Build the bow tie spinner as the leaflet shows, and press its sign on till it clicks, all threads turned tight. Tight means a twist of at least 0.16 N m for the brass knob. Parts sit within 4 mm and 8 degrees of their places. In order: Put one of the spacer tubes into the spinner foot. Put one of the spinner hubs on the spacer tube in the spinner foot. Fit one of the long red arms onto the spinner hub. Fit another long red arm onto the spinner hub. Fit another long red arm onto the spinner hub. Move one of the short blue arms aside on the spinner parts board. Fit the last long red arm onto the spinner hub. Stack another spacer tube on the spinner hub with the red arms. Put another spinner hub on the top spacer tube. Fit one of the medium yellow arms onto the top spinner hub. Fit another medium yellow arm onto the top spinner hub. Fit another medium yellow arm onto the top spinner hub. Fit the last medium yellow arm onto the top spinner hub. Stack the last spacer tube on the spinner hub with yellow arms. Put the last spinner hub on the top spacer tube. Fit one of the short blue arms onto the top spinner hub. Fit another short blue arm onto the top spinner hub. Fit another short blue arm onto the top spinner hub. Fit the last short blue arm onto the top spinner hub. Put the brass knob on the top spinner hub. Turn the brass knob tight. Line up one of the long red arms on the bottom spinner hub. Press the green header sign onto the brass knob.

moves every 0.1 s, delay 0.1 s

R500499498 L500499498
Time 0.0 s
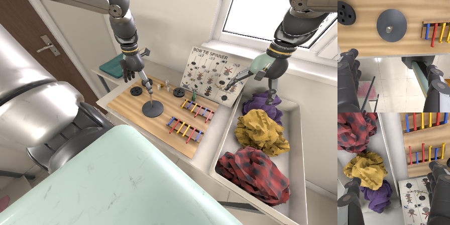C553 R574574326500600500423500564126t500425645i523574647m500574647r477574647e579495250 L462586353500600500576500435126t500576645i523426647m500426647r477426647e405490306

R500497498 L500497498
R500492498e499494502 L500492498e501493502
R500485498e499486502 L500484499e501484502
R500478498e499480502 L500477498e502479502
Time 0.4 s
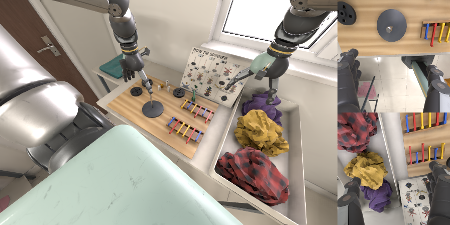C553 R574574326500600500423500564126t500425645i523574647m500574647r477574647e578496250 L462586352500600500576500435126t500576645i523426647m500426647r477426647e405490306

R500473498e496478502 L500473498e502477500
R500473498e496478502 L500473498e502477500
R500478498e498480502 L500477498e502479502
R500479498e499481502 L500478499e502479502
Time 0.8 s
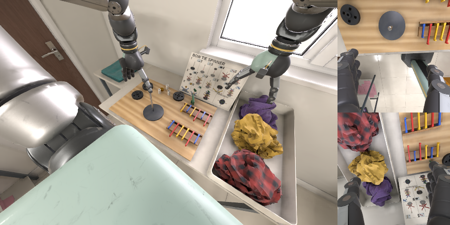C553 R574572326500600500424500564126t500425645i523574647m500574647r477574647e578495250 L462584352500600500576500435126t500576645i523426647m500426647r477426647e405490306

R500479499e499481502 L500479499e502479502
R500478499e498480502 L500478499e502479502
R500478498e498480502 L500478498e501479502
R500479497e499481502 L500479498e501480502
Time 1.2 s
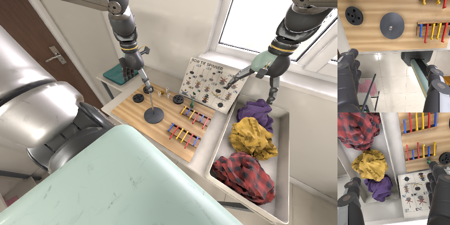C553 R574572326500600500424500564126t500425645i523574647m500574647r477574647e578495249 L462584353500600500576500435126t500576645i523426647m500426647r477426647e405490305

R500480498e499481502 L500479498e501480502
R500482498e500482502 L500482498e501481504
R500488498e502486503 L500488498e501484505
R500495498
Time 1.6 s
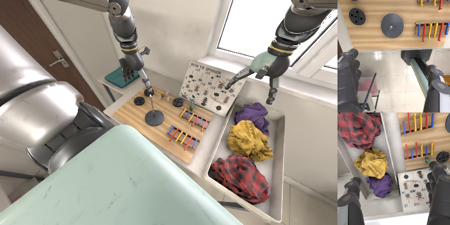C553 R574573326500600500423500564126t500425645i523574647m500574647r477574647e578495250 L462585353500600500576500435126t500576645i523426647m500426647r477426647e405490306

hold
hold
hold
L500497498
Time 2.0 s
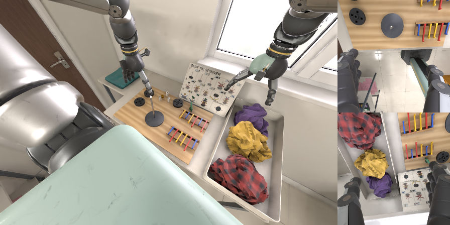C553 R574574326500600500423500564126t500425645i523574647m500574647r477574647e579495250 L462586352500600499576500435126t500576645i523426647m500426647r477426647e405490306

hold
Li500495498r500495498
Li500485492r500485492
Li500483491r500483491
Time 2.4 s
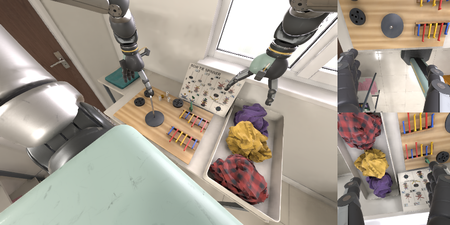C553 R574574326500600500423500564126t500425645i523574647m500574647r477574647e579495250 L462586352500600500576500435126t500576645i523424646m500426647r477424646e405489306

Li500477486r500477486
hold
Li500489491r500489491
hold
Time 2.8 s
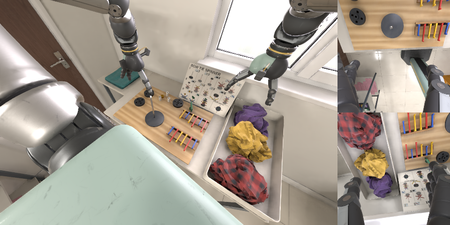C553 R574574326500600500423500564126t500425645i523574647m500574647r477574647e579495250 L462586352500600500576500435126t500576645i523400632m500426647r477400632e405489306

Li500497497r500497497
Li500498498r500498498
Ri500506498r500506498
Ri500516492r500516492
Ri500517491r500517491
Ri500523485r500523485 Li500498498r500498498
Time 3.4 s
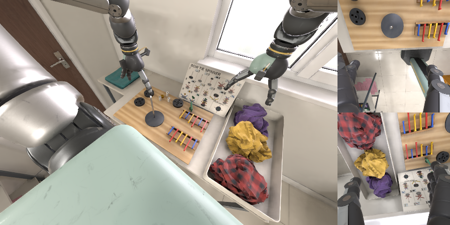C553 R574574326500600500423500564126t500425645i523579645m500574647r477579645e579495250 L462586352500600500576500435126t500576645i523402633m500426647r477402633e405489306

Ri500517488r500517488 Li500495496r500495496
hold
hold
hold
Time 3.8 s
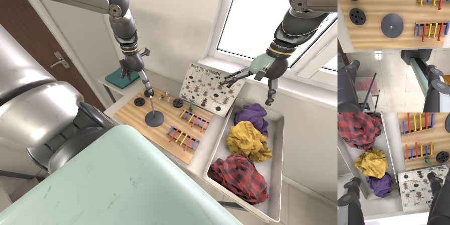C553 R574574326500600500423500564126t500424645i523601631m500574647r477601631e579495250 L462586352500600500576500435126t500576645i523401632m500426647r477401632e405489306

R500497498t500502500i500501499m500498500r500501499 L500497498t500498500m500502500
R500495498t500506500m500495500 L500496498t500495500m500506500
Rt500509500m500492500 L500496498t500491500m500509500
Rt500510500m500490500 Lt500490500m500510500
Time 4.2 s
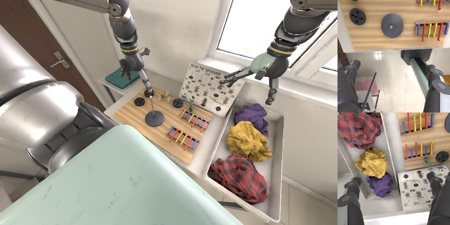C553 R574573326500600500424500564126t500426645i523602630m500571647r477602630e578494250 L462585352500600500576500435126t500574645i523399630m500428647r477399630e405489306

Rt500510500m500489500 Lt500490500m500510500
Rt500509500m500489500 Lt500491500m500511500
Rt500507499m500489499 Lt500493500m500511500
Rt500506499m500489499 Lt500494500m500511500
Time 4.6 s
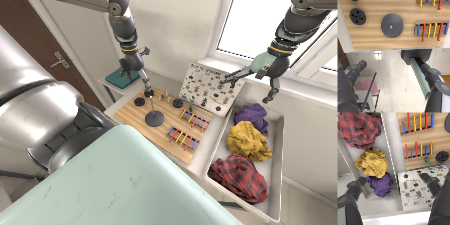C553 R574573326500600500424500564103t500438646i523601630m500559647r477601630e578494250 L462585352500600500576500435103t500562646i523399630m500441647r477399630e405489306

R500499497t500506500m500489500 Lt500494499m500511500
R500498496t500507500m500489500 L500498497t500493499m500511500
Rt500508500m500489500 Lt500492499m500511500
Rt500509500m500488500 Lt500492500m500512500
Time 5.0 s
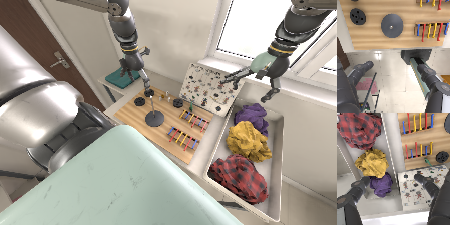C553 R574573326500600500423500564084t500444645i523601630m500546647r477601630e578494249 L462585352500600499576500435084t500555645i523399630m500454647r477399630e405489305

Rt500509500m500488500 Lt500491500m500512500
Rt500509500m500490500 Lt500491500m500510500
Rt500509500m500495500 Lt500491500m500505500
Rt500509500m500497500 Lt500491500m500504500
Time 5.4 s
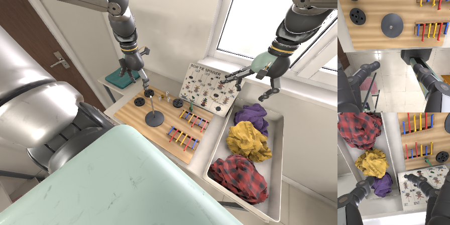C553 R574573326500600500423500564062t500453645i523601630m500533647r477601630e578494249 L462585352500600500576500435062t500547645i523399630m500467647r477399630e405489305

Rt500509500m500498500 Lt500491500
Rt500510500 Lt500490500 B500503501
Rt500503499i500501499m500494499r500501499 Lt500493499i500500499m500512497r500500499 B500510502
Rt500513497i500499501m500478494r500499501 Lt500499500i500499499m500500499r500499499 B499517503
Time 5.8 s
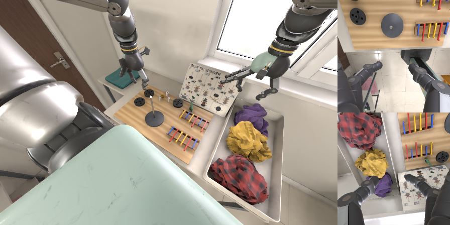C553 R573573326500600500423500564050t500463645i523601630m500530647r477601630e578494249 L462585352500600500576500435049t500537645i523399630m500470647r477399630e405489306

Rt500502500i500501499m500501500r500501499 Lt500498500m500498500 B498525504
Rt500503500i500502498r500502498 Lt500497500i500496496r500496496 B498532506
Rm500512503 Li500496497m500497501r500496497 B498539507
L498500499 B498544508
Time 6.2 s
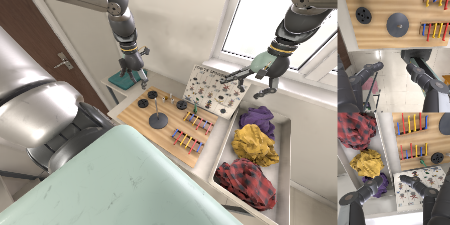C553 R573573326500600500423500564037t500469644i523601631m500524645r477601631e577494250 L461584352500600500576500435044t500534645i523400631m500471646r477400631e404489306

B497548509
Ri500503497r500503497 Li500499499r500499499 B497552510
B497556510
B497559510
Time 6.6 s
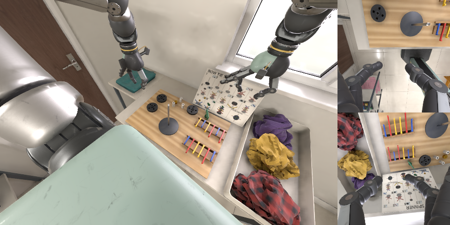C553 R573573326500600500423500564043t500469645i523601631m500529647r477601631e578494249 L461585352500600500576500435043t500532645i523397629m500470647r477397629e405489305

B496561511
B496561511
B497561511
B497560511
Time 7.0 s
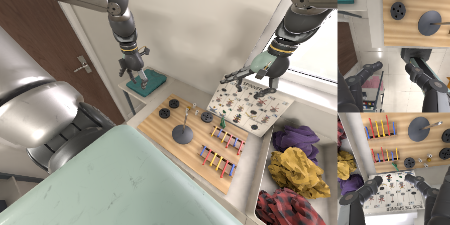C553 R573573326500600499423501564043t500469645i523601631m500529647r477601631e578494249 L462585352500600499576500435043t500531645i523397629m500470647r477397629e405489305

B497558511
B497555510
B497552510
B497547509
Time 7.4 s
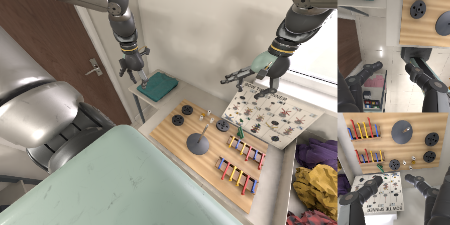C553 R574573326500600500423501564043t500469645i523601631m500529647r477601631e579494249 L462585352500600500576500435043t500531645i523397629m500470647r477397629e405489305

B498542508
B498536506
B498529505
B499523504
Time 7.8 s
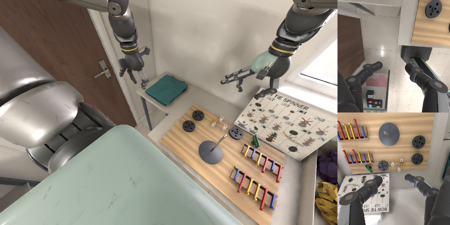C553 R574572326500600499423501564043t500469645i523601631m500529647r477601631e580494248 L462585352500600499576499435043t500531645i523397629m500470647r477397629e406489305

B500515503
B500508502
hold
hold
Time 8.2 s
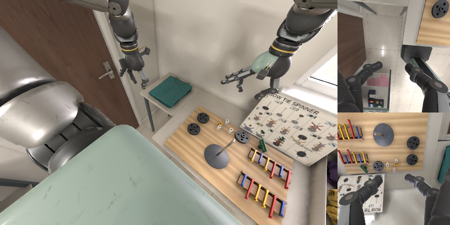C553 R574572325500600499423501564043t500469645i523601631m500529647r477601631e580494248 L462585352500600499576499435043t500531645i523397629m500470647r477397629e406489305

hold
hold
hold
hold
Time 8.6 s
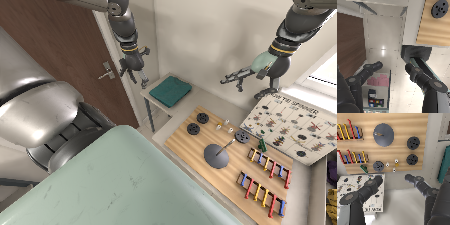C553 R574573326500600500423500564043t500469645i523601631m500529647r477601631e578494249 L462585352500600500576500435043t500531645i523397629m500470647r477397629e405489306

hold
hold
hold
L500499498
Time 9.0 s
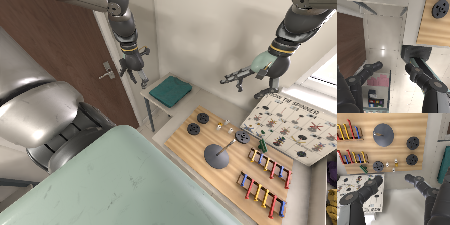C553 R574573326500600500423501564043t500469645i523601631m500529647r477601631e578494249 L462585352500600500576500435043t500531645i523397629m500470647r477397629e405489305

L499499499500498499500
L497499500500496499500
L496500500500494498500
L495500499500492497500
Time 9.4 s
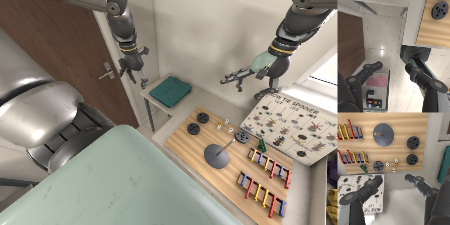C553 R573573326500600500423500564043t500469645i523601631m500529647r477601631e578494249 L461585352501600499578499437043t500531645i523397629m500470647r477397629e404490305

L495500499500490496500
L494501499500487496500
L493502500500485495500
L493503500499484494500
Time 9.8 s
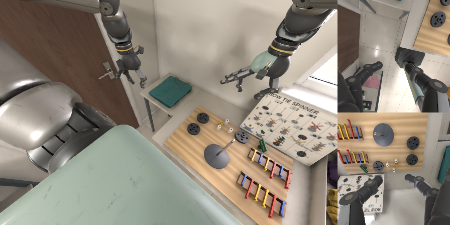C553 R574573326500600500423500564043t500469645i523601631m500529647r477601631e578494249 L459585353506600500586494449043t500531645i523397629m500470647r477397629e399493303

L494505500498483493500
L495506500497481493500e482522499
L496507499496480492500e481525499
L499509498495480492500e481527500
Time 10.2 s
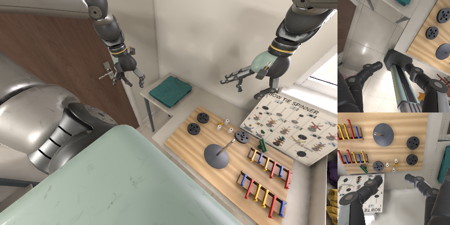C553 R574572326500600500423500564043t500469645i523601631m500529647r477601631e578494249 L457587354517599500595484474043t500531645i523397629m500470647r477397629e391501301

L502510498494479492500e483529503
L504511498493479492500e485530504
L507512497492479491500e486532504
L511513497491480491500e488534506
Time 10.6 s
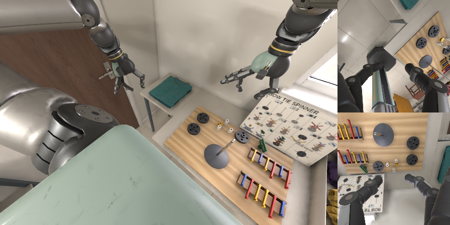C553 R574573326500600500423500564043t500469645i523601631m500529647r477601631e579494249 L458592354529596498595471506043t500531645i523397629m500470647r477397629e383513301

L515513496490481492500e492534510
L518512496489482493500e494534512
L521511496489483494500e498533515
L523510495488484494500e500531515
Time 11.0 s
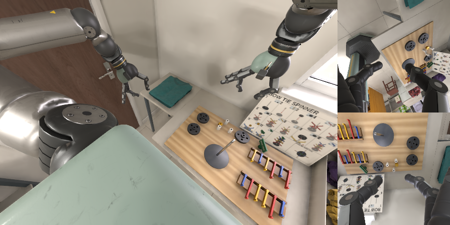C553 R574573326500600500423500564043t500469645i523601631m500529647r477601631e579494249 L464598353542591494585463538043t500531645i523397629m500470647r477397629e379528304

L525508495488484495500e503527516
L527506495488485496500e505526518
L527505494488487497500e510525520
L527504494489489499500e511521522
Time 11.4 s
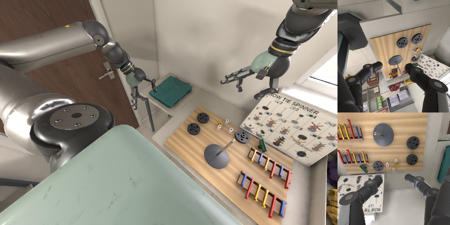C553 R574573326500600500423500564043t500469645i523601631m500529647r477601631e579494249 L475602351551585489570466563043t500531645i523397629m500470647r477397629e380540311

L527502495490489500500e513516522
L526500495490490500500e515511520
L524499494491490501500e514508519
L522499494492491502500e515505518
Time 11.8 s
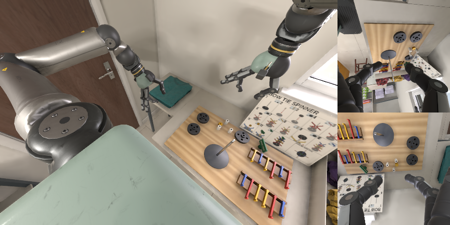C553 R574573326500600500423500564043t500469645i523601631m500529647r477601631e578494249 L486603349554583484558477578043t500531645i523397629m500470647r477397629e385547319

L520497495493491503500e515502518
L518497496494492503500
L516497497495493503500
L514497498496493504500
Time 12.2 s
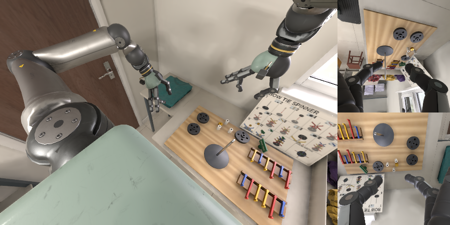C553 R574572326500600500423500564043t500469645i523601631m500529647r477601631e578494249 L495602348553583482547489587043t500531645i523397629m500470647r477397629e391548326

L512496498497493504500
L510496498497494503500e510496509
L508496498498495503500e509494508
Re499502503 L506496499499495503500e508492507
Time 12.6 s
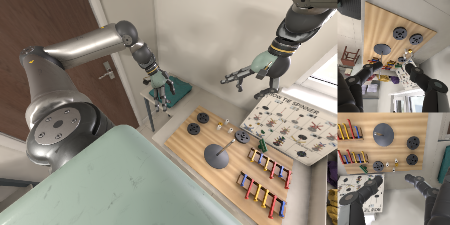C553 R574573326500600500423501564043t500469645i523601631m500529647r477601631e578494249 L500602348550585482539496592043t500531645i523397629m500470647r477397629e396548331

L505497498499496502500
L504497499499497502500
L502498498499498502500
L501498499
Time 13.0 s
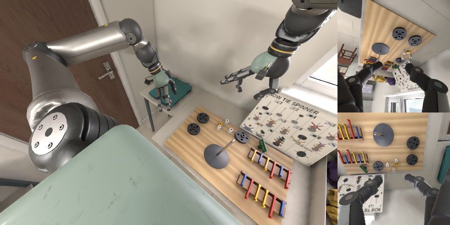C553 R574573326500600500424500564043t500469645i523601631m500529647r477601631e579494249 L502601348548586484533500594043t500531645i523397629m500470647r477397629e398545334

L501499498500499500500
hold
hold
hold
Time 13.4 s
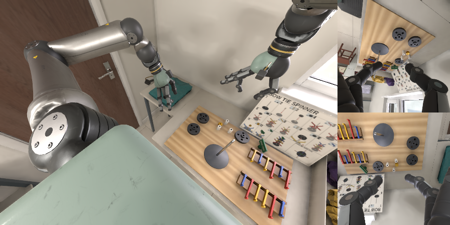C553 R574573326500600500423500564043t500469645i523601631m500529647r477601631e579494249 L503601348547587484532500595043t500531645i523397629m500470647r477397629e399545334

R504509499500495500500 L507508498500496500500t500501500m500499500
R508521501501490499500 L515519496500491500500
R514536503503483498500 L524533495500484499500
R518547504506478498500 L531543494500479499500
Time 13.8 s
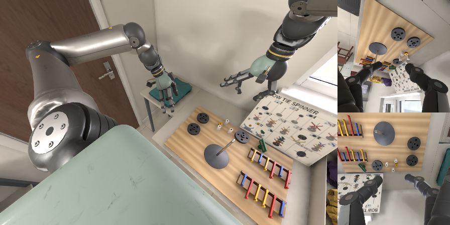C553 R575577326501600500419501559043t500469645i523601631m500529647r477601631e581496250 L506605347548587487526500597044t500532645i523397629m500470647r477397629e400545335

R521552504509475498500e529519495 L536549493500477498500e523502517
R522553504512474497500 L537550493500476497500
R521555503515473498500 L537551493500475496500
R521555503517473499500 L536552492500476496500
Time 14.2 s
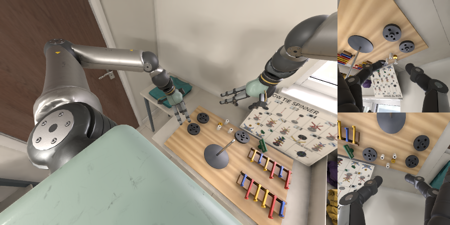C553 R584599329503599512403499526043t500469645i523601631m500529647r477601631e592504248 L520625346552585502493501600045t500532645i523397629m500470647r477397629e410547342

R522555504517473501500e547546481 L536553493501477496500e555521523
R523555504517473502500e547558479 L535553493501478497500
R525556504517473504500e541563478 L529552494501481498500
R526556504515473505500e529562483 L521549495501486498500
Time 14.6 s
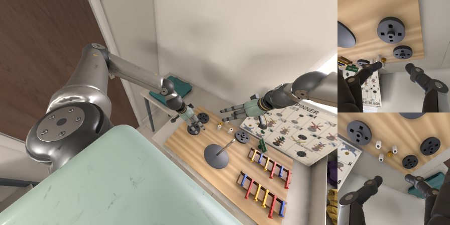C553 R592623332492594534401497485043t500469645i523601631m500529647r477601631e611522240 L536647343553583520460503592045t500532645i523397629m500470647r477397629e432555351

R524556504513473505500e516564493 L511537497501492499500
R521556505511475505500e504561504 L502525499
R517554504508480504500 L498512500
R511550503504485502500
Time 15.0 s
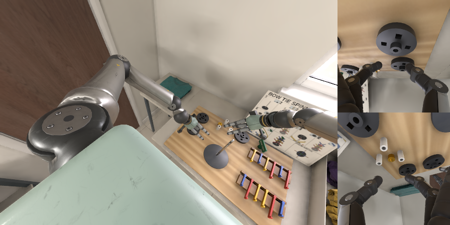C553 R602647336468584544415495448043t500469645i523601631m500529647r477601631e618548236 L541664342550582528448503585045t500532645i523397629m500470647r477397629e443565352

R505536501502492501500e486538514
R501523499 L500499499
R501511498
hold
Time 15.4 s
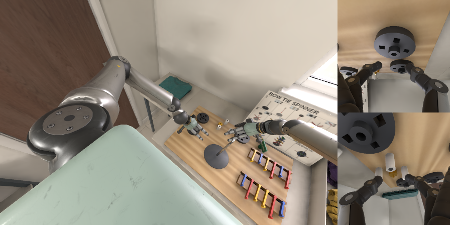C553 R605664336460582542424495436043t500469645i523601631m500529647r477601631e614563241 L541665342550582528448504585045t500532645i523397629m500470647r477397629e444566352

hold
R499499499
L500499499
hold
R499499499
hold
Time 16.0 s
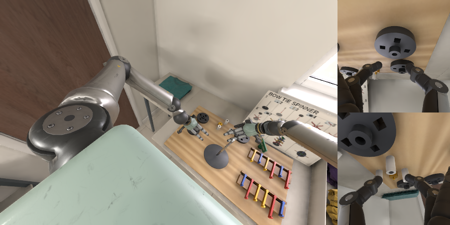C553 R605665337460582542423496436043t500469645i523601631m500529647r477601631e613564242 L541665342550582527448503585045t500532645i523397629m500470647r477397629e444566352

hold
hold
R499507503t500503500i500502498m500496500r500502498
R499515506t500504500m500495500
R499515503t500504500m500495500
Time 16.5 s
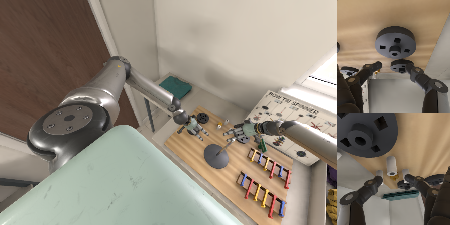C553 R605667338460582542423495436041t500470645i523600631m500528647r477600631e612565243 L541665342550582528448503585045t500532645i523397629m500470647r477397629e444566352

R500509500t500504500m500495500
R500504498t500504500m500495500
R499502498t500504500m500495500
Rt500504500m500495500
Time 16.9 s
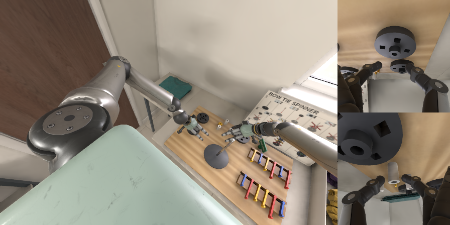C553 R605671339460582542423496436030t500474645i523600632m500522647r477600632e610570245 L541665342550582527448503585045t500532645i523397629m500470647r477397629e444566352

R499501499t500504500m500495500
Rt500504500m500495500
Rt500504501m500495500
R500498498t500504501m500495500
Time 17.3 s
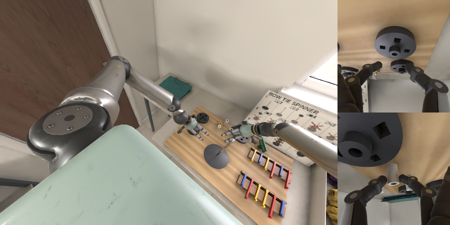C553 R605672339460582542423496436021t500478644i523600632m500517647r477600632e609570245 L541665342550582527448504585045t500532645i523397629m500470647r477397629e444566352

R500495498t500504500m500495500
R500487498t500504498i500502498m500493497r500502498
R499479496t500508496i500499501m500486493r500499501
R498473486t500512495i500496504m500480490r500496504
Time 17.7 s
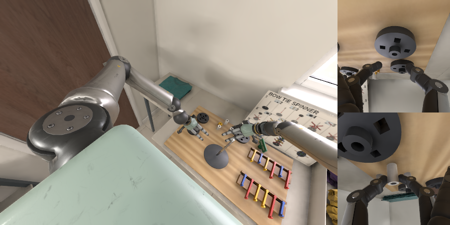C553 R605669339460582542423496436017t500480645i523600632m500515647r477600632e610568244 L541665342550582527448504585045t500532645i523397629m500470647r477397629e444566352

R497470474i500494505m500482492r500494505
R495468460500499500500t500513495i500493505r500493505
R492469451500498500500i500494505r500494505e525469456
R490471446501498500500i500495504r500495504e523470453
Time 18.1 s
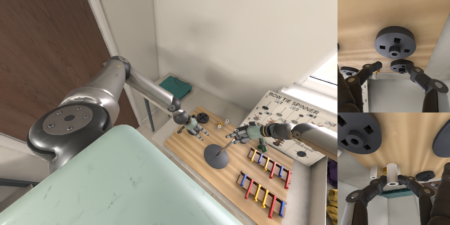C553 R603656326461582542424496436015t500480644i523593637m500513646r477593637e620557232 L541665342550582527448504585045t500532645i523397629m500470647r477397629e444566352

R489473445500498500500i500494504r500494504e518483448
R487473446500499500500i500497502r500497502
R486473446
R484472447500500500500
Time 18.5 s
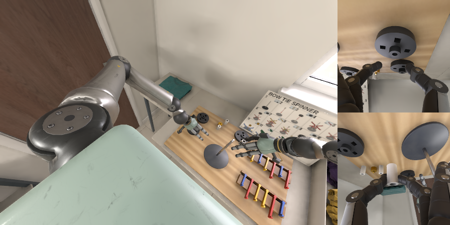C553 R598645303461582542424498435015t500480644i523586642m500513646r477586642e629547209 L541665342550582527448503585045t500532645i523397629m500470647r477397629e444566352

R484473448
R484475451500501500500
R485478456
R489484468e496503465
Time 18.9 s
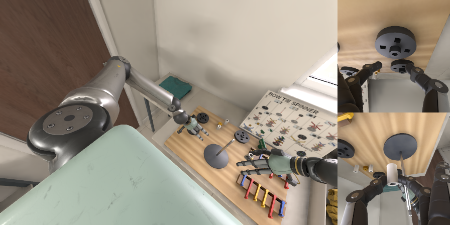C553 R592634282462582543423498436015t500480644i523586642m500513646r477586642e631543185 L541665343550582528448503585045t500532645i523397629m500470647r477397629e444566353

R494490480
R497495490
hold
hold
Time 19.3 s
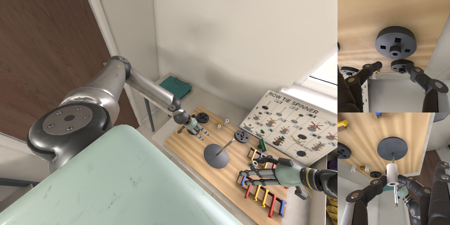C553 R590630274462582543423498436015t500480644i523586642m500513646r477586642e629543173 L541665343550582528448503585045t500532645i523397629m500470647r477397629e444566353

R499500500
hold
hold
R495491504
R489481510
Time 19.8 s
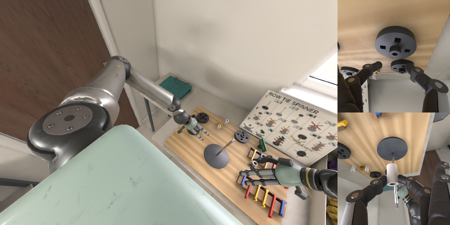C553 R590630274462582543423498436015t500480644i523586642m500513646r477586642e629543173 L541665343550582528448503585045t500532645i523397629m500470647r477397629e444566353

R483470518
R478462524
R474458528e500476533
R473460529
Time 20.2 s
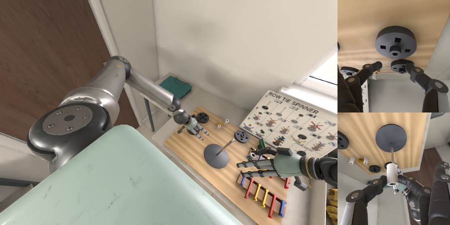C553 R583618281462582543423498436015t500480644i523586642m500513646r477586642e630538180 L541665343550582528448503585045t500532645i523397629m500470647r477397629e444566353

R475472527
R478486524
R483495520
R488500514500500500500
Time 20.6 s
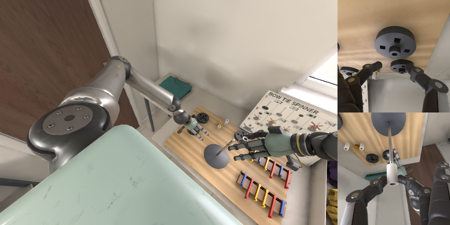C553 R573607293462582542423498436015t500480644i523586642m500513646r477586642e629530194 L541665343550582528448503585045t500532645i523397629m500470647r477397629e444566352

R493501507
hold
hold
hold
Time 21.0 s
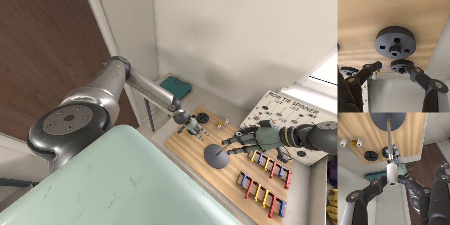C553 R570607297462582542423498436015t500480644i523586642m500513646r477586642e629530200 L541665342550582527448503585045t500532645i523397629m500470647r477397629e444566352

hold
R499500499
R499502500
R500504499
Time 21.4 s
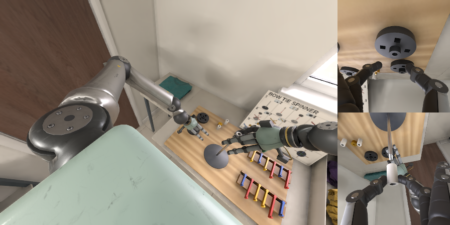C553 R570607297462582542423498436015t500480644i523586642m500513646r477586642e629530200 L541665343550582528448503585045t500532645i523397629m500470647r477397629e444566352

R500505499
R500505499
R499505499t500513495i500503498m500484494r500503498
R499505499e499500504
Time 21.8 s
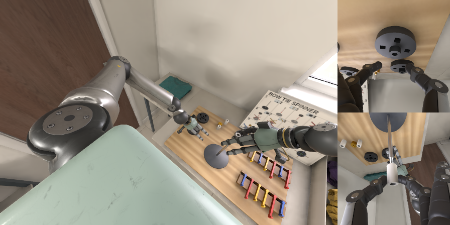C553 R570610297462582542423498436015t500480644i523586642m500513646r477586642e629531200 L541665343550582528448503585045t500532645i523397629m500470647r477397629e444566352

R499505499
R500504499
R500505499
R499505499
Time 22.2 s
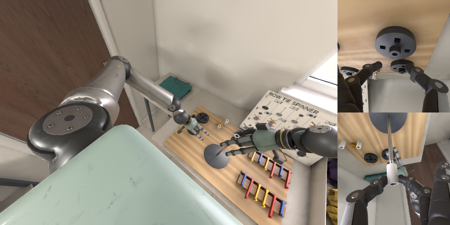C553 R570612297462582542423498436015t500481644i523586642m500514646r477586642e629532201 L541665342550582528448503585045t500532645i523397629m500470647r477397629e444566352

R499505498m500482493
R499505498
R499504499
R499502499
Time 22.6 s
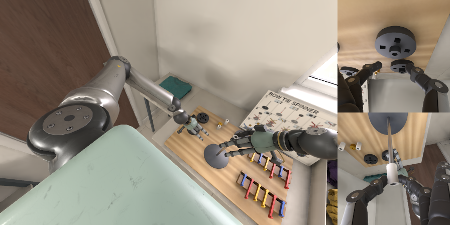C553 R570614297462582542423498436015t500481644i523587642m500514647r477587642e629533201 L541665343550582528448503585045t500532645i523397629m500470647r477397629e444566352

hold
hold
R500508499
R501517499
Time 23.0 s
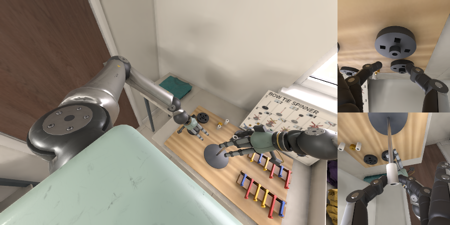C553 R570615297462582542423498436015t500481644i523587642m500514647r477587642e629533201 L541665343550582528448503585045t500532645i523397629m500470647r477397629e444566352

R501529499500501501500
R500536499e502520507
R500542499501500501500e502522507
R499544499501500501500e501525508
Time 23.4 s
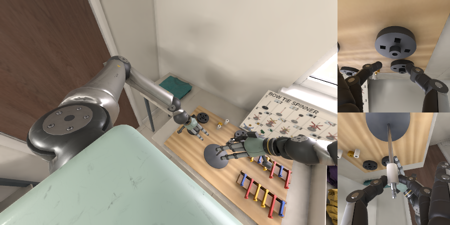C553 R570629297461582542423497436015t500481644i523587642m500514647r477587642e630540203 L541665343550582528448503585045t500532645i523397629m500470647r477397629e444566353

R499544499501500501500e500526509
R499545498
R499544498500500501500
R500544499
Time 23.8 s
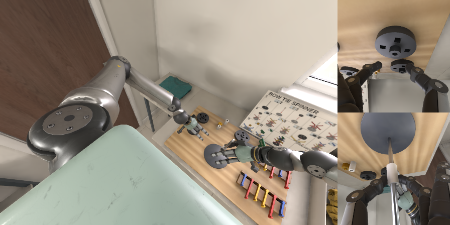C553 R570648297460581543423496436015t500481644i523587642m500514647r477587642e630551207 L541665343550582528448503585045t500532645i523397629m500470647r477397629e444566352

R499540499501500501500
R499535498
R499525498e496514508
R499516498
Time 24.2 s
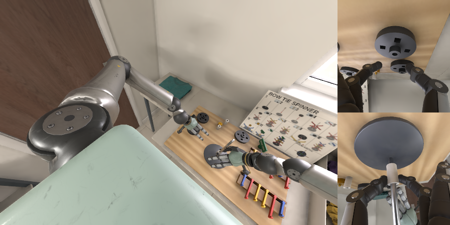C553 R570665297458580543424495436015t500481644i523587642m500514647r477587642e628562210 L541665342550582528448503585045t500532645i523397629m500470647r477397629e444566352

R500506499
R500502499500500501500
R499499499
hold
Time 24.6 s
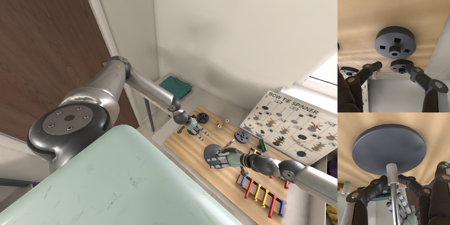C553 R570668297458580543424495436015t500481644i523587642m500514647r477587642e628565211 L541665342550582528448503585045t500532645i523397629m500470647r477397629e444566352

hold
hold
R500500499t500506498i500501499m500491496r500501499 L499511498t500497500m500504500
Rt500499500i500501500m500499500r500501500 L499521498t500495500m500505500
Rm500501500 L499519498m500505500
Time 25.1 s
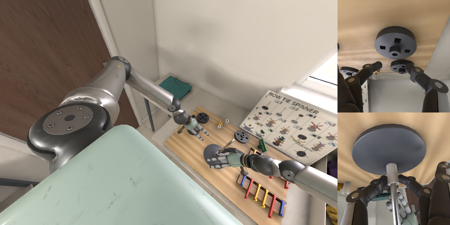C553 R570668297458580543424495436015t500481644i523587642m500514647r477587642e628565211 L541667342550582528448503585044t500532645i523397629m500470647r477397629e444567352

R500498500t500499500i500501499r500501499 L499510499t500495500m500505500
R500498499m500501500 L499505500t500495500m500505500
R500496498t500499500 L499502499t500495500m500505500
R504490494t500495500i500502499m500505500r500502499 Lt500495500m500505500
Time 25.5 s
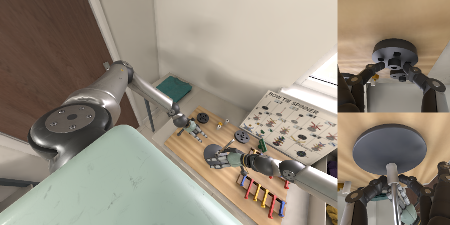C553 R570668297458580543424494436019t500479644i523586642m500516647r477586642e628565211 L541673342550582528448503585033t500527645i523397629m500476647r477397629e445570352

R509482489t500489500i500508495m500511499r500508495 Lt500495500m500505500
R513476479500501499500t500488500i500512492m500513499r500512492 L499500499t500495500m500502500
R517473468499503498500t500492500i500508494r500508494 Lt500497499i500501501m500506498r500501501
R519473457499504498500t500497500i500505496m500505500r500505496 Lt500490497i500504504m500517494r500504504
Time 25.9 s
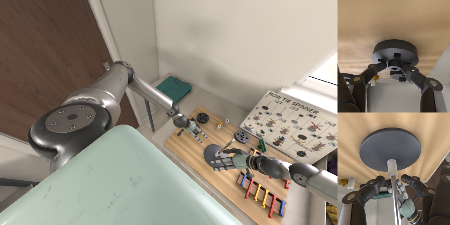C553 R574661292459580544423495436035t500472645i523593637m500524647r477593637e630560204 L541673342550582527448504585026t500522645i523397629m500479647r477397629e445570351

R520475450498505497500i500504497r500504497e501487439 L500497499t500484494i500506505m500528488r500506505
R519477447497506496500t500501500e495492436 L500488498t500482492i500506505m500530486r500506505
R518478446497506496500i500504497r500504497e490490435 L500477497500503499500i500506505r500506505
R519479446497506496500i500504496r500504496 L501466490501513499500i500506505r500506505
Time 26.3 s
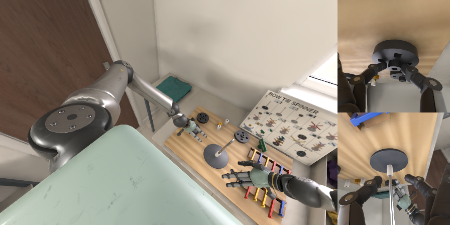C553 R582651272466583544418497443043t500468645i523597634m500529646r477597634e630554178 L541672342550582527448504585025t500522645i523402633m500479647r477402633e445570352

R518480447497506496500i500504496r500504496 L501459481501524500500i500506505r500506505
R517480449498506497500 L503456474501533499500i500506504r500506504e482472501
R515483454498505498500 L504459470501538499500e486473501
R511488467498503499500 L505460469501540499500e494475501
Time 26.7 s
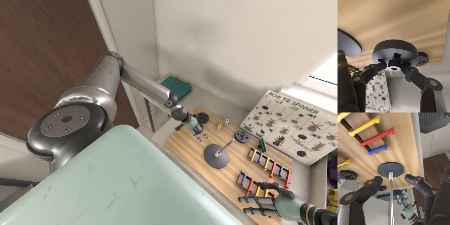C553 R591642250474586545413500451042t500469645i523598633m500529646r477598633e620552148 L542655335558581511477503597025t500521644i523409638m500479647r477409638e438560353

R507493480499502500500 L506462469501541498500i500504503r500504503e501478501
R504497491 L506465471500539498500i500505503r500505503e508477502
L506467474500536499500e515480503
L505475480500526500500i500501500r500501500e516485503
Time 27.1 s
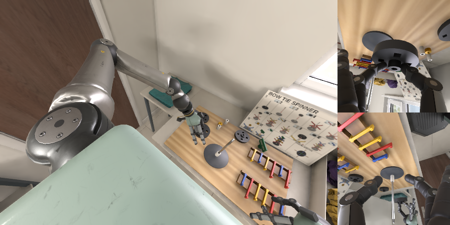C553 R595638240476586545411500454042t500469645i523598633m500529646r477598633e611554136 L545639321556580478536500593025t500521644i523413641m500479647r477413641e437549353

L503484487500517500500i500501500r500501500e513491502
L500491493500509500500i500502501r500502501e508494501
Li500504502r500504502
hold
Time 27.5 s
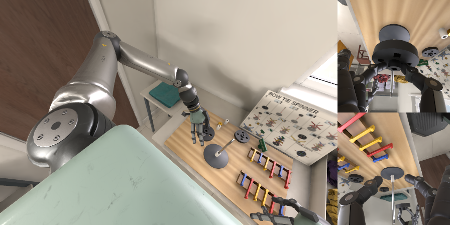C553 R594638240476586544411500454042t500469645i523598633m500529646r477598633e611554136 L546632314548580463561500579025t500521644i523416642m500479647r477416642e442545354

L499500500
Li500503501r500503501
hold
L499499500
Li500502501r500502501
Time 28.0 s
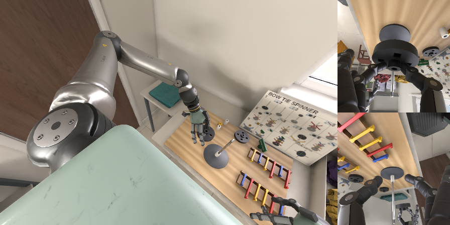C553 R595639240476586544411500454042t500469645i523598633m500529646r477598633e611554136 L546632314548580463561500579025t500521644i523421645m500479647r477421645e442545354

L498500501
hold
L499499500
hold
R499499499 L501494498
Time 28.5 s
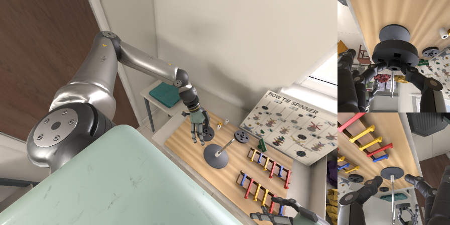C553 R595639240476586544411500454042t500469645i523598633m500529646r477598633e611554136 L546632315548580463561500579025t500521644i523422645m500479647r477422645e442545354

L504486495
L508475492
L513463488500500501500
L518456485500500502500e520475499
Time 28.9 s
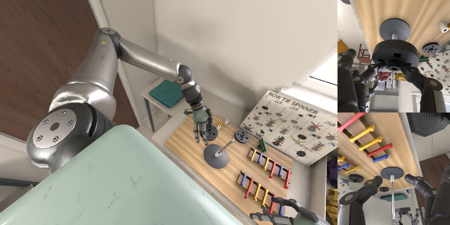C553 R595639240476586544411500454042t500469645i523598633m500529646r477598633e611554136 L548625312548580463561500579025t500521644i523422645m500479647r477422645e443543354

L521455482500500503500e528471497
L523463481500500503500
L524476482500501503500
L524490481
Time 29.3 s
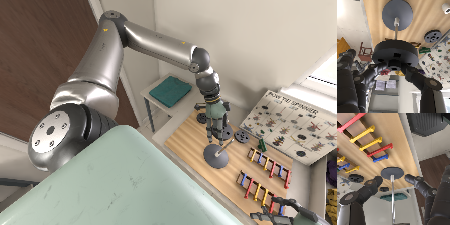C553 R595639240476586544411500454042t500469645i523598633m500529646r477598633e611554136 L558608305544582463561503579025t500521644i523422645m500479647r477422645e453532353

L526502481
L523507482
L517505486500500500500
L509502492e516499496
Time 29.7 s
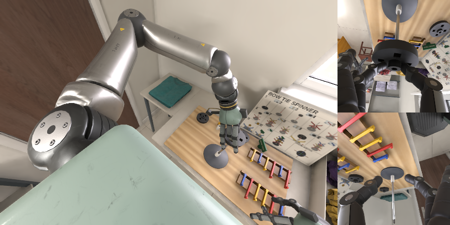C553 R594639240476586544411500454042t500469645i523598633m500529646r477598633e611554136 L568609297542582463562504578025t500521644i523422645m500479647r477422645e468531352

L502500496
L499499499
hold
hold
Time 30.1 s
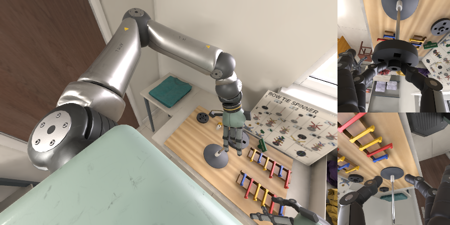C553 R594638240476586544411500454042t500469645i523598633m500529646r477598633e611554136 L570609296543583463562504579025t500521644i523422645m500479647r477422645e472530351

hold
L498499500
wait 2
L497499501
L497501501
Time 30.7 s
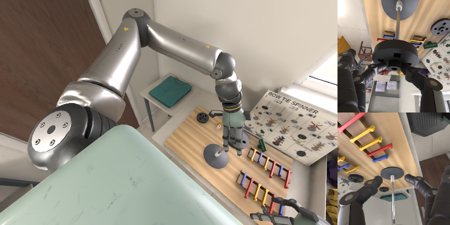C553 R594638240476586544411500454042t500469645i523598633m500529646r477598633e611554136 L570609296543582463562504579025t500521644i523422645m500479647r477422645e471530351

L498503501
L498504500
L498504500
L498504499
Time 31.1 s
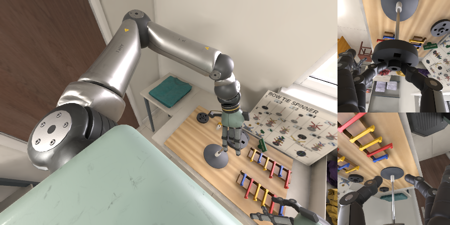C553 R594638240476586544411500454042t500469645i523598633m500529646r477598633e611554136 L570611296543582463562504578025t500521644i523422645m500479647r477422645e471531351

L499505500
L498507500
L497508501
L498498501
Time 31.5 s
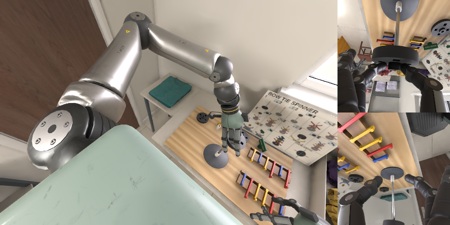C553 R594639240476586545411500454042t500469645i523598633m500529646r477598633e611554136 L570613296543583463562504579024t500521644i523422645m500479647r477422645e472532352

hold
hold
hold
L498499499
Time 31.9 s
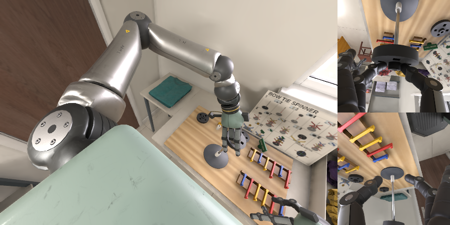C553 R594638240476586544411500454042t500469645i523598633m500529646r477598633e611554136 L570612296543582463562504579024t500521644i523422645m500479647r477422645e472532351

hold
L497499500
L497500501
L498501500
L499501500
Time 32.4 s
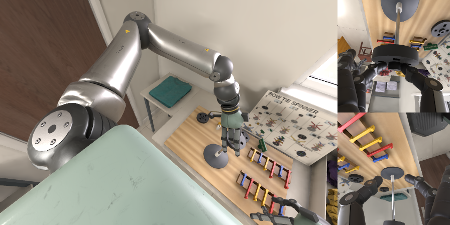C553 R594638240476586544411500454042t500469645i523598633m500529646r477598633e611554136 L570612296543582463562504579024t500521644i523422645m500479647r477422645e471532351

L499501500
L498502500
L498502500
L498501500
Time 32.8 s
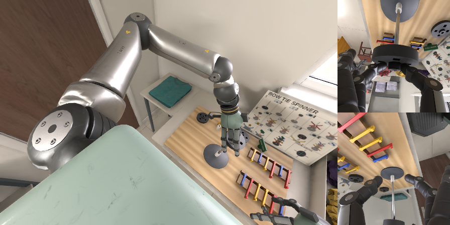C553 R594638240476586544411500454042t500469645i523598633m500529646r477598633e611554136 L570613296543582463562504579024t500521644i523422645m500479647r477422645e472533352

L498501500
L498501499
L499501499
L499501500
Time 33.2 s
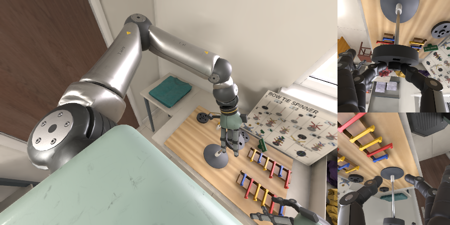C553 R594638240476586544411500454042t500469645i523598633m500529646r477598633e611554136 L570614296543582463562504579024t500521644i523422645m500479647r477422645e472534352

L499502500
hold
hold
hold
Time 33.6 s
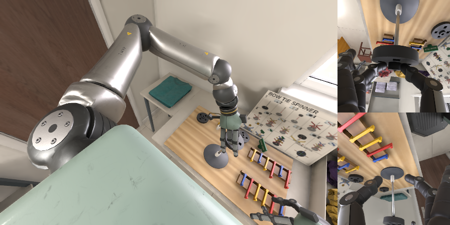C553 R595638240476586544411500454042t500469645i523598633m500529646r477598633e611554136 L570615296543583463562504579024t500521644i523422645m500479647r477422645e472534352

L499500499
L499501499
hold
hold
hold
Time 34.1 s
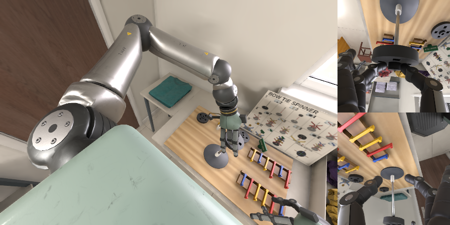C553 R595638240476586544411500454042t500469645i523598633m500529646r477598633e611554136 L570615296543582463562503579024t500521644i523422645m500479647r477422645e472534352

L499502499
L498502499
L498501499
hold
hold
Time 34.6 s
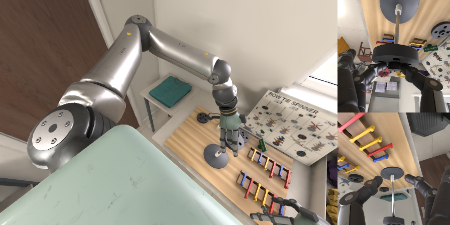C553 R595638240476586544411500454042t500469645i523598633m500529646r477598633e611554136 L570615296543582463562503579024t500521644i523422645m500479647r477422645e472534352

L498500499
L499499500
hold
L499498499
L500498498
L500499499
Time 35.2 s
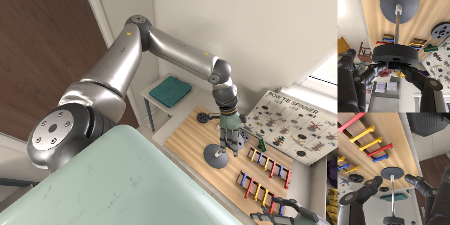C553 R595638240476586544411500454042t500469645i523598633m500529646r477598633e611554136 L570615296543582463562504579024t500521644i523422645m500479647r477422645e472534352

L499500499
L499501499
L498502499
L498503499
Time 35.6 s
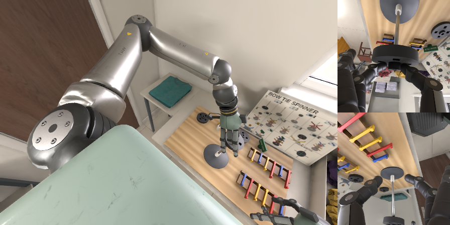C553 R595638240476586544411500454042t500469645i523598633m500529646r477598633e611554136 L570615296543582463562503579024t500521644i523422645m500479647r477422645e472534352

hold
hold
L498502500
hold
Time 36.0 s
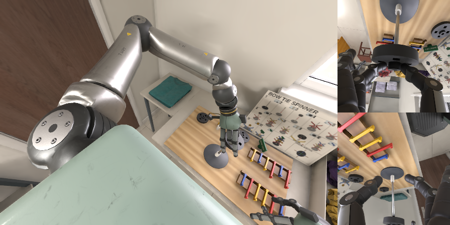C553 R595638240476586544411500454042t500469645i523598633m500529646r477598633e611554136 L570615296543582463562503579024t500521644i523422645m500479647r477422645e472534352

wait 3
L499501500
hold
L498500500
L499499499
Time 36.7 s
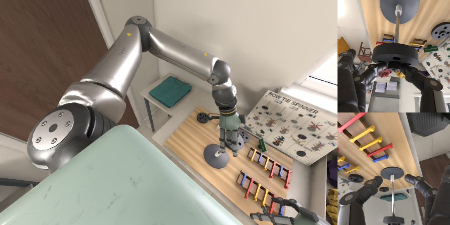C553 R595638240476586544411500454042t500469645i523598633m500529646r477598633e611554136 L570616296543582463562504579024t500521644i523422645m500479647r477422645e472535352

hold
L499497499
hold
L498499499
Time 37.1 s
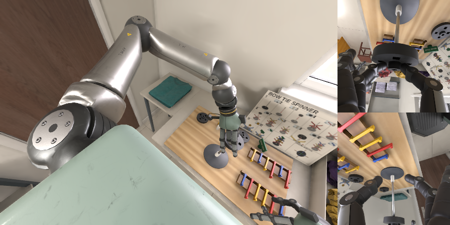C553 R595638240476586544411500454042t500469645i523598633m500529646r477598633e611554136 L570616296543582463562504579024t500521644i523422645m500479647r477422645e472535352

L498501499
L498502500
L499502500499500500500
L498502499
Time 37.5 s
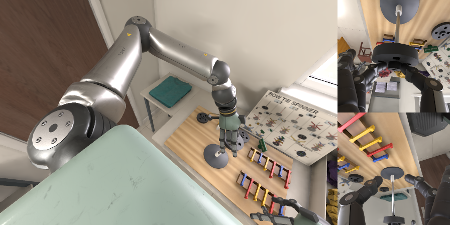C553 R595638240476586544411500454042t500469645i523598633m500529646r477598633e611554136 L569616296543582463562504579024t500521644i523422645m500479647r477422645e472535352

hold
L498502499
hold
L498501499500500499500
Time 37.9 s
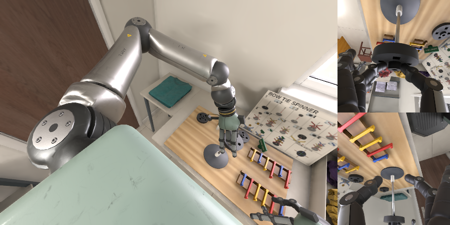C553 R594638240476586544411500454042t500469645i523598633m500529646r477598633e611554136 L569617296543582462562504579024t500522644i523422645m500479647r477422645e471536352

L498501499
L499502500
L499502500501500499500
hold
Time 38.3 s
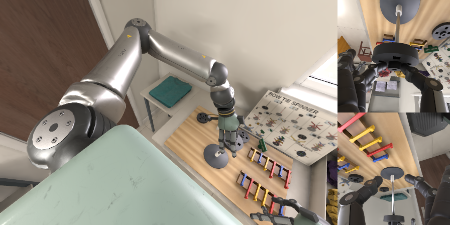C553 R595638240476586544411500454042t500469645i523598633m500529646r477598633e611554136 L569617296544582462562503579024t500522644i523422645m500479647r477422645e471536352

L499501500
hold
L499501500499500499500
L499501500
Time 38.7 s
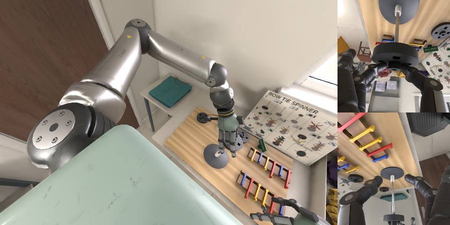C553 R595638240476586544411500454042t500469645i523598633m500529646r477598633e611554136 L569618296544581463562502579024t500521644i523422645m500479647r477422645e471537353

L499502499
hold
L499501499
hold
L498502499
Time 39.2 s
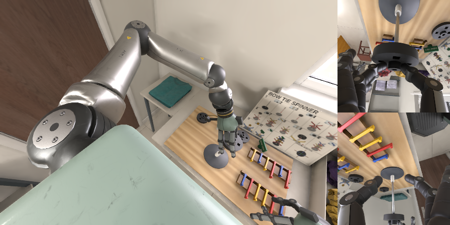C553 R595638240476586544411500454042t500469645i523598633m500529646r477598633e611554136 L569618296545581462562503579024t500522644i523422645m500479647r477422645e470538353

hold
L499502500499500499500
L499501500
hold
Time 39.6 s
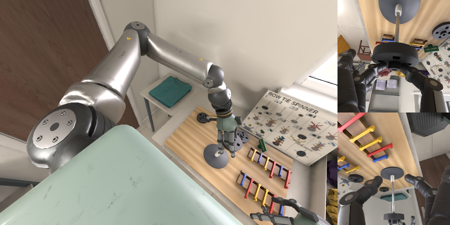C553 R595638240476586544411500454042t500469645i523598633m500529646r477598633e611554136 L569619297546580461562503579024t500521644i523422645m500479647r477422645e469538353

hold
hold
L499499500
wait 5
L499500500
L499501500
L499502500
L499503500
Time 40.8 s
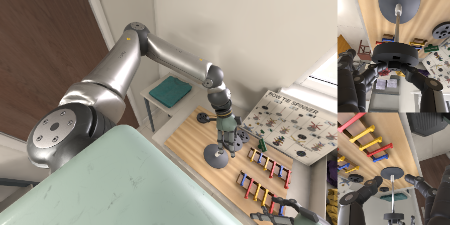C553 R595638240476586544411500454042t500469645i523598633m500529646r477598633e611554136 L569619297546580461562503579024t500521644i523422645m500479647r477422645e469539353

hold
hold
hold
R505504501500507500500m500499500 L498508499
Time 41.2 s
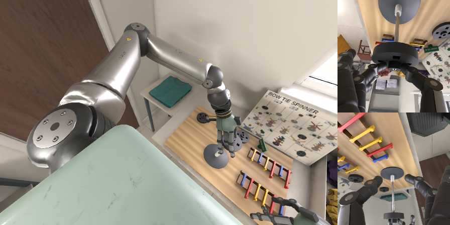C553 R595638240476586544411500454042t500469645i523598633m500529646r477598633e611554136 L569620297546580461562503579024t500521644i523422645m500479647r477422645e469539353

R513509502499516500500t500504500m500495500 L498517500500501499500
R522516504496526500500t500508500m500492500 L498528500499501499500
R529521506493534500500t500511500m500490500 L498534500499501499500
R534523508491538501500t500504499m500494498 L498539500499501499500
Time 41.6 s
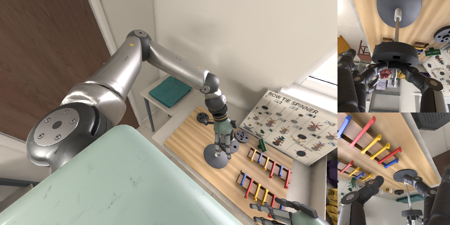C553 R602644241489588546402498481033t500473645i523598633m500524646r477598633e612554137 L569629297546579460562503578024t500522644i523422645m500479647r477422645e470544354

R536525509490540503500t500499500m500499500 L498541501499501499500e507524499
R536526509490540505500t500501500m500499500 L498541500499502499500e506522498
R534527508491539506500t500500501m500500501 L498541500500502498500e507524497
R528530507493533505500t500508498i500503498m500489496r500503498 L498537500500501498500
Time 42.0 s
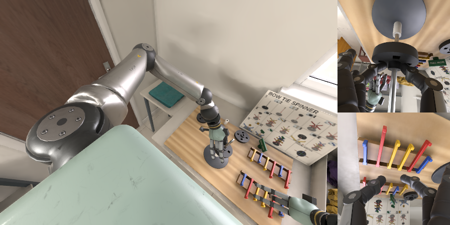C553 R619655245507594533408493539027t500476644i523598633m500520646r477598633e621552152 L569646297546578458564503576024t500521644i523422645m500479647r477422645e472554353

R520531505496524503500t500500501i500504496m500500501r500504496 L498532500
R510525502498513502500t500503501i500504496m500500501r500504496 L498522500500500499500
R503518499t500504499i500502498m500496499r500502498 L498514500
R499510499t500512496i500496504m500482493r500496504 L498506500
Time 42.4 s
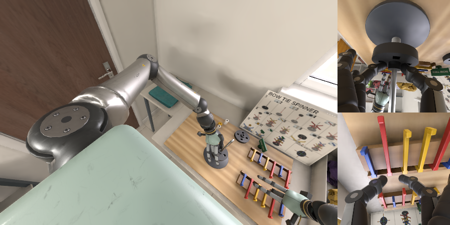C553 R627668246511596524424492565021t500479645i523601630m500518646r477601630e627555166 L569659296548577457565502576024t500521644i523422645m500479647r477422645e473563351

R498503500500500499500t500501500i500501499m500499500r500501499 L497503500500500500500
Rm500506502
Rm500511504
L498503500500500501500
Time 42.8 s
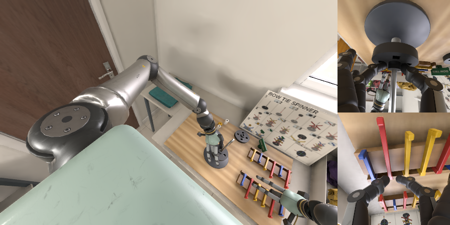C553 R627670247511596524424493565014t500482644i523601630m500514645r477601630e628556168 L569659297548576457565502576024t500521644i523422645m500479647r477422645e473564352

hold
hold
R499498500
hold
hold
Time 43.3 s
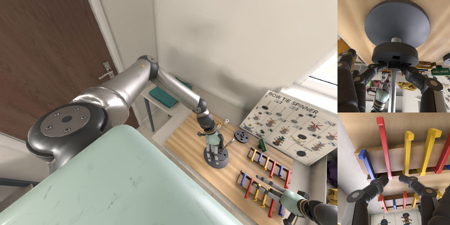C553 R627669247511596524424493565019t500481645i523602629m500517646r477602629e628556168 L569659297548576456565502576024t500521644i523422645m500479647r477422645e473564352

hold
R503500500500499500500
R507501499500498500500
R506501499500498500500
hold
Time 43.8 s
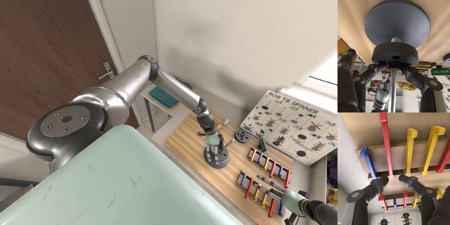C553 R628670246511596524423493564019t500481645i523602629m500517646r477602629e628556168 L569659297548576456565502576024t500521644i523422645m500479647r477422645e473564352

hold
hold
R498504500t500503500m500497500 L498501500501500502500t500485495i500498499m500526488r500498499
R497508500t500505500m500496500 L498499500502500503500t500495498i500488493m500513494r500488493
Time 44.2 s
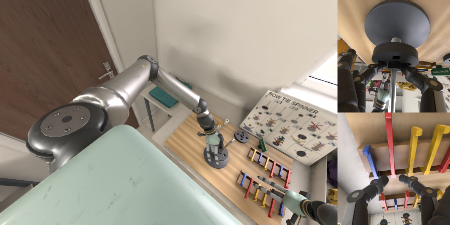C553 R629670247511596525423492563019t500481645i523602629m500517646r477602629e628556168 L569659297548576456565502576024t500521644i523422645m500479647r477422645e473564352

R498506500 L498499500502500503500t500506501i500480488m500496499r500480488
Rt500505500m500496500 L498499499502500502500t500511501i500484490m500490500r500484490
R499499500t500505500m500496500 L498498499t500512501i500487491m500489500r500487491
Rt500505500m500496500 L498496500t500512501i500491493r500491493
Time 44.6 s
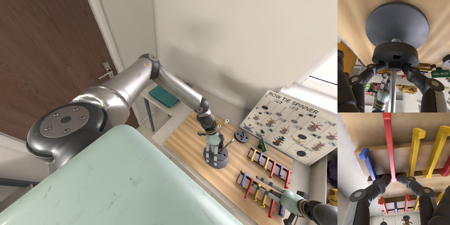C553 R628672246511596524423492563010t500486645i523602629m500513646r477602629e627557169 L569659297545579459565503576034t500526644i523406635m500475646r477406635e475563351

R499498500t500502499m500496498 L494490505t500507500m500497500
R499495500t500508496i500497503m500486494r500497503 L488483509t500501500
R499486500t500514493i500495505m500478488r500495505 L477478514500498501500
R497477501t500516492i500494505m500476487r500494505 L466477517501496501500i500499499r500499499
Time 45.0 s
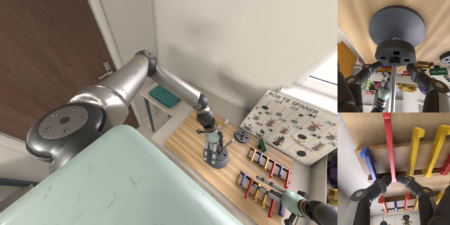C553 R628671246511596524423492563007t500487645i523602630m500512646r477602630e627557168 L565654299545579459565503576047t500534645i523398630m500469647r477398630e471560352

R489472505i500494505m500476488r500494505 L454481518501494501500e453483506
R478472511500499500500i500494505r500494505 L445485518502493502500e443483503
R464474520500498500500i500493505r500493505 L442488519502492502500e439487498
R452478527499498500500 L441490519502491503500
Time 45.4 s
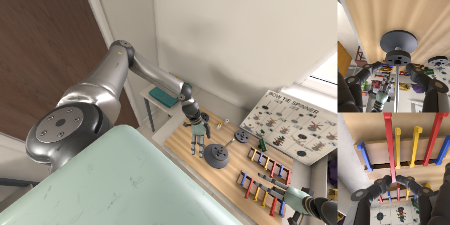C553 R623659250510596525422492563006t500488644i523595636m500511646r477595636e627553167 L545646308547581466557502582046t500533645i523397629m500469647r477397629e451552355

R445481531499497501500i500494504r500494504 L441490519503491503500
R443484531499497501500i500494504r500494504e508495559 L441491518503491503500
R444484531500498501500e502493565 L442490517502491503500
R443484532499498501500e497494573 L442490517502491503500
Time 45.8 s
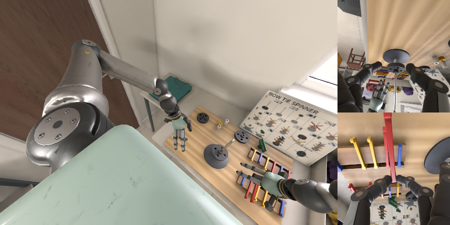C553 R600652262509597524420493559005t500488644i523588641m500511646r477588641e631552186 L521642316548584475545500589046t500533645i523397629m500469647r477397629e422550349

R444485534e491494577 L445491515501491503500
R446486536499500501500e483493577 L451493514501492502500e448509460
R453488540500503501500e476492574 L465495510501495501500
R459491542500506501500 L477497506500497501500
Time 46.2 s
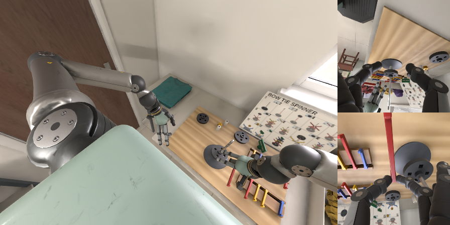C553 R577647277508597523419493559005t500488644i523585642m500511646r477585642e628549218 L499640324548586483534500594046t500533645i523397629m500469647r477397629e396551332

R469496537500506501500 L490496503
R480506525500504501500 L498499500
R491513512
R497515503500501500500
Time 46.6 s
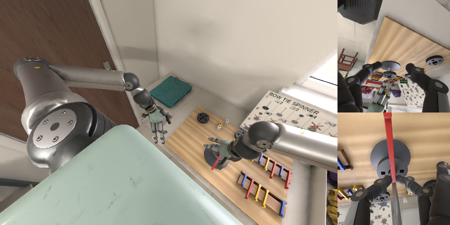C553 R565647291509597522424493565005t500488644i523585642m500511646r477585642e617549239 L495639325548586484532500595046t500533645i523397629m500469647r477397629e390553325

R499510498
R500503498501500500500
hold
hold
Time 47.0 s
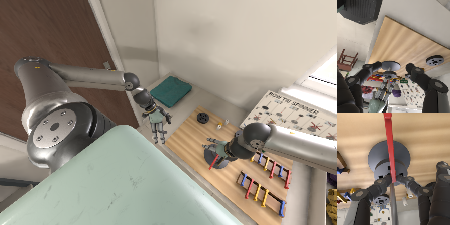C553 R565650292509597522425492565005t500488644i523585642m500511646r477585642e616552242 L495639325548586484532500595046t500533645i523397629m500469647r477397629e390553326

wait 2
L501499498
R501500497
L501499498
hold
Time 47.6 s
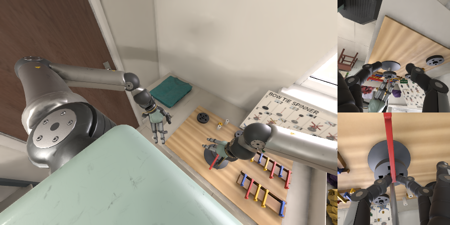C553 R565650292509597522424492565005t500488644i523585642m500511646r477585642e616552241 L495639325548586484532500595046t500533645i523397629m500469647r477397629e390553326

hold
hold
R500500498
R501502498
R501504497
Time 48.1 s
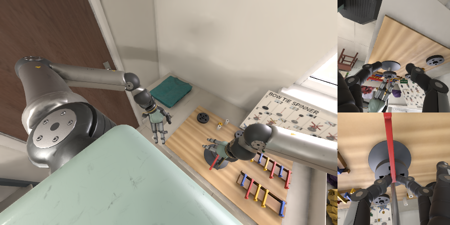C553 R565651291509597522424492565005t500488644i523585642m500511646r477585642e616552241 L495639325548586484532500595046t500533645i523397629m500469647r477397629e390553326

R501505497500499500500
R501505498
R501504499
R501504499
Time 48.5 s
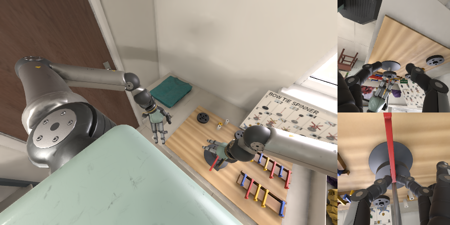C553 R566653291509597522424492564005t500488644i523585642m500511646r477585642e616554240 L495639325548586484532500595046t500533645i523397629m500469647r477397629e390553326

R500505498
R500505498
R500505498
R500505499
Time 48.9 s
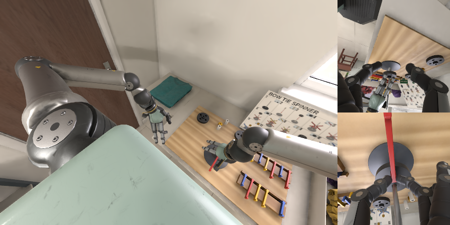C553 R566655291509597522424492564005t500488644i523585642m500511646r477585642e616555240 L495639325548586484532500595046t500533645i523397629m500469647r477397629e390553326

R500505499
R500504499
R500502498
hold
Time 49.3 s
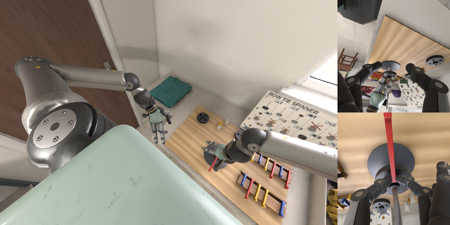C553 R566658291509597522424492564005t500488644i523585642m500511646r477585642e616557240 L495639325548586484532500595046t500533645i523397629m500469647r477397629e390553326

hold
Rt500514494m500479490
R500498499t500506497m500490496
Rt500499500m500499500
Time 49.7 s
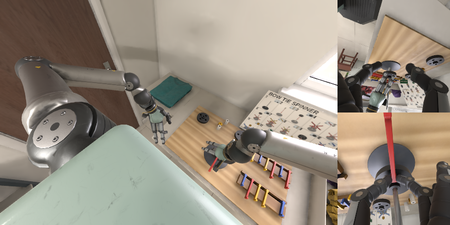C553 R566658291509597522424492564006t500488644i523585642m500511646r477585642e616557240 L495639325548586484532500595046t500533645i523397629m500469647r477397629e390553326

R500499499m500501500
hold
R500500499t500499500m500501500
Rt500498500m500501500
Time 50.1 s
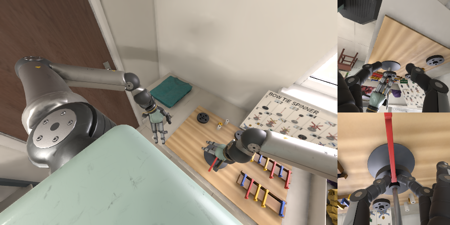C553 R566658291509597522424492564010t500486644i523585642m500513646r477585642e616557240 L495639325548586484532500595046t500533645i523397629m500469647r477397629e390553326

R500497498t500496499m500503499
R498489496
R498481493t500497500i500505497r500505497e502484500
R504480486500497500500t500497501i500509494m500502501r500509494e508483490
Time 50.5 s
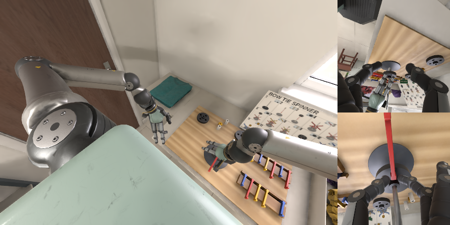C553 R565655290509597522424492564015t500483644i523585642m500516645r477585642e616556240 L495639325548586484532500595046t500533645i523397629m500469647r477397629e390553326

R514485479500493500500i500512491r500512491
R531492472500489500500i500508494r500508494
R545499467500487499500i500506495m500501500r500506495
R554504470501488500500i500505496r500505496
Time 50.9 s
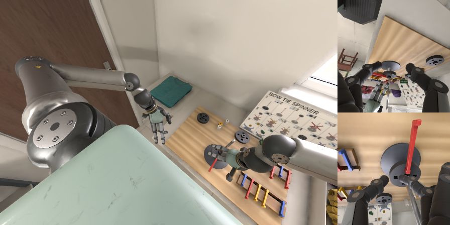C553 R574650281506597523417493555019t500481645i523594637m500517647r477593637e623551229 L495639325548586484532500595046t500533645i523397629m500469647r477397629e391553326

R559508478501492500500e519499433
R562509490500498499500
R563509502501502499500i500504497r500504497
R563509508501505499500i500504497r500504497
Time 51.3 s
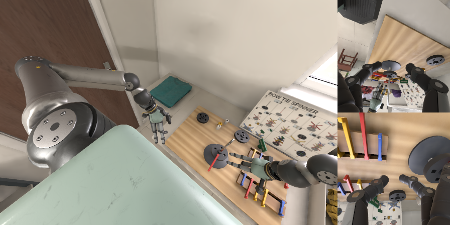C553 R599653275505597524412492547019t500481645i523595636m500518646r477595636e631551203 L495638325548586484532500595046t500533645i523397629m500469647r477397629e390553327

R562509510501507499500
R562509512500508499500i500504496r500504496e500501503
R561510512500508499500i500504496r500504496e499503510
R561511512501508499500e499504511
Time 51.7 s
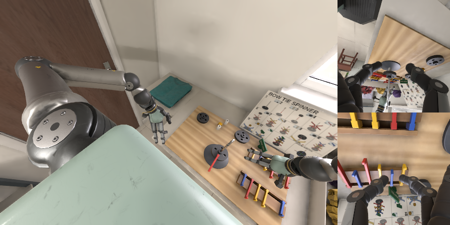C553 R627657280508597524418493556019t500481645i523598633m500518646r477598633e631552197 L495639325548586484532500595046t500533645i523397629m500469647r477397629e390553326

R557513511501507499500i500503498r500503498
R546516509501506499500r500505496
R531519506501504499500i500504496r500504496
R516520502500503499500i500503497r500503497
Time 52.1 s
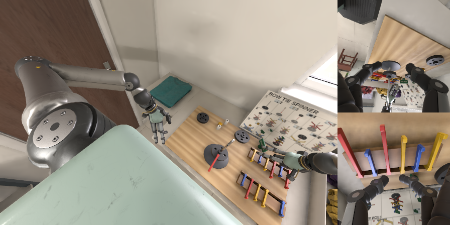C553 R649664285511596524423492564019t500481645i523600632m500518646r477601631e630555202 L495638325548586484532500595046t500533645i523397629m500469647r477397629e390553326

R505517500r500502498
R500510499r500504496
Rr500504496
hold
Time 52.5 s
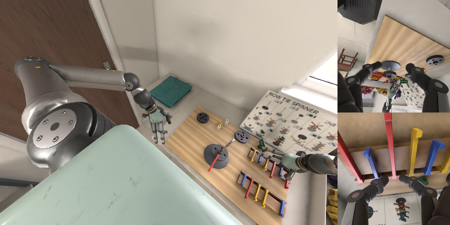C553 R652670285511596524424493565019t500481645i523602629m500518646r477600632e630560206 L495638325548586484532500595046t500533645i523397629m500469647r477397629e390553326

R499499499r500503498
hold
Rr500503497
Rr500501499
R499499500
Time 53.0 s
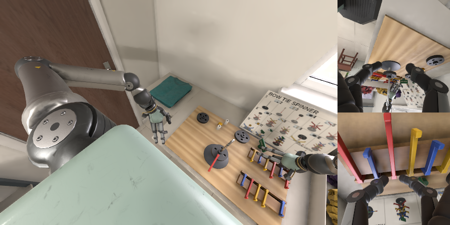C553 R652670285512596524424493565019t500481645i523602629m500518646r477602630e630560206 L495638325548586484532500595046t500533645i523397629m500469647r477397629e390553326

hold
hold
hold
R499504499500499500500t500503500m500497500
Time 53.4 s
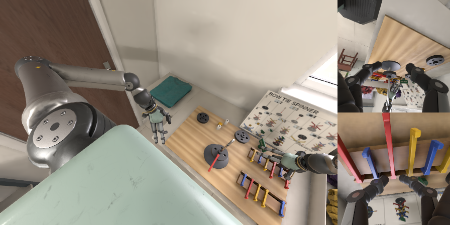C553 R652670286512596524424493565019t500481645i523602629m500518646r477602629e630560206 L495638325548586484532500595046t500533645i523397629m500469647r477397629e390553326

R499507499500497500500t500505500m500496500
R500505500m500496500
Rt500505500m500496500
Rt500505500m500496500
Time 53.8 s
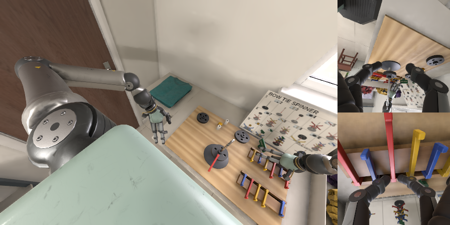C553 R652672286511596524423493563012t500485645i523602629m500515646r477602629e629561207 L495638325548586484532500595046t500533645i523397629m500469647r477397629e390553326

Rt500505500m500496500
Rt500502499m500496499
R500496499t500508496i500496503m500487494r500496503
R500487499t500513493i500494505m500478489r500494505
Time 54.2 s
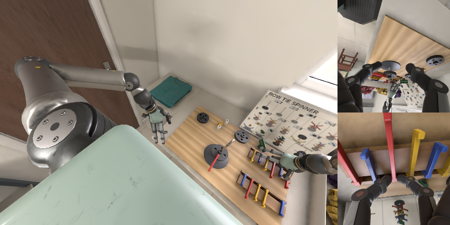C553 R652672286511596524423493563008t500487645i523602629m500513647r477602629e629561207 L495638325548586484532500595046t500533645i523397629m500469647r477397629e390553326

R499478500500499500500t500515492i500494505m500476487r500494505
R493474501500492500500t500515493i500494505m500476488r500494505
R485474502500482500500i500494505r500494505e502481497
R474478505500469501500i500493505r500493505
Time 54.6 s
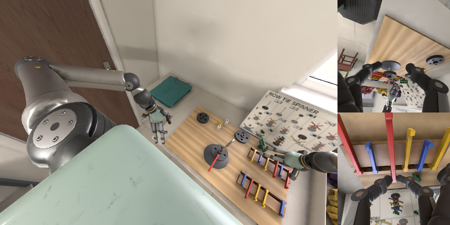C553 R650663286509596525418493556006t500489644i523595635m500512646r477595635e630557205 L495638325548586484532500595046t500533645i523397629m500469647r477397629e390553326

R466483508500460501500i500493504r500493504
R463488509500455500500i500493504r500494504
R462489510500454500500i500493504r500494504
R461489510499453500500i500493504r500493504e494483527
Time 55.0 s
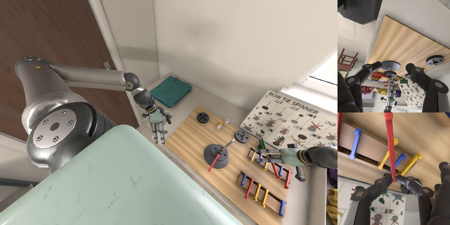C553 R635656290493596526400493500006t500489644i523587640m500512646r477588640e630550206 L495638325548586484532500595046t500533645i523397629m500469647r477397629e390553326

R460489510499453500500i500493504r500496502e492485531
R460489511500453500500e491494530
R460490510499452500500i500496502r500498501
R460489510499452500500
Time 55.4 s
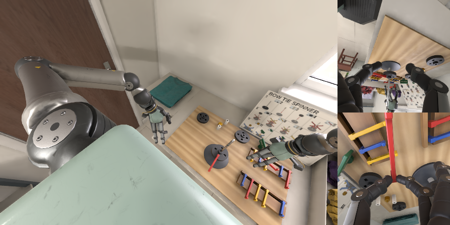C553 R618652294479597514424493435006t500489644i523580644m500512646r477583643e628544216 L495638325548586484532500595046t500533645i523397629m500469647r477397629e390553326

R460489510500453500500e482490540
R460490511500453500500e479491541
R460490511500453499500
R459489510500453499500e471490542
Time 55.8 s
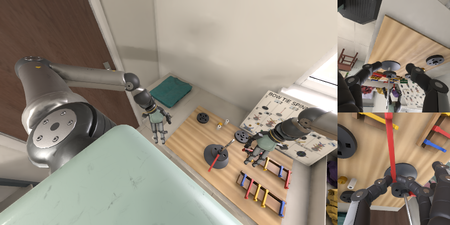C553 R600648299475597497485493401006t500489644i523579645m500512646r477581644e620540233 L495639325548586484532500595046t500533645i523397629m500469647r477397629e390553326

R458489509500453500500e470490538
R460492509501455500500
R462495508501457500500
R468501504500465500500
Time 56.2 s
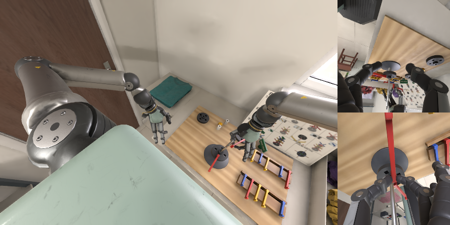C553 R583644303484597483551493414006t500489644i523579645m500512646r477581644e607534249 L495639325548586484532500595046t500533645i523397629m500469647r477397629e390553326

R477508501500475500500e480505519
R488514499501487500500e492515510
R496516497501495500500e498516505
R501510498
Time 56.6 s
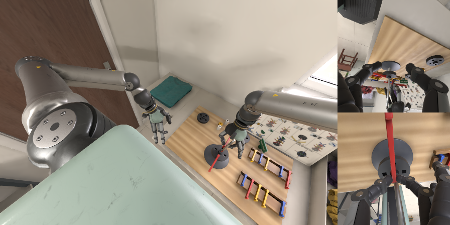C553 R575648303491597478575493435005t500489644i523579645m500512646r477581644e599535258 L495638324548586484532500595046t500533645i523397629m500469647r477397629e391553326

hold
hold
hold
R500500498
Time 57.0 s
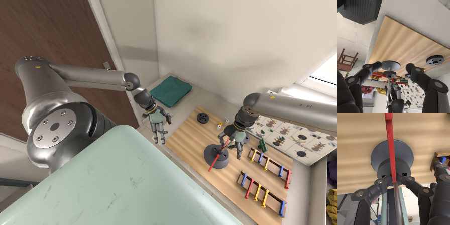C553 R575650303491597479576493435005t500489644i523579645m500512646r477581644e599537258 L495639325548586484532500595046t500533645i523397629m500469647r477397629e390553326

R501503498500499500500
R502505499
R502505499
R501504499
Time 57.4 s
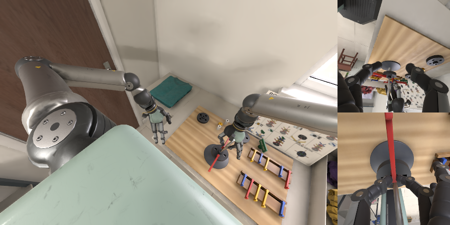C553 R576652304491597478576493436005t500489644i523579645m500512646r477581644e598538259 L495639325548586484532500595046t500533645i523397629m500469647r477397629e390553326

R500504499
R500504498
R500505498
R500505498
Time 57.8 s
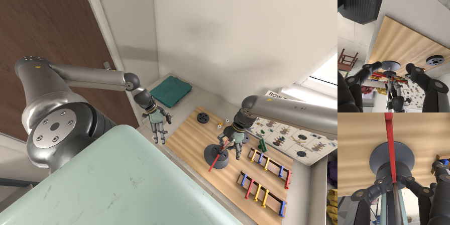C553 R576654304491597479576493435005t500489644i523579645m500512646r477581644e598540259 L495639325548586484532500595046t500533645i523397629m500469647r477397629e390553326

R500505498
R500505499
R500505499e501508501
R500503498e499507501
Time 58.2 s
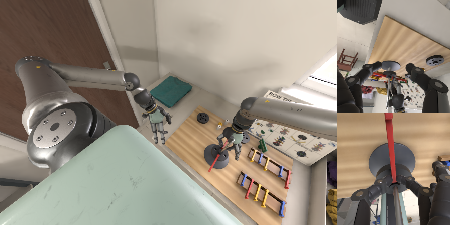C553 R576657304491597478576493436005t500489644i523579645m500512646r477581644e598541260 L495639325548586484532500595046t500533645i523397629m500469647r477397629e390553326

R500500498e501504500
hold
hold
hold
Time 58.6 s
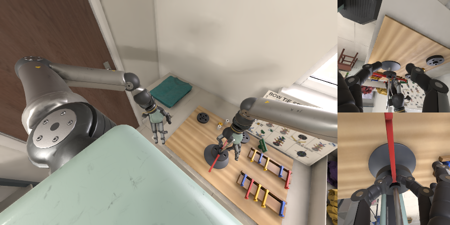C553 R576657304491597479576493435005t500489644i523579645m500512646r477581644e598543259 L495638325548586484532500595046t500533645i523397629m500469647r477397629e390553326

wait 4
R500499498t500508497m500486494
Rt500501500m500499500
Rt500499500m500501500
hold
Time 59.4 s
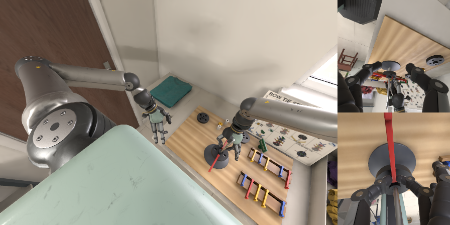C553 R576657303491597479576493436007t500488644i523579645m500512646r477581644e598543259 L495638325548586484532500595046t500533645i523397629m500469647r477397629e390553326

Rt500499499m500500499
Rm500500499
Rt500496500m500503500
R501497499t500496500m500504500
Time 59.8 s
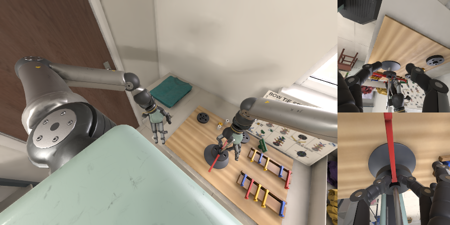C553 R576657303491597479576493435010t500486644i523579645m500514646r477581644e598543259 L495638325548586484532500595046t500533645i523397629m500469647r477397629e390553326

R503488501m500503500
R507480502500502500500t500497500i500512494r500511494
R515480500500510500500i500514492r500516490
R524485495500520501500t500498501i500514492m500500501r500516489
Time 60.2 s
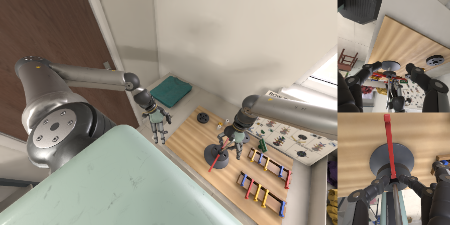C553 R577653304491597479575493435017t500483644i523581644m500517646r477583643e599540258 L495638325548586484532500595046t500533645i523397629m500469647r477397629e390553326

R535493490500531501500i500509494
R544500484499541500500i500509493m500500501r500507494
R546504481499545500500t500499500r500507494
R546506480500546501500
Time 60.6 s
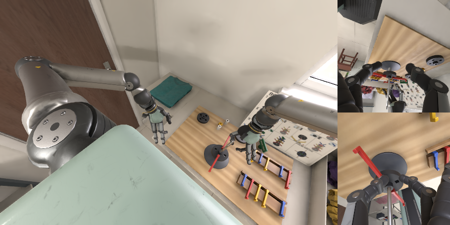C553 R591649301482597484540493409019t500481645i523596635m500518647r477595636e611541247 L495638324548586484532500595046t500533645i523397629m500469647r477397629e390553326

R545506481500546501500i500504497r500506495
R544506481500546500500
R545506480500547500500
R545507480500548500500i500504497e516512456
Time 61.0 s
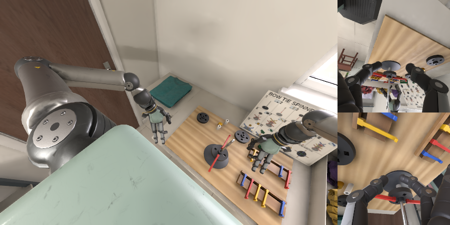C553 R610652294475597500473493404020t500480645i523599633m500518647r477601631e624548227 L495638325548586484532500595046t500533645i523397629m500469647r477397629e390553326

R544506481501547500500
R544506481501546500500
R543507481501546500500
R543506482501547500500i500502498
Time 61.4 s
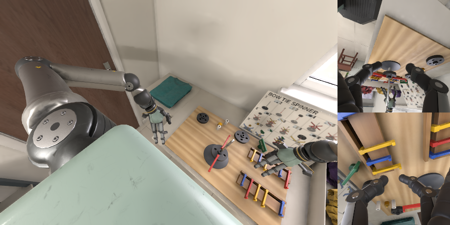C553 R630656287480597517417493445020t500480645i523601631m500518647r477602629e630554208 L495639325548586484532500595046t500533645i523397629m500469647r477397629e390553326

R543506482500547500500
R543507482500547500500
R542508482501546500500e501508486
R540510483501544499500
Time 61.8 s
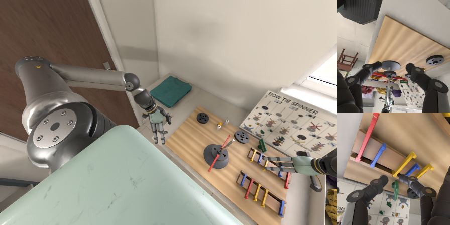C553 R649659280495596526401492512020t500480645i523601631m500518647r477602629e631559196 L495639325548586484532500595046t500533645i523397629m500469647r477397629e390553326

R533513487500537499500
R524517490500527499500
R513520495500515499500
R503519498
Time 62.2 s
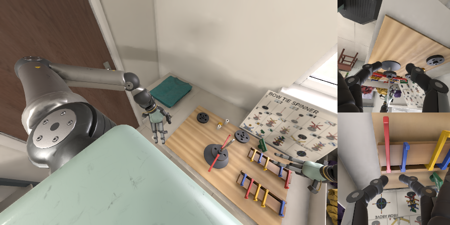C553 R664664274510596525421492561020t500480645i523601631m500518647r477602629e630563194 L495638325548586484532500595046t500533645i523397629m500469647r477397629e390553326

R499511499
hold
hold
hold
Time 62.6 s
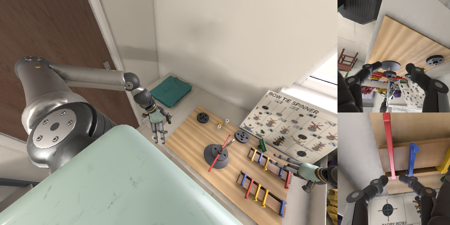C553 R665670274512596524424493565020t500480645i523601631m500518647r477602629e630566195 L495638325548586484532500595046t500533645i523397629m500469647r477397629e390553326

hold
hold
R499499500
hold
R499499500
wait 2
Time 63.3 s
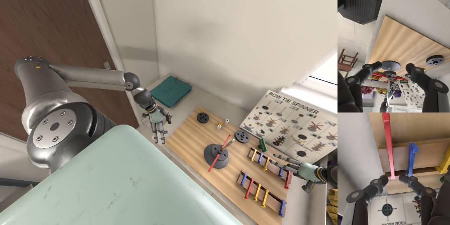C553 R665670274512596524424493565020t500480645i523601631m500518647r477602629e630566195 L495638325548586484532500595046t500533645i523397629m500469647r477397629e390553326

hold
R500503499500499500500t500503500i500502498m500496500
R500507499t500505500m500494500
R500506499500499500500
R501502500t500505500m500494499
Rt500505500m500494499
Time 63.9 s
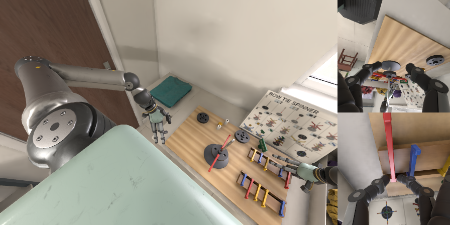C553 R665672274511596524423493564012t500484645i523600631m500513647r477602629e629567196 L495638325548586484532500595046t500533645i523397629m500469647r477397629e390553326

Rt500502500m500497500
R499498499t500505498i500501499m500490496r500499501
R499496499t500511495i500498501m500481491r500496503
R499487500t500516492i500495504m500474486r500493506
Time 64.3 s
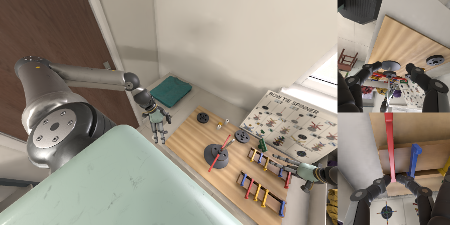C553 R665672274511596524423493564008t500485645i523600631m500511647r477602629e630567197 L495638325548586484532500595046t500533645i523397629m500469647r477397629e390553326

R498478500500498500500i500494505r500493506
R492474502500490500500t500517492i500495504r500494505
R484474505500479501500t500516493i500496502r500494505
R475479510500467501500i500497502r500494504e501484503
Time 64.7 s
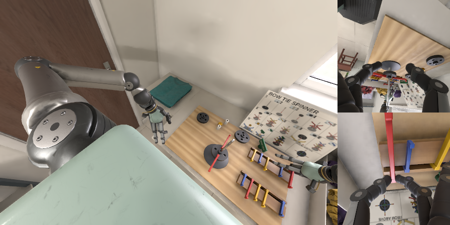C553 R664664275510596525420493559005t500487644i523593638m500510646r477596635e630563194 L495638325548586484532500595046t500533645i523397629m500469647r477397629e390553326

R468485512500458500500e502487511
R465490514500453500500i500495503r500497502e500488517
R464492515500452501500i500496503r500495503
R464491516500452500500
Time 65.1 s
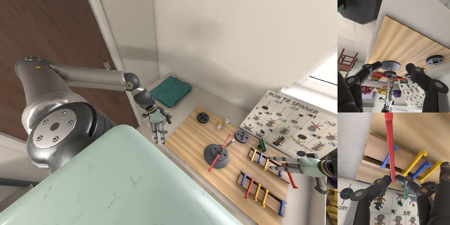C553 R651658280494596526400493504005t500487644i523589640m500510646r477590639e631557197 L495638325548586484532500595046t500533645i523397629m500469647r477397629e390553326

R463492515500453500500
R463492515500453500500i500502499r500497502
R463492515499452500500
R462492516500452500500
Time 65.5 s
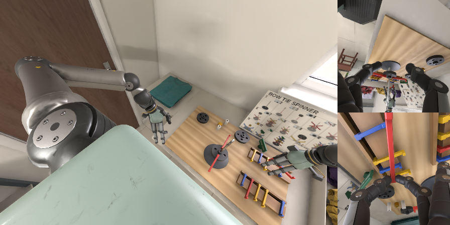C553 R635655286479596516422493438005t500487644i523587642m500510646r477585642e629553210 L495639325548586484532500595046t500533645i523397629m500469647r477397629e390553326

R461492516500452500500r500500499e484482548
R462492515500452499500
R462492516500452499500
R461493515500452500500r500496502
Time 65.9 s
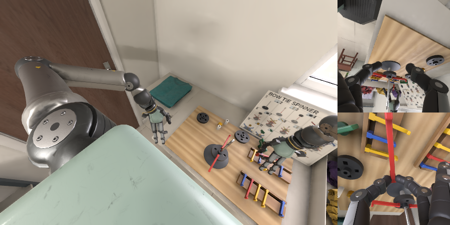C553 R619651293475597498482493402005t500487644i523587641m500510646r477583643e623545229 L495639325548586484532500595046t500533645i523397629m500469647r477397629e390553326

R462492515500452500500r500494503e472492542
R461492515500452500500
R461492514501453500500e468492536
R461492514501452500500e468492532
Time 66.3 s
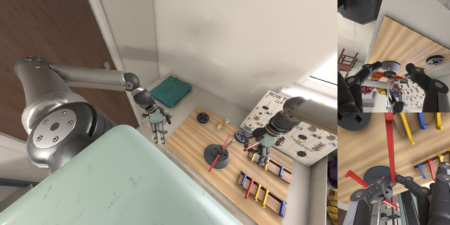C553 R602648299483597482551493414005t500487644i523587641m500510646r477579645e611540247 L495638325548586484532500595046t500533645i523397629m500469647r477397629e390553326

R460492514501452500500
R461492513501453500500
R461493511501452500500
R461493508501452500500
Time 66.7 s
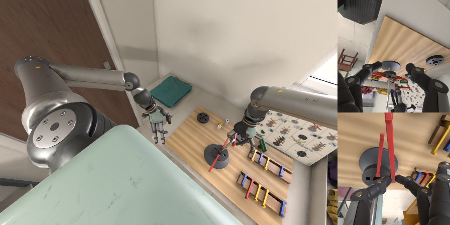C553 R586645306499597476595493469005t500487644i523587641m500510646r477578645e596535260 L495638324548586484532500595046t500533645i523397629m500469647r477397629e390553326

R463494504501452500500
R466496497501452500500
R470499489501454500500
R479504485501463501500
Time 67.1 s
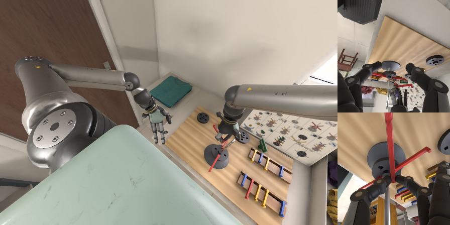C553 R570643308516597482591493541005t500487644i523587641m500510646r477578645e582526266 L495638324548586484532500595046t500533645i523397629m500469647r477397629e391553326

R488510485500473501500
R495515489500485500500
R498516494500494500500
R500510497
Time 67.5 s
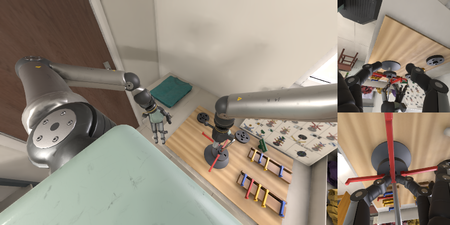C553 R564647303521597490566493575005t500487644i523587641m500510646r477578645e579524267 L495638325548586484532500595046t500533645i523397629m500469647r477397629e391553326

hold
R500499499
hold
hold
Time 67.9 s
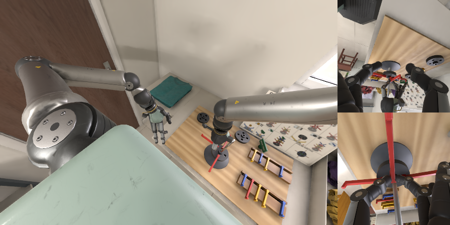C553 R564650303521597490565493575005t500487644i523587641m500510646r477578645e579525267 L495638324548586484532500595046t500533645i523397629m500469647r477397629e391553326

hold
R501500498
hold
hold
hold
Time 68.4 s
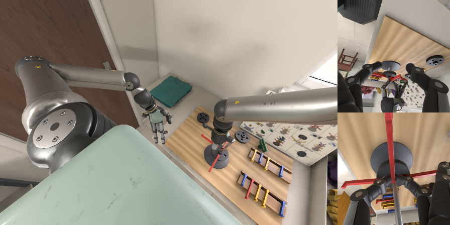C553 R564650303521597490566493575005t500487644i523587641m500510646r477578645e579526267 L495638325548586484532500595046t500533645i523397629m500469647r477397629e391553326

R500500498501499500500
R501502498501498500500
R502504498500497500500
R502505498500497500500
R501505498
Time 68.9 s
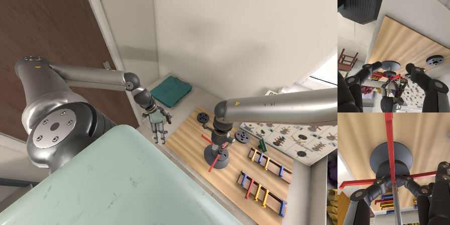C553 R565651302522597491564493577005t500487644i523587641m500510646r477578645e579526268 L495638325548586484532500595046t500533645i523397629m500469647r477397629e391553326

R500505498e504509501
R500505499e506512501
R501505499e505512501
R500505499e503510501
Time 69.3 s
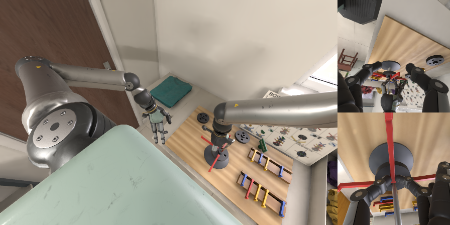C553 R565654302522597492562493578005t500487644i523587641m500510646r477578645e581530268 L495639325548586484532500595046t500533645i523397629m500469647r477397629e391553326

R500505498
R500505498
R500504499
R500504499
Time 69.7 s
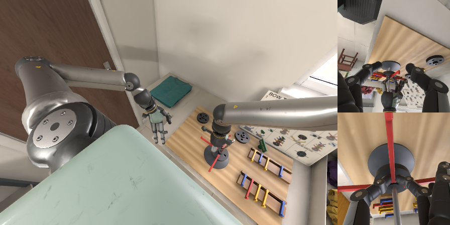C553 R565657302522597492563493578005t500487644i523587641m500510646r477578645e582533268 L495639325548586484532500595046t500533645i523397629m500469647r477397629e391553326

hold
hold
hold
hold
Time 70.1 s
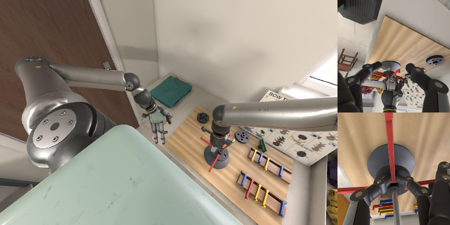C553 R565658302522597492562493578005t500487644i523587641m500510646r477578645e581534268 L495639325548586484532500595046t500533645i523397629m500469647r477397629e391553326

Rt500510496m500484493
R500498499t500502499i500501500m500497499
Rt500499500m500501500
R500499498
R500500498t500499500
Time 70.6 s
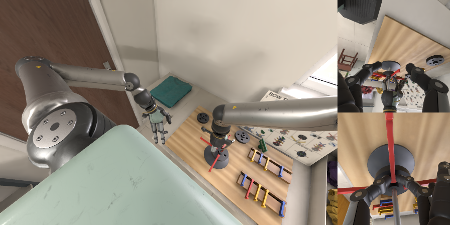C553 R565658303522597492562493578008t500486645i523587641m500511647r477578645e581533268 L495639325548586484532500595046t500533645i523397629m500469647r477397629e391553326

Rt500499500i500499501m500500499
Rt500496500m500503500
R500497499t500493500i500506496m500507499r500511494
R498488501t500492500i500510492r500516491
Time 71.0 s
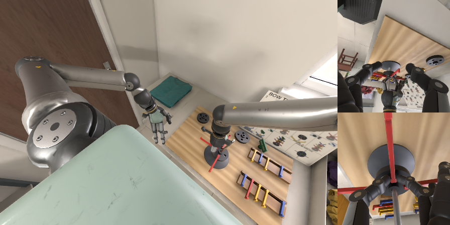C553 R565658302522597492562493578011t500484645i523588641m500513647r477578645e582533268 L495639325548586484532500595046t500533645i523397629m500469647r477397629e391553326

R497480504500503500500t500496500m500504500r500519488
R501479506500514500500t500500501i500505496r500514490
R506483508500526500500t500502500i500504497r500510492
R514490509499539500500i500511491
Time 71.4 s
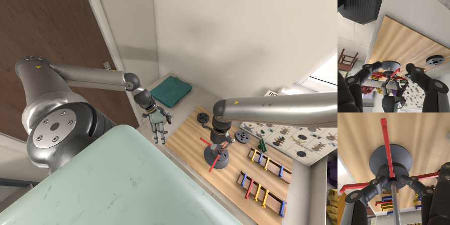C553 R565651304521597490569493572023t500478645i523593637m500519646r477596635e582530268 L495639325548586484532500595046t500533645i523397629m500469647r477397629e391553326

R519496508499548500500i500510491r500504497
R522499504499551500500i500507494
R522500499500551500500
R522500493500551500500
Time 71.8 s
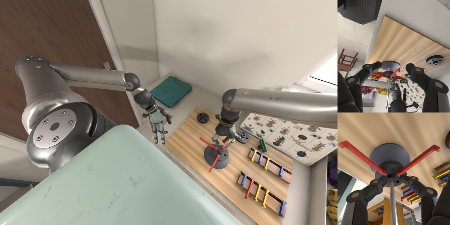C553 R571649308510597478599493514021t500480645i523602630m500519647r477603629e587536266 L495639324548586484532500595046t500533645i523397629m500469647r477397629e391553326

R521500489500552500500
R519501485499552500500
R518502481499552501500
R516503480500551501500
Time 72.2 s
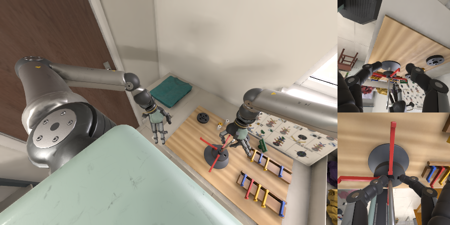C553 R580649304492597477580493441021t500480645i523603629m500519647r477603629e601543257 L495639324548586484532500595046t500533645i523397629m500469647r477397629e390553326

R515503479500551500500
R514504478499552500500
R514505477499553501500
R514505477500552501500
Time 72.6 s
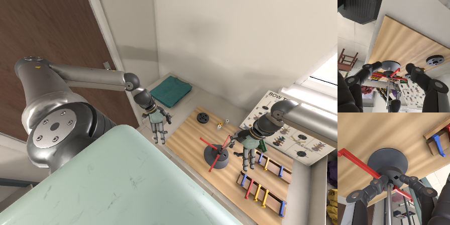C553 R586651296477597489517493402021t500480645i523603629m500519647r477603629e618551238 L495639325548586484532500595046t500533645i523397629m500469647r477397629e390553326

R514505477500552501500e522514446
R513506477500552500500
R512506478500552500500
R511506478500552501500
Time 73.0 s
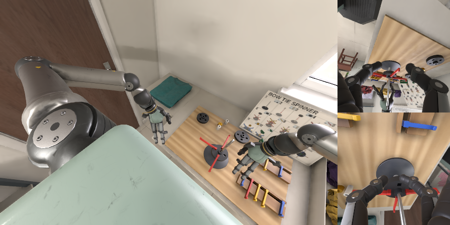C553 R592654288476597509442493419021t500480645i523603629m500519647r477603629e628558215 L495639325548586484532500595046t500533645i523397629m500469647r477397629e390553326

R511506479501552501500
R511506479501552500500e502509467
R511506479500551500500e501506475
R511508480500551500500e500507482
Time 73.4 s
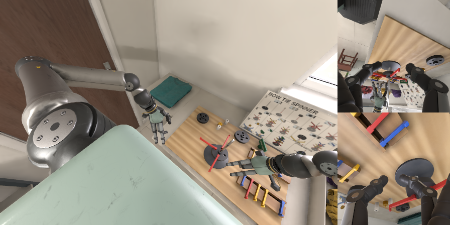C553 R597657279489596524402493482021t500480645i523603629m500519647r477603629e630563196 L495639325548586484532500595046t500533645i523397629m500469647r477397629e390553326

R510510482500550500500e498510492
R507517485500543500500e498512500
R503522489500533500500e497514506
R501523493500518500500e497513505
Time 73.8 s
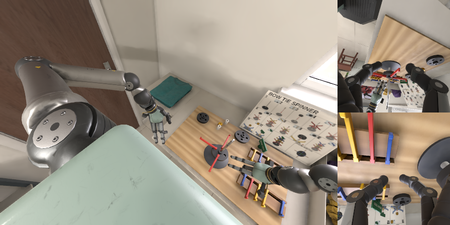C553 R602661272507596526415492551021t500480645i523603629m500519647r477603629e630567192 L495638325548586484532500595046t500533645i523397629m500469647r477397629e390553326

R500519497500507500500
R499511499
R499504499
hold
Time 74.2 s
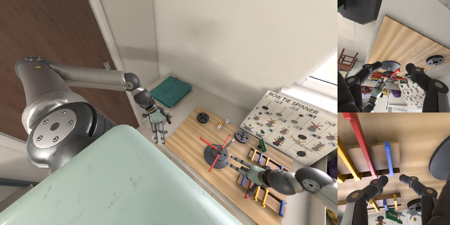C553 R602670271511596524425492565021t500480645i523603629m500519647r477603629e629571193 L495639325548586484532500595046t500533645i523397629m500469647r477397629e390553326

R500499499
R500500498t500502500m500498500
R500504496500498500500t500505500m500495500
R500508494500497500500m500495500
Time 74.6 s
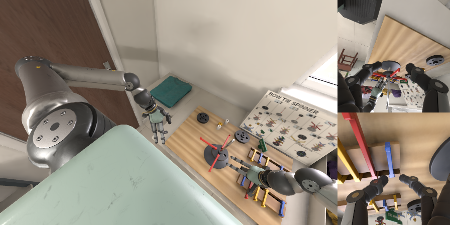C553 R602670270511596524424492565020t500481645i523603629m500518647r477603629e629572193 L495639325548586484532500595046t500533645i523397629m500469647r477397629e390553326

R501506496t500505500m500495500
R501502499t500505500m500495500
Rt500505500m500495500
Rt500502500m500497500
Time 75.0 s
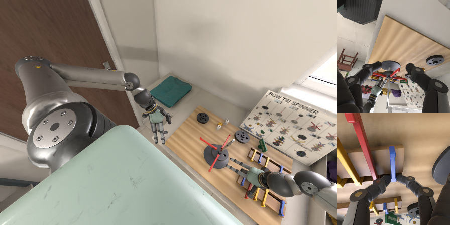C553 R602673269511596524423492563009t500486645i523603629m500513647r477603629e628572192 L495639325548586484532500595046t500533645i523397629m500469647r477397629e390553326

Rt500505498i500499501m500490496r500499501
R500496499t500511494i500496503m500481490r500496503
R500487499t500516492i500493506m500475486r500493506
R501478500r500493506
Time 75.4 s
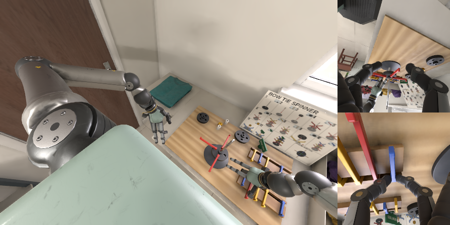C553 R602671269511596524423493563006t500487645i523600631m500511646r477600631e629572192 L495639325548586484532500595046t500533645i523397629m500469647r477397629e390553326

R508476501t500516492i500494505m500476487r500494505
R518478501t500516493i500494505r500494505
R535482502i500493505r500494504
R550487502
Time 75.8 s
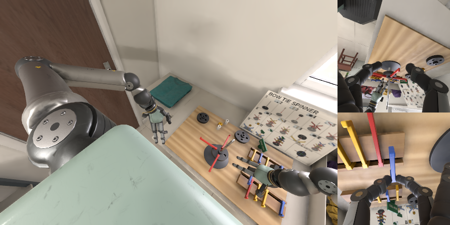C553 R608662270511596525423492563005t500488644i523593637m500511646r477593637e630568189 L495639325548586484532500595046t500533645i523397629m500469647r477397629e390553326

R560491503499501500500r500497502e502488492
R562494503i500497502r500495503e502489498
R563496504500501500500
R562497504500501500500
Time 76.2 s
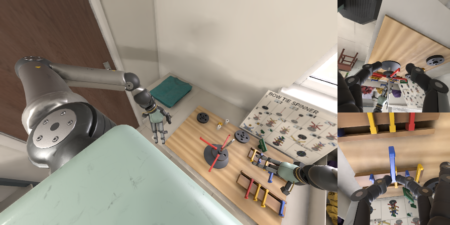C553 R634658272510597523423493564005t500488644i523589640m500511646r477588641e630562186 L495638325548586484532500595046t500533645i523397629m500469647r477397629e390553326

R560500503499501500500r500497502
R557503503
R546508502500501500500
R532513501
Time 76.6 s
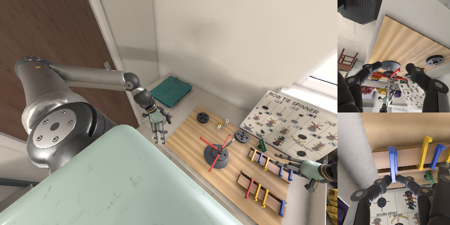C553 R659659274510597523424492565005t500488644i523587641m500511646r477584643e630562191 L495638325548586484532500595046t500533645i523397629m500469647r477397629e390553326

R516516500r500501499
R505516499
R499510499
Rr500498501
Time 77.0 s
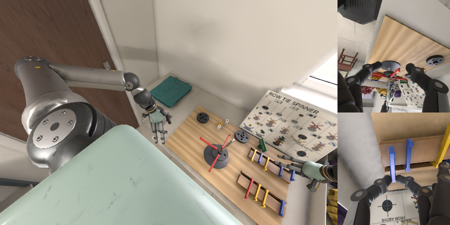C553 R665666274510597523424492565005t500488644i523587641m500511646r477584642e630565196 L495638325548586484532500595046t500533645i523397629m500469647r477397629e390553326

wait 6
R499499499
hold
hold
R500500499
R500502499
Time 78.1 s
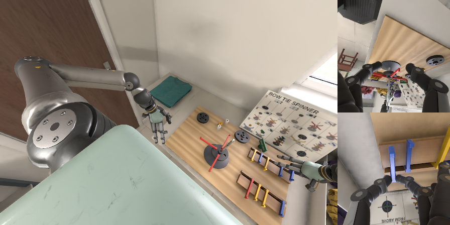C553 R665666274510597523424492565005t500488644i523587641m500511646r477583643e630566196 L495638325548586484532500595046t500533645i523397629m500469647r477397629e390553326

R500504499
R500505499
R499504499
R499504499501500502500
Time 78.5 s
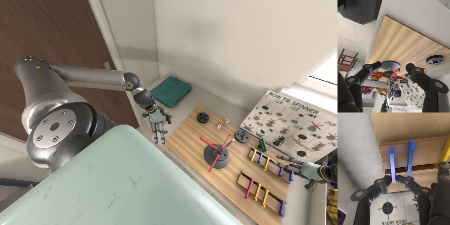C553 R665668274510597523425492565005t500488644i523587641m500511646r477583643e630567196 L495638325548586484532500595046t500533645i523397629m500469647r477397629e390553326

R500505499503500503500
R501505498504500504500
R500505497504500504500
R501504498504500504500
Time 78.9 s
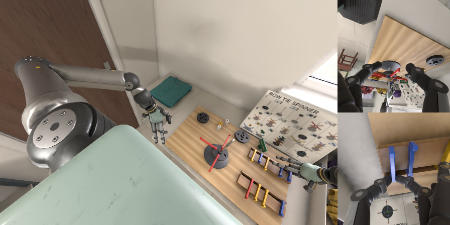C553 R665670274506596526425487565005t500488644i523587641m500511646r477583643e629568196 L495638325548586484532500595046t500533645i523397629m500469647r477397629e390553326

hold
R499500499501500501500
hold
hold
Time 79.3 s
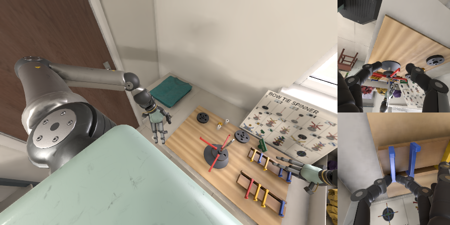C553 R666672274502596529425482564005t500488644i523587641m500511646r477583643e629569195 L495638325548586484532500595046t500533645i523397629m500469647r477397629e390553326

R500499499t500511495m500483492r500499500
Rt500503499m500495498r500499500
R500499500t500499500m500501500r500501500
Rr500501500
Rt500499500
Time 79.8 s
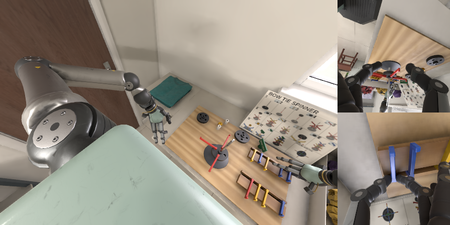C553 R666672274502596529426482564008t500487645i523587641m500512646r477582644e629569195 L495638325548586484532500595046t500533645i523397629m500469647r477397629e390553326

Rt500499500m500500499
Rt500497500m500503500
Rt500494500i500506496m500505500r500507495
Ri500508494m500505500r500513491
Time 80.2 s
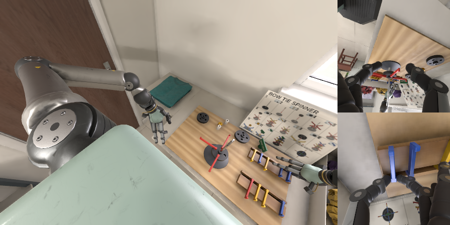C553 R666672274502596529426482564011t500485645i523587641m500513646r477583644e629569195 L495638325548586484532500595046t500533645i523397629m500469647r477397629e390553326

Rt500497500i500511492r500515490
Ri500508494r500513491
Ri500508494r500509493
R499499499i500506494
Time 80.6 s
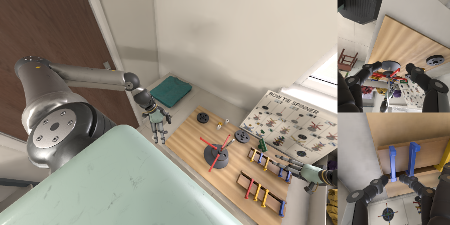C553 R666672274502596529426482564020t500480645i523596635m500518646r477597634e629569195 L495638325548586484532500595046t500533645i523397629m500469647r477397629e390553326

Rr500503497
R499496499i500504496
R498488498i500502498r500503497e502491498
R494480498
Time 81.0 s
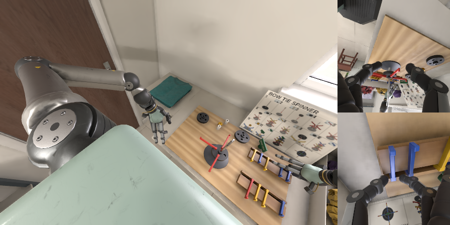C553 R665671274502596529426482564020t500480645i523598633m500518646r477600632e629569195 L495638325548586484532500595046t500533645i523397629m500469647r477397629e390553326

R480478496500500499500
R463482493499500498500i500502498
R448486491499500498500i500505495
R438491489498500498500
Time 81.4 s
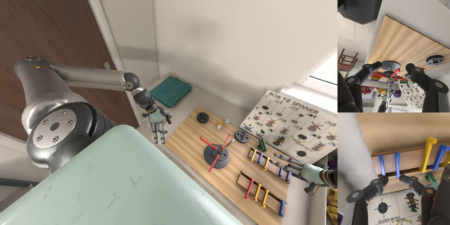C553 R655663272504596529425484565020t500480645i523597634m500518646r477600632e630564187 L495638325548586484532500595046t500533645i523397629m500469647r477397629e390553326

R434495488498500497500
R434497490498500497500
R435501490498500497500e500502501
R439504490498499497500
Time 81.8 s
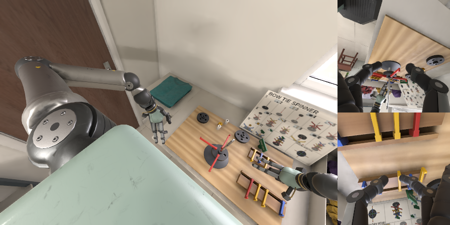C553 R627661267509596526425490565020t500480645i523598633m500518646r477600632e629564180 L495638325548586484532500595046t500533645i523397629m500469647r477397629e390553326

R452509492
R468514494
R484518496500500500500
R494517498
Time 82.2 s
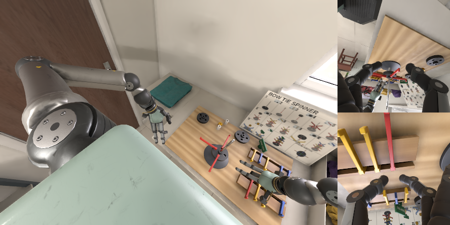C553 R609666264511596524424492565020t500480645i523598633m500518646r477600632e629568183 L495639325548586484532500595046t500533645i523397629m500469647r477397629e390553326

R499510498
hold
R500500499
hold
R500500499t500502500m500499500r500503497 L502499500500499500500t500498500m500502500
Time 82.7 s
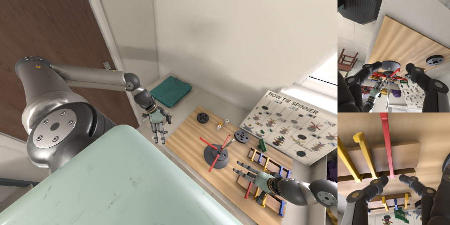C553 R608670264511596524424492565020t500480645i523598633m500518646r477600632e629570184 L495639325548586484532500595046t500533645i523397629m500469647r477397629e390553326

R501505498500499500500t500505500m500496500 L511501503500498500500t500496499i500501501m500505499r500501501
R502509497500498500500 L522503506500496500500t500491498i500505504m500514497r500505504
R501506499500498500500t500505500m500496500 L537505512500494500500t500497500i500500501m500504500r500500501
R501501500t500505500m500496500r500503497 L548507516500492500500t500501501i500499499m500497501r500499499
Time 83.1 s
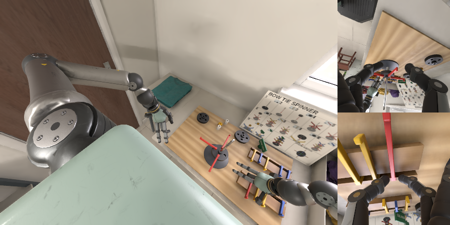C553 R609672264511596524423493564015t500484645i523598633m500516646r477600632e629571183 L500639327548586485529500596038t500530644i523398630m500474646r477398630e395552331

Rt500505500m500496500 L554508518500491499500t500503501
Rt500505500m500496500 L556508518500491498500
Rt500503499i500504496m500494498r500503497 L556507518500491498500
R499495499t500509496i500502499m500484493r500500499 L556507518500491498500
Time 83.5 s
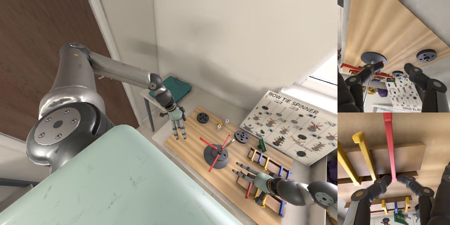C553 R609673264511596524423493563009t500487645i523598633m500514647r477599632e628571183 L522643334550586490517501599040t500530645i523398629m500472647r477398629e417551346

R500486499t500514492i500498501m500476487r500497502 L557508519500491498500e557503517
R499478500500498500500t500515492i500495504m500476487r500495504 L557509518500490498500e559504512
R494472505500492500500t500516492i500494505m500475487r500495503 L557509518500490498500
R487471510500483500500i500493505m500476488r500497502 L557509517500491498500
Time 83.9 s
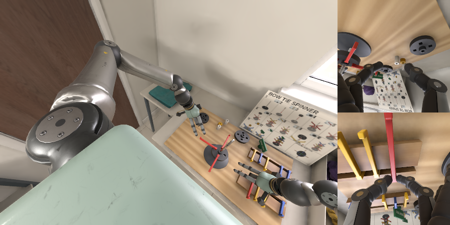C553 R609668264511596525422493562006t500488644i523596635m500512646r477593637e628569182 L547647342553585497503502600041t500530645i523398629m500472647r477398629e441552354

R478473518500472500500r500498501 L556510516500491497500
R472476524499463501500i500496503e504488526 L555511516500490497500
R468478528498458501500i500495503r500502499 L556512516500490498500e556514491
R467479529499456500500 L556513514500491498500e557513487
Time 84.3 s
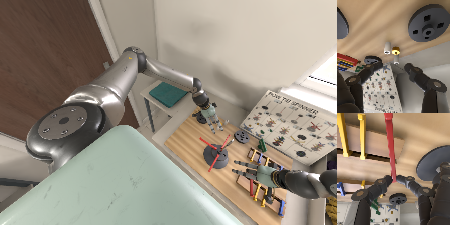C553 R600656271500596526404493528005t500489644i523590639m500512646r477586642e630564188 L572652350556583503489503599041t500530645i523398629m500472647r477398629e464558354

R467480529499455500500i500498501 L555514510500490498500
R467481528499456500500i500498501 L548516507501491499500
R468483528499458500500 L535519503501493499500
R470488526500462500500 L520523501501495499500
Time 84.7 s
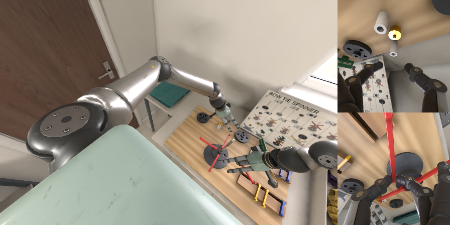C553 R586647283485597519407493463005t500489644i523586642m500512646r477588641e629559206 L596658354556582510476505597041t500530645i523398629m500472647r477398629e487564346

R476497520500471500500i500497501 L506522501
R483506513500480500500 L500517501
R491513506500490500500 L498509500
R497514501i500496502e496504509
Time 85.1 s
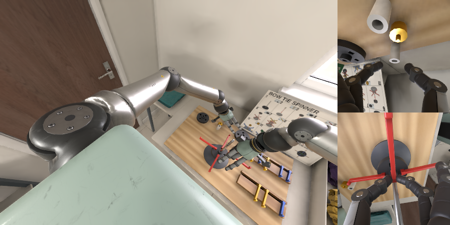C553 R576646292478597510433492426005t500489644i523583643m500512646r477588640e625558221 L602668354556582513471504596041t500530645i523398629m500472647r477398629e495572341

R500509499e498503504 L499499499
hold
hold
hold
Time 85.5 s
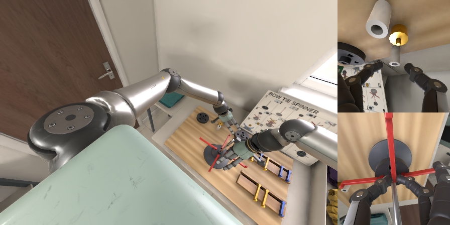C553 R575651292478597509435492425005t500489644i523579645m500512646r477588640e624560223 L602669354556581513472504596041t500530645i523398629m500472647r477398629e495572341

hold
hold
R499499499 L498499500
L497499500
R499499499500499499500
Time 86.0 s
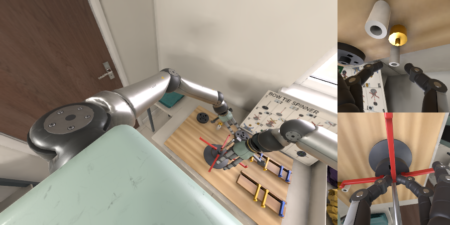C553 R575650292478597510434492425005t500489644i523579645m500512646r477588640e624560223 L602669355556581513471504596041t500530645i523398629m500472647r477398629e495572341

hold
R499499500500500500500
hold
R500501499
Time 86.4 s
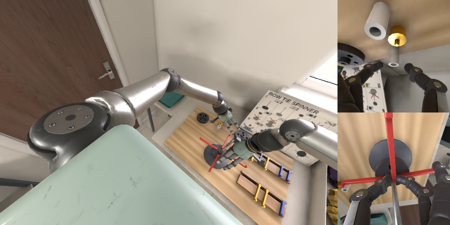C553 R575650292478597509435493424005t500489644i523579645m500512646r477588640e624560223 L602669355556581513471504596041t500530645i523398629m500472647r477398629e494572341

R501503499
R501504499500499500500
R502504499
R501504499
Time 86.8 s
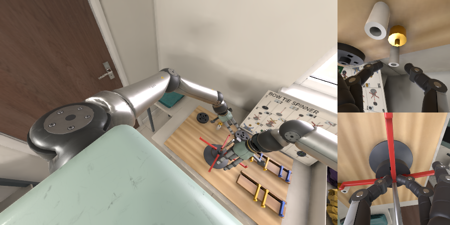C553 R576652292478597509436492424005t500489644i523579645m500512646r477588640e624560223 L602669355556581513471504596041t500530645i523398629m500472647r477398629e494572341

R500505499
R499505499
R499505499
R499505499
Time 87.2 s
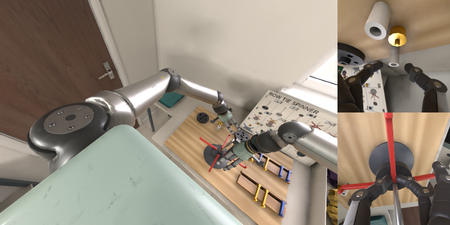C553 R576654292478597509436492424005t500489644i523579645m500512646r477588640e624562223 L602669355556581513471504596041t500530645i523398629m500472647r477398629e494572341

R499505499
R499504500
R499504500
R499504499
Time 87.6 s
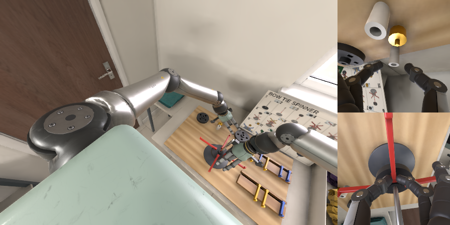C553 R576657292478597509436492424005t500489644i523579645m500512646r477588640e624563223 L602669355556581513472504596041t500530645i523398629m500472647r477398629e494572341

hold
hold
hold
hold
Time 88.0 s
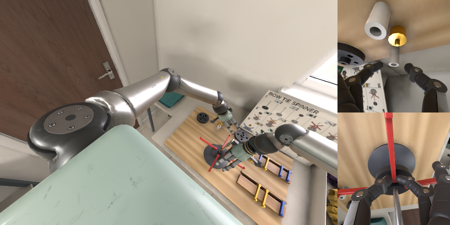C553 R576658292478597509436492424005t500489644i523579645m500512646r477588640e624564223 L602669355556581513471504596041t500530645i523398629m500472647r477398629e494572341

R499498500t500509496m500486494 L501504500t500497500m500503500
Rt500501500m500499500 L503509500t500495500m500505500
Rt500499500m500501500 L502509499m500505500
L500504499t500495500m500505500
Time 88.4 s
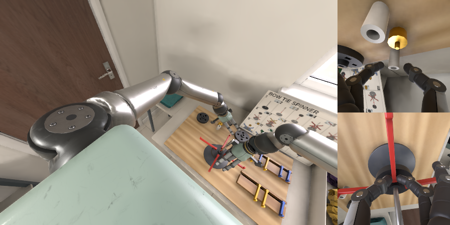C553 R576657292478597509436492424008t500488645i523579645m500513646r477588640e624563223 L603672355556582513471504596035t500528645i523398629m500474647r477398629e496574340

R499500499t500499499m500500499 L499501499t500495500m500505500
Rt500499499m500500499 L499501499t500495500m500505500
Rt500496500m500503500 Lt500495500m500505500
R499497499t500495500m500504500 Lt500495500m500505500
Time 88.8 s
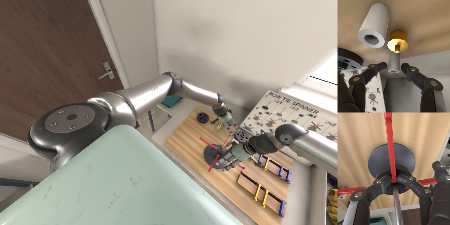C553 R576657292478597509436492424010t500486644i523579645m500514646r477588640e624563223 L603673355556582513471504596025t500522645i523398629m500480647r477398629e496575339

R502488497m500503500 L499498500t500495500m500505500
R505478492t500497500i500512494r500507495 L499495499t500495500m500505500
R509475480502503501500t500498500i500516490r500506496 L499486499500501500500t500499500m500502500
R512476466504506502500i500517489r500510492 L498475497t500495498i500502502m500509496r500502502
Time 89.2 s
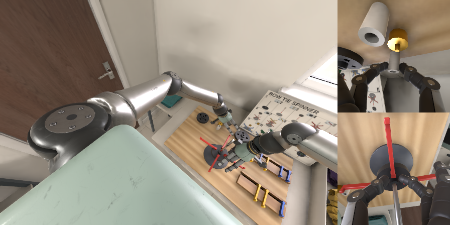C553 R578651290478597510435493424018t500482644i523585642m500517646r477591639e625561221 L603672354556582513472504596018t500518645i523398629m500483647r477398629e496575339

R516480452507510504500i500510492m500500501r500508493 L494462492500503500500t500491496i500506505m500516493r500506505
R518484442510512506500t500499501r500506495e509495405 L489453486500506500500t500488495m500520491e484469516
R517487440511513506500i500506495r500506495e498493399 L485450481500509500500i500506505m500518492r500506505
R516489441511513505500 L480453478500512501500t500488495i500506505m500519492r500506505
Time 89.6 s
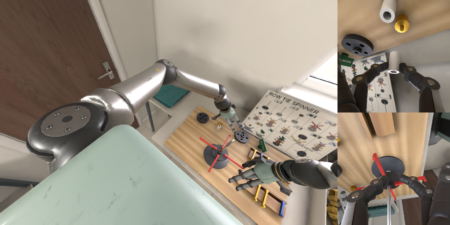C553 R585644269474593525425497434019t500481645i523594637m500518647r477600632e630558190 L600655351557581510478504597015t500518644i523402633m500485646r477402633e490565345

R516490443509512504500 L475455475500515501500i500507505r500507505
R516490444508512504500 L472456472500517500500i500507505r500507505
R513491454505510502500 L470456470499517500500i500507504r500507504
R508494467502507501500 L469456469499518500500i500507504r500507504
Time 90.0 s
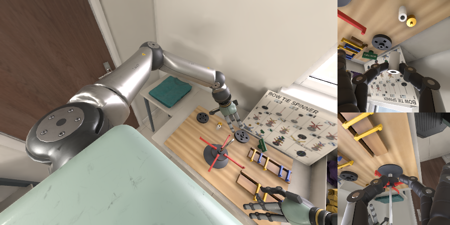C553 R592639246475587542414500449020t500480645i523595636m500518647r477603629e619554149 L589636340558581498500503600015t500517644i523410639m500485646r477410639e479552351

R505497483501504500500 L469458468500519500500e475472504
R502499494500502500500 L469461466500519501500i500507504r500507504
L469465461500518501500
L468468456500519500500
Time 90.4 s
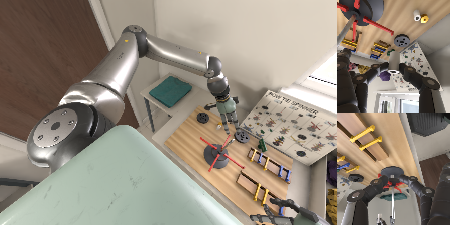C553 R594638240476586545411500454020t500480645i523595636m500518647r477603629e611551136 L577618325555582483527502596015t500517644i523417643m500485646r477417643e467541354

L470473454499518500500
L474478455499517500500e493486498
L485486461500514501500
L498493470500509501500
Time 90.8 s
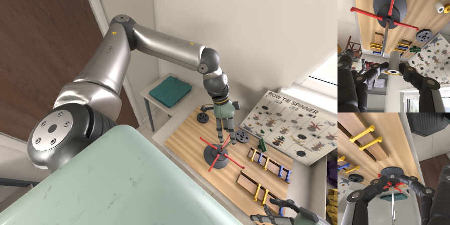C553 R595638240477586545411500454020t500480645i523595636m500518647r477603629e612551137 L565608306549582470550502586015t500517644i523420644m500485646r477420644e460534354

L509499478
L514502485499502500500
L511502491
hold
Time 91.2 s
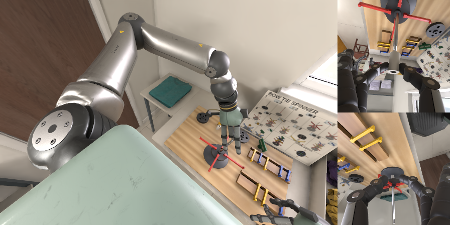C553 R594639240476586545411500454020t500480645i523595636m500518647r477603629e611551137 L569608297546582466555503583015t500517644i523420644m500485646r477420644e467533353

hold
hold
hold
L499500500
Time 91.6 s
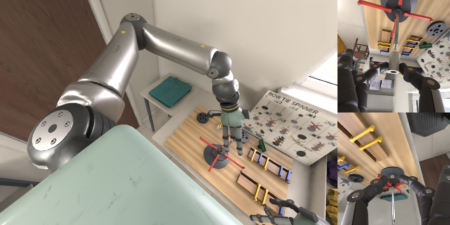C553 R594639240477586545411500454020t500480645i523595636m500518647r477603629e612551137 L569608297547582466555503583015t500517644i523420644m500485646r477420644e469533352

L499500501
hold
hold
hold
L498501499
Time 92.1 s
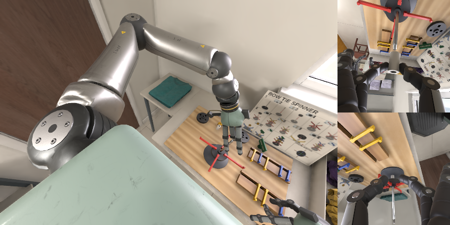C553 R594639240476586545411500454020t500480645i523595636m500518647r477603629e611551137 L569608297547582466555503583015t500517644i523420644m500485646r477420644e468533352

L498503499
L498505498
L498505499
L498505500
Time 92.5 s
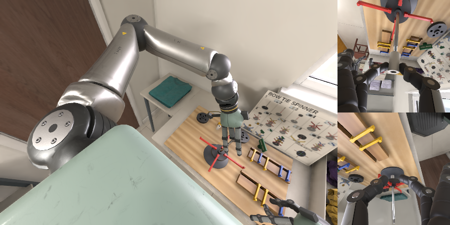C553 R594639240476586545411500454020t500480645i523595636m500518647r477603629e611551137 L569610297547582466555503583015t500517644i523420644m500485646r477420644e469534352

L498505500
L498505500
L498505500
L499505500
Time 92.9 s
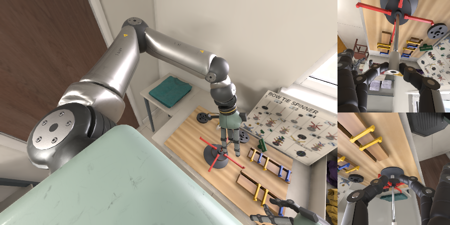C553 R594639240476586545411500454020t500480645i523595636m500518647r477603629e611551137 L569612297547582466555503583015t500517644i523420644m500485646r477420644e469536353

L499505500
L498505499
L498505500
L498505500
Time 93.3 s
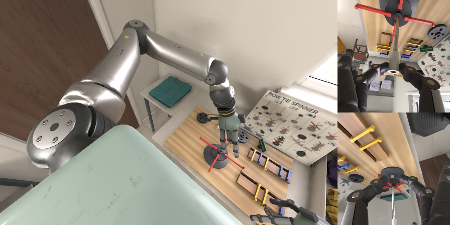C553 R594639240476586545411500454020t500480645i523595636m500518647r477603629e611551137 L569615296547582466555503583015t500517644i523420644m500485646r477420644e469537353

hold
hold
hold
L499508500
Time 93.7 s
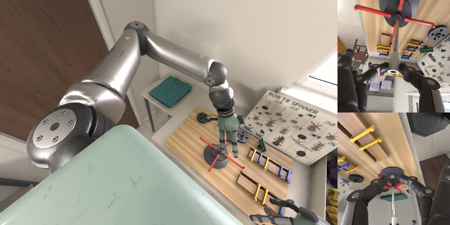C553 R594639240476586545411500454020t500480645i523595636m500518647r477603629e611551137 L569616297547582466555503583015t500517644i523420644m500485646r477420644e469538353

L499518500e506507499
L499530500500500501500
L499538500
L499543500500500501500
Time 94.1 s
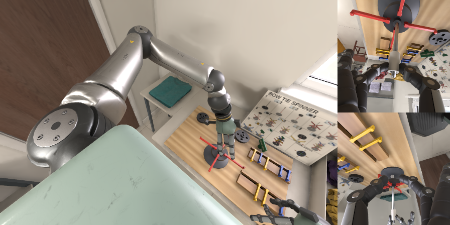C553 R594638240476586545411500454020t500480645i523595636m500518647r477603629e611551137 L569625297546582466555503583015t500517644i523420644m500485646r477420644e471541353

L498545500
L498542500500500501500
L497537500e509519497
L498526500e508513497
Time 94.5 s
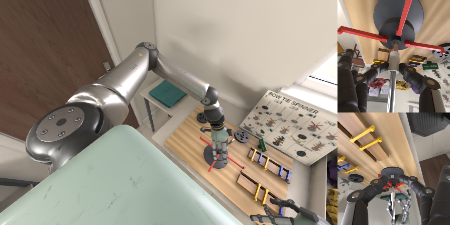C553 R594638240476586545411500454020t500480645i523595636m500518647r477603629e611551137 L569644297544583466555505583015t500517644i523420644m500485646r477420644e475553352

L498517500e504511498
L498507500
hold
L498500500500500501500
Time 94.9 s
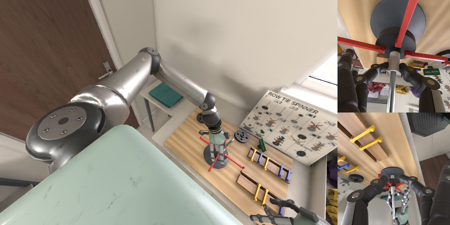C553 R594638240476586545411500454020t500480645i523595636m500518647r477603629e611551137 L569650297545583466555504583015t500517644i523420644m500485646r477420644e476557352

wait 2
Lt500491497m500515494
L498501500t500497499m500505498
Lt500501500m500499500
L498500500
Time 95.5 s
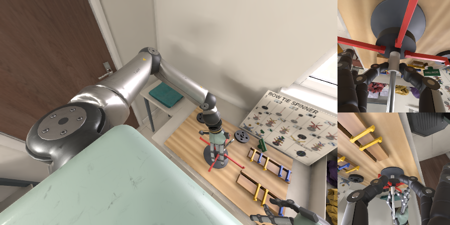C553 R594639240476586545411500454020t500480645i523595636m500518647r477603629e611551137 L569651297544583466555505583015t500517644i523420644m500484646r477420644e477557352

L498499500t500501500
L497496500t500501500m500499500
L493488503t500503500m500497500
L490481508t500508500i500493496m500492500r500493496
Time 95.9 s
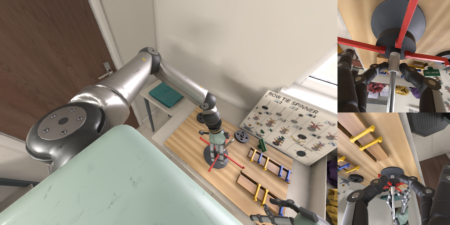C553 R594639240476586545411500454020t500480645i523595636m500518647r477603629e611551137 L569650297544583466555505583019t500519645i523420644m500483647r477420644e476557352

L491480517500502499500t500511500i500487492m500490500r500487492
L496484526500504499500t500511500i500483489m500489500r500483489
L507491541500506500500i500487491r500487491
L517499551500508500500i500489492r500489492
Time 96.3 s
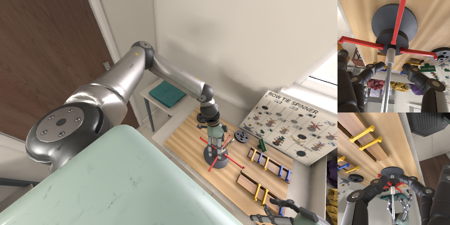C553 R594638240477586545411500454020t500480645i523595636m500518647r477603629e612551137 L566643304543583465558504582036t500528645i523409638m500474647r477409638e470552354

L529504549e525499495
L539506541500500499500i500495496r500495496e535503491
L550507527500493499500e541511486
L556509514500486499500e544517483
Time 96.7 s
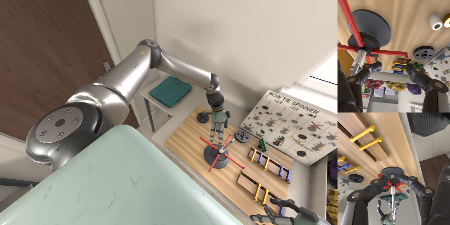C553 R594638240476586544411500454020t500480645i523595636m500518647r477603629e611551136 L578644324541583462563505577045t500532645i523399630m500469647r477399630e479551351

L558514504501482499500e543520478
L559517501501480498500e547523475
L558523499501481498500
L554529499501482499500
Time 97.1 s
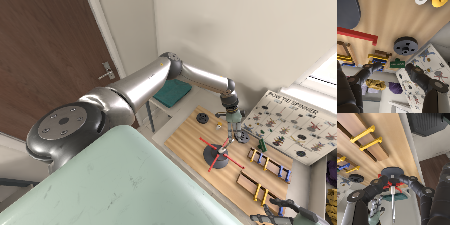C553 R594638240477586545411500454020t500480645i523595636m500518647r477603629e611551137 L604650328550582472544504590045t500532645i523397629m500469647r477397629e498559343

L541532499501486499500
L527532499501490499500
L511528500
L501521499
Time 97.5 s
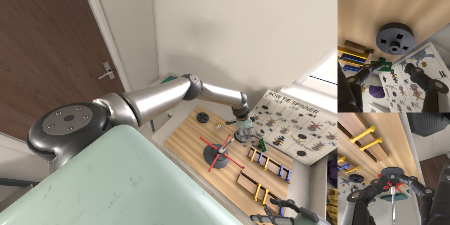C553 R594638240476586545411500454020t500480645i523595636m500518647r477603629e611551137 L622663328554582483525504597045t500532645i523397629m500469647r477397629e514571326

L498512500500499499500
hold
hold
hold
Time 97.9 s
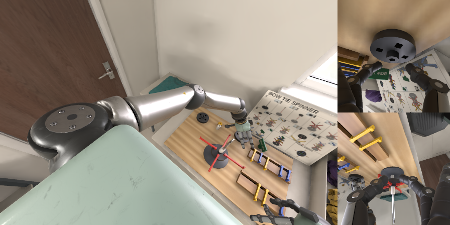C553 R594638240477586545411500454020t500480645i523595636m500518647r477603629e611551137 L624670328555582483523504597045t500532645i523397629m500469647r477397629e517576322

hold
hold
L497498499
hold
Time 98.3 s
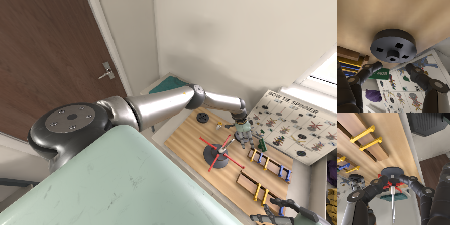C553 R594638240476586545411500454020t500480645i523595636m500518647r477603629e611551137 L624670328555582484523504597045t500532645i523397629m500469647r477397629e517576322

hold
hold
L494504499t500497500m500503500
L491508498t500496500m500505500
L492508498t500496500
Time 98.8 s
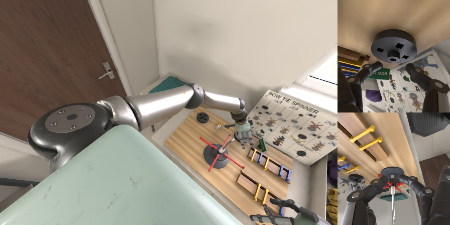C553 R594638240476586545411500454020t500480645i523595636m500518647r477603629e611551137 L623670328555582484523504597045t500532645i523397629m500470647r477397629e516576323

L496504499t500496500m500505500
L498501500t500496500m500505500
L499500499t500496500m500505500
L498501499t500496500m500505500
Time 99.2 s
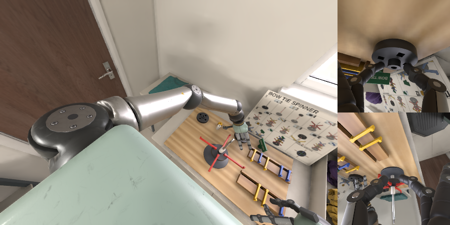C553 R594638240476586545411500454020t500480645i523595636m500518647r477603629e611551137 L622673328555582484523504597034t500528645i523397629m500475647r477397629e515578323

Lt500496500m500505500
Lt500496500m500505500
L498502499t500496500m500505500
Lt500496500m500500499
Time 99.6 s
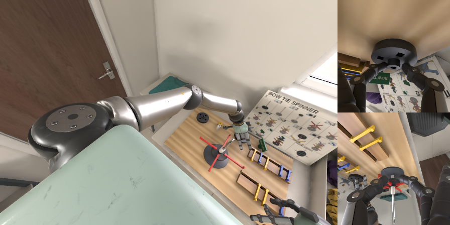C553 R594638240477586545411500454020t500480645i523595636m500518647r477603629e611551137 L622673328556582484523503597026t500524645i523397629m500481647r477397629e515578323

Lt500496500m500500499
Lt500496500
L497500498t500496500
L497491498t500496500m500500501
L496479498t500495500
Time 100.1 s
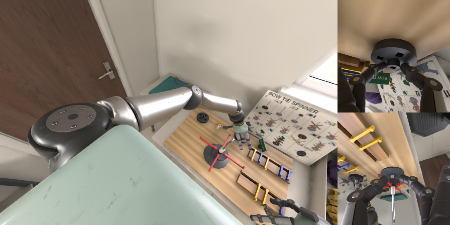C553 R594638240476586545411500454020t500480645i523595636m500518647r477603629e611551137 L622673328556582484523503597024t500521645i523397629m500480646r477397629e515578323

L489464495t500497499m500505499
L481454490t500490496i500503503m500518493r500503503
L474450487500501500500t500499500i500500499m500502499r500500499e471467532
L471449484500501499500t500497501i500500499m500501501r500500499e470467529
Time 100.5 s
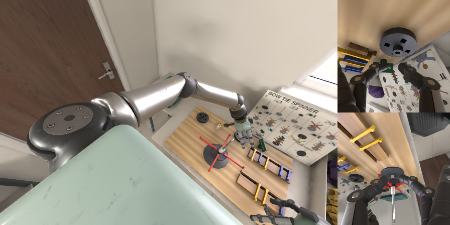C553 R594638240476586545411500454020t500480645i523595636m500518647r477603629e611551137 L618660326556582484523503597014t500517644i523398629m500485645r477398629e507569334

L470449483500501499500i500498498m500498503r500498498
L470450482t500498501
L469451482500501500500t500496500m500504500
L468451482500501499500t500495500m500504500
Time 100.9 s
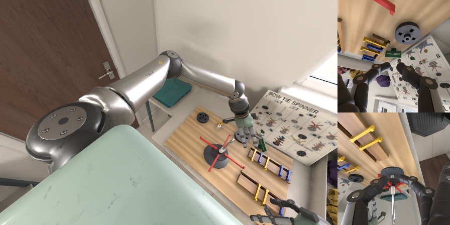C553 R594638240476586545411500454020t500480645i523595636m500518647r477603629e611551136 L606638319557581484524502597010t500514645i523397629m500487646r477397629e494555345

L466453482500502499500m500504500e473472511
L464454483500503499500t500496500m500504500
L461457484500504499500t500496500m500504500
L456462484500506499500t500496500m500504500
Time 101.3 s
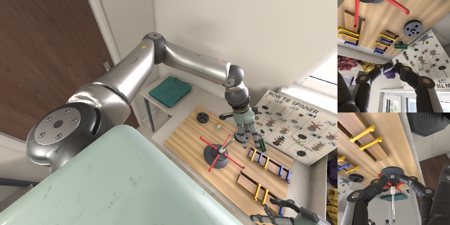C553 R594638240476586545411500454020t500480645i523595636m500518647r477603629e611551137 L591617311558580484526501596001t500510645i523397629m500491646r477397629e481544351

L452472483500507500500t500497499i500501501m500505498r500501501
L451484483500508500500t500490495i500505504m500516492r500505504
L459495483499507500500t500488494i500506505m500519490r500506505e469498504
L469504484499506500500t500495498i500506505m500508497r500506505e480502502
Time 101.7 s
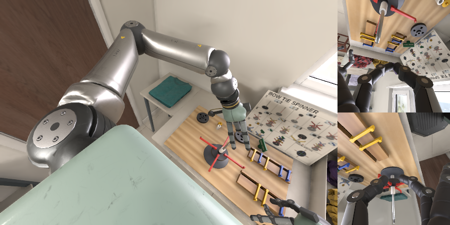C553 R594638240476586545411500454020t500480645i523595636m500518647r477603629e611551137 L572605304557579479535499594000t500507645i523398630m500494646r477398630e465538354

L486508487500505500500t500498499i500506505m500503499r500506505e495504501
L501508489t500499499i500506505r500506505
L511506490i500507505r500507505
L514504493i500504503r500504503
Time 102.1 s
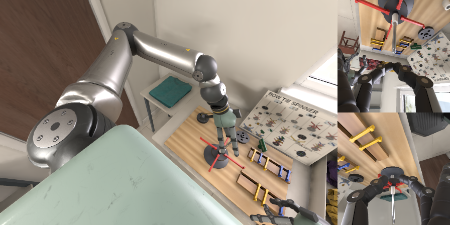C553 R595639240477586545411500454020t500480645i523595636m500518647r477603629e612551137 L565608298556579475541499591000t500507645i523405636m500493646r477405636e461539354

L508501496i500501500r500501500
L501500498i500501500r500501500
hold
hold
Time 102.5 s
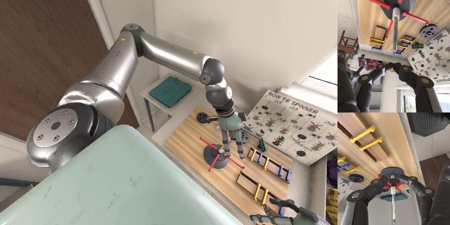C553 R594639240476586545411500454020t500480645i523595636m500518647r477603629e611551137 L569609296556579475541500591000t500508644i523409638m500494646r477409638e466540354

L509504503500498500500t500498499m500503498
L522510507500496500500t500505500i500496498m500496500r500496498
L536517511500493500500t500517501i500492494m500484501r500492494
L545522514500490501500t500524501i500489492m500476501r500489492e540512491
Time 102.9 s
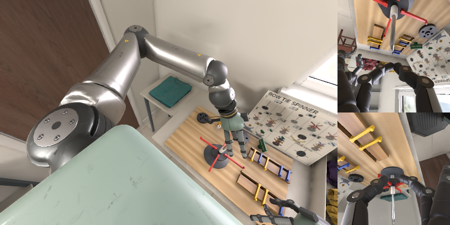C553 R595638240477586545411500454020t500480645i523595636m500518647r477603629e612551137 L574611298556579476539500592000t500509644i523409638m500493646r477409638e470541353

L549528517500491501500t500521500i500491493r500491493e543514488
L548533521500492501500e539519487
L542538525500495501500e533522486
L537542528499497500500t500503500e530524486
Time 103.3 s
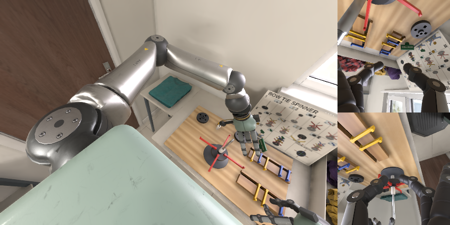C553 R594639240476586545411500454020t500480645i523595636m500518647r477603629e611551137 L594623305557580483527501596041t500530645i523398630m500471647r477398630e486548349

L533544530499498500500t500501500
L531547530500499501500
L531547529
L529548527500499500500
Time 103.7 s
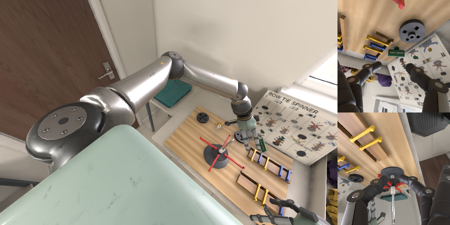C553 R594638240477586544411500454020t500480645i523595636m500518647r477603629e611551137 L610643317556581484524503597045t500532645i523397629m500469647r477397629e499558342

L523547523500499500500
L516543516
L508534508
L501523503
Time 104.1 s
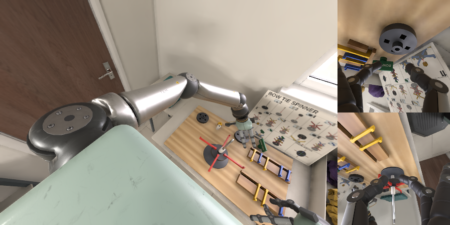C553 R594638240476586544411500454020t500480645i523595636m500518647r477603629e611551137 L621663327555582483524504597045t500532645i523397629m500469647r477397629e512572329

L498511501
hold
hold
hold
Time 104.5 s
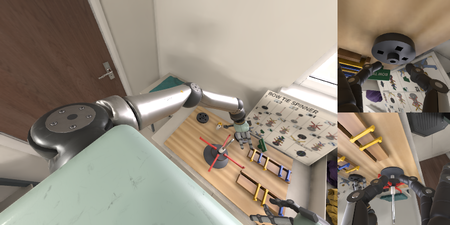C553 R594638240477586545411500454020t500480645i523595636m500518647r477603629e611551137 L622670328555582484523504597045t500532645i523397629m500469647r477397629e515576324

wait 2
L498504498t500497500m500504499
L497509497t500495500m500506499
L497508497m500506500
L498503500t500495500m500505500
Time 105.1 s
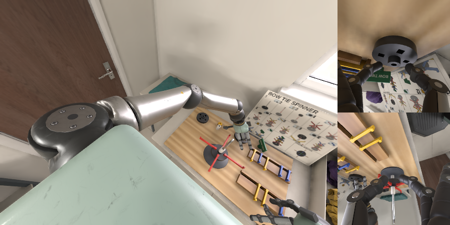C553 R594638240476586545411500454020t500480645i523595636m500518647r477603629e611551137 L622672327555582484523504597041t500531645i523397629m500472646r477397629e515578323

Lt500495500m500504500
L498501499t500495500m500505500
Lt500495500m500505500
Lt500495500m500505500
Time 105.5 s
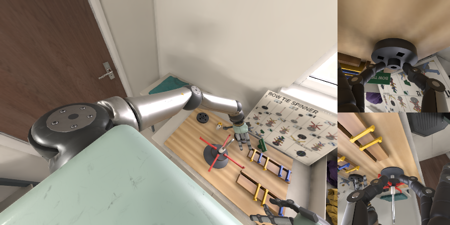C553 R594638240477586545411500454020t500480645i523595636m500518647r477603629e611551137 L622673327556582484523503597031t500526645i523397629m500477646r477397629e515578323

Lt500495500m500505500
L498502498t500495500m500505500
Lt500495500m500499500
L497498500t500497499m500506498
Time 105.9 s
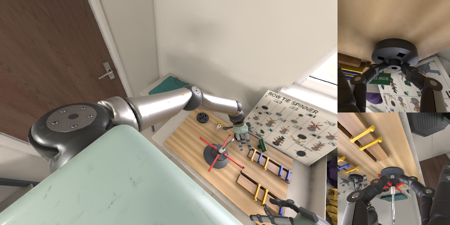C553 R594638240476586545411500454020t500480645i523595636m500518647r477603629e611551137 L622674327556582484523503597022t500522645i523397629m500482646r477397629e515579322

L497488500t500490496i500503503m500516493r500503503
L495474498t500485494i500506505m500525489r500506505
L487458494t500487494i500508506m500521491r500508506
L477448489500501500500t500489496i500507505m500516494r500507505e473464536
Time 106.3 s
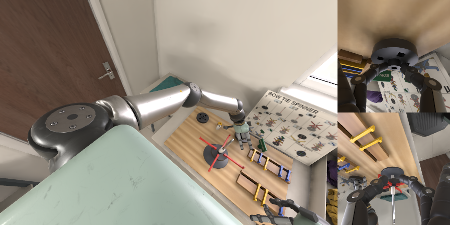C553 R594638240476586545411500454020t500480645i523595636m500518647r477603629e611551137 L621669327555582484523503597019t500521645i523400631m500484645r477400631e513575326

L471443485t500486495i500506505m500519493r500506505e469462534
L468444482500501499500t500484494i500507504m500521491r500507504e468466529
L466444481500501499500t500483493i500507504m500524489r500507504e466469525
L465445481500501499500t500482492i500504503m500525488r500504503e469469520
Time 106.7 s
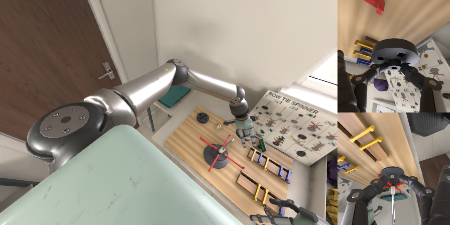C553 R594638240476586545411500454020t500480645i523595636m500518647r477603629e611551137 L610646321556581484524502597019t500521645i523407637m500484646r477407637e499560342

L465446481500501499500t500481492m500526488
L463446481500502499500
L460449481500503499500
L457452482500504499500
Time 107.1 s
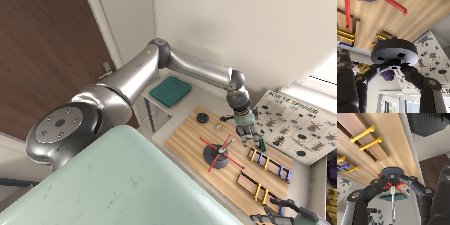C553 R594638240476586545411500454020t500480645i523595636m500518647r477603629e611551137 L595623313557580484525501597018t500521645i523412641m500485645r477412641e484547349

L452461483500506499500e462479508
L448471482499508500500e458482507
L450486482499509500500
L458499482500508500500
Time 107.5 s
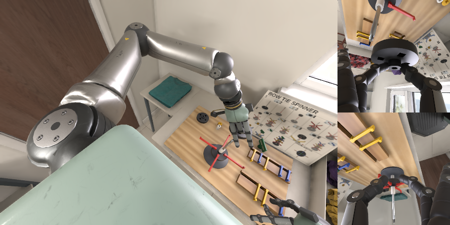C553 R594638240476586545411500454020t500480645i523595636m500518647r477603629e611551137 L575606305557579480533500594018t500521645i523411640m500485645r477411640e467538353

L476506484500505500500
L495508487500503500500
L509507490
L515505492
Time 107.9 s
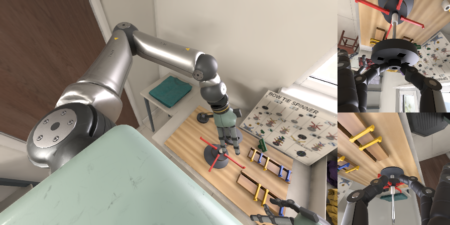C553 R595638240477586545411500454020t500480645i523595636m500518647r477603629e612551137 L565607299556579476541499591018t500521645i523411640m500485645r477411640e461540354

L510502495
hold
hold
hold
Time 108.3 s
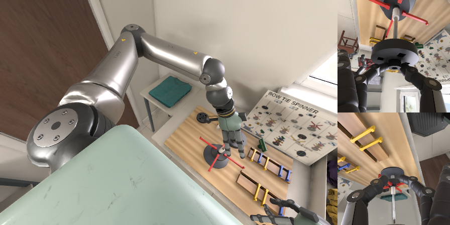C553 R594638240476586545411500454020t500480645i523595636m500518647r477603629e611551137 L569609297555579475541500591018t500521645i523411640m500485645r477411640e466540354

hold
L500500499
L500501498
L500503499
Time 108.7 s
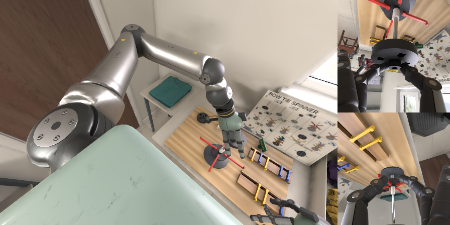C553 R595638240477586545411500454020t500480645i523595636m500518647r477603629e611551137 L569609296556579475541500591018t500521645i523411640m500485645r477411640e466540354

L499504499
L498505500
L498505500
L498504500t500480492m500525489
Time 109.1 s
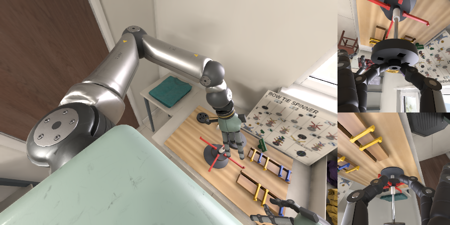C553 R594638240476586545411500454020t500480645i523595636m500518647r477603629e611551137 L569611296556579475541500591018t500521645i523411640m500485645r477411640e467542354

L498504500
L498505500
L498505500
L498505500
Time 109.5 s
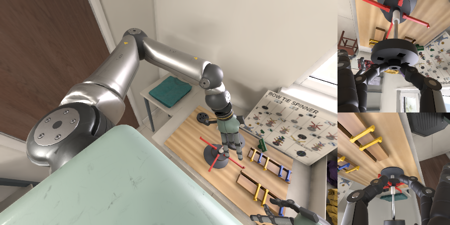C553 R594638240476586545411500454020t500480645i523595636m500518647r477603629e611551137 L569614296556579475541500591018t500520645i523411640m500484646r477411640e467543354

L499504500
L498503499
hold
L498499500
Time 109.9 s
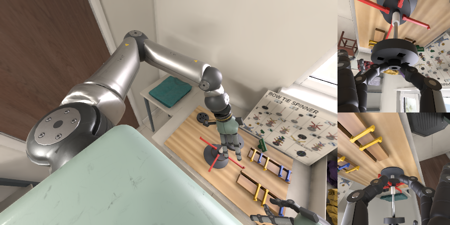C553 R594638240476586545411500454020t500480645i523595636m500518647r477603629e611551137 L569616296556579475541500591018t500521645i523411640m500484646r477411640e467545354

hold
R499500500500501500500 L498500500
R504504502500507500500 L498508499e501501500
R511509505499515500500 L498518499
R518516509496525500500 L498529499501500500500
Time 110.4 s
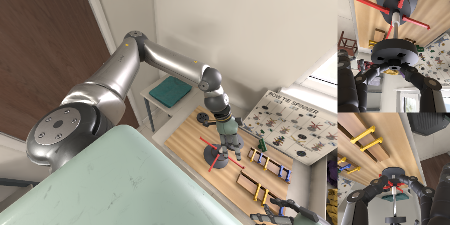C553 R595639240478586545409500457020t500480645i523595636m500518647r477603629e611551137 L569617296556579475541500591018t500521645i523411640m500484646r477411640e467545354

R524521512493534500500 L498538499501499500500
R528524515491539501500 L498541499501499501500
R530525516490540503500e525512545 L498538500501499501500
R530526516490540505500e525511550 L498528499
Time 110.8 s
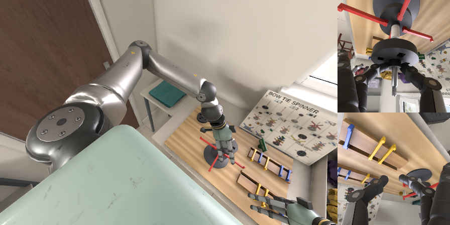C553 R606648245498591542400496503020t500480645i523595636m500518647r477603629e617555145 L569632296556580477540499592018t500521645i523411640m500484646r477411640e469554354

R530528515491539506500 L497518500
R524530512493532505500 L498508500501500500500
R516531508496524503500 L498502499
R508526504498514501500
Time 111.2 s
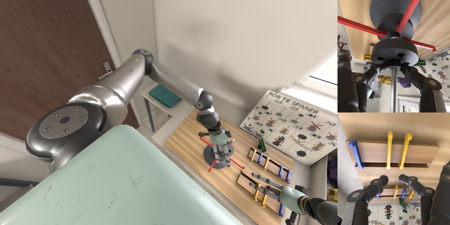C553 R619661251509596527417492555020t500480645i523595636m500518647r477603629e626560164 L569640296556580478539498592018t500521645i523411640m500484646r477411640e470559353

R502519501 L498502500500500500500
R499510499
hold
hold
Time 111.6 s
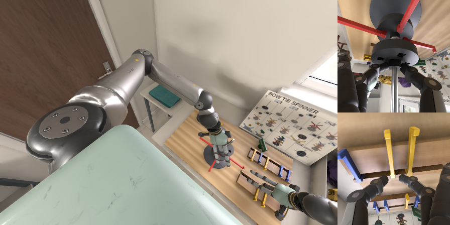C553 R622670252511596524424493565020t500480645i523595636m500518647r477603629e627564170 L569640296556580478539498592018t500521645i523411640m500484646r477411640e469559353

hold
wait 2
R499498501
R499498502
hold
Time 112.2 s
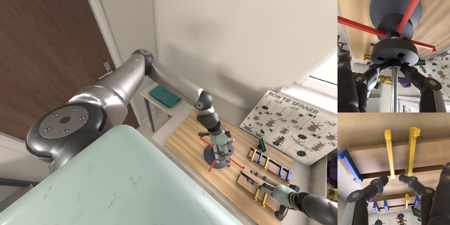C553 R622670252511596524424493565020t500480645i523595636m500518647r477603629e627564170 L570640296556580478539498592018t500521645i523411640m500484646r477411640e470559353

R499499500
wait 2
R499504498500499500500t500504500i500508494m500496500 L498500500501500501500t500490496m500513496
R499509497500498500500t500506500m500494500 L498498500501500503500t500499500m500501500
R499507498500498500500 L499498500501500503500t500501500m500499500
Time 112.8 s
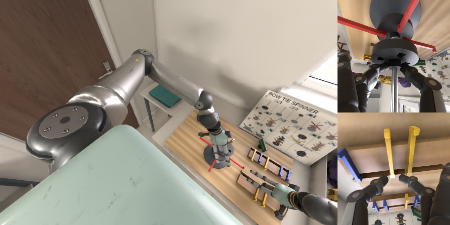C553 R622670252511596525424492565019t500481645i523596635m500517647r477603629e627565170 L569640296556580478539497592018t500521645i523411640m500484646r477411640e470559353

R499501500t500506500m500494500 L499498500501500502500t500501500
Rt500506500m500494500 L498498500501500501500t500501500m500500499
Rt500503499m500495498 L497496500t500501500m500499500
R499498500t500509496i500496503m500485493r500498502 L493489502t500505500i500499499m500495500r500499499
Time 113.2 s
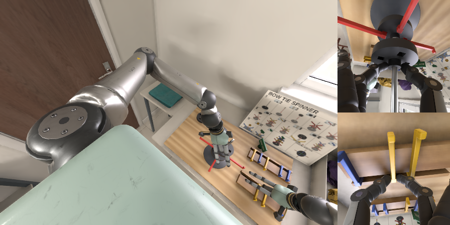C553 R622672252511596525423492563009t500486646i523602629m500512648r477603629e627565170 L569640296553582479540498592022t500523645i523411640m500482646r477411640e472557353

R499496500t500514492i500494505m500476487r500494505 L486482505t500510499i500493495m500490500r500493495
R499486500t500517491i500494505m500475486r500492506 L476480508500499500500t500510500i500494496m500488501r500494496
R497475501t500517492i500494505m500474486r500493506 L467483512500499501500t500506500i500489491r500489491e466486506
R489465505i500494505r500494505 L455491517i500492494r500492494e452489504
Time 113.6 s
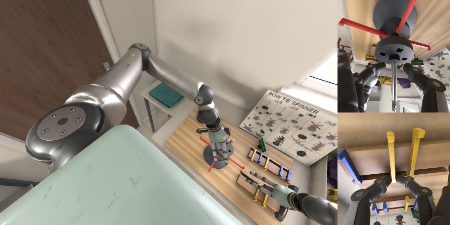C553 R622670252511596525423492563006t500487645i523598633m500511647r477598633e626564169 L564634298553582480539497592037t500529645i523408638m500475646r477408638e465554354

R479460510500499500500i500493505r500493505 L445499521500499502500i500493494m500498500r500493494
R468459517499498500500i500493504e507490521 L441504523500499502500i500495496r500495496
R458460522499497501500i500493504e508490535 L441505523500499502500i500497497r500497497
R452465526499496501500i500493504r500496503e509490546 L442507523500499503500i500498498r500498498
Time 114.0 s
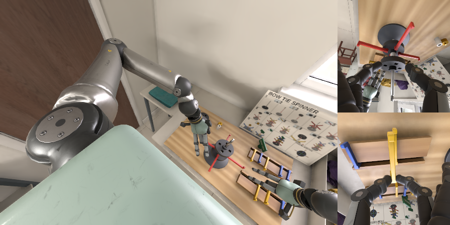C553 R614654256510596525422492562005t500488644i523590639m500511647r477590639e628560172 L542633307551584481538498593044t500532645i523400631m500470647r477400631e441551354

R450469526499496501500i500493504r500495503e507490554 L442507522500499503500
R449471528499497501500i500493504r500496502e504483564 L442507521500499503500i500497497r500497497
R448472529499497501500i500493503r500500499e498466573 L442507521500498502500e466502483
R450474531499499501500r500499500e489453577 L444505519500497502500e445502462
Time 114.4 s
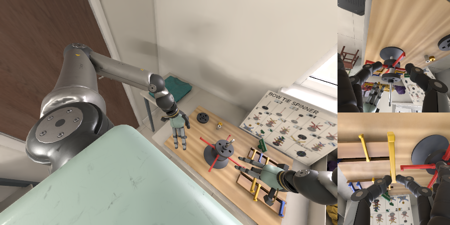C553 R593640267508597524419492558005t500488644i523582643m500511647r477585642e631555194 L518636317548586482536499593044t500532645i523401632m500470647r477401632e413552344

R452475534499502501500r500497502e479451576 L448504516500497500500
R457478536499504501500r500494503e472462568 L460503510500497500500
R463482537499506501500e469468558 L476501506
R474493530500506501500r500498501e473480543 L490501502
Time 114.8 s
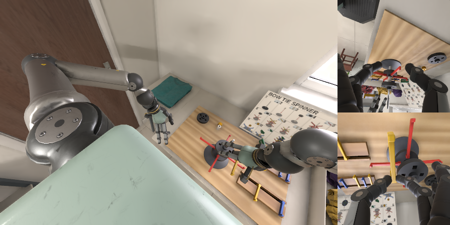C553 R574630281508597523420493559005t500488644i523577645m500511647r477583643e624536225 L497638324548586484533499595044t500532645i523400631m500470647r477400631e392552328

R484502520500505501500r500498501e482495528
R492510510e490507517
R497513502
R499509498
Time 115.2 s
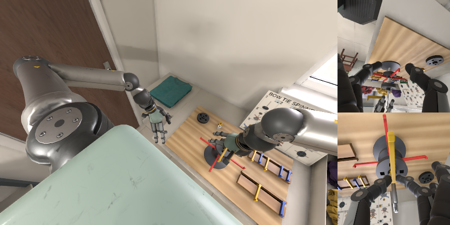C553 R565630291509597521425493565005t500488644i523577645m500511647r477579645e615531239 L495639325548586484532500595044t500532645i523400631m500470647r477400631e390553325

R500503498501500500500 L499498499500499500500
L499499499
hold
hold
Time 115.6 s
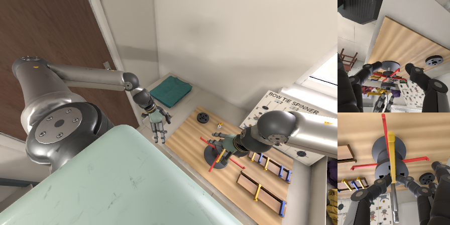C553 R565632292509597522425492565005t500488644i523577645m500511647r477579645e615533240 L494638325548586485531500595044t500532645i523400631m500470647r477400631e390553325

hold
L501499498
R501500497 L502499498
L502499498
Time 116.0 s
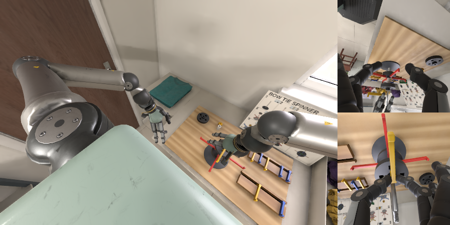C553 R565633292509597522425492565005t500488644i523577645m500511647r477579645e615533240 L495638325548586484531500595044t500532645i523400631m500470647r477400631e390553325

hold
hold
hold
R500501498500499500500
R500503497
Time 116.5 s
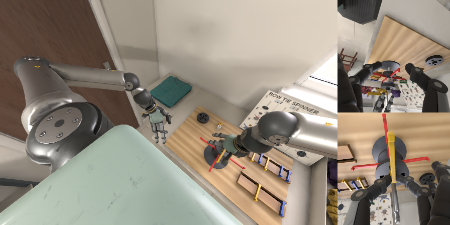C553 R566633291509597522425492565005t500488644i523577645m500511647r477579645e615533240 L495638325548586484531500595044t500532645i523400631m500470647r477400631e390553326

R500504497500498500500
R500505497
R500505498
R500504498
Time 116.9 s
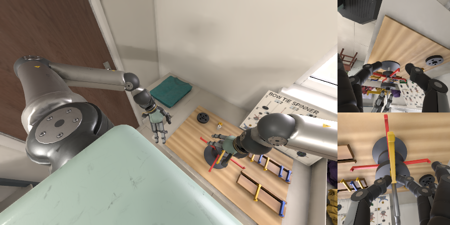C553 R566635291508597522423493563005t500488644i523577645m500511647r477579645e616535239 L495638325548586484531500595044t500532645i523400631m500470647r477400631e390553326

R500504499
R500505499
R500505498
R500505498
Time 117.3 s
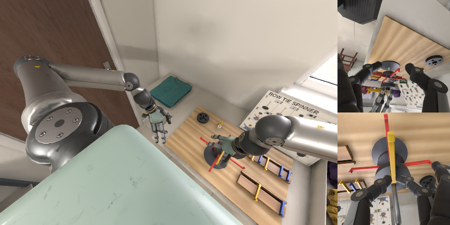C553 R566637291508597522423493563005t500488644i523577645m500511647r477579645e616536240 L495638325548586484531500595044t500532645i523400631m500470647r477400631e390553326

R500505498
R500505498
R500503499
hold
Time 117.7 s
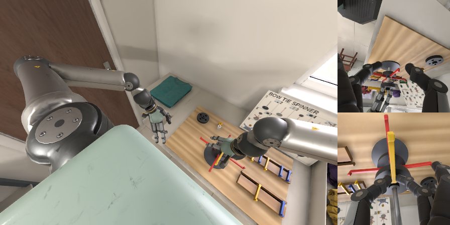C553 R565639291508597522423493563005t500488644i523577645m500511647r477579645e616538240 L495638325548586484531500595044t500532645i523400631m500470647r477400631e390553326

hold
R500499498t500514494m500477488
R500498498t500506498m500490496
Rt500499500m500500501
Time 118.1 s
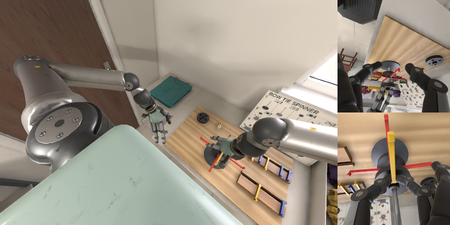C553 R565640291508597522423493563005t500488645i523577645m500511647r477579645e616538240 L495638325548586484531500595044t500532645i523400631m500470647r477400631e390553326

R500499499m500501500
R500500499
Rt500499499m500500499
Rt500498499i500502499m500502499r500502499
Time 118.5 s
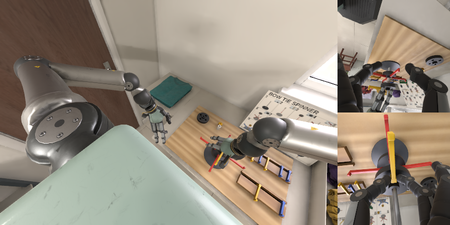C553 R565640291508597522423493563009t500486645i523577645m500513647r477579645e616538240 L495638325548586484531500595044t500532645i523400631m500470647r477400631e390553326

R500497498t500494500i500507497m500506499r500507496
R498489496t500493500i500513493m500506499r500514492
R498481496t500496500i500517490m500504500r500514492
R504479502i500516490r500515490 L500499498
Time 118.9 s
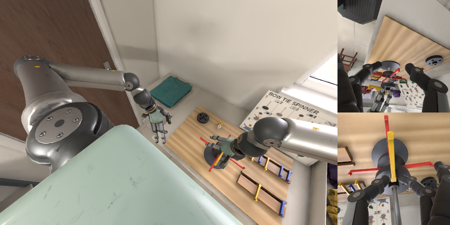C553 R565638290508597522423492563017t500482645i523583642m500517646r477584642e616537240 L495638325548586484531500595044t500532645i523400631m500470647r477400631e390553326

R512482512500502500500i500513491r500511492e501488495
R527488526500503500500i500508494r500508493e501491495
R539494535500503500500r500505495e503498495
R551501532501503499500i500502498e507502490
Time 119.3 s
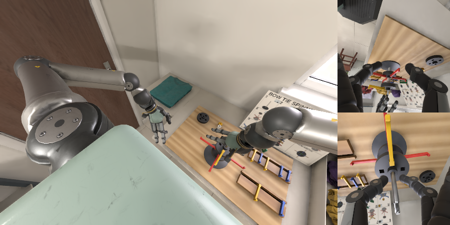C553 R571631296509597521424493565021t500480644i523601631m500518646r477600632e616532238 L495638325548586485531500595044t500532645i523400631m500470647r477400631e390553326

R556508521r500502498
R558517508501500499500r500502498
R557526499502499499500i500502498
R556534494502499499500r500505496
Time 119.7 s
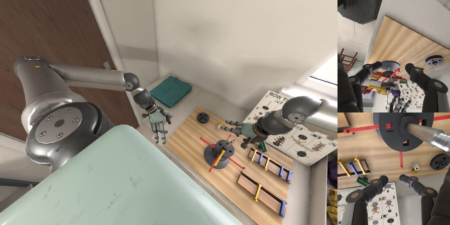C553 R593634306510597522426493567021t500480644i523601631m500518646r477598633e620535232 L495638324548586484531500595044t500532645i523400631m500470647r477400631e390553326

R554538493501499499500i500503497e510522484
R552540493501499499500e507521488
R550540494e505522491
R543541493501500499500r500502498e502525497
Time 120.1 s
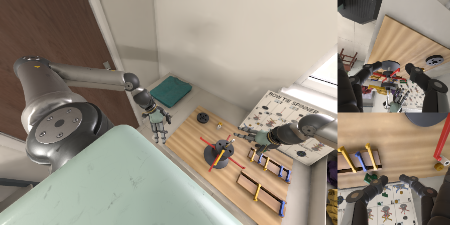C553 R617650305510597523425492565021t500480644i523601631m500518646r477601631e625545225 L495638325548586485531500595044t500532645i523400631m500470647r477400631e390553326

R533539494e499523501
R518532496501499499500
R506522499r500502498
R499512499r500503497
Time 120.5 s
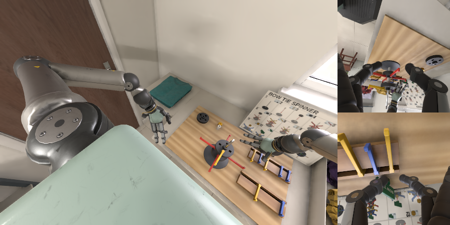C553 R631667303511596524424492565021t500480644i523600631m500518646r477601631e625554224 L495639325548586485531500595044t500532645i523400631m500470647r477400631e390553326

hold
R499499499
hold
R500500498i500502498m500499500r500502498
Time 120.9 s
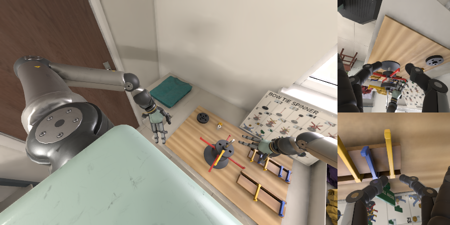C553 R631670303511596524424493565021t500480644i523600631m500518646r477601631e625556225 L495639325548586484531500595044t500532645i523400631m500470647r477400631e390553326

R500504498t500504500m500495500
R500508498500499500500
R501506498m500495500
R501501499t500504500m500495500
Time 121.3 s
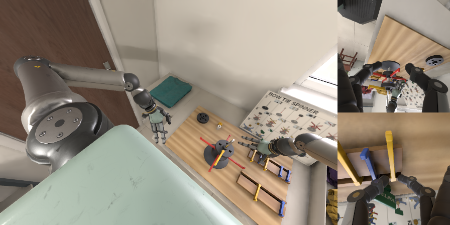C553 R632672303511596524424493564014t500483644i523600632m500515646r477600632e624558225 L495639325548586484531500595044t500532645i523400631m500470647r477400631e390553326

Rt500504500m500495500
Rm500495500
Rt500501500m500496499
R500496499t500507497i500501499m500487494r500500499
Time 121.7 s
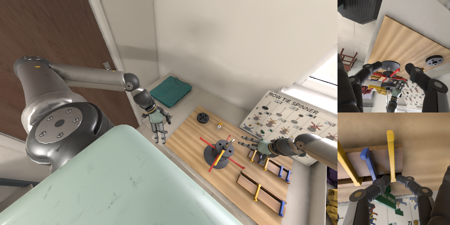C553 R632672303511596524423493564009t500485645i523600632m500511647r477600632e624558225 L495639325548586484531500595044t500532645i523400631m500470647r477400631e390553326

R500486499t500513494i500497502m500478488r500497502
R499475499500497500500t500516493i500494504m500476487r500495504
R494468499500486500500t500516493i500494505r500495504
R486466498500473500500i500496503r500496503
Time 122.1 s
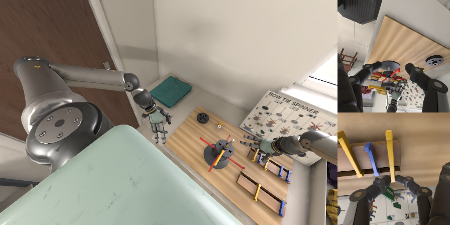C553 R631665303510596525421493560006t500486644i523593637m500509646r477593637e625555223 L495639325548586484531500595044t500532645i523400631m500470647r477400631e390553326

R481468498500461500500i500498501e504482489
R477472499500452501500r500498501e501482495
R475475500499449501500
R474476500499448500500i500496502r500499501e496485509
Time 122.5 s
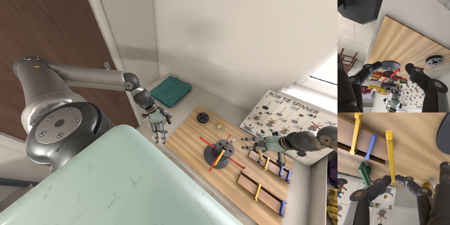C553 R622652303494596526400492504006t500486644i523589640m500510646r477590640e627545219 L495638325548586484531500595044t500532645i523400631m500470647r477400631e390552326

R472477500499448500500i500494503r500496502
R469478501500448500500
R468479501500449499500i500494503r500497502e487485525
R466479501499449499500i500494503r500496502
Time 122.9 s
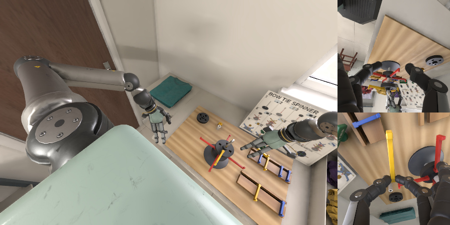C553 R609643303478597514426493433006t500486644i523584642m500510646r477586642e624538225 L495639325548586484531500595044t500532645i523400631m500470647r477400631e390553326

R465480501499449499500
R465480501500449499500i500496502r500498501e476482533
R464480501500448500500r500498501e473483533
R463480501500449500500e467478534
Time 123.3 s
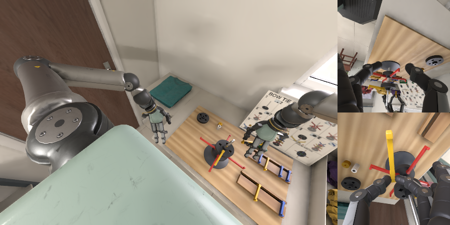C553 R594634303477597495493493400006t500486644i523579645m500510646r477583643e616530237 L495639325548586484531500595044t500532645i523400631m500470647r477400631e390553326

R464482500501450500500
R466485499500452500500e466481527
R472493498500461500500e473491522
R479502498500472500500e481498516
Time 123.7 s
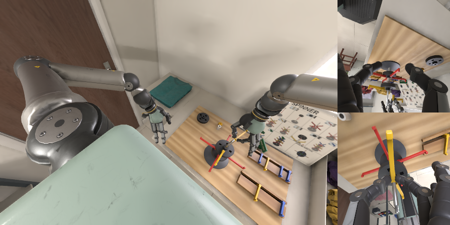C553 R580627304486597481561493421005t500486644i523578645m500510646r477582644e602520250 L495638325548586484531500595044t500532645i523400631m500470647r477400631e390553326

R489511497500484500500
R497515497
R500511498501499500500
hold
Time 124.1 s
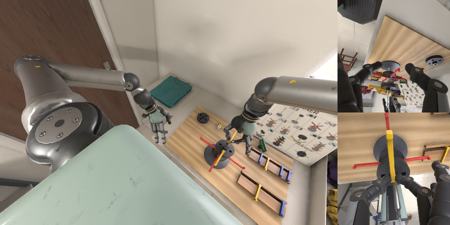C553 R576632303491597478575493435005t500486644i523578645m500510646r477582644e597521255 L495638324548586484531500595044t500532645i523400631m500470647r477400631e390553326

hold
hold
hold
hold
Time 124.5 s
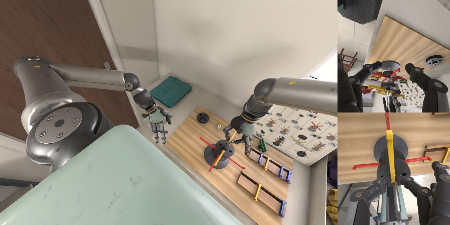C553 R576633303491597479575493435005t500486644i523578645m500510646r477582644e597521255 L495638325548586484531500595044t500532645i523400631m500470647r477400631e390553326

R501501498500499500500
R502504498500498500500
R502505498500498500500
R501505498
R500504498
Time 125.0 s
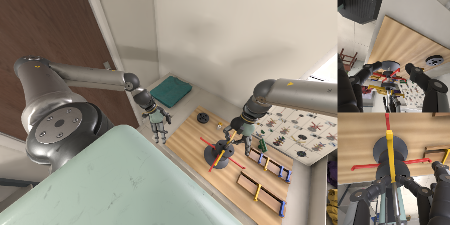C553 R576634303491597478577493436005t500486644i523578645m500510646r477582644e597522255 L495638325548586484531500595044t500532645i523400631m500470647r477400631e390553326

R500505498
R500505498e502509502
R500505498e504511501
R500505499e503510501
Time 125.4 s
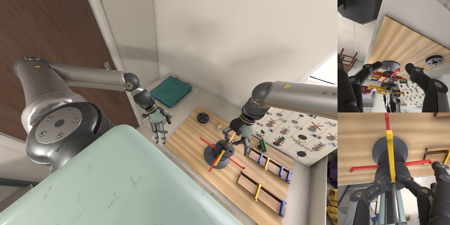C553 R576637303491597478577493437005t500486644i523578645m500510646r477582644e597524256 L495638325548586484531500595044t500532645i523400631m500470647r477400631e390553326

R501505499e501508502
R500504499
R499503498
hold
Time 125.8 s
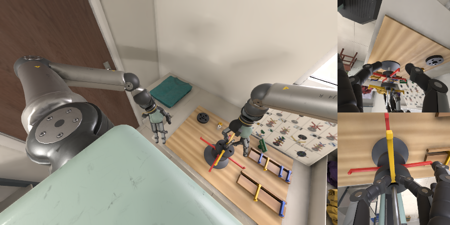C553 R576639303491597478577493436005t500486644i523578645m500510646r477582644e598528256 L495638325548586484531500595044t500532645i523400631m500470647r477400631e390553326

R500500498
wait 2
R500498499t500508497m500488495
Rt500499500m500499500
Rm500501500
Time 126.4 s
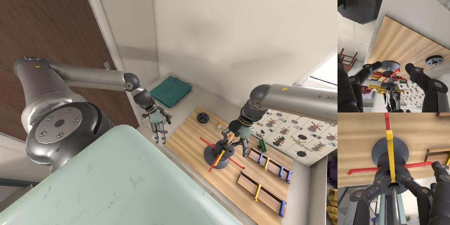C553 R576639303491597478577493436006t500486644i523578645m500510646r477582644e598528256 L495638325548586484531500595044t500532645i523400631m500470647r477400631e390553326

Rt500499500
R500500498m500500499
Rt500499500m500500499
Rt500496500m500504500
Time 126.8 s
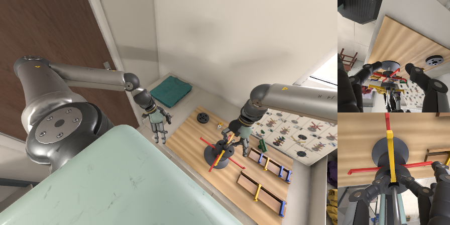C553 R576639303491597478577493436010t500485645i523578645m500512646r477582644e598528256 L495638325548586484531500595044t500532645i523400631m500470647r477400631e390553326

R501497499t500495500m500504500
R503489501i500502499r500501499
R506481503500501500500t500498500i500513493m500503500r500511493
R512480501500509500500i500516491r500513492
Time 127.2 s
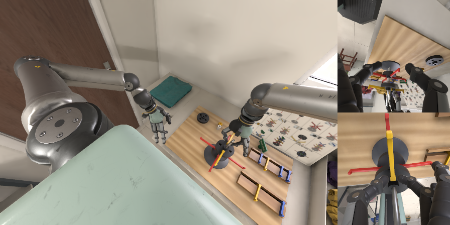C553 R577638303491597478577493437017t500481645i523578645m500515646r477582644e598527256 L495638325548586484531500595044t500532645i523400631m500470647r477400631e390553326

R519485499500519500500i500516491m500502500r500513491
R528494495500531501500i500512491r500512491
R534502492500540501500i500509493r500509493
R537510490500545500500i500507494
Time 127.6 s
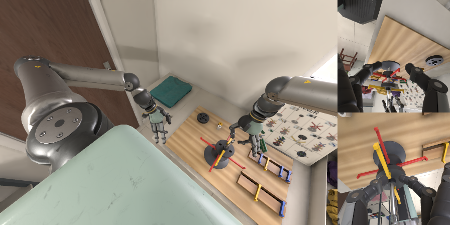C553 R585632304485597482557493418020t500480645i523596635m500517646r477595635e605526250 L495639324548586484531500595044t500532645i523400631m500470647r477400631e391553326

R536514490499547500500i500507494r500503497
R535516490500547501500i500504496
R534516490500547501500r500501499
R534517490500547501500
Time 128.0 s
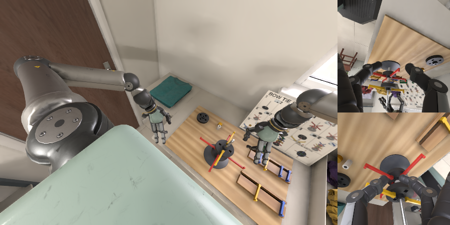C553 R599637301476597495492493401020t500480645i523602630m500518646r477601630e618536235 L495638325548586484531500595044t500532645i523400631m500470647r477400631e390553326

R534517490500547500500
R534517490501547500500e516519465
R533517490501547500500
R533516491501547500500
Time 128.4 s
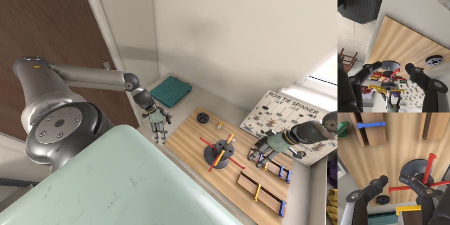C553 R614645298478597512429493429020t500480645i523602629m500518646r477603629e627545220 L495639325548586484531500595044t500532645i523400631m500470647r477400631e390553326

R533516491501547500500
R532517491501547500500
R532518492501547500500
R531518493500546500500e500514494
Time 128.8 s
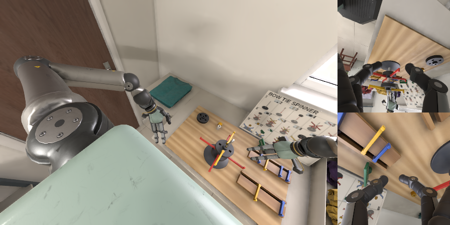C553 R629653295491596525401493492020t500480645i523603629m500518646r477603629e630554208 L495639325548586484531500595044t500532645i523400631m500470647r477400631e390553326

R530520492500545500500e499513500
R525523494501538499500
R519525495500529499500
R510523497500516500500
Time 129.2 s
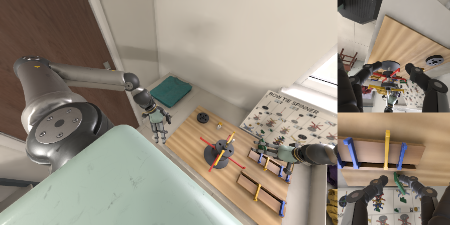C553 R642661292508596526416492554020t500480645i523603629m500518646r477603629e629560206 L495638325548586484531500595044t500532645i523400631m500470647r477400631e390553326

R503519498
R499510499
hold
hold
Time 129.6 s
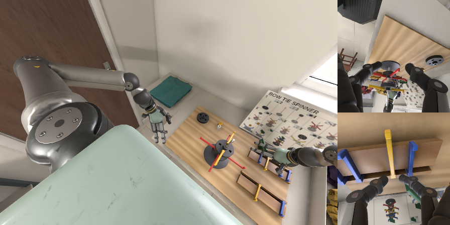C553 R645670292511596524425492565020t500480645i523603629m500518646r477603629e628565208 L495638325548586484531500595044t500532645i523400631m500470647r477400631e390553326

R500499499
hold
R500502499t500503500m500497500
R500506498500499500500t500504500m500496500
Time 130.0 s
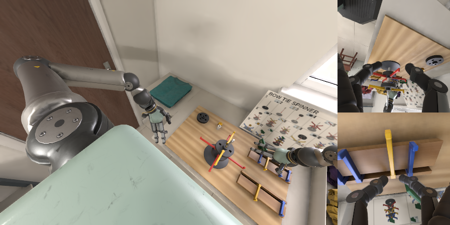C553 R645670292511596524424492565020t500480645i523603629m500518646r477603629e628565208 L495638325548586484531500595044t500532645i523400631m500470647r477400631e390553326

R500506498500498500500t500504500
R500503499t500504500m500496500
R500500500t500504500m500496500
Rt500504500m500496500
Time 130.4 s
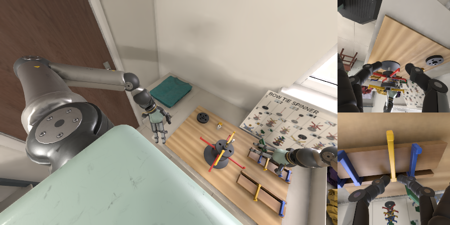C553 R645672292510596525423492564012t500484645i523603629m500513646r477603629e628566209 L495638325548586484531500595044t500532645i523400631m500470647r477400631e390553326

Rt500504500m500496500
R500498499t500503499i500499501m500495498
R500492499t500508496i500496503m500486493r500495504
R500483499t500514493i500494505m500477488r500494505
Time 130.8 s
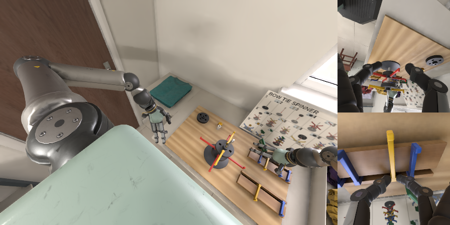C553 R645671292510596524423492564008t500486645i523602629m500512647r477603629e628566209 L495638325548586484531500595044t500532645i523400631m500470647r477400631e390553326

R497475498500495500500t500515492i500494505m500476487r500494505
R492472495500486500500t500516493i500494505r500494505
R485472496500475500500t500515493i500494505r500494505
R478476500500464500500i500493505r500493505e502481496
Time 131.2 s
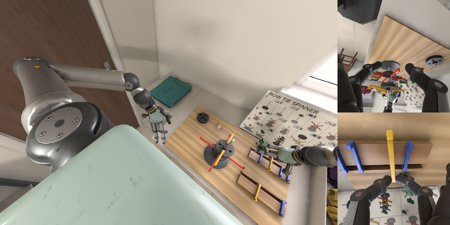C553 R643661291507596526415493552006t500487644i523595635m500510646r477596635e629561205 L495638325548586484531500595044t500532645i523400631m500470647r477400631e390553326

R474479505500455500500i500493504r500493504e501482507
R473482507500452501500i500493504r500493504e499482514
R472483507500452501500i500493504r500493504
R472482508500452500500i500493504r500493504
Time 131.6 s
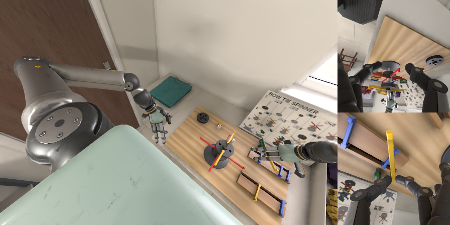C553 R631653293490596525401492488006t500487644i523587640m500510646r477587640e630554206 L495639325548586484531500595044t500532645i523400631m500470647r477400631e390553326

R471484507500452500500i500493504r500493504
R471483508500452500500i500493503r500494503
R471483508500451499500
R470483509500451499500e482477542
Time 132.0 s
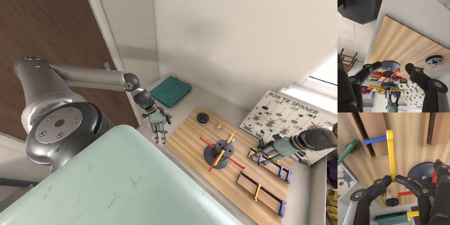C553 R619646296476596512433493426006t500487644i523579644m500510646r477580644e627547217 L495639325548586485531500595044t500532645i523400631m500470647r477400631e390553326

R470483509500451500500
R470483509500452500500
R470483508500452499500
R470483507500452499500
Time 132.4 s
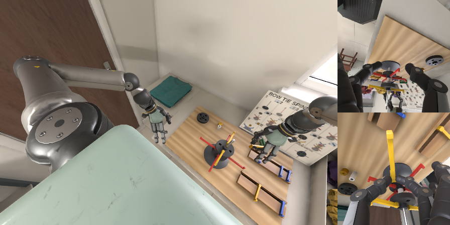C553 R606639300475597493500493400006t500487644i523577645m500510646r477579645e619536234 L495638325548586484531500595044t500532645i523400631m500470647r477400631e390553326

R469483507500452499500e469483535
R469483507500452500500
R469484507501452500500
R469484507501452500500
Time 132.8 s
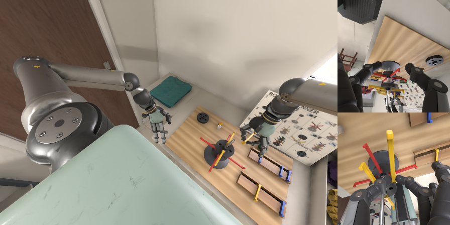C553 R593631303487597479566493425006t500487644i523577645m500510646r477579645e606528249 L495638325548586484531500595044t500532645i523400631m500470647r477400631e390553326

R468486507501452500500e468486522
R467489507501452500500
R467492506501452500500
R468494504501451500500
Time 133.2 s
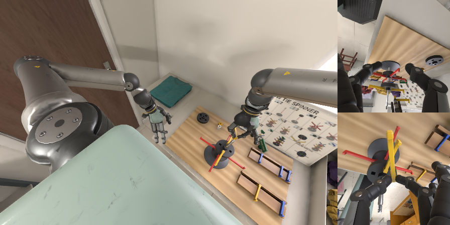C553 R580627307504597477599493487006t500487644i523577645m500510646r477579645e592520258 L495638325548586484531500595044t500532645i523400631m500470647r477400631e390553326

R469496499501451500500
R471498492501453500500
R478503487501459500500
R486509485500467501500
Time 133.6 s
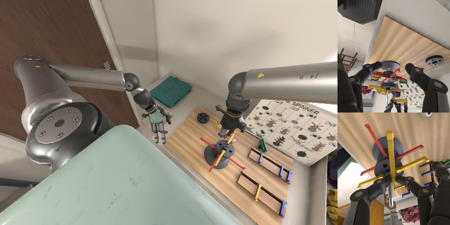C553 R567626306518597486583492555006t500487644i523577645m500510646r477579645e580511261 L495639324548586484531500595044t500532645i523400631m500470647r477400631e391553326

R494513487500479501500
R499516492500490501500
R500513496
R500506498
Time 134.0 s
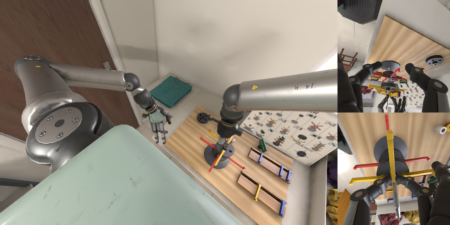C553 R565632302521597491565493576006t500487644i523577645m500510646r477579645e579510261 L495638325548586484531500595044t500532645i523400631m500470647r477400631e391553326

hold
hold
hold
R500499499
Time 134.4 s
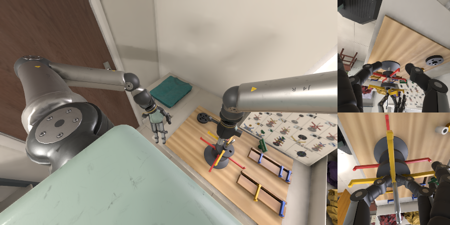C553 R565633302521597490565494575006t500487644i523577645m500510646r477579645e579511261 L495638325548586484531500595044t500532645i523400631m500470647r477400631e391553326

hold
R500502499501499499500
R501504499501498499500
R501505498500498500500
R501505498
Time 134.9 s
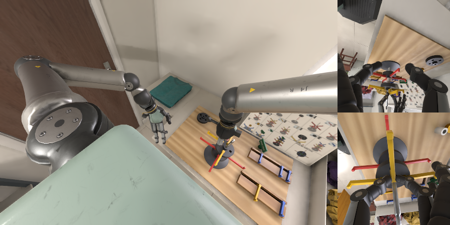C553 R565634302522597491564492576006t500487644i523577645m500510646r477579645e578511262 L495638325548586484531500595044t500532645i523400631m500470647r477400631e390553326

R500504498500499500500
R500504499
R500505499
R500505499
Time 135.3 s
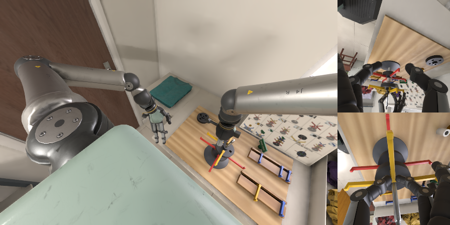C553 R565636302522597491563493577006t500487644i523577645m500510646r477579645e578513263 L495638325548586484531500595044t500532645i523400631m500470647r477400631e390553326

R500505498
R500505498
R500505499
R500503499
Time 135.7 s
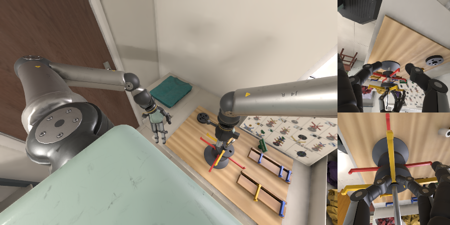C553 R565639302521597491563493577006t500487644i523577645m500510646r477579645e578515263 L495638325548586484531500595044t500532645i523400631m500470647r477400631e391553326

hold
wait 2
Rt500514494m500478489r500499500
Rt500507497m500489495
Rt500499500m500499500r500501500
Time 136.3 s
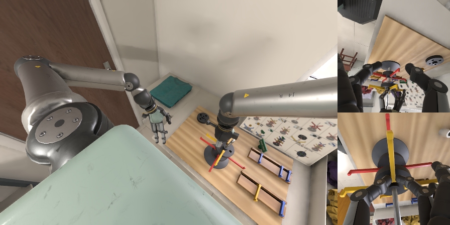C553 R565640302521597491563493577006t500487644i523577645m500511646r477578645e578515264 L495638325548586484531500595044t500532645i523400631m500470647r477400631e391553326

Rm500501500r500501500
Rt500499500
Rm500501500
Rt500498500i500502499m500501500r500501499
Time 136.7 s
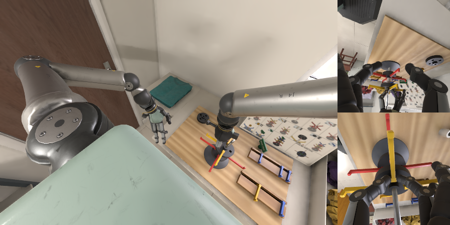C553 R565640302521597491563493577010t500485644i523577645m500513646r477579645e578515264 L495638325548586484531500595044t500532645i523400631m500470647r477400631e391553326

Rt500496500m500504500
R500497499m500504499
R498488501500501500500i500507497m500503500r500507496
R497480503500503500500i500515492m500502500r500515492
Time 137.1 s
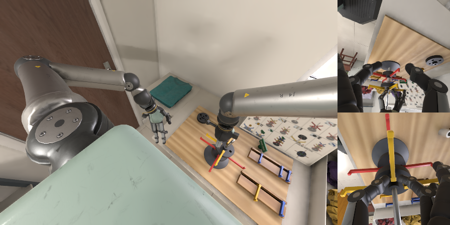C553 R565639302521597491563493577016t500482644i523579644m500516646r477580644e578515264 L495638325548586484531500595044t500532645i523400631m500470647r477400631e390553326

R501478505500513500500i500514492r500516490
R507482505500525500500t500499500i500513491r500515490
R514488506500537500500i500511492r500506495
R520494506500545500500m500501501r500508493
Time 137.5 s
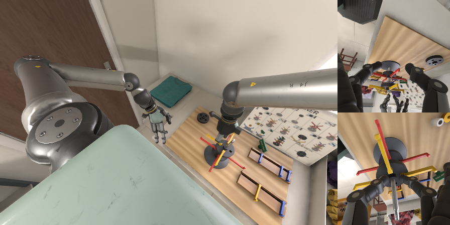C553 R566631305519597486581493558018t500481644i523595635m500517646r477596635e579512262 L495638325548586484531500595044t500532645i523400631m500470647r477400631e391553326

R524498504499549500500i500506495r500504496
R525500501499549500500r500504496
R525502495500549500500
R525503488500550500500
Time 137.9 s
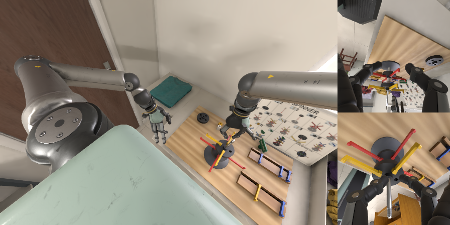C553 R576630306504597477599493490020t500481644i523602630m500518647r477601630e588520260 L495638324548586484531500595044t500532645i523400631m500470647r477400631e390553326

R526504481499550500500
R525505477499549501500
R524508475500549501500
R523510473500549500500
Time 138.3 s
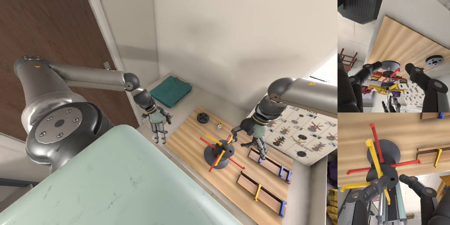C553 R586632299486597480566494425020t500481644i523602629m500518647r477602629e605527249 L495638324548586484531500595044t500532645i523400631m500470647r477400631e390553326

R522511473499549500500
R522511473499549501500
R521511472500549501500e528519446
R521512472500549500500e523516445
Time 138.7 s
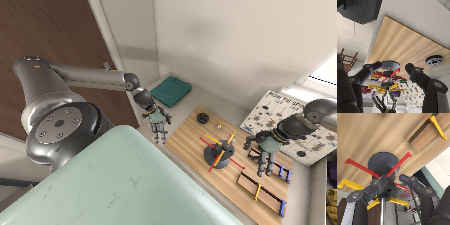C553 R595637288475597493499493400020t500481644i523602629m500518647r477602629e622537228 L495638325548586484531500595044t500532645i523400631m500470647r477400631e390553326

R520511473500549500500
R521511472500549501500
R521512472500549501500
R520512473500549500500
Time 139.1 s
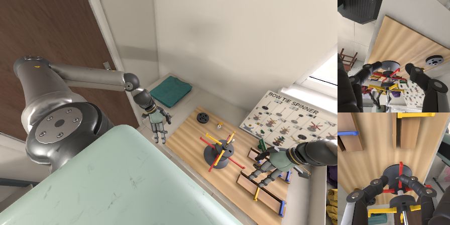C553 R604643278477597512433493426020t500481644i523602629m500518647r477602629e630544204 L495639325548586484531500595044t500532645i523400631m500470647r477400631e390553326

R519511474500549500500
R518512474501549500500e499509460
R518513474501549500500
R516514476500548500500
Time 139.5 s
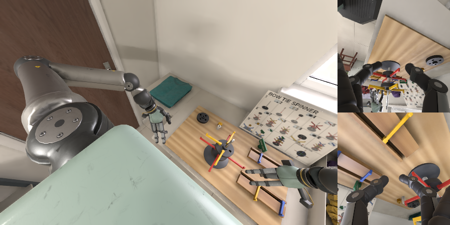C553 R613648267491596525401493491020t500481644i523602629m500518647r477602629e631550183 L495638325548586484531500595044t500532645i523400631m500470647r477400631e390552326

R512519478500547500500
R507525482500543500500
R499531488500532500500e500513508
R492536494500522500500
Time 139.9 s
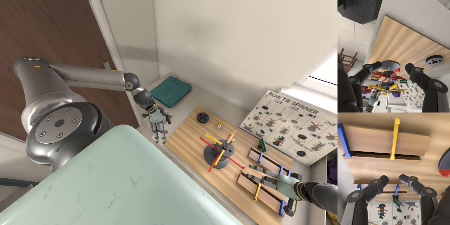C553 R618658259508596526416492554020t500481644i523602629m500518647r477602629e630555175 L495638325548586485531500595044t500532645i523400631m500470647r477400631e390553327

R492531497500511500500
R495522498
R498511498
hold
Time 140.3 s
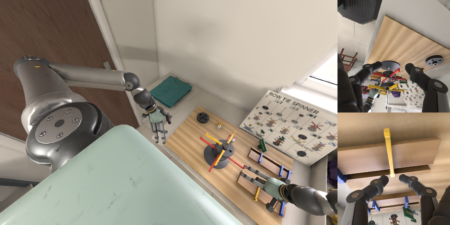C553 R615670258511596524425492565020t500481644i523602629m500518647r477602629e630561180 L495638325548586484531500595044t500532645i523400631m500470647r477400631e390553326

hold
hold
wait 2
R499499500
R499499501
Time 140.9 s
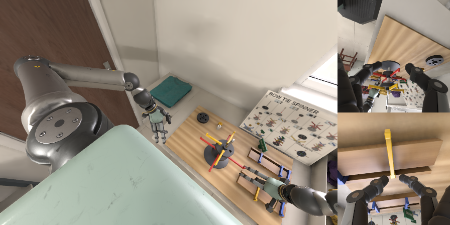C553 R616670258511596524424492565020t500481644i523602629m500518647r477602629e630561180 L495638325548586484531500595044t500532645i523400631m500470647r477400631e390553326

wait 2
R499499499
hold
R500502498t500502501m500495500 L505501502500499500500t500499500i500497498m500501500r500497498
R500506496500499499500t500504501m500494500 L514502506500497500500
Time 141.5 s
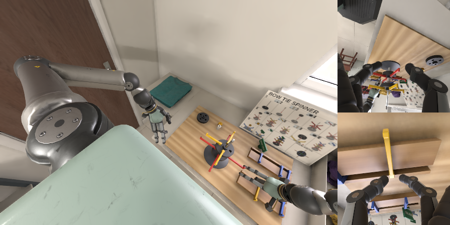C553 R615670258511596524424492565020t500481644i523602629m500518647r477602629e630561180 L495638325548586484531500595044t500532645i523400631m500470647r477400631e390553326

R500508496500498500500m500494499 L527505512500494500500
R501504498t500505500m500494500 L540507519500490500500
R501501500t500506500m500494500 L549509524500488499500
Rt500506500 L552510526500488498500
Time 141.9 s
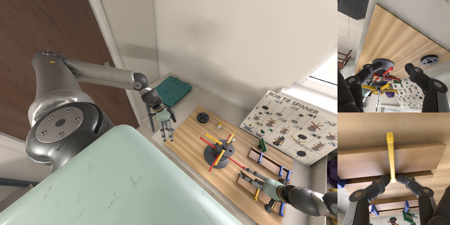C553 R616672258511596524423492563010t500484645i523602629m500512647r477602629e630562180 L506641330549586488523500597043t500531645i523398629m500470647r477398629e401552336

Rt500506497i500499501m500491495r500499502 L554510526500488498500e553504529
R499498499t500512494i500496503m500482490r500496503 L554509524499487498500e554504525
R500492499t500516491i500494505m500474484r500494505 L556509522499487498500e556506521
R500482499i500494505m500475486r500494505 L556510520500486498500e556510516
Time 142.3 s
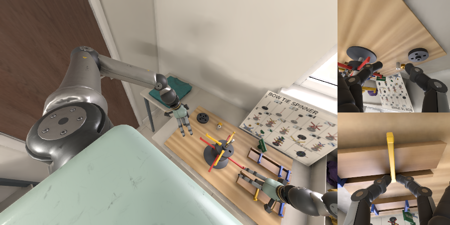C553 R615673258511596524423492563007t500486645i523601630m500511647r477602630e630563180 L529646341552585496505502600043t500531645i523397629m500470647r477397629e422555348

R501470501500498500500t500516493i500494505m500475487r500494505 L557509514500486497500e556509512
R503460504500494500500t500516493i500494505r500494505 L558510508500487497500
R499456510500486500500i500493504r500493505 L559511503501487497500
R489459517500478500500i500493504r500493504 L559512500501486498500
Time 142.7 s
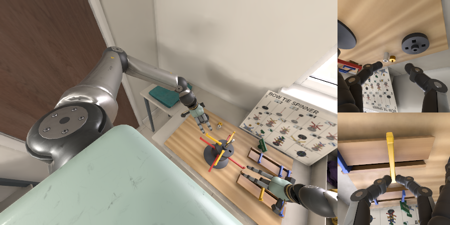C553 R616661258510596525420492560005t500487645i523594636m500510646r477594636e630557177 L555650348555583505485504599043t500531645i523397629m500470647r477397629e446558354

R477465523499471500500i500493504r500493504e504483521 L556515497501487498500
R468468528499465500500i500493504r500493504e504482531 L550519494500490498500
R463470531499462500500r500493504 L537523490500493499500
R461472531499461500500i500494503r500493504 L522525488501496499500
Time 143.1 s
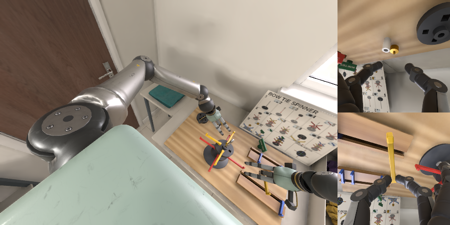C553 R607645268499596526403493523005t500487645i523586640m500510646r477586641e630550183 L579657347555582515467504594043t500531645i523397629m500470647r477397629e471566352

R460473531499461500500i500495503r500494503 L511524490501498499500
R459474531499461500500 L502522495
R459475531499462500500i500496502r500497501e492481552 L498515499
R462478530499464500500e488481552 L497507500
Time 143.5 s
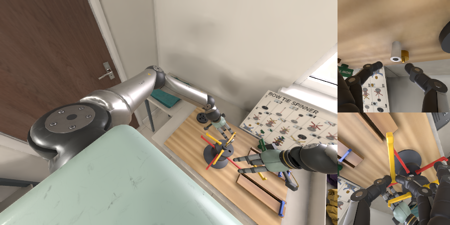C553 R591634281485597520406493465005t500487645i523580644m500510646r477579644e630544202 L586668343555582518463504593043t500531645i523397629m500470647r477397629e480574347

R468486525499469500500e488487544
R476497518500477500500e489495534
R486507509501487500500
R494513503 L500498499
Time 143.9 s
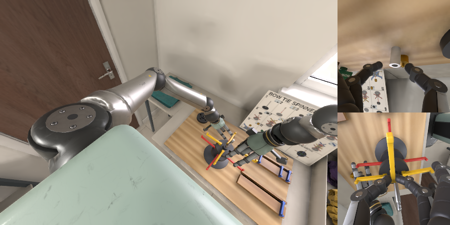C553 R577628291479597510431493428005t500487645i523578645m500510646r477578645e625538220 L586670343555582518463504593043t500531645i523397629m500470647r477397629e480575346

R499512500500499500500
R500507498
hold
R499499499
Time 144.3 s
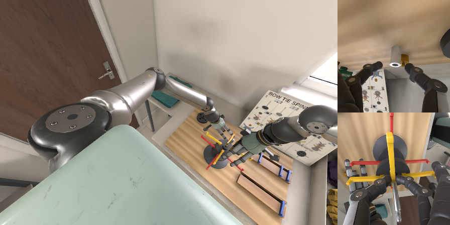C553 R576632292478597509435493424005t500487645i523578645m500510646r477578645e624540223 L586669343555582518463504593043t500531645i523397629m500470647r477397629e480575347

hold
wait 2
L498499500
Le503497500
hold
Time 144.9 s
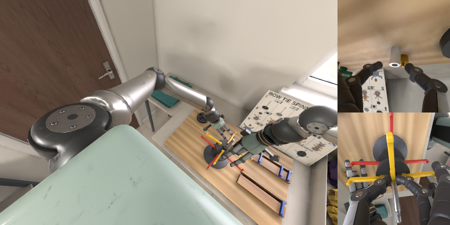C553 R576632292478597509435493424005t500487645i523578645m500510646r477578645e624540223 L586669343555582518463504593043t500531645i523397629m500470647r477397629e479575347

hold
hold
R499500499
R499503498
R499505497500499500500
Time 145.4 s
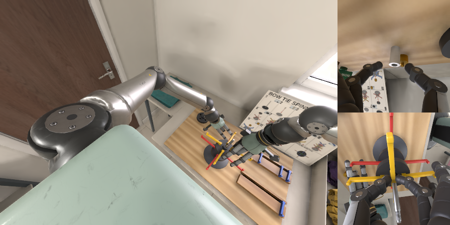C553 R576632292478597509435493424005t500487645i523578645m500510646r477578645e624540223 L586669343555582518464504593043t500531645i523397629m500470647r477397629e480574347

R500505497
R500504498
R500504499
R499505500
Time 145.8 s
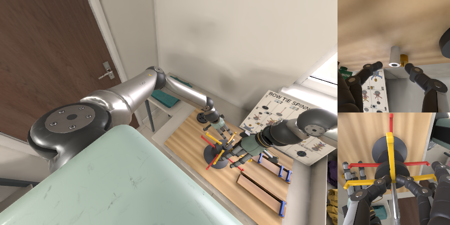C553 R576635291478597509436492424005t500487645i523578645m500510646r477578645e625542223 L586669343555582518464504593043t500531645i523397629m500470647r477397629e480574347

R499505500
R499505500500498500500
R500505500500496500500
R500505500
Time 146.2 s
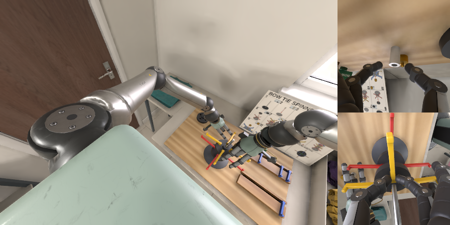C553 R576637292478597509436493423005t500487645i523578645m500510646r477578645e624543223 L586669343555582518463504593043t500531645i523397629m500470647r477397629e480574347

R500504499500500500500
R499503498500502500500
R499502498
hold
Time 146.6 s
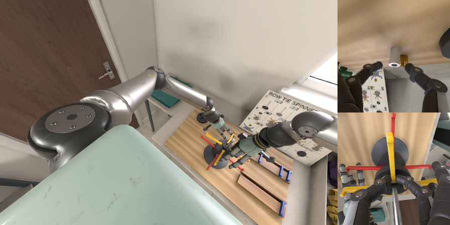C553 R576639292478597508437492422005t500487645i523578645m500510646r477578645e624544224 L586669343555582518463504593043t500531645i523397629m500470647r477397629e480574347

hold
hold
hold
hold
R498500499
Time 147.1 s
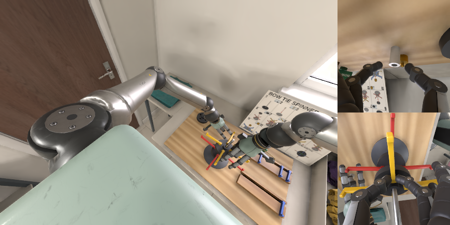C553 R576640292478597509437492423005t500487645i523578645m500510646r477578645e624544224 L586669343555582518463504593043t500531645i523397629m500470647r477397629e480574347

hold
hold
hold
R500500500500498500500
R500500500500496500500
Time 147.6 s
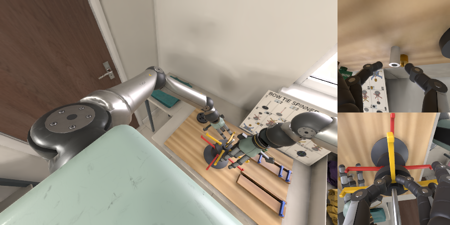C553 R576640292478597509437492423005t500487645i523578645m500510646r477578645e624544224 L586669343555582518464504593043t500531645i523397629m500470647r477397629e480574347

R500500500500496500500
R500499500500497499500
R499499500
R499500499500501500500
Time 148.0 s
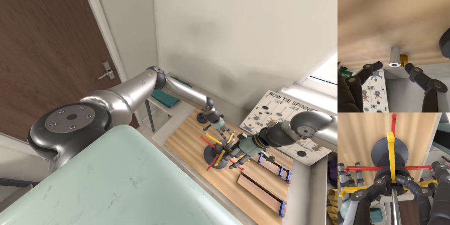C553 R576640292478597507441493420005t500487644i523578645m500510646r477578645e624544225 L586669343555582518463504593043t500531645i523397629m500470647r477397629e480574347

R499500498500504500500
R498499498500505500500
R498499498500504500500
hold
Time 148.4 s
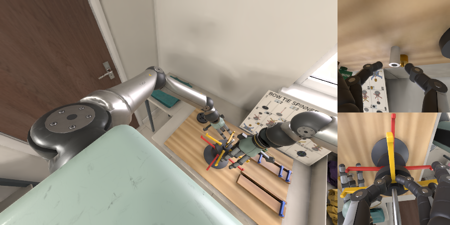C553 R576640292478597508438493422005t500487645i523578645m500510646r477578645e624544224 L586669343555582518464504593043t500531645i523397629m500470647r477397629e480574347

hold
hold
R498500499500503500500
R498500498500506500500
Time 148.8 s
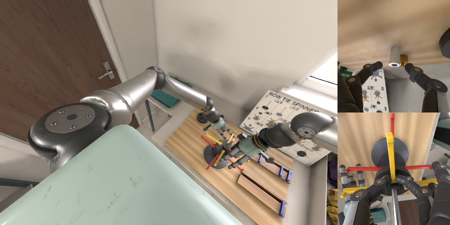C553 R576640292478597509436493423005t500487645i523578645m500510646r477578645e624544224 L586669343555582518464504593043t500531645i523397629m500470647r477397629e480574347

R498500497500507500500
R498500497500506500500
hold
R499499499
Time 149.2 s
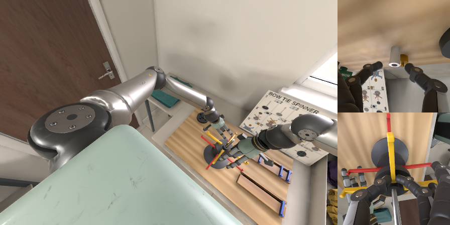C553 R576640291479597511430493429005t500487645i523578645m500510646r477578645e625545223 L586669343555582518464504593043t500531645i523397629m500470647r477397629e480574347

R499499500500499500500
R499499500500498500500
hold
hold
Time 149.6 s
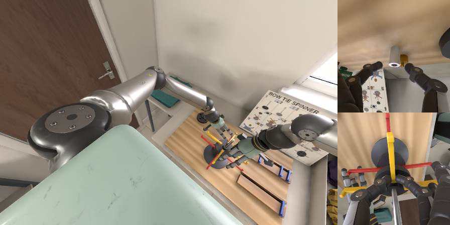C553 R575640291479597510430493429005t500487644i523578645m500510646r477578645e625545223 L586669343555582518463504593043t500531645i523397629m500470647r477397629e480574347

Rt500512495m500480491 L499503499t500498500m500502500
R499499499t500504498m500493497 L499507500t500495500m500505500
Rt500499500m500501500 L499506500t500495500m500505500
L500503499t500495500m500505500
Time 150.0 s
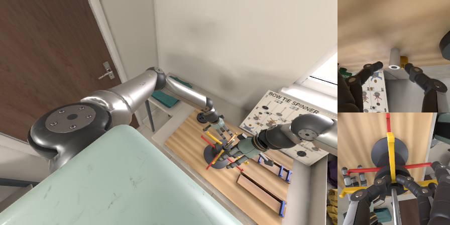C553 R575640291479597510431493428006t500487645i523578645m500511647r477578645e625545223 L586671343555582518463504593040t500530645i523397629m500472647r477397629e480575347

Rt500499500 L500501499t500495500m500505500
R500500499t500499500m500500499 L499501499t500495500m500505500
Rt500497500m500502499 Lt500495500m500505500
R500497499t500494500i500508496m500506499r500508496 L499500500t500495500m500505500
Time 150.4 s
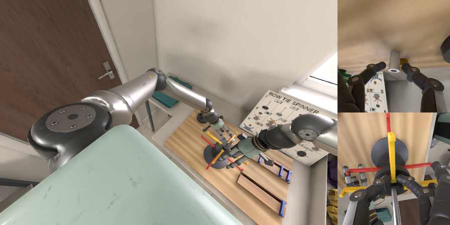C553 R576640291479597510431493428010t500485645i523578645m500513647r477578645e625545223 L586672343555582518463504593028t500524645i523397629m500478647r477397629e480575346

R501488497t500493500i500514492m500506500r500514492 L499500500t500495500m500505500
R504480493501501500500i500514492m500504500r500514492 Lt500495500m500505500
R507478481502502501500t500498500i500513491r500513491e508489474 Lt500495500m500505500
R511482468504504502500t500501500i500510493r500510493e512492455 L499496499t500498499m500504498
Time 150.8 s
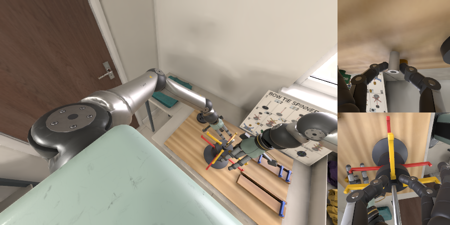C553 R577635290479597511430493429021t500480645i523588639m500518646r477588639e626543220 L586673343555582518463504593019t500519645i523397629m500483647r477397629e480576346

R514491454507507504500i500508495r500508494e513500432 L496488502t500494497i500504504m500512495r500504504
R517498444510510506500t500501500i500505497e509507409 L492480505t500489495i500506505m500519491r500506505
R518504441511511506500i500505496r500504497 L487469506500503500500t500487495i500506505m500519492r500506505
R517509443511511505500 L483463504500507500500i500506505r500506505
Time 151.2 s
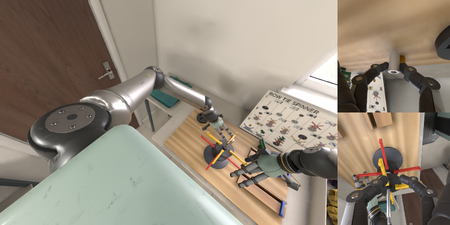C553 R583631272475594523424496436020t500480645i523600632m500518646r477598632e630542191 L584668345555581518463504593016t500518645i523400631m500485646r477400631e478573347

R518512444510511504500i500504496r500503498 L481455499500512500500i500506505r500506505
R519513445508510503500i500504496 L479449489500518500500i500507505r500507505e475466510
R516512453505509502500i500503498r500502499 L479446479500522501500
R511509466502507501500 L480446472500524501500
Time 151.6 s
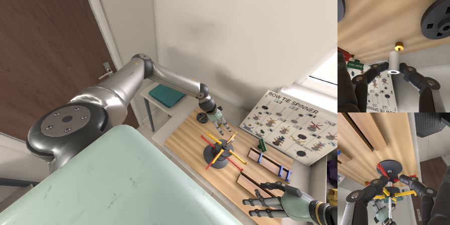C553 R591636249474588541415499448020t500480645i523599632m500518646r477602630e620551149 L576650344558581509480504598015t500518645i523407637m500485646r477407637e466561353

R506505481i500504497 L481450467500524500500i500505503r500505503
R502502494500501499500i500502498 L480454464500525500500i500506503r500506503
R500500500 L481457459499525501500
R499499500 L484459454499523501500i500505503r500505503e497476499
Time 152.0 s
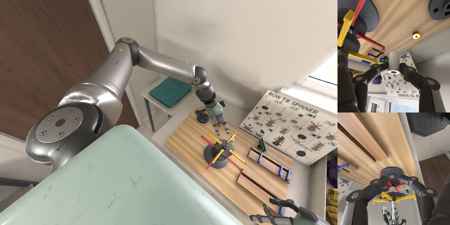C553 R594639240476586545412500453020t500480645i523603629m500518646r477603629e611553137 L568628330557581489516502599015t500518645i523413641m500485646r477413641e456549355

Ri500502498 L488460451500521500500i500505503r500505503e503476498
L493463449500519500500e510479498
L499472454500516500500i500502501r500502501e518484497
L508482464500511500500
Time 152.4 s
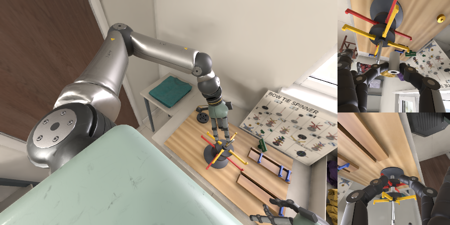C553 R594639240477586544412500453020t500480645i523600631m500518646r477603629e611553136 L563612310550582472546502589015t500518645i523419644m500485646r477419644e456539354

L514493475499506500500
L516499484
L512502491
L505501496
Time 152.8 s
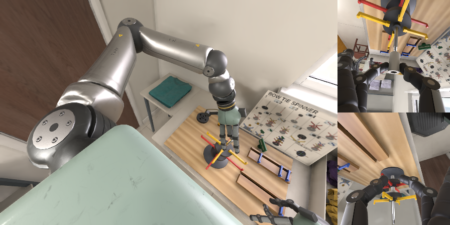C553 R594639240477586544411500453020t500480645i523601631m500518646r477603629e611553137 L568607298547582467555502583015t500518645i523419644m500485646r477419644e466536353

hold
hold
hold
hold
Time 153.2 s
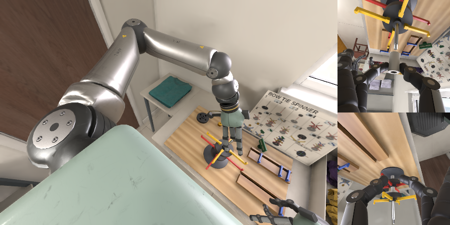C553 R594639240477586545411500453020t500480645i523601631m500518646r477603629e611553136 L569608296547582467555502583015t500518645i523419644m500485646r477419644e468537353

hold
L498500501
hold
hold
hold
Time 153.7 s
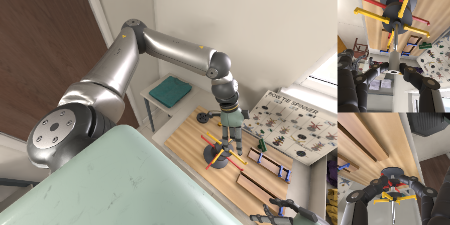C553 R594639240477586545411500453020t500480645i523601631m500518646r477603629e611553136 L569608297547582467555502583015t500518645i523419644m500485646r477419644e468537353

hold
L498502499
L498504499
L498505500
L498505500
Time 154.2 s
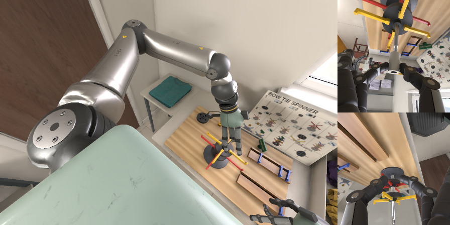C553 R594639240477586545411500453020t500480645i523601631m500518646r477603629e611553136 L569609297547582466555502583015t500518645i523419644m500485646r477419644e468538353

L498505500
L499505500
L499505500
L498505500
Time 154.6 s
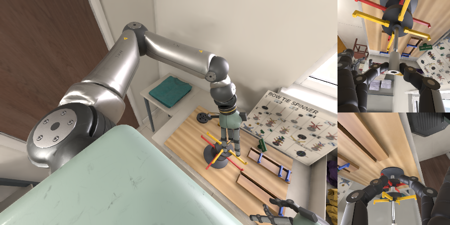C553 R594639240477586545411500453020t500480645i523601631m500518646r477603629e611553136 L569612297547582466555502583015t500518645i523419644m500485646r477419644e468539353

L498505500
L499505500
L499505500
L498505500
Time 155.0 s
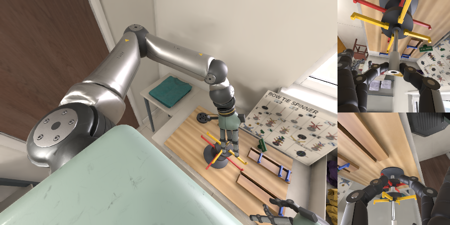C553 R594639240477586545411500453020t500480645i523601631m500518646r477603629e611553136 L569614297547582466555502583015t500518645i523419644m500485646r477419644e469541353

L498503500
L498501500t500487495i500501500m500517494r500501500
hold
hold
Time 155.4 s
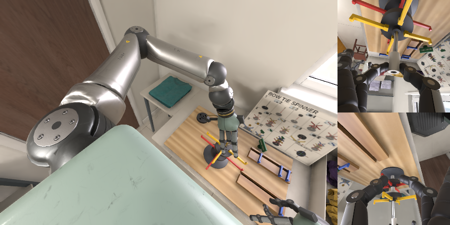C553 R594639240477586545411500453020t500480645i523601631m500518646r477603629e611553136 L569616297547582466555502583015t500518644i523420644m500485646r477420644e469542353

Lt500488495i500502501m500518493r500502501
L499505500501500501500
L499514500e508503498
L499524499500500501500
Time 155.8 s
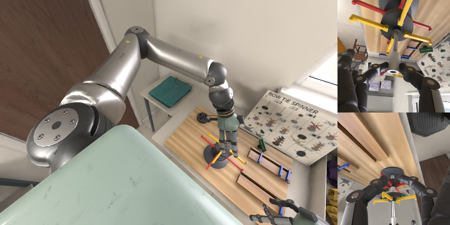C553 R594639240477586545411500453020t500480645i523601631m500518646r477603629e611553136 L569617297547582467555502583015t500517644i523422645m500484647r477422645e469542353

L499532500500500502500
L499532500
L498524500500500501500
L498513500500500501500
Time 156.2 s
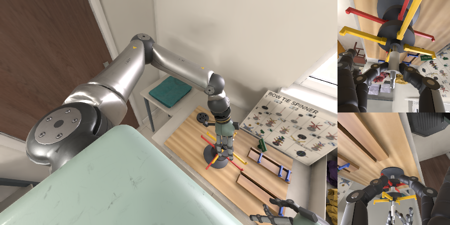C553 R594639240477586545411500453020t500480645i523601631m500518646r477603629e611553136 L570629297545583467555504583015t500517644i523422645m500484647r477422645e472548353

L498504499
L498500499
hold
hold
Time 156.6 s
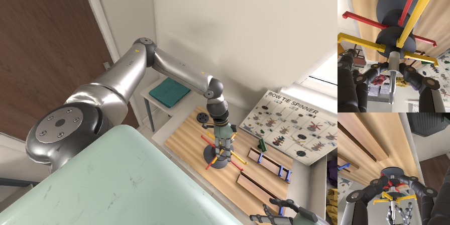C553 R594639240477586545411500453020t500480645i523601631m500518646r477603629e611553136 L569633297544584467555504583015t500517644i523422645m500485647r477422645e473550353

L498500500t500494498m500509497
Lt500501500m500501500
Lm500499500
hold
L499499500t500501500m500499500
L498496501m500499500
L493488504t500505500i500498499m500495500r500498499
L489481508t500509500i500487493m500491500r500487493
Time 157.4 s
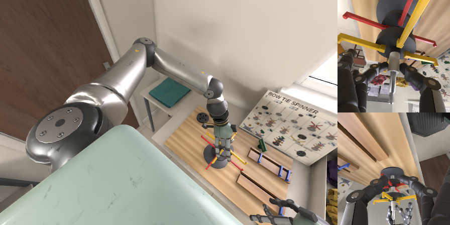C553 R594639240477586544411500453020t500480645i523601631m500518646r477603629e611553136 L569632297544584467555504583019t500520645i523422645m500482647r477422645e473549353

L487480517500497500500t500512500i500486492m500489500r500483490
L487485526500492500500i500486492m500490500r500483489e477489503
L489495540500485499500i500487491r500487491e472495503
L492504551500479499500i500489491r500490493
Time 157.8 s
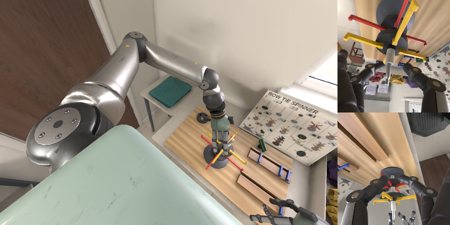C553 R594639240477586545412500453020t500480645i523601631m500518646r477603629e611553136 L565625304546584470550504586039t500529645i523410639m500472647r477408637e465545354

L496511557500475499500i500492493r500494495
L500515558500472499500r500497497
L502521556500470499500
L502527553501470499500r500496496
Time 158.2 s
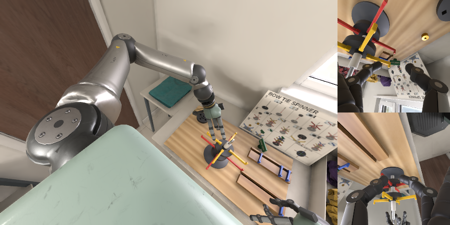C553 R595639240477586545411500453020t500480645i523601631m500518646r477603629e611553136 L564629328554583487517504598045t500532645i523399630m500469647r477400632e455548355

L499534548501472499500i500499499r500497498e504518499
L496540546501474499500e504521499
L495545543501476499500r500496497e507525498
L495546540501477499500r500498498e510526497
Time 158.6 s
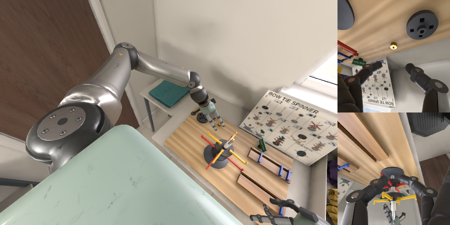C553 R594638240477586545411500453020t500480645i523601631m500518646r477603629e611553136 L564643351555583511475504597045t500532645i523398629m500469647r477399631e454556355

L495546532501481499500e512526496
L496543522501487499500e512525495
L498534511501494499500r500498498e511521495
L499524503501498500500
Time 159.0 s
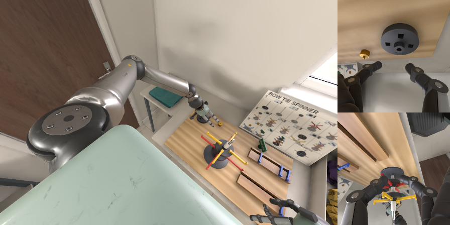C553 R594639240477587544411500453020t500480645i523601631m500518646r477603629e611553136 L563663365551582526449504586045t500532645i523398629m500469647r477399631e459567353

L499511499
L499503498
hold
hold
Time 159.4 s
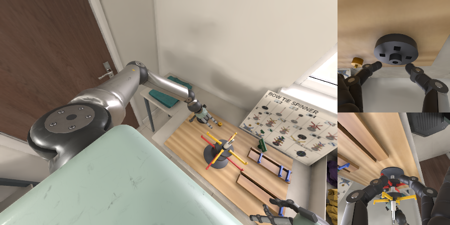C553 R594639240477586545411500453020t500480645i523601631m500518646r477603629e611553136 L563670366550582528447504585045t500532645i523398629m500469647r477399631e461571352

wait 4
L499503500t500497500m500504500r500498498
L498508501t500495500m500506500
L498507500
L498504499t500495500m500506500
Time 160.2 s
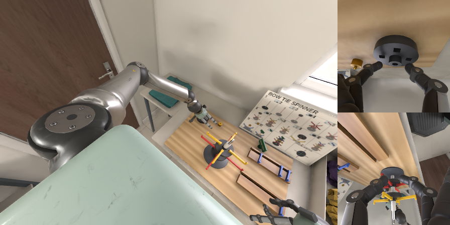C553 R594639240477586545411500453020t500480645i523601631m500518646r477603629e611553136 L563672367550582528447503585041t500530645i523398629m500472647r477400631e461572352

Lt500495500m500506500
L498501500t500495500m500506500
L499500500t500495500m500506499
Lt500495500m500506499
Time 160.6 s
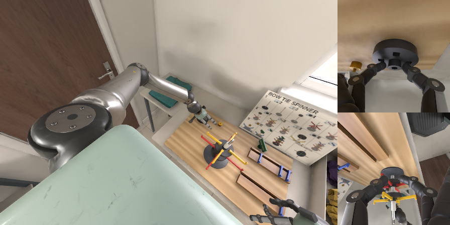C553 R594639240477586545411500453020t500480645i523601631m500518646r477603629e611553136 L562673366550582528447503585029t500525645i523398629m500478647r477400631e461572352

L499500500t500500501m500502499
Lt500494498i500502502m500512496r500499499
Lt500486495i500504504m500522491r500502501
L499497500500501500500t500481492i500506505m500529486r500505504
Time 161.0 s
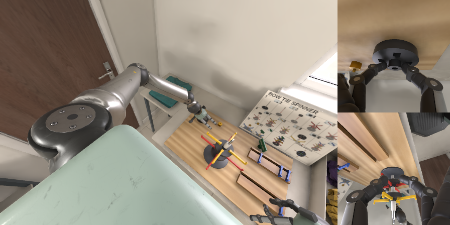C553 R594639240477586545411500453020t500480645i523601631m500518646r477603629e611553136 L563673366550582528447504585026t500524645i523398629m500480647r477400632e461573352

L499488499i500506505m500525488r500506505
L499476497500502499500t500487495i500506505m500518493r500505504
L500463488500506499500t500492498i500506505m500510498r500504503
L502453479500512500500t500491497i500507505m500511496e490473506
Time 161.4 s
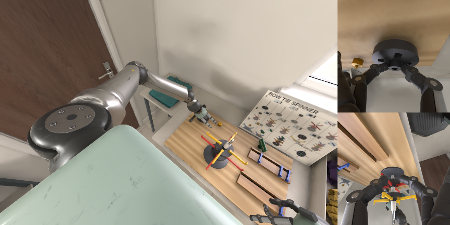C553 R594639240477586544411500453020t500480645i523601631m500518646r477603629e611553136 L562669366551582527449504586019t500522644i523404634m500484645r477408638e459570352

L503450470500517500500t500489496i500507505m500515494e492471505
L503450466501520500500t500487496m500519492e490473504
L503451463501522500500t500485495i500505503m500521491e490476503
L502451462501523499500t500483494i500503502m500523490e493475501
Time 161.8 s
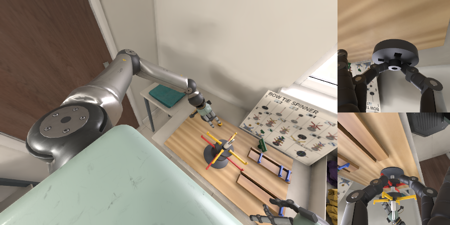C553 R594639240477586545411500453020t500480645i523601631m500518646r477603629e611553136 L564649354556581515470503595020t500522644i523411640m500484646r477410640e454559355

L499454460500524499500t500482493m500526488e492475502
L496457458500526499500i500502501r500501501
L495458457500527499500i500501500
L494459456500527499500
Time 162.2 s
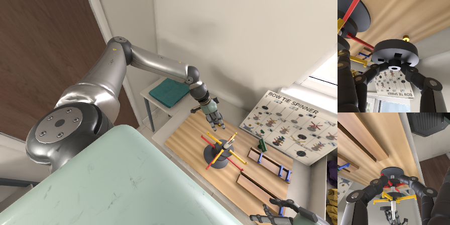C553 R594639240477586544411500453020t500480645i523601631m500518646r477603629e611553136 L564629337559580496505502600019t500521644i523414642m500484646r477411640e450549355

L495461455500527499500i500501501
L496462454500528499500i500504502
L499468455500526499500i500503502e516482498
L503477458500522499500i500499499e521484498
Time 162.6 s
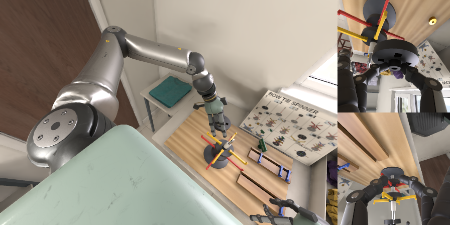C553 R594639240477586544411500453020t500480645i523601631m500518646r477603629e611553136 L561612317554580473544500590019t500521644i523415643m500484646r477412640e450541354

L511491463500516500500i500500499e529493499
L517502469500510500500e534499498
L517506478499505500500e528502498
L513505485i500504502
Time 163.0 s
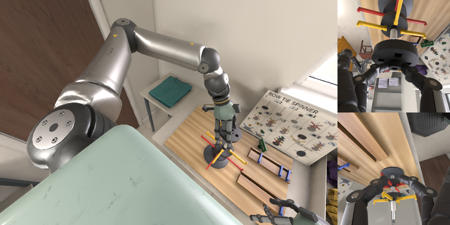C553 R594639240477586545411500453020t500480645i523601631m500518646r477603629e611553136 L565608301546580461565500576019t500521644i523418643m500484646r477412640e462537354

L506502492
hold
L498498500
hold
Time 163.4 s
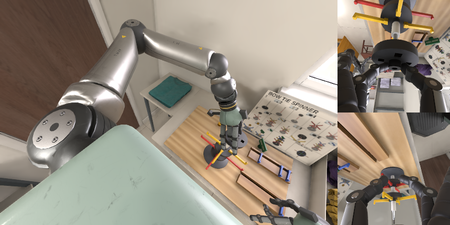C553 R594639240477586545412500453020t500480645i523601631m500518646r477603629e611553136 L569609297545579459566500575019t500521644i523421645m500484646r477412640e467537353

L499499500
L499500499
L498502499
L497504499
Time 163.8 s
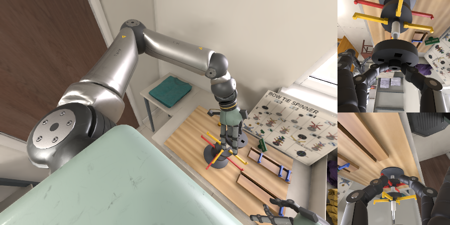C553 R594639240477586545411500453020t500480645i523601631m500518646r477603629e611553136 L569609297545579459566500575019t500521644i523422645m500484646r477412640e467537353

L497504500
L498504500
L498505500
L499505500
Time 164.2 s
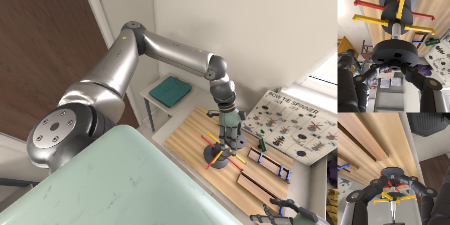C553 R594639240477586545411500453020t500480645i523601631m500518646r477603629e611553136 L569611297545579459566500575019t500521644i523422645m500484646r477412640e467539353

L499505500
L498505500
L498505500
L498505500
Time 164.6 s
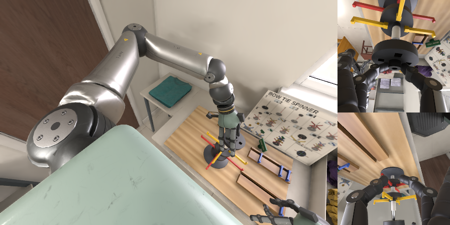C553 R594639240477586545411500453020t500480645i523601631m500518646r477603629e611553136 L569614297545579459566500575019t500521644i523422645m500484646r477412640e467540353

L498504500
L498502500
hold
hold
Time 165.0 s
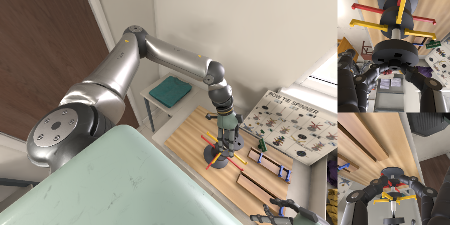C553 R594639240477586545411500453020t500480645i523601631m500518646r477603629e611553136 L569616297545579459566500575019t500521644i523422645m500484646r477412640e468541354

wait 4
L498499500
hold
hold
R507504499500508500500 L498507499501496500500
R517509499499516500500 L499515499501493501500
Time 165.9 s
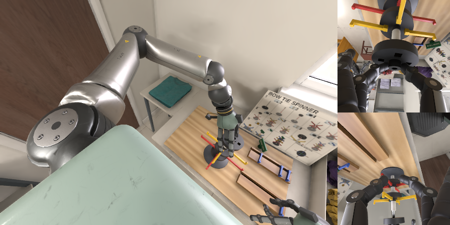C553 R595639240477586545411500455020t500480645i523601631m500518646r477603629e611553136 L569616297546579460566500575019t500521644i523422645m500484646r477412640e467541354

R529516500496526500500 L498517499500493502500
R538521501493534500500 L498513500500494501500
R543524501491538502500 L498508500
R545525501490539503500
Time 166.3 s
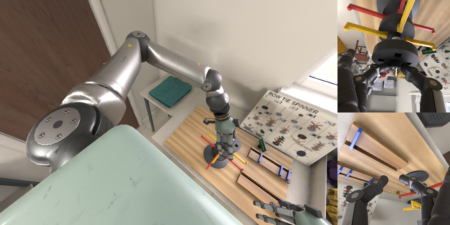C553 R609647240496590544400497496020t500480645i523601631m500518646r477603629e612553138 L569623297548580465558501581019t500521644i523422645m500484645r477412640e469545354

R545526502490539504500
R544528502490539506500e525500541
R537529501493532505500e519502538
R528529501496524503500e514503531
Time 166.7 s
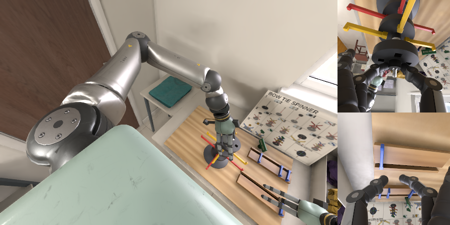C553 R630659241509595528414493551020t500480645i523601631m500518646r477603629e621554152 L569623297548580465558501581019t500521644i523422645m500484645r477412640e468546354

R513526499498514501500
R504520499
R499511499
R498503500
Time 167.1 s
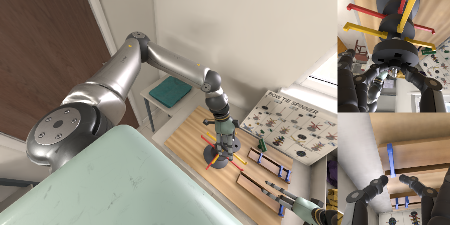C553 R635670240511596524424493565020t500480645i523601631m500518646r477603629e625556161 L569623296548580465558501581019t500521644i523422645m500484645r477412640e468546354

hold
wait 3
R498498500
hold
hold
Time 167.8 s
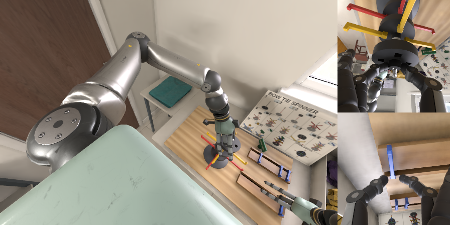C553 R635670241512596524424493565020t500480645i523601631m500518646r477603629e625556162 L569623296548580465558501581019t500521644i523422645m500484645r477412640e468546354

hold
R500503500500499500500t500503500i500502498m500498500 L498500500501500502500t500491497m500513495
R500507499500498500500t500504500m500496500 L499499500502500502500t500501500m500501500
R500506499t500504500 L499498500502500502500m500499500
R500501501t500504500m500496500 L499498500502500502500
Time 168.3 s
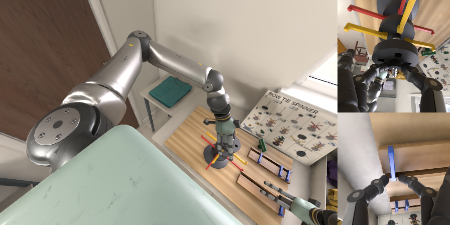C553 R635673240511596524423493564016t500482645i523600631m500516646r477603629e625557162 L569623296547582466558501582021t500523645i523422645m500484646r477412640e470545353

Rt500504500m500496500 Lt500500499m500499500
Rt500504500 L497496500t500501500
Rt500504500m500496500 L492489504t500505500i500498499m500495500r500499499
R499496500t500502499m500497499 L487481508t500510500i500487493m500488500r500493495e484487502
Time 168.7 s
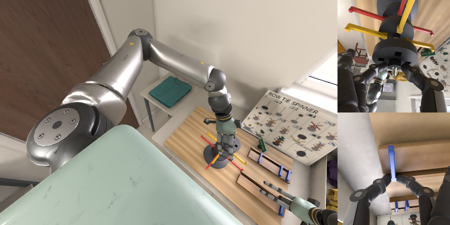C553 R635673241511596524423493563009t500486645i523600632m500513646r477603629e625557163 L568622297545583467558501582024t500524645i523422645m500482646r477412640e471543353

R498487500t500508496i500500499m500487494r500497502 L478482511500499500500i500484491r500492494e476487502
R497476501t500513494i500497503m500478489r500494505 L469489514500498501500t500506500i500485491r500491493
R491468505t500515493i500494505m500476488r500494505 L457501517500496501500t500502500i500488491r500493494
R483462512t500515493i500494505r500494505 L447511520501495501500i500491493r500493494
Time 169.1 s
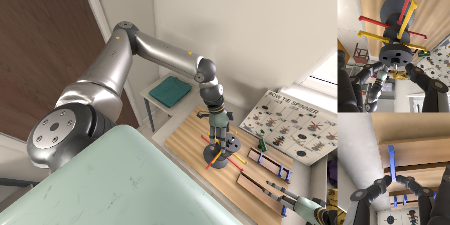C553 R635666241511596525423493564006t500487644i523597634m500511646r477599632e625555161 L558616302545583469556501583044t500532645i523406636m500471646r477404635e460539354

R473459521i500494504r500494505 L440518522501494501500i500493494
R465458527500500501500i500495504r500493505e508486522 L439520522501494502500e438511491
R462458530500501501500i500496502r500493505 L440522521501494502500e439512485
R462460529i500495503r500493504 L442521520501494502500i500497497r500499499e438514480
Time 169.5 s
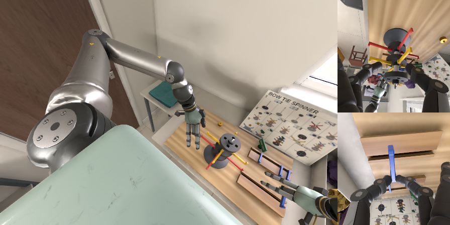C553 R623648250511596525423492564006t500487644i523591639m500511645r477592638e627551163 L534624312546585474548500588045t500532645i523400631m500470646r477398630e434544352

R461461530r500494504 L441522519501493502500e439514472
R460461530499500501500i500494503r500495503 L441521519501493502500e440512467
R460461530499501501500r500495503 L444520517501493501500
R459462530 L448518514500493501500
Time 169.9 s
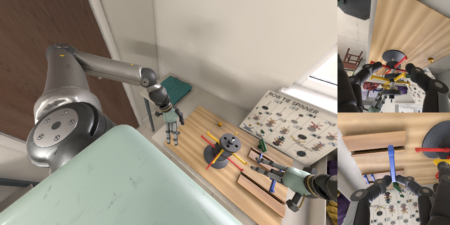C553 R607632263511597524424493564006t500487644i523585642m500511645r477585642e630543180 L509633321547586480539500592045t500532645i523400631m500470646r477398629e407550341

R459463530i500496502r500498501e494464554 L461513510500494501500
R458464530500501501500i500496502r500499500e486453554 L475507506500496501500
R456468530e480454554 L488503502
R454474530500500501500i500497501r500498501e476466554
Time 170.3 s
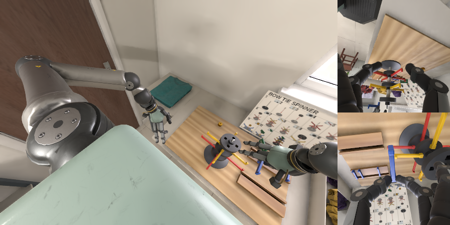C553 R589616276511597523425493566006t500487644i523580644m500511645r477582643e628527203 L495638325548586484532500595045t500532645i523400631m500470646r477398629e391553327

R453481529r500497501e475477553
R454489527e472480549
R463498521500499501500e473482539
R475506514r500498501e481492527
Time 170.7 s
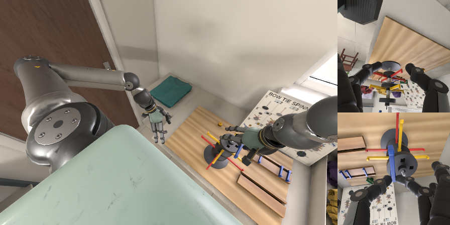C553 R570609288511597523425493565006t500487644i523578645m500511645r477579644e616515226 L495639325547586483532500595045t500532645i523400631m500470646r477398629e390553326

R488512506e491503517
R497514501
R501509499
hold
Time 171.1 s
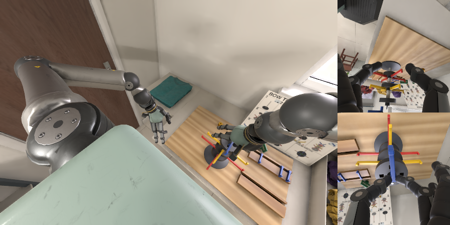C553 R565614291510597522424493565006t500487644i523578645m500511645r477578645e611514235 L495638325547586484532500595045t500532645i523400631m500470646r477398629e390553326

hold
R499499498
hold
hold
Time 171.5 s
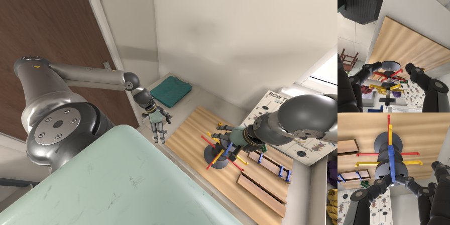C553 R565615291510597523424493565006t500487644i523578645m500511645r477578645e611514235 L495638325547586484532500595045t500532645i523400631m500470646r477398629e390553326

R502500498
R502500497 L502499498
hold
hold
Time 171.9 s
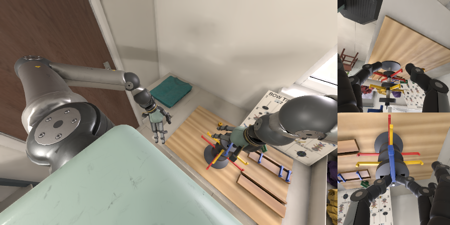C553 R565615291510597523424493565006t500487644i523578645m500511645r477578645e612515235 L495638325547586484532500595045t500532645i523400631m500470646r477398629e390553326

hold
R501500499500501500500
R501502499500503500500
R501504500500505500500
R500505500500506500500
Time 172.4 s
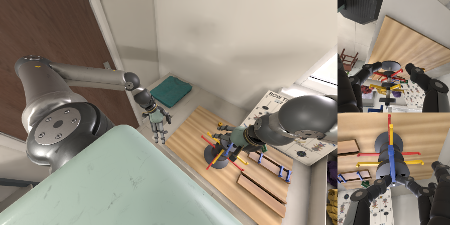C553 R566615291510597522426493566006t500487644i523578645m500511645r477578645e612515235 L495638325547586484532500595045t500532645i523400631m500470646r477398629e391553326

R500505499500504500500
R500505498
R500505498
R500505498
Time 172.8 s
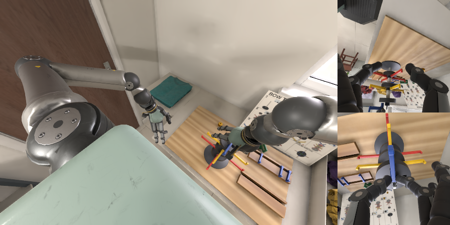C553 R566618291512597522429493571006t500487644i523578645m500511645r477578645e611516237 L495638325547586484532500595045t500532645i523400631m500470646r477398629e391553326

R501505498
R500505499
R500505499
R500505498
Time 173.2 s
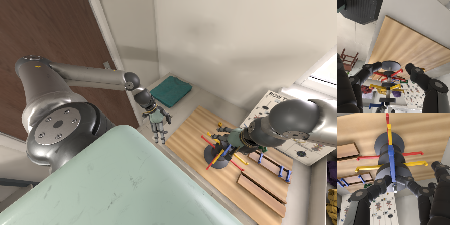C553 R566620291512597522429493570006t500487644i523578645m500511645r477578645e611518238 L495638325547586484532500595045t500532645i523400631m500470646r477398629e391553326

R500504498
hold
hold
hold
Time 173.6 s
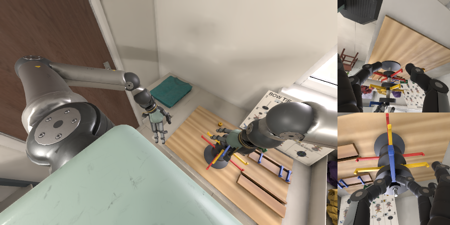C553 R566622291512597522429493570006t500487644i523578645m500511645r477578645e611520239 L495638325547586484532500595045t500532645i523400631m500470646r477398629e391553326

Rt500509497m500487495
R500498499t500501500m500499500
Rt500499500m500501500
hold
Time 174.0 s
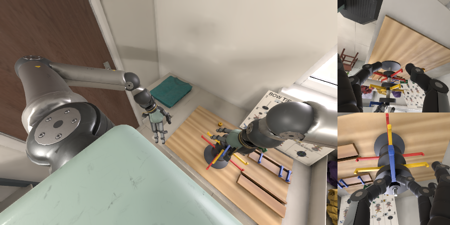C553 R566622291512597522429493570008t500487645i523578645m500512646r477578645e611519239 L495638325547586484532500595045t500532645i523400631m500470646r477398629e391553326

R500500498t500499499m500500499
Rt500499499m500500499
Rt500496500m500503500
R500497498t500496500m500503500
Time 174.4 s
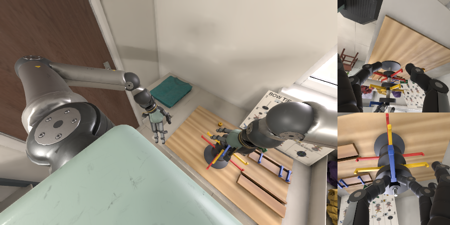C553 R566622291512597522429493570010t500485644i523578645m500513646r477578645e611519239 L495638325547586484532500595045t500532645i523400631m500470646r477398629e391553326

R498489496t500497500i500502499r500502499
R498480494t500498500i500512494m500502500r500513493
R507477495500501500500i500514492r500519489
R520479497500502500500t500499501i500514492m500502501r500519488e507488479
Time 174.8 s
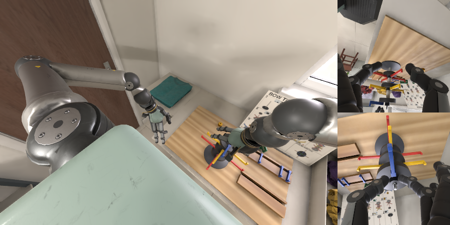C553 R565616290512597522429493571017t500482644i523583642m500516646r477584642e611517237 L495638325547586484532500595045t500532645i523400631m500470646r477398629e391553326

R537486502500503500500t500499501i500513491r500513491e512494474
R551494507500504500500i500510493r500508494
R559505510500504500500i500509493r500505496
R560516511500504499500
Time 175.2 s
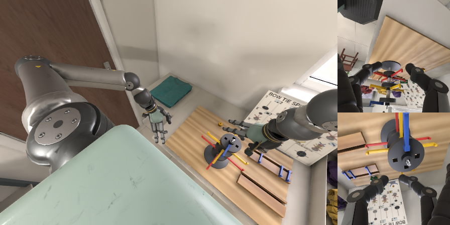C553 R583611293512597521433492574019t500481645i523598633m500518647r477601631e617514226 L495638325547586484532500595045t500532645i523400631m500470646r477398629e391553327

R558526509e514520487
R553532506501500499500r500501499e512521489
R549538502501498499500
R546543499501496499500
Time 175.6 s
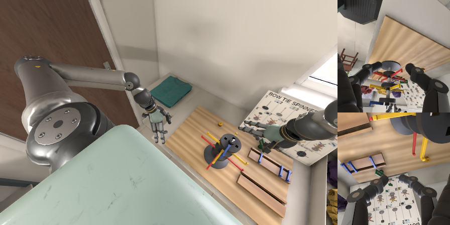C553 R606623297513597521434493575020t500481645i523602630m500518647r477602630e622523219 L495638325547586484532500595045t500532645i523400631m500470646r477398629e390553326

R544548498501495499500
R542549499501494499500
R540550499501494499500e507539496
R537550499501495499500e504537500
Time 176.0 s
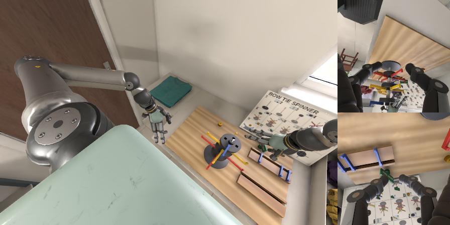C553 R625644297512597522429493570020t500481645i523602630m500518647r477602629e626536217 L495638325547587484532500595045t500532645i523400631m500470646r477398629e390553326

R531550499501496499500e501537504 Le502500501
R524546500501496499500e499538505
R513537499e498530505 Le501500501
R503524500
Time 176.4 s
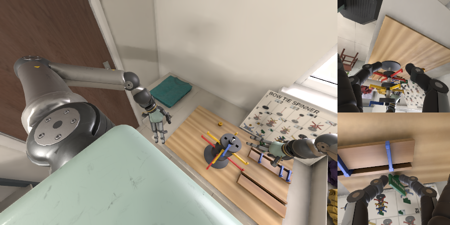C553 R638664297511597523425493565020t500481645i523602630m500518647r477602629e627551217 L495637325547587484532500595045t500532645i523400631m500470646r477398629e390552326

R499510501
hold
hold
hold
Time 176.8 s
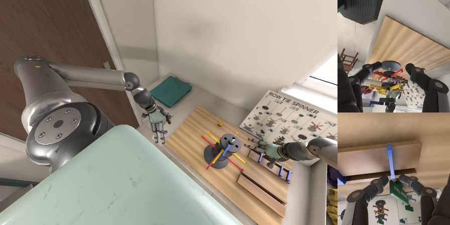C553 R638670298512596524424493565020t500481645i523602630m500518647r477602629e627557219 L495638325547586484532500595045t500532645i523400631m500470646r477398629e390553326

hold
hold
R499499499
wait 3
R500504499500498500500t500504500m500496500
R500508498500497500500t500505500m500495500
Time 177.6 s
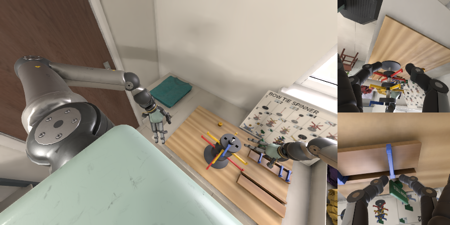C553 R638670298512596524424493565020t500481645i523602630m500518647r477602629e627557219 L495638325547586484532500595045t500532645i523400631m500470646r477398629e390553326

R500506498t500505500m500494500
R501502499t500505500m500494500
Rt500505500m500494500
Rt500501499m500498499
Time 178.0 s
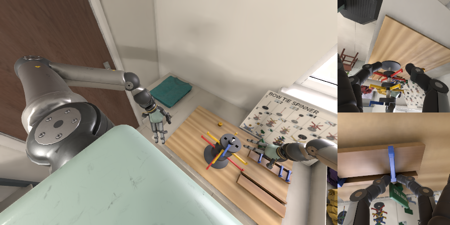C553 R638672298511596524423493563009t500486645i523602630m500512647r477602629e626558219 L495638325547587484532500595045t500532645i523400631m500470646r477398629e390553326

R500498498t500507497i500498502m500489495r500498502
R500496498t500513494i500495504m500480490r500495504
R500488499t500517492i500494505m500475486r500494505
R498478499500498500500i500494505m500476487r500494505
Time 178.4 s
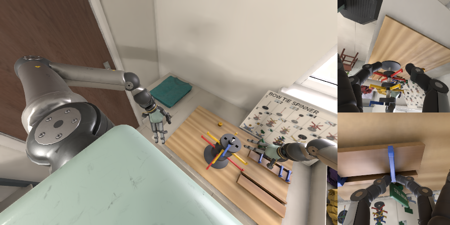C553 R638671297511596524423493563006t500487645i523599632m500511646r477600632e626558219 L495638325547586484532500595045t500532645i523400631m500470646r477398629e390553326

R492468500501490500500i500494505m500475487r500494505
R485462500500479500500i500494505r500494505e503473492
R478462501500467501500i500493505r500493505e501470496
R474464503500458501500
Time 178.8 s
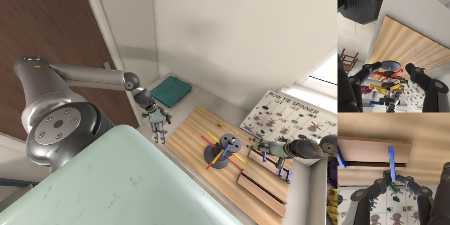C553 R634657298506596526411493544005t500487644i523593637m500510646r477593637e628550215 L495638325547586484532500595045t500532645i523400631m500470646r477398629e390553326

R472467503500455500500
R472469503499455500500i500498501m500476487r500497502e496481507
R471469504499455500500i500497501e495483510
R471469504500454500500
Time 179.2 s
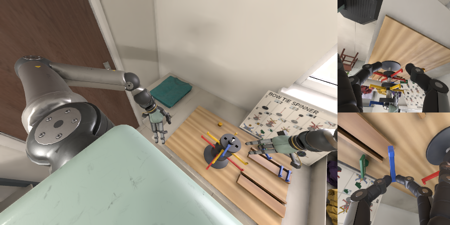C553 R621643299488596523402493480005t500487644i523588640m500510646r477588640e627539215 L495638325547587484532500595045t500532645i523400631m500470646r477398629e390553326

R470469504500453500500i500496502
R469470503499454500500i500494503
R468470503499454500500i500493503e484481527
R468471503500455500500e481480528
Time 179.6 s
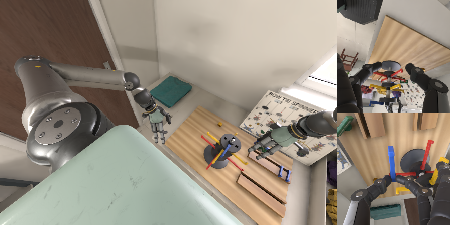C553 R608630301476597510438493422005t500487644i523583643m500510646r477587641e623529223 L495638325547587484532500595045t500532645i523400631m500470646r477398629e390553326

R467471503500454500500i500496502
R467470503500454500500
R466471503500454500500
R466473502500454500500
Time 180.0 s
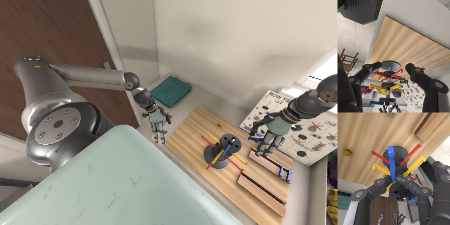C553 R594618302475597493501493400005t500487644i523578645m500510646r477587641e613518234 L495638325547587484532500595045t500532645i523400631m500470646r477398629e390553326

R465478501501456500500e467480526
R466483501501459500500e469484523
R473493500500467500500
R481503499500478500500
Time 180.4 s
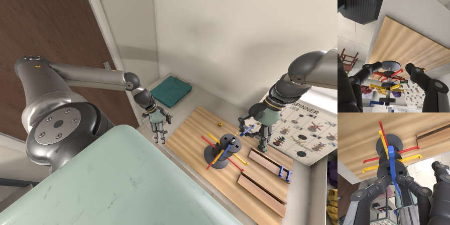C553 R580610303485597480560493420005t500487644i523578645m500510646r477587641e599508245 L495639325547586484532500595045t500532645i523400631m500470646r477398629e391553326

R490511498500488500500
R497514498
R500510498
R500503499501500501500
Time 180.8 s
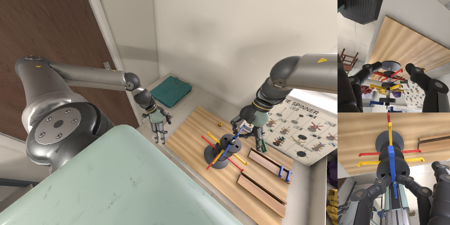C553 R576614303488597478572492431005t500487644i523578645m500510646r477587641e594508250 L495639324547586484532500595045t500532645i523400631m500470646r477398629e391553326

R500499499
hold
hold
hold
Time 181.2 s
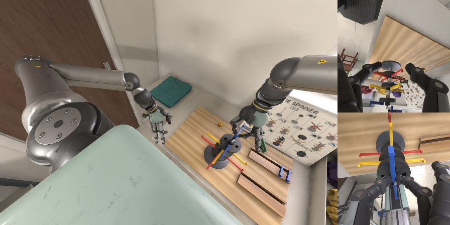C553 R576615303488597478572494431005t500487644i523578645m500510646r477587641e595509250 L495639325547586484532500595045t500532645i523400631m500470646r477398629e391553326

hold
R501500498
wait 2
R500499498
hold
R500500498
R501503497500501499500
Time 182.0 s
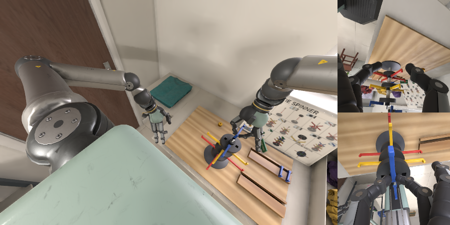C553 R576615303488597478572494431005t500487644i523578645m500510646r477587641e595509249 L495639325547586484532500595045t500532645i523400631m500470646r477398629e391553326

R501505497
R501505498500501500500
R500504498
R500504498
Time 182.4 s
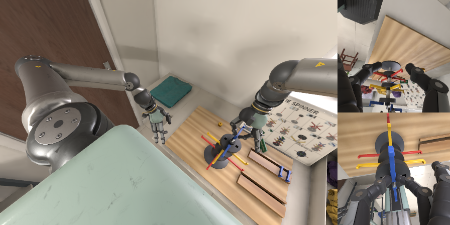C553 R576617302488597478571493430005t500487644i523578645m500510646r477587641e596510250 L495639325547586484532500595045t500532645i523400631m500470646r477398629e391553326

R500505498
R500505498
R500505498
R500505498
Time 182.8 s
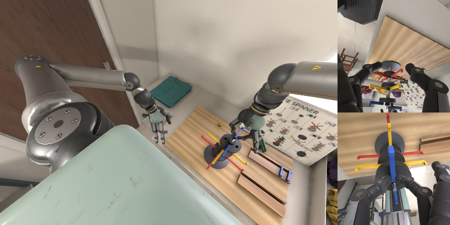C553 R576619302488597478571493430005t500487644i523578645m500510646r477587641e596512250 L495639325547586484532500595045t500532645i523400631m500470646r477398629e391553326

R500505499
R500505499
hold
hold
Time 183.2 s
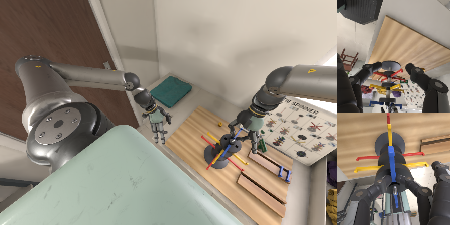C553 R576622302488597478571493430005t500487644i523578645m500510646r477587641e596513251 L495639325547586484532500595045t500532645i523400631m500470646r477398629e391553326

R500499498
hold
Rt500514494m500479490
Rt500506498m500491497
R500498499t500499500m500500501
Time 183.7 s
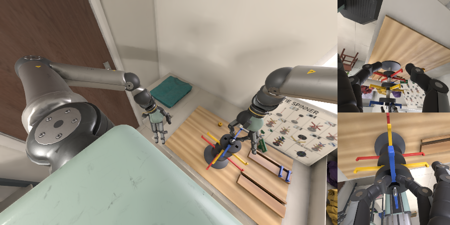C553 R576622302488597478571493430006t500487644i523578645m500510646r477587641e596513251 L495639325547586484532500595045t500532645i523400631m500470646r477398629e391553326

Rm500501500
R500499498t500499500
Rt500499500m500500499
R500500498t500498500m500501499
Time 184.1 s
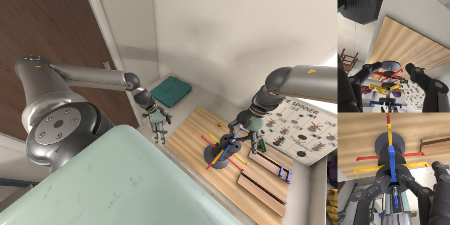C553 R576622302488597478571493430010t500485645i523578645m500513647r477587641e596513251 L495639325547586484532500595045t500532645i523400631m500470646r477398629e391553326

Rt500495499i500506497m500505499r500504498
R501498499t500494500i500514492m500506500r500508494
R503490500t500495500i500517490m500505500r500511492
R505481502500501500500t500498500m500502500r500508494
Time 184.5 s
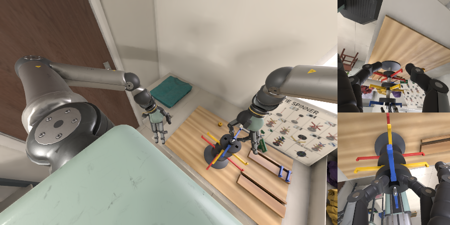C553 R577621303488597478571493430018t500481645i523586641m500517646r477590639e596513251 L495639325547586484532500595045t500532645i523400631m500470646r477398629e391553326

R513480500500508500500i500512492
R522485495500517500500i500509493r500504497
R534496488500528500500r500504496
R543508483500538500500r500504496
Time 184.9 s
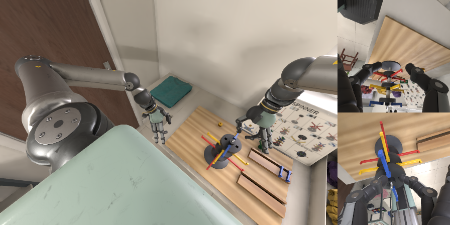C553 R584614302485597481557493418020t500480645i523600632m500518646r477598634e599510247 L495639324548586483532500595045t500532645i523400631m500470646r477398629e391553326

R547518480500544501500i500502498
R546523480500545501500
R545525481500545500500
R543526482500545500500
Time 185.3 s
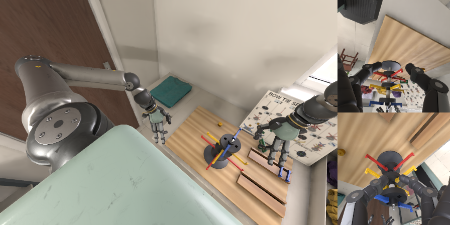C553 R603622295475597494496493400020t500480645i523602629m500518646r477597634e615520231 L495639325547587484532500595045t500532645i523400631m500470646r477398629e390553326

R542526482500544500500r500504497e522526463
R543527482500545500500
R544526482500545500500
R544526482500545500500r500504496
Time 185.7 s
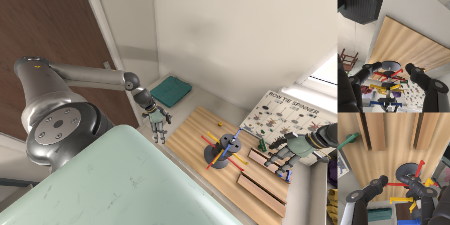C553 R621633289476597511435493424020t500480645i523602629m500518646r477599633e626531214 L495638325547586484532500595045t500532645i523400631m500470646r477398629e390553326

R543526482500545500500r500504497
R542527483501545500500
R542527483501545499500e504521478
R541526484500545499500e502517487
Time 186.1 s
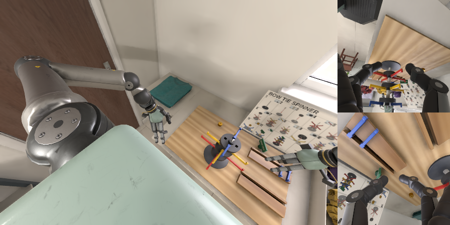C553 R640645282488596524402492481020t500480645i523602629m500518646r477602630e631543200 L495638325547587484532500595045t500532645i523400631m500470646r477398629e390553326

R541527484500545500500
R541528485501544500500
R536530486500538499500
R529532488500531499500
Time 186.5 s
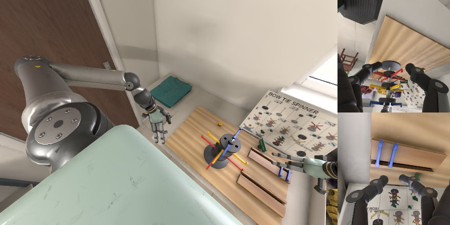C553 R659658276505596526411492545020t500480645i523602629m500518646r477603629e631551196 L495638325547587484532500595045t500532645i523400631m500470646r477398629e390553326

R516528493500519499500
R505522497500508499500
R500513500
hold
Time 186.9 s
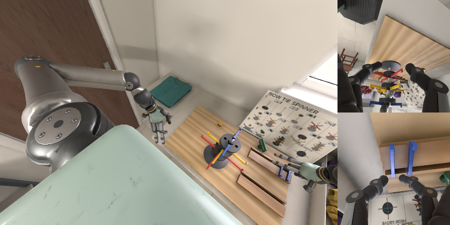C553 R665670274511596524425493565020t500480645i523602629m500518646r477603629e630559198 L495638325547587484532500595045t500532645i523400631m500470646r477398629e390553326

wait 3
R499499499
hold
hold
R499503499500502500500
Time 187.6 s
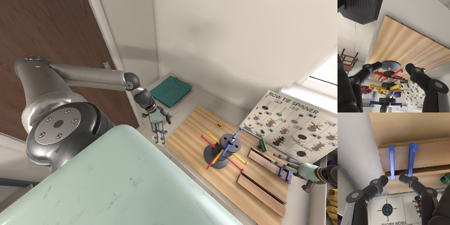C553 R665670274511596524424493565020t500480645i523602629m500518646r477603629e630560199 L495638325547587484532500595045t500532645i523400631m500470646r477398629e390553326

R500507499500503500500t500504500m500496500
R500506500
hold
R500499500t500504500m500496500
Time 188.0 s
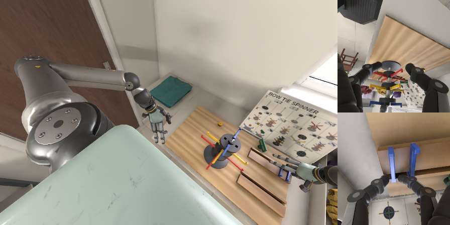C553 R665672274512596524426493567015t500483645i523602629m500515646r477603629e630562200 L495638325547587484532500595045t500532645i523400631m500470646r477398629e390553326

Rt500504500m500496500
R500498500t500504500m500496500
R499496500t500504500m500496500
R499487499t500505498i500499501m500492497r500498502
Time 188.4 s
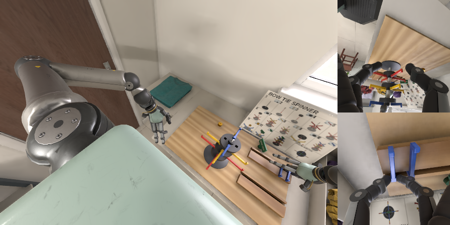C553 R665672274512596524426493567009t500486645i523602629m500512647r477603629e630562200 L495638325547587484532500595045t500532645i523400631m500470646r477398629e390553326

R499477499501498500500t500510495i500495505m500482491r500494505e502485494
R492470502501489500500t500515492i500494505m500475486
R483468504500477500500i500494505r500494505
R474470507499465500500t500515493i500494505m500476488r500494505
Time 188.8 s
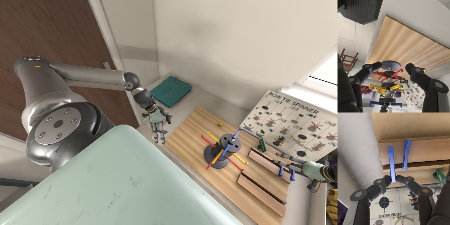C553 R663662275509596526419492558006t500487644i523598633m500510646r477598633e631556197 L495638325547587484532500595045t500532645i523400631m500470646r477398629e390553326

R470473509499457501500i500494505r500494505
R467475512500454501500i500493505r500493505
R466476512500452501500e498480518
R466477512500452500500e497478523
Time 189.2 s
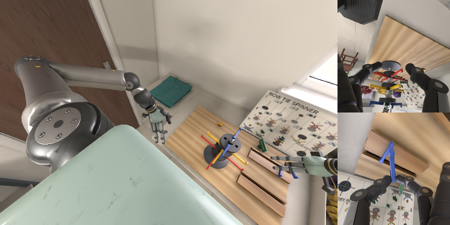C553 R650651279492596526400493498005t500487644i523591639m500510646r477591639e631548197 L495638325547587484532500595045t500532645i523400631m500470646r477398629e390553326

R466477512500453500500i500496502r500497502e496484525
R464477512500452500500i500495503r500496502e494485529
R465477512500452500500e491483535
R465477512500453500500i500495503e489486538
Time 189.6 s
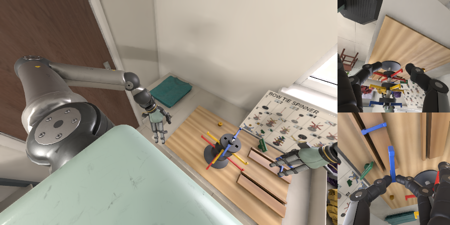C553 R635641284478596515426493433005t500487644i523586641m500510646r477586641e629540207 L495638325547587484532500595045t500532645i523400631m500470646r477398629e390553326

R465477513500452500500r500496502
R465478512500452500500
R465477512500453500500r500495502e480483541
R463477512500453500500e477483540
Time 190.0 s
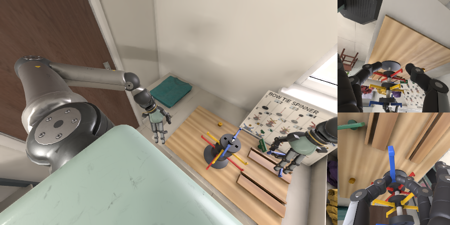C553 R620632289474597496488493401005t500487644i523582644m500510646r477583643e624532222 L495638325547587484532500595045t500532645i523400631m500470646r477398629e390553326

R463477512500452500500
R464478511500452500500r500497501
R464477511501453500500
R463477511501453500500
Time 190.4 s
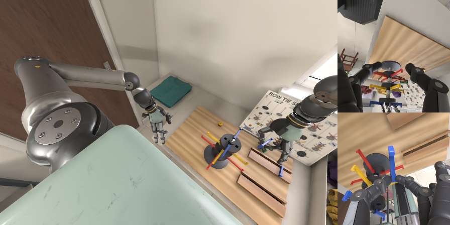C553 R604622294483597481556493417005t500487644i523582644m500510646r477579644e613522237 L495638325547586484532500595045t500532645i523400631m500470646r477398629e390553326

R463477510500453500500
R463478510500452500500
R463479510501453500500
R462479509501453501500
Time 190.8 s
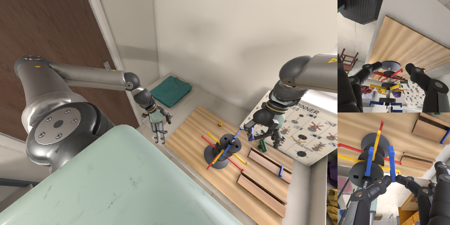C553 R589612299500597475596493474005t500487644i523582644m500510646r477578645e597510248 L495638325547586484532500595045t500532645i523400631m500470646r477398629e390553326

R462481508501452501500
R462487505501453500500
R463494502501456500500
R470506498500463500500
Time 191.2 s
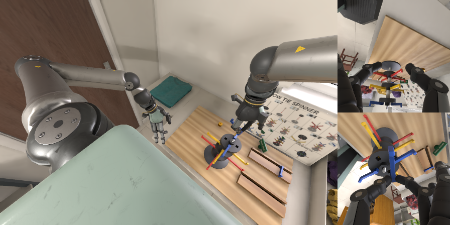C553 R573606303516597482590493543005t500487644i523582644m500510646r477578645e581499252 L495638324547586484532500595045t500532645i523400631m500470646r477398629e391553326

R479516496500472501500
R489520496501485501500
R496518497501495501500
R500511498500499500500
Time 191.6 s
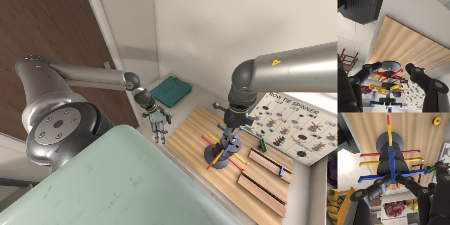C553 R565613302521597488570493571005t500487644i523582644m500510646r477578645e576498254 L495638325547586484532500595045t500532645i523400631m500470646r477398629e391553326

hold
R499499498
hold
hold
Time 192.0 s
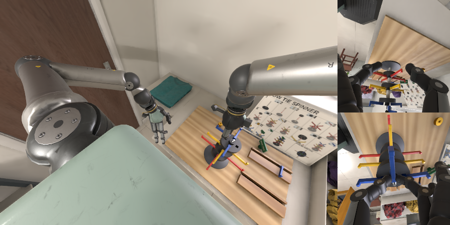C553 R565615302522597488570493571005t500487644i523582644m500510646r477578645e576499255 L495638325547586484532500595045t500532645i523400631m500470646r477398629e391553326

hold
R502500498
hold
hold
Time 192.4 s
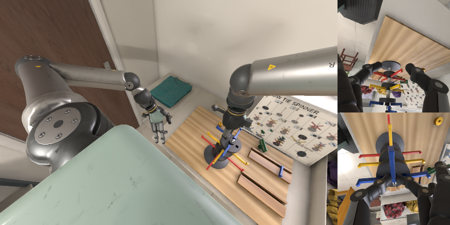C553 R565615302522597488570493571005t500487644i523582644m500510646r477578645e576499255 L495638325547586484532500595045t500532645i523400631m500470646r477398629e391553326

hold
R500500498500499500500
R501503498500498500500
R501505498501497500500
R500505499501497500500
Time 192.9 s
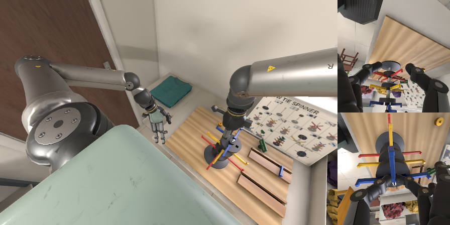C553 R565616302522597489568493573005t500487644i523582644m500510646r477578645e576499255 L495638325547586484532500595045t500532645i523400631m500470646r477398629e391553326

R500504499500498500500
R500504498
R501505498
R501505498
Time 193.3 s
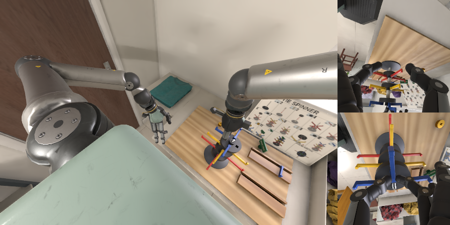C553 R565618302522597489566493574005t500487644i523582644m500510646r477578645e576500256 L495638325547586484532500595045t500532645i523400631m500470646r477398629e391553326

R499505498500497500500
R498505497501493500500
R499504497501494500500
R500504498500499500500
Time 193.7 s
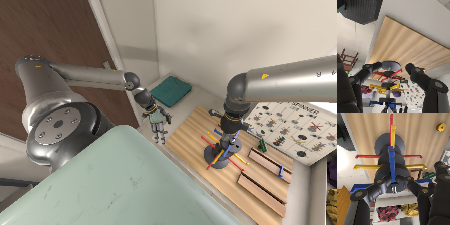C553 R565620302523597491562493578005t500487644i523582644m500510646r477578645e576501257 L495638324547586484532500595045t500532645i523400631m500470646r477398629e391553326

R500504499500502500500
R500502499500502500500
hold
hold
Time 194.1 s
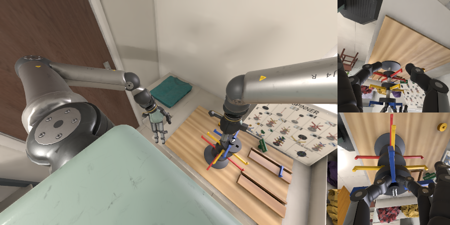C553 R565622302523597490563493577005t500487644i523582644m500510646r477578645e576503257 L495638325547586484532500595045t500532645i523400631m500470646r477398629e391553326

hold
hold
R500499498t500508497m500486494
R500498498t500501500m500499500
Rt500499500m500501500
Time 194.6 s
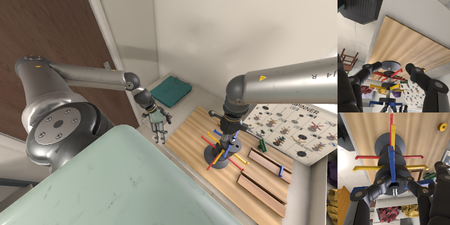C553 R565622302523597490563493577006t500487644i523582644m500511646r477578645e576503257 L495638325547586484532500595045t500532645i523400631m500470646r477398629e391553326

hold
R500500499t500499499m500500499
Rm500500499
Rt500496500i500501499m500504500r500502499
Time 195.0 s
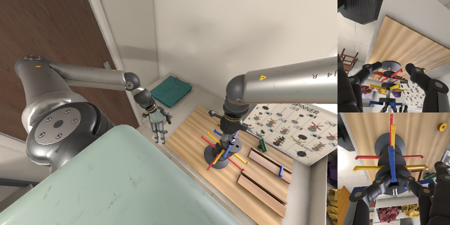C553 R565622302523597490563493577010t500485644i523582644m500513646r477578645e576502257 L495638325547586484532500595045t500532645i523400631m500470646r477398629e391553326

R500497498t500495500m500504500
R498489500t500496500i500503499r500503499
R498480503500503500500t500498500i500511493m500502500r500513493
R504477504500512500500i500513492r500517490
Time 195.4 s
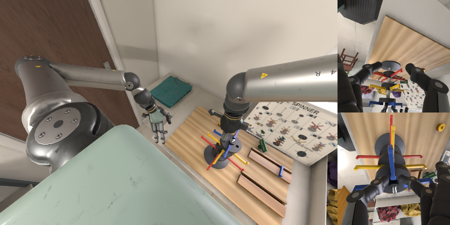C553 R564619302523597490563493577017t500481644i523585642m500516646r477580644e576501257 L495638324547586484532500595045t500532645i523400631m500470646r477398629e391553326

R513480504500523500500t500499501i500508494r500516490
R524485504500535500500i500507495r500513491
R533491502499544500500i500511491m500501501r500508494
R537498498499547500500m500501500r500505496
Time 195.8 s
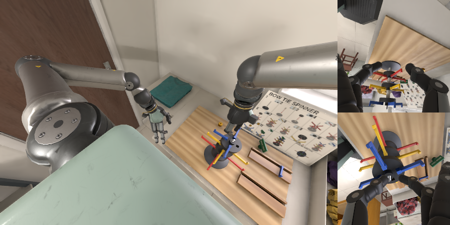C553 R572611305517597482589493546019t500480645i523593637m500517646r477598633e579501255 L495638325548586484532500595045t500532645i523400631m500470646r477398629e391553326

R538504494500548500500i500507494
R536510490500547500500i500503497r500502498
R536515488499548500500
R536518487499548500500
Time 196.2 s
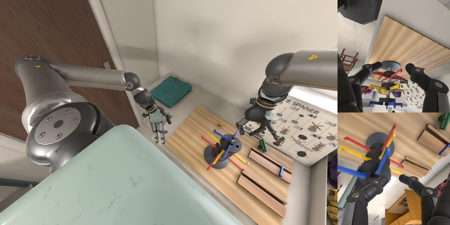C553 R587614302500597475597493475020t500480645i523602630m500518646r477602630e591509252 L495638324547586484532500595045t500532645i523400631m500470646r477398629e391553326

R535520487500547500500
R535521487500547500500
R534521487500547500500
R535521486499548500500
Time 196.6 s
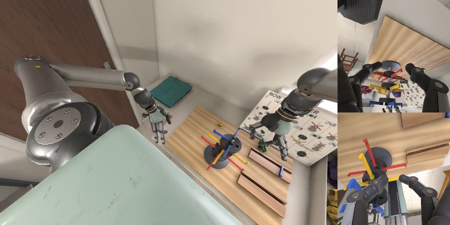C553 R601623298483597480557493418020t500480645i523602629m500518646r477602629e608521244 L495638324547586484532500595045t500532645i523400631m500470646r477398629e390553326

R534521486500548500500
R534521487500547500500
R533522487500547500500
R533522487500548500500e519523464
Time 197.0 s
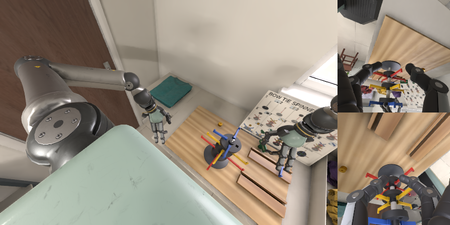C553 R616632293474596496490493401020t500480645i523602629m500518646r477603629e621533229 L495638325547586484532500595045t500532645i523400631m500470646r477398629e390553326

R532521486500548500500
R532520486500547500500
R532521487500547500500
R532521487500548500500
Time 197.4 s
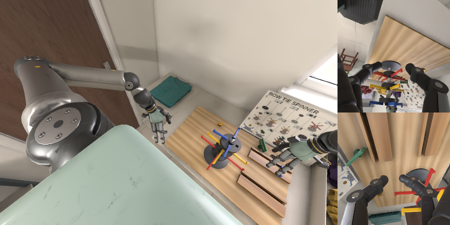C553 R630642289477596514427492432020t500480645i523602629m500518646r477603629e628543213 L495638325547586484532500595045t500532645i523400631m500470646r477398629e390553326

R531521488500548499500
R530521488500548499500
R530522488501548499500e502516483
R531523488501548500500
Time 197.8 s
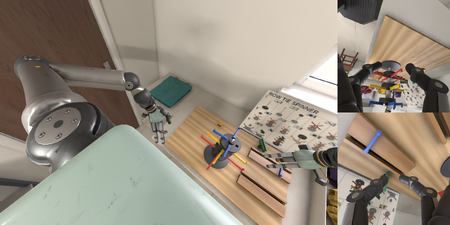C553 R644651284492596525400492497020t500480645i523602629m500518646r477603629e631553201 L495638325547587484532500595045t500532645i523400631m500470646r477398629e390553326

R530524489500546500500
R525527491500540499500
R519528493500531499500
R510525496500518500500
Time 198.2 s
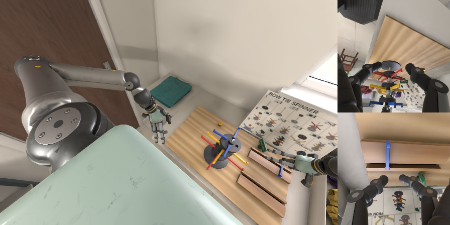C553 R656663281508596525418493556020t500480645i523602629m500518646r477603629e630560198 L495638325547587484532500595045t500532645i523400631m500470646r477398629e390553326

R503519498
R500510498500501499500
R499502499
hold
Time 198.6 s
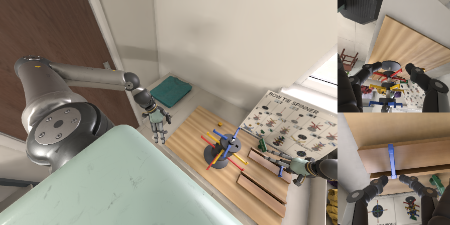C553 R659670280512596524425493565020t500480645i523602629m500518646r477603629e629565200 L495638325547587484532500595045t500532645i523400631m500470646r477398629e390553326

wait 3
R499499500
hold
hold
R499499499
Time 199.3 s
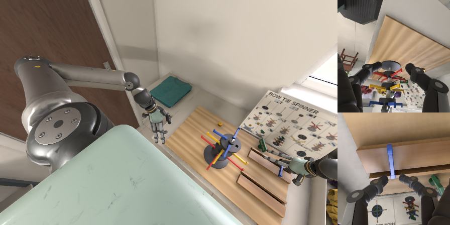C553 R658670280512596524424493565020t500480645i523602629m500518646r477603629e630565200 L495638325547587484532500595045t500532645i523400631m500470646r477398629e390553326

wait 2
R499504498501499500500t500504500m500497500 L509502504501496500500t500502500m500498500
R499507498501498500500t500505500m500496500 L521505511501493500500
R501506498t500505500 L535508518500489501500
R501502501t500505500m500496500 L546510524500486503500
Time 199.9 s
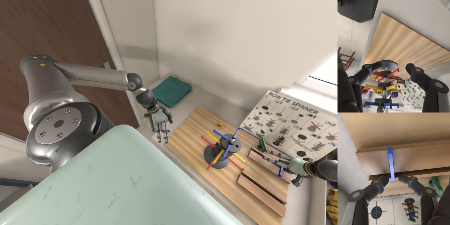C553 R658671280511596525423493564016t500482645i523602629m500516646r477603629e630566200 L499640327548587487527500596046t500533645i523400631m500469646r477398629e394552331

Rt500505500m500496500 L552511527500484504500e563494543
Rt500505500m500496500 L555511527500483505500
R500498498t500501500m500499500 L556510528500483506500
R500495498t500506497i500498502m500490496r500498502 L555511524499483507500
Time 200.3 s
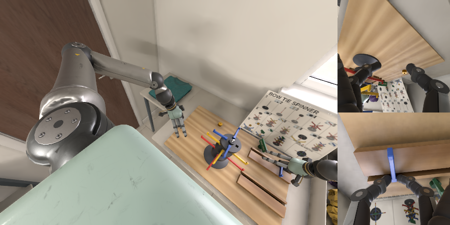C553 R658672280511596525423492564009t500487645i523602629m500513647r477603629e629566199 L521645339545589496504502600048t500534645i523400631m500468646r477398629e419550347

R499487499t500512494i500494505m500481491r500494505 L557511521499483507500
R497477500500499500500t500516492m500475487 L560511517498483507500e583504508
R491469501500495500500i500494505r500494505 L561512511497483506500e582505500
R481464502500489500500t500516493i500494505m500476488r500494505e503480494 L561513506497483506500e581508492
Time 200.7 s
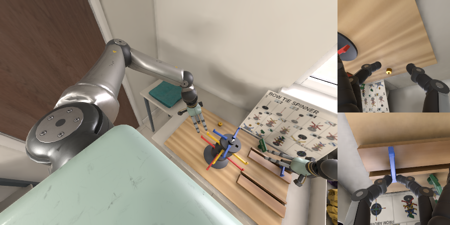C553 R658667280511596525423493563006t500488644i523598633m500512646r477598633e630564198 L546650348535594503479504598048t500534645i523400631m500468646r477398629e453552354

R467461503500482501500i500493505r500493505 L561514504497483506500
R457461505499477501500i500493505r500493505 L561514503497484505500
R453464506499474500500t500515493i500493504r500493504 L558516502498485503500
R451464507499473500500i500493504r500493504 L554518502498485502500e569517461
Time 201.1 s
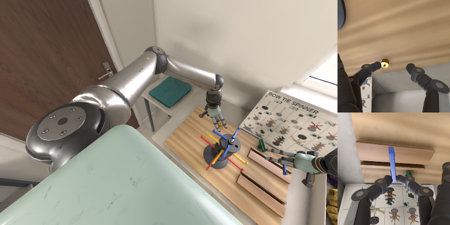C553 R645652282504596527410492543005t500489644i523591638m500512646r477591638e630556193 L572657351525597505455507589048t500534645i523400631m500468646r477398629e486557348

R450464506499472501500i500494504r500493504 L541521502499488501500
R450464507500472501500i500493504r500493504 L527523502500493500500
R450466507500473501500 L510523502
R449465508499473500500i500498501r500496502e498481519 L501519502501499499500
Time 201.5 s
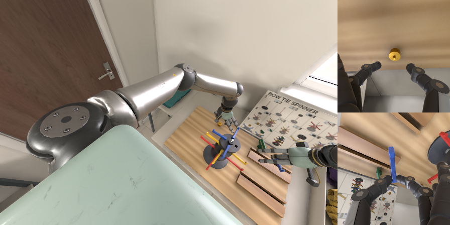C553 R624637284494596526400493503005t500489644i523584643m500512646r477584643e630549194 L591667351521598506440507580048t500534645i523400631m500468646r477398629e509565333

R449465509499473500500i500499500r500497501 L497511501
R449466509499473500500
R449468509499473501500
R449470509500474501500i500497501r500499501
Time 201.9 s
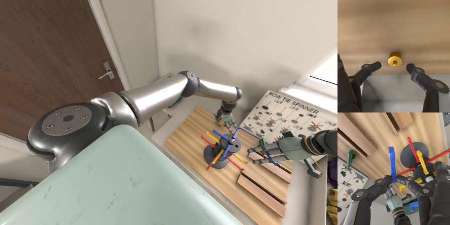C553 R603622287485597521407493463005t500489644i523581644m500512646r477579645e630540201 L592672352521597507440507579048t500534645i523400631m500468646r477398629e511568330

R450473510500475500500e490479533
R454478509500477500500e487473532
R463488507500482500500e489479525
R475500504500489500500
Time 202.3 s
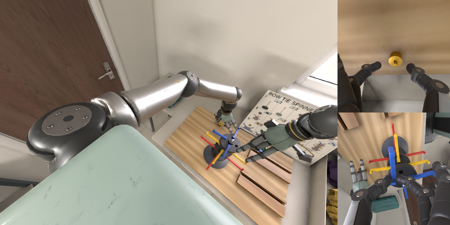C553 R582611291479597513427493432005t500489644i523578645m500512646r477578645e626531214 L592672352521597507440507579048t500534645i523400631m500468646r477398629e511568330

R487510502500494501500r500501499
R496513500
R499509499
R499503499r500499500
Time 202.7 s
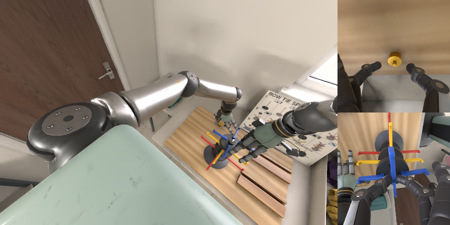C553 R576614292477597510435492424005t500489644i523578645m500512646r477578645e624531219 L592673352521597507440507579048t500534645i523400631m500468646r477398629e511568330

hold
hold
hold
hold
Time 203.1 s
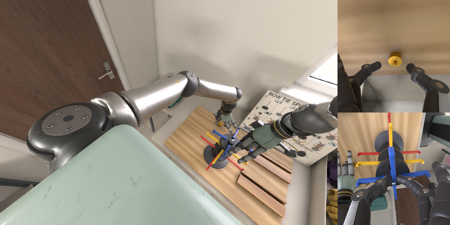C553 R576615292477597511435493424005t500489644i523578645m500512646r477577645e624531219 L592672352521597507440507579048t500534645i523400631m500468646r477398629e511568330

L498499500
L497499500
hold
hold
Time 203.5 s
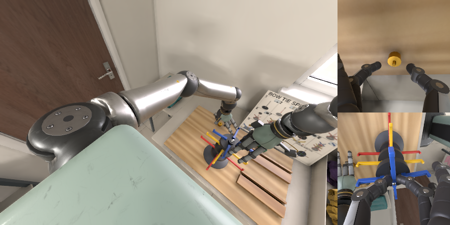C553 R576615292477597511435493424005t500489644i523578645m500512646r477577645e624531219 L592673352521597507440507579048t500534645i523400631m500468646r477398629e511568331

hold
R499500499 L498499499
R500502499500501499500
R501504499
R500505499
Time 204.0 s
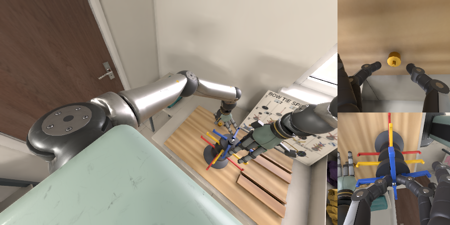C553 R576615292477597511435493425005t500489644i523578645m500512646r477577645e624532219 L591673352521597507440507579048t500534645i523400631m500468646r477398629e510568331

R500505499
R499505499
R499505499
R498505499500502500500
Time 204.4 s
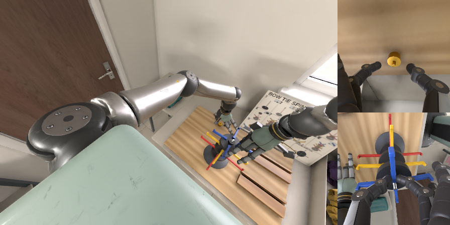C553 R576618292477597511434493425005t500489644i523578645m500512646r477577645e625533219 L591673352521597507440507579048t500534645i523400631m500468646r477398629e510568331

R497504498500506500500
R497504497500508500500
R497504498500506500500
R498505499500501500500
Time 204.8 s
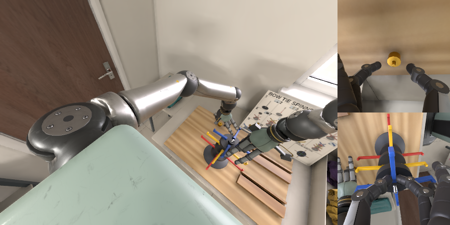C553 R576620291478597512429493430005t500489644i523578645m500512646r477577645e625535218 L591673352521597507440507579048t500534645i523400631m500468646r477398629e510568331

R499503500500498500500
R499501500
hold
hold
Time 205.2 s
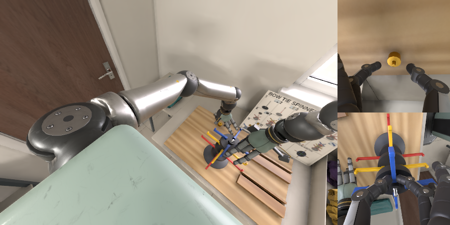C553 R576622291478597512429493430005t500489644i523578645m500512646r477577645e625536218 L591673352521597507440507579048t500534645i523400631m500468646r477398629e510568331

hold
hold
R498499499500503500500
R497499498500506500500
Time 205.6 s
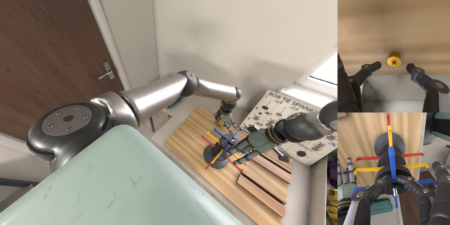C553 R576622291478597512429493430005t500489644i523578645m500512646r477577645e625536218 L591673352521597507440507579048t500534645i523400631m500468646r477398629e510568331

R497499498500505500500
hold
hold
R500499500500499500500
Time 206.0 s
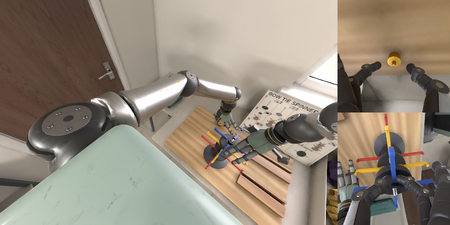C553 R575622291479597514425493434005t500489644i523578645m500512646r477577645e625536218 L591673352521597507440507579048t500534645i523400631m500468646r477398629e510568331

hold
R499499500500499500500
hold
hold
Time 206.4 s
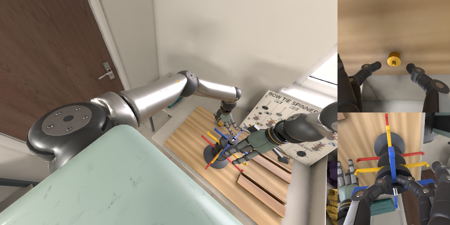C553 R575622291478597513426492433005t500489644i523578645m500512646r477577645e625536218 L591673352521597507440507579048t500534645i523400631m500468646r477398629e510568331

hold
hold
R498500499
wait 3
R499498500t500508497m500487495 L499506500t500497500i500498498m500503500
Rt500501500m500499500 L500511500t500495500m500504500
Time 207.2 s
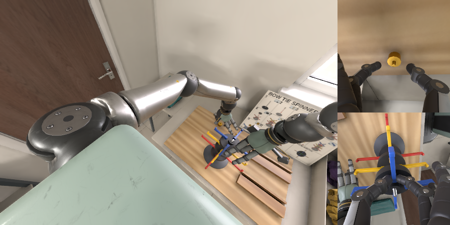C553 R575622291478597513426492433005t500489644i523578645m500512646r477577645e625536218 L591673352521597507440507579048t500534645i523400631m500468646r477398629e510568331

Rt500499500m500501500 L499510499
L499505499t500495500m500504500
R498500499t500499499m500500499 L498502499t500495500m500504500
Rt500499499m500500499 L498501499t500495500
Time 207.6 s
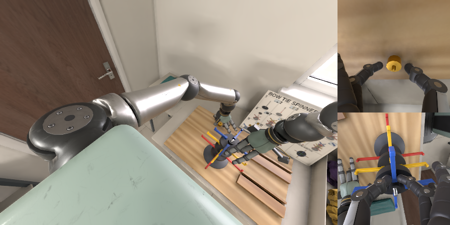C553 R575622291478597513426492433009t500487645i523578645m500514647r477577645e625536218 L592677352521597507440507579040t500530645i523401632m500472646r477398629e512571328

Rt500495500i500502499m500504500r500502499 Lt500495500m500504500
R499497499t500493500i500512494m500505500r500512494 Lt500496500m500504500
R501488497i500514492r500514492 L498498499t500496500
R504480494t500497500i500514492m500501500r500514492 L498495499t500496500m500504500
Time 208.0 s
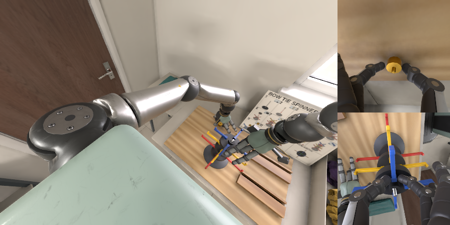C553 R575621291478597513426492433015t500484645i523581644m500517646r477580644e625536218 L592677352521597507440507579031t500525645i523401632m500476646r477398629e512572328

R508476484501501500500i500513491r500513491 L498486499t500496500
R511479471503503501500i500511492r500510493e507492461 L499475497t500499500m500501500
R514489460505505502500i500508493r500509493 L500461490500501500500t500494498i500498498m500509497r500502502
R516501451507506503500 L501449483500502500500t500488496i500501501m500517494r500506505e494469513
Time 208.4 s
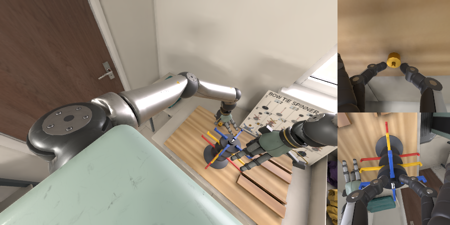C553 R579613284478596516425493435020t500480645i523598633m500518646r477596634e628532207 L592672351521597507440507579024t500521645i523401632m500479646r477398629e511568330

R518517447509506504500r500504497 L502443477499503500500t500499500i500497497m500499501r500499500e496463510
R518529448510507505500 L502442474499503501500t500499501m500498502e498464504
R517535449510507504500i500501499 L502442473500503501500t500500502m500497504
R516538451509507503500 L500444471500504500500
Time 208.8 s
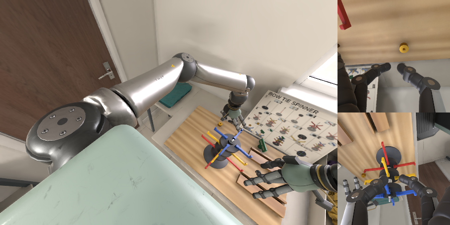C553 R586619264474592530419497441020t500480645i523602629m500518646r477603629e628542173 L593649343522597506443507582014t500517644i523401632m500485645r477399631e507553336

R513536454507508502500 L496445469499506500500t500497501m500504501
R510532459504508501500 L491447468499508500500t500496500m500505500e494468501
R506524469502506500500 L484451465499511500500t500496500m500506500e492462500
R503514481501504500500 L477457463500514501500t500495500m500506500e486464502
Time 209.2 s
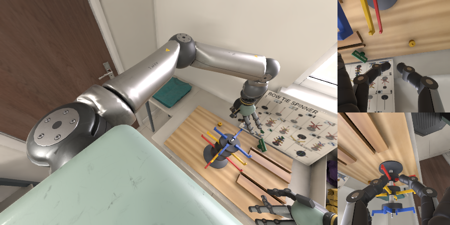C553 R593635245475587543413499450020t500480645i523602629m500518646r477603629e615552142 L592625330523597505450508586010t500515645i523401633m500487647r477398629e504540338

R501506491 L471464459500517501500t500495500m500506500e483465502
L468473456499518501500m500506499e483470501
L467480454499518501500t500495500e485479502
L468487456499517500500t500496498m500507497r500501501e489488502
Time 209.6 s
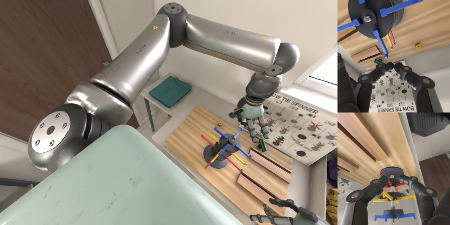C553 R594638240476586544412500453020t500480645i523602629m500518646r477603629e611553137 L581609313523597500472507596000t500510645i523401633m500493647r477397629e497524339

L475496465499514500500t500491496i500499499m500515493r500505504
L482505476499510501500t500496498i500505504m500507497r500506505
L490512487t500498499i500504503m500505498r500506505
L496515495500502500500i500502501m500505498r500506505
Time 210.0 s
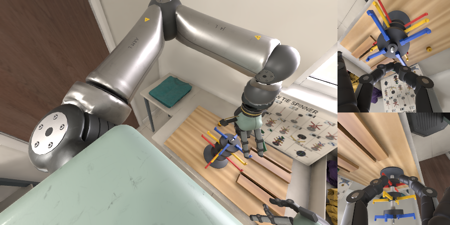C553 R594639240476586544412500453020t500480645i523602629m500518646r477603629e611553137 L570607298522597495492507599000t500508645i523403634m500495646r477401632e494521341

L499511499m500505498r500506505
Lr500506504
Li500495496r500503502
Lt500498499i500495496r500501500
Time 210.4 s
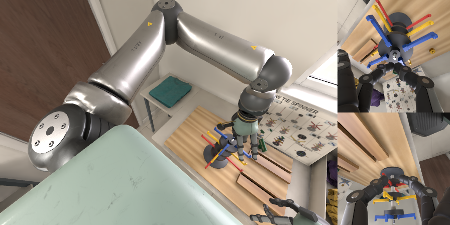C553 R594639240476586544412500453020t500480645i523602629m500518646r477603629e611552137 L569612296522597495494507600000t500509645i523409639m500495647r477407637e494524341

L499499501i500496497m500504498r500500499
L505499509500497500500t500505500i500496497m500496500r500497498
L512499518500492500500t500517501i500490492m500482501r500492494
L522499530500488500500t500525500i500491493m500473500r500489492
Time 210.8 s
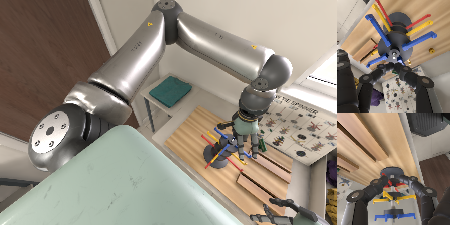C553 R594638240476586544412500453020t500480645i523602629m500518646r477603629e611553137 L571612298522597495492507599000t500510645i523409638m500494647r477409637e495524341

L529500540500484500500m500476500
L532504545500482499500e514505493
L531509546500482499500i500496496r500498498
L526521543500484499500m500498500
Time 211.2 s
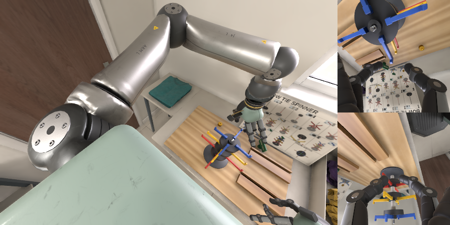C553 R594639240476586544412500453020t500480645i523602629m500518646r477603629e611552137 L583613314522598499470507595044t500531645i523401632m500469647r477398630e499526339

L519533541501486499500t500501500i500497497
L511542538501488499500i500496496
L505548536501491499500i500496496
L500552533501493500500
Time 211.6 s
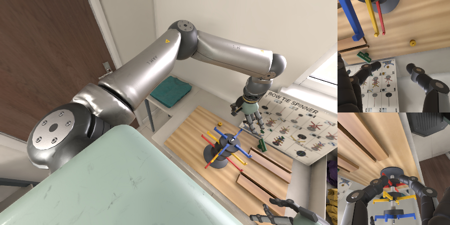C553 R594638240476586544412500453020t500480645i523602629m500518646r477603629e611553137 L592626332522598504451508587049t500534645i523401632m500467647r477398629e505535337

L497554531500494500500e508532498
L496554528501495499500
L495554526501496499500
L495553521500497499500
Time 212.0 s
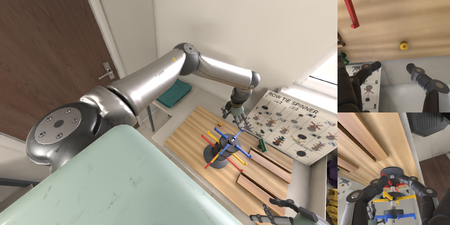C553 R594638240476586544412500453020t500480645i523602629m500518646r477603629e611552136 L592649345521598506442507581049t500534645i523401633m500467647r477398629e508549336

L497549515500498499500
L498537508
L498523502
L498510500i500496496
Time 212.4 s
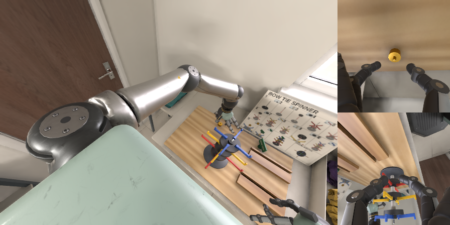C553 R594638240476586544412500453020t500480645i523602629m500518646r477603629e611552136 L592670352521598506440508579049t500534645i523401633m500467647r477398629e511564331

hold
hold
L498499499
L498500499t500498500i500496496m500502500
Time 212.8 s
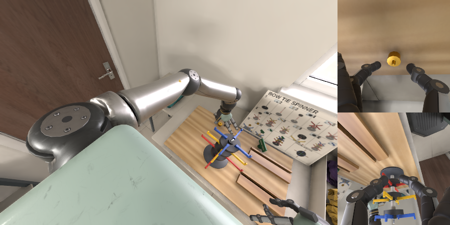C553 R594638240476586544412500453020t500480645i523602629m500518646r477603629e611553136 L592673352521597507440508579049t500534645i523402633m500467647r477398629e512566331

L499506499t500495500m500505500
L499511499m500505500
L499509498t500495500m500505500
L499505499t500495500m500505500
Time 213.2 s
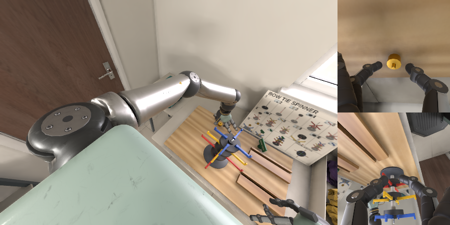C553 R594638240476586544412500453020t500480645i523602629m500518646r477603629e611552136 L592675352521598506440508579043t500531645i523402633m500471647r477398629e513568329

L498502500t500495500m500505500
L498501500t500495500m500505500
Lt500495500m500505500
Lt500495500m500505500
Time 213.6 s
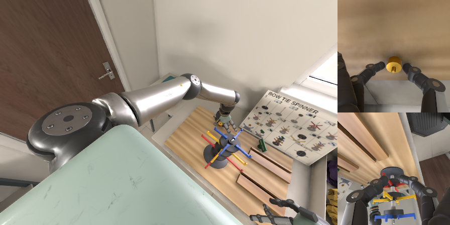C553 R594638240476586544412500453020t500480645i523602629m500518646r477603629e611553136 L592677352521597507440508579032t500526645i523402633m500476647r477398629e513570329

Lt500495500m500505500
L498496499t500499500m500502500
L498486499t500495498i500497497m500510497r500502502
L499475498t500489496i500500499m500518493r500505504
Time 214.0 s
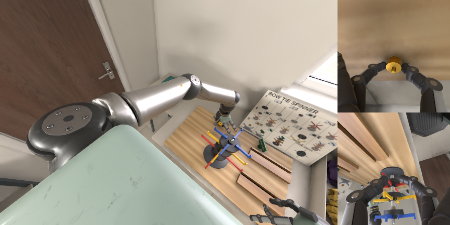C553 R594638240476586544412500453020t500480645i523602629m500518646r477603629e611552136 L592677352521597507440508579027t500523645i523402633m500479647r477398629e513569329

L499460492t500485494i500503503m500523490r500506505e495472512
L501449483500502500500i500505504r500506505e494464512
L501443478500503500500t500485495i500504503m500522491r500506505e496462510
Re502500502 L502442475500503500500i500504503r500507505e497463505
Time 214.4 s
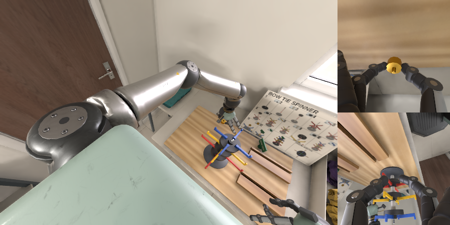C553 R594638240476586544412500453020t500480645i523602629m500518646r477603629e611552136 L592661348522597507441508580023t500522644i523406636m500481646r477403633e510558334

L502442473500503500500i500504502r500507505
L500443472499504501500i500503502r500507504
L496444470499506501500r500507504
L491447467500508500500i500505503r500507504
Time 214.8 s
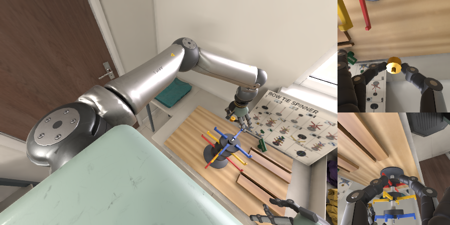C553 R594638240476586544412500453020t500480645i523602629m500518646r477603629e611553136 L594637337522597506445507583023t500522644i523411640m500481646r477410639e507542337

L484452464500511500500i500504502r500507504
L477455462499514500500r500507504e485470503
L471464458499517501500i500502501e483474504
L467472455499518501500i500504502e483480504
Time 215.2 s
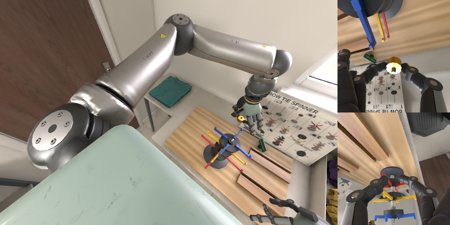C553 R594638240476586544412500453020t500480645i523602629m500518646r477603629e611553137 L588616322523597503459507591023t500522644i523415642m500481646r477418643e501529338

L466480454500519501500e485486504
L468486456500518500500e490490502
L475496465499514500500i500503501r500501500e494496502
L482505476499509501500
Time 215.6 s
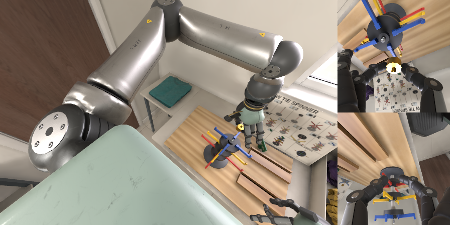C553 R594638240476586544412500453020t500480645i523602629m500518646r477603629e611553137 L574606303523597497485506599023t500522644i523418644m500481646r477421645e494521340

L490513487499505501500
L496515495i500502501
L498510499
hold
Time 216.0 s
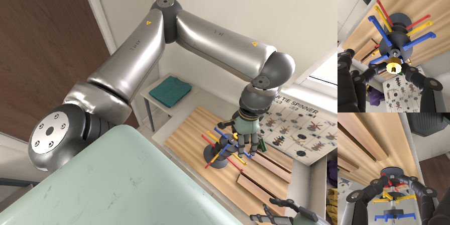C553 R594638240476586544412500453020t500480645i523602629m500518646r477603629e611553137 L569611296521598494494507600023t500522644i523421644m500481646r477422645e494524341

hold
hold
L499500500
L499503500
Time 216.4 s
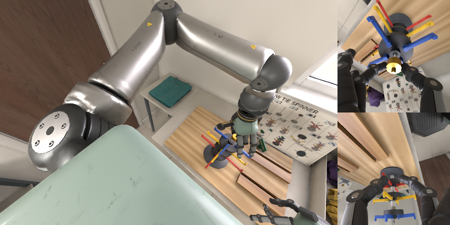C553 R594638240476586544412500453020t500480645i523602629m500518646r477603629e611553137 L569612296521597494494507600023t500522644i523422645m500481646r477422645e494524341

L498505500
L498505500
L498504500
L498504500
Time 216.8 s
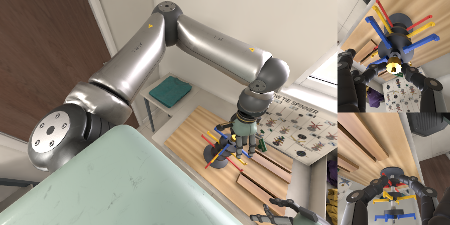C553 R594638240476586544412500453020t500480645i523602629m500518646r477603629e611553137 L569614296521598494494508600023t500522644i523422645m500481646r477422645e494525341

L499504500
L499503500
L498503500
L498504500
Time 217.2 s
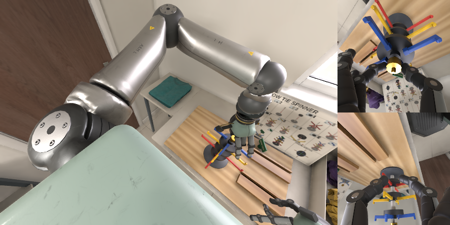C553 R594638240476586544412500453020t500480645i523602629m500518646r477603629e611553137 L569616296521597494494507600023t500522644i523422645m500481646r477422645e495527341

L498504500
L498503500
hold
hold
L498502499t500491497m500515495
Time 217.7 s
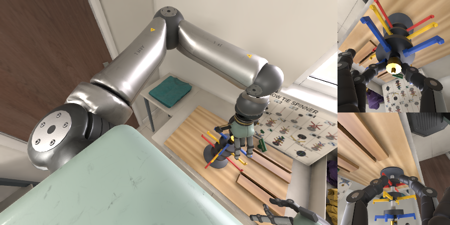C553 R594638240476586544412500453020t500480645i523602629m500518646r477603629e611553137 L570617296522597494494507600023t500521644i523422645m500481646r477422645e495528342

Lt500498499m500504499
Lt500501500m500499500
L498501500500500502500
L500500500499496512500t500501500m500499500e520493486
L501499500497490520500t500501500m500499500e534484472
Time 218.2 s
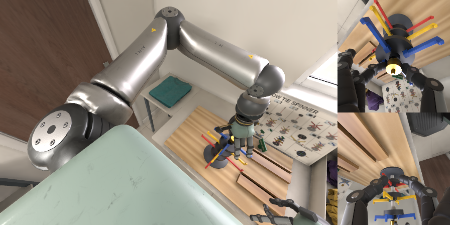C553 R594638240476586544412500453020t500480645i523602629m500518646r477603629e611553137 L569618296518598494493507599026t500523644i523422645m500479647r477422645e496528341

L502498499497475514500t500504500m500497500
L500498499499461505500t500504500e507496493
L497499500500455500500e499496499
L496499500500454499500
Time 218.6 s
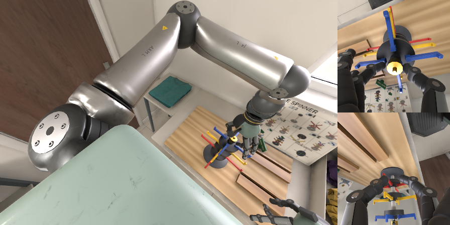C553 R594639240476586544412500453020t500480645i523602629m500518646r477603629e610553137 L569618296503600494451507587033t500527645i523422645m500476647r477422645e504524334

L497499499500454499500t500499500i500488494m500499500r500488494e500502501
L499500499500454499500t500499500i500484491r500486492e502496497
L500499499500454500500i500485491m500499500r500483490
L499499499500456499500t500500501i500489492r500487491e503494495
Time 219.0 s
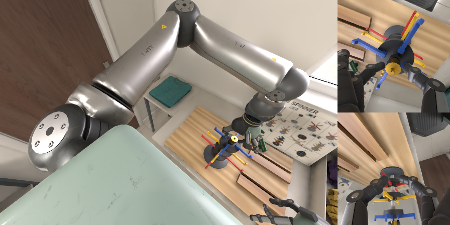C553 R594638240476586544412500453020t500480645i523602629m500518646r477603629e611553137 L570618296507600498407508536034t500527645i523411640m500475647r477412640e504523334

L498499500500473499500i500490492r500489492
L498499500500491500500t500501500i500492493r500492494
Li500494495
hold
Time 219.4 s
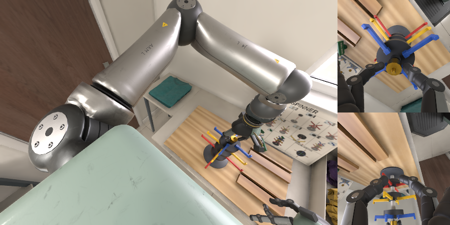C553 R594638240476586544412500453020t500480645i523602629m500518646r477603629e611553137 L570618296508600500400507503034t500527645i523400631m500475647r477399630e505522333

L498499500t500498500m500502500r500499499
L498497500t500495500m500505500
L498495501
Lt500495500m500505500
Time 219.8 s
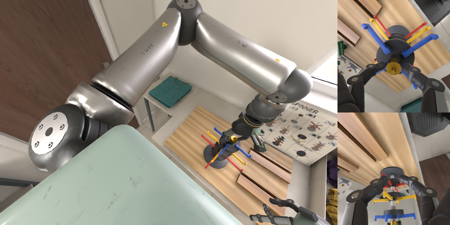C553 R594638240476586544412500453020t500480645i523602629m500518646r477603629e611553137 L570617296507600500400507504030t500525645i523398629m500477647r477399631e504521333

Lt500495500m500502500
L499500500500501499500t500497499m500506498r500499499
L499500500500506499500t500492497i500505504m500515494r500502501e500497499
L499499500500525500500t500487495i500506505m500523491r500505504
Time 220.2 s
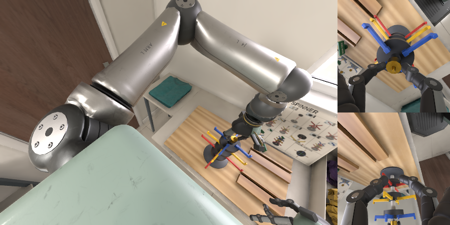C553 R594638240476586544412500453020t500480645i523602629m500518646r477603629e611553137 L570617297508600500400508505026t500523645i523398629m500479647r477399631e504521333

L499499500500544501500t500486495i500506505m500522491r500507506
L499498500500553500500t500486495i500506505m500522491r500506504e499489495
L499498501500555500500t500485495i500506505r500504503
L499498500500556500500i500507505r500503502
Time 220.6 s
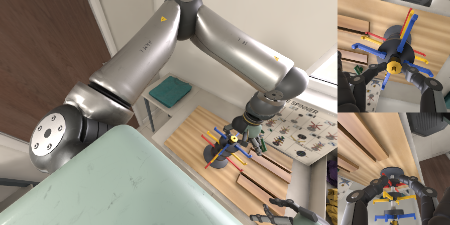C553 R594638240476586544412500453020t500480645i523602629m500518646r477603629e611553137 L570617296506600495423508564023t500522645i523405635m500481646r477408638e503518332

L500498500500556500500i500507504r500505503e506487488
L500497500500556500500i500507504r500503502
L500497500500556500500i500507504r500503502
L500497500500555500500i500507504r500503502e509485481
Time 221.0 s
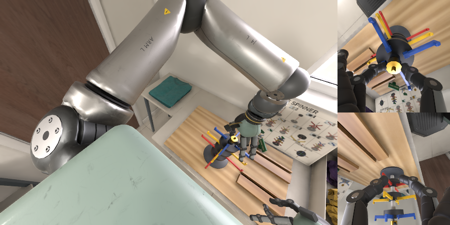C553 R594638240476586544412500453020t500480645i523602629m500518646r477603629e611553137 L570617296501600493496507600023t500521645i523413640m500481646r477412640e505512328

L500497500500556500500i500507504r500502501
L500497499501556500500
L500497499501555500500
L500497499500555500500i500502501m500522491r500502501e509484475
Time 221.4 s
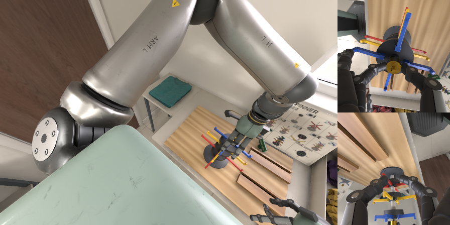C553 R594638240476586544412500453020t500480645i523602629m500518646r477603629e611553137 L570617296495600495571507570023t500521645i523420644m500480646r477414642e509506320

L500496499500555500500
L499496499500555500500e506492484
L499497499500556500500t500487495i500501500r500502501e504499493
L499497499500555500500e503501497
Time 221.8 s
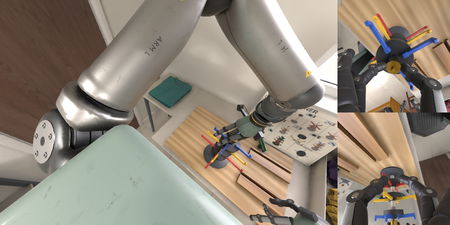C553 R594638240476586544412500453020t500480645i523602629m500518646r477603629e611553137 L570617296492600500600508496023t500521645i523421645m500480647r477416643e512501311

L499497499500555500500e502497494
L499497499501556500500i500501500r500502501e500497496
L498497499501556500500e498496497
L498497500500556500500e497496500
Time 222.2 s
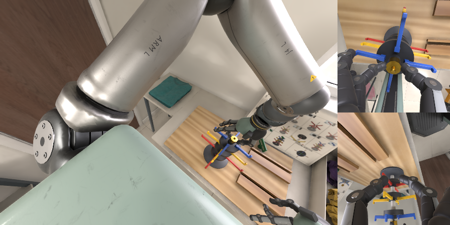C553 R594638240476586544412500453020t500480645i523602629m500518646r477603629e611552137 L570617296495600506564508424023t500521645i523422645m500480647r477418643e512500309

L499497500500556500500
L499497500500556500500e495495501
L498497500500556500500
L499497501500555500500
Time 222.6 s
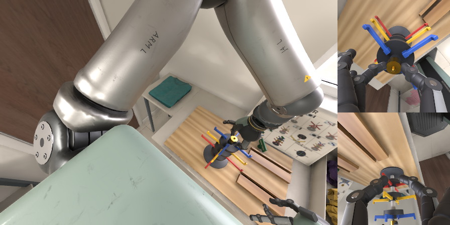C553 R594638240476586544412500453020t500480645i523602629m500518646r477603629e611553137 L569618296501600508487508401023t500521645i523423645m500480647r477418644e511498309

L499497501501552500500
L499497500500532500500
L499497500500512500500
hold
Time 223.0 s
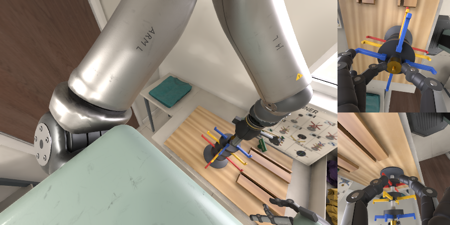C553 R594638240476586544412500453020t500480645i523602629m500518646r477603629e611553137 L569618296505600506434508426023t500522645i523423645m500481646r477418644e509494307

hold
L499498500t500488496m500516494r500501500
Lt500496499m500506498
Lt500501500m500499500r500499500
L499497500500499500500r500499500
L499498500500496500500t500500499m500499500
L498499500500489500500t500500499m500499500
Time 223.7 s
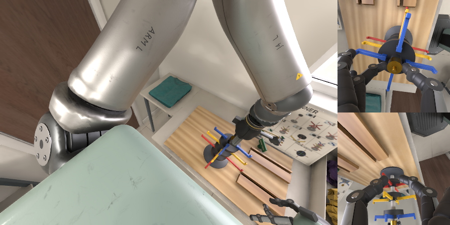C553 R594638240476586544412500453020t500480645i523602629m500518646r477603629e611553137 L570617297505600506433508426027t500525645i523423645m500480647r477418644e509494307

L498499499499471500500t500502500i500498499m500497500r500499499
L498499499499453499500t500503500m500496500
L498500499500444499500t500503500
L498500499500442500500t500501500i500489495m500497500r500490494
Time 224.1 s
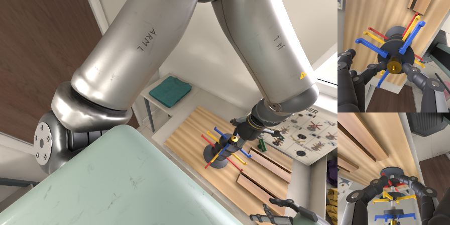C553 R594638240476586544412500453020t500480645i523602629m500518646r477603629e611553137 L570617296503600507469508405031t500526645i523422645m500478647r477418643e509497310

L499500499499443500500i500483491r500487491
L499499500500443499500i500486492r500487491
L498500500500443499500i500488492r500488491
L498500499500442500500i500493494e504516510
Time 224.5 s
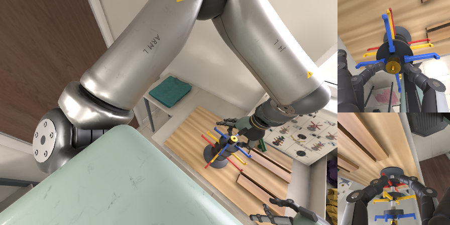C553 R594638240476586544412500453020t500480645i523602629m500518646r477603629e611553137 L570617296497600506551507414035t500528645i523408638m500475647r477407636e511504315

L499500500500442500500i500492493r500494495
L499499500500442500500
L499499500500442499500
L499500501500443499500r500499499
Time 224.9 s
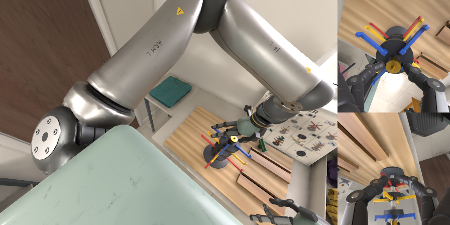C553 R594638240476586544412500453020t500480645i523602629m500518646r477603629e611553137 L570617296492600501598508483035t500528645i523399631m500475647r477399630e512511320

L498500501500443499500
L498500500500442500500e495516514
L498499500500443500500
L498499500500442499500e493508510
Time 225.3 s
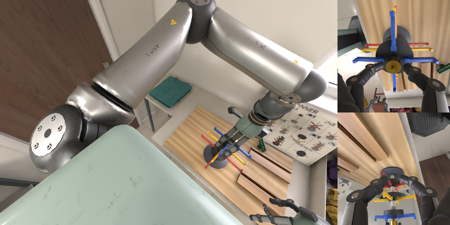C553 R594638240476586544412500453020t500480645i523602629m500518646r477603629e611553137 L570617296494600495577507564035t500528645i523398629m500475647r477398629e509519328

L498500500500443499500e492505509
L498499501500443500500
L497499500499443500500
L497500500500442499500e495510508
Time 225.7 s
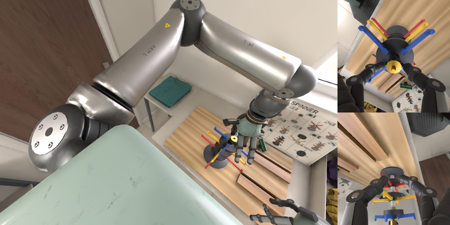C553 R594638240476586544412500453020t500480645i523602629m500518646r477603629e611553137 L570617297500600493502507600035t500528645i523398629m500475647r477398629e506522332

L498500500500444499500e496497502
L498499499500445499500
L497499499500444500500e500500500
L497500500500445500500e502498498
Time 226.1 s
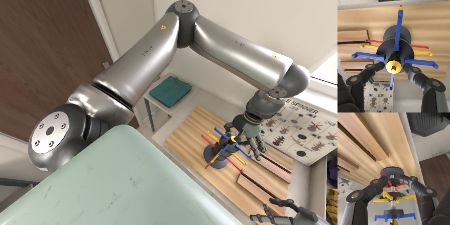C553 R594638240476586544412500453020t500480645i523602629m500518646r477603629e611553137 L570617296506600495427508568035t500528645i523398629m500475647r477398629e504524335

L499499500500464499500
hold
L498499500500498500500
hold
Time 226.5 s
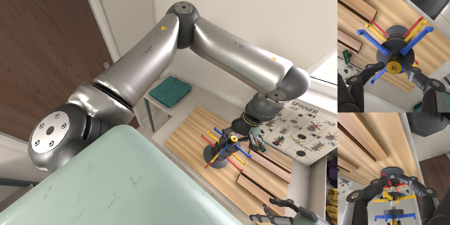C553 R594639240476586544412500453020t500480645i523602629m500518646r477603629e611553137 L570617297508600498403508521035t500528645i523398629m500475647r477398629e504524335

Lt500498500m500502500
L499498499t500495500m500505500e500495498
L499497500t500495500e500493497
Lt500495500m500505500e500493497
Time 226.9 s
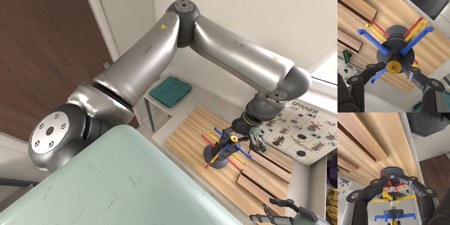C553 R594638240476586544412500453020t500480645i523602629m500518646r477603629e611553137 L570617296508600499403508521030t500525645i523398629m500477647r477398629e504523334

L498499500t500495500m500505500e501493496
L499500500500501500500t500497499m500505498e501495497
L499500500500505500500t500492497i500503503m500513495r500503503e501497498
L499499500500524500500t500487495i500506505m500521491r500505504e500496498
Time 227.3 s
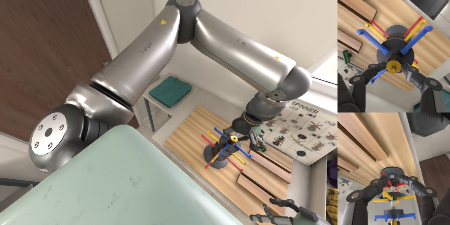C553 R594638240476586544412500453020t500480645i523602629m500518646r477603629e611553137 L570617297507600498403507523026t500523645i523398629m500479647r477398629e504520333

L499499500500544500500t500485494i500506505m500522491r500506505
L499499500500554500500t500485494i500506505m500522491r500506505
L499499500500555500500i500506505r500506505
L499499500500556500500t500485495i500507505r500507505
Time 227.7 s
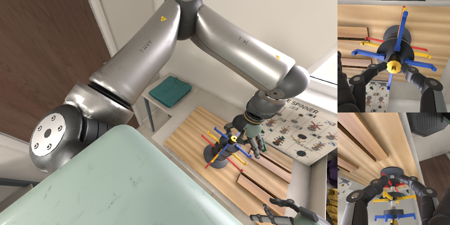C553 R594638240476586544412500453020t500480645i523602629m500518646r477603629e611553137 L570617296505600494436507577024t500522644i523404635m500480646r477404634e503518332

L499498500500557500500i500507505r500507504
L499498500500558500500i500507504r500507504
L499499500500558500500i500507504r500507504e510483481
L499498500500558500500i500506504r500507504
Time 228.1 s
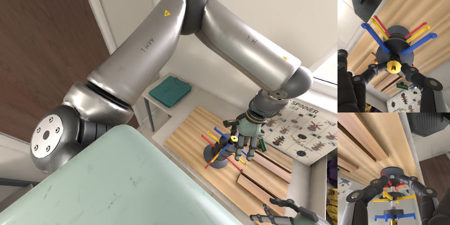C553 R594638240476586544412500453020t500480645i523602629m500518646r477603629e611553137 L570617296499600492515508599024t500522645i523412640m500480646r477412640e505513328

L499498499501558500500t500486495i500506503r500507504
L499498499501557500500r500507503
L499498500500558500500i500502501r500505503
L499498500500558500500i500502501e509483474
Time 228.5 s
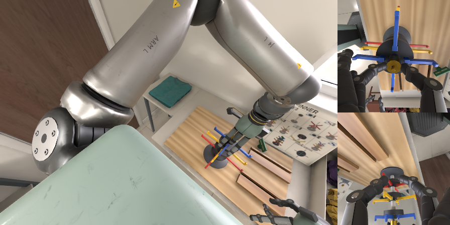C553 R594638240476586544412500453020t500480645i523602629m500518646r477603629e611553137 L570617296494600496585507553024t500522645i523419644m500480646r477420644e509506319

L499497500501558500500i500503501r500502501
L499498500501558500500i500502501m500523491e505492484
L499498500500557500500e503498493
L499498500500558500500i500501500e501499497
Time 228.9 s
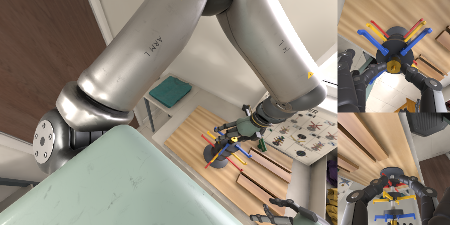C553 R594638240476586544412500453020t500480645i523602629m500518646r477603629e611553137 L570617297493600502595508470024t500521645i523421645m500480646r477423645e512500311

L499498500501558500500e500499499
L499498500501558500500
L499498500500558500500e498496499
L499498501500558500500e496496501
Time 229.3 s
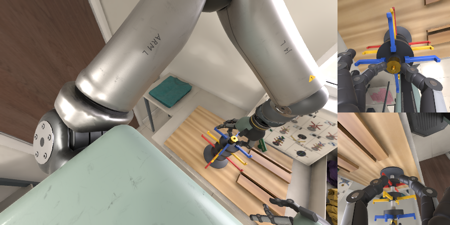C553 R594638240476586544412500453020t500480645i523602629m500518646r477603629e611553137 L570617296497600507539508408024t500522645i523422645m500480646r477423645e512499309

L499498501500558500500
L499498501501558500500
L499498500501556500500
L500498500500538500500
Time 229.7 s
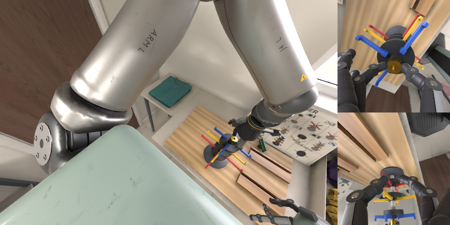C553 R594638240476586544412500453020t500480645i523602629m500518646r477603629e611553137 L569617296503600507456508411024t500522645i523422645m500481646r477423645e510495307

L500498500500516500500
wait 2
L500498500t500491497m500513495
L500499500t500498500m500502500
L500498500t500501500m500499500
L499498500500499499500
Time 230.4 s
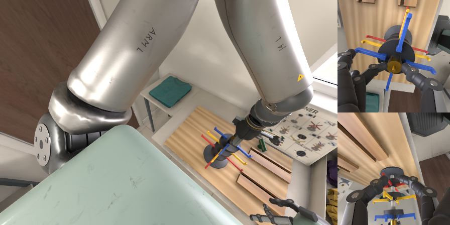C553 R594638240476586544412500453020t500480645i523602629m500518646r477603629e611553137 L570618296504600506435507424025t500523645i523422645m500481647r477423645e509494306

L499498500500495499500m500499500
L499499500500488499500t500500499m500499500
L499499500500471500500t500503500m500496500
L499499500499453500500
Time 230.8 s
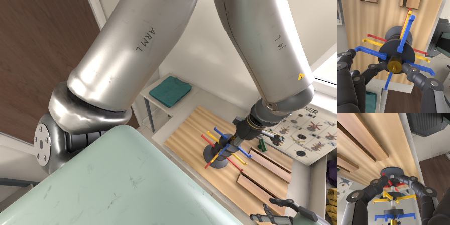C553 R594638240476586544412500453020t500480645i523602629m500518646r477603629e611553137 L570617297505600506442508419028t500525645i523422645m500479647r477423645e509494306

L498500499499444499500t500503500m500497500
L498500499500443499500t500501500i500492496m500498500r500492496
L498500499500443500500i500486492r500484491
L499500500500443500500t500499500i500486492r500483491e506515509
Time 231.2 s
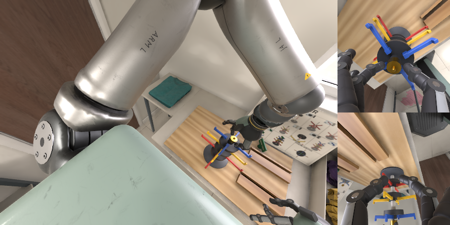C553 R594638240476586544412500453020t500480645i523602629m500518646r477603629e611553137 L570617296499600507514507401035t500528645i523421644m500476647r477422645e510499311

L498500500500442499500i500487492r500484490
L498499500500443499500i500490493r500489492
L499499500500443499500i500492494r500493494
L499500500500442500500i500493494
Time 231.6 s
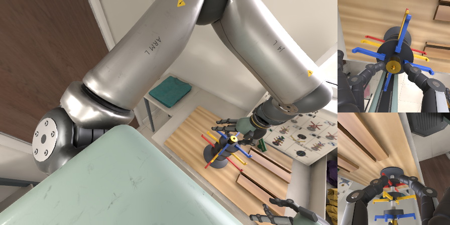C553 R594639240476586544412500453020t500480645i523602629m500518646r477603629e611553137 L570617296494600504583507445035t500527645i523405635m500475647r477402633e512506317

L498500500500442500500i500495496
L498500500500443499500r500497497e496516515
L498500500500443499500
L498499500500443500500
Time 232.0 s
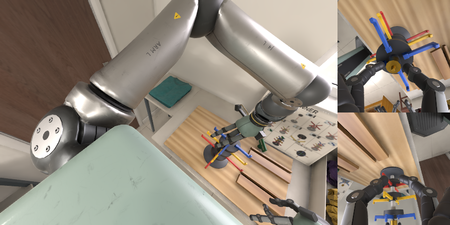C553 R594638240476586544412500453020t500480645i523602629m500518646r477603629e611553137 L570617296493600498596507527035t500527645i523398629m500475647r477400632e510514323

L498499500500443500500r500496497
L498500500500443499500e493517515
L497500500500443499500r500497498e492513513
L498499500500443499500e493503507
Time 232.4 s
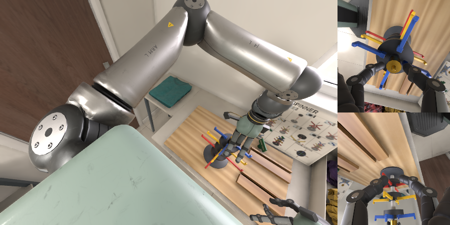C553 R594638240476586544412500453020t500480645i523602629m500518646r477603629e611553137 L570617296497600494542507590035t500527645i523398629m500475647r477398630e507521331

L498499500500443500500
L498499500500443500500r500501501e495509508
L498500500500443499500e496506506
L498500500500443499500e497500502
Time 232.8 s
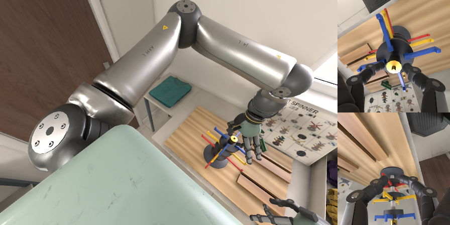C553 R594638240476586544412500453020t500480645i523602629m500518646r477603629e611553137 L570617297503600494460507591035t500527645i523398629m500475647r477398630e505524334

L498500500500442499500e499501501
L498499499500447499500e501495497
L498499499500467499500
L498499500500487500500
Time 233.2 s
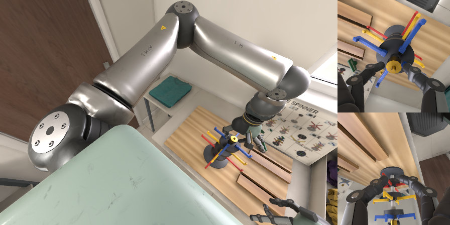C553 R594638240476586544412500453020t500480645i523602629m500518646r477603629e611553137 L570617296508600498405508532035t500527645i523398629m500475647r477398629e504523334

L498499500
hold
Lt500498500m500502500
Lt500495500m500506500
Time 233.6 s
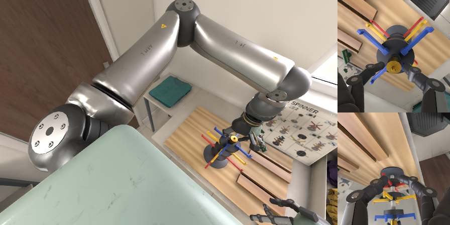C553 R594638240476586544412500453020t500480645i523602629m500518646r477603629e611553137 L570617296508600499402508521034t500527645i523398629m500475647r477398629e504523334

Lt500495500
Lt500495500m500506500
Lt500497500m500501500
Lt500494498i500501501m500509497r500501501
Lt500489496i500505504m500518493r500504503
Lt500485494i500506505m500524489r500507506
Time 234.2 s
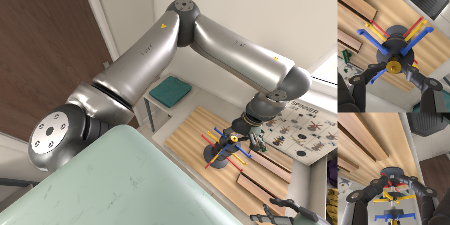C553 R594638240476586544412500453020t500480645i523602629m500518646r477603629e611553137 L570617296508600499402508521027t500523645i523398629m500479647r477398629e504523334

Li500506505m500523490r500507506
Lt500485495i500506505m500524491r500506505
L498499499i500507505m500523491r500506505
L498499499500502500500i500507505r500506504
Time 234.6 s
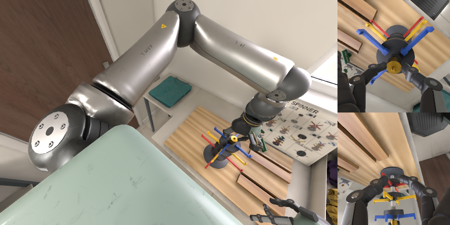C553 R594638240476586544412500453020t500480645i523602629m500518646r477603629e611553137 L570617296508600499402508521024t500522645i523404635m500480646r477404635e504523334

L498499500500507500500i500507504
L499499500500526500500i500507504r500503502e500494498
L499498500500546500500i500507504r500505503
L499498500500556500500i500507504e501487494
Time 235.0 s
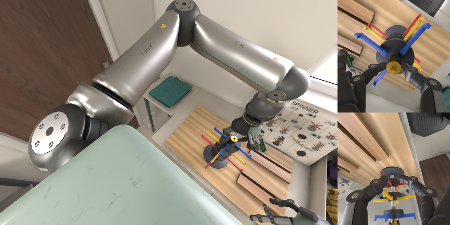C553 R594638240476586544412500453020t500480645i523602629m500518646r477603629e611553137 L570617296507600498408507538023t500521645i523413640m500480646r477411639e504522334

L499498500500557500500i500507504
L500498500500558500500
L500498500500558501500i500504502r500503501e507486486
L500498500500558500500
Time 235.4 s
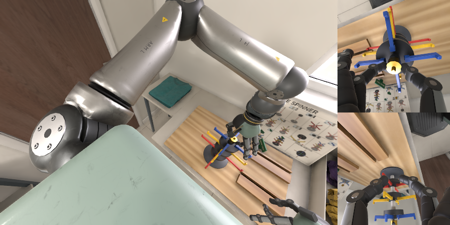C553 R594639240476586544412500453020t500480645i523602629m500518646r477603629e611553137 L570618296503600493467508594023t500522645i523420644m500481646r477415642e504517331

L500498500500559500500
L500498500500559500500r500504502e511482479
L500497500501558500500
L500497500501558500500r500505502
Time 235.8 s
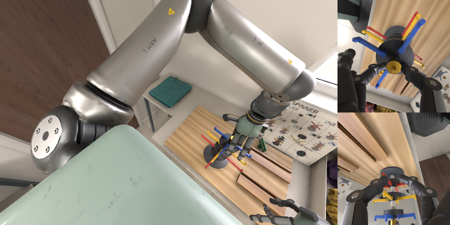C553 R594638240476586544412500453020t500480645i523602629m500518646r477603629e611553137 L570618296496600493550508586023t500521645i523422645m500480646r477418643e508510324

L500498499500558500500
L500497499500558500500e507483475
L500497499500558500500
L500497499501558500500e504491484
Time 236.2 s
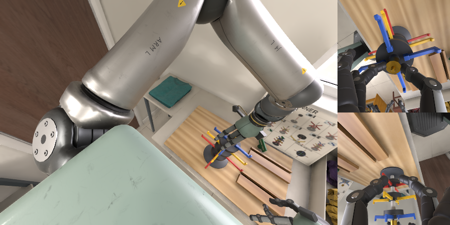C553 R594639240476586544412500453020t500480645i523602629m500518646r477603629e611553137 L570618296492600498598508518023t500521645i523422645m500480647r477423645e512503314

L499498499501558499500e502498495
L499498499500558500500e500498498
L499498500500558500500e499496497
L499498500500558500500e498497499
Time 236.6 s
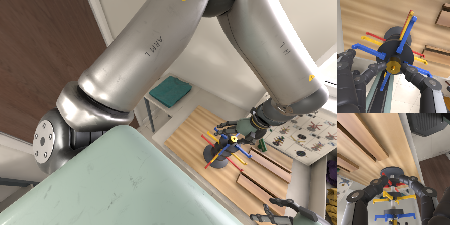C553 R594638240476586544412500453020t500480645i523602629m500518646r477603629e611553137 L570618296494600505577508437024t500521645i523422645m500480647r477423645e513501310

L499497500500557500500e497495499
L499497500500557500500e496494499
L499498500500558500500e494495501
L499498500500558500500
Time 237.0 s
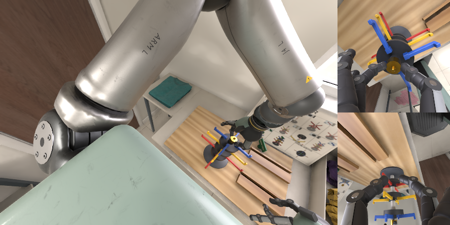C553 R594639240476586544412500453020t500480645i523602629m500518646r477603629e611553137 L570618296499600507503508400024t500521645i523422645m500480647r477423645e511498309

L499498501500554500500
L499497500500534499500
L499497500500512499500
hold
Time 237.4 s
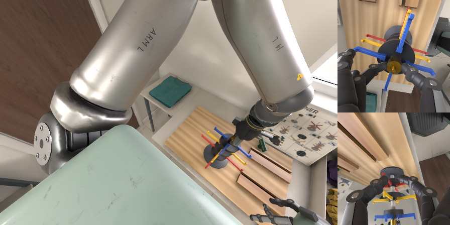C553 R594638240476586544412500453020t500480645i523602629m500518646r477603629e611553137 L570618296505600506436508423024t500522645i523422645m500481647r477423645e509495308

L500498500500500500500
hold
Lt500488496m500517494
L499498500t500496499m500506498
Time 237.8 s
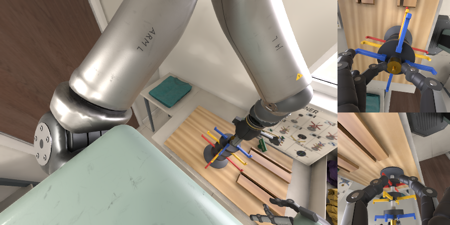C553 R594638240476586544412500453020t500480645i523602629m500518646r477603629e611553137 L570618296505600506434508425023t500522645i523422645m500481647r477423645e509495308

L499499500t500501500m500499500
hold
L499498500500499500500m500499500
L499498500500496500500t500500499m500499500
L498499500500489500500t500502500m500497500
L498499499500471499500t500504499i500492496m500495499r500492496
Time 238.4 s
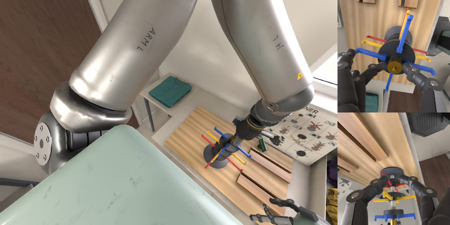C553 R594638240476586544412500453020t500480645i523602629m500518646r477603629e611553137 L570617296505600506438508422029t500525645i523422645m500479647r477423645e509495308

L499499499500453499500i500486492r500486493
L499500499499444500500t500502500i500481488m500497500r500486492
L499500500499443500500t500499500i500484489r500484490
L498500500500443499500t500499500i500488491r500487491
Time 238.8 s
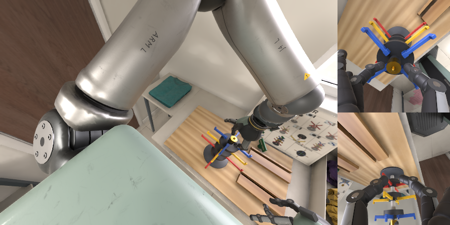C553 R594638240476586544412500453020t500480645i523602629m500518646r477603629e611553137 L570617296500600507502507400036t500528645i523407637m500475646r477410639e510499311

L498500500500442499500r500490492
L498499500500442500500i500496497e505516509
L499499500500443500500r500497497
L499499500500442499500i500499499
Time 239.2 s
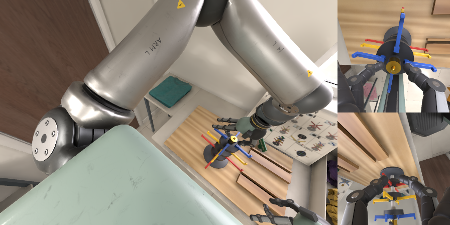C553 R594638240476586544412500453020t500480645i523602629m500518646r477603629e611553137 L570617296494600505577507436036t500528645i523398630m500474647r477401633e512506316

L498500500500442499500r500496496
L498500500500443500500r500496496
L498500500500442500500i500498498e498516513
L498500501500443500500
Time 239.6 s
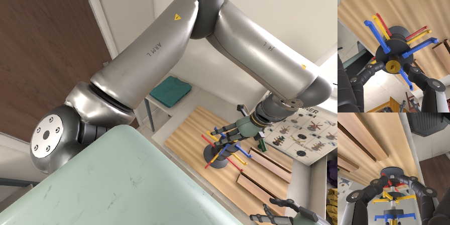C553 R594638240476586544412500453020t500480645i523602629m500518646r477603629e611553137 L570617296493600499598507517036t500528645i523400631m500474647r477401632e511514323

L498500500500443499500
L498500500500443499500e493515514
L497499501500443500500i500497497e493506509
L498499500500442500500
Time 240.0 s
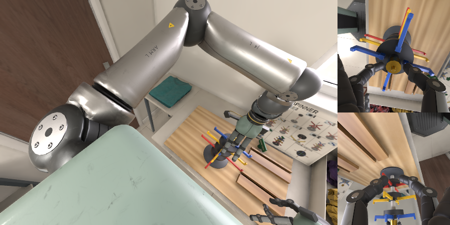C553 R594638240476586544412500453020t500480645i523602629m500518646r477603629e611553137 L570618296496600494551507585036t500528645i523400631m500474647r477401632e508520329

L498499499500443499500e493511511
L497500500500443499500
L497500501500442500500e495503505
L498500499500443500500e497500502
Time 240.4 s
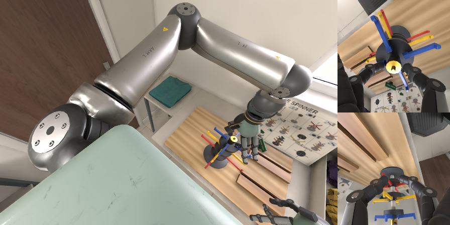C553 R594639240476586544412500453020t500480645i523602629m500518646r477603629e611553137 L570618297503600493469507595036t500528645i523400631m500474647r477401632e505525334

L498499499500442499500
L498499499500442499500e499500501
L498499500500446499500e502496497
L498499499500466500500
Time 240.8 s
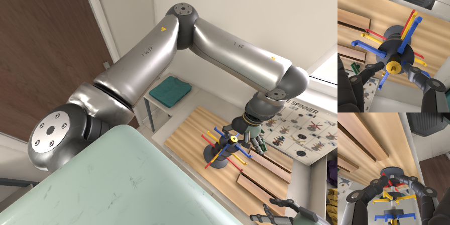C553 R594638240476586544412500453020t500480645i523602629m500518646r477603629e611553137 L570617297507600497408508539036t500528645i523400631m500474647r477401632e504525335

hold
L499499500
L498499500500500499500
L498499500
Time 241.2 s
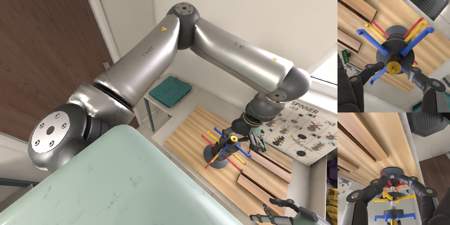C553 R594638240476586544412500453020t500480645i523602629m500518646r477603629e611553137 L570618296507600499402507520036t500528645i523400631m500474647r477401632e504525335

hold
Lt500498500i500498498m500502500r500496497
L499498500t500495500m500505500e502496497
L499497500m500505500e501492496
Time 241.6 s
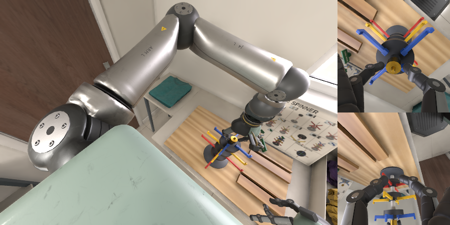C553 R594638240476586544412500453020t500480645i523602629m500518646r477603629e611553137 L570617296508600499402508520034t500527645i523400631m500475647r477400631e504525335

L499498500t500495500m500505500e501491496
L498500500t500499500m500505500e501493496
L498500500500501500500t500499499m500502499
L498500500500507500500t500493498i500498499m500510497r500502502
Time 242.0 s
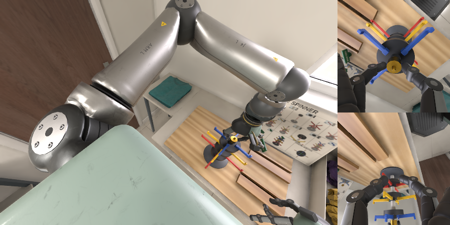C553 R594638240476586544412500453020t500480645i523602629m500518646r477603629e611552137 L570617297508600499402508520027t500524645i523400632m500479647r477398629e504521334

L499499500500526500500t500488496i500502501m500518493r500505504
L499499500500546500500t500485495i500505504m500523491r500506505
L499499500500555501500t500485495i500506505r500506505
L499499500500555501500t500485495i500506505r500506505
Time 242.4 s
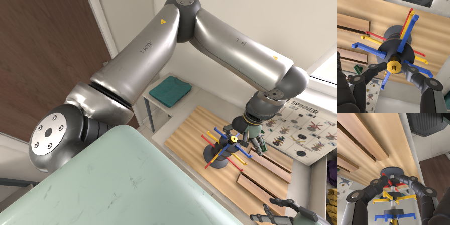C553 R594638240476586544412500453020t500480645i523602629m500518646r477603629e611553137 L570617296506600495422508562024t500523645i523403634m500481646r477402633e503520333

L499499500500557500500i500507505m500522491r500506505
L499499500500558500500r500507505
L499498499500558500500i500505503e509485484
L499498499500558500500i500505503
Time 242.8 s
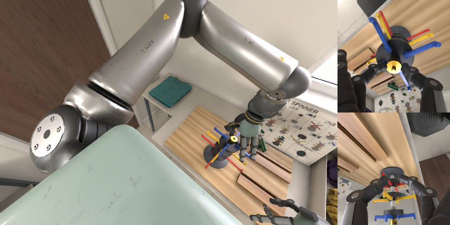C553 R594638240476586544412500453020t500480645i523602629m500518646r477603629e611553137 L570617296500600492495508600024t500522645i523410639m500481646r477409639e505516330

L499498499500558500500i500505503r500503502
L499498499500558500500i500505503r500503502e511483478
L499498499501558500500
L499498499501558500500
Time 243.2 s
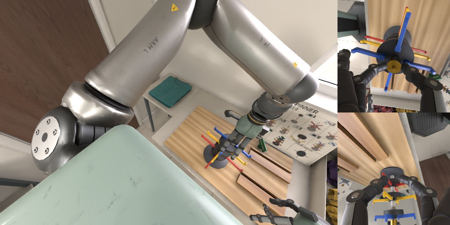C553 R594639240476586544412500453020t500480645i523602629m500518646r477603629e611553137 L570618296494600495573508568024t500522645i523415642m500480646r477413641e509509322

L499498500500558500500
L499498500500558500500e506484476
L499498500500558500500e504489482
L499498500500558500500e503495490
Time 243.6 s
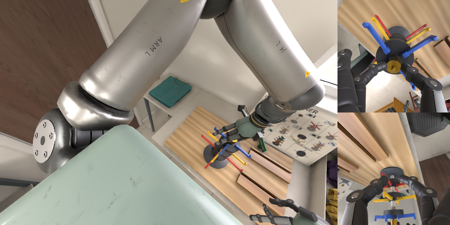C553 R594639240476586544412500453020t500480645i523602629m500518646r477603629e611553137 L570618296493600501599508489024t500522645i523416643m500480647r477414642e512502312

L498498500500558500500e501499497
L498498500501559500500e500499499
L499498500501558500500e498497499
L498498500500558500500e497496499
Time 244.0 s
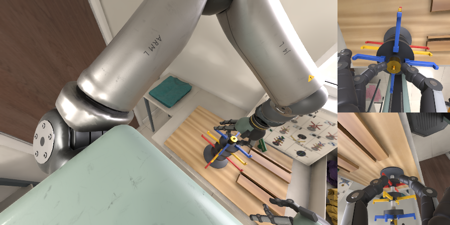C553 R594638240476586544412500453020t500480645i523602629m500518646r477603629e611553137 L569618296496600506556508417024t500522645i523416643m500480647r477414642e512500310

L498498500500558501500e496495499
L499498501501558501500
L499498501501558500500
L499498501500555500500
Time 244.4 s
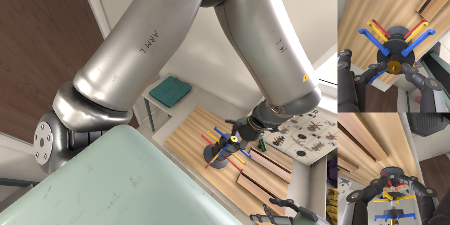C553 R594638240476586544412500453020t500480645i523602629m500518646r477603629e611553137 L569618296502600508473508404024t500522645i523416643m500481647r477414642e510497309

L499498501500537500500
hold
L500498500500502500500
hold
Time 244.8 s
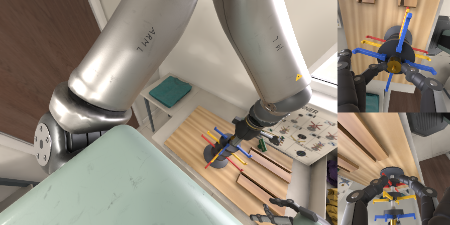C553 R594638240476586544412500453020t500480645i523602629m500518646r477603629e611553137 L569618296505600506435508424024t500522645i523416643m500481646r477414642e509494307

Lt500488496i500501500m500518493
Lt500495499m500507498
L499499501t500501500i500499500m500499500
Li500499500
L499498500m500499500
L499498500500496500500t500500499m500499500
L499499500500490500500t500502500m500497500
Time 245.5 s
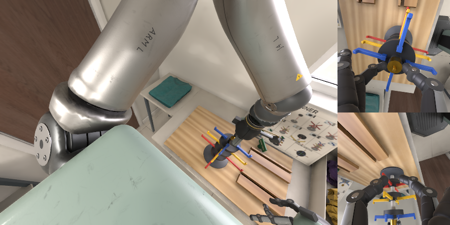C553 R594638240476586544412500453020t500480645i523602629m500518646r477603629e611553137 L570618297505600506435508424028t500525645i523416643m500479647r477414642e509494307

L498500499500473499500t500503499m500496500
L498500499500454499500
L498500499499445499500i500497498r500498499
L498499499499442500500t500499500i500491494m500498500r500492494
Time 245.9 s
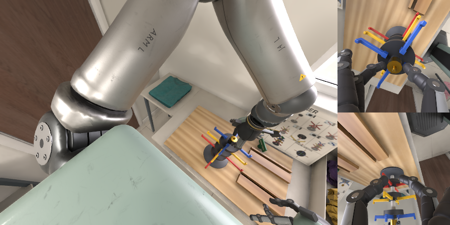C553 R594638240476586544412500453020t500480645i523602629m500518646r477603629e611553137 L570618297503600508469508405033t500527645i523417643m500476647r477414642e510496309

L498499500500443500500i500490493
L499499500500442499500i500489492r500489491e506515509
L499500499500443499500i500489491r500488491
L498500499500443500500i500490493
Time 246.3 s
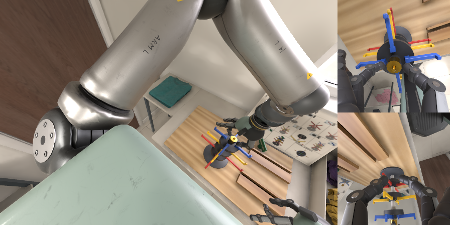C553 R594638240476586544412500453020t500480645i523602629m500518646r477603629e611553137 L570617296496600506552507415035t500527645i523408637m500474647r477410639e511503314

L498500500500443500500
L499500500500442499500t500501500i500496497r500494494
L499500500500442499500r500496496e498517514
L498499500500443499500
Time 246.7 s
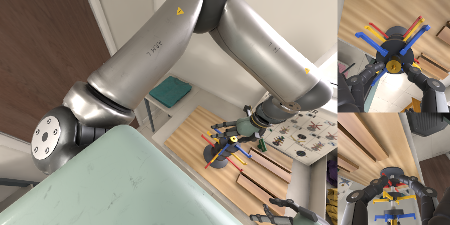C553 R594639240476586544412500453020t500480645i523602629m500518646r477603629e611553137 L570618296493600501598507483035t500527645i523398630m500474647r477401632e512511320

L498499500500443500500r500496496
L498500500500442500500r500496496
L498500500500443499500
L498500500500443499500e493515514
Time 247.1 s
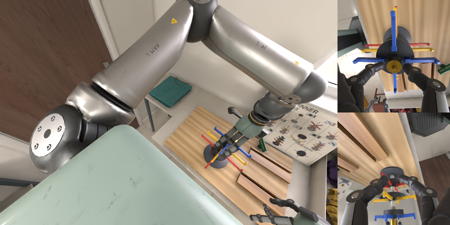C553 R594638240476586544412500453020t500480645i523602629m500518646r477603629e611553137 L570617296494600496577507563035t500527645i523397629m500474647r477401632e509518327

L498500500500443500500e493506509
L498499500500443500500e494503507
L498499500500443499500
L498500500500442499500e495513509
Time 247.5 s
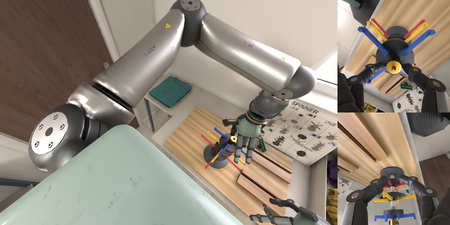C553 R594638240476586544412500453020t500480645i523602629m500518646r477603629e611553137 L570618296500600493503507600035t500527645i523397629m500474647r477401632e506522332

L498500501500442499500e496501503
L498499500500443499500
L498498500500443499500e500500500
L497500499499445500500e501497498
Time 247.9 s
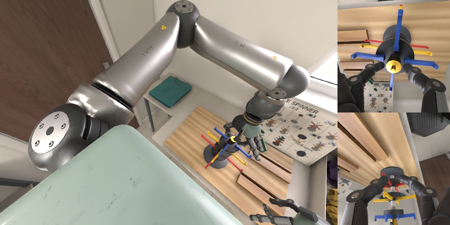C553 R594638240476586544412500453020t500480645i523602629m500518646r477603629e611553137 L570617296506600496427508568035t500527645i523397629m500474647r477401632e504524335

L498499500500463500500
L498499500500486500500
hold
hold
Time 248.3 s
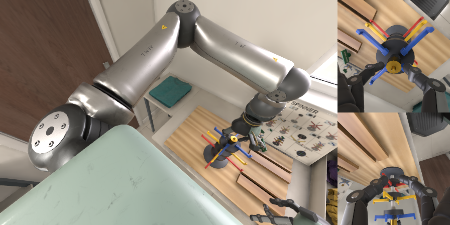C553 R594638240476586544412500453020t500480645i523602629m500518646r477603629e611553137 L570617297507600499402507520035t500527645i523397629m500474647r477401632e504524334

L498499499t500499500m500502500r500496497
Lt500496500m500506500
L498500499
Lt500496500m500506500
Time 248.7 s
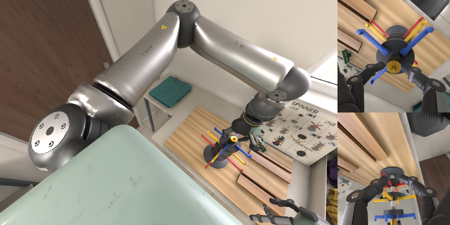C553 R594638240476586544412500453020t500480645i523602629m500518646r477603629e611553137 L570617296507600499402508520033t500527645i523397629m500476647r477399631e504524334

L498500500500501500500t500496500m500502499
L498500500500506500500t500501500
L498500500500525500500t500489497i500503502m500519493r500502502
L499499500500544500500t500478491i500506505m500535483r500505504e500490496
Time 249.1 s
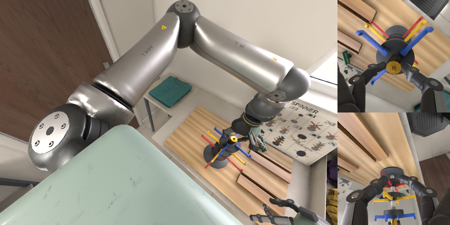C553 R594638240476586544412500453020t500480645i523602629m500518646r477603629e611553137 L570618296507600498403508524027t500524645i523397629m500479647r477398629e504524334

L499499501500553500500t500470485i500506505m500544473r500506505
L498498501500554500500i500506505r500506505
L499497501500555500500t500471486i500506505m500543474r500506505e505487490
L499496500500555500500i500507505r500506505
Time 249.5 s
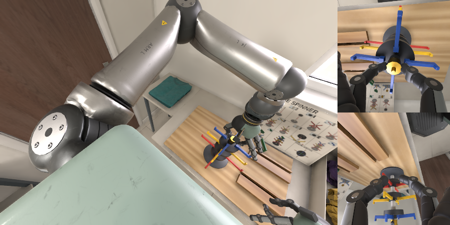C553 R594638240476586544412500453020t500480645i523602629m500518646r477603629e611553137 L569618296504600494443507582022t500521644i523403634m500481646r477403634e504520333

L499496500500556500500i500507504r500507505
L500496500500555500500i500507504m500543473e509484483
L500496500500555500500i500507504e509482480
L500496500500555500500i500507504r500503502e509483480
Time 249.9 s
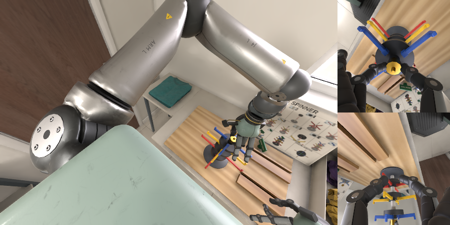C553 R594638240476586544412500453020t500480645i523602629m500518646r477603629e611553137 L570619296498600493521508597022t500521644i523412640m500481646r477410639e507514327

L500496500500555500500i500507504r500503502e509484479
L500496499500555500500e509483478
L500495499501555500500t500473487i500504502
L500495499501555499500
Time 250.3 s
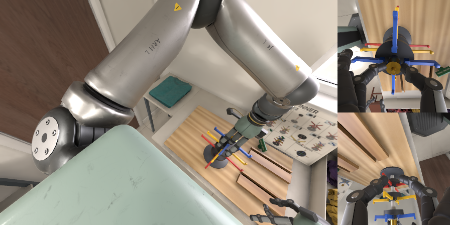C553 R594638240476586544412500453020t500480645i523602629m500518646r477603629e611553137 L570619296493600496586508551021t500520644i523419644m500481646r477413641e510507319

L500495499500555500500
L500495499500551500500e503492487
L500495500500533500500e501497494
hold
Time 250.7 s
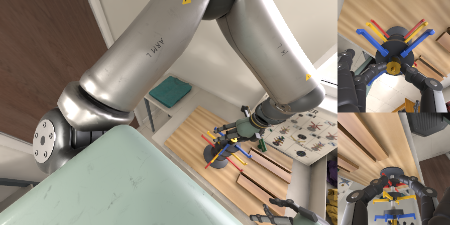C553 R594639240476586544412500453020t500480645i523602629m500518646r477603629e611553137 L570619296493600502596508474022t500520644i523421645m500481646r477414642e513502311

hold
hold
L499497500500505499500
L499499500500513499500
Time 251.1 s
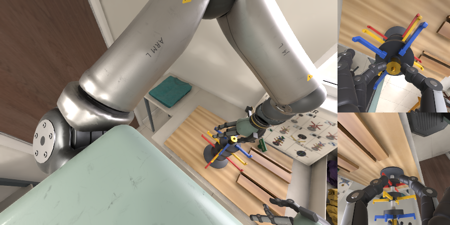C553 R594638240476586544412500453020t500480645i523602629m500518646r477603629e611553137 L570619296493600503593508464022t500520644i523421645m500481646r477414642e513502311

L499501500501519500500
L499503500501521500500
L499504500500521500500
L499505500500521500500
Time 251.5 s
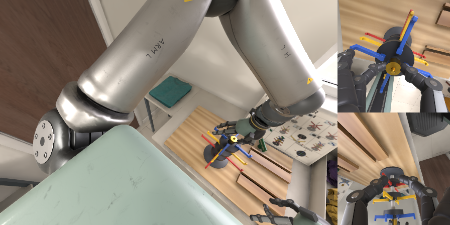C553 R594638240476586544412500453020t500480645i523602629m500518646r477603629e611553137 L570619297494600505581508442021t500520643i523421645m500481646r477414642e513500309

L499504500500521500500
L499503500500521500500
L499503500500522500500
L499504501500522500500
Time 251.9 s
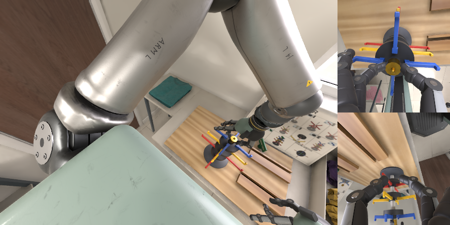C553 R594638240476586544412500453020t500480645i523602629m500518646r477603629e612553137 L570619297496600506559507420021t500520643i523421645m500481646r477414642e514498306

L499504501500521500500
L499503501500521500500
L499503501500521500500
L499503501501521500500
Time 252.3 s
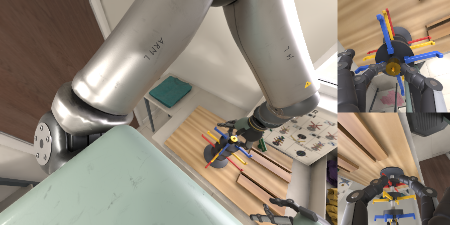C553 R594638240476586544412500453020t500480645i523602629m500518646r477603629e612553138 L570619297498600507530507405021t500520643i523421645m500481646r477414642e513496304

L499503501501522500500
L499503501500522500500
L499503501500519500500
L499500500500495500500
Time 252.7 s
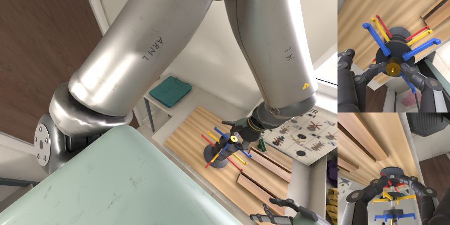C553 R594638240476586544412500453020t500480645i523602629m500518646r477603629e612553138 L570620297501600508499508400020t500520643i523421645m500481646r477414642e513494301

hold
hold
hold
hold
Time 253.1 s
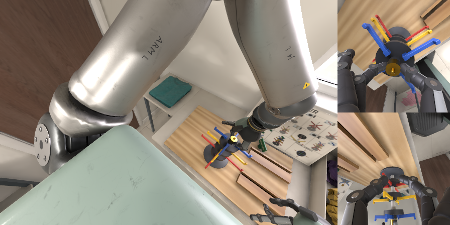C553 R594638240476586544412500453020t500480645i523602629m500518646r477603629e611553137 L570619296500600507503507400021t500520643i523421645m500481646r477414642e512494301

R499503511500498500500t500498500m500502500 Lt500481492i500501500m500533483
R498507525500495501500 L498501501t500494498m500511497e501504505
R498512542501492503500 Lt500501500i500499500m500501500e501506508
R498516553502490504500 L498500501i500499500m500499500
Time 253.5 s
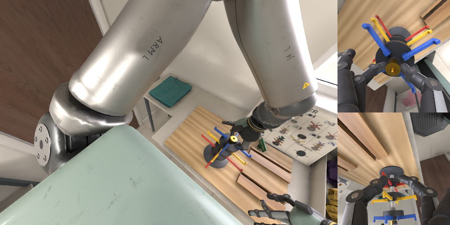C553 R594640245474586544413499450022t500480645i523602629m500519646r477603629e616553144 L570619297500600507502507400021t500520643i523422645m500481646r477414642e512495303

R494517558502488506500 Lt500501500e501505506
R490515554502488506500 L498497500e500505508
R487512541502491504500 L498487500t500502500m500497500e495501509
R487510525501495502500 L497477499t500507500i500491495m500491499r500494496e490493504
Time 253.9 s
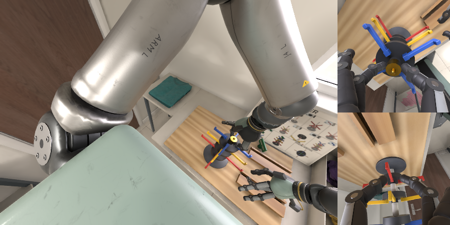C553 R591647268460583540423494436023t500479645i523602629m500520646r477603629e628555172 L570619296500600508503507400026t500523644i523421645m500479647r477414642e511496305

R491511510 L493472499500497500500t500513501i500486492m500488500r500489492
R496513501501499500500 L488474500500492501500t500511501i500483489m500491500r500489492
R499510498 L480486505499481502500t500506501i500487491r500489491
L470499510498470503500i500489492
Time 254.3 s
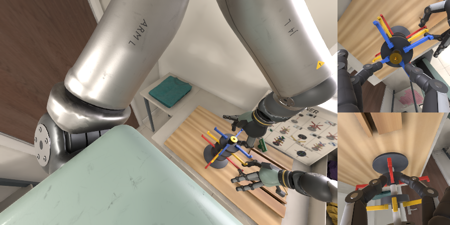C553 R588652275456581538427493432023t500479645i523602629m500520646r477603629e630558181 L568609296500600508508508401045t500532644i523409638m500469647r477406636e506491306

R499500501 L462509515496461505500i500493494r500495495
L457515517495456506500r500497497
L455518518493454506500i500498498
L456519518491455506500i500498499e467523544
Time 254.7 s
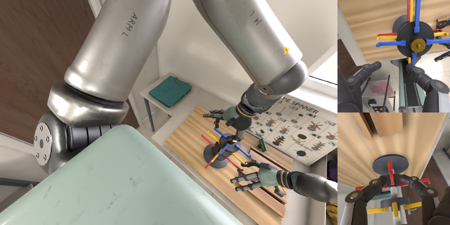C553 R588654275456581539427493432023t500479645i523602629m500520646r477603629e629558181 L553611302490600500558506419048t500534645i523399630m500468647r477399630e498495319

L456520519489455505500e457526545
L455520518488454503500e444530546
L454520518488454501500
L454520518488455499500
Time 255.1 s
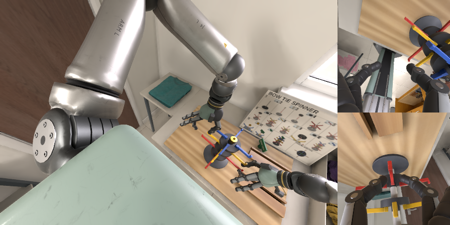C553 R588653275456581539427493432023t500479645i523602629m500520646r477603629e629558181 L535620309491597477597503474048t500534645i523397629m500468647r477398629e478506339

L454520517489456497500
L455519515490457496500e407539509
L457518514492458495500e408539495
L460517513495460495500
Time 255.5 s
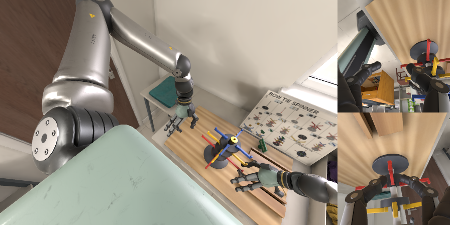C553 R589654274456581539427493432023t500479645i523602629m500520646r477603629e630558180 L517628316515592463592501539048t500534645i523397629m500468647r477398629e440522349

L463515511497463496500
L467514508497467497500
L471513507498469497500
L477511505499475498500
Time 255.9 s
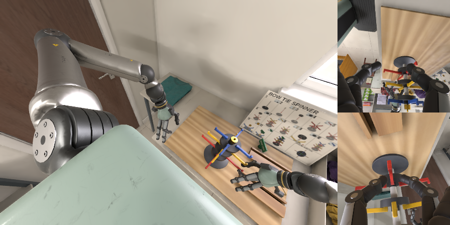C553 R589654274456581539427493432023t500479645i523602629m500520646r477603629e630558181 L502635322540587473557500582048t500534645i523397629m500468647r477398629e404542338

L483507504500482500500
L491503502501491501500
L497501500e497501498
L500500500500500500500e501496502
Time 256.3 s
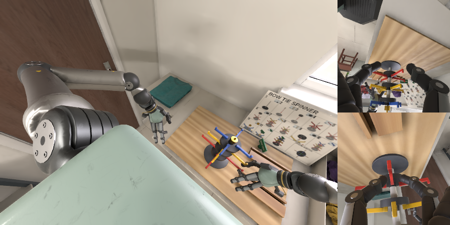C553 R589654275456581539427493432023t500479645i523602629m500520646r477603629e631558181 L495638325548587485532499595048t500534645i523397629m500468647r477398629e390557325

L500499499e501497502
hold
hold
hold
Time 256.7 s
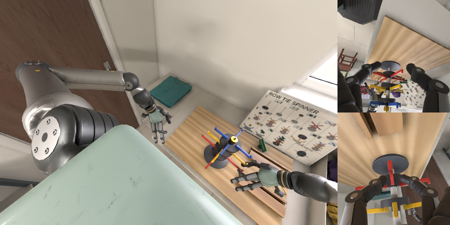C553 R589653275456581539427493432023t500479645i523602629m500520646r477603629e630558181 L494638325548587485532500595048t500534645i523397629m500468647r477398629e389556325

hold
hold
R501500499 L501500499
hold
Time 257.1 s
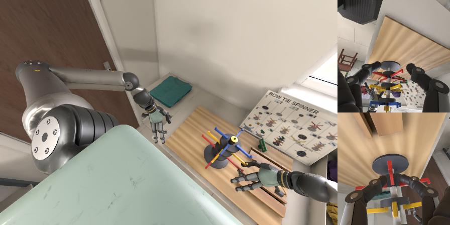C553 R589653275456581539427493432023t500479645i523602629m500520646r477603629e630558181 L495638325548587485532499595048t500534645i523397629m500468647r477398629e389556325

L500499499
hold
hold
R501505499500501500500t500502500m500498500
R503510499t500504500m500496500
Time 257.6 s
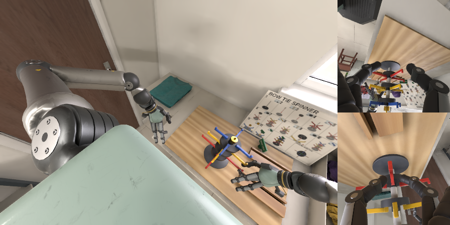C553 R589653275456581539427493432023t500479645i523602629m500520646r477603629e630558181 L495638325548587485532499595048t500534645i523397629m500468647r477398629e389555325

R502513499
R501512499t500504500m500496500
R500507499t500504500m500496500
Rt500504500m500496500
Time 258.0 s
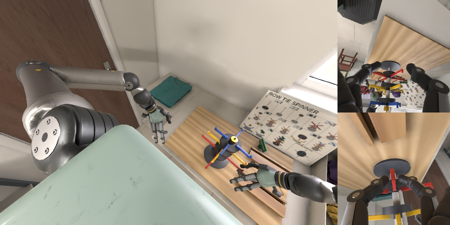C553 R590658275457581539426493433016t500482645i523602629m500516646r477603629e630560182 L495638325548587485532500595048t500534645i523397629m500468647r477398629e389555325

Rt500504500m500496500
Rt500504500m500496500
Rt500504500m500496500
R500500499t500504500m500495500
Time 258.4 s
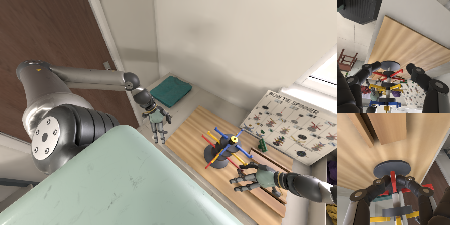C553 R590659275457581539426493433008t500486645i523602629m500512646r477603629e630561182 L495638325548587485532499595048t500534645i523397629m500468647r477398629e389555325

Rt500501500m500499500
Rt500503498i500499501m500494497r500499501
Rt500505497i500496503m500490495r500495505
Ri500494505r500492506
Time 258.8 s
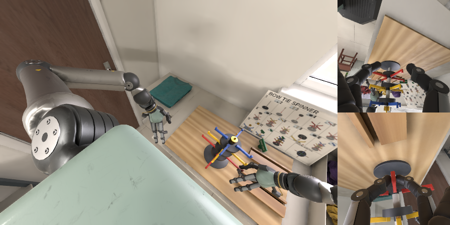C553 R590659275457581539426493433005t500488645i523602629m500510646r477602629e630561182 L495638325548587485532499595048t500534645i523397629m500468647r477398629e389555325

Rt500506498i500494505r500493506
R502499500500498500500i500494505r500494505
R503499502500496500500i500493505r500493505
R504499503500495500500i500493504
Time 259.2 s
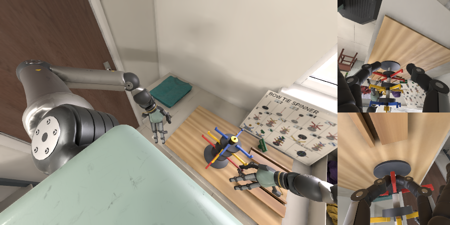C553 R591659275456581538427493432004t500488644i523595635m500509646r477595636e630561183 L495638325548587485532499595048t500534645i523397629m500468647r477398629e389555325

R504500503500494500500i500493504
R504500504500495500500i500493504r500495503
R503499504500495500500r500494503
R503499504500494499500i500496503
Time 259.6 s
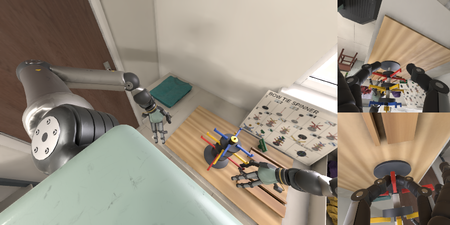C553 R593659277453581535433493426004t500488644i523587640m500509646r477588640e631560186 L495638325548587485532499595048t500534645i523397629m500468647r477398629e389555325

R503499503500495499500i500496503r500495502
R502499502500497500500i500495503r500495502
Ri500494503r500495502
hold
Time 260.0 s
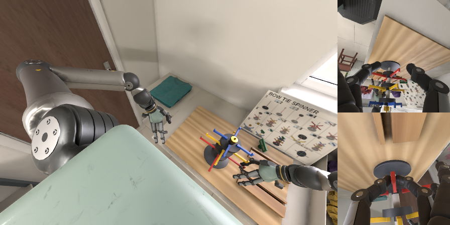C553 R594659278451581531438493422004t500488644i523582643m500509646r477581644e631560190 L495638325548587485532500595048t500534645i523397629m500468647r477398629e389555325

hold
R499501499t500503499i500499500m500496499r500500501
Rt500501500i500502499m500499500r500501499
R500500499t500499500m500501500
R500499499t500499500r500501499
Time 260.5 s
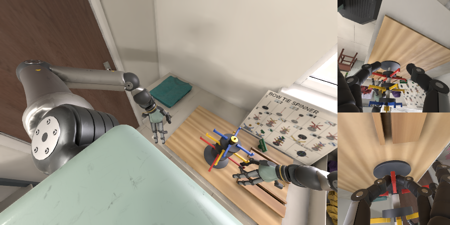C553 R594659278451581531438493422005t500488645i523580644m500511647r477579644e631560190 L495638325548587485532499595048t500534645i523397629m500468647r477398629e389555325

R500498499t500498500m500501500
R501497497
R504493493t500494500i500502499m500505500r500501500
R508489489t500491500i500511494m500509500r500510495e500490489
R513485487t500488500i500513492m500512500r500513492
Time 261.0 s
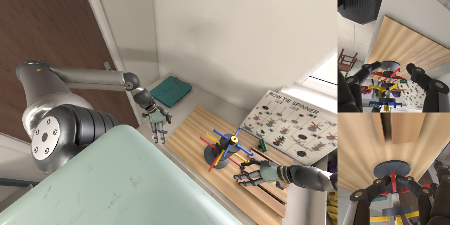C553 R595658277451582531438493422009t500485645i523581643m500512647r477580644e631559189 L495638325548587485532500595048t500534645i523397629m500468647r477398629e389555325

R517484488500498499500t500487500i500513491m500513500r500514492
R522488498498495497500t500487500i500511492m500513500r500512491
R528493510495493494500t500487500m500513500r500510493
R533497523493491490500t500487500m500513500r500506495
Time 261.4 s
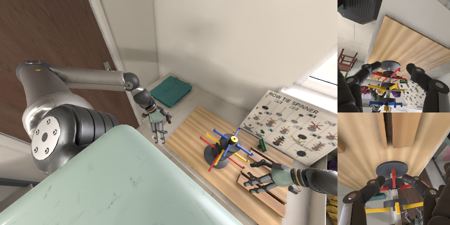C553 R602653274452583529440493420036t500472645i523595635m500526647r477596635e631555186 L495638325548587485532499595048t500534645i523397629m500468647r477398629e389555326

R535500530492489486500t500487500i500504497m500512500r500504496
R534501533492488484500t500487500i500504497m500512500r500504496e491484567
R534502532492488482500t500487500m500512500r500502498e485484568
R534503532492488481500t500487500m500512500
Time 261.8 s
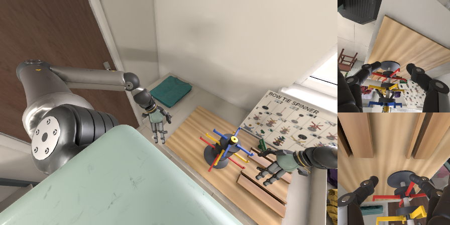C553 R617653284465593513452494413063t500459645i523601630m500540647r477601631e629549209 L495638325548587485532500595048t500534645i523397629m500468647r477398629e389555325

R534504532493488481500t500487500m500513500
R534505532495488481500t500488500m500511500e472506556
R534507532496488482500e470518551
R532511528497488484500e470527545
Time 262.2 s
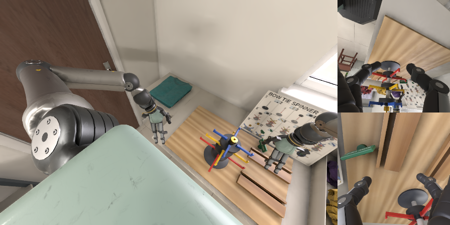C553 R633654298490599500467496406092t500445645i523603629m500554647r477603629e620547235 L495639325548587485532499595048t500534645i523397629m500468647r477398629e389555325

R528513524498489487500e468530539
R518518515499493492500
R509522507500497495500
R504521501
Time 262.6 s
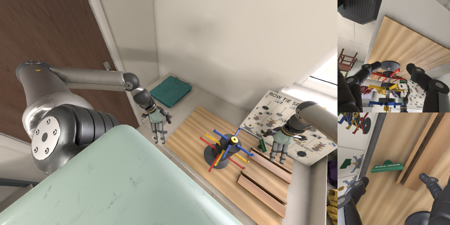C553 R645660309507600496480497402099t500441645i523603629m500557647r477603629e607558251 L495638325548586485532499595048t500534645i523397629m500468647r477398629e389555325

R501515499
R500508498
hold
hold
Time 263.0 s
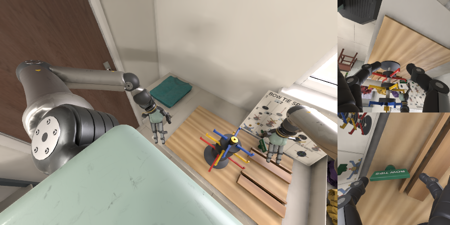C553 R646667310510599496481498402100t500440645i523603629m500557647r477603629e603564254 L495638325548587485532499595048t500534645i523397629m500468647r477398629e389555325

hold
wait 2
R499499496
hold
hold
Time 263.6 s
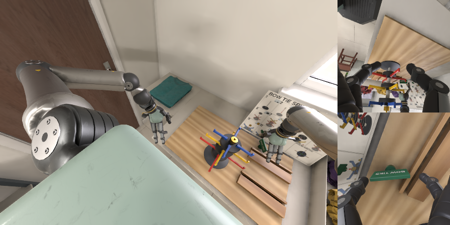C553 R646667310510599496481498402100t500440645i523603629m500557647r477603629e604564253 L495638325548586485532500595048t500534645i523397629m500468647r477398629e389555325

hold
R502498501500499500500
R503497505
R501497504500499500500
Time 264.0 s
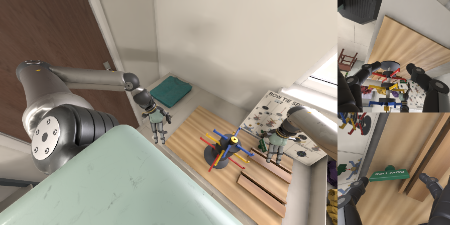C553 R646667310510599496481498402100t500440645i523603629m500557647r477603629e603564254 L495638325548586485532499595048t500534645i523397629m500468647r477398629e389555325

R500498500
hold
hold
hold
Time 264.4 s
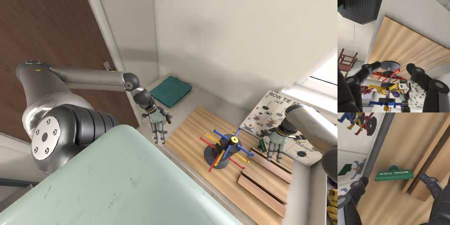C553 R647666312510599496482498402100t500440645i523603629m500557647r477603629e600566256 L495638325548586484532500595048t500534645i523397629m500468647r477398629e389555325

hold
R498505497t500505500m500497500
R498510497t500506500m500496500
R498509498m500496500
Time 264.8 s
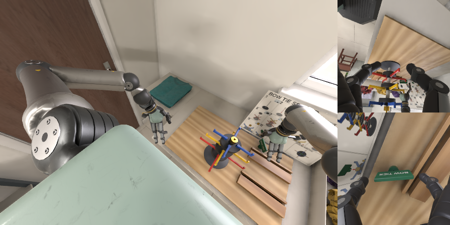C553 R647667312510599496482498402099t500441645i523603629m500557647r477603629e600567256 L495638325548586485532499595048t500534645i523397629m500468647r477398629e389555325

R499505498m500496500
R500503497m500496500
R499501497m500496500
Rt500502500m500495500
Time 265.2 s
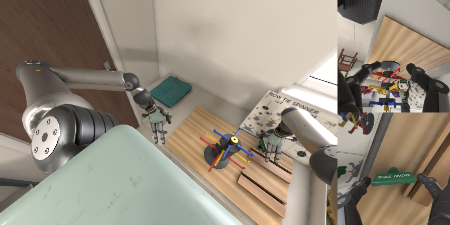C553 R647670312510599496482498402089t500445645i523603629m500552647r477603629e597571257 L495638325548586485532500595048t500534645i523397629m500468647r477398629e389555325

R499500497t500503500m500495500
Rt500504500m500495500
Rt500504500m500495500
Rm500495500
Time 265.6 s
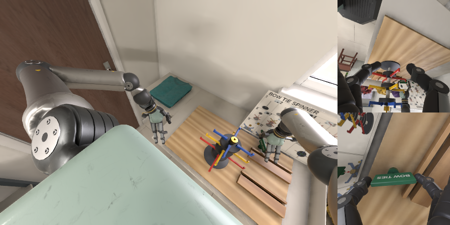C553 R647671312510599496482498402082t500447645i523603629m500547647r477603629e597571257 L495638325548586485532500595048t500534645i523397629m500468647r477398629e389555325

R499496497t500503500m500495500
R499487497t500499500m500499500
R497478496500499500500t500514499i500497502m500478497r500497503
R489470494500496500500t500529496i500494505m500458489r500494505e527471484
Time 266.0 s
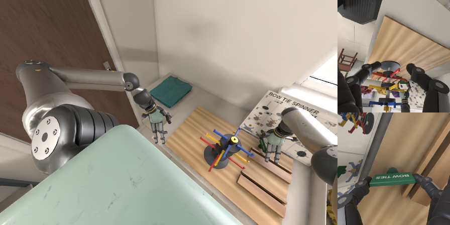C553 R647669312510599496482498402078t500449645i523603629m500544647r477603629e598569257 L495638325548586484532500595048t500534645i523397629m500468647r477398629e389555325

R480463494500492501500t500540492i500494505m500446479e529467477
R473458493501489501500i500494505r500494505e528463474
R467458491500487500500t500542490i500494505m500445477r500494505e521463477 Le502498503
R462458490500485500500i500493505r500493505e516465479
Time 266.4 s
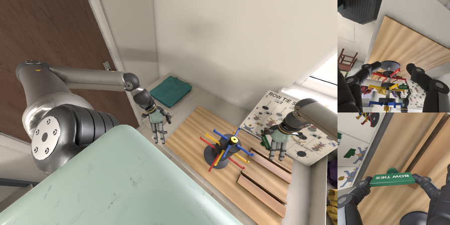C553 R639655310510599498493499400073t500451645i523597634m500542646r477597634e611554246 L495639325548586484532500595048t500534645i523397629m500468647r477398629e389555325

R458458490499484501500t500541491i500493505r500493505e510469483
R458456491500484501500t500540491i500493504e505467487
R456457490500483501500i500493504r500495503e501465489
R456456490499483501500i500494504e495459493
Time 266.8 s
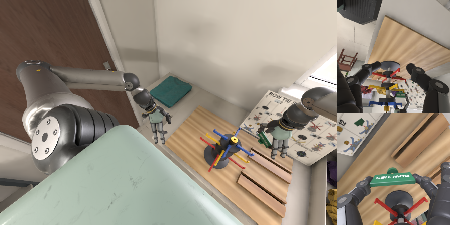C553 R623636306511599500515499401073t500452645i523589639m500542646r477590639e617538237 L495638325548587484532500595048t500534645i523397629m500468647r477398629e389555325

R457457489499483501500i500493504e492461495
R456457490499483501500r500496502e490463495
R456459490499483501500i500498501e487463496
R454461490500482501500i500499500r500496502e485465497
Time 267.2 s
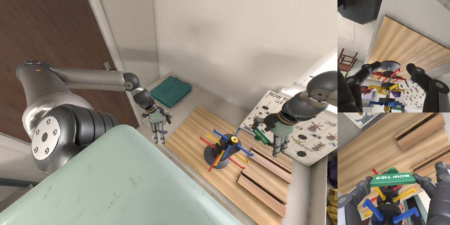C553 R604617302511599503540498408073t500452645i523582644m500542646r477586642e615521234 L495638325548586484532500595048t500534645i523397629m500468647r477398629e389555325

R453462491500482501500
R453467491500483501500i500499500r500497502e482471500
R454472492499483501500i500498501r500497501e478470502
R460483493499486501500e482479504
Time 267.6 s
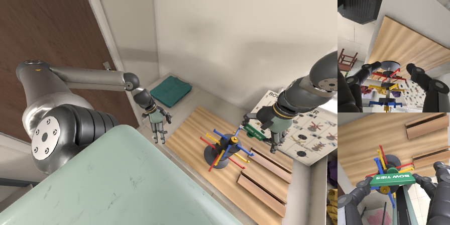C553 R584602299510599506562498422073t500452645i523580644m500542646r477582644e609507232 L495638325548586484532500595048t500534645i523397629m500468647r477398629e390555325

R471495494500490501500
R483506496500494501500i500498501r500498501
R494513498
R499512498
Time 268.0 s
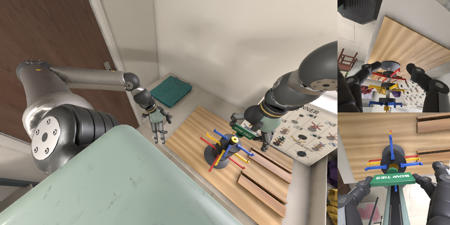C553 R571599297508599507574498433073t500452645i523579645m500542646r477579644e604501234 L495638325548586485532499595048t500534645i523397629m500468647r477398629e390555325

hold
hold
R499499498
hold
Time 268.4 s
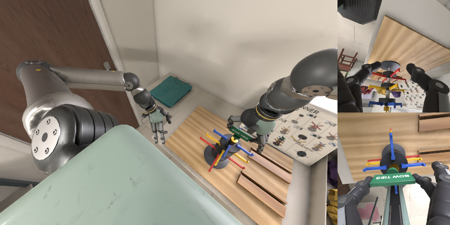C553 R570602297508599506574498433073t500452645i523578645m500542646r477578645e604503235 L495638325548587484532500595048t500534645i523397629m500468647r477398629e390555325

hold
R501500499
R502500500
hold
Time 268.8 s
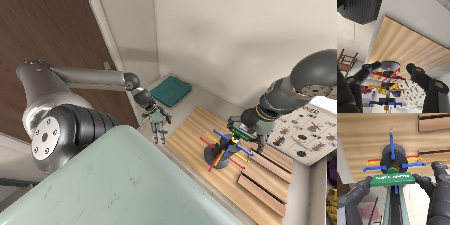C553 R570602297508599506574498433073t500452645i523578645m500542646r477578645e604503235 L495638325548586485532500595048t500534645i523397629m500468647r477398629e390555325

hold
hold
R500500498
R500503497
R501504496
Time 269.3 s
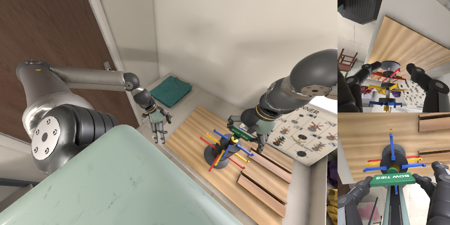C553 R571602297508599506574498433073t500452645i523578645m500542646r477578645e604503235 L495638325548586485532500595048t500534645i523397629m500468647r477398629e390555325

R501504496
R501504496
R500505497
R500504498
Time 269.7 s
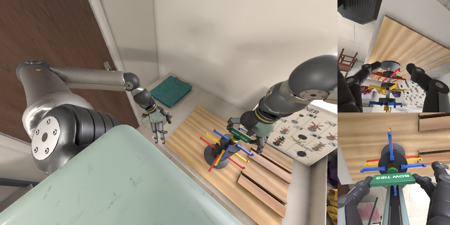C553 R571605296508600506574498433073t500452645i523578645m500542646r477578645e605505235 L495638325548586485532500595048t500534645i523397629m500468647r477398629e390555325

R500504498
R500504498
R500504498
R500503498
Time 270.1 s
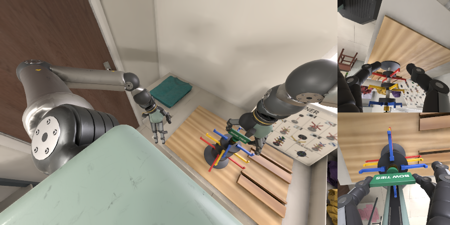C553 R571607296508600506574498433073t500452645i523578645m500542646r477578645e605506236 L495638325548586485532500595048t500534645i523397629m500468647r477398629e390555325

hold
hold
hold
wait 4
R500502498
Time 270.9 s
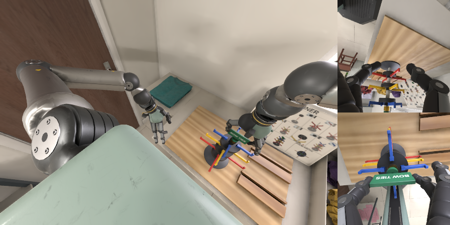C553 R571608296508599506574498433073t500452645i523578645m500542646r477578645e605506236 L495638325548586485532500595048t500534645i523397629m500468647r477398629e390555325

R500505498
R500506498
R500509498500500500500
R500511498
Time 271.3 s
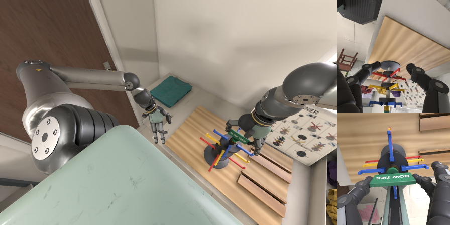C553 R571608297508599507574498433073t500452645i523578645m500542646r477578645e606507237 L495638325548586485532499595048t500534645i523397629m500468647r477398629e390555325

R500512497
R500513497
R500513497
R500513497
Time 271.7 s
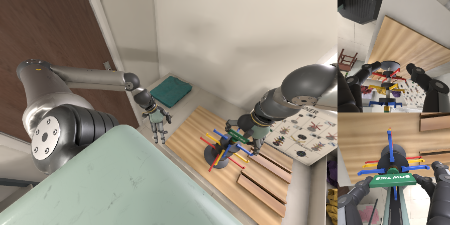C553 R571609297508599507574499433073t500452645i523578645m500542646r477578645e606507237 L495638325548586485532499595048t500534645i523397629m500468647r477398629e390555326

hold
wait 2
R500506497
R500502497
R500500497
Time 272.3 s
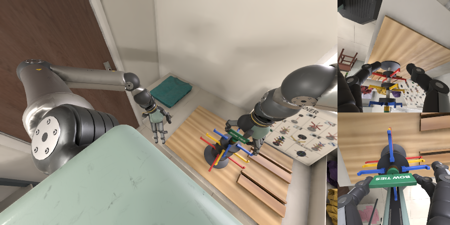C553 R571609297508599507574499433073t500452645i523578645m500542646r477578645e606508237 L495638325548586485532499595048t500534645i523397629m500468647r477398629e390555326

R500498497
hold
hold
Rt500531495m500456487
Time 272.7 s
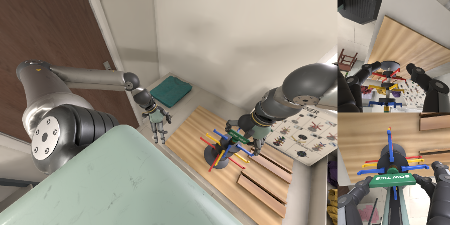C553 R571609296508599506574498433073t500452645i523578645m500542646r477578645e606507236 L495638325548586484532500595048t500534645i523397629m500468647r477398629e390555325

Rt500511500m500484499
Rt500499500m500500501
Rm500501500
R500499499
R502498500t500499500m500500499
R508494506t500498500m500502500
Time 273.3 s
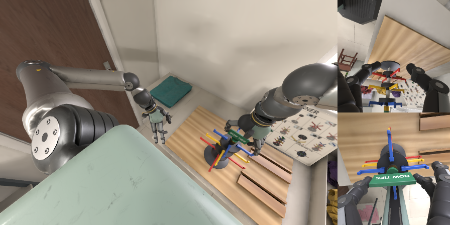C553 R571609296508599506574498433078t500449645i523578645m500545646r477578645e605507237 L495638325548586485532500595048t500534645i523397629m500468647r477398629e390555325

R514490513500501500500t500492500i500508496m500508500r500508496
R518491512500505500500t500486500i500514492m500515500r500514492
R520496505499511501500t500489500i500514492m500512500r500516491
R522504490498521504500t500494500i500513491m500507500r500513491
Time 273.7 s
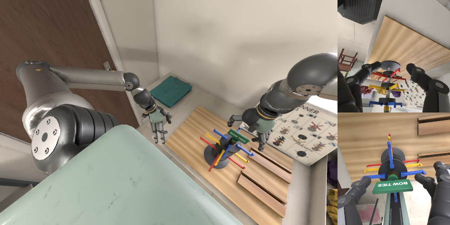C553 R576606301508600506572498431090t500443645i523583643m500551646r477584643e605507237 L495638325548586485532499595048t500534645i523397629m500468647r477398629e390555325

R523513475496531507500t500499500i500513491r500512491e521514483
R525520464495539511500t500501500i500510492r500505495e529521472
R525523458495542514500t500502500i500507494r500508493
R523525454497543516500t500503500r500506495
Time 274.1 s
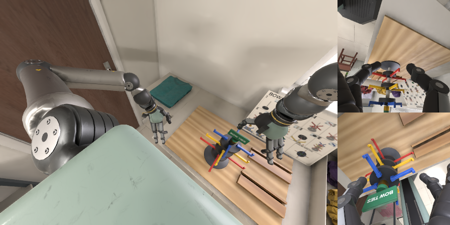C553 R586611292499600499537499407103t500437645i523599632m500558646r477596635e614512229 L495638325548586484532500595048t500534645i523397629m500468647r477398629e390555325

R520525452500542517500
R515525450503540517500i500501499
R511524448504538517500r500502498
R507523448506536514500e502534406
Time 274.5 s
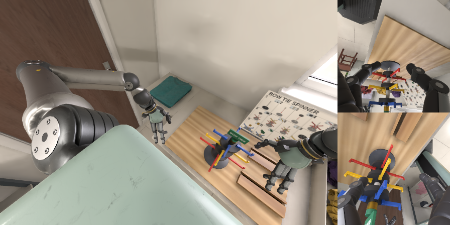C553 R593621273474596507476500403101t500440645i523602629m500558646r477601630e629529199 L495638325548586484532500595048t500534645i523397629m500468647r477398629e389555325

R504523449507534511500r500501499e489533406
R501522450507533508500r500503498e476536409
R500522449506533506500
R499518458504528504500r500502498
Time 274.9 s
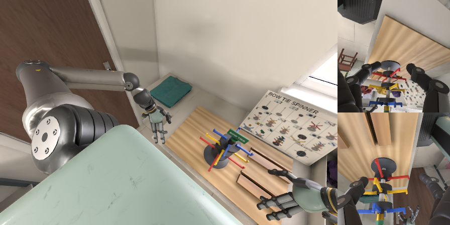C553 R595632252467589532431500428100t500440645i523602629m500558646r477601631e625545158 L495638325548586485532499595048t500534645i523397629m500468647r477398629e389555326

R499513470502520501500
R500507484500511500500
R500503494
hold
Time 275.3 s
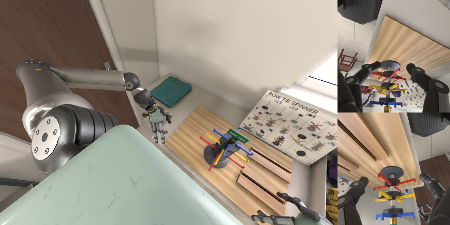C553 R596638240476586544412500453100t500440645i523602629m500558646r477603629e612554137 L495638326548586485532499595048t500534645i523397629m500468647r477398629e390555327

R500499500500500500500
R499499499
hold
hold
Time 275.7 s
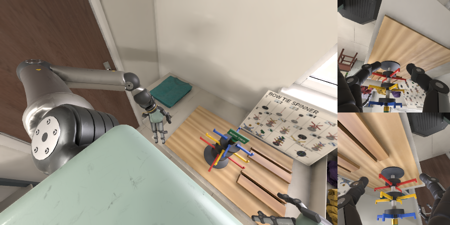C553 R595638239477587544411500454100t500440645i523602629m500558646r477603629e611554136 L495638325548587484532500595048t500534645i523397629m500468647r477398629e390555326

hold
R500499500
hold
hold
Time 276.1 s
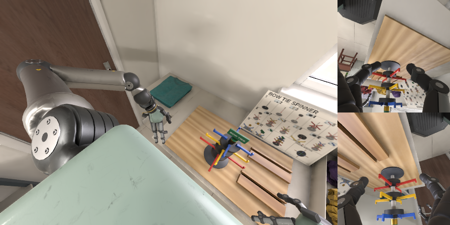C553 R595638239477587544411500454100t500440645i523602629m500558646r477603629e611554136 L495638325548587485532499595048t500534645i523397629m500468647r477398629e390555326

hold
hold
hold
hold
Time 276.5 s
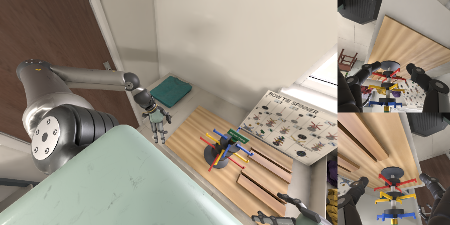C553 R596638239477587544411500453100t500440645i523602629m500558646r477603629e611554136 L495638325548587485532499595048t500534645i523397629m500468647r477398629e390555326

hold
hold
hold
hold
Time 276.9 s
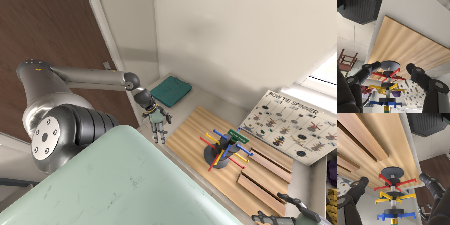C553 R596638239477587544411500453100t500440645i523602629m500558646r477603629e611554136 L495638325548587485532499595048t500534645i523397629m500468647r477398629e390555326

done
